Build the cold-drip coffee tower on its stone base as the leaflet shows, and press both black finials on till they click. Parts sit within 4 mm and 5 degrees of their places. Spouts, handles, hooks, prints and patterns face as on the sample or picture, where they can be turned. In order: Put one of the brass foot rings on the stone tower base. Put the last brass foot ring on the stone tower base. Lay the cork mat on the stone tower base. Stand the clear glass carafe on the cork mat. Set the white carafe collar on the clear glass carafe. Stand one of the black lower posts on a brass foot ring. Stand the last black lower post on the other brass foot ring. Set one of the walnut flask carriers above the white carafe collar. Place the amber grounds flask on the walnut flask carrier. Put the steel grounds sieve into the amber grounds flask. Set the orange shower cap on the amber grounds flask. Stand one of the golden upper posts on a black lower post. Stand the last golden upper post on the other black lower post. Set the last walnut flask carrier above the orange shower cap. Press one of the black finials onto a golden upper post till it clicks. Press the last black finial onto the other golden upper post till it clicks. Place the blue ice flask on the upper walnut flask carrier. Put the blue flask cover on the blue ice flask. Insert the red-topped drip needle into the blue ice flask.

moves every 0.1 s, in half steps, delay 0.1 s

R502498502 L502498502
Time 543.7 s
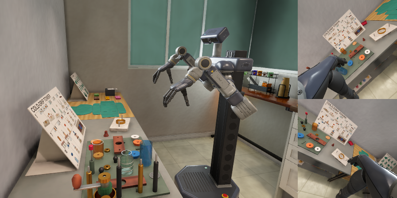C513 R529547569500600500400500491096t515488623i521606624m504606625r487607622l472604602e611547573 L538562480500600500600500509096t515512623i521394624m504394625r487393622l472396602e620562472

R502494502 L502494502
R502486502e500486500 L502484502e500488500
R502474504e500474500 L502472502e502474500
R504462504e500464500 L502460502e500464500
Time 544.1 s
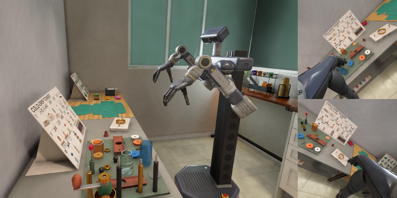C513 R528544569500600500400500491096t515488623i521606624m504606625r487607622l472604602e611545572 L538559480500600500600500509096t515512623i521394624m504394625r487393622l472396602e620561471

R504452504e496456500 L504450504e498456498
R502450502e496456500 L502450504e498456498
R502458502e498460500 L502458502e498462500
R502462502e500462500 L502462502e500464500
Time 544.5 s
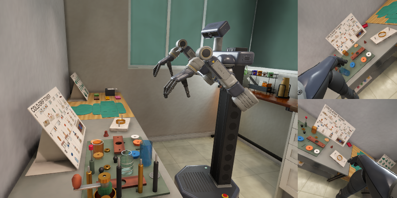C513 R529534569500600500400500491096t515488623i521606624m504606625r487607622l472604602e611536572 L538549480500600500600500509096t515512623i521394624m504394625r487393622l472396602e620551471

R502464502e500464500 L502464502e500466500
R502464502e500466500 L502464502e500466502
R502460502e500462500 L502458502e500462500
R502460502e500462500 L502460502e500462500
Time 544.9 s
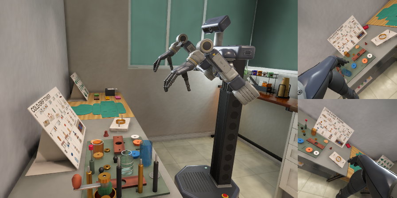C513 R529526569500600500400500491096t515488623i521606624m504606625r487607622l472604602e611528572 L538541480500600500600500509096t515512623i521394624m504394625r487393622l472396602e619543471

R502464502e500464500 L502462502e500466500
R502464502e500466500 L502464502e500466500
R504464502e500466500 L502464504e502466500
R504464504e500466500 L504464504e502466502
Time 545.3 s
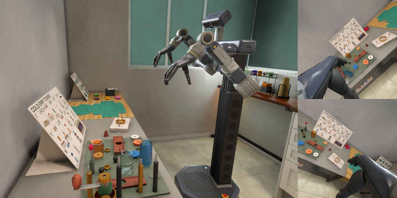C513 R529518569500600500400500491096t515488623i521606624m504606625r487607622l472604602e611519572 L538533480500600500600500509096t515512623i521394624m504394625r487393622l472396602e619535471

R502462504e500462500 L504460502e502464502
R502466502e502464500 L502464502e502464502
R502476502e504474500 L502474502e504474502
R502488502 Le502488502
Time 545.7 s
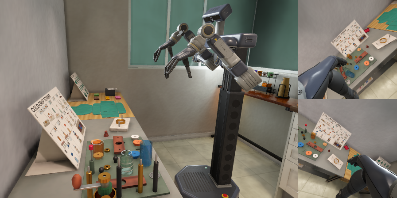C513 R529510569500600500400500491096t515488623i521606624m504606625r487607622l472604602e611511572 L538525480500600500600500509096t515512623i521394624m504394625r487393622l472396602e620526471

L502496502
hold
hold
R504496504
hold
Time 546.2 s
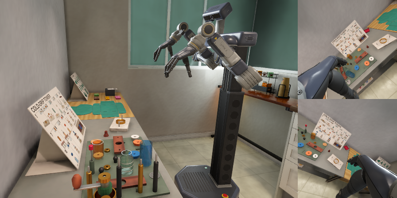C513 R528510569500600500400500491096t515488623i521606624m504606625r487607622l472604602e611509573 L538525480500600500600500509096t515512623i521394624m504394625r487393622l472396602e620525472

B501502500
B503506501
B506512502
B509518503
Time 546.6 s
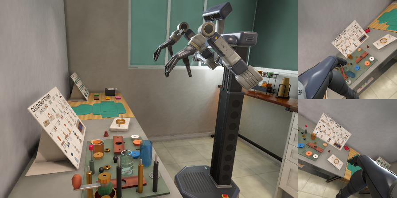C513 R528509568500600500400500491096t515488623i521606624m504606625r487607622l472604602e611509571 L538524479500600500600500509096t515512623i521394624m504394625r487393622l472396602e620525470

B511523503
B513528504
B515532505
B518536505
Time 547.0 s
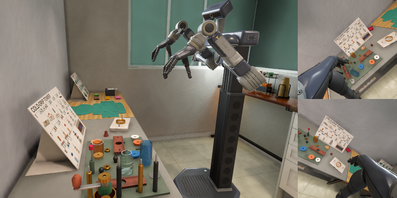C513 R524510555500600500401500489096t515488623i521606624m504606625r487607622l472604602e607509561 L535525466500600500599500511096t515512623i521394624m504394625r487393622l472396602e617525460

B520540506
B521545507
B523548507
B524551507
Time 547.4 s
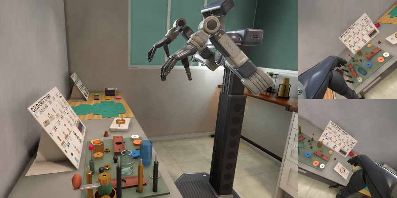C513 R518509533500600500401500487096t515488623i521606624m504606625r487607622l472604602e601509542 L530524445500600500599500512096t515512623i521394624m504394625r487393622l472396602e613525441

B525553508
B526556508
B528557508
B528558509
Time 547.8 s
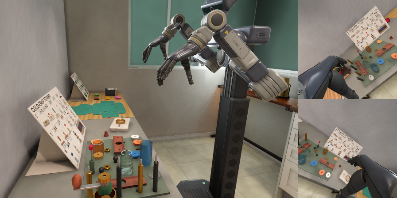C513 R510509505500600500401500485096t515488623i521606624m504606625r487607622l472604602e594509516 L525524417500600500599500515096t515512623i521394624m504394625r487393622l472396602e608525416

B528559509
B528559509
B529559508
B528558508
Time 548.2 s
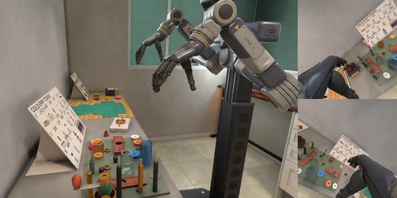C513 R503510474500600500402500482096t515488623i521606624m504606625r487607622l472604602e586509488 L520525386500600500598500518096t515512623i521394624m504394625r487393622l472396602e603525388

B527557508
B526555509
B525553508
B524550507
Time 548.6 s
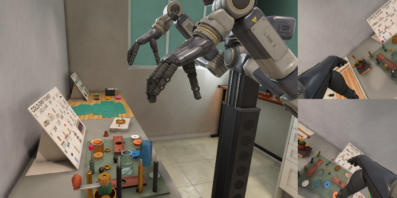C513 R496510444500600500402500480096t515488623i521606624m504606625r487607622l472604602e579509460 L516525357500600501598500520096t515512623i521394624m504394625r487393622l472396602e599525361

B523547507
B521543507
B519539506
B517535505
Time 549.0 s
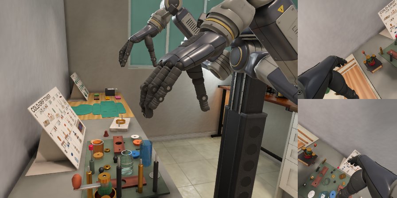C513 R492510420500600500403500478096t515488623i521606624m504606625r487607622l472604602e574509437 L513525333500600501598500522096t515512623i521394624m504394625r487393622l472396602e596525338

B514531504
B512526504
B510521503
B508516502
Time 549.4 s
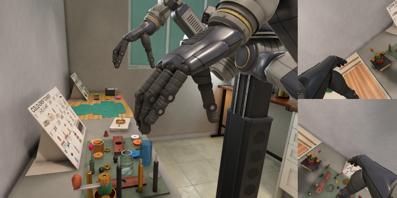C513 R489509405500600500403500476096t515488623i521606624m504606625r487607622l472604602e571509421 L512525318500600501597500523096t515512623i521394624m504394625r487393622l472396602e594525323

B505511501
B503505501
hold
hold
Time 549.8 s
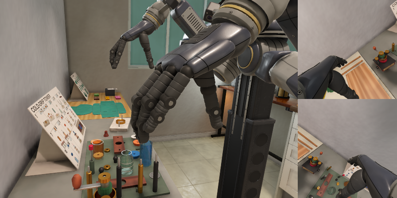C513 R488510400500600500403500476096t515488623i521606624m504606625r487607622l472604602e570509416 L511525313500600501597500524096t515512623i521394624m504394625r487393622l472396602e593525317

hold
hold
hold
hold
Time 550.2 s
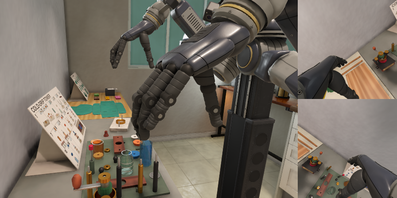C513 R488509400500600500403500476096t515488623i521606624m504606625r487607622l472604602e570509416 L511524314500600500597500524096t515512623i521394624m504394625r487393622l472396602e593525317

hold
hold
hold
hold
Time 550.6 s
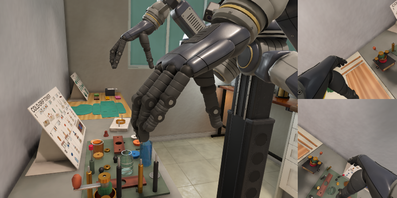C513 R488509400500600500403500476096t515488623i521606624m504606625r487607622l472604602e570509416 L511524314500600500597500524096t515512623i521394624m504394625r487393622l472396602e593525317

Rm500498500
Ri498500500m500481499r500489501l500498501
Ri496500500m500456485r500458494l502476507
Ri495500500m502445462r502437467l506446496
Rm502459456r503449447l507439468
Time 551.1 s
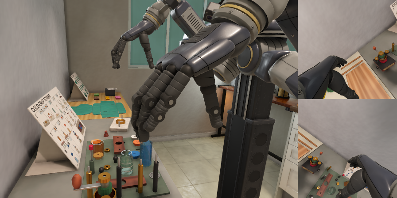C513 R488509400500600500403500476092t515488623i519606624m504584623r487590622l472598605e570509416 L511524313500600500597500524096t515512623i521394624m504394625r487393622l472396602e593525317

Ri498500500m502482469r502476456l505461455
Rr501496479l501489465
Rm500499494l500501484
Rt500501500i500499500m500500495r500501496
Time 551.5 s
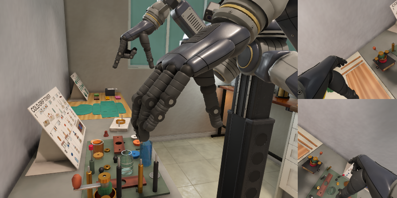C513 R488509400500600500403500476071t515488623i516605624m506544579r490539571l479538566e570509416 L511524313500600500597500524096t515512623i521394624m504394625r487393622l472396602e593525317

R500494504t500509501i500491501r500501496l501500497
R497488508t500513501i500489501
R493496518498504500500t500514499i499485495
R484516527496508500500t500512493i500486489l500500499
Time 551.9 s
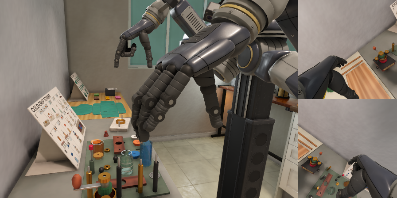C513 R488508401500600500403500476059t515496624i516597625m506544574r490540566l479539560e569508415 L511524313500600500597500524096t515512623i521394624m504394625r487393622l472396602e593525317

R475542534496508502500t500513486i501486483
R469562540496510502500t500511485i501489488
R467576544496512500500t501511489i500496494e495544508
R467582546494512500500t500505495i500497499
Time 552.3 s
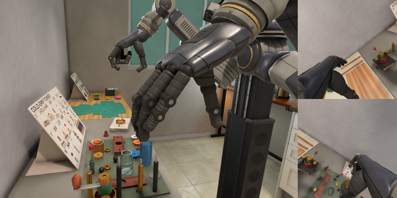C513 R483517407500600497402499483032t516513612i516578609m506544574r490540566l479539560e567515416 L511524313500600500597500524096t515512623i521394624m504394625r487393622l472396602e593525317

R469584544494512502500i500498500
R469586544496512502500t500501499i500498499
R469588544496510500500t501505498i501495498m500500498r500500498l500500499
R469590544496510500500t500502499i500497499m501500500r500500499l501500500e493548520
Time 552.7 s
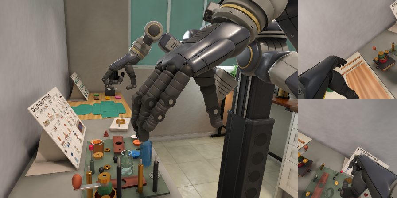C513 R475536416499600494400499492026t516518607i516575608m506544574r490540566l479539560e566526419 L511524313500600500597500524096t515512623i521394624m504394625r487393622l472396602e593525317

R469590542496512500500t501504499i501495499m500500498r500501498l500500498e496546522
R471590538496510500500t500498501i500502501m500500501r500500501l500500501e494548526
R473590538496510502500l500500501e494548528
R475592536494510502500t500498501e496546528
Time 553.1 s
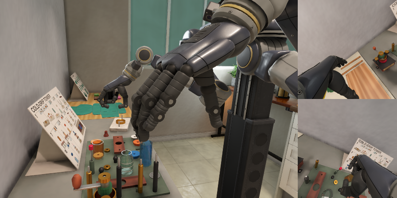C513 R467556425500600491400500499020t517522606i517570607m506544573r490540565l479539558e564537424 L511524313500600500597500524096t515512623i521394624m504394625r487393622l472396602e593525317

R478594532496508500500e496544530
R478594530496508500500e496540530
R482594527496508500500e498538530
R484594523498506500500e500536532
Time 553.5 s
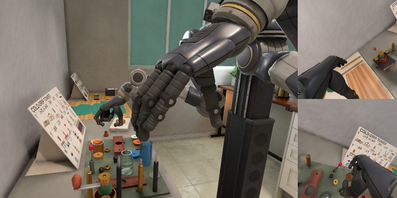C513 R462578432499599487400500506023t517520607i517574608m506544574r490540566l479539560e563547430 L511524313500600500597500524096t515512623i521394624m504394625r487393622l472396602e593525317

R489584517e502530528
R495570512500502502500
R500552506
R500532504
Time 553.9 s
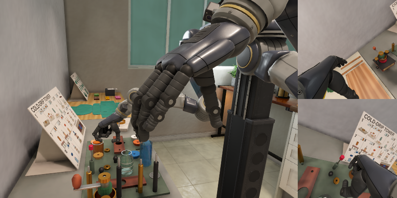C513 R459597435499599486400500510023t517520607i517574608m506544574r490540566l479539560e563554437 L511524314500600500597500524096t515512623i521394624m504394625r487393622l472396602e593525317

R502516502
R502504502498500500500
hold
hold
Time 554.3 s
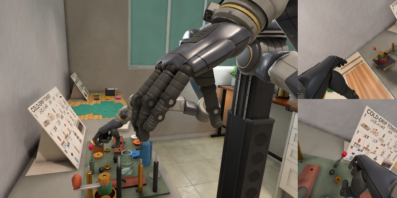C513 R459602435498599486400500510023t517520607i517574608m506544574r490540566l479539560e563556439 L511524313500600500597500524096t515512623i521394624m504394625r487393622l472396602e593525317

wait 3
R502498502
hold
R502498502
hold
hold
R502510502
R502522502
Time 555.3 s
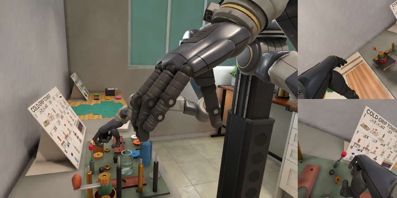C513 R459601435499599486400500510023t517520607i517574608m506544574r490540566l479539560e563556439 L511524313500600500597500524096t515512623i521394624m504394625r487393622l472396602e593525317

R500544502
R498560502
R500564502
R500556502
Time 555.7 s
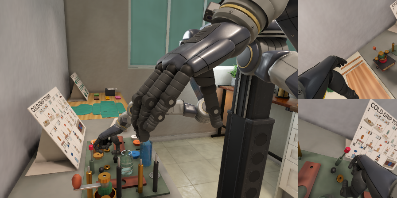C513 R458610435499599486400500510023t517520607i517574608m506544574r490540566l479539560e563558442 L511524313500600500597500524096t515512623i521394624m504394625r487393622l472396602e593525317

R502538500
R502520502
hold
hold
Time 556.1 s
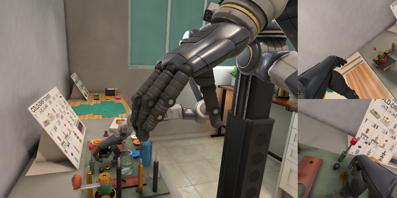C513 R458620435499599486400500510023t517520607i517574608m506544574r490540566l479539560e563560444 L511524313500600500597500524096t515512623i521394624m504394625r487393622l472396602e593525317

hold
R500500502
R500504502
R500506502
R502508500
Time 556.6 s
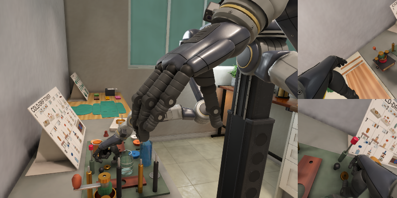C513 R458620435499599486400500510023t517520607i517574608m506544574r490540566l479539560e562560444 L511524313500600500597500524096t515512623i521394624m504394625r487393622l472396602e593525317

R502508500
R502510502
R500510504
R500508502
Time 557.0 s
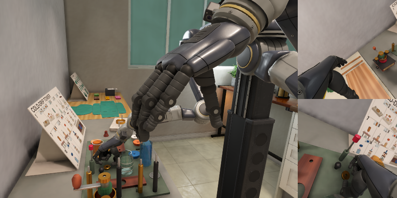C513 R458623435499599486400500510023t517520607i517574608m506544574r490540566l479539560e562561445 L511524313500600500597500524096t515512623i521394624m504394625r487393622l472396602e593525317

R502508500
R502508502
R502510502
R502510502e497494492
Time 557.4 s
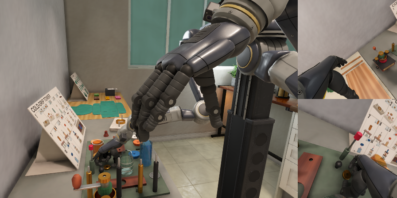C513 R458625435499599486400500510023t517520607i517574608m506544574r490540566l479539560e562561445 L511524313500600500597500524096t515512623i521394624m504394625r487393622l472396602e593525317

R502508502e497494492
R500508502e496500498
R500508504e496502502
R502498502
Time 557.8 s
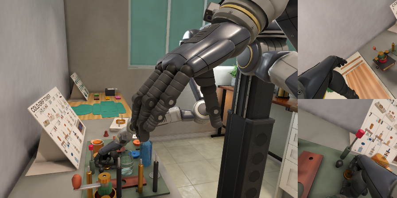C513 R458627435498599486400500510023t517520606i517574608m506544574r490540566l479539560e561561444 L511524313500600500597500524096t515512623i521394624m504394625r487393622l472396602e593525317

hold
hold
hold
hold
hold
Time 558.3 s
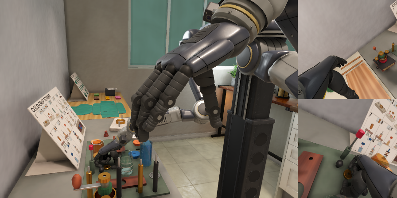C513 R458626435499599486400500510023t517520607i517574608m506544574r490540566l479539560e561561444 L511524313500600500597500524096t515512623i521394624m504394625r487393622l472396602e593525317

R502500504t500504500i500497500
R502502502t500505500i500495500
Ri500495500
Rt500503500i500495500
Ri501495500
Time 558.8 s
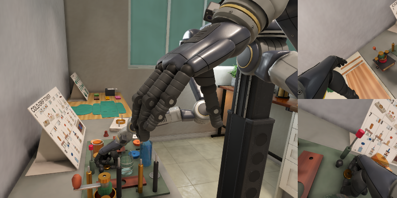C513 R458627435499599486400500510018t517524606i517569608m506544574r490540566l479539560e561561445 L511524313500600500597500524096t515512623i521394624m504394625r487393622l472396602e593525317

Rt501502500i501495500
Rt501500500i500499500
Rt500501499i500499499m500500499r500500499l500500499
Rt500503499i500497498m500500497r500500497l500500497
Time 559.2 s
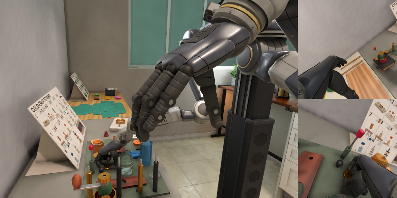C513 R458627435499599486400500510015t517525606i518566608m506544574r490540566l479539560e561561445 L511524313500600500597500524096t515512623i521394624m504394625r487393622l472396602e593525317

Rt500504499i501496498l501500497
Rt500504499i501495498m500500497r500500497
Rt500504499i501494498m500500497r500500497l501501497
R500498504t500503499m500500497
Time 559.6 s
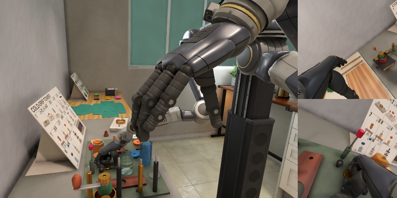C513 R458627435499599486400500510013t517526606i518566607m506544571r490540563l479539557e561561445 L511524313500600500597500524096t515512623i521394624m504394625r487393622l472396602e593525317

R500490504t499501500i500496500m500500497r500500497l500500498
R500478502i500497499m500500497r500501498l500501498
R502454502l500501499
R503434508i501496498m501500500r499502500l500501500
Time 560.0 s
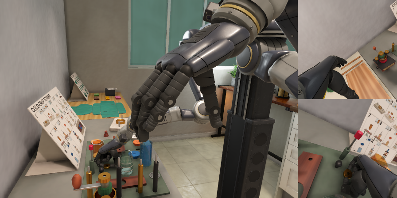C513 R458625435499599486400500510013t517527607i517566608m506544567r490540560l479540554e562560444 L511524313500600500597500524096t515512623i521394624m504394625r487393622l472396602e593525317

R502418522500502500500m500500501l500500501
R499408538e497486482
R500416560500502500500
R500432582500504500500t500502499i501495498
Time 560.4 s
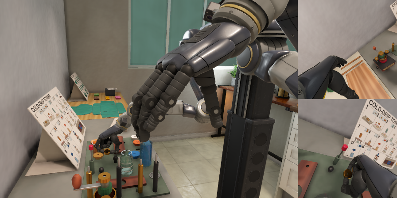C513 R458607440498599486401500511013t517527607i518566608m506544567r490542560l478541554e563558442 L511524313500600500597500524096t515512623i521394624m504394625r487393622l472396602e593525317

R501452596500506500500m500500499r500500499l500500499
R501470604t500503499i501494498m500501498r500501498l500501498
R500486610500504498500t500504498m500500497r500501497e462520523
R500496612500506498500m500500497l500501498
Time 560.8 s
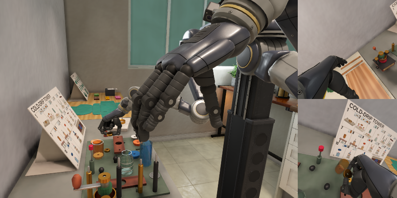C513 R458596460497599486401499514013t517527607i518566608m506544566r490542559l478541553e558561445 L511524314500600500597500524096t515512623i521394624m504394625r487393622l472396602e593525317

R500502610498506500500t499502499i500495498m500500498
R500504610500506500500t499500499i500496498m500500501r500500501l501499500
R500504612500506500500m500500503r500499502l501499502
R500504610500506500500
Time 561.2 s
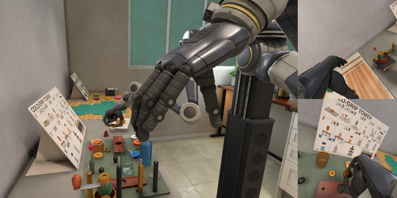C513 R457596484498599486402500518013t517527607i517566608m506544564r490542557l478542552e549566452 L511524313500600500597500524096t515512623i521394624m504394625r487393622l472396602e593525317

R502504610500506502500m500500502r500499502e447506536
R500504610500506502500t500502499r500500501e437500534
R500504610500506500500e431496537
R500504612500506500500t500503499i501495498m500500499r500501499l500500499e427490541
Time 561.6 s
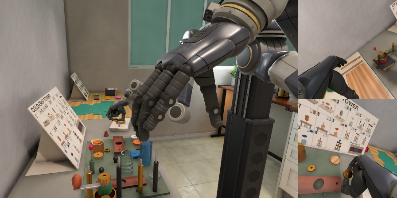C513 R457597508497599486403500522014t517526606i517565608m506544567r490541559l478541554e537568461 L511524314500600500597500524096t515512623i521394624m504394625r487393622l472396602e593525317

R502504612500506502500t500503499m500500498r500501498e425484545
R502504612500506502500t500504499i501494498m500500497r500501497l500501498
R502506612500508500500
R502508614500508500500m500501498
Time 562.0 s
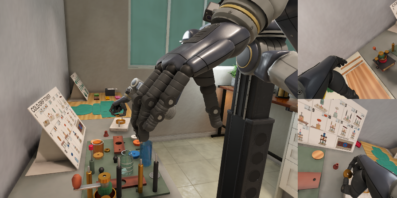C513 R457598532496599485403500526013t517527607i517566608m506544565r490542558l478541552e520565471 L511524314500600500597500524096t515512623i521394624m504394625r487393622l472396602e593525317

R502508612502506500500e441470574
R502510612502506500500
R500512610500508502500
R502516608
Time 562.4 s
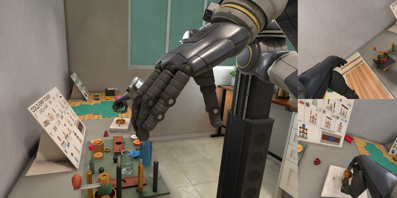C513 R456600557496599485405501530014t517527607i517566608m506545563r490543557l478542552e507558488 L511524314500600500597500524096t515512623i521394624m504394625r487393622l472396602e593525317

R503522602502506500500
R503528592502506500500
R501536566
R501540538502504500500
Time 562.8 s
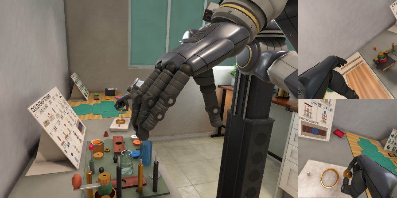C513 R456605580496599485406501534014t517527607i517566608m506545563r490543557l478542552e504552508 L511524314500600500597500524096t515512623i521394624m504394625r487393622l472396602e593525317

R501530514
R500516502
R502508500t499503498l500500499
Rt499501499i501496498m500500501l501500500e496496500
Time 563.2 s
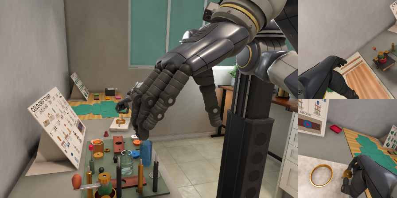C513 R456612585495599486406501535014t517527607i517566608m506545563r490543557l478542551e505551514 L511524314500600500597500524096t515512623i521394624m504394625r487393622l472396602e593525317

R502500500t499500499m500499502r500499502l501499502
Rm500499503
Rm500499503r500499503l500499502
Ri500497499l500499502
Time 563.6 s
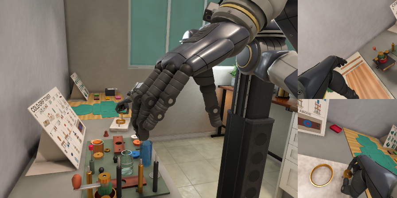C513 R456613585495599486406501535014t517526606i518565608m506544565r490542558l479541553e505550514 L511524314500600500597500524096t515512623i521394624m504394625r487393622l472396602e593525317

hold
hold
R502498498
hold
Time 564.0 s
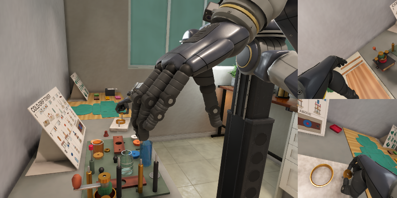C513 R456613585495599486406501535014t517526606i517565608m506544567r490541560l478540555e505550514 L511524314500600500597500524096t515512623i521394624m504394625r487393622l472396602e593525317

hold
hold
R502500500
R502504500
R502506500
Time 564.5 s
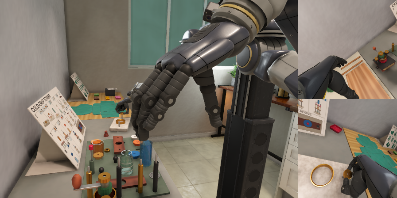C513 R456613585495599486406501535014t517526606i517565608m506544567r490541560l478540555e505551513 L511524314500600500597500524096t515512623i521394624m504394625r487393622l472396602e593525317

R502508500
R500508500
R500510500
R502510500
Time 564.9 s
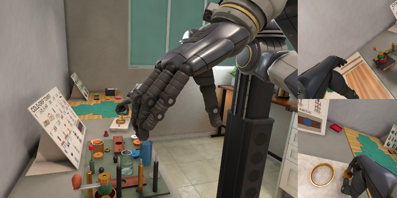C513 R456615585495599486407501535014t517526606i517565608m506544567r490541560l478540555e505551514 L511524314500600500597500524096t515512623i521394624m504394625r487393622l472396602e593525317

R502508500
R502508500
R502510500
R502510498
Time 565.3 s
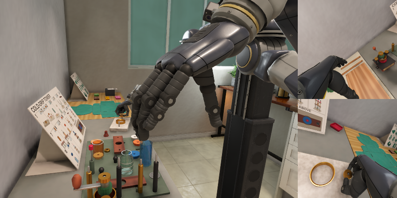C513 R456617585495599486406501535014t517526606i517565608m506544567r490541560l478540555e506551514 L511524314500600500597500524096t515512623i521394624m504394625r487393622l472396602e593525317

R502508500
R502510500
R502510500
R502508498
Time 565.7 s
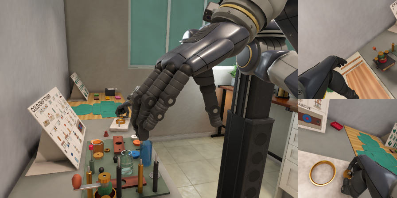C513 R456620585495599486406501535014t516526606i517565608m506544567r490541560l478540555e506551515 L511524314500600500597500524096t515512623i521394624m504394625r487393622l472396602e593525317

R502508498
R502508500
R502508500
R502504500
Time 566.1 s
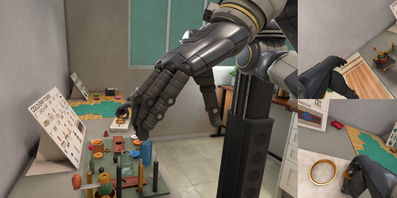C513 R456622585495599486406501535014t516526606i517565608m506544567r490541560l478540555e507552516 L511524314500600500597500524096t515512623i521394624m504394625r487393622l472396602e593525317

hold
hold
Ri500498499m500500501
R502496500i500499500
Rt500499500i500501500m500500499
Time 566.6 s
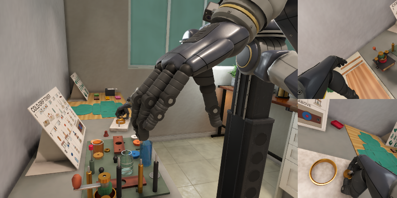C513 R456622585495599486406501535014t516526606i517566608m506544567r490541560l478540555e507552516 L511524314500600500597500524096t515512623i521394624m504394625r487393622l472396602e593525317

Rt500497500i500502500m500500499
Rt500496501i500503500
Rt499495500i499504500
Rt499495500i499508499m500500504r500500502l500500502
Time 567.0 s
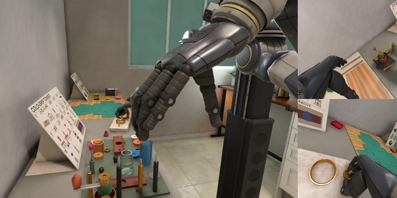C513 R456622585495599486406501535018t516523607i517568608m506544567r490541560l478540555e507552516 L511524314500600500597500524096t515512623i521394624m504394625r487393622l472396602e593525317

Rm500500505l500499504
Rt500498500m500500506
Rr500500502l501499502
R502492500t501499500i500501500r500500502l501500502
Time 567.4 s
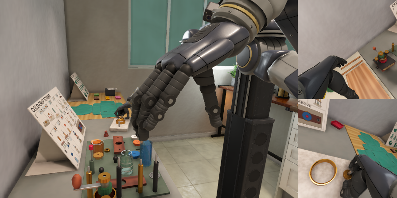C513 R456622585495599486406501535026t516518607i516576607m506544572r490541562l478539558e507552516 L511524314500600500597500524096t515512623i521394624m504394625r487393622l472396602e593525317

R502484498i500501500m500500501r500500502
R501470490t500499500m500500501r500500502
R500456478498502500500
R499456454500508500500r500499501e486514437
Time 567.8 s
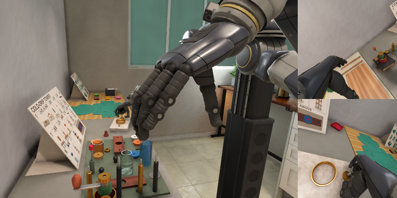C513 R456617583495599486407501536028t516517607i516577607m506544574r490541565l479539560e506552514 L511524314500600500597500524096t515512623i521394624m504394625r487393622l472396602e593525317

R497464426500512500500r500499501e495526405
R497474404500514500500e512534391
R498482394500514500500e530536388
R498488394500516500500e544532395
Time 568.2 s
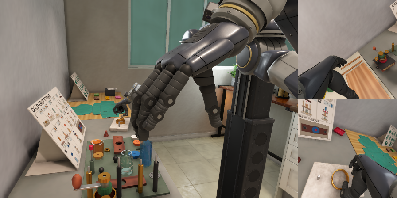C513 R455610565494599487410500544028t516517607i516577607m506544574r490540566l479539560e506557494 L511524314500600500597500524096t515512623i521394624m504394625r487393622l472396602e593525317

R498490394500516498500e553528402
R498494392498516498500e561522410
R496496391498516500500e566516418
R494498391500514500500e566508424
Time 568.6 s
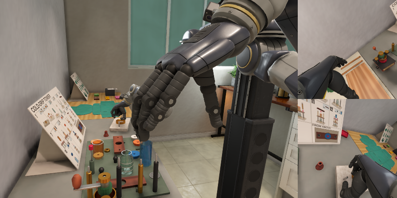C513 R454608542493599488417501556028t516517607i516577607m506544574r490540566l479539560e518564472 L511524314500600500597500524096t515512623i521394624m504394625r487393622l472396602e593525317

R494500391500514500500e559496426
R496500391498516500500e551484425
R496502389498516500500e544474423
R494504389500514500500e536464422
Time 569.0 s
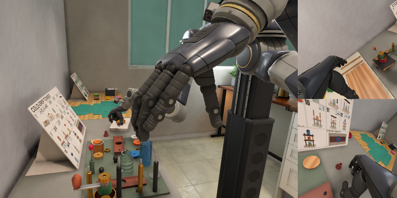C513 R453608518491599490425500566028t516517607i516577607m506544574r490540566l479539560e532564455 L511524314500600500597500524096t515512623i521394624m504394625r487393622l472396602e593525317

R494506389500514498500
R496508391498516498500
R496512393498516500500
R497516398500514500500
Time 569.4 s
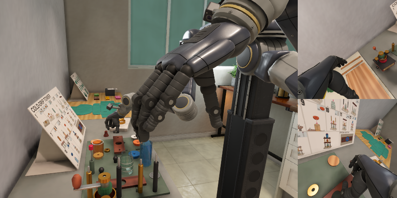C513 R452609493490599490433500574028t516517607i516577607m506544574r490540566l479539560e540554438 L511525313500600500597500524096t515512623i521394624m504394625r487393622l472396602e593525317

R497524404500514500500
R497532428500512500500
R499538456500508500500
R499534480
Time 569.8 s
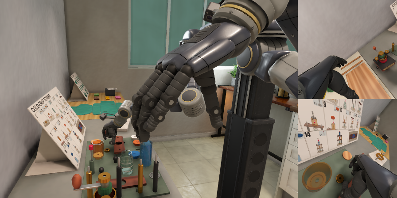C513 R451616474489599492440500580028t516517607i516577607m506544574r490540566l479539560e544546430 L511525313500600501597500524096t515512623i521394624m504394625r487393622l472396602e593525317

R500524496
R502512504
hold
hold
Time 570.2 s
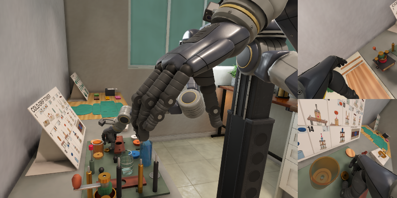C513 R451620472489599492441500581028t516517607i516577607m506544574r490540566l479539560e545548431 L511524314500600500597500524096t515512623i521394624m504394625r487393622l472396602e593525317

hold
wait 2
R500500504
hold
hold
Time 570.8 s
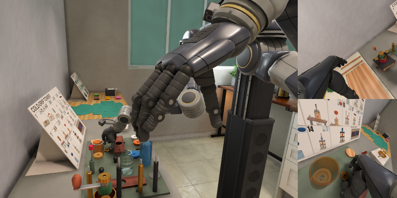C513 R451620472489599492441500581028t516517607i516577607m506544574r490540566l479539560e545548431 L511524313500600500597500524096t515512623i521394624m504394625r487393622l472396602e593525317

R502500502t500501500i500499500
R502506502t501505500i501495500
R502514504
R502520504t501504500i501495500
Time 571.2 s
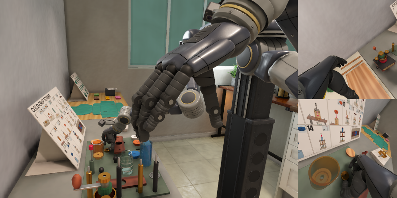C513 R451621472489599492441500581024t516520607i517574607m506544574r490540566l479539560e545548432 L511524313500600500597500524096t515512623i521394624m504394625r487393622l472396602e593525317

R502526502t500502500i500495500
R502522502t500502500i500495501
R502512502i500495501
R502504502t501503500i501495500e494496498
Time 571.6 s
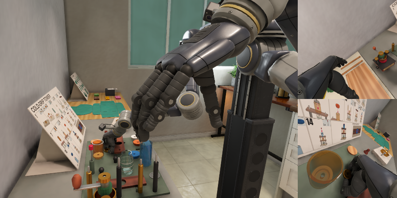C513 R451626473489599492441500581017t517523607i517568608m506544574r490540566l479539560e544550434 L511524314500600500597500524096t515512623i521394624m504394625r487393622l472396602e593525317

R502502502t501504500i501494500
Rt500503500i500497500
Rt500501499i500498499l500500499
Rt500503498i501496497m500500497r500500497l500500497
Rt500504498i501495497l501500497
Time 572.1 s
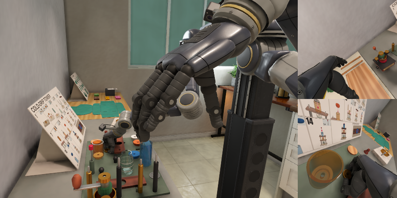C513 R451626473488599492441500581014t517525607i517564609m506544574r490540566l479539560e544550433 L511524313500600500597500524096t515512623i521394624m504394625r487393622l472396602e593525317

Rt500505499i501494498m500500497r500500497
Rt500504499m500500497r500500497l501501497
R502498502m500500497
R502490502m500500497r500500497
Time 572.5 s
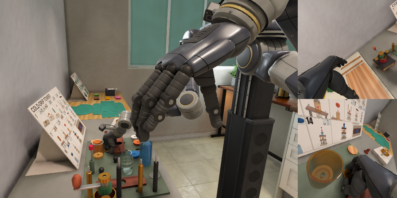C513 R451627473489599492441500581013t517527607i518565608m506544570r490540562l479539556e544550433 L511524313500600500597500524096t515512623i521394624m504394625r487393622l472396602e593525317

R500480504m500500497r500500497l500500498
R501464514500496500500
R504452530500490500500m500500497r500501497l500500498
R506450557500482500500
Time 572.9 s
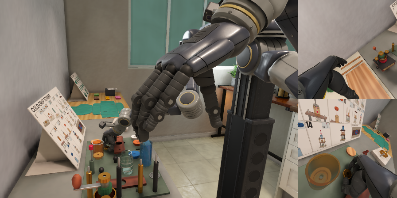C513 R451622474489599492440500580012t517527607i518565608m506544567r491540559l479540553e544549432 L511524313500600500597500524096t515512623i521394624m504394625r487393622l472396602e593525317

R506454581500474500500m500500497l500501499
R505460595500468500500
R505466597500466500500m500501498r499501499l500501499
R505472597500464500500
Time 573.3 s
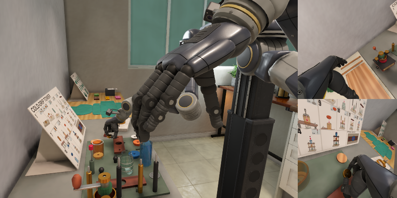C513 R452612490491599490427500568012t517527607i518565608m506544563r491541557l479541552e543554437 L511524313500600501597500524096t515512623i521394624m504394625r487393622l472396602e593525317

R505476597500464500500
R505478595500466502500
R507482595500466502500e456526577
R507484595498466502500e433506563
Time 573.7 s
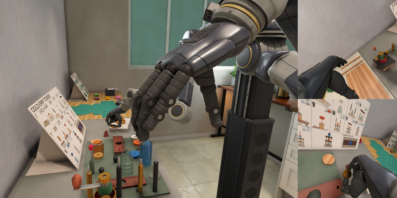C513 R453607511494599489411500546013t517527607i518565608m506545562r490542556l478541551e538566457 L511524314500600500597500524096t515512623i521394624m504394625r487393622l472396602e593525317

R505486593498468502500e420492560
R505492595500468502500e417484568
R507496599500468502500e420478579
R507504593500470502500e434476584
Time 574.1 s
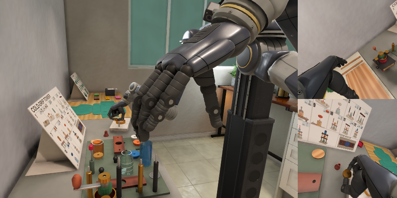C513 R454604531497599486402500521013t517527607i518565608m506545562r490542556l478541551e522566472 L511524313500600501597500524096t515512623i521394624m504394625r487393622l472396602e593525317

R506516579500476502500e452478577
R506528553500484502500e474488552
R506536528500492502500
R503528510
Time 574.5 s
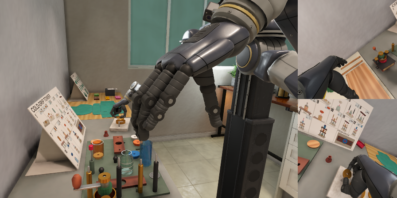C513 R455608547499599485400499502013t517527607i518565608m506545562r490542556l478541551e511561488 L511524314500600500597500524096t515512623i521394624m504394625r487393622l472396602e594525317

R502514502
R502506500
hold
R502502502
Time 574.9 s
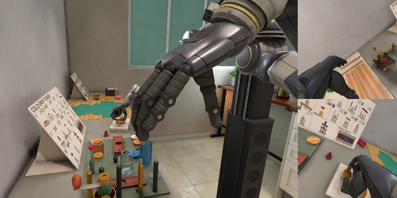C513 R455612548498599485400499501013t517527607i518565608m506545562r490542556l478541551e511562489 L511524314500600500597500524096t515512623i521394624m504394625r487393622l472396602e593525317

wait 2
R502498500
hold
R502502500
R502504500
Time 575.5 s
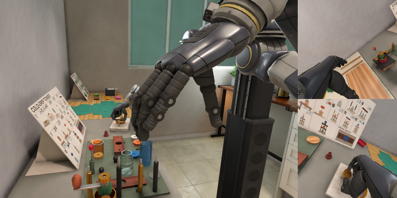C513 R455612548498599485400499501013t517527607i518565608m506545562r490542556l478541551e511562489 L511524314500600500597500524096t515512623i521394624m504394625r487393622l472396602e593525317

R502508500
R502510500
R502510502
R502510502
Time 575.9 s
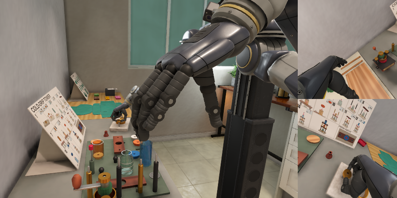C513 R455614548498599485400499501013t517527607i518565608m506545562r490542556l478541551e512562489 L511524314500600500597500524096t515512623i521394624m504394625r487393622l472396602e593525317

R502510500
R500510500
R500510500
R502508502
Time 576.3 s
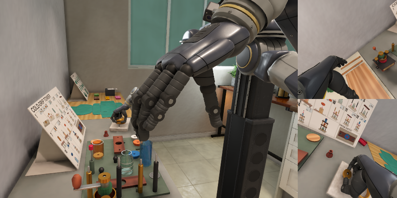C513 R455616548498599485400499501013t517527607i518565608m506545562r490542556l478541551e512562489 L511524314500600500597500524096t515512623i521394624m504394625r487393622l472396602e593525317

R502508502
R502510500
R502510500
R502510500
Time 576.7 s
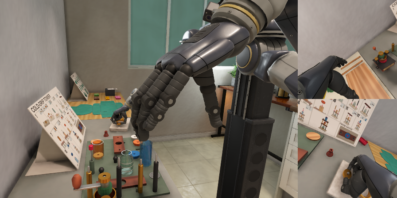C513 R455619548498599485400499501013t517527607i518565608m506545562r490542556l478541551e513563490 L511524314500600500597500524096t515512623i521394624m504394625r487393622l472396602e593525317

R502510502
R500510502
R500508500
R502506500
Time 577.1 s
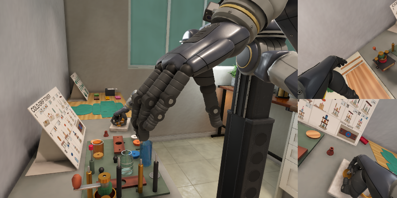C513 R455621548498599485400499501013t517527607i518565608m506545562r490542556l478541551e513563490 L511524314500600500597500524096t515512623i521394624m504394625r487393622l472396602e593525317

hold
hold
hold
Rt500502499i501496499r500501500
Rt500501500i500499500r500500499
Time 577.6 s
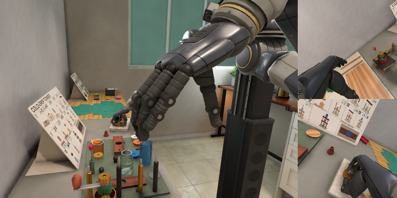C513 R455622548498599485400499501013t517527607i518565608m506545562r490542556l478541551e513563490 L511524314500600500597500524096t515512623i521394624m504394625r487393622l472396602e593525317

R502496500t500499500i500501500r500499500
Rt500497499i500502499r500499500
Rt500495500i500503499
R500498502t499493500i499508499m500499502r500500502l500499501
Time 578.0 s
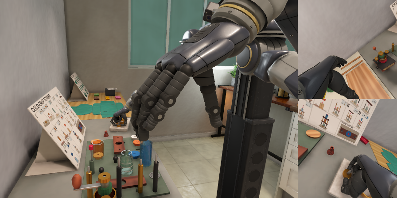C513 R455622548498599485400498501015t517526607i518567609m506545562r490541556l478541551e513563490 L511524314500600500597500524096t515512623i521394624m504394625r487393622l472396602e593525317

R500492502t499494500i499509499m500499506r500499506l500499503
R502484500i499506500m500500507r500500505
R502472500i499502500m500500506r500500503l501499506
R502460500m500500506r500500502
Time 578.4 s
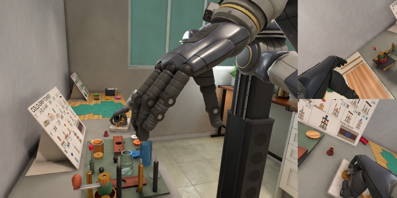C513 R455620548498599485400498501026t517518607i517576608m506544568r490540561l478540554e513563490 L511524314500600500597500524096t515512623i521394624m504394625r487393622l472396602e593525317

R502454500r500500502e486490495
R502454500m500500503r500500502l500500502
R502466500r500500502
R500480502r500500502l500500501
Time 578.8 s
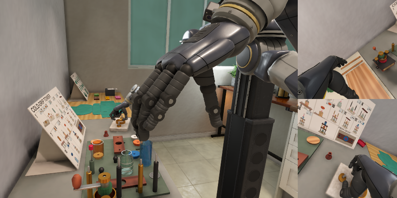C513 R455611548498599485400498502027t517518607i516576608m506544573r490541563l479539558e511561489 L511524314500600500597500524096t515512623i521394624m504394625r487393622l472396602e593525317

R500490502r500500502
R502496502
hold
hold
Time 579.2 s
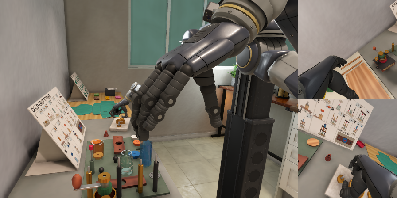C513 R455608548498599485400499501027t517518607i516576608m506544574r490540566l479539559e511561489 L511524314500600500597500524096t515512623i521394624m504394625r487393622l472396602e593525317

R502500500
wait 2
R502500498
hold
R502500500
R502500502
hold
Rt500500501i500501502m500500501
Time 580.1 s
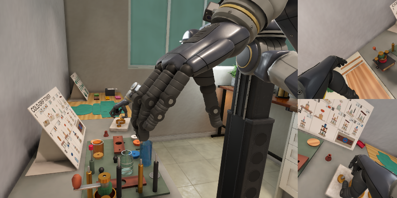C513 R455608548498599485400499501027t517518607i516576608m506544574r490540566l479539559e511561488 L511524314500600500597500524096t515512623i521394624m504394625r487393622l472396602e593525317

Rt501496508i500507510m499501512
Rt503486515i501518516m498513534
Rt499476515i505525513m499543547
Rt498476508i506518506m501557537
Rt500485502i506508501m502548516
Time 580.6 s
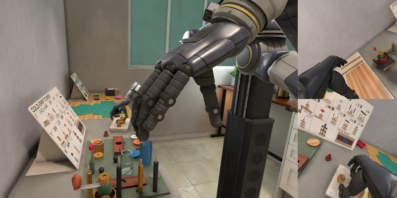C513 R455608548498599485400499501056t518504621i517595624m504557609r490540566l479539559e511561489 L511524314500600500597500524096t515512623i521394624m504394625r487393622l472396602e593525317

Rt499493500i504504500m502525502
Rt499497499m500509499
hold
Rt499500500
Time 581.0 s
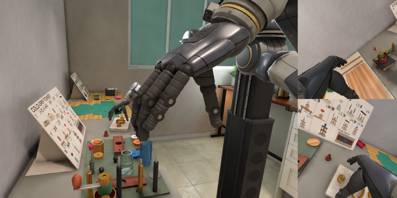C513 R455608548498599485400498501096t516488623i524605625m506605625r490540566l479539559e511561489 L511524314500600500597500524096t515512623i521394624m504394625r487393622l472396602e593525317

R502494500t499511502i500492501m500491500
R500488498t499514501i500488500m500487500
R495478488502502500500t500512501m500488500
R490468473502508498500m500495500
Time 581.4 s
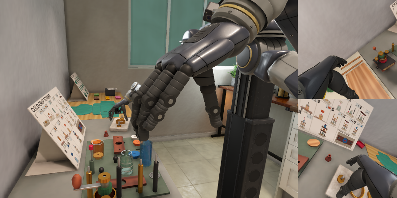C513 R455607548498599485400499501087t515495624i524596627m506598625r490540566l479539559e511561488 L511524314500600500597500524096t515512623i521394624m504394625r487393622l472396602e593525317

R479468452502514498500t500497499i500506499
R469476432504518498500t500501499i500501501m500495500r500500498l500500498
R462488417506522496500t500500499i500498500m500499500r500500501l501500500e533510426
R460498411508524497500t500502500i500495500m500499500r500500501e537506428
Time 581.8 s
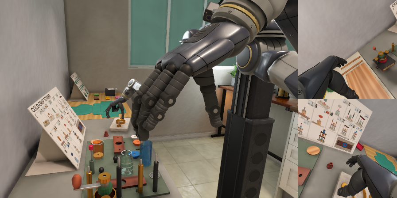C513 R450601537498599488401500511078t515500625i524595625m506592625r490540565l478539559e514563478 L511524314500600500597500524096t515512623i521394624m504394625r487393622l472396602e593525317

R458504409506524496500i500499499l500500501
R458508409506526496500i500501500m500501500
R458514409506526498500i500501500
R458518411506524498500
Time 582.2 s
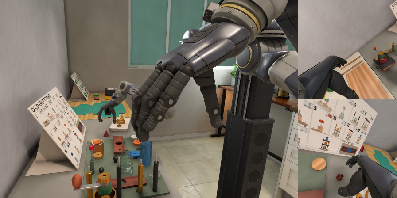C513 R441601517500600494405501530074t515502625i524592625m506591625r490540566l479539559e523563464 L511524313500600500597500524096t515512623i521394624m504394625r487393622l472396602e593525317

R462526417506522498500i500499500
R467536427506520498500e505482462
R476544446504516500500
R488546471
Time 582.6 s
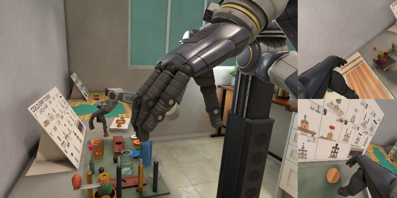C513 R433607499500600499411501546074t515502625i524592625m506592625r490540566l478539559e526561455 L511524313500600500597500524096t515512623i521394624m504394625r487393622l472396602e593525317

R497538492500504500500
R500522502
R502510504
hold
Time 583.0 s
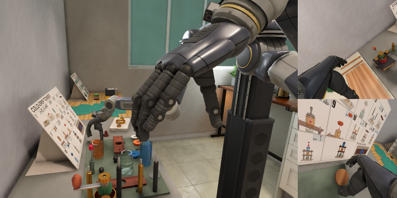C513 R430615494500600500413500550074t515502625i524591625m506592625r490540566l478539559e526561454 L511524314500600500597500524096t515512623i521394624m504394625r487393622l472396602e594525317

hold
hold
hold
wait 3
R500498504
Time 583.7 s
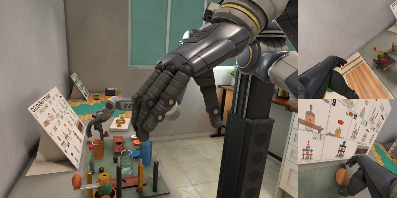C513 R431616495500600500413500550074t515502625i524591625m506592625r490540566l478539559e526561454 L511524313500600500597500524096t515512623i521394624m504394625r487393622l472396602e593525317

hold
hold
hold
R502506502t500502499i500495500m500495500
R502514502
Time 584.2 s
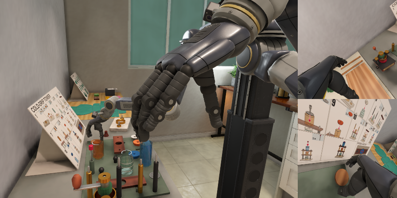C513 R430616495500600500413500550074t515502625i524591625m506591625r490540566l478539559e526561455 L511524313500600500597500524096t515512623i521394624m504394625r487393622l472396602e593525317

R502522504t500503500i500495500m500495500
R502526504t500505500i500495500m500495500
R502520502t500506500i500495500m500495500
R502512502i500495500m500495500
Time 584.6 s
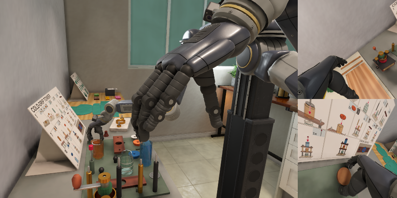C513 R430621495500600500413500550063t515507624i524584625m506585625r490540566l478539559e526561456 L511524313500600500597500524096t515512623i521394624m504394625r487393622l472396602e593525317

R502506502t500505500i500495500m500495500
Rt500505500i500495500m501495500
Rt500505500i500495500m500495500
Rt500501500i500499500m501500500
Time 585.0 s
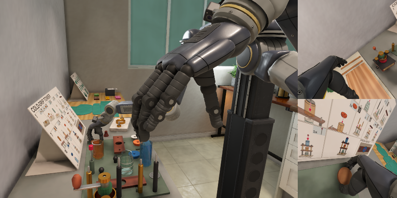C513 R430622495500600500413500550053t515511624i524579625m506580625r490540566l478539559e526562456 L511524313500600500597500524096t515512623i521394624m504394625r487393622l472396602e594525317

Rt500505500i500499500m500499500r500500499
Rt501510499i500497499m500497499r500500497l501500497
Rt501513499i499495499m500495499
Rr500500497
Rt501512499i499493500m500493499r500500497l501500498
Rl501500498
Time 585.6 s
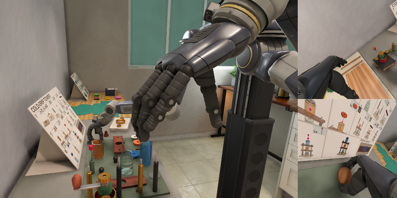C513 R430622495500600500413500550051t515512624i523579625m506579625r490540563l479539557e526562456 L511524313500600500597500524096t515512623i521394624m504394625r487393622l472396602e593525317

R502500502r500500497l500500498
R502492502r500500497l500500498
R502480504
R505460516500496500500t500513499i500494499r500501497l500501498
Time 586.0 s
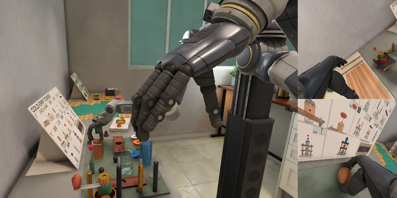C513 R431621495500600500413500550051t515512624i523578626m506579625r490540559l479539554e527562456 L511524314500600500597500524096t515512623i521394624m504394625r487393622l472396602e593525317

R514448533500492500500e496498498
R524450562500488500500
R530456584500484500500r499501499l500501499
R535464597500482500500
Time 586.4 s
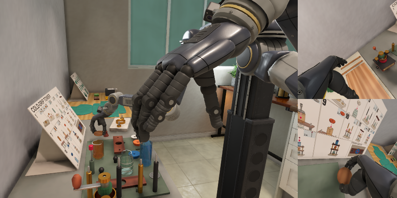C513 R434611505500600500410500543051t515512624i524578625m506579625r490541557l479540552e526562457 L511525313500600501597500524096t515512623i521394624m504394625r487393622l472396602e594525317

R537472601500480500500
R539480603500478500500t501513499r500501499l500501499
R539484603500478500500
R537486603500480500500e456490555
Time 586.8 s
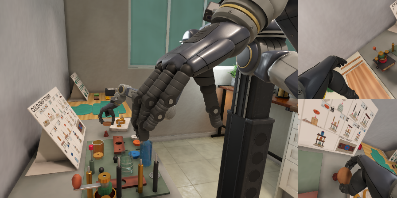C513 R442605527500600500404500529051t515512624i524578625m506579625r490542556l478542551e522565467 L511524314500600500597500524096t515512623i521394624m504394625r487393622l472396602e593525317

R537488603500480500500e452484559
R539490603500478500500e453482571
R539498603500478500500e458480579
R535508597500480502500e468480580
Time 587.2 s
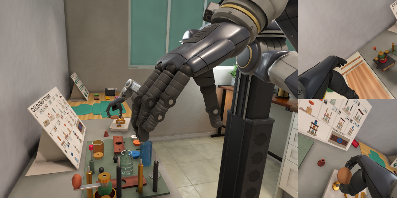C513 R450602550500600500401500513051t515512624i524578625m506579625r490542556l478542551e513562481 L511524314500600500597500524096t515512623i521394624m504394625r487393622l472396602e593525317

R534518585500484500500e479482575
R524530558502490500500
R512538531502494500500
R505532512
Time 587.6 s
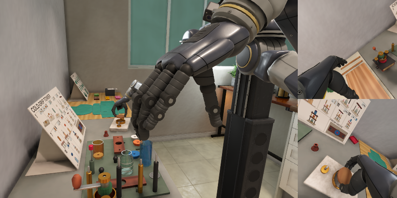C513 R456608565500600500400500502051t515512624i524578625m506579625r490542556l478542551e508558496 L511524314500600500597500524096t515512623i521394624m504394625r487393622l472396602e593525317

R504518504
R502508500
R502502500
hold
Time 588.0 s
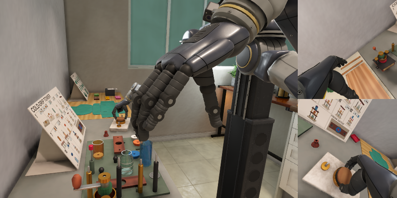C513 R456612566500600500400500501051t515512624i524578625m506579625r490542556l478542551e509559498 L511524314500600500597500524096t515512623i521394624m504394625r487393622l472396602e593525317

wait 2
Rt502513499m499494499r500501500
hold
R502500498
hold
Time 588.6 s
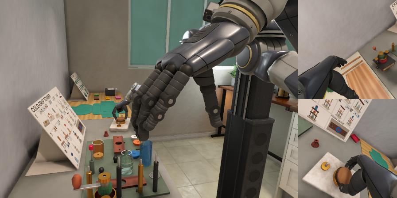C513 R456612566500600500400500501051t516512624i524578625m506579625r490543556l478542551e509559498 L511524314500600500597500524096t515512623i521394624m504394625r487393622l472396602e593525317

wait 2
R500500502
R500502502
R500504502
R500508502
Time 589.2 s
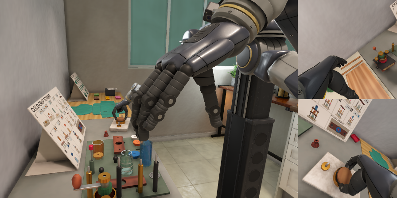C513 R456612566500600500400500501051t516512624i524578625m506579625r490543556l478542551e509559498 L511524314500600500597500524096t515512623i521394624m504394625r487393622l472396602e593525317

R500508500
R502506500
R502504500
Rt500513498
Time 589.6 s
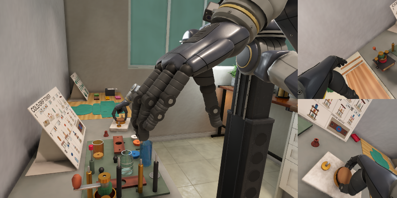C513 R455614566500600500400500501051t516512624i524578625m506579625r490543556l478542551e509559498 L511524314500600500597500524096t515512623i521394624m504394625r487393622l472396602e593525317

hold
hold
Rt500506500i500497500m500497500
R502498502t500500501i500500501m500499500
Rt500499500i500502500m500502500
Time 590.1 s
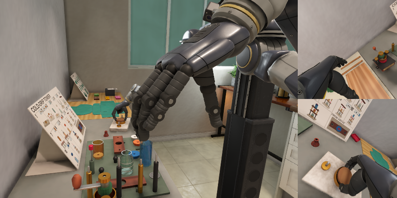C513 R455614566500600500400500501051t516512624i524578625m506578625r490543556l478542551e509559498 L511524314500600500597500524096t515512623i521394624m504394625r487393622l472396602e593525317

Rt500498500i500503500m500503500
R502498500t500497500i500504500m500504500
R502496500t500493500i500508500m500508500r500499502l500499501
R502490500i500509500m500509500r500500504l501497503
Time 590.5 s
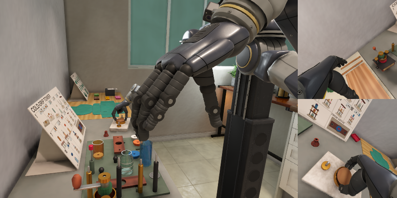C513 R455614566500600500400500501057t516509624i524581626m506582625r490543556l478542551e509559499 L511524314500600500597500524096t515512623i521394624m504394625r487393622l472396602e593525317

R500486500r500499504l500499504
R500484500t499498500r500498506l500499503
R502484500r500498505l501499506
R502488500r500500503
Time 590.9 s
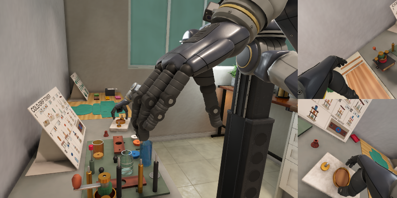C513 R455611566500600500400500501072t516503624i524590626m506590625r490542561l478540554e509559498 L511524314500600500597500524096t515512623i521394624m504394625r487393622l472396602e593525317

Rr500500502
Rt500501500r500500502
hold
R502498500t500504500i500497500m501496500
R502490496t500504500i500496500m501495500
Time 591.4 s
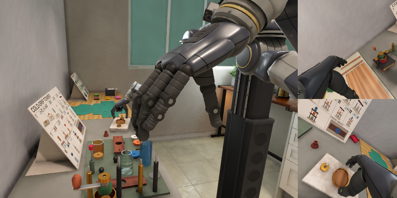C513 R455610566500600500400500501072t515503625i524590626m506590625r490541566l479539559e508559498 L511524314500600500597500524096t515512623i521394624m504394625r487393622l472396602e593525317

R503482490500498500500t500504500m500495500
R508472472500496500500t500504500i500496500m500496500
R512466451500492500500t500504500i500496500m500497500e509510463
R515466427500490500500t500504500i499499500e520518447
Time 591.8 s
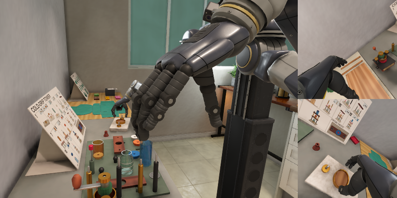C513 R456606563500600500400500500062t515508625i524586626m506585625r490541566l479539559e509559496 L511524314500600500597500524096t515512623i521394624m504394625r487393622l472396602e593525317

R519468409498488500500t500502500i500499500e534526440
R519472399498486500500t500503500i500498500m500498500e546528441
R519474397498484500500t499500500i500499500m500499500e556526446
R521478397498484500500t500499500e564526452
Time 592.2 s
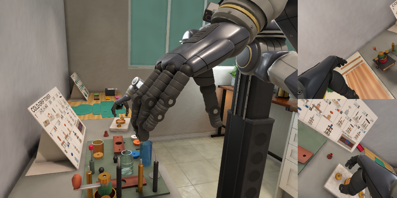C513 R459599544500600501400500491057t515511625i524583626m506583625r490541566l479539559e517565483 L511524314500600500597500524096t515512623i521394624m504394625r487393622l472396602e593525317

R521482397498484500500t500499500m500501500e571526461
R519484397498486500500e576524471
R519484397498486500500
R519484397498484500500
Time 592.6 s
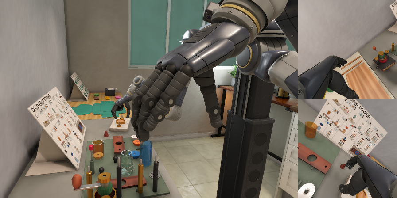C513 R464594520500600501402500479057t515511625i524583626m506583625r490541566l479539559e533571474 L511524314500600500597500524096t515512623i521394624m504394625r487393622l472396602e593525317

R521486397498484498500
R519486395498486498500
R519488395498486500500
R519488397498484500500
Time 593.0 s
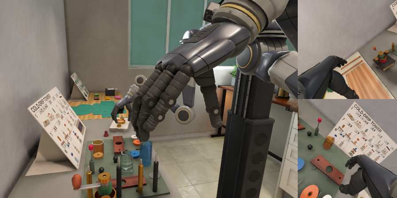C513 R468591497500600501405500468057t515511625i524583626m506583625r490541566l479539559e553575479 L511524313500600500597500524096t515512623i521394624m504394625r487393622l472396602e593525317

R519488397498484500500
R519490395498484500500
R521492395498484500500
R521492397500486500500
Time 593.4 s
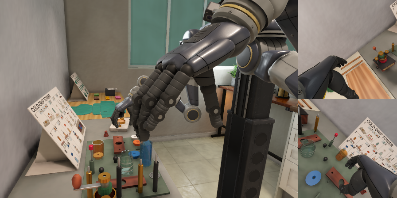C513 R472588473500600500410501457057t515511625i524583626m506583625r490541566l479539559e561575491 L511524314500600500597500524096t515512623i521394624m504394625r487393622l472396602e593525317

R519492397500486500500
R519496395498484500500
R519500397498484500500
R519506403500486502500
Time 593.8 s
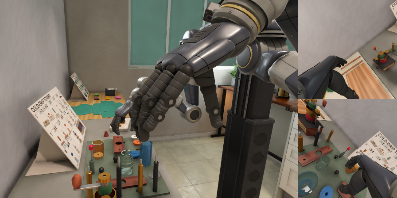C513 R477587449500600500415501447057t515511625i524583626m506583625r490541566l479539559e559575489 L511524313500600500597500524096t515512623i521394624m504394625r487393622l472396602e593525317

R518514413500488502500
R512524439498490500500
R509532465
R505526486498498500500
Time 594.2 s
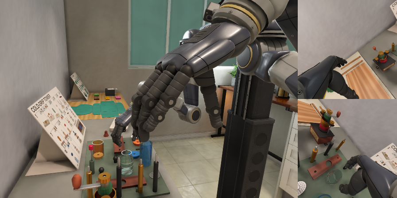C513 R480590430500600501421500439057t515511625i524583626m506583625r490541566l479539559e557575484 L511525313500600501597500524096t515512623i521394624m504394625r487393622l472396602e593525317

R502516500
hold
R502502502
hold
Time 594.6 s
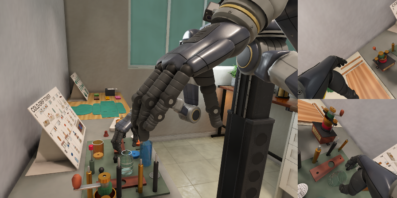C513 R480595428500600500421500438057t515511625i524583626m506583625r490541566l479539559e558575486 L511524314500600500597500524096t515512623i521394624m504394625r487393622l472396602e593525317

hold
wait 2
R500498504
R500498506
hold
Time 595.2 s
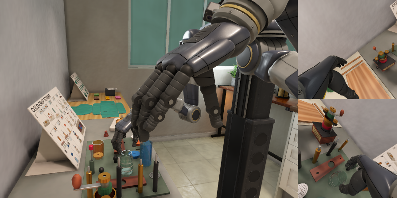C513 R480595428500600500421500438057t515511625i524583626m506583625r490541566l479539559e558575486 L511524313500600500597500524096t515512623i521394624m504394625r487393622l472396602e593525317

hold
hold
R502508500t500505500i500496500m500495500
R502516500
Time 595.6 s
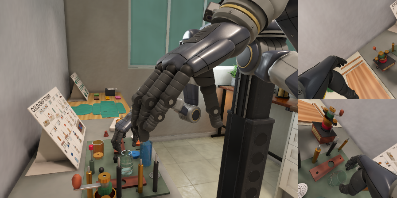C513 R480595429500600500421500438057t515511625i524583626m506583625r490541566l479539559e558575486 L511524313500600500597500524096t515512623i521394624m504394625r487393622l472396602e593525317

R502526502t500505500i500496500m500495500
R502532502t500504500i500495500m500495500
R502524502t500504500i500495500m500495500
R502514502t500504500i500494500m500495500
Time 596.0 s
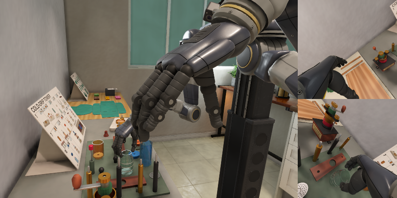C513 R480601428500600500421500438044t515517625i524577626m506576625r490541566l479539559e558575489 L511524314500600500597500524096t515512623i521394624m504394625r487393622l472396602e593525317

R502508502t500504500i500494500m500495500
Rt500499500i500494500m500499500
Rt500503499i500498499
Rt501508499i500497499m500498499r500500499l500501499
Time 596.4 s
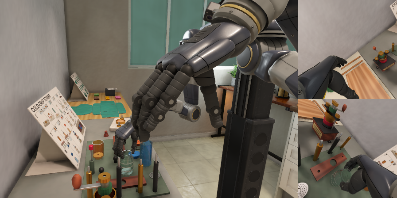C513 R480602428500600500421500438039t515517625i524571626m506572625r490541566l479539559e559575490 L511524313500600500597500524096t515512623i521394624m504394625r487393622l472396602e593525317

Rt501513498i499496499m500496499r500500497l500500497
Rt501513498i499495499m500495499
Ri499494499m500494499r500500497l501500497
Rr500500497l501501497
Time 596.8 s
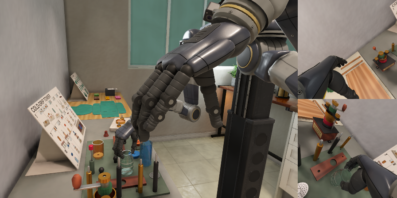C513 R481602428500600500421500438038t515520624i524572625m506573625r490541563l479539557e559575490 L511524314500600500597500524096t515512623i521394624m504394625r487393622l472396602e593525317

hold
Rr500500497l500500498
R500498502l500500498
R500490502r500501497l500500498
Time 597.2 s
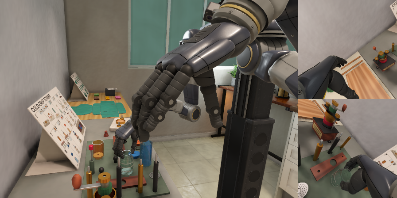C513 R480602428500600500421500438037t515519624i524572625m507572625r490541560l479540554e559575490 L511524313500600500597500524096t515512623i521394624m504394625r487393622l472396602e593525317

R500478506
R499460518500502500500
R497448538500504500500r499501498l500501499
R491448566500508500500
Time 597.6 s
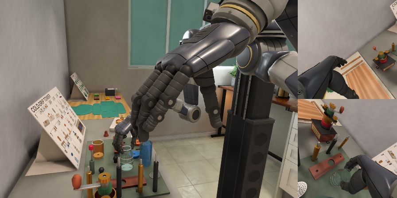C513 R480596431500600500421500439037t515520624i524572625m507572626r490542557l479540552e558575489 L511524313500600501597500524096t515512623i521394624m504394625r487393622l472396602e593525317

R485458591500514500500
R482470605500516500500
R484478609500514500500r500501499l500501500
R484484609500514500500
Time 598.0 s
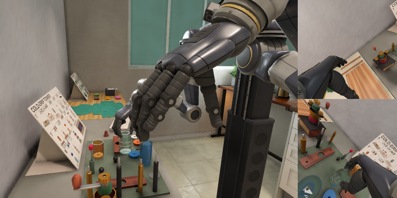C513 R476588451500600500415500447037t515520624i524572625m507572626r490542556l478541551e559575490 L511524314500600500597500524096t515512623i521394624m504394625r487393622l472396602e593525317

R482486607500516500500
R482488607500516500500
R482488609502514500500e475500450
R482488611502516500500e455496429
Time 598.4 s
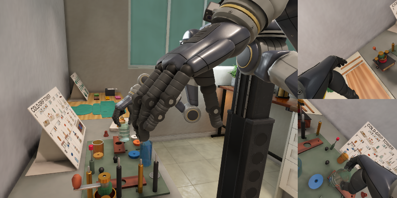C513 R472585475500600500409500458037t515520624i524572625m507572626r490543556l478542551e560575488 L511524314500600500597500524096t515512623i521394624m504394625r487393622l472396602e593525317

R484490607500516500500e433490423
R482490609500516500500
R482488609502514500500
R482488609502514500500
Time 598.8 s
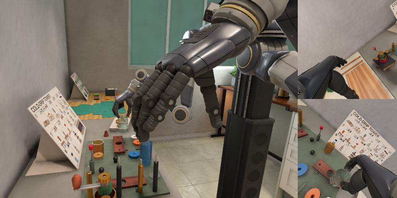C513 R468583499500600499405500469037t515520624i524572625m507572626r490543556l478542551e546573473 L511525313500600501597500524096t515512623i521394624m504394625r487393622l472396602e593525317

R482490611500516500500
R484492611500516500500
R484492611502516500500e415468534
R484492611502516500500e423466543
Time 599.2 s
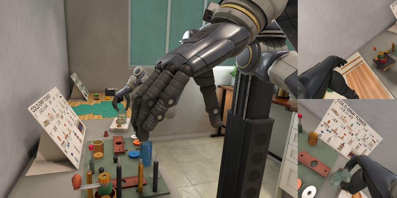C513 R463581523500600499402500480037t515520624i524572625m507572626r490543556l478542551e524567474 L511524314500600500597500524096t515512623i521394624m504394625r487393622l472396602e593525317

R482494609502516500500e434466553
R482498609502516500500e444466558
R484502609502516500500e453466563
R485508603502516500500e466468562
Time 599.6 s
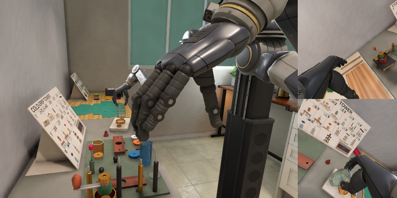C513 R459581547500600500400500492037t515520624i524572625m507572626r490543556l478542551e508559486 L511524314500600500597500524096t515512623i521394624m504394625r487393622l472396602e593525317

R485516593500514502500m499493498e476474556
R489528565500510502500e489486539
R495534538502506500500
R499528516
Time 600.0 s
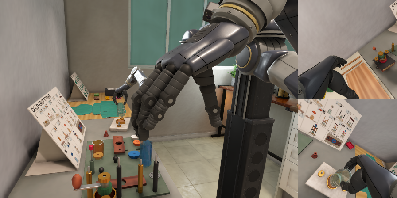C513 R456585565500600499400500500037t515520624i524572625m506572626r490543556l478542551e502553498 L511524314500600500597500524096t515512623i521394624m504394625r487393622l472396602e593525317

R500518502
R502508498
R502502498
R502500500
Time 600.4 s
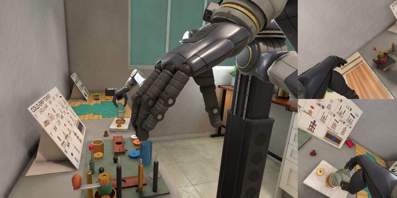C513 R456589566501600500400501501037t515519624i523571625m506572626r490543556l478542551e503554499 L511524314500600500597500524096t515512623i521394624m504394625r487393622l472396602e593525317

hold
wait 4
R502496498
hold
R502498498
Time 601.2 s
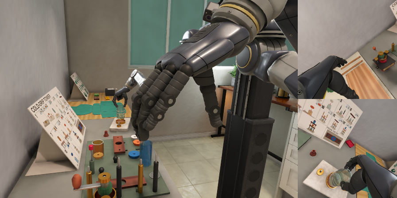C513 R456589566500600500400500501037t515519624i523571625m506572626r490543556l478542551e504554499 L511524314500600500597500524096t515512623i521394624m504394625r487393622l472396602e593525317

hold
hold
hold
R500502502
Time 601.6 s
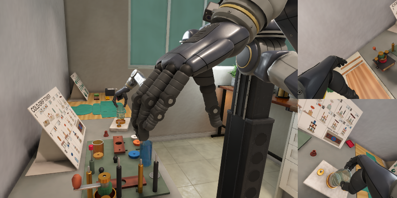C513 R456589566500600500400500501037t515519624i523571625m506572626r490543556l478542551e504555499 L511524314500600500597500524096t515512623i521394624m504394625r487393622l472396602e593525317

R500504504
R500506504
R500506504
R502508502
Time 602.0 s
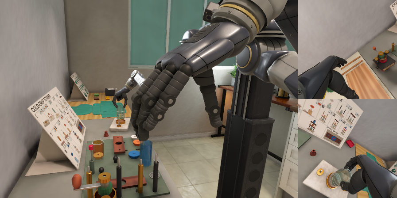C513 R455590566500600500400500501037t515519624i523571625m506572626r490543556l478542551e504555499 L511524314500600500597500524096t515512623i521394624m504394625r487393622l472396602e593525317

R502510502
R502510500
R502510500
R502510500
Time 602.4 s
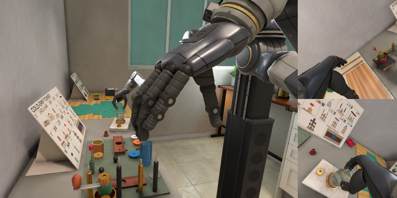C513 R455593567500600500400500501037t515519624i523571625m506572626r490543556l478542551e504555499 L511524314500600500597500524096t515512623i521394624m504394625r487393622l472396602e593525317

R502508500
R502508500
R502506500
hold
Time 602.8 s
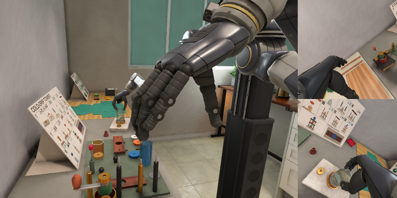C513 R455595566500600500400500501037t515519624i523571625m506572626r490543556l478542551e505556499 L511524314500600500597500524096t515512623i521394624m504394625r487393622l472396602e593525317

hold
R502502500t500506499i500497499m500497498
Rt501500500i500499500m500499500
Rt500499500i500502500m500502500
Rt500498500i500503500m500503500
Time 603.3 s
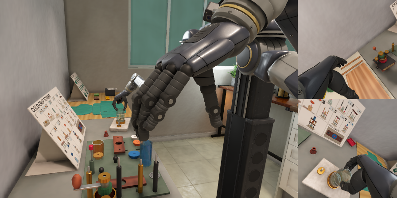C513 R455596566500600500400500501038t515518624i524571625m506572625r490543556l478542551e505556499 L511524314500600500597500524096t515512623i521394624m504394625r487393622l472396602e593525317

Rt500497500i500505500m500505500
Rt500493500i500508500m500508500r500499502l500499501
R502500502r500497503l500500503
Rt500497500r500498506l500499503
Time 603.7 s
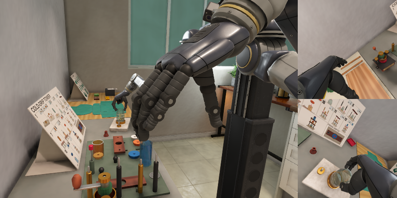C513 R455596566500600500400500501047t515515624i524577625m506577625r490543556l478541551e505556499 L511524314500600500597500524096t515512623i521394624m504394625r487393622l472396602e593525317

Rr500499504l501498506
R502494500t500496500i500506500m500506500
R502484500r500500502
R502470498r500500502l500500502
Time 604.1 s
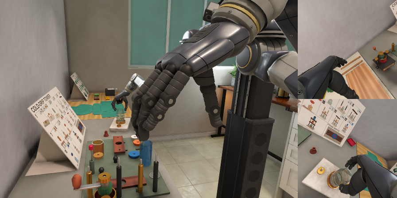C513 R455596567500600500400500501056t515511624i524582625m506582625r490540561l478539557e505556499 L511524314500600500597500524096t515512623i521394624m504394625r487393622l472396602e593525317

R505456492r500500502
R514458477500496500500r500500502
R525472456500492500500r500500502l501500501e506510468
R537490434498490500500r500500502e522524451
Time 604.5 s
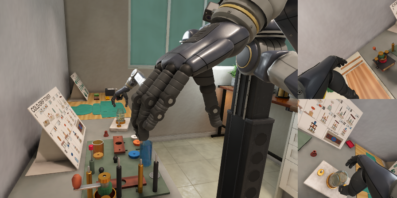C513 R456588564500600501400500500064t515507624i524586625m506587625r490540564l478539559e504555498 L511524314500600500597500524096t515512623i521394624m504394625r487393622l472396602e593525317

R544506417498486500500e542536443
R549520409498484500500e560544440
R549526409498484500500e576546441
R546532411500484500500e590544448
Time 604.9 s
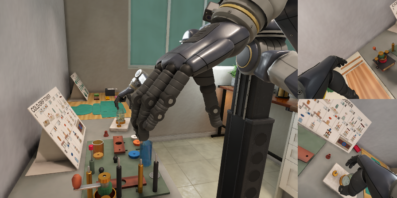C513 R465588547500600500401500490064t515507624i524586625m506587625r490540566l479539560e513563486 L511524314500600500597500524096t515512623i521394624m504394625r487393622l472396602e593525317

R546536411498484500500
R541532425498488500500
R530524448498492500500
R523522464498494500500
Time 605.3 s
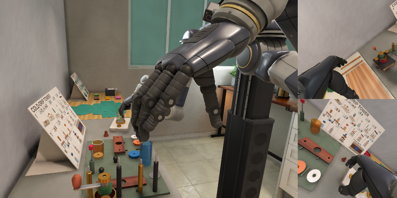C513 R475595528500600501402500479064t515507624i524586625m506587625r490540566l479539560e537572477 L511524313500600500597500524096t515512623i521394624m504394625r487393622l472396602e593525317

R518522469498494500500
R518518469500494500500e634504590
R523526462500492500500
R530544450498490500500
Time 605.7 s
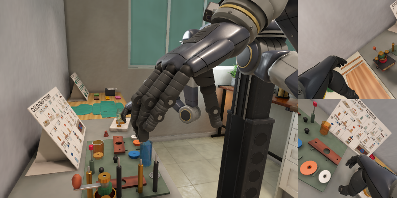C513 R479600520500600501403500474064t515507624i524586625m506587625r490540566l479539560e562575488 L511525313500600501597499524096t515512623i521394624m504394625r487393622l472396602e593525317

R527554452
R518554469498496502500
R509544485
R502526496
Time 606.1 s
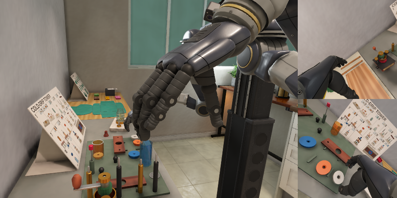C513 R484610510500600500405500469064t515507624i524586625m506587625r490540566l479539560e582569502 L511524314500600500597500524096t515512623i521394624m504394625r487393622l472396602e593525317

R502512502
R502504502
hold
hold
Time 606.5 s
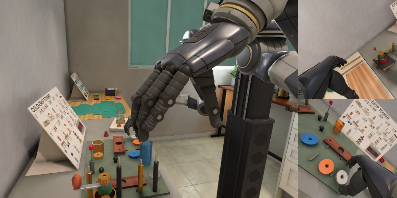C513 R485614510500600500405500469064t515507624i524586625m506587625r490540566l479539560e583568503 L511524314500600500597500524096t515512623i521394624m504394625r487393622l472396602e593525317

hold
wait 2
R500500504
hold
R502500502
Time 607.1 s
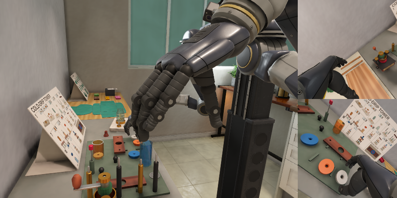C513 R484614510500600500405500469064t515507624i524586625m506587625r490540566l479539560e583569502 L511524314500600500597500524096t515512623i521394624m504394625r487393622l472396602e593525317

hold
hold
R502506502t500504500i500496500m500496500
R504516500t500505500i500495500m500495500
R504524500t500505500i500495500
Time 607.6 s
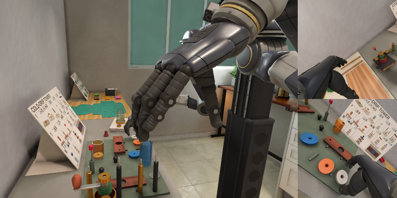C513 R485615510500600500405500469061t515509624i524584625m506585625r490540566l479539560e583569502 L511524314500600500597500524096t515512623i521394624m504394625r487393622l472396602e593525317

R502526502t500504500i500495500m501495500
R502520502t500504500i500495500m501495500
R500512502t500504500i500495500m500495500
R502506502t500504500i500495500m500495500
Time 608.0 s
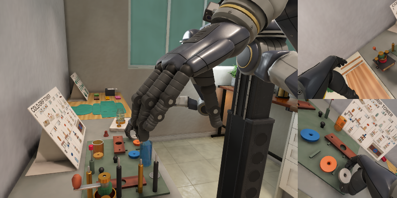C513 R485620510500600500405500469049t515514624i524578625m507579625r490540566l479539560e583568503 L511524314500600500597500524096t515512623i521394624m504394625r487393622l472396602e593525317

Rt500504500i500495500m500495500
R502500500t500504500i500495500m500495500
Rt500499500i500501500m500495500
Rt500504500i500499500m500499500
Rt500509499i500497499m500498499r500500498l500500498
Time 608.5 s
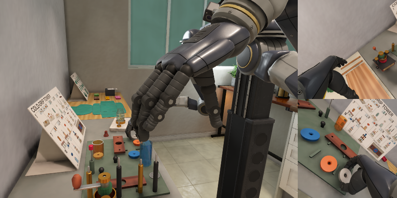C513 R485621510500600500405500469043t515516625i524574626m506573626r490540566l479539560e583568503 L511524314500600500597500524096t515512623i521394624m504394625r487393622l472396602e593525317

Rt500511498i499495499r500500497
Rt500510498i499494499m500495498l501500497
Rt501509499r500500497
Rr500500497l501501497
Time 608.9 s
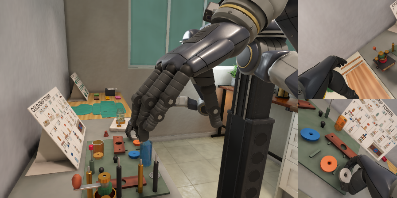C513 R485621510500600500405500469041t515518624i524574625m506574625r490540563l479539558e583568503 L511524314500600500597500524096t515512623i521394624m504394625r487393622l472396602e593525317

R502498502
R502490502r500500497l500500498
R500478504m500496499l500500498
R497462512500502500500r500501497l500500498
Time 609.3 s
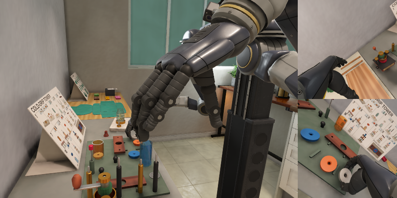C513 R485620510500600500405500469041t515517624i524573625m506573625r490540560l479540555e583568503 L511524314500600500597500524096t515512623i521394624m504394625r487393622l472396602e593525317

R490448523500504500500
R481440539500506500500l500501498
R474440552500508500500e419530456
R474452554500508500500r500501499e385530422
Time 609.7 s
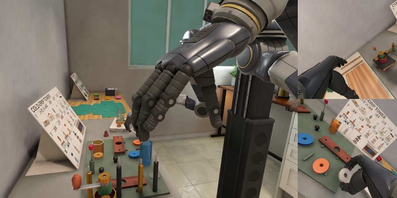C513 R482609515499600500404500471041t515517624i524573625m507573625r490541557l479540552e577571499 L511524314500600500597500524096t515512623i521394624m504394625r487393622l472396602e593525317

R483470539500506498500e358516386
R490480527500506498500e346494387
R488478529500506500500r499501499l500501499e372482433
R486478533500506500500
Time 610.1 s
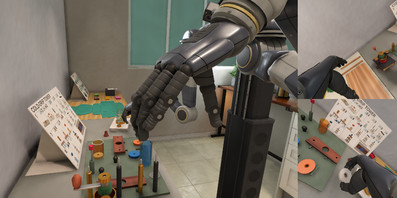C513 R477601523500600500403500477041t515517624i524573625m507573625r490542557l478541551e548574478 L511524314500600500597500524096t515512623i521394624m504394625r487393622l472396602e593525317

R481472547500508498500
R471462566500510498500
R460452583502512500500
R456452587502514500500
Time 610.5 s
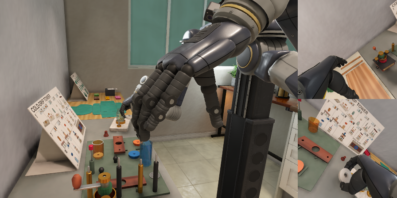C513 R473595533500600499402500482041t515517624i524573625m507573625r490543556l478542551e527569478 L511524314500600500597500524096t515512623i521394624m504394625r487393622l472396602e593525317

R458454587500516500500e414450554
R460458589500516502500e428448557
R462468586502514502500e446454556
R467484576502512500500
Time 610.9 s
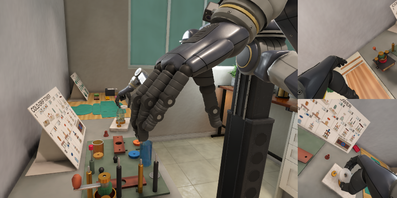C513 R462585553500600499400500494041t515517624i524573625m507573625r490543556l478542551e507558490 L511524314500600500597500524096t515512623i521394624m504394625r487393622l472396602e593525317

R472504556502510500500
R484526533502508500500
R493532514
R500524504
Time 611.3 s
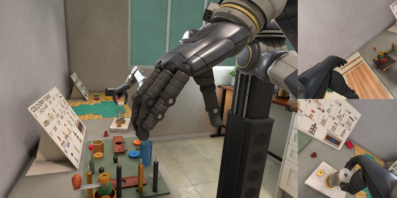C513 R456585566501600500400501501041t515517624i524573625m507573625r490543556l478542551e502553499 L511524314500600500597500524096t515512623i521394624m504394625r487393622l472396602e593525317

R502512500500500502500
R502506500
R502502500
hold
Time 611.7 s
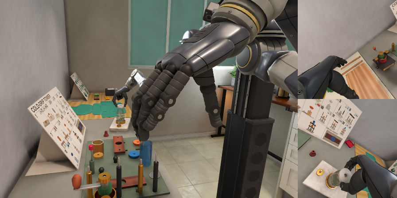C513 R456589566500600500400500502041t515517624i524573625m507573625r490543556l478542551e503554499 L511524314500600500597500524096t515512623i521394624m504394625r487393622l472396602e593525317

hold
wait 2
R502498498
hold
hold
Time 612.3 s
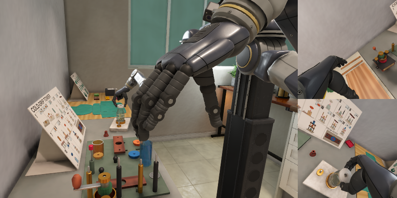C513 R456589566500600500400500502041t515517624i524573625m507573625r490543556l478542551e503554499 L511524314500600500597500524096t515512623i521394624m504394625r487393622l472396602e593525317

hold
R502500502
R500504502
R500506502
R502508502
R502508500
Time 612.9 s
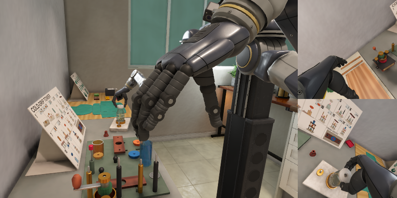C513 R455590566500600500400500501041t515517624i524573625m507573625r490543556l478542551e503554499 L511524314500600500597500524096t515512623i521394624m504394625r487393622l472396602e593525317

R502508500
R502508500
R502508500
R502506500
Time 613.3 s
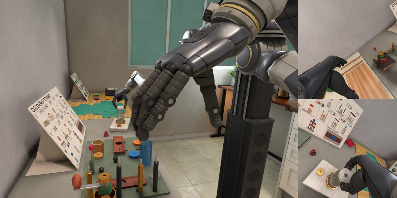C513 R456592566500600500400500502041t515517624i524573625m507573625r490543556l478542551e504554498 L511524314500600500597500524096t515512623i521394624m504394625r487393622l472396602e593525317

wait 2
R502500500t501508499i500496500m500497500
R502502500t500503500i500499500m500499500
Rt500499500i500501500m500501500
Rt500498500i500502500m500502500
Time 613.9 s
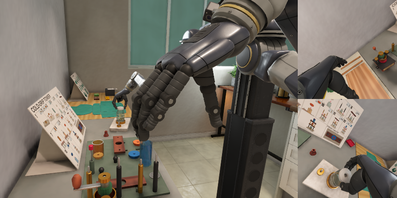C513 R456593566500600500400500502042t515517625i524574626m507574625r490543556l478542551e504555498 L511524314500600500597500524096t515512623i521394624m504394625r487393622l472396602e593525317

Rt500497500i500503500m500503500
R502498502t500496500i500504500m500504500
R502490502t500492500i500509500m500509500r500498503l500499501
R502482500t500494500i500508500m500508500r500498506l501498505
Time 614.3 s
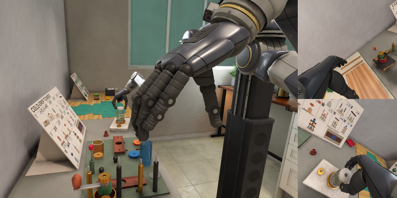C513 R456593566500600500400500502050t515513625i524578626m507578625r490542556l478542551e504555498 L511524314500600500597500524096t515512623i521394624m504394625r487393622l472396602e593525317

R502480500r500499505l500498504
R502480500r500500503l501498504
Rr500500502l501499504
Rr500500502l501500504
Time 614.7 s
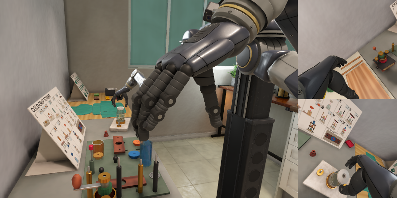C513 R456589566500600500400500502062t515508625i524585626m507585625r490541561l478539556e503554499 L511524314500600500597500524096t515512623i521394624m504394625r487393622l472396602e593525317

Rr500500502
R500498500r500500502
Rt500504500i500496500m500496500r500499503l500500501
R502490496t500512500i500489500m500489500
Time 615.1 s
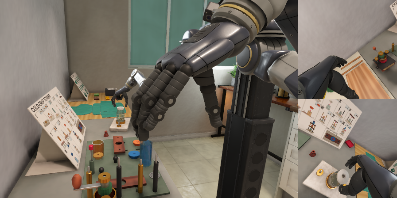C513 R456589566500600500400500502062t515508625i524585626m507585625r490541564l479539559e503554499 L511524314500600500597500524096t515512623i521394624m504394625r487393622l472396602e593525317

R507482490500498500500t500504500i500498500m500498500r500500501
R512476471500494500500t500501500i500498500m500498500e497502480
R518472451500492500500t500503500i500496500m500497500e502508466
R525472430500488500500t500504500i500495500e515518455
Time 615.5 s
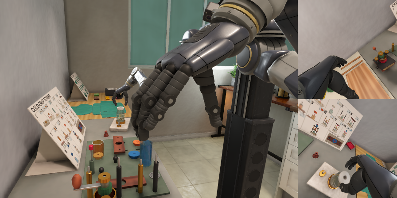C513 R457585561500600500400500499050t515514625i524579626m507579625r490540566l479539560e503554497 L511524314500600500597500524096t515512623i521394624m504394625r487393622l472396602e593525317

R530474414500486500500t500505500i500496500e526524448
R533478404498484500500i500498500e534528444
R535480402498484500500t501507499i500496499m500496499r500500498l500500498e540528447
R535484402498482500500t500501500i500500499m500499500r500500501l501500500e546528447
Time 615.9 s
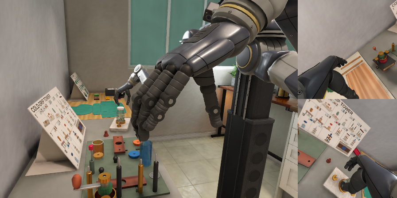C513 R464579542500600500401500488040t515519625i524574626m507575625r490540566l479539560e508559485 L511524314500600500597500524096t515512623i521394624m504394625r487393622l472396602e593525317

R533486400498482500500i500501500r500500501e554526452
R533488400498484500500l500500501e559526454
R535490400498484498500m500501500
R535490400498482498500
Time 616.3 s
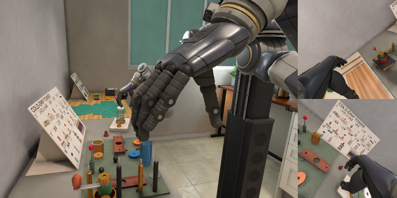C513 R471576520499600501403500475039t515520625i524574625m507573625r490540566l479539560e521566474 L511524314500600500597500524096t515512623i521394624m504394625r487393622l472396602e593525317

R533490402498482500500
R533492402498484500500e585522488
R535494400498484500500e592518503
R533494400498482500500e594520531
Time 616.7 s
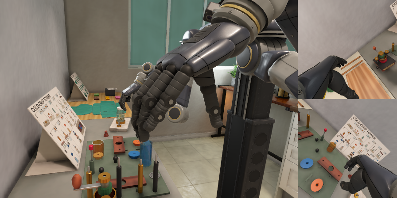C513 R478574497500600501407500463039t515520625i524574625m507574625r490540566l478539560e539571469 L511524313500600500597500524096t515512623i521394624m504394625r487393622l472396602e593525317

R533492402498482500500e594520583
R533494402498484500500e577514624
R535494402498484500500e546502616
R535496402498482500500e515496571
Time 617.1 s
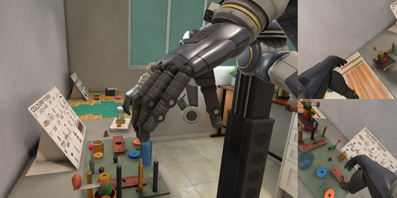C513 R486572475500600501413500451039t515520625i524574625m507574625r490540566l478539560e559575486 L511524313500600501597500524096t515512623i521394624m504394625r487393622l472396602e593525317

R533496400498482500500e498498526
R533496398498482500500e491500491
R533494398498484500500
R533496402498484500500
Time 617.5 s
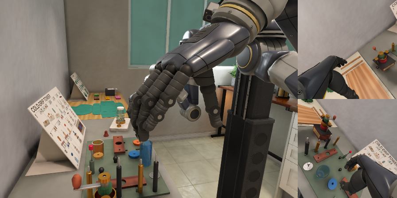C513 R493571452500600501420500439039t515520625i524574625m507574625r490540566l478539560e560575494 L511524313500600500597500524096t515512623i521394624m504394625r487393622l472396602e593525317

R535496402498482500500
R535498402498482500500e502498442
R533500402500484500500
R533504402500484500500
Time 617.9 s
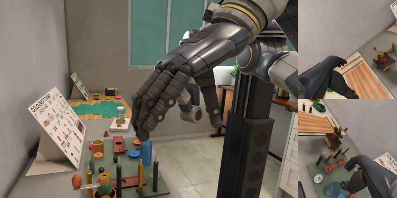C513 R500571429500600500429500430039t515520625i524574625m507574625r490540566l478539560e559575483 L511524314500600500597500524096t515512623i521394624m504394625r487393622l472396602e593525317

R533506404498484500500
R532510410498484500500
R530516420498484500500
R522526441498490500500
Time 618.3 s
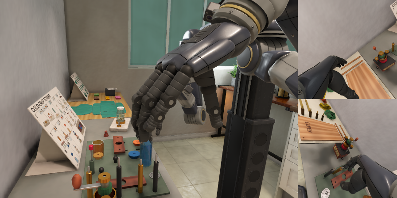C513 R508573408500600500438500421039t515520625i524574625m507574625r490540566l478539560e561573472 L511524313500600500597500524096t515512623i521394624m504394625r487393622l472396602e593525317

R512534467498494500500
R505528488
R502516500
hold
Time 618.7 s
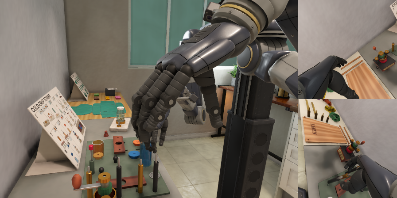C513 R510579401500600500442500419039t515520625i524574625m507574625r490540566l478539560e561573472 L511524314500600500597500524096t515512623i521394624m504394625r487393622l472396602e593525317

hold
hold
hold
hold
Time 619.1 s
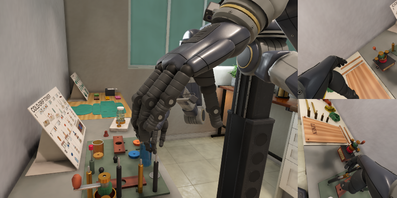C513 R510580401500600500442500419039t515520625i524574625m507574625r490540566l478539560e561574473 L511524313500600500597500524096t515512623i521394624m504394625r487393622l472396602e593525317

R500500504
hold
R502498504
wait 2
R502508502t500505500i500496500m500496500
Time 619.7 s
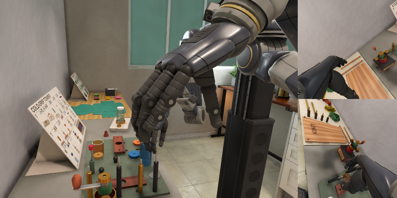C513 R510580401500600500442500419039t515520625i524574625m507574625r490540566l478539560e561574474 L511524313500600500597500524096t515512623i521394624m504394625r487393622l472396602e593525317

R502522502t500506500i500495500m500495500
R502540502t500506500i500495500m500495500
R502554502t500505500i500495500m500495500
R502556502t500505500i500495500m500495500
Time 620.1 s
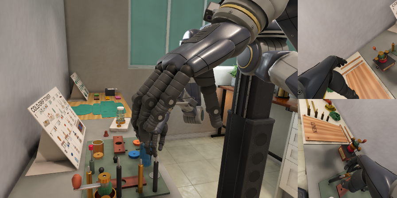C513 R510585401500600500442500419029t515525625i524570625m507570625r490540566l478539560e560574478 L511524313500600500597500524096t515512623i521394624m504394625r487393622l472396602e593525317

R500548502t500505500i500495500m500495500
R500532502500500502500t500505500i500495500m500495500
R502518502t500505500i500495500m500495500
R502508502500500500500t500505500i500494500m500495500
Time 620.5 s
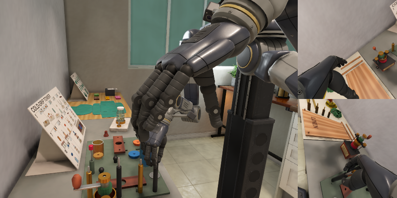C513 R509595401500600500442500419018t515531625i524564626m507563625r490540566l478539560e559575485 L511524314500600500597500524096t515512623i521394624m504394625r487393622l472396602e593525317

Rt500505500i500494500m500495500
Rt500502499i500499499m500499499
Rt501509497i499497498m499497498r500500499l501500499
R502500502t501516494i498495497m499495497r500500497l501500497
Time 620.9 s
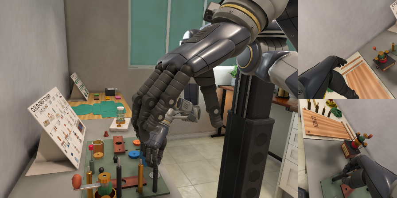C513 R510596401500600500442500419012t515533625i524559626m507560626r490540566l478539560e559575486 L511524313500600500597500524096t515512623i521394624m504394625r487393622l472396602e593525317

Rt502518494i498492498m499493497
Ri498491497m500492497r500500497l501500497
Rr500500497l501500497
R502496502
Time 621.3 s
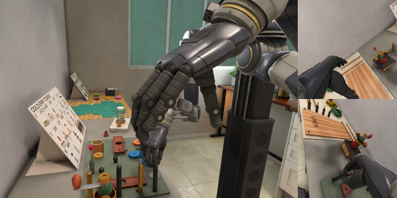C513 R510596401500600500442500419009t515535624i524560625m506560625r490540563l479539557e559575486 L511524313500600500597500524096t515512623i521394624m504394625r487393622l472396602e593525317

R502488502t501516494r500500497l500500498
R502476502r500501497l500500498
R500456504
R499436508r500501497l500501498
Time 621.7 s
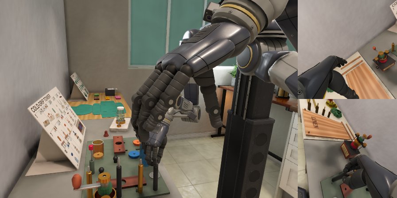C513 R510594401500600500442500419009t515535624i523560625m506560625r490540560l479539554e559575484 L511524313500600500597500524096t515512623i521394624m504394625r487393622l472396602e593525317

R497416516500502500500
R494406530500504500500e511488435
R488408549500508500500r500501499l500501499
R483420567502510500500
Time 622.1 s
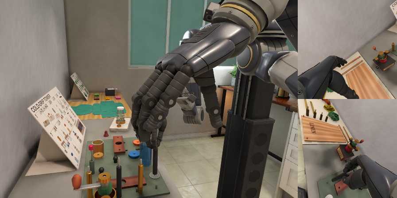C513 R509576405500600500440500420009t515535624i523560625m506560625r490541557l479540552e560574473 L511524313500600500597500524096t515512623i521394624m504394625r487393622l472396602e593525317

R478438585502512500500
R475456596500514500500r499501499l500501500
R473474602500514500500
R470488606502516500500
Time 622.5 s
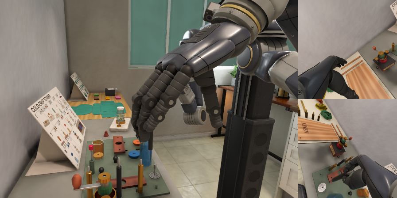C513 R504562422500600499433499426009t515535624i523560625m506560625r490542556l478541551e559572467 L511524313500600500597500524096t515512623i521394624m504394625r487393622l472396602e593525317

R470494608502516500500e487502507
R473496602500514500500e488500501
R482496577500512500500
R488498553502508500500
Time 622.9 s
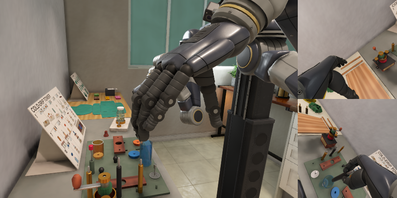C513 R497560445500600499425499434009t515535624i523560625m506560625r490542556l478542551e556573469 L511524314500600500597500524096t515512623i521394624m504394625r487393622l472396602e593525317

R489498541502506500500
R489498539500506500500
R489498541500506500500e478506529
R489498537500506502500e474512558
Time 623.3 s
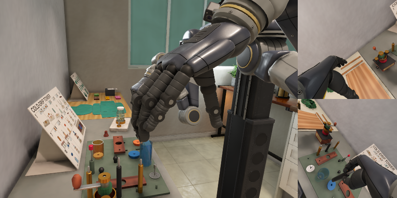C513 R494560455500600500421500438009t515535624i523560625m506560625r490542556l478542551e553572468 L511524313500600501597500524096t515512623i521394624m504394625r487393622l472396602e593525317

R494498532500504500500e480510561
R496500528500504498500e484506549
R496500526500504500500e491504537
R496500526500504500500e492504529
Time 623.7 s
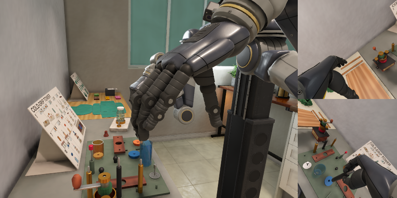C513 R492560462500600500419500441009t515535624i523560625m506560625r490542556l478542551e548574480 L511524314500600500597500524096t515512623i521394624m504394625r487393622l472396602e593525317

R494498526500504500500e492502528
R494498528500504500500e492500526
R494498528500504500500e492502524
R494500528500504500500e494502522
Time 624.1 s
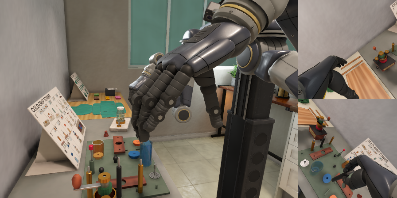C513 R491560467500600500418500443009t515535624i523560625m506560625r490542556l478542551e547575486 L511524313500600501597500524096t515512623i521394624m504394625r487393622l472396602e593525317

R491498535498506500500e492500526
R489496545498506500500e492498531
R488498551500508500500e492498533
R486498555500508500500e492498531
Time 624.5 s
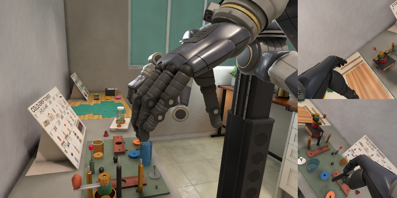C513 R488559474500600500416500446009t515535624i523560625m506560625r490542556l478542551e545575492 L511524313500600501597500524096t515512623i521394624m504394625r487393622l472396602e593525317

R483498569500510500500e489496535
R478496591500514500500e487492543
R473496604500516500500e485490545
R472496608502516500500e481488541
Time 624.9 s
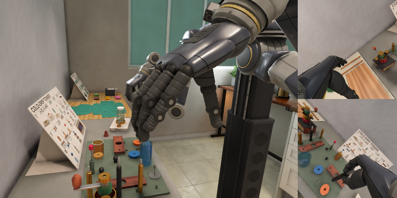C513 R484559489500600500412500453009t515535624i523560625m506560625r490542556l478542551e543574500 L511524313500600501597500524096t515512623i521394624m504394625r487393622l472396602e593525317

R472496608502516502500e479488539
R472496606500516502500
R472496606500516500500
R473496604502516500500
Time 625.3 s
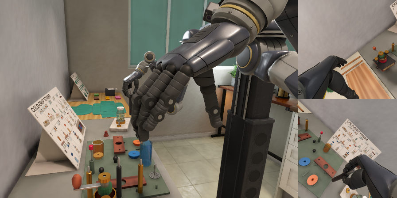C513 R477558513500600500407500464009t515535624i523560625m506560625r490542556l478542551e538571509 L511524314500600500597500524096t515512623i521394624m504394625r487393622l472396602e593525317

R473496604502516500500
R472496606500516500500
R473496604500516500500
R473494604502516502500
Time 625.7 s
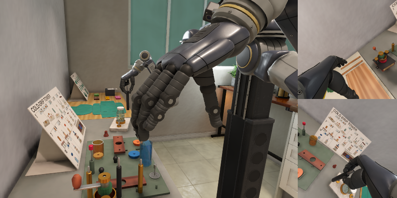C513 R471558536501600499403500476009t515535624i523560625m506560625r490542556l478542551e533566519 L511524314500600500597500524096t515512623i521394624m504394625r487393622l472396602e593525317

R473494604502516502500
R473496604502516500500
R473498602502516500500
R473498602502516502500
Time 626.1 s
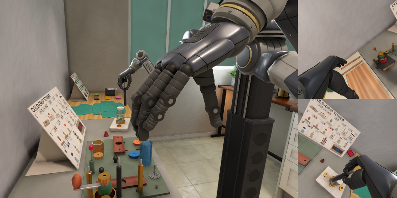C513 R464557559500600500401500488009t515535624i523560625m506560625r490542556l478542551e529558529 L511524314500600500597500524096t515512623i521394624m504394625r487393622l472396602e593525317

R475514592502514502500e491466535
R478536577502512500500e500480522
R484562557502510500500t501515495m499492496r500501500
R489582535502506502500
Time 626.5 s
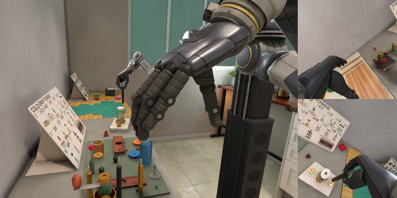C513 R458561580500600499400500498009t515535624i523560625m506560625r490542556l478542551e526551536 L511524314500600500597500524096t515512623i521394624m504394625r487393622l472396602e593525317

R495582518
R500568506502502500500
R502546500
R502526498
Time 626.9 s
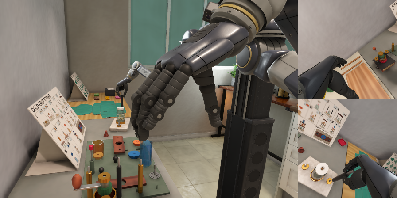C513 R456578586500600500400500502009t515535624i523559625m505559625r490543556l478542551e528554534 L511524314500600500597500524096t515512623i521394624m504394625r487393622l472396602e593525317

R502510498
R502504498
hold
hold
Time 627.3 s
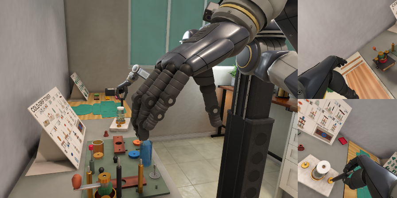C513 R456582585500600500400500502009t515535624i523559625m505559625r490543556l478542551e529555533 L511524314500600500597500524096t515512623i521394624m504394625r487393622l472396602e593525317

hold
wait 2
R502498496
hold
hold
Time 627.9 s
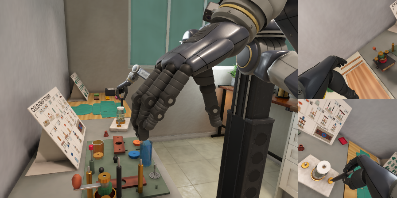C513 R456582585500600501400500502009t515535624i523559625m505559625r490543556l478542551e529556532 L511524314500600500597500524096t515512623i521394624m504394625r487393622l472396602e593525317

hold
R502498500498500502500
R504500500496500502500
R506504500496500502500
R504508500
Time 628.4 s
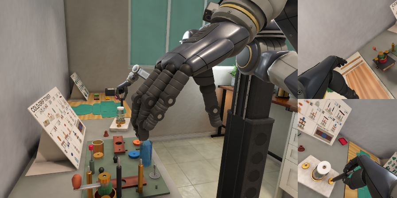C513 R456582585500600499400500502009t515535624i523559625m505559625r490543556l478542551e529556532 L511524314500600500597500524096t515512623i521394624m504394625r487393622l472396602e593525317

R502510500498500502500
R502508500t500515495
R502508500
R502510500
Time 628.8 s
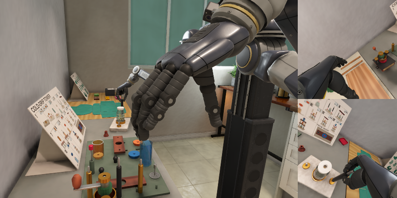C513 R457584585499600497400499502009t515535624i523559625m505559625r490543556l478542551e529556532 L511524314500600500597500524096t515512623i521394624m504394625r487393622l472396602e593525317

R502510498
R502510498
R502508500
R502508500
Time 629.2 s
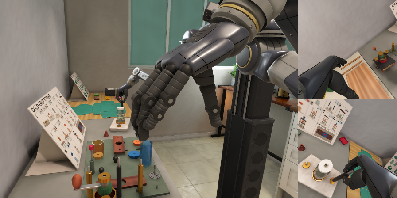C513 R457587585499600497400499502009t514535624i523559625m505559625r490543556l478542551e529557531 L511524314500600500597500524096t515512623i521394624m504394625r487393622l472396602e593525317

R502510500
R502510500
R502506500
hold
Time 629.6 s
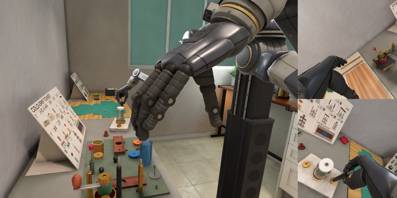C513 R457589585499600497400499502009t514535624i523559625m505559625r490543556l478542551e530557531 L511524314500600500597500524096t515512623i521394624m504394625r487393622l472396602e593525317

hold
Rm500493497
R502500498t500507498i500496499m500497499
Rt500499500i500501500m500501500
R502500500t500498500i500502500m500501500
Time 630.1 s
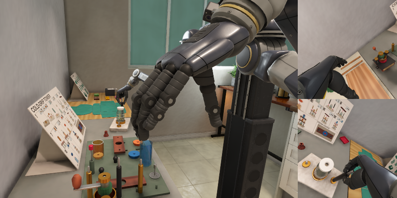C513 R457590585499600497400499502010t514535624i524559625m505559625r490543556l478542551e530557531 L511524314500600500597500524096t515512623i521394624m504394625r487393622l472396602e593525317

Rt500497500i499503500m500503500
Rt500497500i500504500m500504500
Rt501491500i500508500m500509500r500499502l500499502
Rr500497504
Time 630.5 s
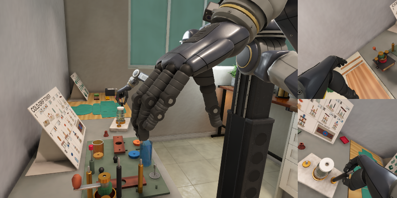C513 R457590585498600497400499502016t514531624i523563625m505563625r490543556l478542551e530557531 L511524314500600500597500524096t515512623i521394624m504394625r487393622l472396602e593525317

Ri500505500m501505500r500498507l501498505
Rl501499503
R502498500t500497500i500503500m501502500r500500504
R502490500t500496500i500504500m500504500l500500502
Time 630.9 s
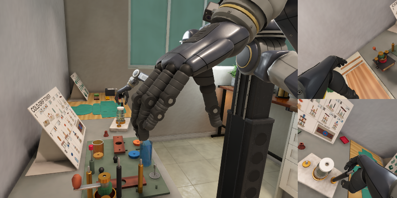C513 R457590585499600497400499502031t515524624i523570625m506570625r490541562l478540556e530557531 L511524314500600500597500524096t515512623i521394624m504394625r487393622l472396602e593525317

R502478500i500504500r500500502
R502458500r500500502
R502442498l500500502
R503434492
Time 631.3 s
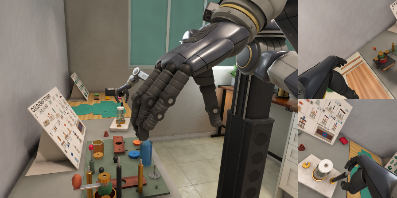C513 R457585585498600497400499502038t514520624i523574625m506574625r490541565l478540557e529556532 L511524314500600500597500524096t515512623i521394624m504394625r487393622l472396602e593525317

R505438482500498500500
R507452454500494500500
R509466426500492500500l501499501
R511478407500490500500
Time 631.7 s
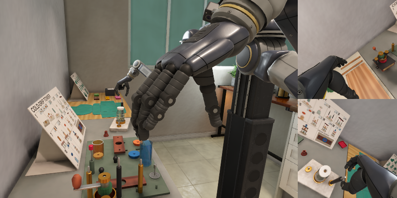C513 R457572580498600498400498500039t514520624i523574625m506574625r490541566l478540559e528556532 L511524314500600500597500524096t515512623i521394624m504394625r487393622l472396602e593525317

R513482399500490500500
R514488395500490500500e519530461
R514490395498488500500
R514492395498488500500
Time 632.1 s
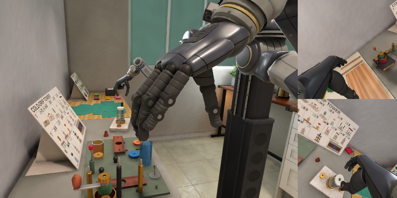C513 R460568558498600499400498493039t514520624i523574625m506574625r490540566l479539560e532563523 L511524314500600500597500524096t515512623i521394624m504394625r487393622l472396602e593525317

R512496395500488498500
R512496395500488498500
R514496395498490500500
R513498397498490500500
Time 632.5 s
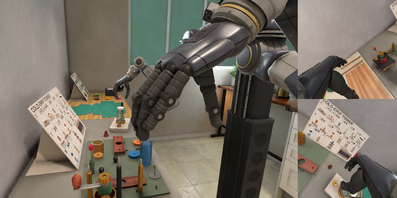C513 R462567534499600499401499483039t514520624i523574625m506574625r490540566l479539560e535568514 L511524314500600500597500524096t515512623i521394624m504394625r487393622l472396602e593525317

R513498397500488500500
R514498395500488500500
R514500395500490500500
R511500397498490500500
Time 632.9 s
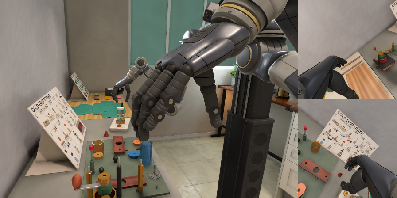C513 R465566510499600499403499475039t514520624i523574625m506574625r490540566l479539560e539572505 L511524314500600500597500524096t515512623i521394624m504394625r487393622l472396602e593525317

R511500397498488500500
R513500397500488500500
R513500397500488500500
R511500397500490500500
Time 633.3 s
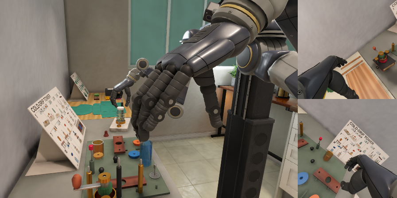C513 R468566486499600499406499467039t514520624i523574625m506574625r490540566l479539560e541573499 L511524314500600500597500524096t515512623i521394624m504394625r487393622l472396602e593525317

R511500397500490500500e488498497
R513502397498488500500e482496499
R513502397498488500500
R511502397500490500500
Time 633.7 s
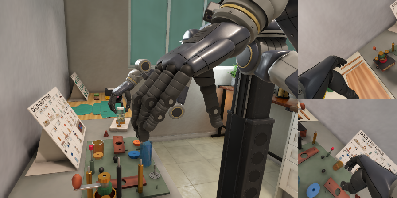C513 R470567462500600499409499459039t514520624i523574625m506574625r490540566l479539560e539573498 L511524313500600500597500524096t515512623i521394624m504394625r487393622l472396602e593525317

R511504397500490500500
R513506397500488500500
R513504399500488500500
R513506399498490500500
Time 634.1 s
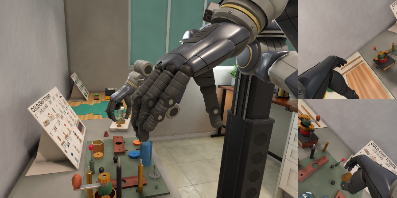C513 R473568439500600500413500452039t514520624i523574625m506574625r490540566l479539560e530571495 L511524313500600500597500524096t515512623i521394624m504394625r487393622l472396602e593525317

R513508397498490500500
R511510397498488502500e452478465
R511512399498488502500e457476461
R513516405500490500500e465476457
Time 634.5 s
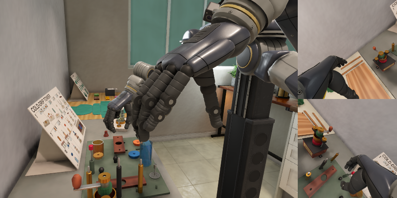C513 R475570415500600500417500444039t514520624i523574625m506574625r490540566l479539560e519567487 L511524313500600500597500524096t515512623i521394624m504394625r487393622l472396602e593525317

R512522411500492500500
R509530434498494500500
R505534462498496500500
R503528486
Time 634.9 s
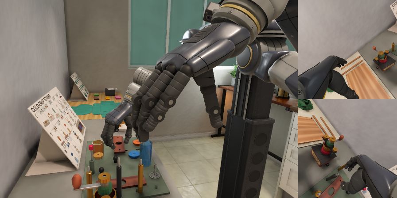C513 R478575395500600501421500439039t514520624i523574625m506574625r490540566l479539560e514562478 L511525313500600500597500524096t515512623i521394624m504394625r487393622l472396602e593525317

R502518500
hold
hold
hold
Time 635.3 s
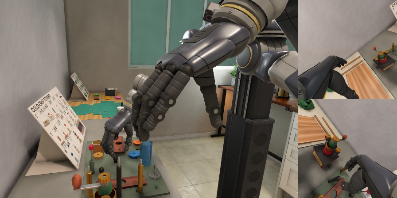C513 R478579393500600500421500439039t514520624i523574625m506574625r490540566l479539560e515563478 L511524314500600500597500524096t515512623i521394624m504394625r487393622l472396602e593525317

hold
hold
R500500504
R500500506
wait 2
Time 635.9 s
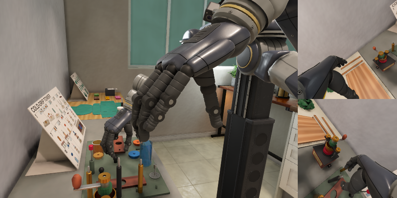C513 R478580393500600500421500439039t514520624i523574625m506574625r490540566l479539560e515563478 L511524313500600500597500524096t515512623i521394624m504394625r487393622l472396602e593525317

hold
R502508502500498500500t501505500i500496500m500496500
R502520500
R502540502i500496500m500496500
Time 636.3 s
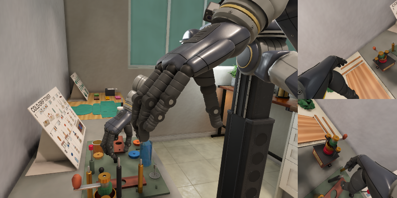C513 R478581393500600500422500438035t515522624i523572625m506572625r490540566l479539560e516563478 L511524313500600500597500524096t515512623i521394624m504394625r487393622l472396602e593525317

R502554502t500504500i500496500m500496500
R502554502i500496500m500496500
R502546502t500504500i500496500m500496500
R500532502t500504500i500496500m500496500
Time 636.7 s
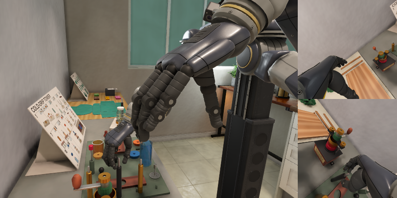C513 R478592393500600500422501438025t515527624i523567625m506567625r490540566l479539560e520566481 L511524313500600500597500524096t515512623i521394624m504394625r487393622l472396602e593525317

R502518502t500504500i500496500m500496500
R502508504t500504500i500496500m500496500
Rt500504500i500495500m500496500
R502498502t500504500i500495500m500496500
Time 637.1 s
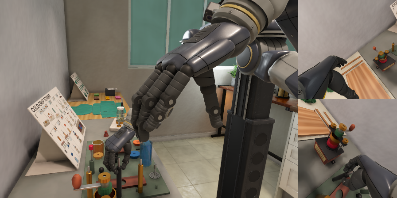C513 R478596393500600500422500438016t515531624i523562625m506562625r490540566l479539560e522567482 L511524313500600500597500524096t515512623i521394624m504394625r487393622l472396602e593525317

Rt500504500i500495500m500496500
Rt500499500i500499500m500498500
Rt500506498i499498499m500498499l500500499
Rt501514496i499495498m500496498r500500497l500500497
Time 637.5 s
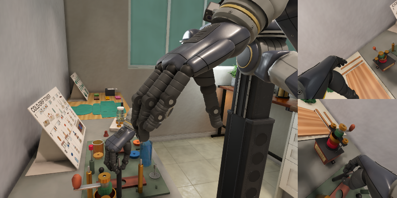C513 R478596393500600500422500438013t515532625i524559626m506559626r490540566l479539560e522567482 L511524313500600500597500524096t515512623i521394624m504394625r487393622l472396602e593525317

Rt502519494i499492497m500493497l501500497
Rt501517494m500493496r500500497
Ri498491497m500491496r500500497l501501497
R502496502
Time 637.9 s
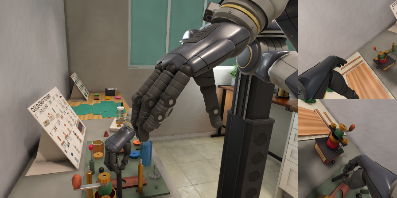C513 R478596393500600500422500438009t515535624i524559625m506560625r490540563l479539557e522567482 L511524313500600500597500524096t515512623i521394624m504394625r487393622l472396602e593525317

R502488502r500500497
R500478504r500501497l500500498
R499464514500502500500
R498452528500504500500t502516495r500501497l500500498
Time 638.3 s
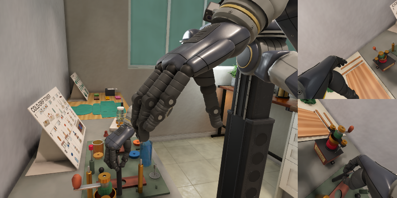C513 R478593394500600500422500438009t515535624i523559625m507559625r490541559l479540554e521567481 L511524313500600500597500524096t515512623i521394624m504394625r487393622l472396602e593525317

R494454556500506500500e502504522
R490462582500510500500e517512537
R489470597500512500500r500501499l500501499
R487474603500514500500
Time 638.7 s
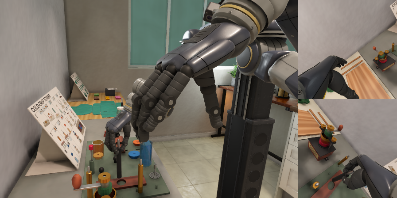C513 R476584407500600500418500443009t516534624i523559625m507559625r490541557l479540552e523568486 L511524313500600501597500524096t515512623i521394624m504394625r487393622l472396602e593525317

R486480605500514500500
R486482605500512500500
R486484607502512500500
R486486607502514500500
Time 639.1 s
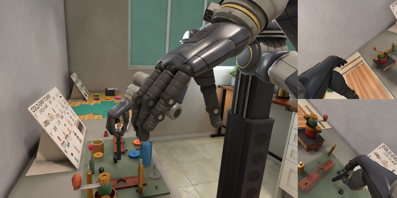C513 R472579430500600499413499451009t516534624i523559625m507559625r490542557l478541551e534572493 L511524313500600501597500524096t515512623i521394624m504394625r487393622l472396602e593525317

R486488607500514500500
R486488607500512500500
R486488605502512500500
R486488605502514500500
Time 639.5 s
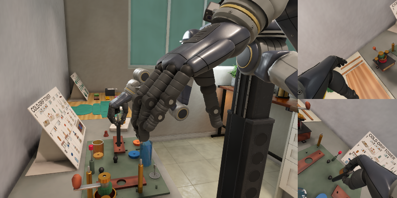C513 R469577454499600499408499461009t516534624i523559625m507559625r490542557l478541551e544574495 L511524314500600501597500524096t515512623i521394624m504394625r487393622l472396602e593525317

R486490607500514500500
R488490607500514498500
R486492607500514498500
R486492607500512500500
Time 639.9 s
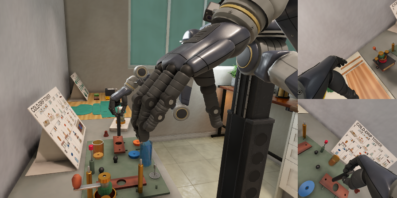C513 R465574477500600500404500471009t516534624i523559625m507559625r490542557l478541551e546575495 L511524313500600501597500524096t515512623i521394624m504394625r487393622l472396602e593525317

R486492607502514500500e486496523
R486492607502514500500e482494529
R486494607500514500500e480492529
R486496605500514500500
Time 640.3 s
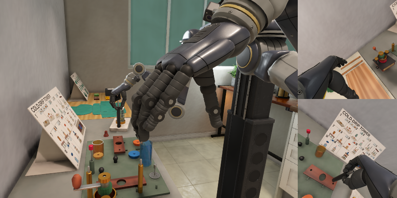C513 R462573501500600500402500481009t516534624i523559625m507559625r490542557l478541551e543574500 L511524314500600500597500524096t515512623i521394624m504394625r487393622l472396602e593525317

R486496605500512500500
R486498607500512500500
R486502607502514500500
R486504605502514502500
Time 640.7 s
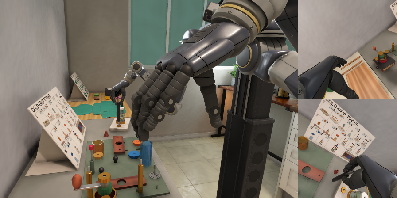C513 R458573525500600499400500491009t516534624i523559625m507559625r490542557l478541551e538571507 L511524314500600500597500524096t515512623i521394624m504394625r487393622l472396602e593525317

R489510599500512502500
R490518587500512500500
R494528560502508500500
R498534534502504500500
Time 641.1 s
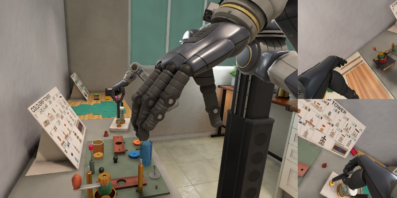C513 R455576545500600499400500500009t516534624i523559625m507559625r490542557l478541551e534568513 L511524314500600500597500524096t515512623i521394624m504394625r487393622l472396602e593525317

R501526514
R502514502
R502506498
R502504500
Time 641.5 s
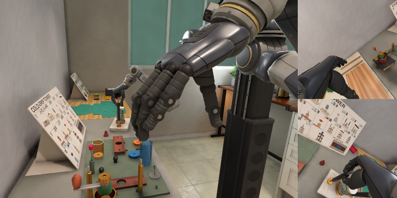C513 R455581548500600500400500501009t516534624i523559625m507559625r490542557l478541551e535568513 L511524314500600500597500524096t515512623i521394624m504394625r487393622l472396602e593525317

hold
hold
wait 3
R502498498
hold
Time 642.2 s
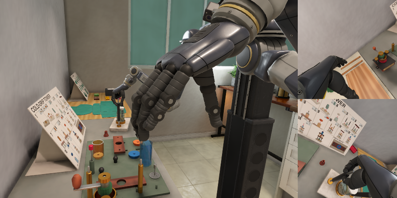C513 R455582548500600500400500501009t516534624i523559625m507559625r490542557l478541551e535569513 L511524314500600500597500524096t515512623i521394624m504394625r487393622l472396602e593525317

hold
hold
R502500500
R504502500498500502500
R506506500
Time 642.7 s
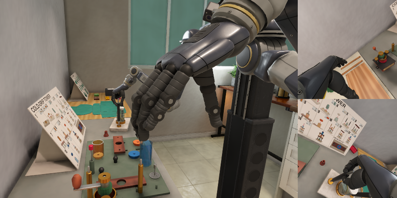C513 R455582548500600500400500501009t516534624i523559625m507559625r490542557l478541551e535569513 L511524314500600500597500524096t515512623i521394624m504394625r487393622l472396602e593525317

R506508502498502502500
R504510502
R502510500
R502510500
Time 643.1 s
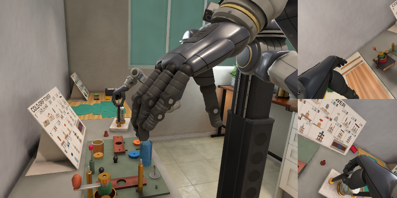C513 R456584548499600499400499502009t516534624i523559625m507559625r490542557l478541551e537569512 L511524314500600500597500524096t515512623i521394624m504394625r487393622l472396602e593525317

R502510500
R502510502
R502510502
R502510500
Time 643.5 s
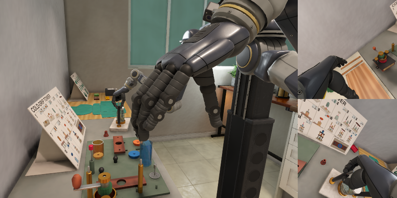C513 R456587548499600499400499502009t516534624i523559625m507559625r490542557l478541551e537570511 L511524314500600500597500524096t515512623i521394624m504394625r487393622l472396602e593525317

R502510500
R502510500
R502508500
hold
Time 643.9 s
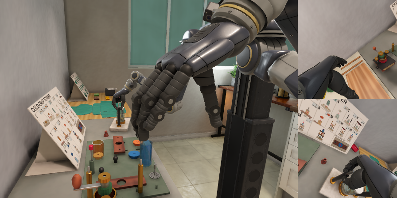C513 R456589548499600499400499502009t516534624i523559625m507559625r490542557l478541551e538570510 L511524314500600500597500524096t515512623i521394624m504394625r487393622l472396602e593525317

hold
hold
R502502500t500508498i500496499m499496499
Rt500501500i500499500m500499500
Rt500499500i500502500m500501500
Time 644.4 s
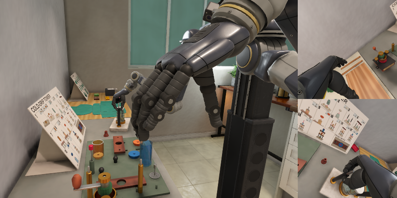C513 R456590548499600499400499502010t516534624i524559625m506559625r490542557l478541551e538570509 L511524314500600500597500524096t515512623i521394624m504394625r487393622l472396602e593525317

R500500502t500498500i499503500m501503500
Rt500497500i499504500m500504500
Rt500492500i500508500m500508500r500499502l500499502
Rt500491500i500508500m500508500r500500504
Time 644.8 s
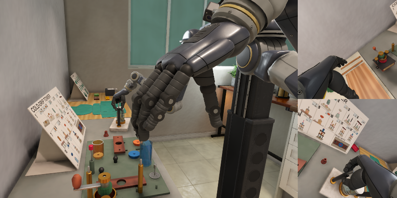C513 R456590548499600499400499502017t515531625i523563626m507563625r490542557l478541551e538570510 L511524314500600500597500524096t515512623i521394624m504394625r487393622l472396602e593525317

Rt500494500r500499503l500499505
Ri500503500m500503500r500499506
Rl500500502
R502498500t500497500i500503500m500503500r500499505l501500502
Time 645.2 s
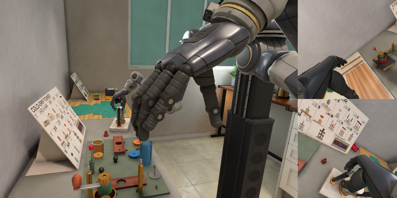C513 R456590548499600499400499502031t515524625i523570626m507570625r490540562l478540556e538570510 L511524314500600500597500524096t515512623i521394624m504394625r487393622l472396602e593525317

R502488500t500489500i500511500m500511500r500500502
R502476500t500481500i500519500m500518500r500500502
R502456502t500483500i500517500m500517500l500500502
R502438500e486488527
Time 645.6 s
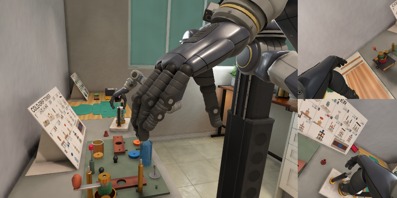C513 R456586548499600499400499502059t515510625i523585626m507584626r490540566l479540558e537570510 L511524314500600500597500524096t515512623i521394624m504394625r487393622l472396602e593525317

R502434494500498500500
R505442484
R507468460500496500500
R510496439500494500500
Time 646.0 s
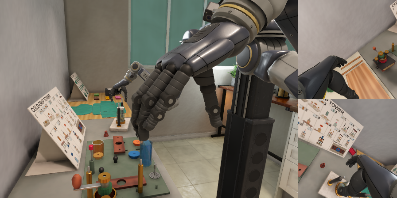C513 R456573545499600499400499501072t515503625i523591626m507591625r490540566l479540559e534568515 L511524314500600500597500524096t515512623i521394624m504394625r487393622l472396602e593525317

R512522419500490500500
R515538407500490500500
R515546403500490500500
R513552405500490500500
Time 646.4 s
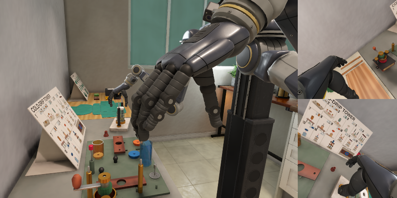C513 R459579526499600499400499494073t515503625i523591626m507591625r490540566l479540559e540572506 L511524314500600500597500524096t515512623i521394624m504394625r487393622l472396602e593525317

R513556407500490500500
R513558409500490498500
R512560413500490500500
R512564417500492500500
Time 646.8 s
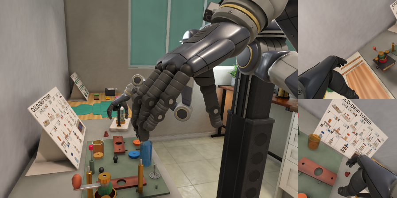C513 R461591505500600500401500486073t515503625i523591626m507591625r490540566l479540559e551575494 L511524314500600500597500524096t515512623i521394624m504394625r487393622l472396602e593525317

R512568423500492500500
R511570433500492500500
R507566456
R504556478
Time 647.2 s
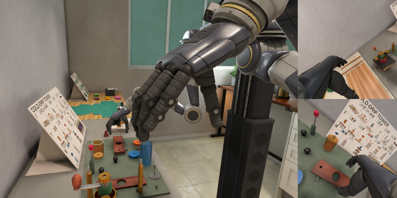C513 R463607488500600500402500480073t515503625i523591626m507591625r490540566l479540559e561575487 L511524313500600500597500524096t515512623i521394624m504394625r487393622l472396602e593525317

R503536492
R502520502
R502508504
hold
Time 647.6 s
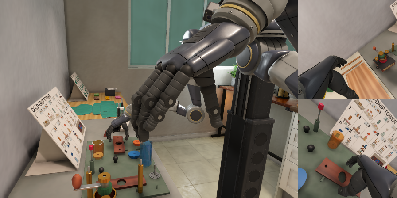C513 R464614487500600500402500480073t515503625i523591626m507591625r490540566l479540559e564575485 L511524314500600500597500524096t515512623i521394624m504394625r487393622l472396602e593525317

hold
hold
R502500502500498500500
R502500504
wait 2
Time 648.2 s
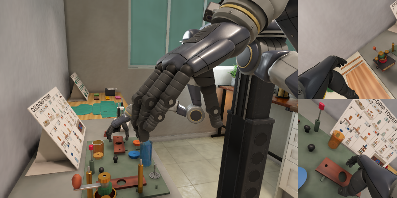C513 R464614487500600500402500479073t515503625i523591626m507591625r490540566l479540559e564575485 L511524313500600500597500524096t515512623i521394624m504394625r487393622l472396602e593525317

hold
R500506502t500504500i500496500m500495500
R500514502
R502522502m500495500
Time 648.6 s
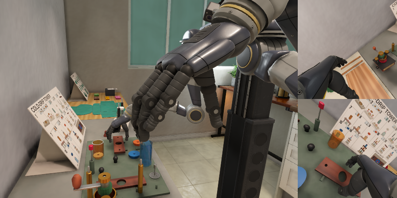C513 R463615487500600500402500479069t515505625i523589626m507588625r490540566l479540559e564575485 L511524313500600500597500524096t515512623i521394624m504394625r487393622l472396602e593525317

R502526502t500503500i500496500m500495500
R502520502t500503500m500495500
R502514502t500503500i500496500m500495500
Rt500503500i500496500m500495500
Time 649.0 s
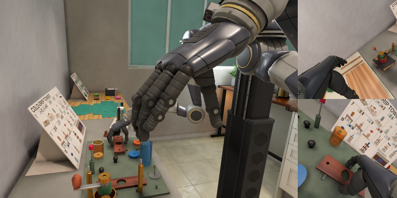C513 R464620487500600500402500479060t515509625i523584626m507582626r490540566l479540559e565575485 L511524314500600500597500524096t515512623i521394624m504394625r487393622l472396602e593525317

Rt500504500i500496500m500495500
Ri500496500m500495500
Rt500499500i500495500m500499500
Ri500495500
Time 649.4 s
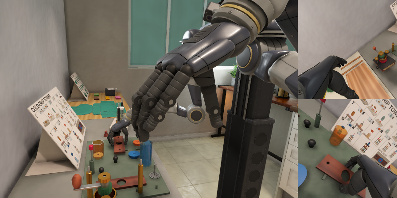C513 R464620487500600500402500479053t516510625i523579626m507578626r490540566l479540559e565575485 L511524313500600500597500524096t515512623i521394624m504394625r487393622l472396602e593525317

Ri500498500
Rt500507499m500497499r500500499
Rt500513499i500498499m500494498r500500497l500500498
Rt501515499i500495499m499493498
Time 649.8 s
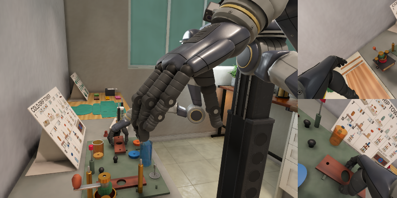C513 R464620487500600500402500479052t515510624i523578626m507578625r490540566l479540559e565575485 L511524313500600500597500524096t515512623i521394624m504394625r487393622l472396602e593525317

Ri500494499r500500497l501500497
Rt501514499i500493500m500492499r500500497
R502490502i499493499l501501498
R502478502r500500497l500500498
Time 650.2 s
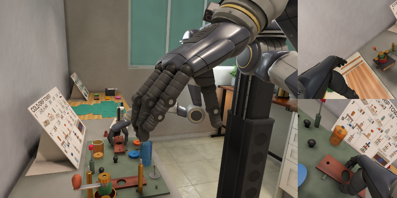C513 R464620487500600500402500479051t516511624i524577626m506577625r491540562l479540556e565575485 L511524314500600500597500524096t515512623i521394624m504394625r487393622l472396602e593525317

R500458504
R500438506r500500497l500500498
R501418512500502500500
R500406522r499501498l500501498
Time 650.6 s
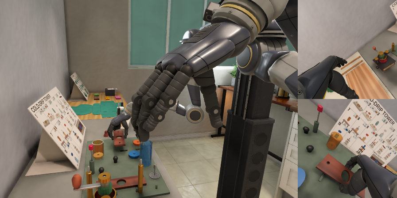C513 R463609488500600500402500480051t516511625i523577625m507577626r491540559l479540554e564575486 L511524313500600500597500524096t515512623i521394624m504394625r487393622l472396602e593525317

R497404536498502500500
R497406548498504500500
R496414560500504500500r500501499l500501499
R493422570500506500500e440494552
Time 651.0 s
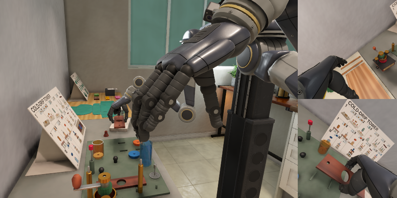C513 R463588496499600500402499482051t516511625i523577625m507577626r490541558l478541552e555575491 L511524313500600500597500524096t515512623i521394624m504394625r487393622l472396602e593525317

R492430580500506498500
R494440590500506498500r500501499l500500499
R491448594500506500500
R491456598500508500500
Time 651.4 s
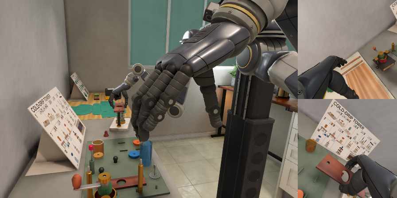C513 R461574514500600500401500487051t516511625i523577625m507577626r490542556l478542551e542573502 L511524314500600500597500524096t515512623i521394624m504394625r487393622l472396602e593525317

R491464600500508500500
R491468600500508500500
R491472602500508500500
R493478604500508500500
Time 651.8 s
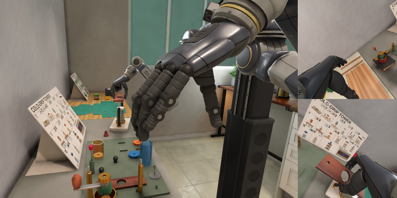C513 R458566536500600500400500493051t516511625i523577625m507577626r490542556l478542551e533568514 L511524314500600500597500524096t515512623i521394624m504394625r487393622l472396602e593525317

R492488606500508502500
R491498602502508502500
R492516588502508500500
R495534568502506500500
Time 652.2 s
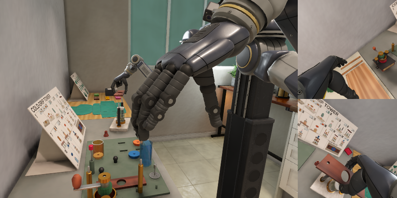C513 R456564559500600500400500499051t516511625i523577625m507577626r490542556l478542551e528561524 L511524314500600500597500524096t515512623i521394624m504394625r487393622l472396602e593525317

R499544540
R501546516
R502532504500502500500
R502516500
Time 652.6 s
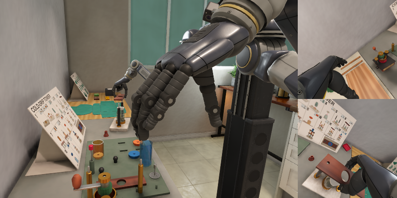C513 R455574567500600500400500501051t516511625i523577625m507577626r490542556l478542551e529561525 L511524314500600500597500524096t515512623i521394624m504394625r487393622l472396602e593525317

R502506498
R502502498
R500500500
hold
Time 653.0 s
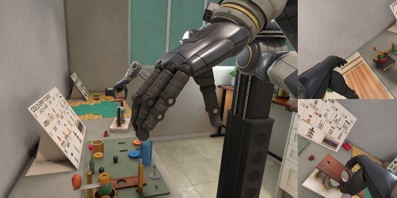C513 R455575566500600500400500501051t516511625i523577625m507577626r490542556l478542551e530562524 L511524314500600500597500524096t515512623i521394624m504394625r487393622l472396602e593525317

R502498500
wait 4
R502498498
hold
hold
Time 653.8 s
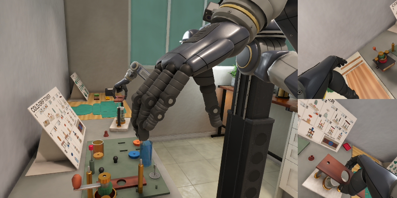C513 R455575566500600500400500501051t516511625i523577625m507577626r490542556l478542551e530562524 L511524314500600500597500524096t515512623i521394624m504394625r487393622l472396602e593525317

hold
R502500500
R502504500500496502500
R504508500e508500503
R504508502500498500500
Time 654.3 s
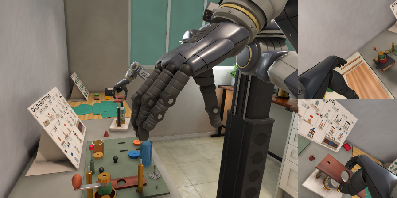C513 R455576566499600500400499500051t516511625i523577625m507577626r490542556l478542551e530562524 L511524314500600500597500524096t515512623i521394624m504394625r487393622l472396602e593525317

R502508502
R502510500
R502512498
R502510500
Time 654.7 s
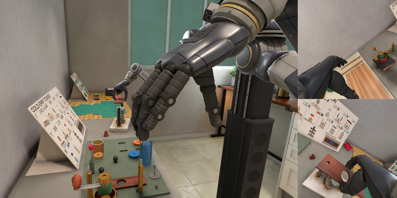C513 R455579566500600500400500499051t516511625i523577625m507577626r490542556l478542551e531562524 L511524314500600500597500524096t515512623i521394624m504394625r487393622l472396602e593525317

R502510500
R502510500
R502510500
R502510500
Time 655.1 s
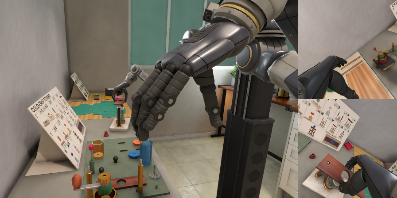C513 R455581566500600500400500499051t516511625i523577625m507577626r490542556l478542551e532563523 L511524314500600500597500524096t515512623i521394624m504394625r487393622l472396602e593525317

R502508500t500514499i500494500m499492498r500501500
R502508500
R502510500
R502510500
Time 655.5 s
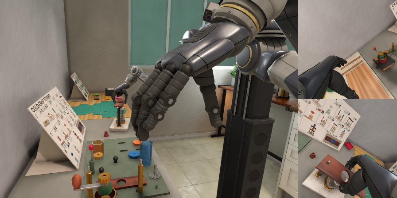C513 R455584566500600500400500499051t516511625i523577626m506577626r490543556l478542551e532563522 L511524314500600500597500524096t515512623i521394624m504394625r487393622l472396602e593525317

R502510500
R502508500
R502504500
hold
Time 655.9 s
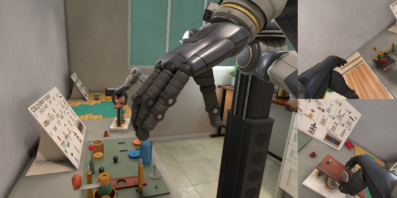C513 R455586566500600500400500499051t515511625i523577626m506577626r490543556l478542551e533564522 L511524314500600500597500524096t515512623i521394624m504394625r487393622l472396602e593525317

hold
R502500500t500507500i500497500m500496499
R502502500t500501500i500500501m500499500
Rt500499500i500502500m500502500
Rt500498500i500503500m500503500
Rt500496500i500504499m500504500
Rt500493500i500510500m500510500r500499502l500499501
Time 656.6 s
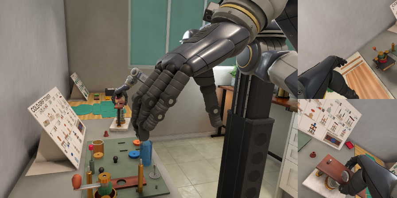C513 R455586566500600500400500499056t515509625i524580626m506579626r490543556l478542551e533564521 L511524314500600500597500524096t515512623i521394624m504394625r487393622l472396602e593525317

Rm500510500r500500504l501497503
Rt500498500i500506500r500499504l501498505
R502496502i500503500r500497504
R502488502i500501500r500498504
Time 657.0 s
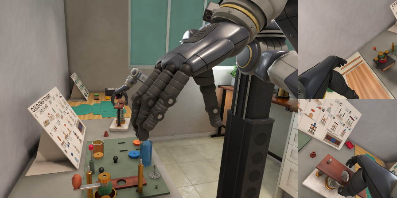C513 R455586566500600500400500499071t515503625i524589626m506589626r490542560l479539555e533564521 L511524314500600500597500524096t515512623i521394624m504394625r487393622l472396602e593525317

R502478498r500499505l500501503
R501462490
R500452474500498500500i500500499l500500502
R496458446500494500500l500500501
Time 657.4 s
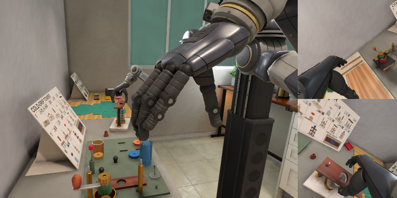C513 R455580565500600500400500499071t515504625i524590626m506590626r490540565l478540558e532563522 L511524314500600500597500524096t515512623i521394624m504394625r487393622l472396602e593525317

R492472419500492500500
R491486401500490500500l500500501
R492498393500488500500
R492506391498488500500
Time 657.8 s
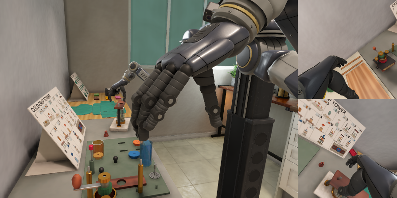C513 R453575546500600500400500492071t515504625i524590625m506590626r490540566l478540559e532566517 L511524314500600500597500524096t515512623i521394624m504394625r487393622l472396602e593525317

R492510391498490500500
R490510393500490500500
R490510393500490500500
R490512393498490500500e512510479
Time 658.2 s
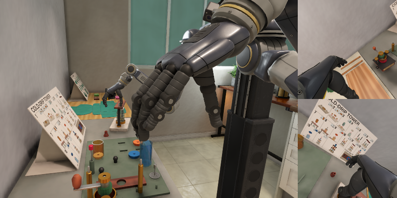C513 R451577521500600501401500484071t515504625i524590625m506590626r490540566l478540559e534570508 L511524314500600500597500524096t515512623i521394624m504394625r487393622l472396602e593525317

R492512393498488500500
R491512395500488500500
R490514393500490500500
R490516393500490500500
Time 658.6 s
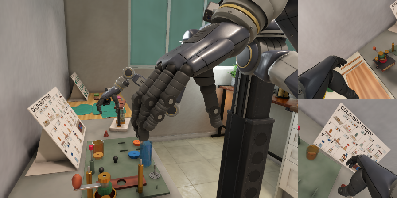C513 R448580497500600501403500476071t515504625i524590625m506590626r490540566l478540559e536572503 L511524314500600500597500524096t515512623i521394624m504394625r487393622l472396602e593525317

R491518395498488502500
R491522395498490502500
R491526397500490500500
R491530403500490500500
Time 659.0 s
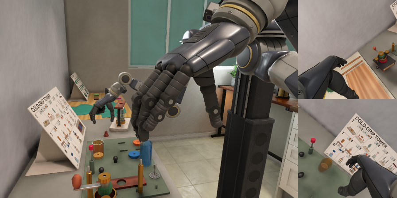C513 R446585473500600500405500468071t515504625i524590625m506590626r490540566l478540559e535572499 L511524314500600500597500524096t515512623i521394624m504394625r487393622l472396602e593525317

R490536413498492500500
R494542437498494502500
R498542466500496502500
R501532486
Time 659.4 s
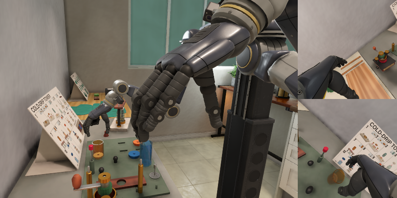C513 R444593455500600500407500463071t515504625i524590625m506590626r490540566l478540559e533572497 L511525313500600500597500524096t515512623i521394624m504394625r487393622l472396602e593525317

R502518498
R502508504
hold
hold
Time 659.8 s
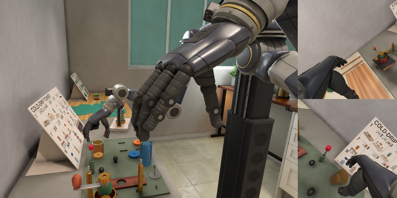C513 R444597455500600500407500462071t515504625i524590625m506590626r490540566l478540559e534572496 L511524314500600500597500524096t515512623i521394624m504394625r487393622l472396602e593525317

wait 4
R502498504
hold
hold
hold
R500508502t500504500i500494500m500495500
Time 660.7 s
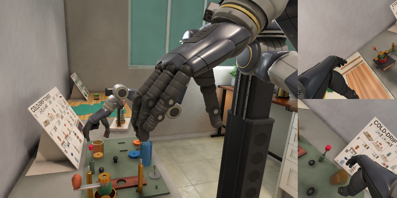C513 R444597455500600500407500462071t515504625i524590625m506590626r490540566l478540559e534572496 L511524313500600500597500524096t515512623i521394624m504394625r487393622l472396602e593525317

R500520502
R502530502i500494500m500495500
R502536502t500503500i500494500m500495500
R502528502t500503500i500495500m500495500
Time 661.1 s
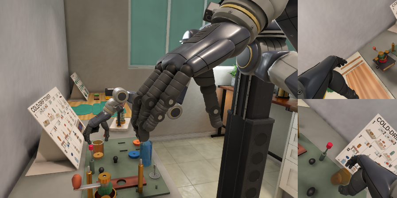C513 R444602455500600500407500462061t515507625i524583625m506584626r490540566l478540559e536573496 L511524313500600500597500524096t515512623i521394624m504394625r487393622l472396602e593525317

R502518502t500503500i500495501m500495500
Rt500504500i500495501m500495500
Rt499504500i500495500m500494500
Rt499504500i500494500m500494500
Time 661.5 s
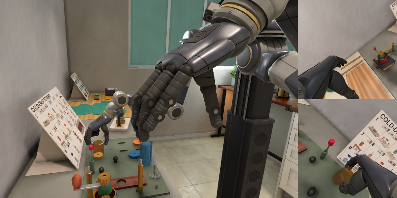C513 R444606455500600500407500462051t515511625i524577626m506578626r490540566l478540559e537573495 L511524313500600500597500524096t515512623i521394624m504394625r487393622l472396602e593525317

R502500502t500499500i500498500m500494500
Rt501503499i500497499m500499499
Rt501509499i500496499m500498499r500500498l501500499
Rt501515499i499495499m500497499r500500497l501500497
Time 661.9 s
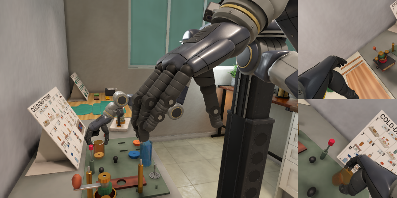C513 R444606455500600500407500462049t515510624i524575626m506575626r490540566l478540559e537573495 L511524313500600500597500524096t515512623i521394624m504394625r487393622l472396602e593525317

Rt501513499m500496499
Rt501514499i499493499m500494499r500500497
Rt500513499m500493498r500500497l500500498
R500498502i500492499l500500498
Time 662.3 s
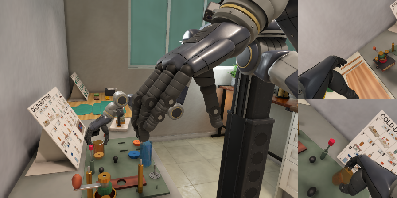C513 R444606455500600500407500462047t515513624i524575626m506575626r490540562l479540556e537573495 L511524313500600500597500524096t515512623i521394624m504394625r487393622l472396602e593525317

R500490502r500500497l501501498
R502478502l501501498
R503458508i499493499m500494499r500501497l500501498
R503440516
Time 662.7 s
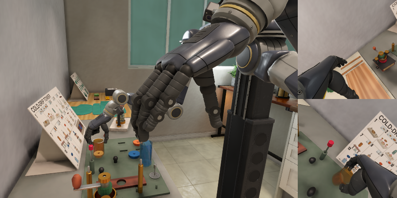C513 R444603455500600500407500462047t515512625i524574626m506575625r491540559l479541553e537573495 L511524313500600500597500524096t515512623i521394624m504394625r487393622l472396602e593525317

R504426534500502500500t501513499l500500498e479492517
R506420553500506500500r499501499l500501498
R509424569500508500500
R510432579500508500500
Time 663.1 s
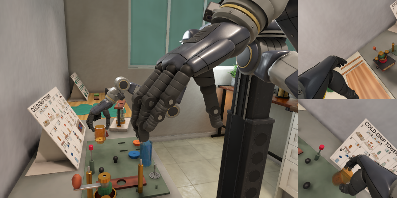C513 R445586464499600500406499465047t515512625i524574626m506575626r490541557l478541551e533572498 L511524313500600500597500524096t515512623i521394624m504394625r487393622l472396602e593525317

R510440587500508498500r500501499
R509446593500508498500
R511452595500510500500
R511454597500510500500
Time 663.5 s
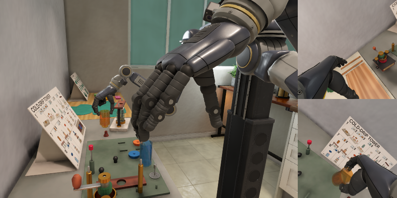C513 R447574483500600500404500471047t515512625i524574626m506575626r490542556l478542551e531570502 L511524314500600500597500524096t515512623i521394624m504394625r487393622l472396602e593525317

R511458597500510500500
R511462597500510500500
R513466599500510498500
R513466601500510498500
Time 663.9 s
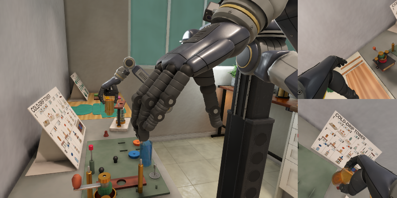C513 R449565504499600500402499479047t515512625i524574626m506575626r490542556l478542551e528568507 L511524314500600500597500524096t515512623i521394624m504394625r487393622l472396602e593525317

R511466601500510500500e489480543
R511468599500510500500t502513499m500494498r500501500
R513468599500510500500
R513468601500512500500
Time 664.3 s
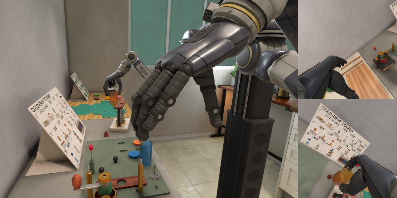C513 R451558527500600500401500487047t515512625i524574626m506574626r490543556l478542551e526564516 L511524314500600500597500524096t515512623i521394624m504394625r487393622l472396602e593525317

R513470601502512500500
R513474601502510500500
R513486601500510500500
R513498597500510500500
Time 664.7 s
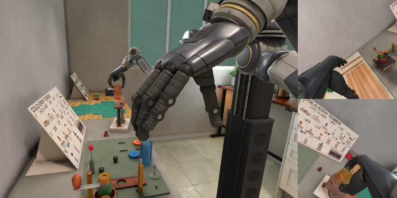C513 R453552549500600500400500495047t516512625i524574626m506574625r490543556l478542551e523558526 L511524314500600500597500524096t515512623i521394624m504394625r487393622l472396602e593525317

R510518581502508500500
R508538559502508502500
R506548532
R503546512
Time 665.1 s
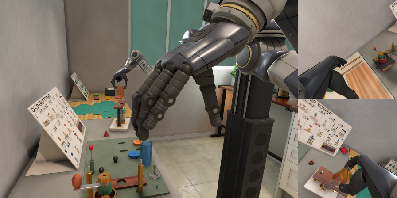C513 R455558566500600500400500501047t516512625i524574626m506574625r490543556l478542551e525555530 L511524314500600500597500524096t515512623i521394624m504394625r487393622l472396602e593525317

R502530502
R502514500
R502504500
R502502500
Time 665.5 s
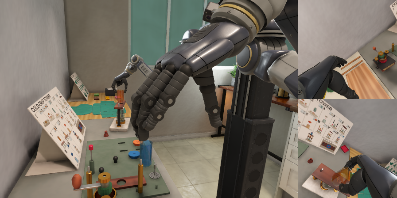C513 R455564566500600500400499501047t516512625i524574626m506574625r490543556l478542551e527558528 L511524314500600500597500524096t515512623i521394624m504394625r487393622l472396602e593525317

hold
hold
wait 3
R504498498
Rt500513499m500495499
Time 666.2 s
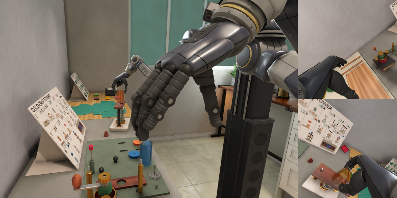C513 R455565566499600500400499501047t516512625i524574626m506574625r490543556l478542551e527558528 L511524314500600500597500524096t515512623i521394624m504394625r487393622l472396602e593525317

R502498498
hold
hold
hold
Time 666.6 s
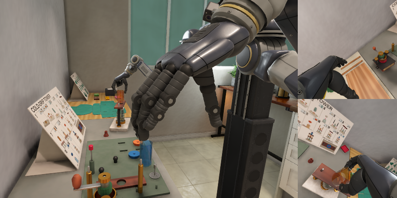C513 R455565566500600500400500501047t516512625i524574626m506575626r490543556l478542551e527558527 L511524314500600500597500524096t515512623i521394624m504394625r487393622l472396602e593525317

R502500500
R502502500
R502506500
R502508500
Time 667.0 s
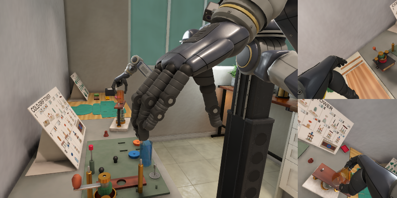C513 R455565566499600500400499501047t516512625i524574626m506575626r490543556l478542551e527559527 L511524314500600500597500524096t515512623i521394624m504394625r487393622l472396602e593525317

R504508500
R504506500
R502506500
R502508500
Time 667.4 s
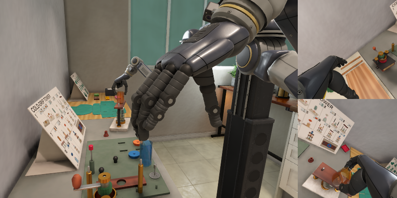C513 R455567566499600500400499501047t516512625i524574626m506575626r490543556l478542551e528559526 L511524314500600500597500524096t515512623i521394624m504394625r487393622l472396602e593525317

R502508500
R504508500
R504506500
R502504500
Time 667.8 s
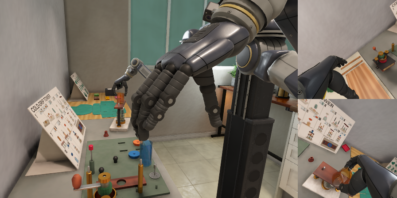C513 R455570566500600500400500501047t516512625i524574626m506575626r490543556l478542551e529560526 L511524314500600500597500524096t515512623i521394624m504394625r487393622l472396602e593525317

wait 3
R502500500t500507499i499497499m500497499
Rt501500500i500499500m500499500
Rt500498500i500502500m500502500
Rt500497500i500503500m500503500
Rt500497500i500504500m500504500
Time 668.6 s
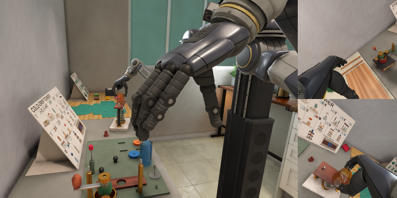C513 R455570566499600500400499501050t516510625i524575626m506575626r490543556l478542551e529560525 L511524314500600500597500524096t515512623i521394624m504394625r487393622l472396602e593525317

R502498500t500493500i500510500m500510500r500499502l500499501
R502494500i500511500m500511500r500500504l501497503
R502488500t499498500r500498506l500499504
R502480500r500499503l500499503
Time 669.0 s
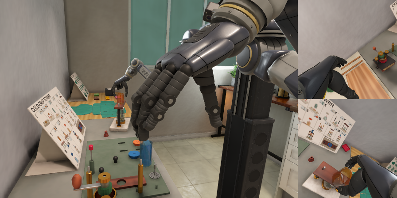C513 R455570566500600500400500501065t516504625i524585626m506585626r490542558l478541552e529560525 L511524314500600500597500524096t515512623i521394624m504394625r487393622l472396602e593525317

R502474500r500497504l500499505
R502476500r500498503
R502484500r500499503l501500504e499492512
R502490500r500500502
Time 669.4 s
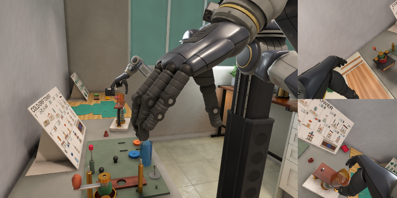C513 R455565566500600500400500501068t515505625i524588626m506588626r490540563l478539558e527559527 L511524314500600500597500524096t515512623i521394624m504394625r487393622l472396602e593525317

hold
Rr500501501
hold
Rt500503500i500497500m500496500
R504492496t500511500i500489500m500488500
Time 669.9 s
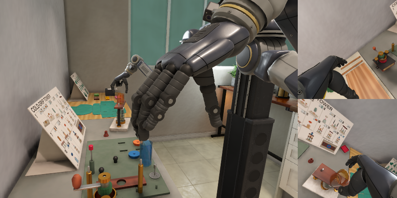C513 R455564566499600500400499501068t515505625i524588626m506588626r490540566l479539560e528558528 L511524314500600500597500524096t515512623i521394624m504394625r487393622l472396602e593525317

R507484488500498500500t500511500i500489500m500488500
R514480471500492500500t500510500i500489500m500488500
R522482447500486500500t500510500i500489500m500494500
R529488426500480500500t500509500i500494500m500494500
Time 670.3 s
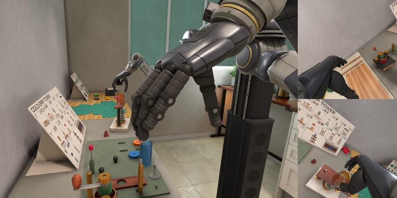C513 R457561561499600501400499497043t515517625i524575626m506574626r490540566l479539560e528558528 L511524314500600500597500524096t515512623i521394624m504394625r487393622l472396602e593525317

R536494410500478498500t500499500i500499500m500498500
R539500403498476498500t500503499i499496499m500494499r500500499l500500499
R539506403498476500500t500503500i500498500m500498500r499500500l500499500
R539508403498474500500t500505499i500497499m500498499
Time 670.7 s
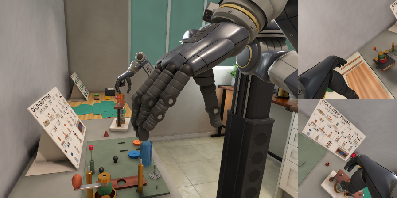C513 R465560541500600501402500480032t515522624i524569625m506569625r490540565l479539559e531564521 L511524314500600500597500524096t515512623i521394624m504394625r487393622l472396602e593525317

R541510403498474500500t501508499i500497500m500497499r500500498l500500498
R539512403500476500500t500501500i500500501m500501500r500500501l500501500
R539514403500476498500i500501501m500501501l500500501
R539514403498474498500
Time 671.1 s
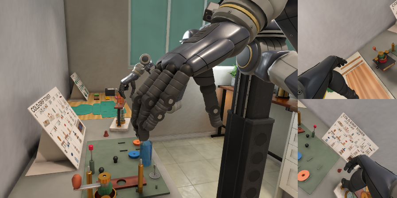C513 R473563519499600501407500462025t515527624i524568626m506568625r490540565l478539559e538570511 L511524314500600500597500524096t515512623i521394624m504394625r487393622l472396602e593525317

R539514403498474500500
R539516405498476500500t500499500
R539516405498476500500
R539516405500476500500
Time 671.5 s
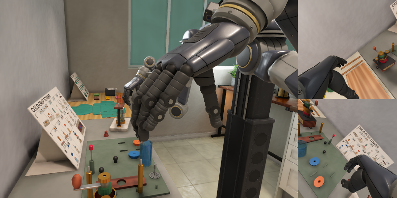C513 R482566497500600500416500445028t515525624i524568626m506569626r490540566l478539560e545574500 L511524314500600500597500524096t515512623i521394624m504394625r487393622l472396602e593525317

R539518405500476500500
R539520405498476500500
R537522406498476500500
R537522406500476500500
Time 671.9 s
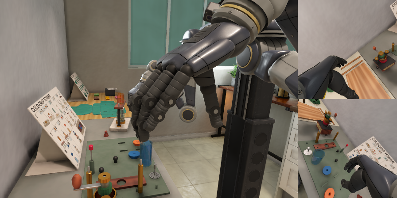C513 R490571475500600500428500430028t515525624i524568626m506569626r490540566l478539560e556575490 L511524313500600500597500524096t515512623i521394624m504394625r487393622l472396602e593525317

R539524407500476500500
R539528409498476500500
R537530408498476500500e543492487
R536534410498476500500e537494493
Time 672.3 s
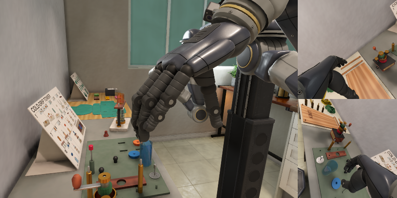C513 R499577454500600501443500418028t515525624i524568626m506569626r490540566l478539560e568574486 L511524313500600500597500524096t515512623i521394624m504394625r487393622l472396602e593525317

R536538412498478500500e530494502
R534546414498478500500e526494506
R532552418498480500500
R529562432500484500500
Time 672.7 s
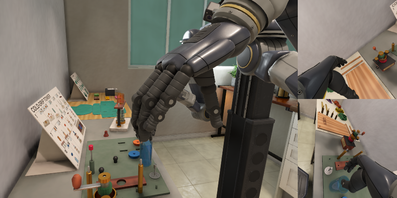C513 R506586433500600500458500409028t515525624i524569626m506569626r490540566l478539560e574573486 L511524313500600500597500524096t515512623i521394624m504394625r487393622l472396602e593525317

R524568446500486500500
R514564467498490502500
R507554488
R502534500
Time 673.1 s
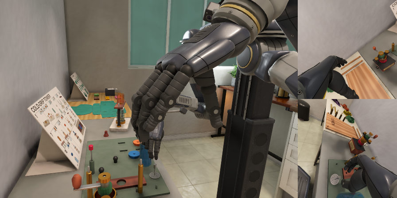C513 R511600423500600501466500406028t515525624i524569626m506569626r490540566l478539560e578572487 L511524313500600500597500524096t515512623i521394624m504394625r487393622l472396602e593525317

R502518502
R500506502
hold
hold
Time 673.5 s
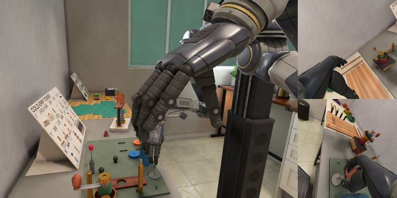C513 R511604423500600500466500406028t515525624i524569626m506569626r490540566l478539560e581571486 L511524314500600500597500524096t515512623i521394624m504394625r487393622l472396602e593525317

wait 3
R502500504
hold
R500500504
hold
hold
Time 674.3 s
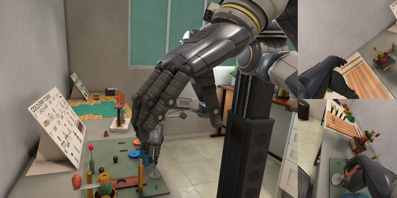C513 R510604423500600500466500406028t515525624i524569626m506569626r490540566l478539560e581571486 L511524313500600500597500524096t515512623i521394624m504394625r487393622l472396602e593525317

R502506502t500504500i500494499m500495499
R502514502t500505500i500493499m500494499
R502522502m500494500
R500526502t500504500i500495500m500495500
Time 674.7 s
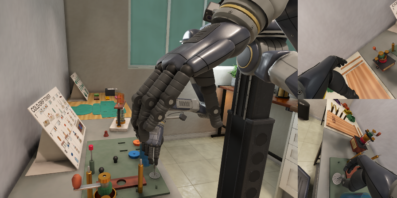C513 R511606423500600500466500406020t515529624i524563625m506564625r490540566l478539560e582570486 L511524313500600500597500524096t515512623i521394624m504394625r487393622l472396602e593525317

R502522502t500504500i500496500m500496500
R502512502t500504500i500496500m500495500e505498492
R502506502t500504500i500495500m500495500e502498494
Rt500504500i500496500m500495500e498500498
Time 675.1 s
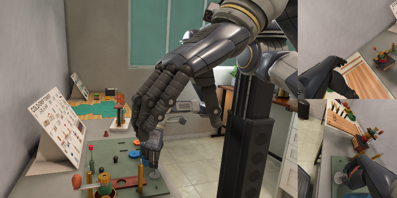C513 R510611423500600500466500406010t515533624i524558625m506558625r490540566l478539560e583570485 L511524313500600500597500524096t515512623i521394624m504394625r487393622l472396602e593525317

Rt500504500i500495500m500495500
Rt500499500i500495500m500499500
Rt500502499i500499500m500499499
Rt500507498i499499499m500497498r500500498l501500498
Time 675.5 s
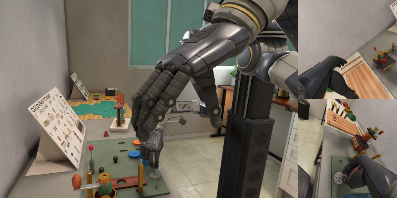C513 R511611423500600500466500406006t515534625i524554626m507555626r490540566l478539560e583570485 L511524313500600500597500524096t515512623i521394624m504394625r487393622l472396602e593525317

Rt500509498r500500497l501500497
Rt500507498
Rt500505499i499498499r500500497l501500497
Ri499497499r500500497
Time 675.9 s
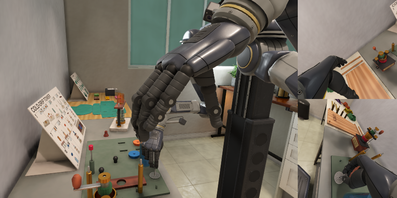C513 R510611423500600500466500406004t515536624i524555625m507555625r490540564l479539557e583570485 L511524313500600500597500524096t515512623i521394624m504394625r487393622l472396602e593525317

R500496502l500501498
R500488502
R502478502t500506498r500501498l500501499
R502458504
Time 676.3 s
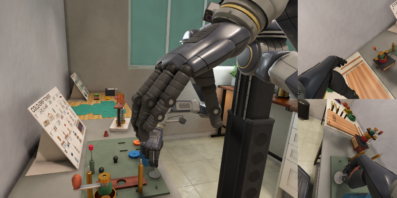C513 R510609423500600500466500406004t515535625i523555625m507555625r490540561l479540555e583570485 L511524313500600500597500524096t515512623i521394624m504394625r487393622l472396602e593525317

R500436504
R500414506t500506498r500501499l500501499
R499402510500502498500t500507498m499496499r500501499
R497402516500504498500i499496499r500501498l500501499
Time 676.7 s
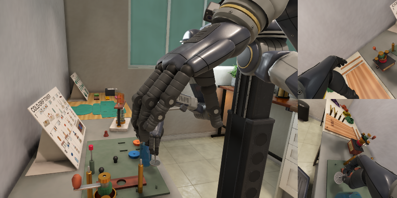C513 R510593424499600500466500406004t515536624i523555625m507555625r490541559l478541554e577572487 L511524313500600500597500524096t515512623i521394624m504394625r487393622l472396602e593525317

R492412526500506500500m499496498l500500499
R485436543500510500500
R479458563500514498500
R474468580500518498500
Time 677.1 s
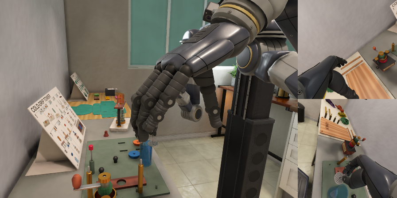C513 R507577431500600500460500408004t515536624i523555626m506555625r490542558l478541553e561575491 L511524314500600500597500524096t515512623i521394624m504394625r487393622l472396602e593525317

R467472592500522500500
R465474598500524500500
R465474600500524500500
R465474602500524500500
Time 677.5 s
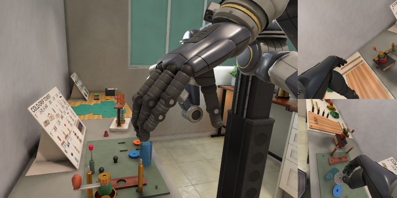C513 R500570451500600500445500417004t515536624i523554626m506555625r490542558l478541553e561575490 L511524313500600500597500524096t515512623i521394624m504394625r487393622l472396602e593525317

R463474600502524500500
R465474600502524500500
R465474600500524500500e455494543
R465474600500524500500
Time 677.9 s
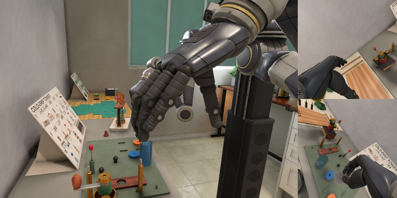C513 R491565473500600500430500428004t515536624i523554626m506555625r490542558l478541553e552575493 L511524313500600501597500524096t515512623i521394624m504394625r487393622l472396602e593525317

R465474600502524500500
R465472598500524500500e461482565
R465472600500524500500e469478570
R465474600502524500500e477474571
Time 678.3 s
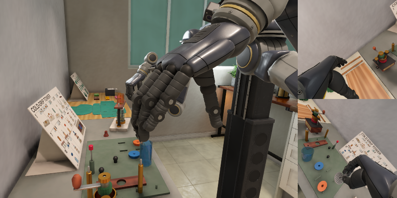C513 R483559495500600499418500443004t515536624i523554626m506555625r490542558l478541553e543572506 L511524314500600500597500524096t515512623i521394624m504394625r487393622l472396602e593525317

R465474598500524500500e486468577
R465474598500526500500e500462584
R465476600502526500500e510456585
R465478600502524502500e507456573
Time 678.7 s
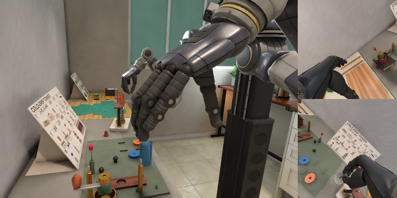C513 R475553517500600500409500459004t515536624i523554626m506555625r490542558l478541553e540565523 L511524314500600500597500524096t515512623i521394624m504394625r487393622l472396602e593525317

R465478600500524502500e496462554
R465478598500524500500e487464541
R465480598500524500500t499507498m500497499l501500499e483464535
R465482600502526502500e484466531
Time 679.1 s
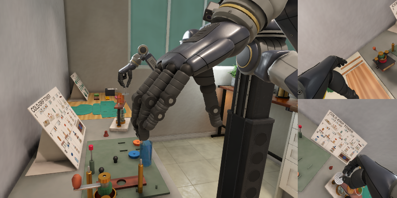C513 R466548539501600500403501477004t515536624i523554626m506555625r490542558l478541553e539556537 L511524314500600500597500524096t515512623i521394624m504394625r487393622l472396602e593525317

R465486598502526502500e484466529
R467494592502522500500e484470525
R470502582502520500500e487476517
R480516557502514502500e496492506
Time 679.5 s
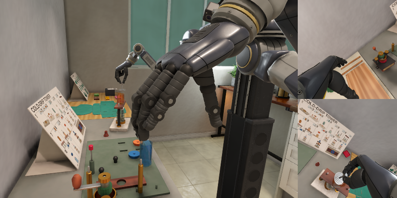C513 R458546560501600500400501495004t514536624i523554626m506555626r490542558l479541552e536548543 L511524314500600500597500524096t515512623i521394624m504394625r487393622l472396602e593525317

R490528531502508502500
R497526514
R502516502
hold
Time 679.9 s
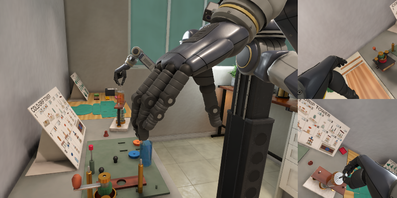C513 R456552567500600500400500501004t514536624i523554626m506555626r490542558l479541552e535548544 L511524314500600500597500524096t515512623i521394624m504394625r487393622l472396602e593525317

R502502498
R502500500
hold
hold
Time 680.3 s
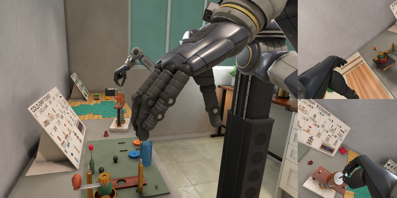C513 R456552566500600500400500501004t514536624i523554626m506555626r490542558l479541552e536549543 L511524314500600500597500524096t515512623i521394624m504394625r487393622l472396602e593525317

hold
hold
R502498498
hold
R504498498
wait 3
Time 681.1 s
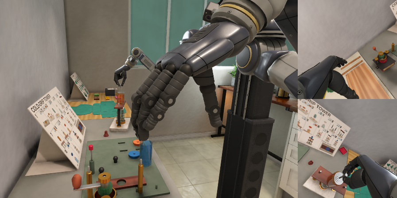C513 R456552566500600500400500501004t514536624i523554626m506555626r490542558l479541552e536549543 L511524314500600500597500524096t515512623i521394624m504394625r487393622l472396602e593525317

R502500500500502502500
R502502498500502504500
R504504498500500506500
R504508500
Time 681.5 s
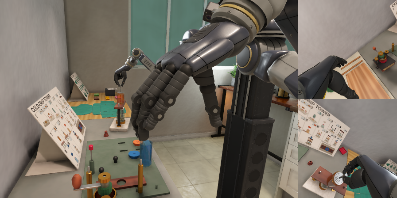C513 R456553566499600500400499502004t514536624i523554626m506555626r490542558l479541552e536550542 L511524314500600500597500524096t515512623i521394624m504394625r487393622l472396602e593525317

R502510500
R502510500500500502500t501506498i500496498
R502510498
R502508498
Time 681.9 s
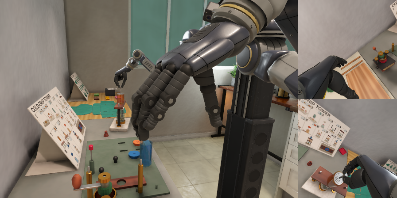C513 R456555566496600500400496501004t514536624i523554625m506555626r490542558l479541552e538552541 L511524314500600500597500524096t515512623i521394624m504394625r487393622l472396602e593525317

R502508500
R502510500
R502510500
R502510500
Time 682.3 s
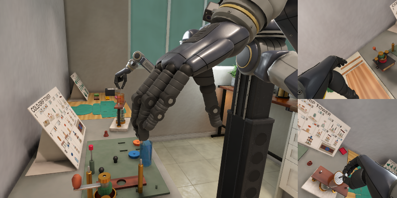C513 R456557566496600500400496501003t515536624i524554625m506555626r490542558l479541552e538553540 L511524314500600500597500524096t515512623i521394624m504394625r487393622l472396602e593525317

R502510500
R502508500
R502508500
R502510500
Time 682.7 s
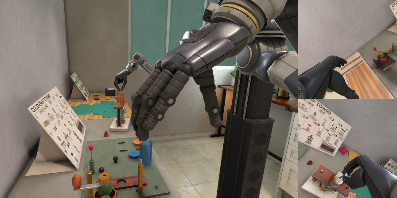C513 R456560566496600500400496501003t515536624i524554625m506555626r490542558l479541552e539554539 L511524314500600500597500524096t515512623i521394624m504394625r487393622l472396602e593525317

R502510500
R502510500
R502510500
R502510500
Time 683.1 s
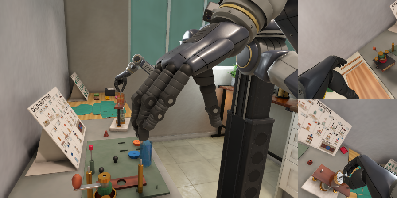C513 R456562566496600500400496501003t515536624i524554625m506555626r490542558l479541552e539555538 L511524314500600500597500524096t515512623i521394624m504394625r487393622l472396602e593525317

R502508500
R502508500
R502510500
R502510500
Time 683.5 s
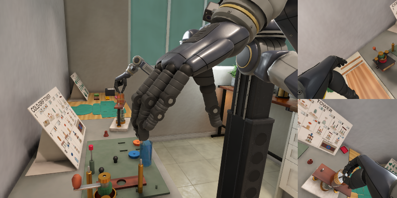C513 R456565566496600500400496501003t515536624i524554625m506555626r490542558l479541552e540556537 L511524314500600500597500524096t515512623i521394624m504394625r487393622l472396602e593525317

R502508500
R504508500
hold
R502500500
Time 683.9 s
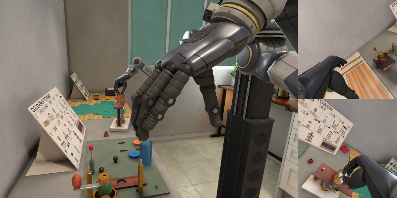C513 R456567566496600500400496501003t515536624i524554625m506555626r490542558l479541552e540557536 L511524314500600500597500524096t515512623i521394624m504394625r487393622l472396602e593525317

hold
hold
Rt501503499i499498499m500498499
R502496500t500499500i500499500m500499500
Rt500499500i500502500m500502500
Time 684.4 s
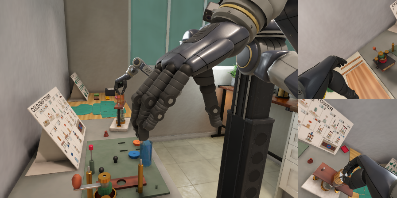C513 R456567566496600500400496501004t515535624i524554625m506555626r490542558l479541552e540557536 L511524314500600500597500524096t515512623i521394624m504394625r487393622l472396602e593525317

Rt500498500i500503500m500503500
Rt500497500i500504500m500505500
R502496500t500496500i500504500m500504500
R502490500t500499500i500505500m500505500r500500502l500498502
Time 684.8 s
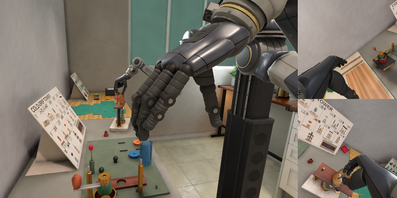C513 R456567566496600500400496501011t515532624i524557625m506559626r490542558l479541552e540557536 L511524314500600500597500524096t515512623i521394624m504394625r487393622l472396602e593525317

R502484500l500498505
R502482500r500499506l500499505
R502482500l500500503
R502488500i500501500r500499505l500500502
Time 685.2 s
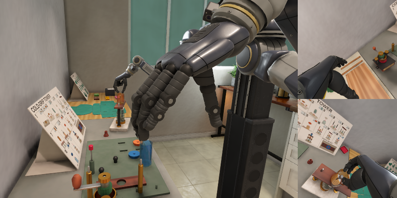C513 R456564566496600500400496501015t515532624i524561625m506563626r490541562l478539557e539556537 L511524314500600500597500524096t515512623i521394624m504394625r487393622l472396602e593525317

Rr500500502l500500502
Rr500500502
Rl501500502
R502498500t500495500i500505500m500504499
R504490496500498500500t500487500i500513500m500512499
R507482488500496500500t500479500i500520500m500520500
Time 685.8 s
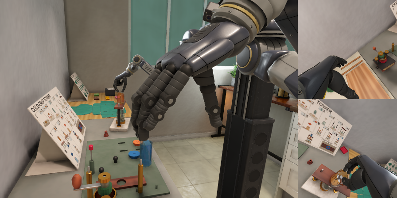C513 R456563566496600500400496501017t515531624i524563625m506564625r490541566l479539560e539556537 L511524314500600500597500524096t515512623i521394624m504394625r487393622l472396602e593525317

R516486469500490500500t500477500i500522500m500522500e510502499
R528496446500484500500e519514487
R537514424500478498500
R542530413500474498500
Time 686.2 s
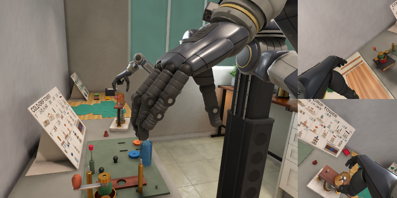C513 R459560559496600500400496494065t515507624i524587625m506587625r490541566l479539560e541557536 L511524314500600500597500524096t515512623i521394624m504394625r487393622l472396602e593525317

R545540409500474498500
R543544409500474498500
R543548409500472498500
R542550411500474498500
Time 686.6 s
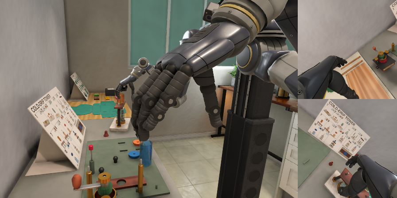C513 R468569539497600500403497474070t515504624i524589625m506589625r490541566l479539560e548566524 L511524314500600500597500524096t515512623i521394624m504394625r487393622l472396602e593525317

R542552413500474498500
R540554415500474498500
R540556415498474498500
R540560417498474498500
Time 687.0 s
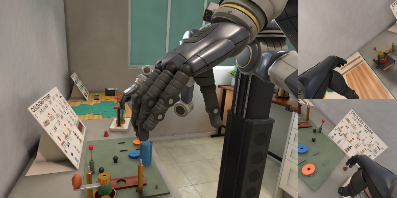C513 R477581519498600501411499455070t515504624i524589625m506589625r490541566l479539560e555574504 L511524314500600500597500524096t515512623i521394624m504394625r487393622l472396602e593525317

R538566420500476498500
R535572426500478498500e528494390
R533578436500480498500
R528580450500484498500
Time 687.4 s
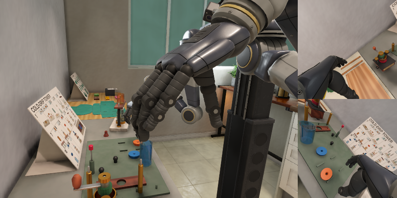C513 R486595501499600500420499439070t515504624i524589625m506589625r490541566l479539560e561574479 L511524313500600500597500524096t515512623i521394624m504394625r487393622l472396602e593525317

R516572469500490500500
R509560487
R504538496
R502520502
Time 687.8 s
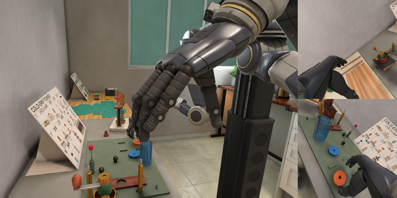C513 R490611492500600500426500433070t515504624i524589625m506589625r490541566l479539560e565571467 L511524313500600500597500524096t515512623i521394624m504394625r487393622l472396602e593525317

R500508502
hold
hold
hold
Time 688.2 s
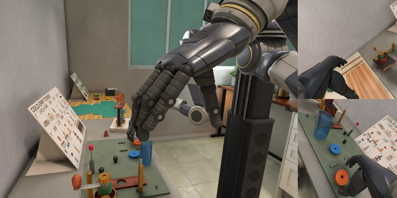C513 R490614492500600500426500433070t515504624i524589625m506589625r490541566l479539560e565571466 L511524313500600500597500524096t515512623i521394624m504394625r487393622l472396602e593525317

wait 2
R502500504
R500500506
hold
R502500502
hold
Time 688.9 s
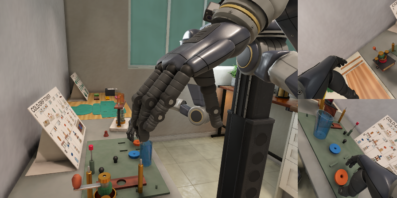C513 R489614493500600500426500433070t515504624i524589625m506589625r490541566l479539560e565571467 L511524314500600500597500524096t515512623i521394624m504394625r487393622l472396602e593525317

Rt500505500i500494500m500496500
R502506502t500506500m500495500
R502514502i500493500m500495500
R502524502500498500500t500505500i500494500m500495500
R502528502t500505500i500494500m500495500
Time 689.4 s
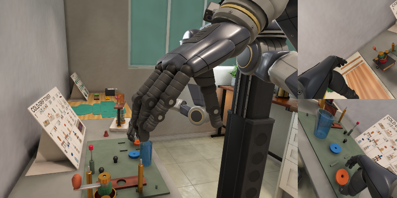C513 R490615493500600500426500433060t515509624i524583625m506585625r490541566l479539560e565571466 L511524313500600500597500524096t515512623i521394624m504394625r487393622l472396602e593525317

R502522502i500495500m500495500
R502514500t500504500i500495500m500496500
R502508500t500504500i500495500m500496500
Rt500499500i500501500m500496500
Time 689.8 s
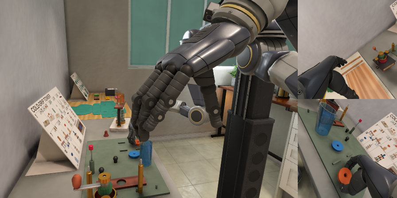C513 R490620493500600500426500432049t515513624i524577625m506579625r490541566l479539560e566571466 L511524314500600500597500524096t515512623i521394624m504394625r487393622l472396602e593525317

Rm500496500
Rm500496500
Rt500503500i499499500m501500500
Rt501508500i499496500m500499500r500500498l500500498
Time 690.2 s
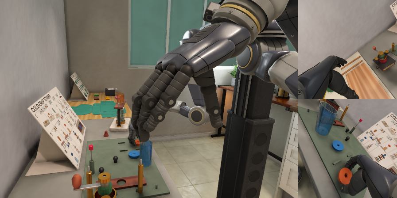C513 R490621493500600500426500432049t515512624i524578625m506574625r490541566l479539560e566571466 L511524313500600500597500524096t515512623i521394624m504394625r487393622l472396602e593525317

Rt501511499i499495500m500498499r500500497l500500497
Rl501500497
Rt500509499i500495499m500495499r500500497l501500497
Rr500500497
R502498502l500500498
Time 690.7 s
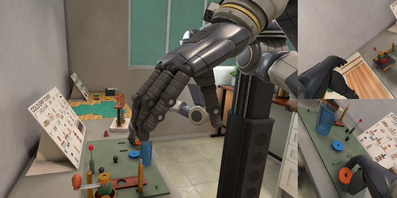C513 R490621493500600500426500432045t515515624i524576625m506575625r490541563l479539556e566571466 L511524313500600500597500524096t515512623i521394624m504394625r487393622l472396602e593525317

R502490502r500500497l500500498
R500480504
R500460506500502500500r499500497l500501498e494502504
R497442510e491504509
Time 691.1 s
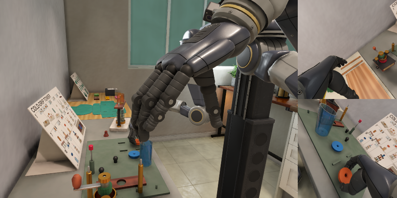C513 R490619493500600500426500433045t515515624i524576625m506575625r491540559l479539554e566571466 L511524313500600500597500524096t515512623i521394624m504394625r487393622l472396602e593525317

R492426524498506500500
R485416537498510500500r500501498l500501499
R478416549500514500500
R474420560500516500500
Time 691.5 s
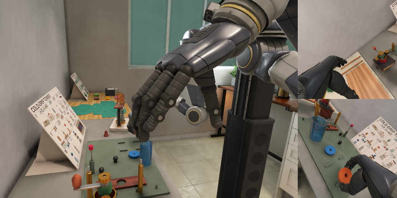C513 R488603497500600500423500436045t515515624i524576625m506575625r490541557l478540552e563573473 L511524313500600501597500524096t515512623i521394624m504394625r487393622l472396602e593525317

R471426568498518500500r500502499l500501499
R469430570498520500500
R469436574500522500500
R466440578500524500500
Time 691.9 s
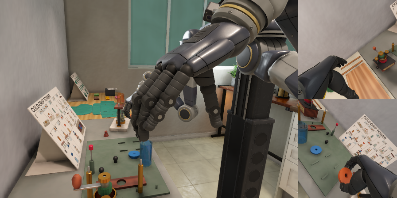C513 R481586511500600500415500447045t515515624i524576625m506575625r490542556l478542551e556575495 L511524314500600500597500524096t515512623i521394624m504394625r487393622l472396602e593525317

R464444580500524500500e469476594
R464446582500524502500
R466448584500524502500
R464448582500524500500
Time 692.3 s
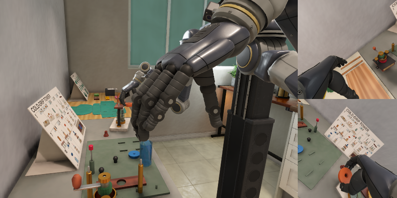C513 R473573529500600500407500464045t515515624i524576625m506575625r490543556l478542551e548570515 L511524314500600500597500524096t515512623i521394624m504394625r487393622l472396602e593525317

R464450582500524500500
R464452584500524502500
R464456586502524502500
R464462584502524500500
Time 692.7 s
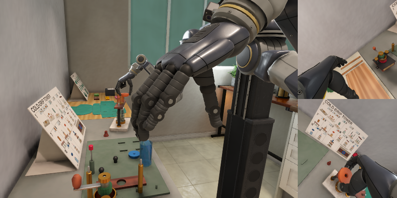C513 R464562547500600499402500482045t515515624i524576625m506575625r490543556l478542551e540561530 L511524314500600500597500524096t515512623i521394624m504394625r487393622l472396602e593525317

R469476574502522500500e479462539
R474494560502518502500
R485516539500512500500
R493530518500506500500
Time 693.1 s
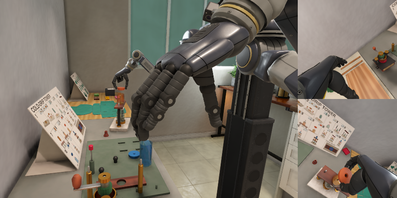C513 R457557564500600500400500498045t515515624i524576625m506575625r490543556l478542551e535553538 L511524314500600500597500524096t515512623i521394624m504394625r487393622l472396602e593525317

R498526506
R502514500
R504506500
hold
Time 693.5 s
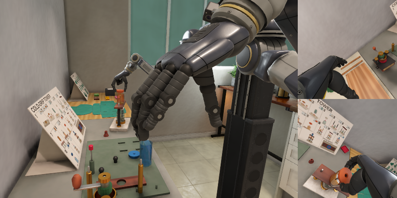C513 R455562566500600499400500501045t515515624i524576625m506575625r490543556l478542551e535554537 L511524314500600500597500524096t515512623i521394624m504394625r487393622l472396602e593525317

R502500500
hold
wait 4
R504498498
hold
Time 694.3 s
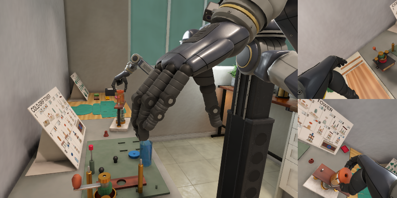C513 R455563566500600500400500501045t515515624i524576625m506575625r490543556l478542551e535555537 L511524314500600500597500524096t515512623i521394624m504394625r487393622l472396602e593525317

hold
hold
R502500500
R502504500
R502506500
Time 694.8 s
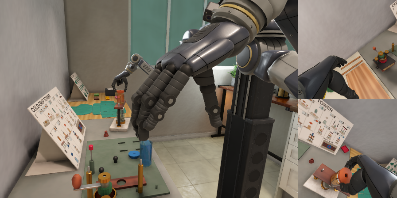C513 R455563566500600500400500501045t515515624i524576625m506575625r490543556l478542551e535555537 L511524314500600500597500524096t515512623i521394624m504394625r487393622l472396602e593525317

R502508500
R502508500
R502510502
R502508502
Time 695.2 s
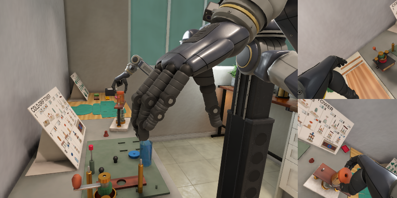C513 R455565566500600500400500501045t515515624i524576625m506575625r490543556l478542551e536556536 L511524314500600500597500524096t515512623i521394624m504394625r487393622l472396602e593525317

R502506500
R502504500
hold
hold
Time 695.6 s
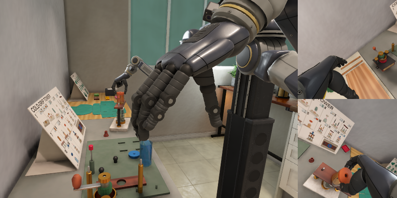C513 R455566566500600500400500501045t515515624i524576625m506575625r490543556l478542551e536556535 L511524314500600500597500524096t515512623i521394624m504394625r487393622l472396602e593525317

Rt500504500i500498500m500497500
R502502500t501500500i500500501m500499500
Rt500499500i500502500m500502500
Rt500498500i500503500m500503500
Rt500497500i500504500m500504500
R502498500t500492500i500508500m500509500r500499502l500499501
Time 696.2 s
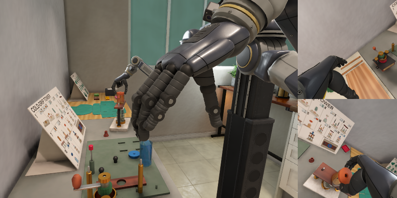C513 R455566566500600500400500501049t515513624i524578625m506577625r490543556l478542551e536556535 L511524314500600500597500524096t515512623i521394624m504394625r487393622l472396602e593525317

R502490500t500489500i500509500m500510500r500497503l501497503
R502482500t500493500m500508500r500498506l500499504
R502480500t500498500r500499504l501499503
R502480500t500502500r500500503l500501504
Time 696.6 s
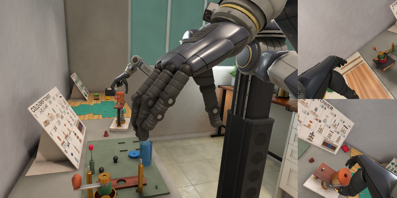C513 R455565566500600500400500501068t515504625i524587625m506587625r490540559l478539554e536556536 L511524314500600500597500524096t515512623i521394624m504394625r487393622l472396602e593525317

Rr500500502l501499504
R502496500t500501500r500500502l501499504
Rr500500502
Rr500500502l500500501
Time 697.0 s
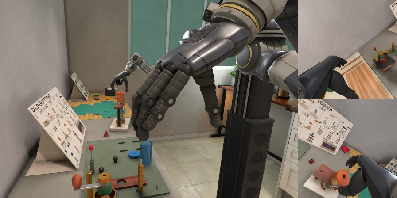C513 R455562566500600500400500501067t515505625i524588625m506588625r490540563l479539559e535555537 L511524314500600500597500524096t515512623i521394624m504394625r487393622l472396602e593525317

R502498500t500504500i500496500m500496500r500500502
R504490496t500511500i500488500m500488500r500500502
R505482486t500511500i500488500m500488500
R511480465500494500500t500511500i500494500m500493500
R516480441500490500500t500503500i500496500m500495500
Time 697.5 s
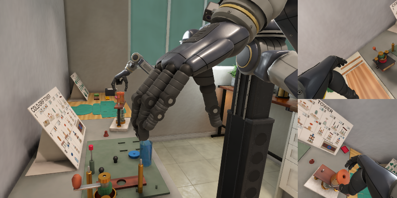C513 R456560564500600500400500501049t515514625i524578625m506578625r490540566l479539559e535554537 L511524314500600500597500524096t515512623i521394624m504394625r487393622l472396602e593525317

R522486415500488500500t500503500
R527492400500486500500t500500499i499499500m500499500e514526473
R528496394500484500500t500506499i499497499m500498499r500500498l500500499e516526471
R528500394500482500500t500501500i500499500m500499500r499500500l501500500
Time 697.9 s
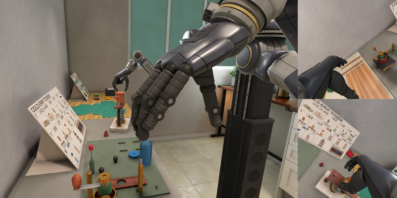C513 R460557547500600500400500492040t515519624i524574625m506574625r490540566l479539559e537559532 L511524314500600500597500524096t515512623i521394624m504394625r487393622l472396602e593525317

R528504394498482500500t500505500i500497500m500497500r500500499l500500499
R528506394498484500500t500499501i500501501m500501501r500500501l500500501
R528508394498484498500t500499500i500501500m500501500
R528508394498482498500i500501500
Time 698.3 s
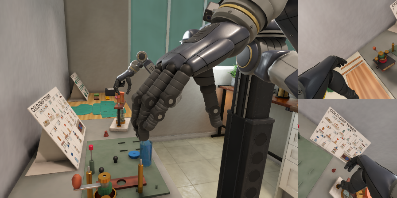C513 R466558523499600501402500479035t515522624i524572625m506572625r490540565l479539559e539565523 L511524314500600500597500524096t515512623i521394624m504394625r487393622l472396602e593525317

R528510394500482500500e511518465
R528510394500484500500e510516467
R528510394498484500500e507516464
R527512396498484500500e507514464
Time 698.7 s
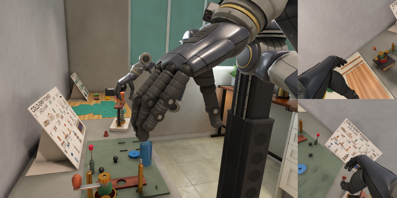C513 R472560499500600501406500466038t515520624i524573625m506573625r490540566l478539560e542569515 L511524314500600500597500524096t515512623i521394624m504394625r487393622l472396602e593525317

R525512396498484500500e504510468
R525512396500482500500e502508472
R527514396500482500500e500506476
R527514396498484500500e493504479
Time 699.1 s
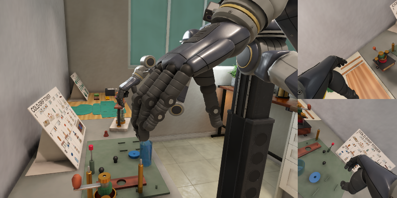C513 R478563475500600501411500454038t515520624i524573625m506573625r490540566l478539560e543572508 L511524314500600500597500524096t515512623i521394624m504394625r487393622l472396602e593525317

R527514396498484500500e485502485
R527514396498484500500e477498488
R525516396500484500500e467494490
R527516396500484500500e459492489
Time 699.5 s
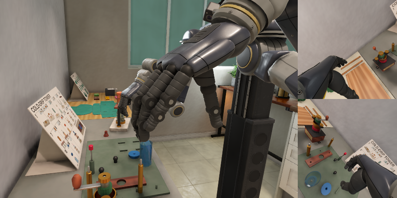C513 R484566451500600500418500443038t515520624i524573625m506573625r490540566l478539560e539572504 L511524313500600500597500524096t515512623i521394624m504394625r487393622l472396602e593525317

R527518398498484502500e453490485
R525520398498484502500e449488478
R527522398498482500500e448484470
R525524400498484500500e450482464
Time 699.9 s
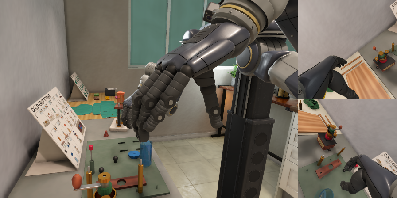C513 R489571427500600501425500434038t515520624i524573625m506573625r490540566l478539560e528570500 L511525313500600500597500524096t515512623i521394624m504394625r487393622l472396602e593525317

R525528404498486500500
R522534411498486500500
R517538435498488500500
R511540463
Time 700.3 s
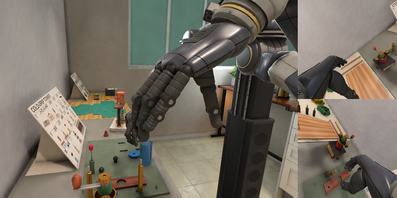C513 R495577405500600501434501425038t515520624i524573625m506573625r490540566l478539560e519566491 L511524313500600500597500524096t515512623i521394624m504394625r487393622l472396602e593525317

R505530486498498500500
R502518500
R500508504
hold
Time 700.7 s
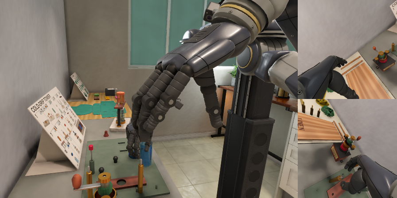C513 R496584399500600500436500423038t515520624i524573625m506573625r490540566l478539560e520567490 L511524314500600500597500524096t515512623i521394624m504394625r487393622l472396602e593525317

hold
hold
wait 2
R500498504
hold
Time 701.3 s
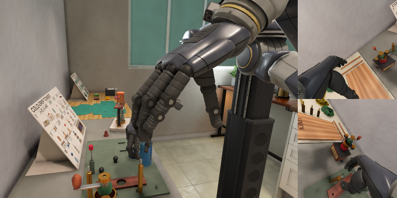C513 R496585399500600500436500423038t515520624i524573625m506573625r490540566l478539560e520567490 L511524313500600500597500524096t515512623i521394624m504394625r487393622l472396602e593525317

R502498504
hold
hold
R502506502t500504500i500496500m500496500
R502518502t500505500i500495500m500495500
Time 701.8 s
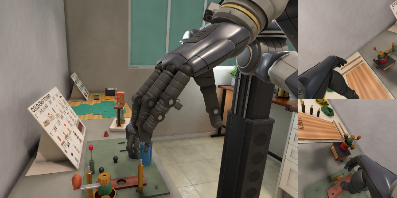C513 R496585400500600500436500423038t515520624i523573625m506573625r490540566l478539560e521567490 L511524313500600500597500524096t515512623i521394624m504394625r487393622l472396602e593525317

R502532502i500495500
R502544502t500504500i500495500m500495500
R502544502t500503500i500495500m500495500e519508511
R500538502t500503500i500495500m500495500
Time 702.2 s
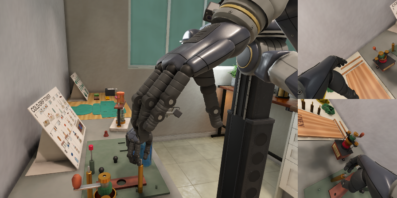C513 R496593400500600500436500423026t515526624i524567625m506567625r490540566l478539560e525569492 L511524313500600500597500524096t515512623i521394624m504394625r487393622l472396602e593525317

R500526502t500504500i500495500m500495500
R502516502t500504500i500495500m500495500
Rt500504500i500495500m500495500
Rt500504500i500495500m500495500
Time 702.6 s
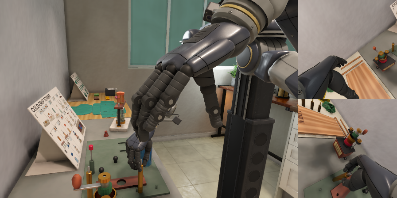C513 R496598399500600500436500423015t515530624i524560626m506561625r490540566l478539560e528570493 L511524313500600500597500524096t515512623i521394624m504394625r487393622l472396602e593525317

Rt500504500i500494500m500495500
Rt500499500i500494500m500501500
Rt500505499i500498499m500498499
Rt501512496i499497497m500495497r500500498l501500498
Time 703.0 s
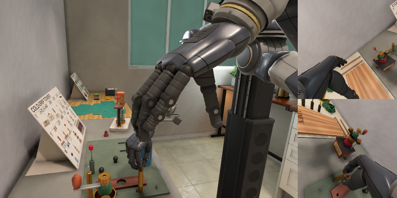C513 R496598399500600500436500423012t515530625i524555626m506559626r490540566l478539560e528570493 L511524313500600500597500524096t515512623i521394624m504394625r487393622l472396602e593525317

Rt501516495i499496497m500494497r500500497
Rt501513496l501500497
Ri498494498m499493497r500500497l501500497
R502488502t501512497i498493498r500500497
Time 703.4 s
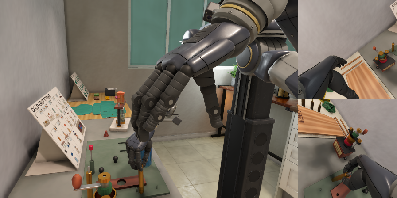C513 R496598399500600500436500423010t515533624i524557625m507558625r490540563l479539557e528570493 L511524313500600500597500524096t515512623i521394624m504394625r487393622l472396602e593525317

R502476504r500500497l500500498
R499456508t501513496r500500497l500500498
R499438518500502500500t501514496l500500498
R495426540500506500500t501516495i498492497m500492497r500501497l500501498
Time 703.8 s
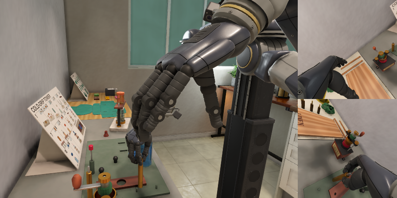C513 R496591401500600500436500423009t515532624i524556625m506558625r490540560l479539554e526569493 L511524313500600500597500524096t515512623i521394624m504394625r487393622l472396602e593525317

R487424563500508500500t502517494l500501498
R484430581500510500500m500491496e500498526
R483438591500512500500r499501499l500501499e506500530
R481448597500512500500t501516495l500501499e514502529
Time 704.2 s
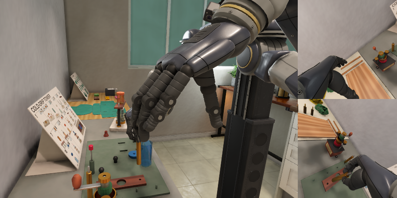C513 R493575415500600500431499428009t516533624i523557625m506558625r490541557l479540552e525569496 L511524313500600501597500524096t515512623i521394624m504394625r487393622l472396602e593525317

R479454599500514498500e518502529
R481456601502514498500r500501499l500501499e516500527
R481458603502514500500e514500527
R479464605502514500500e510500527
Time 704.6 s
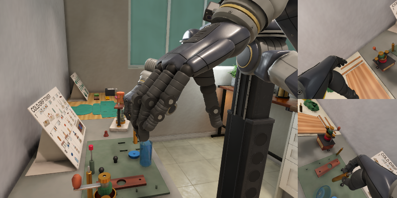C513 R488565436500600500424500435009t516533624i523556625m506558625r490542556l478541551e529569502 L511524313500600501597500524096t515512623i521394624m504394625r487393622l472396602e593525317

R479466605502514500500e506496528
R479466605500514500500e504492530
R479468605500514498500
R479470605500514498500
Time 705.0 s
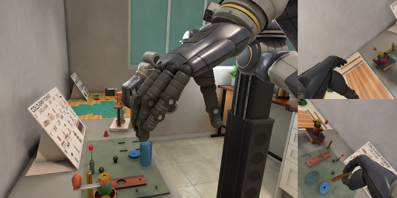C513 R483557459500600499417499444009t516533624i523556625m506558625r490542556l478542551e532569508 L511524314500600501597500524096t515512623i521394624m504394625r487393622l472396602e593525317

R479470605502514500500
R481470605502514500500e500476560
R481472605500514500500e508464585
R478474607500516500500e520456592
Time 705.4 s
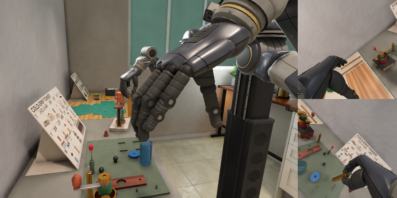C513 R478551482500600500412500453009t516533624i523556625m506558625r490542556l478542551e531565518 L511524313500600501597500524096t515512623i521394624m504394625r487393622l472396602e593525317

R479474605500516500500e528450588
R481472605500514500500e534446583
R481474605500514500500e537444575
R481474605502514500500e528454554
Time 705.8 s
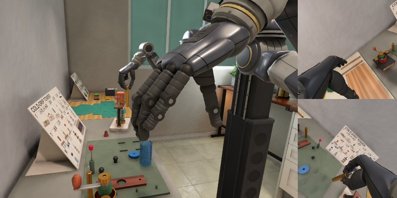C513 R473545505500600500407500464009t516533624i523556625m506558625r490542556l478542551e537555537 L511524314500600500597500524096t515512623i521394624m504394625r487393622l472396602e593525317

R481474603502514500500e516466535
R479474603500514502500e508470527
R479474603500514500500
R479474605500516500500
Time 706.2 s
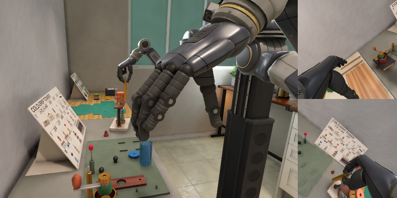C513 R468539528500600500403500474009t516533624i523556625m506558625r490542556l478542551e542546547 L511524314500600500597500524096t515512623i521394624m504394625r487393622l472396602e593525317

R479474605502516502500
R481474603502514502500e498460524
R481474603500514500500
R481480605500514500500
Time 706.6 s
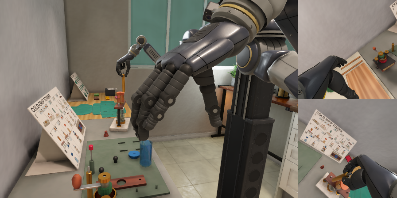C513 R462534552500600500401500485009t516533624i523556625m506558625r490542556l478542551e541538552 L511524314500600500597500524096t515512623i521394624m504394625r487393622l472396602e593525317

R481488603502514500500
R481504601502514500500
R479522595502514502500
R485546575502512502500
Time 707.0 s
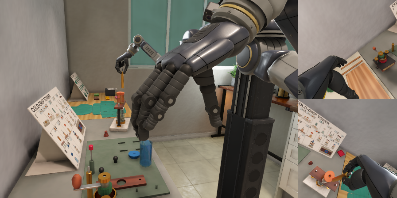C513 R457533575500600499400500496009t516533624i523556625m506558625r490542556l478542551e539530556 L511524314500600500597500524096t515512623i521394624m504394625r487393622l472396602e593525317

R490566551502508500500
R496568526502504500500
R499556508t500517494i499492497r500501500
R502536500
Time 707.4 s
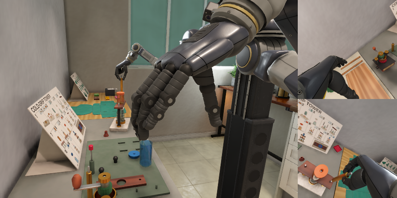C513 R455547585500600500400500501009t516533624i523556625m506558625r490542556l478542551e538533554 L511524314500600500597500524096t515512623i521394624m504394625r487393622l472396602e593525317

R502518498
R504508498
hold
hold
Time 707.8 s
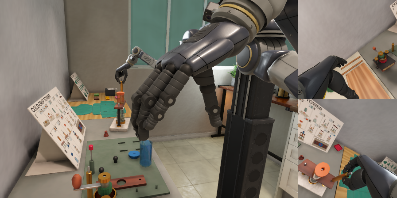C513 R455551585500600500400500501009t515533624i524556625m506558625r490543556l478542551e539536553 L511524314500600500597500524096t515512623i521394624m504394625r487393622l472396602e593525317

R502498500
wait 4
R502498498
R502498496
hold
hold
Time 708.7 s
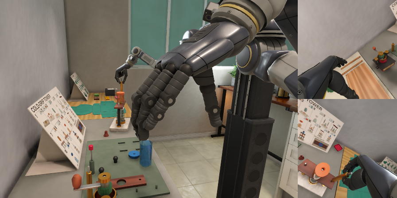C513 R455551584500600500400500501009t515533624i524556625m506558625r490543556l478542551e539537553 L511524314500600500597500524096t515512623i521394624m504394625r487393622l472396602e593525317

hold
R504498500
R506502500502500502500
R506504500
R504506500
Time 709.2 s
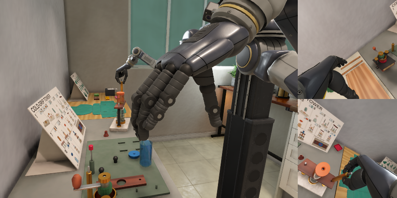C513 R456552584499600501400499501009t515533624i524556625m506558625r490543556l478542551e540537552 L511524314500600500597500524096t515512623i521394624m504394625r487393622l472396602e593525317

R504508500500500502500
R502510500
R502510500
R502510498
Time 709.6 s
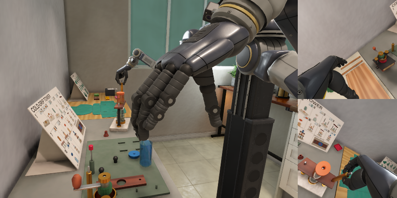C513 R456554585498600501400498501009t515533624i524556625m506558625r490543556l478542551e540539552 L511524314500600500597500524096t515512623i521394624m504394625r487393622l472396602e593525317

R502510498
R502508500
R502508500
R502510500
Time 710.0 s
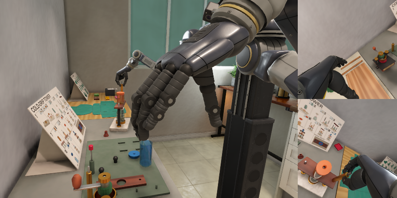C513 R456556585498600501400498501009t515533624i524556625m506558625r490543556l478542551e541540551 L511524314500600500597500524096t515512623i521394624m504394625r487393622l472396602e593525317

R502508498
R504506498
R504504500
hold
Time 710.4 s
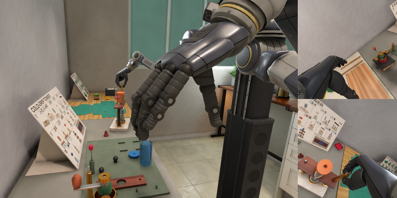C513 R456558585498600501400498501009t515533624i524556625m506558625r490543556l478542551e541541550 L511524314500600500597500524096t515512623i521394624m504394625r487393622l472396602e593525317

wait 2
Rt501508498i499496499m500495498
R502500498t500499500i500499500m500499500
Rt500499500i500501500m500502500
Rt500498500i500503500m500503500
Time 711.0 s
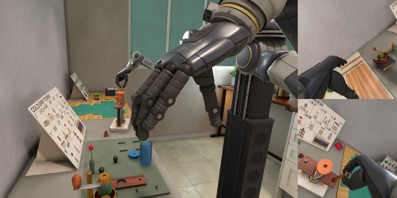C513 R456559585498600501400498501010t516532624i524557626m507558626r490543556l478542551e541542550 L511524314500600500597500524096t515512623i521394624m504394625r487393622l472396602e593525317

R502500500t500497500i500504500m500504500
Rt500493500i501511500m500509500r500499502l500499501
Rt500492500i500511500m500510500r500498504l501497503
R502498500t500496500r500499503l500499504
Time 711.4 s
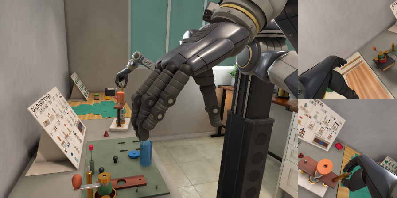C513 R456559585498600501400498501020t515528624i525562626m506563626r490543557l478542551e541542550 L511524314500600500597500524096t515512623i521394624m504394625r487393622l472396602e593525317

Ri499504500r500499506l500499503
Rl500501504
R502494500t500497500i499503500m500503500r500499505l501499505
R502484500r500500502
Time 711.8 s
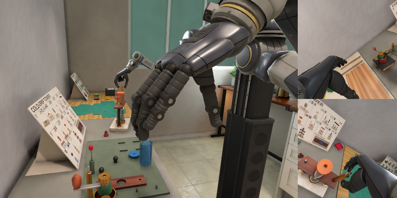C513 R456559585498600501400498501032t515523624i524570626m507571626r490541563l478540555e541542550 L511524314500600500597500524096t515512623i521394624m504394625r487393622l472396602e593525317

R502466500r500500502
R502446500i500501500e497470518
R503440488
R504450472500498500500
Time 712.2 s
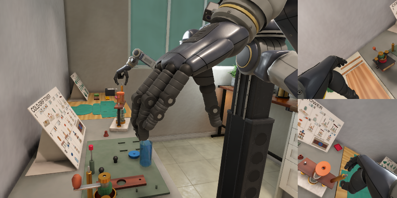C513 R456552585498600501400498501037t515521624i523573626m507573626r490540566l479539559e540538552 L511524314500600500597500524096t515512623i521394624m504394625r487393622l472396602e593525317

R502466446500494500500
R500482420500490500500
R499496402500488500500
R502502394500488500500e501528482
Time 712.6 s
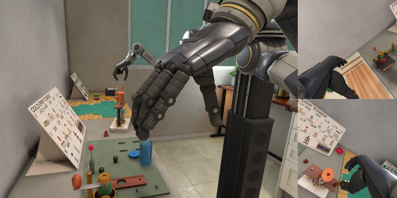C513 R456544573498600501400498497038t515521624i523573626m507573626r490540566l479539559e540538552 L511524314500600500597500524096t515512623i521394624m504394625r487393622l472396602e593525317

R502506392498488498500e499526482
R502508394498488498500e493526479
R500510392500488500500e489526479
R500512392500488500500e489524479
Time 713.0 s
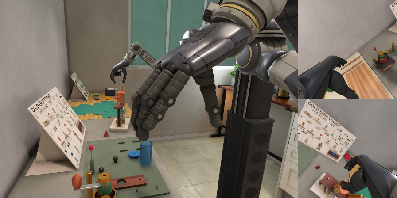C513 R455545549499600501401499488038t515521624i523573626m507573626r490540566l479539559e539544548 L511524314500600500597500524096t515512623i521394624m504394625r487393622l472396602e593525317

R500514394498488500500
R502514394498488500500
R502514394498488500500
R500514394498488500500e475512478
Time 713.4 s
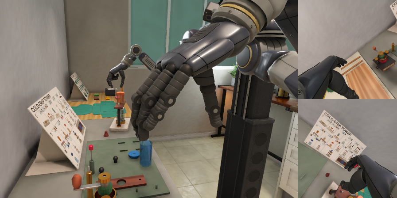C513 R455548525499600501402499479038t515521624i523573626m507573626r490540566l479539559e536550542 L511524314500600500597500524096t515512623i521394624m504394625r487393622l472396602e593525317

R500516394500488498500e473508480
R502516394500488500500e470508478
R502518394500488500500e468510474
R500518394498488500500e464506471
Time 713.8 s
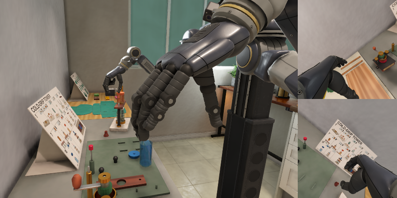C513 R455552501499600501405499470038t515521624i523573626m507573626r490540566l479539559e530552537 L511524314500600500597500524096t515512623i521394624m504394625r487393622l472396602e593525317

R500516394498488500500e460504471
R501518396500488500500e458502469
R501518396500490500500e456500465
R500518394498490500500e455498463
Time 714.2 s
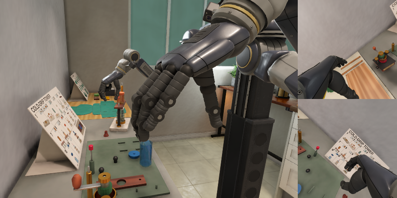C513 R455556477500600501408500461038t515521624i523573626m507573626r490540566l479539559e522553531 L511524314500600500597500524096t515512623i521394624m504394625r487393622l472396602e593525317

R500518394498488500500e455496459
R499518396500488502500e455494455
R499520396500488502500e455492453
R501522396498488500500e456492449
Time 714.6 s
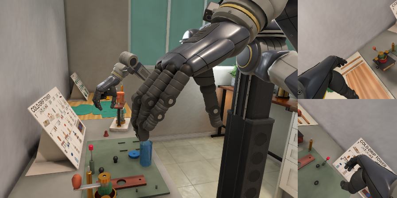C513 R454561453500600501412500453038t515521624i523573626m507573626r490540566l479539559e511552521 L511524314500600500597500524096t515512623i521394624m504394625r487393622l472396602e593525317

R501522398498488500500e458490445
R499522398498488500500e462488441
R499522398498488500500e464486437
R501524398500488502500e469486434
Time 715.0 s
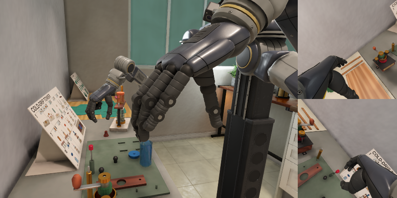C513 R454566429500600501416500445038t515521624i523573626m507573626r490540566l479539559e501549509 L511524314500600500597500524096t515512623i521394624m504394625r487393622l472396602e593525317

R501526398500490502500e473484432
R501528398498490500500e477484430
R499530402498490500500e483486431
R499534408498490502500e491486431
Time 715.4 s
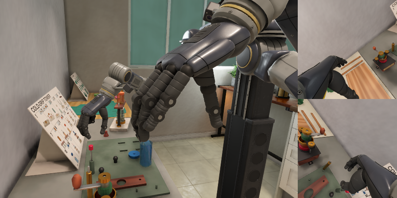C513 R454572405500600501421501438038t515521624i523573626m507573626r490540566l479539559e495546493 L511525313500600500597500524096t515512623i521394624m504394625r487393622l472396602e594525317

R499538426498492502500e498490444
R501542452498494500500
R500536478498496500500
R500522496
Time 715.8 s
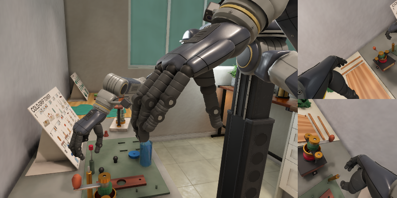C513 R454581388500600501426501433038t515521624i523573626m507574626r490540566l479539559e494543481 L511525313500600500597500524096t515512623i521394624m504394625r487393622l472396602e594525317

R500512504
R500504504
hold
hold
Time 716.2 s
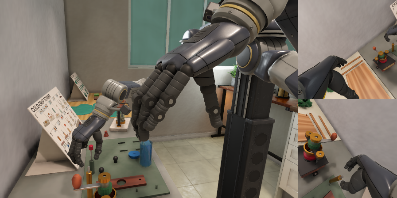C513 R454584387500600500426500433038t515521624i523573626m507574626r490540566l479539559e495545480 L511524314500600500597500524096t515512623i521394624m504394625r487393622l472396602e594525317

hold
hold
R502498506
hold
hold
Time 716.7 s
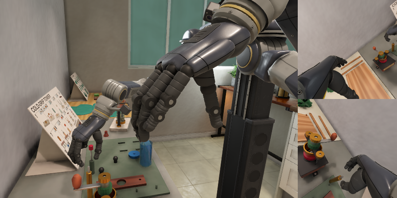C513 R454584387500600500426500433038t515521624i523573626m507574626r490540566l479539559e495545480 L511524313500600500597500524096t515512623i521394624m504394625r487393622l472396602e594525317

hold
R500506502t500505500i500495500m500495500
R500516502i500494500m500494500
R502532502t500505500i500494500m500494500
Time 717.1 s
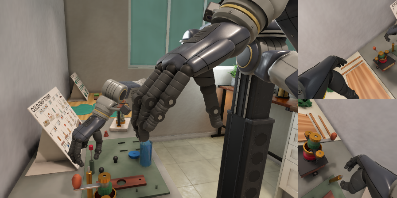C513 R454585387500600500426500433036t515521624i523572626m507573626r490540566l479539559e495545480 L511524313500600500597500524096t515512623i521394624m504394625r487393622l472396602e594525317

R502544502t500504500i500494500m500494500
R502544502t500504500i500494500m500494500
R502538502t500504500i500494500m500494500
R502526502t500504500i500494500m500494500
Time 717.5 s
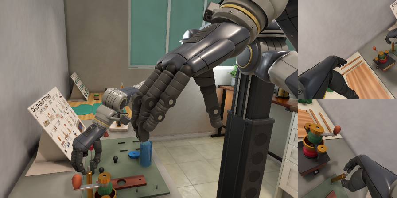C513 R454594387500600500426500433022t515527624i523564626m507564626r490540566l479539559e497548480 L511524313500600500597500524096t515512623i521394624m504394625r487393622l472396602e594525317

R502514502t499504500i500494500m500494500
R502506502t499504500i500494500m500494500
Rt499500500i500493500m500499500
Rt500504499i500497499m500497499
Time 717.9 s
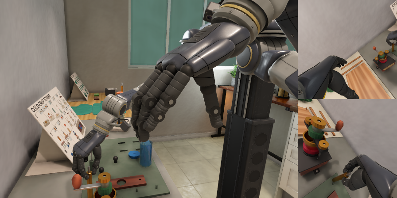C513 R454597387500600500426500433012t515530625i524557626m507558626r490540566l479539559e499549480 L511524313500600500597500524096t515512623i521394624m504394625r487393622l472396602e594525317

Rt501512497i499496498m499495497r500500498l500500499
Rt503519494i498495497m499492496r500500497l501500497
Rt503519494i498493497m499491496
Rt502519494i498491497r500500497l501501497
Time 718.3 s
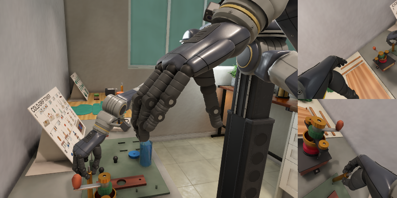C513 R454598387500600500426500433010t515532624i524556626m506557626r490540564l479539558e499549480 L511524313500600500597500524096t515512623i521394624m504394625r487393622l472396602e594525317

Rr500500497l501500497
R502498504m500491496
R502490502r500500497l500500498
R502478504
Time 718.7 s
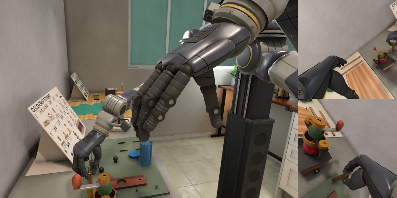C513 R454598387500600500426500433009t515532624i524556626m506557626r490540561l480539555e499549480 L511524313500600500597500524096t515512623i521394624m504394625r487393622l472396602e594525317

R501460512500502500500i498491496r500501497l500501498e487488511
R500448526500504500500e486488521
R500444554500506502500e495498540
R502446578500510500500r499501498l500501499e504508556
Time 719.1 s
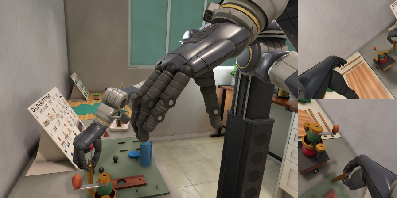C513 R454590390500600500425500434009t515532624i524556626m506557626r491541558l479540552e497548483 L511525313500600501597500524096t515512623i521394624m504394625r487393622l472396602e594525317

R503452592500512500500e512512563
R503456598500512500500e517512565
R503460600500514498500e522512564
R503462600500514498500r500502499l500501499e524512560
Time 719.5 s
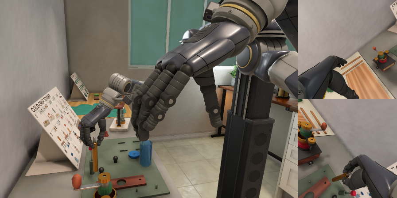C513 R454579409499600500420499440009t515532624i524556625m506557626r490542556l479541551e499550497 L511524314500600500597500524096t515512623i521394624m504394625r487393622l472396602e593525317

R503464602502512500500e526510558
R503466602502512500500e530510556
R503466602500514498500e532508552
R503466604500514498500e532506550
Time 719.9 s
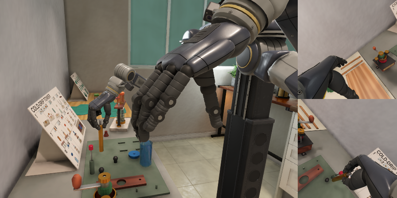C513 R454571431499600500414499449009t515532624i524556625m506557626r490543555l478542550e506553510 L511524313500600501597500524096t515512623i521394624m504394625r487393622l472396602e594525317

R503468604502514500500e533504548
R503468604502514500500e535502545
R503468602500514498500e533500540
R503470602500514498500e533500538
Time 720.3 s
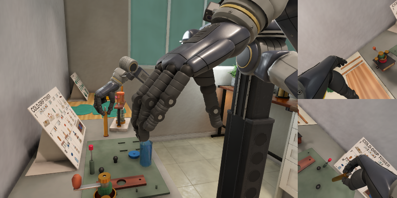C513 R454564454499600500409499459009t515532624i524556625m506557626r490543555l478542550e514555521 L511524314500600501597500524096t515512623i521394624m504394625r487393622l472396602e593525317

R503472602500512500500e533498538
R503470604500512500500e531494536
R503470604502514500500e530492534
R503472602502514500500e528490532
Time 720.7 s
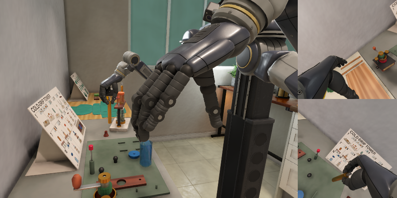C513 R454558476500600499405500468009t515532624i524556625m506557626r490543555l478542550e522555529 L511524314500600500597500524096t515512623i521394624m504394625r487393622l472396602e593525317

R505472603500514498500e528490530
R503472602500514500500e526488528
R503474602500514500500e524486528
R503476604500514500500e522484528
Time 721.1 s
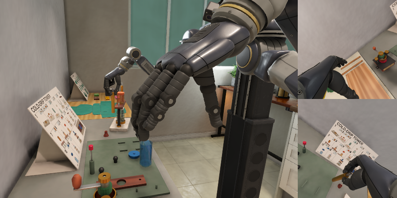C513 R455552499500600500402500479009t515532624i524556625m506557626r490543555l478542550e529552536 L511524314500600500597500524096t515512623i521394624m504394625r487393622l472396602e593525317

R503476604500514500500e520482527
R503478604500514500500e518482525
R505480605502514500500e518482523
R505484603502514500500e517482521
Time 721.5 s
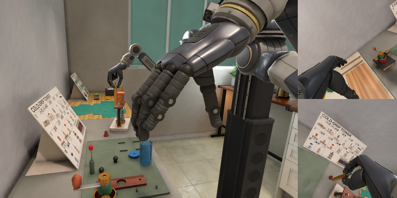C513 R455547522500600499401500489009t515532624i524556625m506557626r490543555l478542550e534549542 L511524314500600500597500524096t515512623i521394624m504394625r487393622l472396602e593525317

R503492594500514500500e515484517
R502502582500512500500
R502516558
R504526532500504500500
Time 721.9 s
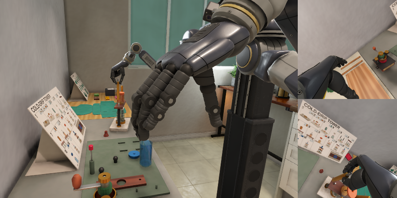C513 R455545543500600500400500499009t515532624i524556625m506557626r490543555l478542550e538546546 L511524314500600500597500524096t515512623i521394624m504394625r487393622l472396602e593525317

R503522512
R502514502
R502506500
R502502500
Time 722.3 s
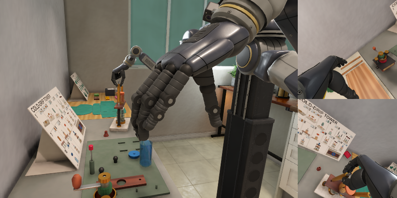C513 R455550548500600499400500501009t515532624i524556625m506557626r490543555l478542550e540548545 L511524314500600500597500524096t515512623i521394624m504394625r487393622l472396602e593525317

hold
hold
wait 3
R502498498
hold
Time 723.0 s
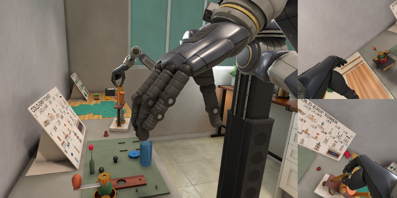C513 R455551548500600500400500501009t515532624i524556625m506557626r490543555l478542550e540548544 L511524314500600500597500524096t515512623i521394624m504394625r487393622l472396602e593525317

R504500498
hold
R502498500
hold
R502502500502500500500
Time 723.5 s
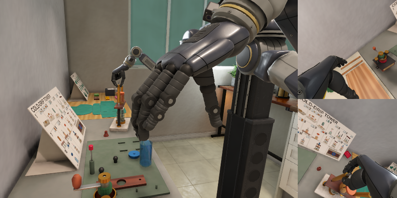C513 R455551547500600500400500501009t515532624i524556625m506557626r490543555l478542550e540549544 L511524314500600500597500524096t515512623i521394624m504394625r487393622l472396602e593525317

R502506500504500500500
R500508500
R502508502502500500500
R502510502
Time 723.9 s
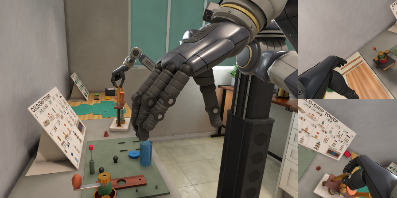C513 R455552547500600502400500501009t515532624i524556625m506557626r490543555l478542550e540549544 L511524314500600500597500524096t515512623i521394624m504394625r487393622l472396602e593525317

R502510500
R502510500
R502508500
R502510500
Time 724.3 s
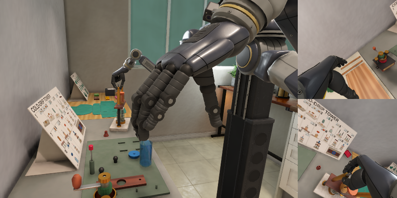C513 R455555548500600502400500501009t515532624i524556625m506557626r490543555l478542550e541551543 L511524314500600500597500524096t515512623i521394624m504394625r487393622l472396602e593525317

R502510500
R504510500
R504508500
R502508500
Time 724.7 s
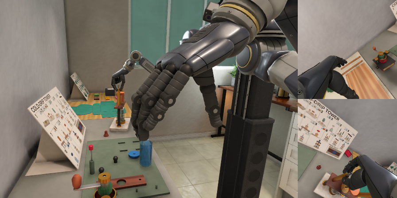C513 R455557548500600502400500501009t515532624i524556625m506557626r490543555l478542550e542552541 L511524314500600500597500524096t515512623i521394624m504394625r487393622l472396602e593525317

R502506500
hold
R502500500
hold
hold
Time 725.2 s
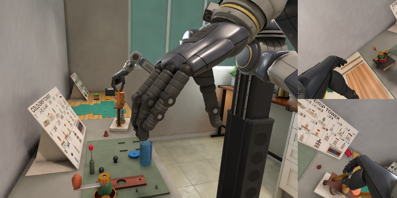C513 R455558548500600502400500501009t515532624i524556625m506557626r490543555l478542550e542553541 L511524314500600500597500524096t515512623i521394624m504394625r487393622l472396602e593525317

R502500500t500514496i499494498m499493497
Rt500505499i500498499m500497499
Rt500499500i500501500m500501500
Rt500498500i500502500m500502500
Rt500497500i500503500m500503500
Rt500496500i500504500m500504500
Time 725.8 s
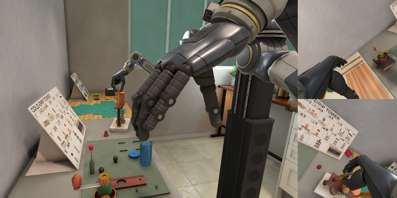C513 R455558547500600502400500501013t515530625i524557626m506559626r490543555l478542550e542553541 L511524314500600500597500524096t515512623i521394624m504394625r487393622l472396602e593525317

Rt500491500i500513500m500512500r500498504l500498504
R502500500t500494500i500511500l500499503
Rt500497500m500507500r500498507l501498506
Rr500500504l500499502
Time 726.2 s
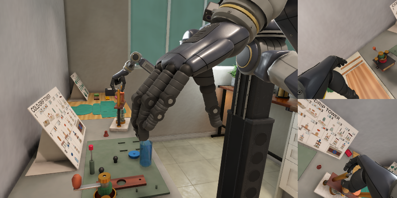C513 R455559547500600502400500501030t515523625i524568626m506569626r490542559l478541553e542553541 L511524314500600500597500524096t515512623i521394624m504394625r487393622l472396602e593525317

R502494502t500495500i500506500m500505500r500500502l500500502
R502484502t500487500i500514500m500514500r500500502l500500502
R502468500t500481500i500519500m500519500e493480518
R502448500r500500502e486470525
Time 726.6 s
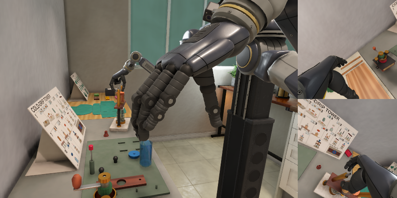C513 R455557548500600502400500501043t515518625i524576626m506576626r490541563l478540556e542552541 L511524314500600500597500524096t515512623i521394624m504394625r487393622l472396602e593525317

R504444494500498500500m500507499r500500502l501500502e482470523
R506456478500492500500e485478515
R509476457500484500500e492492503
R513496437500476500500r500499501e496508494
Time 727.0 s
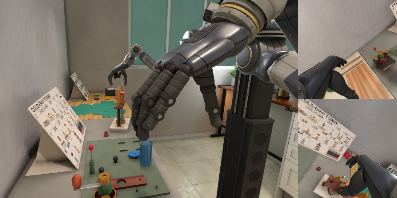C513 R455547545500600502400500498072t515503625i524590626m506590625r490541565l479540559e539546546 L511524314500600500597500524096t515512623i521394624m504394625r487393622l472396602e593525317

R516514421500470500500l500499500e499520484
R516524411498466500500e502526478
R519530409498464500500e502526474
R519534407498464498500e502528474
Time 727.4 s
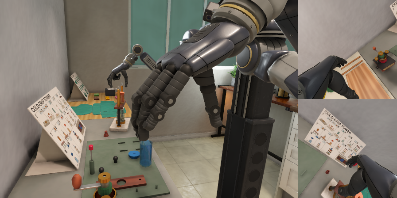C513 R458549529500600502403500476072t515503625i524590626m506590625r490540566l479539559e539550543 L511524314500600500597500524096t515512623i521394624m504394625r487393622l472396602e593525317

R517536407500464498500e500526472
R517538407500464500500e500526472
R517540409498464500500
R519540409498464500500
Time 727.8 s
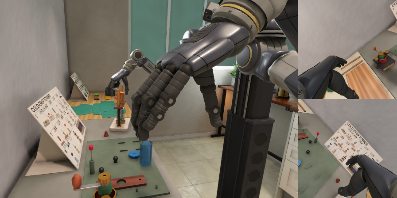C513 R462557508500600502413501450072t515503625i524590626m506590625r490540566l479539559e539556537 L511524314500600500597500524096t515512623i521394624m504394625r487393622l472396602e593525317

R519540409498466500500
R517542409498466500500
R517542409500464500500e492512477
R517542409500464500500e489510479
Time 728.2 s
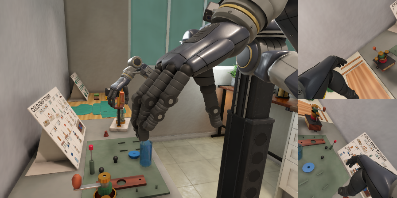C513 R465567487500600501430501429072t515503625i524590626m506590625r490540566l479539559e538561529 L511524314500600500597500524096t515512623i521394624m504394625r487393622l472396602e593525317

R519544409498464500500e486510477
R519546409498466500500e484508477
R517544409498466500500
R517544409498464500500
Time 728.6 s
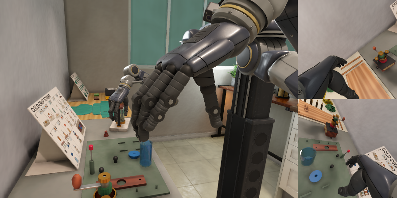C513 R469577466500600501452501412072t515503625i524590626m506590625r490540566l479539559e535563525 L511524314500600500597500524096t515512623i521394624m504394625r487393622l472396602e593525317

R519546409500464500500
R519548409500466500500
R517550409498466500500
R516550411498464500500
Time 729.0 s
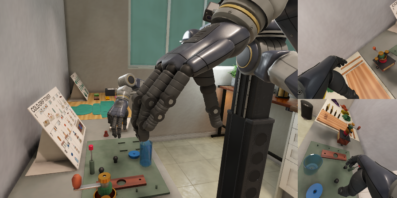C513 R473587445500600501478502402072t515503625i524590626m506590625r490540566l479539559e528564519 L511524314500600500597500524096t515512623i521394624m504394625r487393622l472396602e593525317

R516550411498464502500e448488466
R516552411498466502500e447486460
R516556415498468500500e451486450
R514560423498470500500e458488445
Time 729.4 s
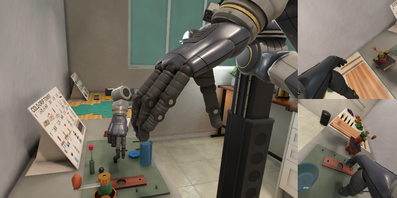C513 R476599424500600501506501400072t515503625i524590626m506590625r490540566l479539559e516561511 L511524314500600500597500524096t515512623i521394624m504394625r487393622l472396602e593525317

R510558439498476502500e469492452
R507552462498486502500
R503538482498492500500
R502524496
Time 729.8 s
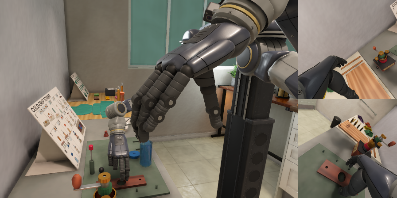C513 R479612410500600501524501403072t515503625i524590626m506590625r490540566l479539559e509559500 L511525313500600500597500524096t515512623i521394624m504394625r487393622l472396602e593525317

R500510502
hold
R502500502
hold
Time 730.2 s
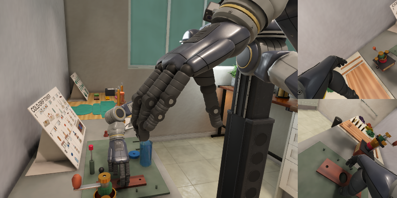C513 R479616409500600500525500403072t515503625i524590626m506590625r490540566l479539559e510560499 L511524314500600500597500524096t515512623i521394624m504394625r487393622l472396602e593525317

hold
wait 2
R500498504
hold
R500498504
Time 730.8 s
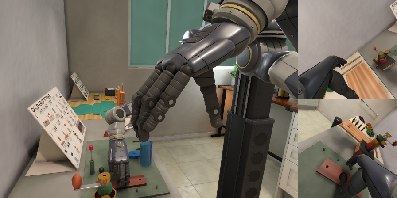C513 R479616409500600500525500403072t515503625i524590626m506590625r490540566l479539559e510560499 L511524313500600500597500524096t515512623i521394624m504394625r487393622l472396602e593525317

hold
hold
R504504502t500503500i500496500m500496500
R504512502m500495500
R504522502t500503500i500496500m500495500
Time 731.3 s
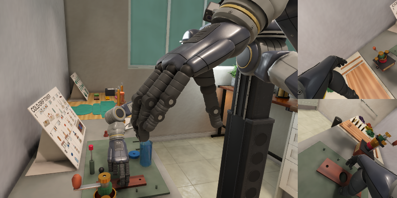C513 R479616410500600500525500403071t515503625i524589626m506589625r490540566l479539559e510560499 L511524313500600500597500524096t515512623i521394624m504394625r487393622l472396602e593525317

R502526500t500503500i500495500m500495500
R502520500t500503500m500495500
R502512502t500503500i500495500m500495500
Rt500504500i500495500m500495500
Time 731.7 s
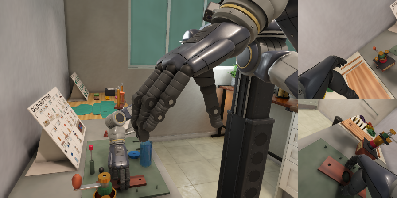C513 R479621409500600500525500403061t515507625i524583626m506583625r490540566l479539559e511561498 L511524313500600500597500524096t515512623i521394624m504394625r487393622l472396602e593525317

R502500502i500495500m500495500
Rt500504500i500495500m500495500
Rt500499500i500495500m500501500
Rt500500499i500499500m500499500
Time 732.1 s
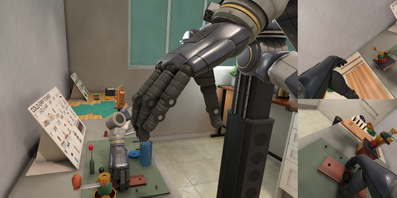C513 R479622409500600500525500403053t515509625i524578626m506578625r490540566l479539559e511561498 L511524313500600500597500524096t515512623i521394624m504394625r487393622l472396602e593525317

Rt500506500i499498500m500497500r500500499
Rt501512499i499496499m500495499r500500497l501501498
Rt501514499i499494499m500494499
Rr500500497l501501497
Rt501514499i500492499m500492498r500500497
Rr500500497l500500498
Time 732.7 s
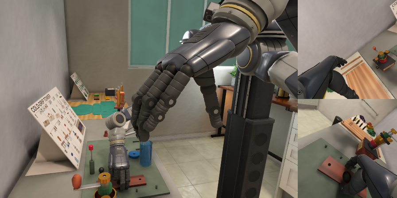C513 R479622410500600500525500403051t515511624i524577625m506577625r490540563l479540557e511561498 L511524313500600500597500524096t515512623i521394624m504394625r487393622l472396602e593525317

R502490502r500500497l500500498
R502476504t500514499i499492499r500500497l500500498
R500454504500502502500
R502432506r500501497l500501498e489486517
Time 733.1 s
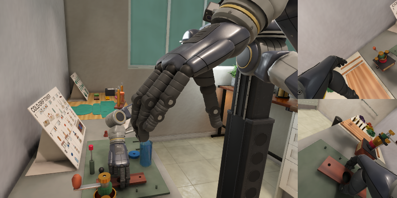C513 R479618410500600500525500403051t515511624i524577625m507577625r490540559l479540554e511561498 L511524313500600500597500524096t515512623i521394624m504394625r487393622l472396602e593525317

R499412514500504500500e484482523
R498400522500508498500e486482525
R498396534500510500500r500501499l500501498e490484531
R495398546500514500500e493484536
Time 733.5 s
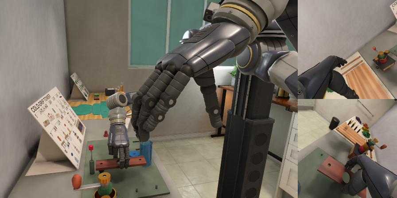C513 R479598413500600500520500402051t515511624i524577625m507577625r490541557l478541552e509558503 L511524313500600501597500524096t515512623i521394624m504394625r487393622l472396602e594525317

R494404556500518498500e499486538
R491410566500522498500t501514499r499501499e503488540
R491418574500524500500e509490545
R488424581500526500500
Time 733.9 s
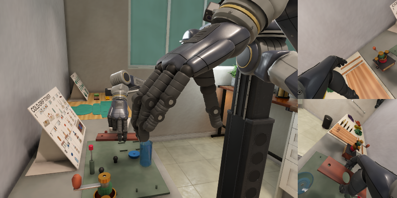C513 R477578426500600500505500400051t515511624i524577625m507577625r490542556l478542551e509555512 L511525313500600501597500524096t515512623i521394624m504394625r487393622l472396602e594525317

R488432587500528500500
R487440593500530498500
R487446597500532498500
R487452599500534500500e529490544
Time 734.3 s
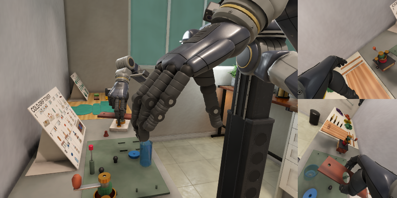C513 R474563446500600500483500401051t515511624i524577625m507577625r490542556l478542551e514554522 L511524314500600500597500524096t515512623i521394624m504394625r487393622l472396602e593525317

R487458601502534500500
R486462605502534498500
R484464605500534500500
R484468605500536500500
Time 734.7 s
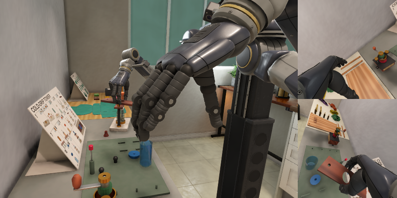C513 R470554468500600500457500410051t515511624i524577625m507577625r490542556l478542551e521552531 L511524314500600500597500524096t515512623i521394624m504394625r487393622l472396602e593525317

R486474607500536500500e534490532
R486476607500536500500e534488532
R486478607502536500500e528486528
R484480607502536500500e524486524
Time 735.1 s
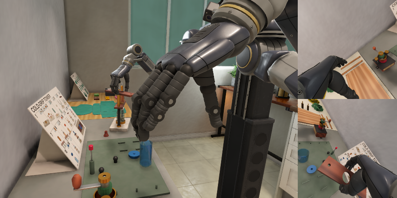C513 R467548492500600499434499425051t515511624i524577625m507577625r490542556l478542551e529551538 L511524314500600500597500524096t515512623i521394624m504394625r487393622l472396602e593525317

R484480607500536500500e522484524
R486480607500536500500
R486482607500536500500
R486482607502536500500
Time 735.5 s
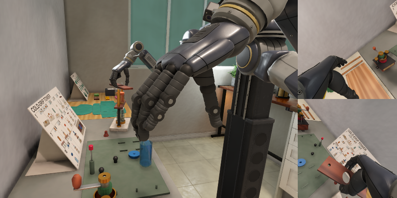C513 R463544516500600499416499446051t515511624i524577625m507577625r490542556l478542551e535548543 L511524314500600500597500524096t515512623i521394624m504394625r487393622l472396602e593525317

R486484607502536500500
R486484607500536500500e512474523
R486488605500536500500t502515499m499493499r500501500
R486492607502536500500
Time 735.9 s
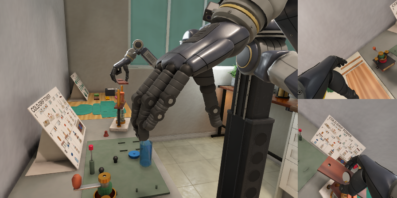C513 R459541540500600499404500472051t515511624i524577625m507577625r490542556l478542551e538544548 L511524314500600500597500524096t515512623i521394624m504394625r487393622l472396602e593525317

R487498601502534500500
R487504591502532500500
R491518566502524500500
R497530540502514502500e512508497
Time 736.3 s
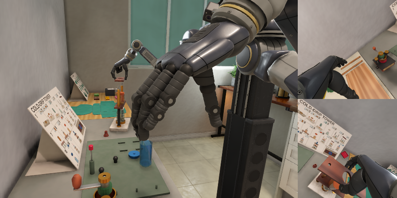C513 R456541561500600500400500497051t516511625i524577625m506576625r490543556l478542551e538539551 L511524314500600500597500524096t515512623i521394624m504394625r487393622l472396602e593525317

R501526516
R502516504500502500500
R502508498
R500504498t500514498
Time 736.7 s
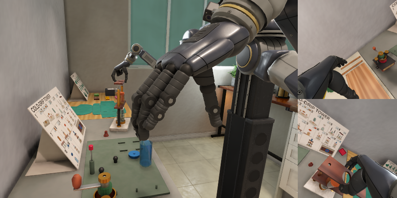C513 R455547565500600500400500501051t516511625i524577625m506576625r490543556l478542551e540541550 L511524314500600500597500524096t515512623i521394624m504394625r487393622l472396602e593525317

hold
hold
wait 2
R504498498
R504498496
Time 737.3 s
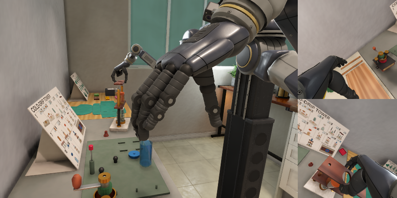C513 R455547565500600500400500501051t515511624i524577625m506576625r490543556l478542551e540542550 L511524314500600500597500524096t515512623i521394624m504394625r487393622l472396602e593525317

hold
hold
hold
R502500500
R500502500500498500500
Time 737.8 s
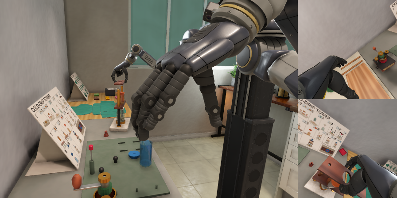C513 R455547564500600500400500501051t515511624i524577625m506576625r490543556l478542551e540542550 L511524314500600500597500524096t515512623i521394624m504394625r487393622l472396602e593525317

R500504500
R500506500
R502510500
R502510500t499514499i500493499m500493498
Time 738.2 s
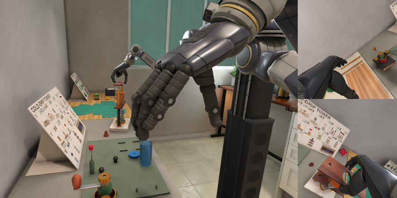C513 R455549564500600500400500500051t515511624i524577625m506576625r490543556l478542551e540542549 L511524314500600500597500524096t515512623i521394624m504394625r487393622l472396602e593525317

R502508500
R504508500
R504508500
R502508500
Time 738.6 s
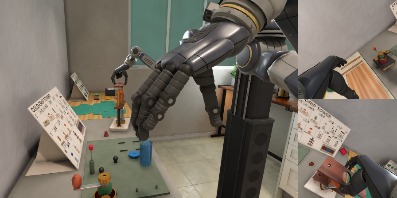C513 R455551564500600500400500500051t514510624i524576625m506576625r490543556l478542551e541544548 L511524314500600500597500524096t515512623i521394624m504394625r487393622l472396602e593525317

R502510500
R502510500
R502508500t501515499
R502506500
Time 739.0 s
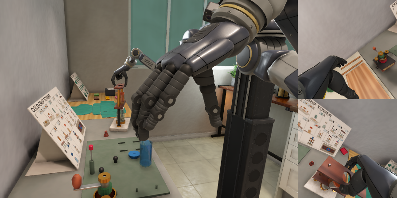C513 R455553564500600500400500500051t514510624i524576625m506576625r490543556l478542551e541545547 L511524314500600500597500524096t515512623i521394624m504394625r487393622l472396602e593525317

R504504500
hold
hold
hold
R502500500t501507500i500497500m500496499
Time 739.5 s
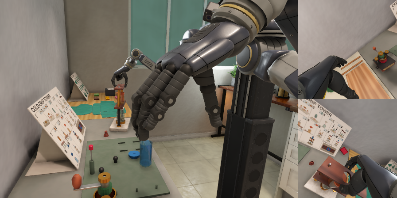C513 R455554564500600500400500500051t514510624i524576625m506576625r490543556l478542551e541546547 L511524314500600500597500524096t515512623i521394624m504394625r487393622l472396602e593525317

Rt500499500i500499500m500499500
Rt500499500i500502500m500502500
R502500500t500498500i500503500m500503500
Rt500497500i500504500m500504500
R502496500t500493500i500510500m500510500r500499502l500499501
R502490500t500496500i500510500m500510500r500497503l501498505
R502486500t501498500r500498506l500499504
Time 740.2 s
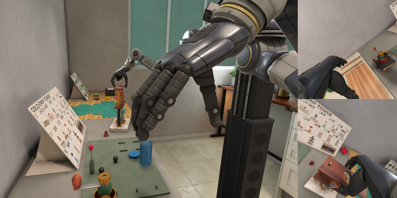C513 R455554564500600500400500500061t514505624i524582625m506582625r490543556l478541551e541546547 L511524314500600500597500524096t515512623i521394624m504394625r487393622l472396602e593525317

R502482500t501501500r500499504l501498504
R502480500i499501500r500500503l500499504
Rr500500502l501499504
Rr500500502l500501503
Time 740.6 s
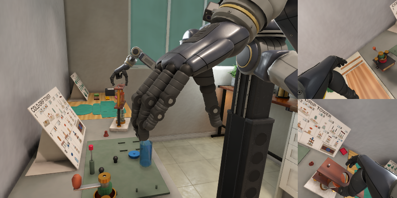C513 R455551565500600500400500500070t515504624i524589625m506589625r490540562l478539556e540544548 L511524314500600500597500524096t515512623i521394624m504394625r487393622l472396602e593525317

Rr500500502l501500502
Rr500500502
Rr500500502
hold
R502492498t500509500i500492500m500492500
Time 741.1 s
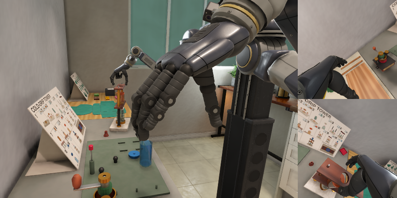C513 R455550565500600500400500500070t515504624i523589625m506589625r490540565l479539560e540544548 L511524314500600500597500524096t515512623i521394624m504394625r487393622l472396602e593525317

R502484498t500512500i500488500m500488500
R503472490500498502500t500512500i500489500m500488500
R504460474500496502500t500501500i500499500m500499500
R507466452500494500500t500506500i500498500m500498500r500500499l500500499e495490508
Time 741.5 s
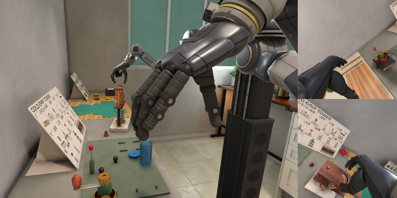C513 R455546563500600500400500499047t515516624i523578626m506577625r490540566l479539560e540543549 L511524314500600500597500524096t515512623i521394624m504394625r487393622l472396602e593525317

R509484426500490500500t500503500i500496500m500497500r500500501l500501500e498504498
R511506409500488500500e499522484
R509524400500488500500t500503500i500498500r500500501
R511536401500488500500t501508499i500496499m500496499r500500498l500500498
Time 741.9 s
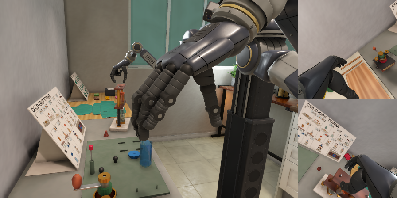C513 R457544546500600500400500492041t515518624i523575626m506575625r490540566l479540560e539544548 L511524314500600500597500524096t515512623i521394624m504394625r487393622l472396602e593525317

R511542403498486500500t500501500i500499500m500499500r500500499l500499500
R511544405498486500500t500498500
R511546405500488500500r500500501e507536464
R511546405500488500500m500501500e509532465
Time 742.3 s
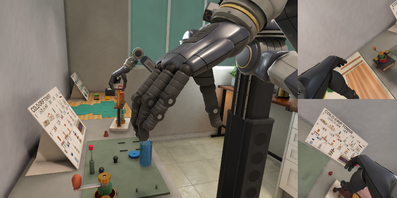C513 R459554524500600500402500482038t515520624i523574625m506574625r490540565l479539560e540554540 L511524314500600500597500524096t515512623i521394624m504394625r487393622l472396602e593525317

R511546407500486500500
R511546407500486500500
R509548404500488500500
R509548404498488500500
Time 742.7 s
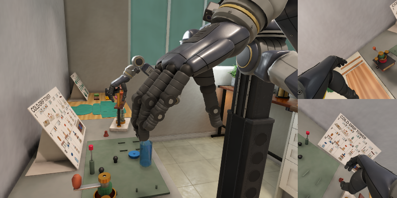C513 R461565502500600500404500472040t515519624i523574626m506574625r490540566l479539560e542561531 L511524314500600500597500524096t515512623i521394624m504394625r487393622l472396602e593525317

R511548407498488500500e509524461
R511550409500488500500
R510552411500488500500
R510554411500488500500
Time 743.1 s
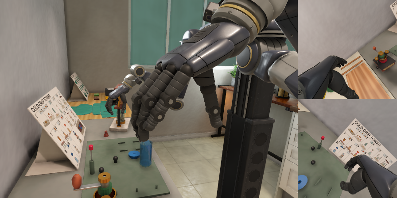C513 R463576481500600500407500463040t515519624i523574626m506574625r490540566l479539560e544567521 L511524314500600500597500524096t515512623i521394624m504394625r487393622l472396602e593525317

R508556412500488502500
R508560414500488502500e511514465
R510564416498490500500e508510471
R509570424498490500500
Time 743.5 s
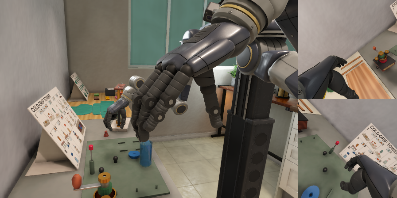C513 R464589461500600501411500455040t515519624i523574626m506574625r490540566l479539560e546571512 L511524313500600500597500524096t515512623i521394624m504394625r487393622l472396602e593525317

R507572436500490500500
R505568454500494502500
R504560474
R503544490498498500500
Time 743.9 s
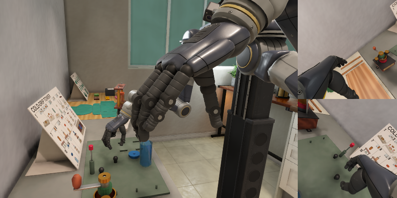C513 R466605448500600500413500450040t515519624i523574626m506574625r490540566l479539560e549573505 L511524313500600500597500524096t515512623i521394624m504394625r487393622l472396602e593525317

R502526498
R502512502
hold
hold
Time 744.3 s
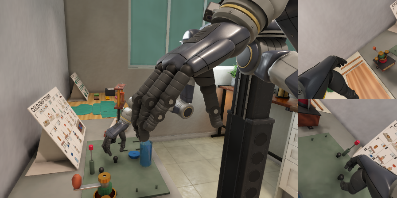C513 R466610447500600500414500449040t515519624i523574626m506574625r490540566l479539560e552574502 L511524314500600500597500524096t515512623i521394624m504394625r487393622l472396602e593525317

hold
hold
R502500504
R500500506
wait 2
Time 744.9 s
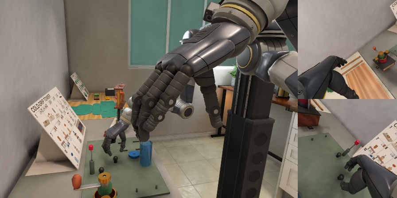C513 R466610447500600500414500449040t515519624i523574626m506574625r490540566l479539560e552574502 L511524313500600500597500524096t515512623i521394624m504394625r487393622l472396602e593525317

hold
R502508502t500505500i500495500m500495500e502500502
R502518502e506500496
R502526504t500505500i500495500m500495500e511502491
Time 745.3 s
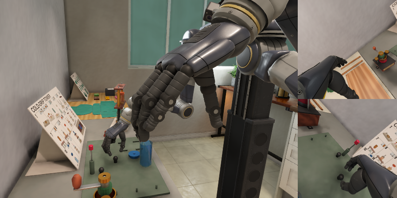C513 R466611447500600500414500449038t515520624i523573626m506573625r490540566l479539560e552574502 L511524313500600500597500524096t515512623i521394624m504394625r487393622l472396602e593525317

R504530502t500504500i500494500m500495500e513502491
R504526502t500504500i500495500m500495500e509502493
R502516502t500504500i500494500m500495500e504502496
Rt500504500i500494500m500495500e502500498
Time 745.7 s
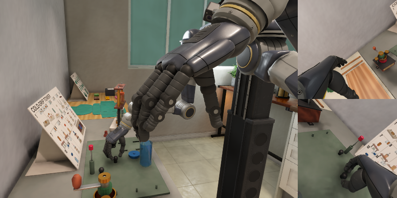C513 R466617447500600500414500449025t515526624i523565626m506566625r490540566l479539560e554574500 L511524313500600500597500524096t515512623i521394624m504394625r487393622l472396602e593525317

Rt500504500i500494500m500495500
R502500502t500504500i500494500m500495500
Rt500499500i500499500m500495500
Rt500506499i500496499m500498499
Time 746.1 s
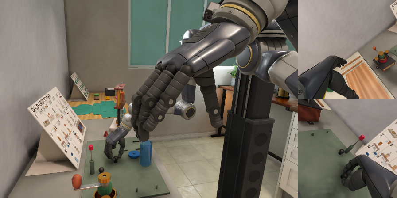C513 R466618447500600500414500449017t515529625i524560626m506561625r490540566l479539560e555574500 L511524313500600500597500524096t515512623i521394624m504394625r487393622l472396602e593525317

Rt501515495i499493497m500495497r500501498l500501498
Rt502523493i498490496m500493496r500500497l501500497
Rt502518495i498492497m500494497l501501497
Rt502517495i498491497m499492497r500500497l501501497
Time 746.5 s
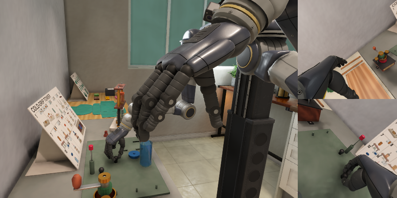C513 R466618447500600500414500449014t515530624i524559626m506560625r490541564l479539558e555574500 L511524313500600500597500524096t515512623i521394624m504394625r487393622l472396602e593525317

Ri498490497r500500497
R502498504t502518495l500500498
R502490504t502519494r500500497l500500498
R502478502l500500498
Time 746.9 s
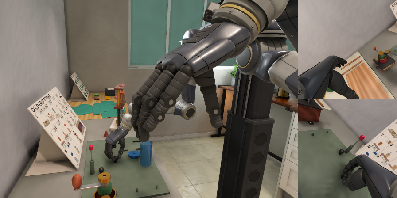C513 R466618447500600500414500449014t515530624i524559626m506560625r490540561l479540555e555574500 L511524313500600500597500524096t515512623i521394624m504394625r487393622l472396602e593525317

R502458502i498489496m500492496r500501497l500501498
R502436506t502520493l500501498
R501416512500502500500
R501402520t502521493r500501499l500501499e451488543
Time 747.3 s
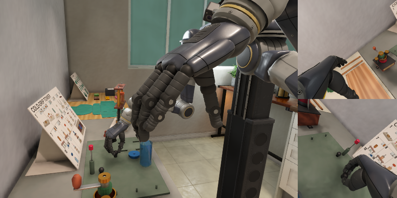C513 R466609448500600500414500449014t515530624i524559626m506559625r490541558l479541552e552574503 L511524313500600500597500524096t515512623i521394624m504394625r487393622l472396602e593525317

R500398530500504500500t503522492i498488495m500491496l500501499e447482546
R499400538500504500500t503523492i498487495m500490496r499501499e447478544
R499404548500504500500r499501499e449476542
R498408558500506500500e453474543
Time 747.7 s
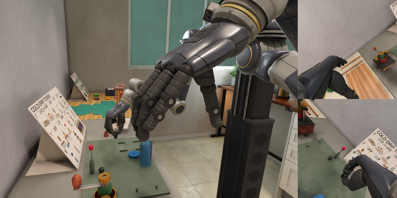C513 R465587454500600500412500452013t515531624i524558626m506560625r490542557l478542551e541570512 L511524314500600500597500524096t515512623i521394624m504394625r487393622l472396602e593525317

R497416568500508500500
R497422574500508498500
R496430582500508498500
R496436588500510500500
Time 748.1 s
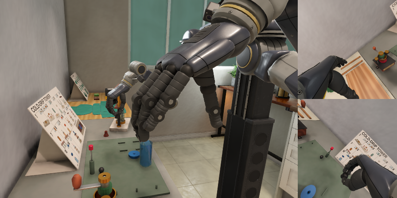C513 R464568468500600500410500457013t515531624i524558626m506559625r490542556l478542551e533565521 L511524314500600500597500524096t515512623i521394624m504394625r487393622l472396602e593525317

R495442594500512500500e493470544
R495448598500510500500e497470546
R495456600500510500500e503474540
R495462600500512500500e505474536
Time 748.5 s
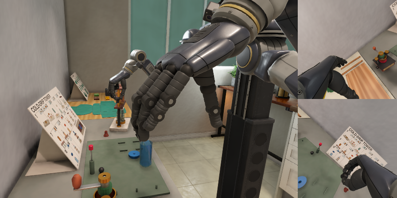C513 R463555488500600500407500464013t515531624i524558626m506559625r490542556l478542551e531558530 L511524314500600500597500524096t515512623i521394624m504394625r487393622l472396602e593525317

R495466602500512500500e510474535
R495470604500512500500
R494472606500512500500
R494474606500512500500
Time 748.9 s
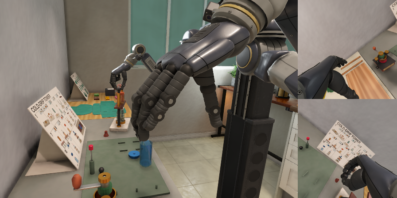C513 R461547511500600500404500473013t515531624i524558626m506559625r490542556l478542551e533553538 L511524314500600500597500524096t515512623i521394624m504394625r487393622l472396602e593525317

R494476606502512500500
R494478606502512500500e510468531
R494480606500512500500e510466531
R496480606500512500500
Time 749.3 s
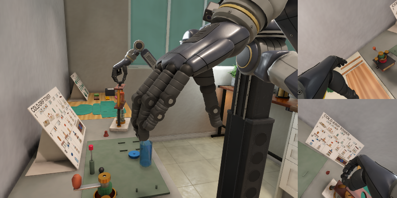C513 R459541534500600500402500481013t515531624i524558626m506559625r490542556l478542551e535547544 L511524314500600500597500524096t515512623i521394624m504394625r487393622l472396602e593525317

R496482606500512500500
R494484606502512500500
R494486606502512500500
R494488606502512502500e500460524
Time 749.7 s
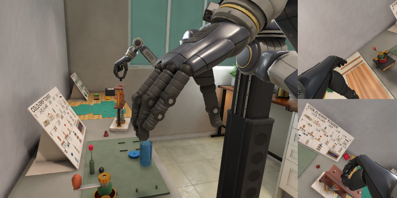C513 R458538558500600499400500490013t515531624i524558626m506559625r490542556l478542551e536540550 L511524314500600500597500524096t515512623i521394624m504394625r487393622l472396602e593525317

R495496600502512502500e501464520
R498506588502512500500e497472514
R498520560
R500530534502504500500
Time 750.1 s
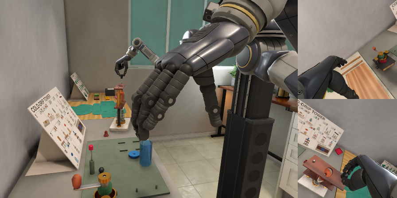C513 R456537580500600500400500499013t515531624i524558626m506559625r490542556l478542551e536532554 L511524314500600500597500524096t515512623i521394624m504394625r487393622l472396602e593525317

R501528514
R502516502t504524491
R502506498
R502502498
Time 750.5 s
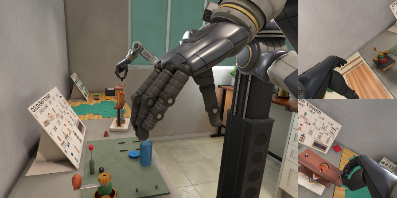C513 R456543585500600500400500501013t515531624i524558626m506559625r490542556l478542551e536533554 L511524314500600500597500524096t515512623i521394624m504394625r487393622l472396602e593525317

hold
hold
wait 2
R502498496
hold
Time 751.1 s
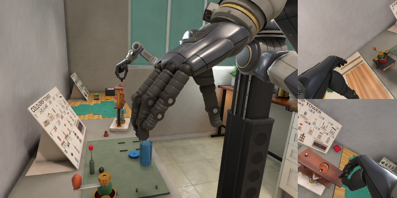C513 R456543585500600500400500501013t516531624i524558626m506559625r490542556l478542551e536534553 L511524314500600500597500524096t515512623i521394624m504394625r487393622l472396602e593525317

hold
R504500498
hold
hold
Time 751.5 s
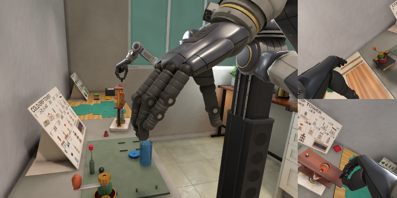C513 R456543584500600500400500501013t516531624i524558626m506559625r490542556l478542551e536534553 L511524314500600500597500524096t515512623i521394624m504394625r487393622l472396602e593525317

hold
R502502502
R502506502
R502508500
R502508500
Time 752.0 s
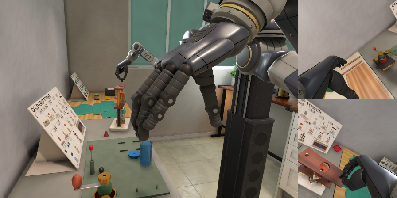C513 R456544585500600500400500501013t516531624i524558626m506559625r490542556l478542551e536534553 L511524314500600500597500524096t515512623i521394624m504394625r487393622l472396602e593525317

R504508500
R504508500
R502508500
R502508500
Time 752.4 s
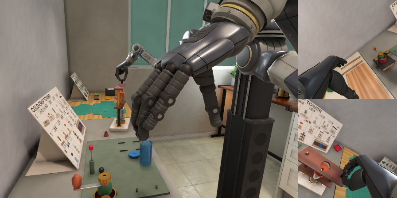C513 R456546585500600501400500501013t516531624i524558626m506559625r490542556l478542551e537536552 L511524314500600500597500524096t515512623i521394624m504394625r487393622l472396602e593525317

R502508498
hold
hold
hold
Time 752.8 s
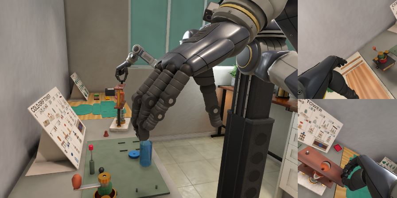C513 R456547585500600501400500501013t516531624i524558626m506559625r490542556l478542551e537537552 L511524314500600500597500524096t515512623i521394624m504394625r487393622l472396602e593525317

R502506502
R502510502
R502516500
R502520500498500500500
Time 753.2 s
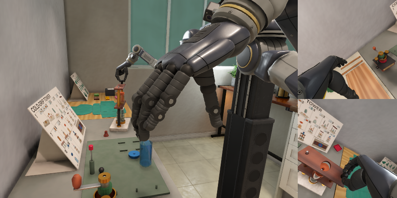C513 R456548585500600501400500501013t516531624i525558626m506559625r490542556l478542551e537537552 L511524314500600500597500524096t515512623i521394624m504394625r487393622l472396602e593525317

R502522502
R502524502
hold
Rt502523492
hold
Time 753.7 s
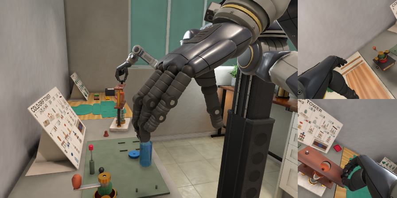C513 R456548584499600501400499501013t516531624i524558626m506559625r490542556l478542551e537537552 L511525313500600501597500524096t515512623i521394624m504394625r487393622l472396602e593525317

hold
R504526502
R504530502
R502532504
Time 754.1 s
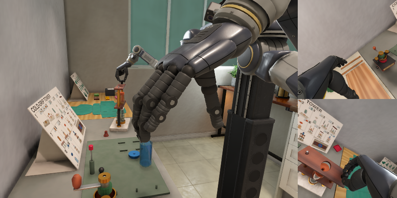C513 R456548584499600501400499501013t515531624i524558625m506559625r490542556l478542551e537537552 L511525313500600501597500524096t515512623i521394624m504394625r487393622l472396602e593525317

R502534504
hold
hold
R502536504
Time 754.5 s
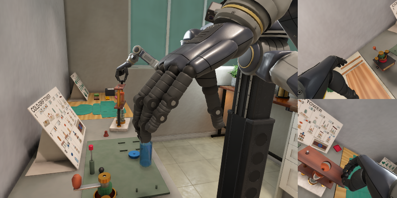C513 R456548584498600501400498501013t515530624i524558625m506559624r490542556l478542551e537538551 L512525313500600501597500524096t515512623i521394624m504394625r487393622l472396602e593525317

R502538504
R504540502
R504542504
hold
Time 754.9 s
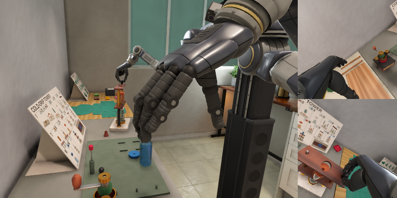C513 R456549584498600501400498501013t515530624i524558625m506559624r490542556l478542551e537538551 L512525313500600501597500524096t515512623i521394624m504394625r487393622l472396602e593525317

hold
R500530504t502518494i498491497m500493497
R500520502t500506498i499497499m500497499
R502510502t500499500i500501500m500501500
R502502502t500498500i500502500m500502500
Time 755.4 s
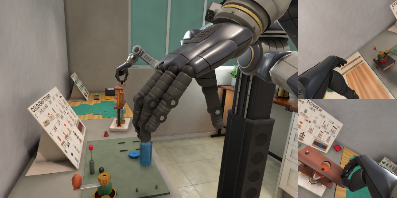C513 R456549584499600501400499501014t515529624i524558625m506559624r490542556l478542551e537538551 L511525313500600500597500524096t515512623i521394624m504394625r487393622l472396602e593525317

R504500502t500498500i500504500m500503500
R504500500t500497500i500504500m500504500
Rt500491500i501514500m500512501r500500503l501498502
Rt500494500i500512500r500499504l500499503
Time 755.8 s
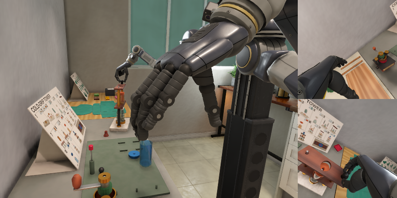C513 R456549585500600500400500501020t515526624i524562625m506562624r490542556l478542551e537537552 L511524314500600500597500524096t515512623i521394624m504394625r487393622l472396602e593525317

Ri499508500r500500505l501498506
Rr500500504l500499503
R502494500t500499500i499501500m500502500r500500503l501498503
R502484500r500500502l501499503
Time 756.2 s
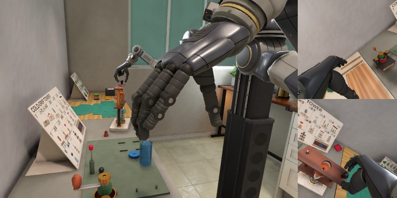C513 R456549585500600500400500501037t515521624i524573625m506573625r490542562l478540556e537537552 L511524314500600500597500524096t515512623i521394624m504394625r487393622l472396602e593525317

R502472496i500501500r500500502e501484508
R503460486500502500500r500500502
R503462464500508500500
R501476436500512500500r500499501l500500501
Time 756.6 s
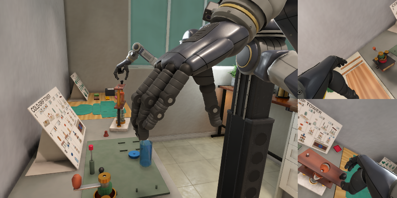C513 R456543583500600500400500502039t515520624i524574625m506574625r490542564l479539559e536534553 L511524314500600500597500524096t515512623i521394624m504394625r487393622l472396602e593525317

R500494414500516500500
R501504400500520500500r500499501
R502508392500520500500e500538476
R500512392498520500500e496532476
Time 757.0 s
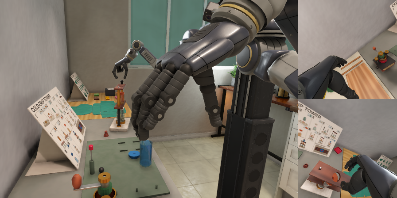C513 R456540566500600500401500514039t515520624i524574625m506574625r490541565l479539560e536541549 L511524314500600500597500524096t515512623i521394624m504394625r487393622l472396602e593525317

R500516394498520500500e488530473
R502518394500520500500
R502520394500520500500
R500520394498520500500
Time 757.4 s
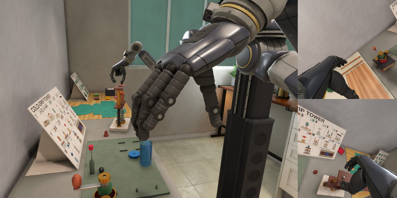C513 R456544542500600501404499529039t515520624i524574625m506574625r490540566l479539560e534548543 L511524314500600500597500524096t515512623i521394624m504394625r487393622l472396602e593525317

R499522396498520500500
R501522396498520500500e460508467
R501522396500520498500e456504469
R499524396500520498500e449504460
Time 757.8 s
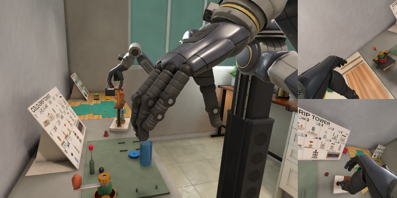C513 R456549518499600500410499544039t515520624i524574625m506574625r490540566l479539560e527552535 L511524314500600500597500524096t515512623i521394624m504394625r487393622l472396602e593525317

R499524398498520500500e446492468
R499524400498518500500e439444514
R499524404500518500500e425398537
R501528406498520500500e413388512
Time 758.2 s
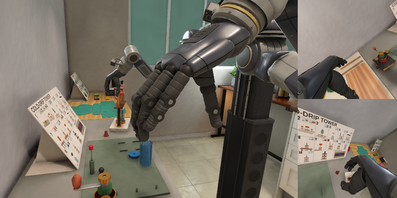C513 R455554494500600500418500557039t515520624i524574625m506574625r490540566l479539560e515548531 L511524313500600500597500524096t515512623i521394624m504394625r487393622l472396602e593525317

R501532404498522500500e410404474
R501534400498522500500e416428444
R501536400498520500500e427450421
R501540402498520500500e440466410
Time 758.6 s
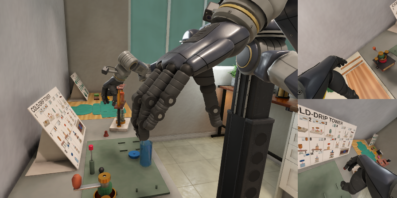C513 R455561472500600501427499569039t515520624i524574625m506574625r490540566l479539560e495527527 L511524314500600500597500524096t515512623i521394624m504394625r487393622l472396602e593525317

R501544404498518500500e449464404
R501550406498518500500e459468401
R500556412498518500500e469472398
R500560416498516500500e481484396
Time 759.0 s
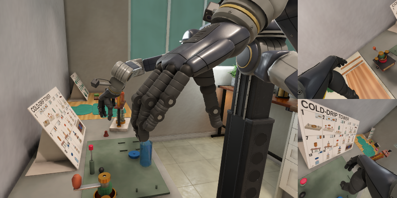C513 R455572450500600501438500579039t515520624i524574625m506574625r490540566l479539560e484519505 L511524313500600500597500524096t515512623i521394624m504394625r487393622l472396602e594525317

R500566422498516502500e497512402
R501576430498514502500e510536411
R502584442500510500500e518542419
R501590458500508500500e523542431
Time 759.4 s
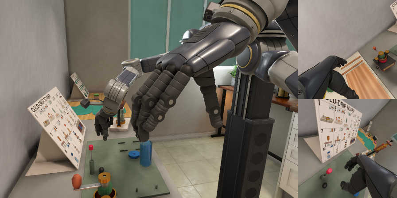C513 R455587432500600500448500586039t515520624i524574625m506574625r490540566l479539560e483521483 L511524313500600500597500524096t515512623i521394624m504394625r487393622l472396602e594525317

R500584472498506500500e524538446
R501570488
R502552498
R502530502500500502500
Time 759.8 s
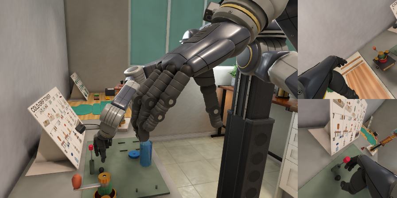C513 R455606425501600500452500588039t515520624i524574625m506574625r490540566l479539560e488529471 L511524313500600500597500524096t515512623i521394624m504394625r487393622l472396602e594525317

R502514502
hold
hold
hold
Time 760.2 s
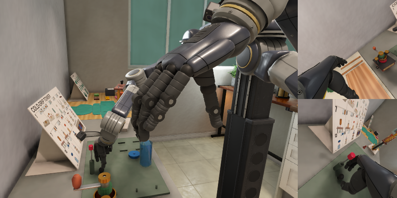C513 R455611424500600500452500588039t515520624i524574625m506574625r490540566l479539560e489531470 L511524313500600500597500524096t515512623i521394624m504394625r487393622l472396602e594525317

hold
hold
hold
R500498506
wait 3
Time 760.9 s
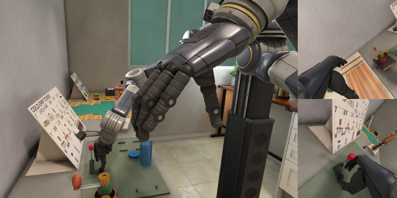C513 R454610425500600500452500588039t515520624i524574625m506574625r490540566l479539560e489531470 L511524313500600500597500524096t515512623i521394624m504394625r487393622l472396602e594525317

R504508502t500504500i500495500m500495500
R504518502
R502526502i500495500m500495500
R502530502t500503500i500495500m500495500
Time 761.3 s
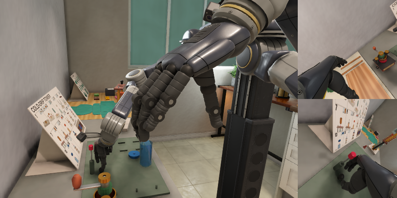C513 R455612425500600500452500588033t515523624i524570625m506571625r490540566l479539560e490532470 L511524313500600500597500524096t515512623i521394624m504394625r487393622l472396602e594525317

R502524502t500503500i500495500m500495500
R502516502i500495500m500495500
Rt500503500i500495500m500495500
Rt500503500i500495500m500495500
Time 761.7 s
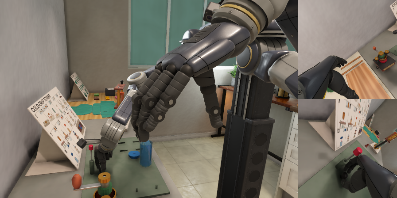C513 R455618425500600500453500588024t515526624i524565625m506565625r490540566l479539560e492535468 L511524313500600500597500524096t515512623i521394624m504394625r487393622l472396602e594525317

Rt500503500i500495500m500495500
Rt500504500i500495500m500495500
Rt500499500i500499500m500495500
R502500502t501505499i499497499m500498499
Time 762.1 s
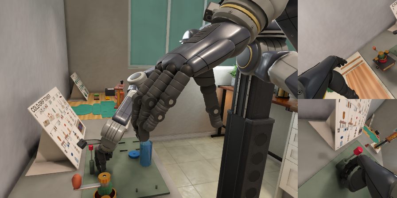C513 R455618425500600500452500588017t515527624i524560626m506559626r490540566l479539560e492535468 L511524313500600500597500524096t515512623i521394624m504394625r487393622l472396602e594525317

Rt501514496i499494497m500496497r500500498l500501498
Rt502522494i498491497m500493496r500500497l501500497
Rl501500497
Rt502520494i498490497m499491496r500500497l501501497
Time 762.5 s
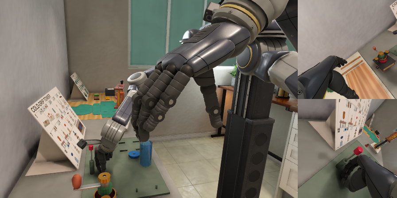C513 R455618425500600500452500588015t515529624i524559625m506558625r490541564l479539558e492535468 L511524313500600500597500524096t515512623i521394624m504394625r487393622l472396602e594525317

R500498502i498488496r500500497l501501497
R500490502t502520494
R502478504t502521493m500490496r500500497l500500498
R503462516500498500500l500500498e482480527
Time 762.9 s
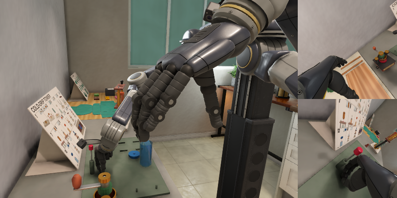C513 R455617425500600500452500588014t515529624i524559626m506558625r490540561l479540555e491535468 L511524313500600500597500524096t515512623i521394624m504394625r487393622l472396602e594525317

R502448532500494500500t502522493r500501497l500500498e474472550
R502438552500488500500t502522492m499490495l500501498e473470576
R501432570500482500500e475468594
R502432580500480500500r500501499e481462603
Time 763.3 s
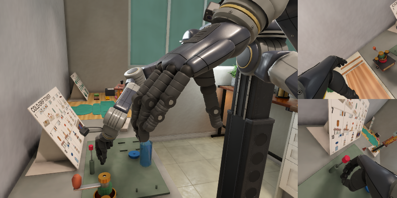C513 R455607431500600500448500585014t515529624i524558626m506558625r490541558l479540552e486530479 L511524313500600501597500524096t515512623i521394624m504394625r487393622l472396602e593525317

R504434584500480500500e490460606
R504436586500480498500r499501499l500501499e501458604
R502438586500478498500e509452603
R502440588500478500500e519452602
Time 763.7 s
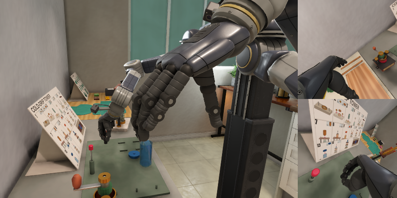C513 R455592450500600500435500576013t515530624i524559626m506558625r490542557l478541551e484521503 L511524314500600500597500524096t515512623i521394624m504394625r487393622l472396602e594525317

R504442588500478500500e529448600
R504442588500478500500e539446597
R502442590500478500500e551444596
R502444590500478500500e564446593
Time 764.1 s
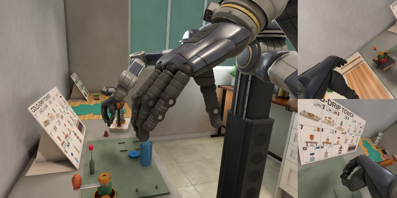C513 R455579469500600500423500564013t515530624i524559626m506558625r489542556l478542551e490509526 L511524314500600501597500524096t515512623i521394624m504394625r487393622l472396602e594525317

R504444590500478500500e576446590 Le496498500
R503444592500478498500e588446582
R501444592500478500500e599448575
R502446590500478500500e606456566
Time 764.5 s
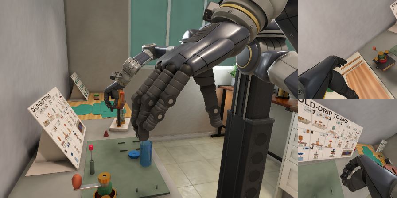C513 R455566489500600500413500550013t515530624i524559626m506558625r489542556l478542551e508496547 L511524314500600500597500524096t515512623i521394624m504394625r487393622l472396602e593525317

R504446590500478500500t501522493r500501499e611458552
R503446592500478500500e611464540
R503446592500478500500e608470530
R501448594500476500500e599476519
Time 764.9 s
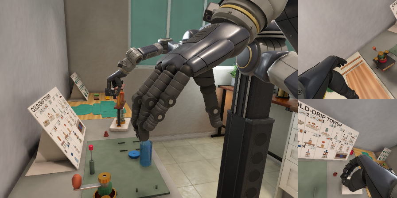C513 R455554509500600500406500534013t515530624i524559626m506558625r490543556l478542551e532487559 L511524314500600500597500524096t515512623i521394624m504394625r487393622l472396602e593525317

R501452594500476500500e589486512
R503454596502476500500e576498507
R503458594502476500500e558508504
R502468586500478500500e542520505
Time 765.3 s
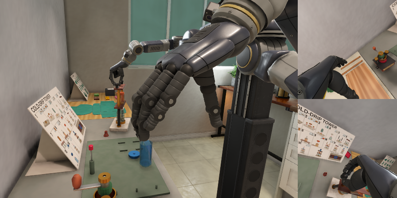C513 R455543530500600500401500517013t515530624i524558626m506558625r490543556l478542551e552484562 L511524314500600500597500524096t515512623i521394624m504394625r487393622l472396602e593525317

R503480574500480500500e524526504
R502504550500486500500
R502522528502492500500
R503522512
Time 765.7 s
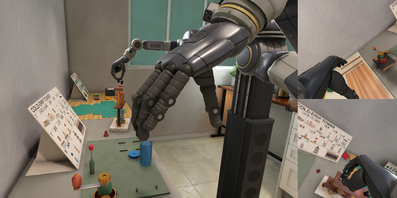C513 R455540546500600499400500503013t515530624i524558626m506558625r490543556l478542551e558489563 L511524314500600500597500524096t515512623i521394624m504394625r487393622l472396602e593525317

R504514504
R502506500
R502502498
hold
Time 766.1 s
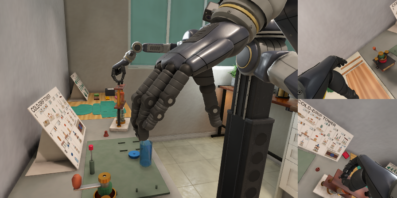C513 R455543548500600500400500501013t515530624i524558626m506558625r490543556l478542551e559491563 L511524314500600500597500524096t515512623i521394624m504394625r487393622l472396602e593525317

hold
hold
Rt501522492m500491496
hold
R504500498
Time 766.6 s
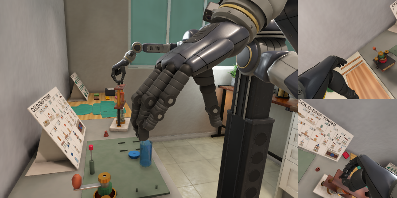C513 R455543548500600500400500501013t515530624i524558626m506558625r490543556l478542551e558491563 L511524314500600500597500524096t515512623i521394624m504394625r487393622l472396602e593525317

hold
hold
R502498500
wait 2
R500500500
R500504500
R500508500
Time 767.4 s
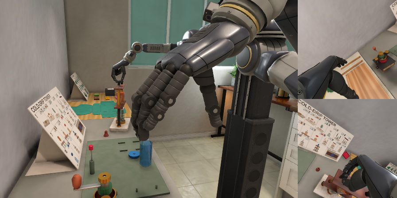C513 R455543548500600501400500501013t515530624i524558626m506558625r490543556l478542551e558491563 L511524314500600500597500524096t515512623i521394624m504394625r487393622l472396602e593525317

R500508500
R502508500
R502508500
R502508500
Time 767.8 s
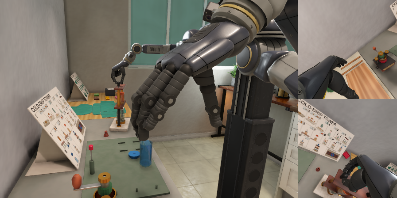C513 R455546548500600500400500501013t515530624i524558626m506558625r490543556l478542551e558493563 L511524314500600500597500524096t515512623i521394624m504394625r487393622l472396602e593525317

R502508500
R502508500
R502506500
hold
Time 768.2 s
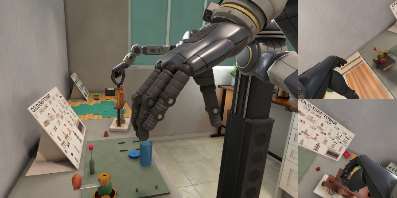C513 R455548548500600500400500501013t515530624i524558626m506558625r490543556l478542551e558494564 L511524314500600500597500524096t515512623i521394624m504394625r487393622l472396602e593525317

R504502500
hold
hold
R502508500e498496500
R502512500
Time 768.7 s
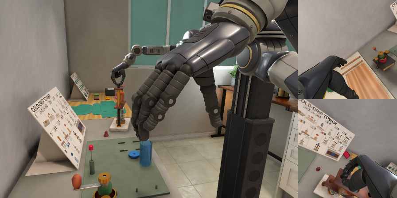C513 R455548548500600500400500501014t514530624i524558626m506558625r490543556l478542551e558494564 L511524314500600500597500524096t515512623i521394624m504394625r487393622l472396602e593525317

R504518500
R504524502
R504530502
R504536502498500498500t503522493
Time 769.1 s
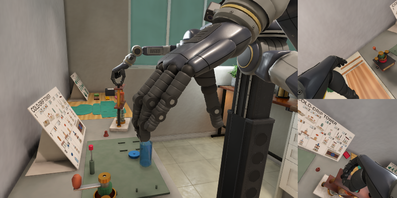C513 R455548547499600501400499501014t514529624i524558625m506558625r490543556l478542551e558494564 L511524313500600500597500524096t515512623i521394624m504394625r487393622l472396602e593525317

R504538502
R504540504
hold
R504540504
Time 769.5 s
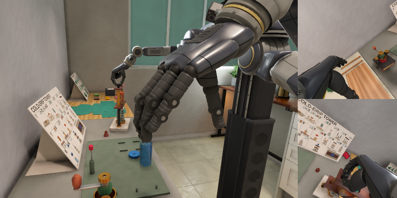C513 R455549547497600501400497502013t514530624i524558625m506558624r490543556l478542551e558495564 L512525313500600501597500524096t515512623i521394624m504394625r487393622l472396602e593525317

hold
hold
R506530504t502511497i499494498m500495498
R506520504t500500501i500499500m500499500
R504510502t500499500i500502500m500501500
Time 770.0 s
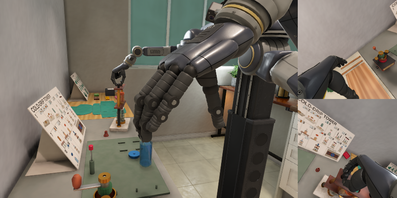C513 R455549547498600500400498502014t514529624i524558625m506558624r490543556l478542551e558495564 L512525313500600501597500524096t515512623i521394624m504394625r487393622l472396602e593525317

R502502502t500498500i500503500m500503500
R502498502t500498499i500505500m500505500
Rt501493500i500512500m500511501r500499502l500499501
Rt501492500i500513500m500512501r501497503l501498505
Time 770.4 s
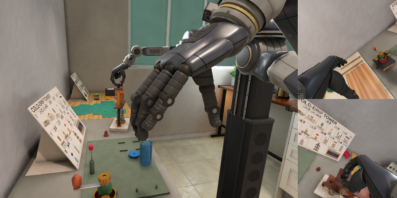C513 R455549548500600500400500501021t514526624i524562625m506562624r490543556l478542551e558495564 L511524314500600500597500524096t515512623i521394624m504394625r487393622l472396602e593525317

Rt501496501i500509500r500498506l500499504
Ri500503500r500499504l501498504
R502498500t501498500i500503500m500504500l501499504
R502490500t500489500i500511500m500512500r500500502l501499504e498486498
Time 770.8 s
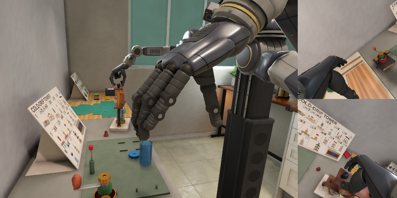C513 R455549548500600500400500501038t515520624i524573625m506573625r490540561l478539556e558495564 L511524314500600500597500524096t515512623i521394624m504394625r487393622l472396602e593525317

R502478498t500482500i500519500m500519500r500500502
R507464492500496500500r500500502
R511458481500492500500r500500502l500500501
R521474457500484500500r500500502
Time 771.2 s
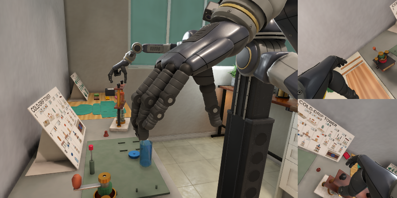C513 R456543546500600500400500499072t515504625i524591625m506591625r490540564l479539559e558492563 L511524314500600500597500524096t515512623i521394624m504394625r487393622l472396602e593525317

R531494432500476500500r500500502e510496499
R538510414500470500500e514504501
R543522405500466500500e508512501
R543528403498466500500e506520502
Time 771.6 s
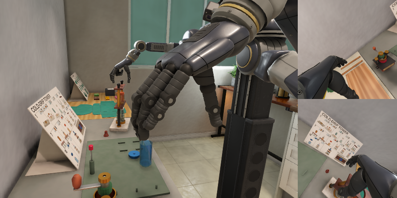C513 R462542530500600500402500480075t515502624i524592625m506592625r490540566l479539559e561491563 L511524314500600500597500524096t515512623i521394624m504394625r487393622l472396602e593525317

R543530403498466500500e496520502
R543532405500466500500e492518503
R543536405500466500500e480522503
R543536405500466500500e470524502
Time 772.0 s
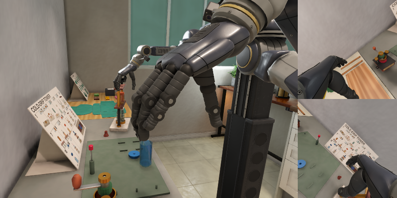C513 R472550509500600500411500455075t515502624i524592625m506592625r490540566l479539559e561495563 L511524314500600500597500524096t515512623i521394624m504394625r487393622l472396602e593525317

R543538405498466500500e460520499
R543538405498466500500e454520501
R541538407500466500500e442522498 Le498500500
R541540409500468500500e430524495 Le500498500
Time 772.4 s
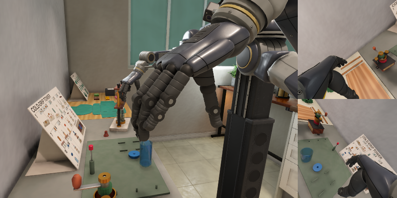C513 R481558487500600500426500433075t515502624i524592625m506592625r490540566l479539559e553499564 L511524314500600500597500524096t515512623i521394624m504394625r487393622l472396602e593525317

R543542407498468500500e423532486
R543542407498468500500
R540544411500468500500
R540546411500468500500
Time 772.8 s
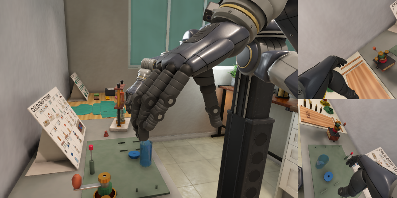C513 R490568466500600500445500417075t515502624i524592625m506592625r490540566l479539559e536506561 L511524314500600500597500524096t515512623i521394624m504394625r487393622l472396602e593525317

R538548413500468500500
R538554418500470500500
R533556426498474500500
R524554448498482500500
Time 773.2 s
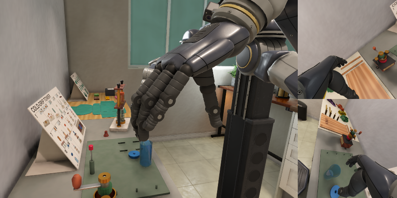C513 R498580447500600501466501406075t515502624i524592625m506592625r490540566l479539559e517519551 L511524314500600500597500524096t515512623i521394624m504394625r487393622l472396602e593525317

R514548471500490502500
R509534491
R504518500498498500500
R502508502
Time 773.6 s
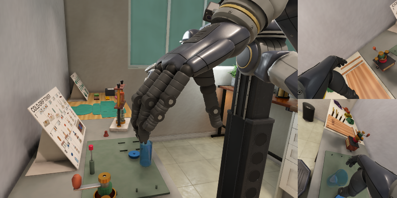C513 R501589441500600500473500404075t515502624i524592625m506592625r490540566l479539559e512528544 L511524314500600500597500524096t515512623i521394624m504394625r487393622l472396602e593525317

hold
hold
R500498502
R500500502t500504500i500496500m500496500
R500508504t500505500i500495500m500495500
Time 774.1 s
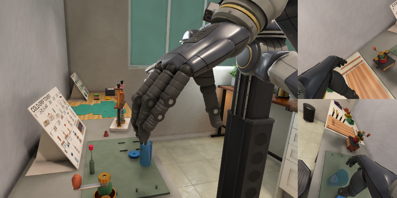C513 R501590441500600500473500404075t515502624i524592625m506592625r490540566l479539559e512528544 L511524314500600500597500524096t515512623i521394624m504394625r487393622l472396602e593525317

R502518504t500505500i500495500m500495500
R502528502t500505500i500495500m500495500e502508496
R502536502t500504500i500495500m500495500
R502530500t500504500i500495500m500495500
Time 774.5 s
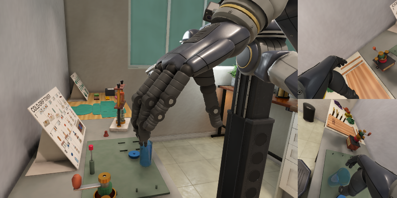C513 R501593441500600500473500404064t515507624i524586625m506586625r490540566l479539559e513530544 L511524314500600500597500524096t515512623i521394624m504394625r487393622l472396602e593525317

R500518502t500504500i500495500m500495500
R502506502t500504500i500495500m500495500
Rt500504500i500495500m500495500
Rt500501500i500499500m500499500
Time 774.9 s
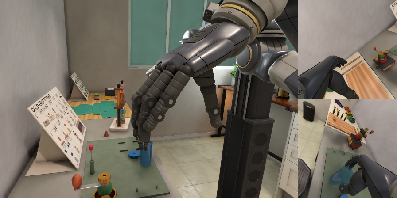C513 R501598441500600500473500404054t515511624i524580625m506580625r490540566l479539559e514532543 L511524314500600500597500524096t515512623i521394624m504394625r487393622l472396602e593525317

Rt501506500i500499500m500499500r500500499l500500499
Rt501511499i499497500m500497499r500500497l501500497
Rt501512499i499495500m500495499
Rr500500497l501501497
Rt500512499i500492499m500493499r500500497l501501497
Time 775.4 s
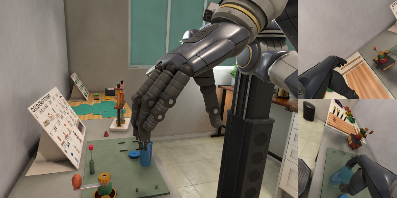C513 R501598441500600500473500404052t515513624i524580626m506580625r490540563l479539557e514532543 L511524314500600500597500524096t515512623i521394624m504394625r487393622l472396602e593525317

hold
Rr500500497l500500498
hold
Rr500501497l500500498
R502500502
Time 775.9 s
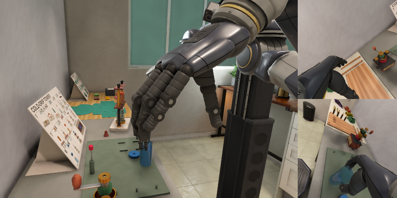C513 R501598441500600500473500404051t515513624i524579625m506579625r490540559l479540554e514532543 L511524314500600500597500524096t515512623i521394624m504394625r487393622l472396602e593525317

hold
R500500504i499494500r499501499l500501499
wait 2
Ri499494499r500501499l500501499
R502496500
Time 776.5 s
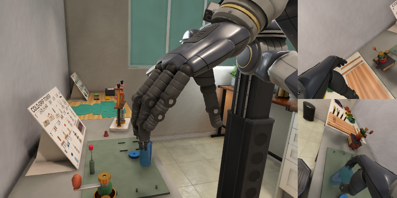C513 R500598442500600500473500404051t515513624i524579626m506579625r490542557l478541552e514531543 L511524314500600500597500524096t515512623i521394624m504394625r487393622l472396602e593525317

R502486500
R502468502
R501446508500502500500
R497426518500506500500
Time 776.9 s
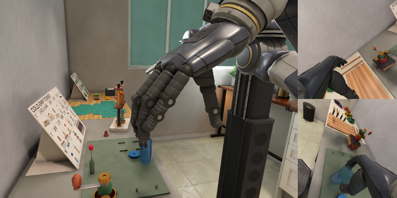C513 R500593442500600500473500404051t515513624i524579626m506579625r490542556l478542551e513530544 L511524314500600500597500524096t515512623i521394624m504394625r487393622l472396602e593525317

R492412531500510500500
R487410545500512500500
R482412555500516500500
R479418565500520500500e555420548
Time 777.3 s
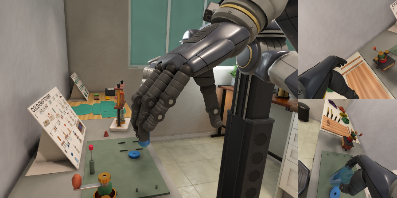C513 R498574450500600500465500406051t515513624i524579625m506579625r490542556l478542551e516518550 L511524314500600500597500524096t515512623i521394624m504394625r487393622l472396602e593525317

R477424573500520500500e569426541
R475428576500522500500e582442536
R474432578500524500500e588454530 Le498502500
R474436582500524500500e587464520 Le498502500
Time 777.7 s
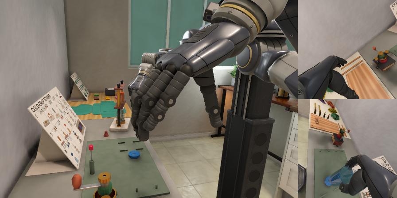C513 R492558466500600500450500414051t515513624i524579625m506579625r490542556l478542551e531502560 L511524314500600500597500524096t515512623i521394624m504394625r487393622l472396602e593525317

R472440584500524500500e585472514
R472442584500526500500e576480507
R472444586500526498500e564484503
R470446588500526498500e552488500
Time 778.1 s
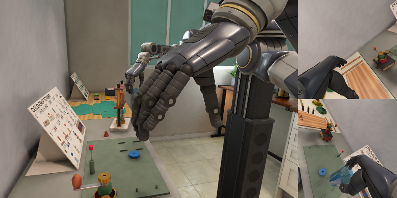C513 R485544484499600500434499425051t515513624i524579625m506579625r490542556l478542551e551496564 L511524314500600500597500524096t515512623i521394624m504394625r487393622l472396602e593525317

R470448590500526500500e546488497
R470450590500526500500e538482497
R470452590502528500500e524492498
R470452590502528500500e512510501
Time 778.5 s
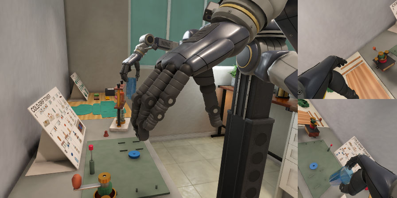C513 R478533504500600499420500440051t515513624i524579625m506579625r490542556l478542551e562493563 L511524314500600500597500524096t515512623i521394624m504394625r487393622l472396602e593525317

R470452590500526500500e500510500
R469452592500526500500e490512501
R469452592502528500500e480528505
R470452590502528500500e464536505
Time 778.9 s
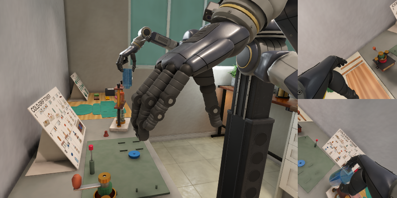C513 R471522525500600500409500458051t515513624i524579625m506579625r490542556l478542551e563496563 L511524314500600500597500524096t515512623i521394624m504394625r487393622l472396602e593525317

R470452590500528500500e458532503
R469456592500528500500e452528501
R469462594502528500500e454512499
R469474592502528500500e468488500
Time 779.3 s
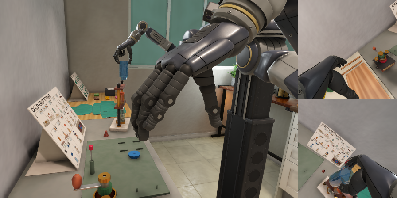C513 R463513545500600499402500479051t515513624i524579625m506579625r490542556l478542551e554503564 L511524314500600500597500524096t515512623i521394624m504394625r487393622l472396602e593525317

R470490588502528500500e482486499
R475514576502524500500e488498499
R482542557502516500500t502513499r500501500e496516500
R489558535502510500500e506532498
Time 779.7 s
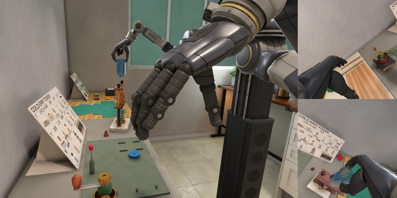C513 R457514564500600499400500498051t515513624i524579625m506579625r490542556l478542551e549501564 L511524314500600500597500524096t515512623i521394624m504394625r487393622l472396602e593525317

R495554516502506502500e508530499
R500542504
R504526498
R502510498
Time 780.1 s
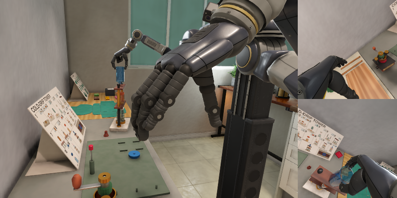C513 R455525567500600500400500501051t516513625i524579625m506579625r490543556l478542551e550508563 L511524314500600500597500524096t515512623i521394624m504394625r487393622l472396602e593525317

hold
hold
hold
Rt500512498
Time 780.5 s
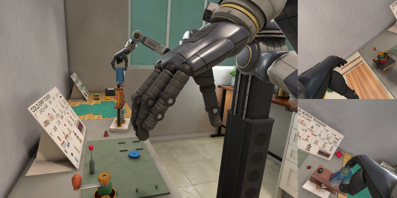C513 R455526567500600500400500501051t516513625i524579625m506579625r490543556l478542551e550509563 L511524314500600500597500524096t515512623i521394624m504394625r487393622l472396602e593525317

R504498498
R504496496
hold
hold
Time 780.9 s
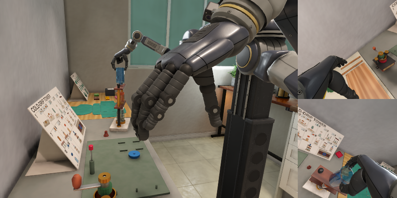C513 R456526567500600500400500501051t515513624i524579625m506579625r490543556l478542551e551509563 L511524314500600500597500524096t515512623i521394624m504394625r487393622l472396602e593525317

hold
R504500498
R504502498
R504504498
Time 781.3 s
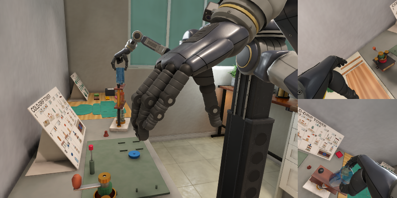C513 R456526566500600500400500501051t515513624i524579625m506579625r490543556l478542551e551510563 L511524314500600500597500524096t515512623i521394624m504394625r487393622l472396602e593525317

R504506498
R504508498
R502508498
R502508500t499512499
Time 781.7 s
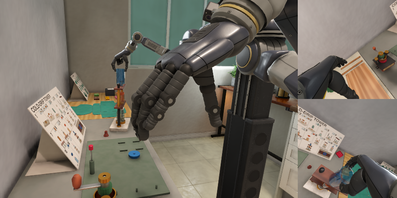C513 R456528566500600500400500501051t515513624i524579625m506579625r490543556l478542551e551511563 L511524314500600500597500524096t515512623i521394624m504394625r487393622l472396602e593525317

R502508500
R504508500
R504508500
R502506500
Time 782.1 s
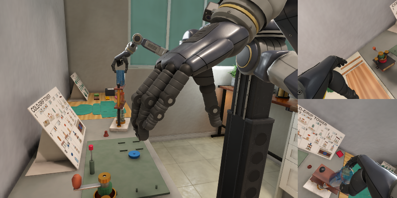C513 R456530566500600500400500501051t514513624i524579625m506579625r490543556l478542551e552512563 L511524314500600500597500524096t515512623i521394624m504394625r487393622l472396602e593525317

R502506500
hold
hold
hold
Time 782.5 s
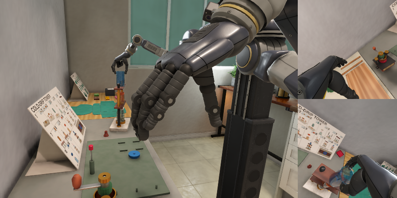C513 R456532566500600500400500501051t514513624i524579625m506579625r490543556l478542551e552514563 L511524314500600500597500524096t515512623i521394624m504394625r487393622l472396602e593525317

R504500498t501506500i500497500m500497500
Rt501500500i500499500m500499500
Rt500499500i500502500m500502500
R502500500t500498500i500503500m500503500
Rt500497500i500504500m500504500
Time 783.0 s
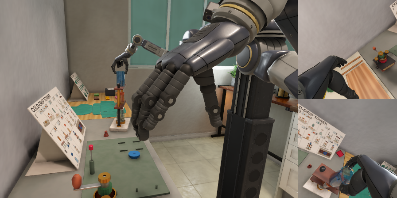C513 R456532566500600500400500501054t514511624i524579626m506580626r490543556l478542551e552514563 L511524314500600500597500524096t515512623i521394624m504394625r487393622l472396602e593525317

Rt500493500i500508500m500508500r500499502l500499501
Rt500493500i500508500m500508500r500500504l501497503
Rr500499504l501498505
Rt501498500
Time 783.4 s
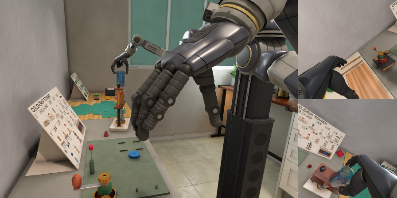C513 R456532566500600500400500501067t514505624i524587626m506588626r490542558l478540552e552514563 L511524314500600500597500524096t515512623i521394624m504394625r487393622l472396602e593525317

R502494500t501498500i500502500m500502500r500497504l500500502
R502484500r500498505l500501503
R502466498t500499500
R504448496l500500503e492462505
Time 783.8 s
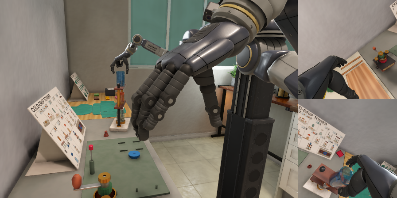C513 R456531566500600500400500501073t515502624i524591626m506591626r490540563l478539556e552513563 L511524314500600500597500524096t515512623i521394624m504394625r487393622l472396602e593525317

R507450482500496500500r500500501
R513470463500490500500r500500501
R518498441500484500500
R525528426500480500500
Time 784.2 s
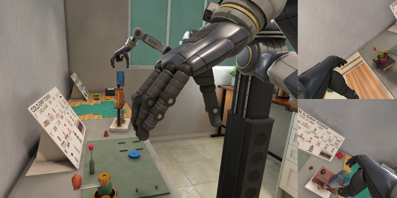C513 R457522562500600500400500498074t515502624i524591626m506591626r490540566l478539559e551508563 L511524314500600500597500524096t515512623i521394624m504394625r487393622l472396602e593525317

R528548418500478500500
R528558414500478500500e499582482
R526560412498476500500e480606469
R526560412498476500500e485598463
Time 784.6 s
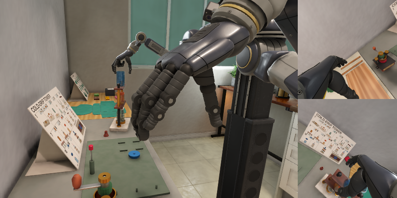C513 R463531544500600501402500482074t515502624i524591626m506591626r490540566l478539559e553520561 L511524314500600500597500524096t515512623i521394624m504394625r487393622l472396602e593525317

R526560412500478500500
R528560412500478500500e501566464
R528560412500476500500e497570458
R526560412500476500500
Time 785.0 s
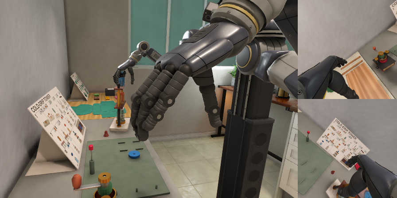C513 R468545524499600500407500465074t515502624i524591626m506591626r490540566l478539559e552539553 L511524314500600500597500524096t515512623i521394624m504394625r487393622l472396602e593525317

R526562414500478498500
R528562414498478498500
R528562414498476500500
R526564416500476500500e517540457
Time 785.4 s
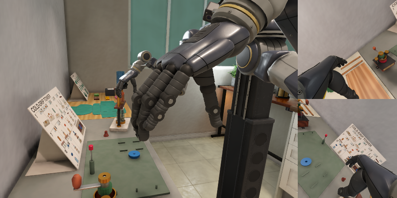C513 R474559505500600500414500448074t515502624i524591626m506591626r490540566l478539559e553551544 L511524314500600500597500524096t515512623i521394624m504394625r487393622l472396602e593525317

R526566418500478500500e519536457
R526568420500480500500e521532459
R524572421500480500500e522522471
R523574423498480500500e519514481
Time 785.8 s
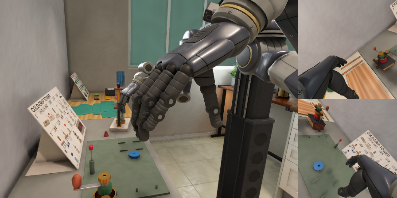C513 R479574486500600501425501434074t515502624i524591626m506591626r490540566l478539559e558560534 L511524314500600500597500524096t515512623i521394624m504394625r487393622l472396602e593525317

R523578427498480500500e510496507
R521582431500482502500e492476533
R520586441500484500500e475466544
R517590453498486500500e461466541
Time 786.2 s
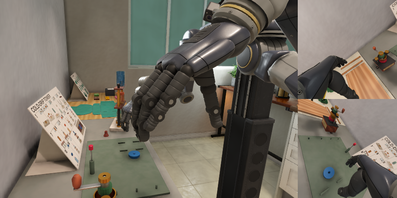C513 R484591469500600500435500424074t515502624i524591626m506591626r490540566l478539559e559559535 L511524314500600500597500524096t515512623i521394624m504394625r487393622l472396602e593525317

R512584467498490500500e456470533
R507570484e462476523
R502550496e481488509
R502530500500500502500
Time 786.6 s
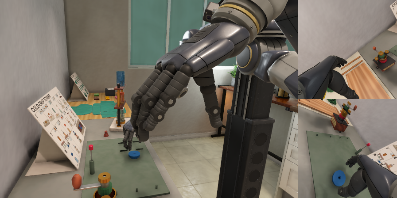C513 R487610461500600500441500419074t515502624i524591626m506591626r490540566l478539559e550553542 L511524314500600500597500524096t515512623i521394624m504394625r487393622l472396602e593525317

R502514500
hold
hold
hold
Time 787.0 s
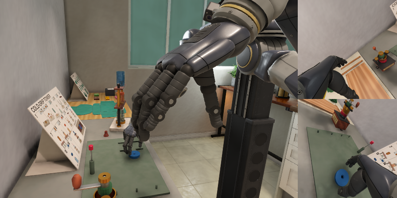C513 R487614460500600500441500419074t515502624i524591626m506591626r490540566l478539559e550553542 L511524314500600500597500524096t515512623i521394624m504394625r487393622l472396602e593525317

hold
hold
R500500504
hold
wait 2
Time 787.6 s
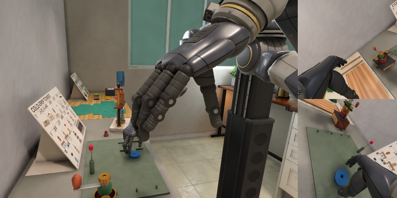C513 R486614461500600500441500419074t515502624i524591626m506591626r490540566l478539559e550553542 L511524314500600500597500524096t515512623i521394624m504394625r487393622l472396602e593525317

R502506502t500506500i500496500m500495500
R502514504
R502522502i500496500m500495500
R502526500t500505500i500496500m500495500
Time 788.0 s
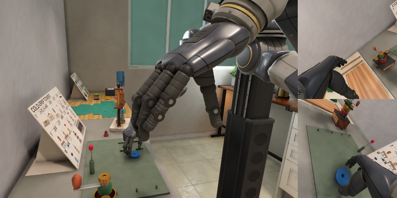C513 R486616461500600500441500419065t515507624i524587626m506587626r490540566l478539559e550553542 L511524314500600500597500524096t515512623i521394624m504394625r487393622l472396602e593525317

R502522502t500505500i500496500m500495500
R502514502t500505500i500496500m500495500
Rt500504500i500495500m500495500
Rt500504500i500495500m500494500
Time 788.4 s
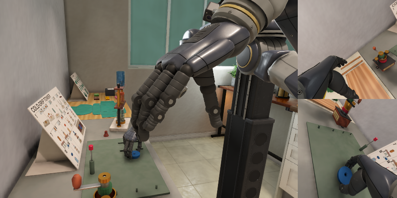C513 R487621461500600500441500419055t515512624i524583626m506581626r490540566l478539559e550554541 L511524314500600500597500524096t515512623i521394624m504394625r487393622l472396602e593525317

Rt500504500i500495500m500494500
Rt500499500i500495500m500500499
Ri500495500
Rt500502500i500499500m500498499
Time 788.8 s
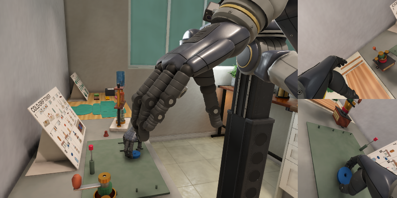C513 R487621461500600500441500419051t515512624i524577626m506579625r490540566l478539559e550554541 L511524314500600500597500524096t515512623i521394624m504394625r487393622l472396602e593525317

Rt500508500i499499500m500495500r500500499l501500499
Rt501512499i499497499m500494499r500500497l501500497
Rm500495499
Ri500496499m500494499r500500497
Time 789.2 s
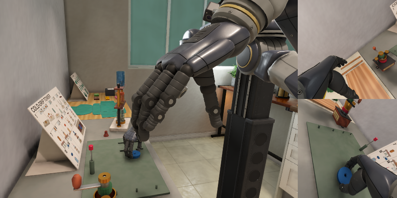C513 R487621461500600500441500419049t515513624i523577625m506578625r490540564l479539557e550554541 L511524314500600500597500524096t515512623i521394624m504394625r487393622l472396602e593525317

Rt500509499r500500497l501501498
R502490500l501501498
R502478500r500500497l500501498
R500458504
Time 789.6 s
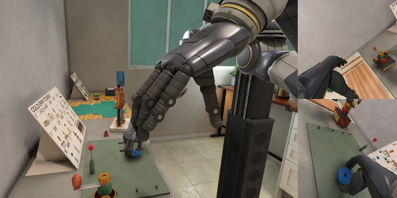C513 R487619461500600500441500419049t516513624i524577625m507577625r490540561l479540555e550554541 L511524314500600500597500524096t515512623i521394624m504394625r487393622l472396602e593525317

R500436506r500501497l500500498
R499416508500502498500
R499404514r500501498l500501498e495484516
R497398520500504500500e495480518
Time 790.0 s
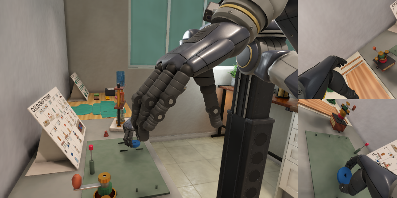C513 R486604462500600500441500420049t516513624i524577625m507577625r490541558l479540553e549550544 L511524314500600500597500524096t515512623i521394624m504394625r487393622l472396602e593525317

R494396528500508500500r499501498
R491398535500510500500
R489402541500510500500
R488408549500512500500r500502499l500500499
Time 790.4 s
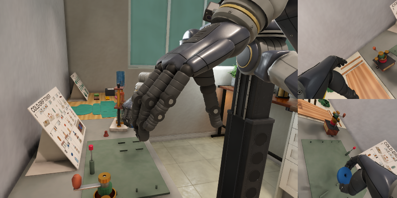C513 R484581469500600500436500423049t516513624i524577625m507577625r490542556l478542552e548545549 L511524314500600500597500524096t515512623i521394624m504394625r487393622l472396602e593525317

R486412555500514500500
R483414563500516500500
R481418569500518500500
R481426573500518500500
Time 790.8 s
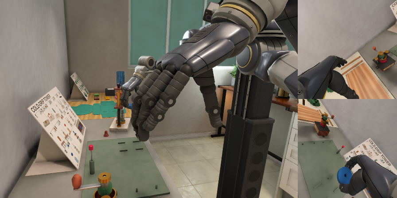C513 R481561482500600500428500431049t516513624i524577625m507577625r490543556l478542551e548536554 L511524314500600500597500524096t515512623i521394624m504394625r487393622l472396602e593525317

R478430577500520500500e513456521
R476434583500522500500e517456521
R478440587500522498500e515458517
R478444589500522498500e515466513
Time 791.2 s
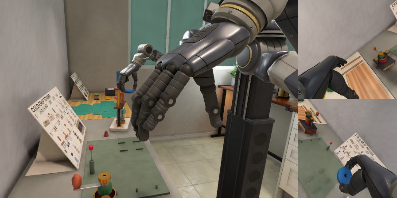C513 R475546499500600500418500443049t516513624i524577625m507577625r490543556l478542551e551527559 L511524314500600500597500524096t515512623i521394624m504394625r487393622l472396602e593525317

R476448590500524500500e511470509
R473452592500524500500
R473454594502524500500e488496501
R475454594502524500500e474516496
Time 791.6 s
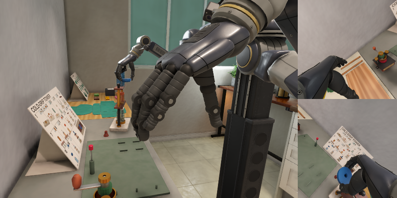C513 R469534519500600500409500459049t516513624i524577625m507577625r490543556l478542551e554520561 L511524314500600500597500524096t515512623i521394624m504394625r487393622l472396602e593525317

R475458592500524500500
R473460594500524500500
R475458596502526500500
R475462596502526500500e491462507
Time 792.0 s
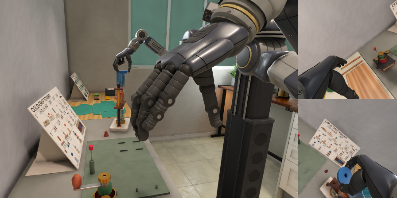C513 R463525541500600499403500477049t516513624i524577625m507577625r490543556l478542551e550519561 L511524314500600500597500524096t515512623i521394624m504394625r487393622l472396602e593525317

R475466594502524502500e488464505
R476476588502522502500e488472503
R478488577500520500500e488476503
R486510553500516500500
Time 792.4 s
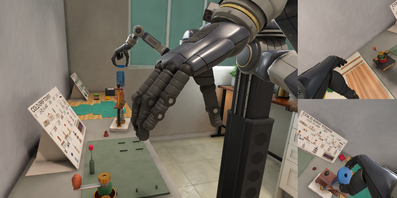C513 R457519561500600500400500495049t516513624i524577625m507577625r490543556l478542551e547511563 L511524314500600500597500524096t515512623i521394624m504394625r487393622l472396602e593525317

R494524530
R499522512502504500500
R502514502
R504508498
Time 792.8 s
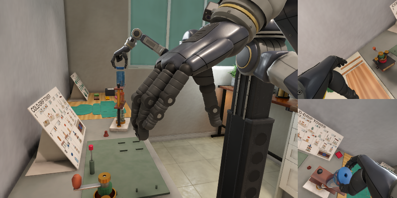C513 R455523567501600500400501501049t515513624i524577625m507577625r490543556l478542551e546512563 L511524314500600500597500524096t515512623i521394624m504394625r487393622l472396602e593525317

hold
hold
Rt499509499
hold
hold
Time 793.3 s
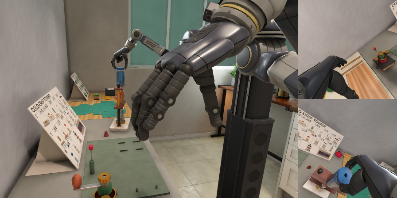C513 R455524567500600500400500501049t515513624i524577625m507577625r490543556l478542551e547513562 L511524314500600500597500524096t515512623i521394624m504394625r487393622l472396602e593525317

hold
hold
R504498498
hold
hold
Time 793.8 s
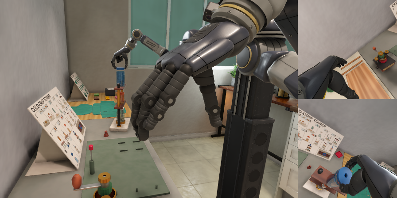C513 R455524567500600500400500501049t515513624i524577625m507577625r490543556l478542551e547513562 L511524314500600500597500524096t515512623i521394624m504394625r487393622l472396602e593525317

R502498498
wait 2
R502502500
R502504500
R502506500
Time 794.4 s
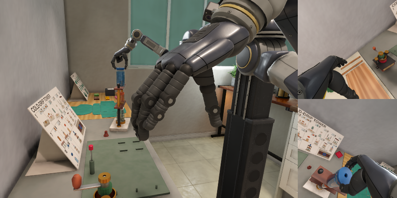C513 R455524566500600500400500501049t515513624i524577625m507577625r490543556l478542551e547513562 L511524314500600500597500524096t515512623i521394624m504394625r487393622l472396602e593525317

R502508498
R502510498
R502508500
R504506500
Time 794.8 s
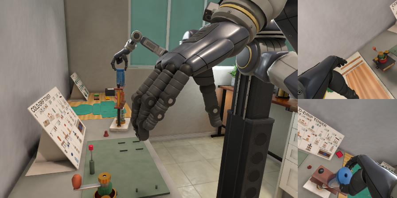C513 R455527566501600500400501501049t515513624i524577625m507577625r490543556l478542551e547515562 L511524314500600500597500524096t515512623i521394624m504394625r487393622l472396602e593525317

R504504500t501510499i500497500m499494498
R502502500
hold
hold
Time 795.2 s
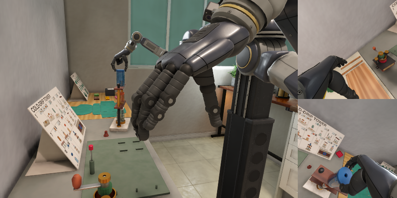C513 R455528566500600500400500501049t515513624i524577625m506577625r490543556l478542551e547516562 L511524314500600500597500524096t515512623i521394624m504394625r487393622l472396602e593525317

hold
Rt500505500i500498500m500497500
R502502500t499500500i500499500m500499500
Rt500498500i500502500m500501500
Rt500497500i500503500m500503500
R504500500t500497500i500505500m500504500
R502496500t500493500i500509500m500509500r500499502l500499501
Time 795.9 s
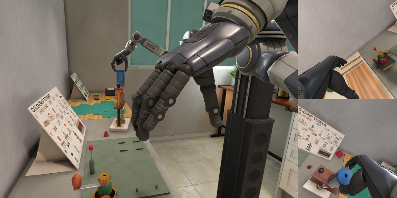C513 R455528566500600500400500501053t515511624i524579625m506579625r490543556l478542551e547516562 L511524314500600500597500524096t515512623i521394624m504394625r487393622l472396602e593525317

R502490500t500490500i500510500m500510500r500496504l501497503
R502484498t500494500r500499505l501498505
R504480498t500498500r500499503
R504480500t500501500r500501505
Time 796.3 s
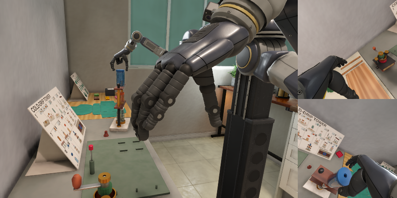C513 R455526566500600500400500501072t515502624i524589626m506589625r490540559l478539554e547515562 L511524314500600500597500524096t515512623i521394624m504394625r487393622l472396602e593525317

R502486500l500501503
Rt500501500
Rr500500502l500500502
Rl500500501
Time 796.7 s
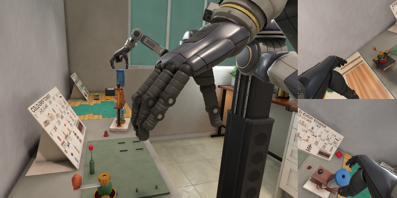C513 R455523566500600500400500501072t515503624i524590625m506590625r490541564l478540558e546513562 L511524314500600500597500524096t515512623i521394624m504394625r487393622l472396602e593525317

Rt500504500i500496500m500496500r500499502l501499502
R502490498t500512500i500488500m500488500
R503482490500498502500t500512500m500488500e500486502
R500480468500496502500t500511500i500488500m500488500
R498484444500494500500t500510500i500495500m500495500
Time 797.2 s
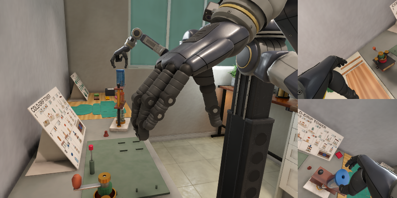C513 R455522565500600500400500501053t515512624i524580626m506580625r490540566l479539560e546512563 L511524314500600500597500524096t515512623i521394624m504394625r487393622l472396602e593525317

R496500419500492500500t500502500i500495500m500495500
R495516405500490500500t500502500i500497500e490512497
R495530399500488500500m500499500
R493536399498488500500t500506499i499496499m500498499r500500498l500501498
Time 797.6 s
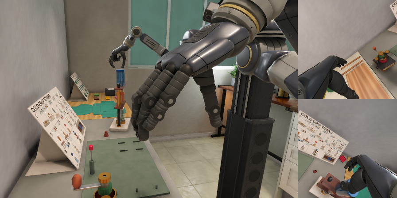C513 R454522549500600500400500495039t515519625i524573626m506573625r490540566l479539560e544513562 L511524314500600500597500524096t515512623i521394624m504394625r487393622l472396602e593525317

R493540401498488500500t500501500i500499500m501500500r500500499l500501500
R495540401500488500500t500505500i500497500m500497500r500500499l500500499e475518490
R495540401500490500500t500499500i500501500m500501500r500500501l500500501e473514490
R495540401500490500500t500500501i500501500m500500501e463518485
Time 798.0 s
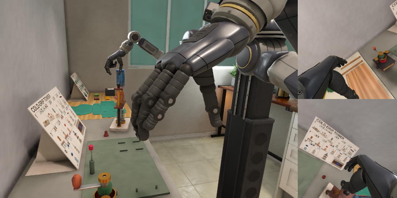C513 R452531526500600500401500486034t515522624i524570625m506572625r490540565l479539559e539518560 L511524314500600500597500524096t515512623i521394624m504394625r487393622l472396602e593525317

R495542401500488500500t500499500m500501500e459520483
R493542401498488500500e455516481
R493542401498490500500e452516476
R495542401500490502500e448516472
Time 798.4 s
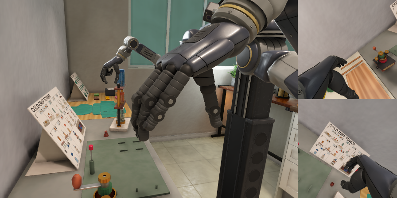C513 R450540504500600500403501477034t515522625i524571625m506572625r490540566l479539560e530522556 L511524314500600500597500524096t515512623i521394624m504394625r487393622l472396602e593525317

R495540401500488502500e446516468
R495540403500488500500e444516464
R495542403500490500500e443514460
R493544403498490500500e445516456
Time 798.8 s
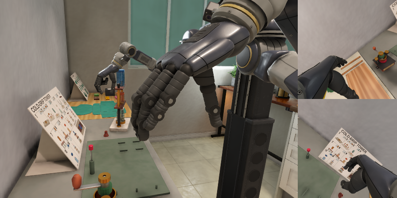C513 R449550482500600501405500469034t515522624i524571625m506572625r490540566l479539560e518525549 L511524314500600500597500524096t515512623i521394624m504394625r487393622l472396602e593525317

R493544403498490502500e447518450
R495546405500490502500e450518446
R495546405500488500500e450518440
R495548405500488500500e454518439
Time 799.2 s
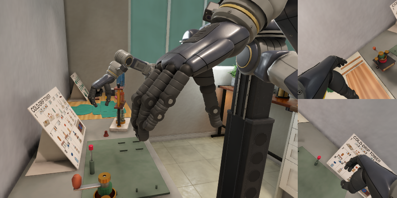C513 R447560460500600500408500462034t515522624i524571625m506572625r490540566l479539560e506528538 L511524314500600500597500524096t515512623i521394624m504394625r487393622l472396602e593525317

R495550407500490502500e459518435
R494552409498490502500e465516435
R496554416498490500500
R497556426500492500500
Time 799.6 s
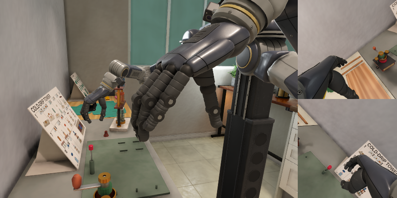C513 R445571439500600500411500454034t515522624i524571625m506572625r490540566l479539560e497532524 L511524314500600500597500524096t515512623i521394624m504394625r487393622l472396602e593525317

R498554448500494502500
R498548472
R501532490
R502516500
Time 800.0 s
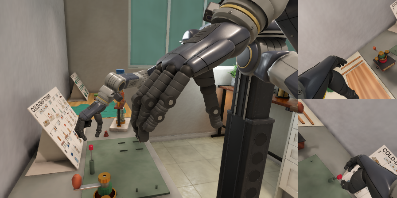C513 R444584426500600501414500450034t515522624i524571625m506572625r490540566l479539560e494537514 L511525313500600500597500524096t515512623i521394624m504394625r487393622l472396602e593525317

R500506504
hold
hold
R502498502
hold
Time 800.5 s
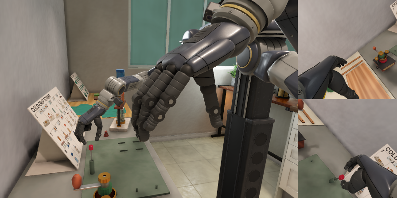C513 R444586425500600500414500450034t515522624i524571625m506572625r490540566l479539560e495538513 L511524313500600500597500524096t515512623i521394624m504394625r487393622l472396602e593525317

hold
R502498504
R502498506
hold
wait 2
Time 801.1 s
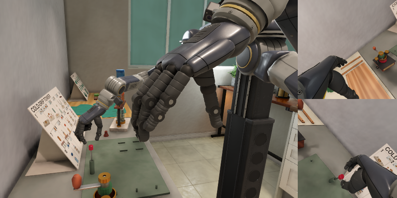C513 R444586426500600500414500450034t515522624i524571625m506572625r490540566l479539560e495538514 L511524314500600500597500524096t515512623i521394624m504394625r487393622l472396602e593525317

R500508502t500505500i500495500m500496500
R500516502e500500500
R502524502t500505500i500495500m500496500
R502528504t500504500i500495500m500496500
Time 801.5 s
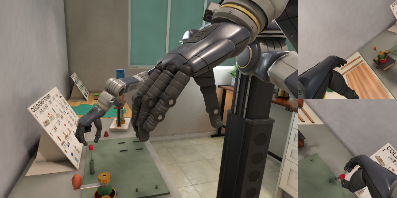C513 R444588426500600500414500450026t515526624i524567625m506568625r490540566l479539560e495538514 L511524313500600500597500524096t515512623i521394624m504394625r487393622l472396602e593525317

R502524504t500504500i500495500m500496500
R500514504t500504500i500495500m500496500
R502506502t500504500i500495500m500496500
Rt500504500i500495500m500496500
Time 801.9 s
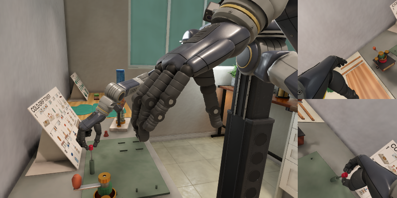C513 R444593426500600500414500450017t515531624i524561625m506564625r490540566l479539560e496540513 L511524314500600500597500524096t515512623i521394624m504394625r487393622l472396602e593525317

Rt500502500m500496500
Rt500499500i500500499m500496501
Rm500496500
Rm500495500
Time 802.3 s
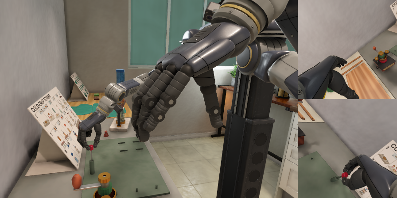C513 R444593426500600500414500450013t515531625i524560625m506559626r490540566l479539560e496541513 L511524313500600500597500524096t515512623i521394624m504394625r487393622l472396602e593525317

Rm500494500
Rt500503500i500501501m500499500
Rt501508498i499499500m500499499r500500499l500500499
Rt501512497i499497499m500498498r500500497l500500497
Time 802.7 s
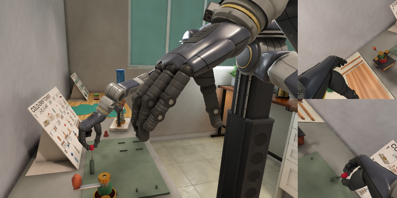C513 R444593426500600500414500450013t515530625i524561625m506556626r490540566l479539560e496541513 L511524313500600500597500524096t515512623i521394624m504394625r487393622l472396602e593525317

Rm500496497l501500497
Rt500510497i499495498m500494496r500500497
Rm500494497r500500497l501501498
Rt500510497l501500498
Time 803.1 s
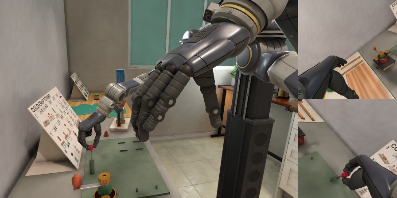C513 R444593426500600500414500450010t515533624i523560625m506557625r490540563l479540557e496541513 L511524313500600500597500524096t515512623i521394624m504394625r487393622l472396602e593525317

Rr500500497l500500498
Rr500500497l500500498
hold
Rr500501497l500501498
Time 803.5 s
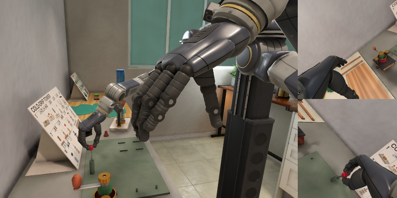C513 R444593426500600500414500450010t515533624i523560625m507557625r490540559l479540554e496541513 L511524313500600500597500524096t515512623i521394624m504394625r487393622l472396602e593525317

Re506512494
Re517526491
Rr499501499l500501499e519530489
R502492502e513522491
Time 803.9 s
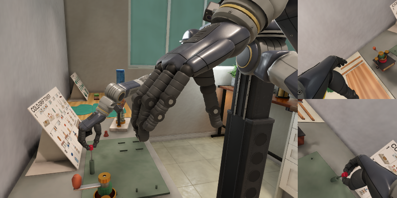C513 R444593426500600500414500450010t515533624i523560625m507557625r490541557l479541552e498544512 L511524314500600500597500524096t515512623i521394624m504394625r487393622l472396602e593525317

R500480502e507512492
R500464502r500501499l500500499
R502452502
R502444502
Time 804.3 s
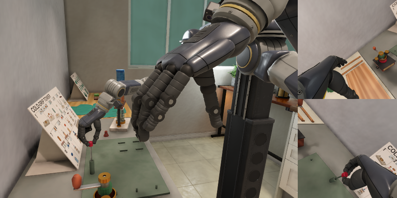C513 R444588426500600500414500450010t515533624i523560625m507557625r490542556l478542551e500546511 L511524313500600500597500524096t515512623i521394624m504394625r487393622l472396602e593525317

R502440502
R503440512
R504436524500502500500e489474517
R505432546500506500500e494472532
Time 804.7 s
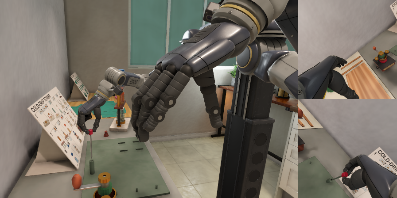C513 R444575428500600500413500450010t515533624i523560625m507557625r490542556l478542551e497542512 L511525313500600500597500524096t515512623i521394624m504394625r487393622l472396602e593525317

R507428567500508498500e503476542
R508428579498508498500t500512497m499493497r500501500e511478549
R508428583500508500500t500513496i500494499m499492497e514476551
R508432585500508500500t500515495i499494498m499491496e517476547
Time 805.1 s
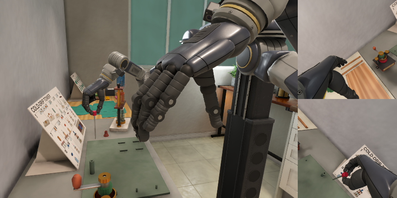C513 R445559442500600500411500455010t515533624i523560625m506557625r490543556l478542551e497537521 L511524314500600500597500524096t515512623i521394624m504394625r487393622l472396602e593525317

R508434585500508500500e519476547
R508436587500510500500i499494498
R510436587500510498500
R510436587502510498500e521460550
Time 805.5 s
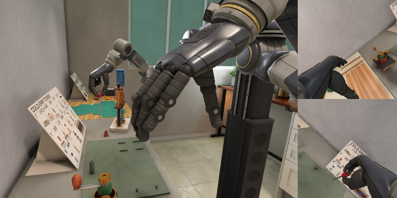C513 R447544461499600499408499462009t515534624i524560625m506556625r490543556l478542551e502532532 L511524314500600500597500524096t515512623i521394624m504394625r487393622l472396602e593525317

R508436587502510500500e524456552
R508438589500510500500t500510497i499496499m500493497e527466542
R510440589500508498500t500509497m500494497e529472538
R510440589500508498500
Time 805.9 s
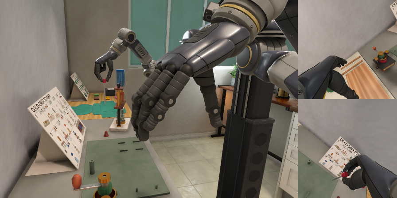C513 R448530480500600500405500469009t515534624i524560625m506556625r490543556l478542551e508524542 L511524314500600500597500524096t515512623i521394624m504394625r487393622l472396602e593525317

R510438589500510500500
R510440589500510500500
R508440589500510500500
R508440589500510500500e526462526
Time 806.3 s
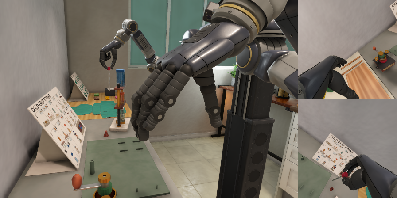C513 R450517500500600500403500475010t515533624i524560625m506556625r490543556l478542551e514518549 L511524314500600500597500524096t515512623i521394624m504394625r487393622l472396602e593525317

R510440589502510500500e542444535
R512440589502510500500e542442531
R512442589500510500500e533454520
R510444591500510500500e525462514
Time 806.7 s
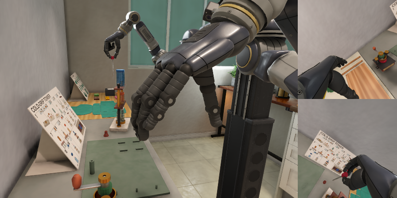C513 R452504520500600500401500483010t515533624i524560625m506556625r490543556l478542551e522508556 L511524314500600500597500524096t515512623i521394624m504394625r487393622l472396602e593525317

R508444591500510500500e533448514 Le500498498
R508444591500510500500e533444512
R510444591500510500500t501512497i499495499m499493497e522450506
R512446591502510500500t501513496i499495498m499492496e514456501
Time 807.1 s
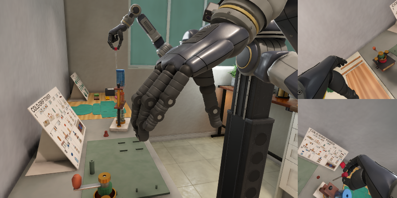C513 R453491540500600499400500491010t515533624i524560625m506556625r490543556l478542551e529497559 L511524314500600500597500524096t515512623i521394624m504394625r487393622l472396602e593525317

R511450593502512500500t501515496i499494498e512458499
R510458587500510500500
R509470577500508500500e492478493
R508494557502506500500t501514495e490500497
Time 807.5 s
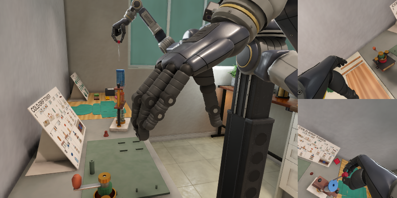C513 R455481560500600499400500498009t515534624i524560625m505556625r490543556l478542551e532487559 L511524314500600500597500524096t515512623i521394624m504394625r487393622l472396602e594525317

R504514534502504500500
R503520516t501512496
R504516504t501509497i499496498m500494497
R504508500
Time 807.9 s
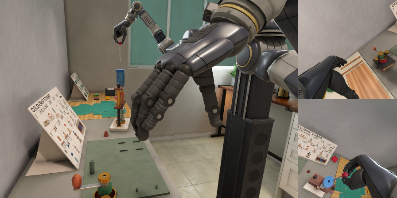C513 R455484567501600500400501501009t515534624i524560625m505556625r490543556l478542551e531489559 L511524314500600500597500524096t515512623i521394624m504394625r487393622l472396602e594525317

hold
Rt500510497i499496499
hold
hold
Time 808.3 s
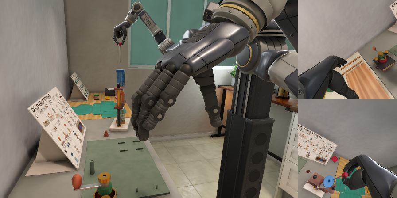C513 R455485567500600500400500501010t515533624i524560625m505556625r490543556l478542551e532490560 L511524314500600500597500524096t515512623i521394624m504394625r487393622l472396602e594525317

hold
hold
R504498496
hold
hold
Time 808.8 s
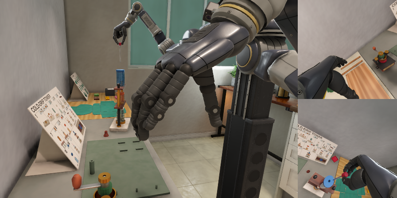C513 R456485567500600500400500501010t515533624i524560625m505556625r490543556l478542551e532490560 L511524314500600500597500524096t515512623i521394624m504394625r487393622l472396602e594525317

hold
R504508498498500502500
R504516498
R504522498498500502500
R504526500
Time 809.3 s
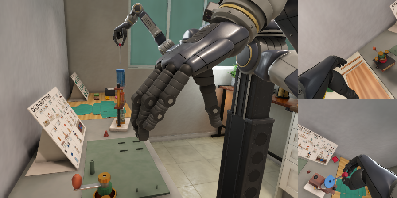C513 R456487566500600499400500501010t515533624i524560625m505556625r490543556l478542551e532492560 L511524314500600500597500524096t515512623i521394624m504394625r487393622l472396602e594525317

R504526500
R504528500
R502528498
R502528498
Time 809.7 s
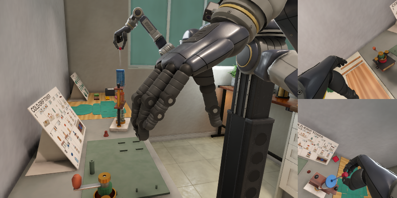C513 R456493567499600499400499501010t515533624i524560625m505556625r490543556l478542551e534498561 L511524314500600500597500524096t515512623i521394624m504394625r487393622l472396602e594525317

R504528500
R504528500t499510497m501495498
R502536500e514528501
R502542500e514532501
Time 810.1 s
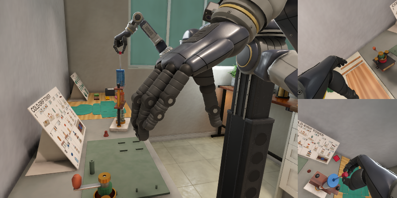C513 R456499566499600499400499501010t515533624i524560625m506556625r490543556l478542551e535504561 L511524314500600500597500524096t515512623i521394624m504394625r487393622l472396602e594525317

R504546500e516534501
R504548500
R502546498
R502548498
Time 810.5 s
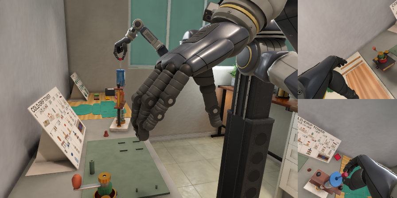C513 R456510566499600499400499501010t515533624i524560625m507557625r490543556l478542551e538511561 L511524314500600500597500524096t515512623i521394624m504394625r487393622l472396602e593525317

R502546500
R502540500
R502530500m499493497
R504518500
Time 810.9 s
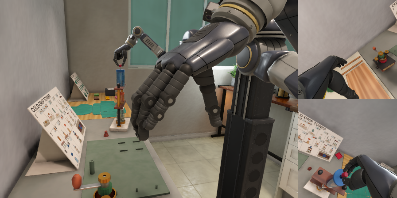C513 R456520566499600499400499501010t515533624i524560625m507557625r490543556l478542551e540519560 L511524314500600500597500524096t515512623i521394624m504394625r487393622l472396602e593525317

R504510500
R502508498
R502504498
hold
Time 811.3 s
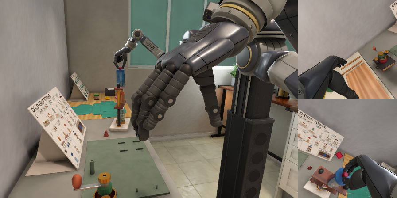C513 R456524566499600499400499501010t514533624i524560625m506556625r490543556l478542551e541521560 L511524314500600500597500524096t515512623i521394624m504394625r487393622l472396602e593525317

hold
R502498500t500505499i500498500m500497499
Rt500501500i500499500m500499500
Rt500499500i500502500m500502500
Rt500498500i500503500m500503500
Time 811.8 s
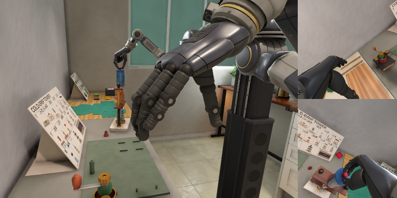C513 R456524566499600499400499501011t515532624i524560625m506557626r490543556l478542551e541521560 L511524314500600500597500524096t515512623i521394624m504394625r487393622l472396602e593525317

Rt500496500i500504500m500504500
Rt500492500i500508500m500511500r500499502l500499501
Rm500511500r500500504l501497503
Ri500505500r500499504l501498505
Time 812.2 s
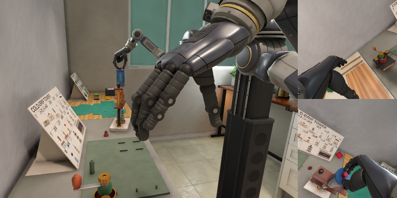C513 R456524566499600499400499501024t514526624i524567625m506565626r490543557l478541551e541521560 L511524314500600500597500524096t515512623i521394624m504394625r487393622l472396602e593525317

Rr500497504
R504496500t501499500i500501500r500497504
R502490500r500499504l500501503
R504480500r500501504
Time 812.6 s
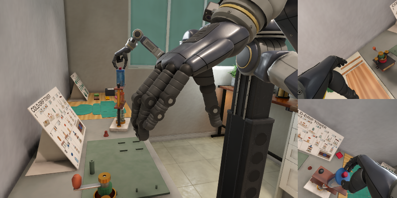C513 R456523566499600499400499501032t515523624i524570625m506570626r490540562l479539556e541521560 L511524314500600500597500524096t515512623i521394624m504394625r487393622l472396602e593525317

R506466500r500500502l500500502
R514456503r500500502l500500501e502472506
R535458511l500500501e517472509
R559466518l501500501
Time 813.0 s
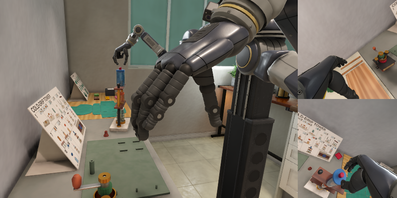C513 R458516567499600499400499501032t515523624i524570625m506570626r490540566l478540558e540517561 L511524314500600500597500524096t515512623i521394624m504394625r487393622l472396602e593525317

R573476521
R575486523502500500500
R563494521502500498500
R547498513l500499500
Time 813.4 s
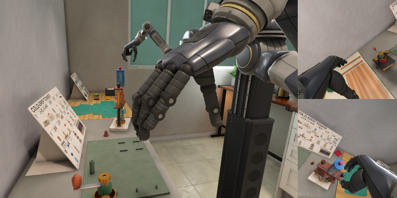C513 R473511572499600500400499501032t515523624i524570625m506570626r490540566l479540559e549516562 L511524314500600500597500524096t515512623i521394624m504394625r487393622l472396602e593525317

R529498508
R518498503
Re510496501
hold
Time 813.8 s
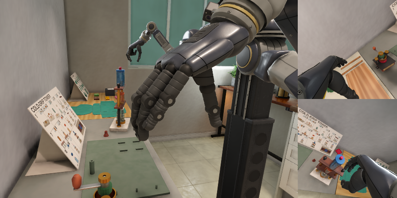C513 R478511573500600500400500501032t515523624i524570625m506570626r490540566l479539559e553517562 L511524314500600500597500524096t515512623i521394624m504394625r487393622l472396602e593525317

hold
hold
R502500500
hold
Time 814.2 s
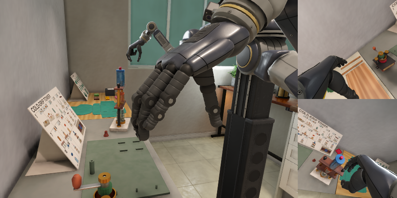C513 R479511573500600500400500501032t515523624i524570625m506570626r490540566l479539559e554516562 L511524314500600500597500524096t515512623i521394624m504394625r487393622l472396602e593525317

hold
hold
hold
hold
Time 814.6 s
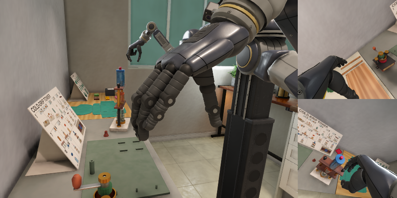C513 R479511573500600500400500501032t515523624i524570625m506570626r490540566l479539559e554516562 L511524314500600500597500524096t515512623i521394624m504394625r487393622l472396602e593525317

hold
hold
hold
hold
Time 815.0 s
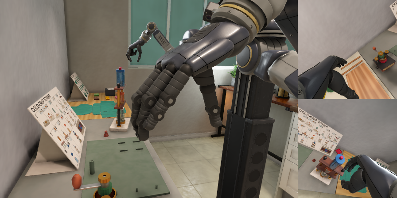C513 R479511573500600500400500501032t515523624i524570625m506570626r490540566l479539559e554516562 L511524314500600500597500524096t515512623i521394624m504394625r487393622l472396602e593525317

done
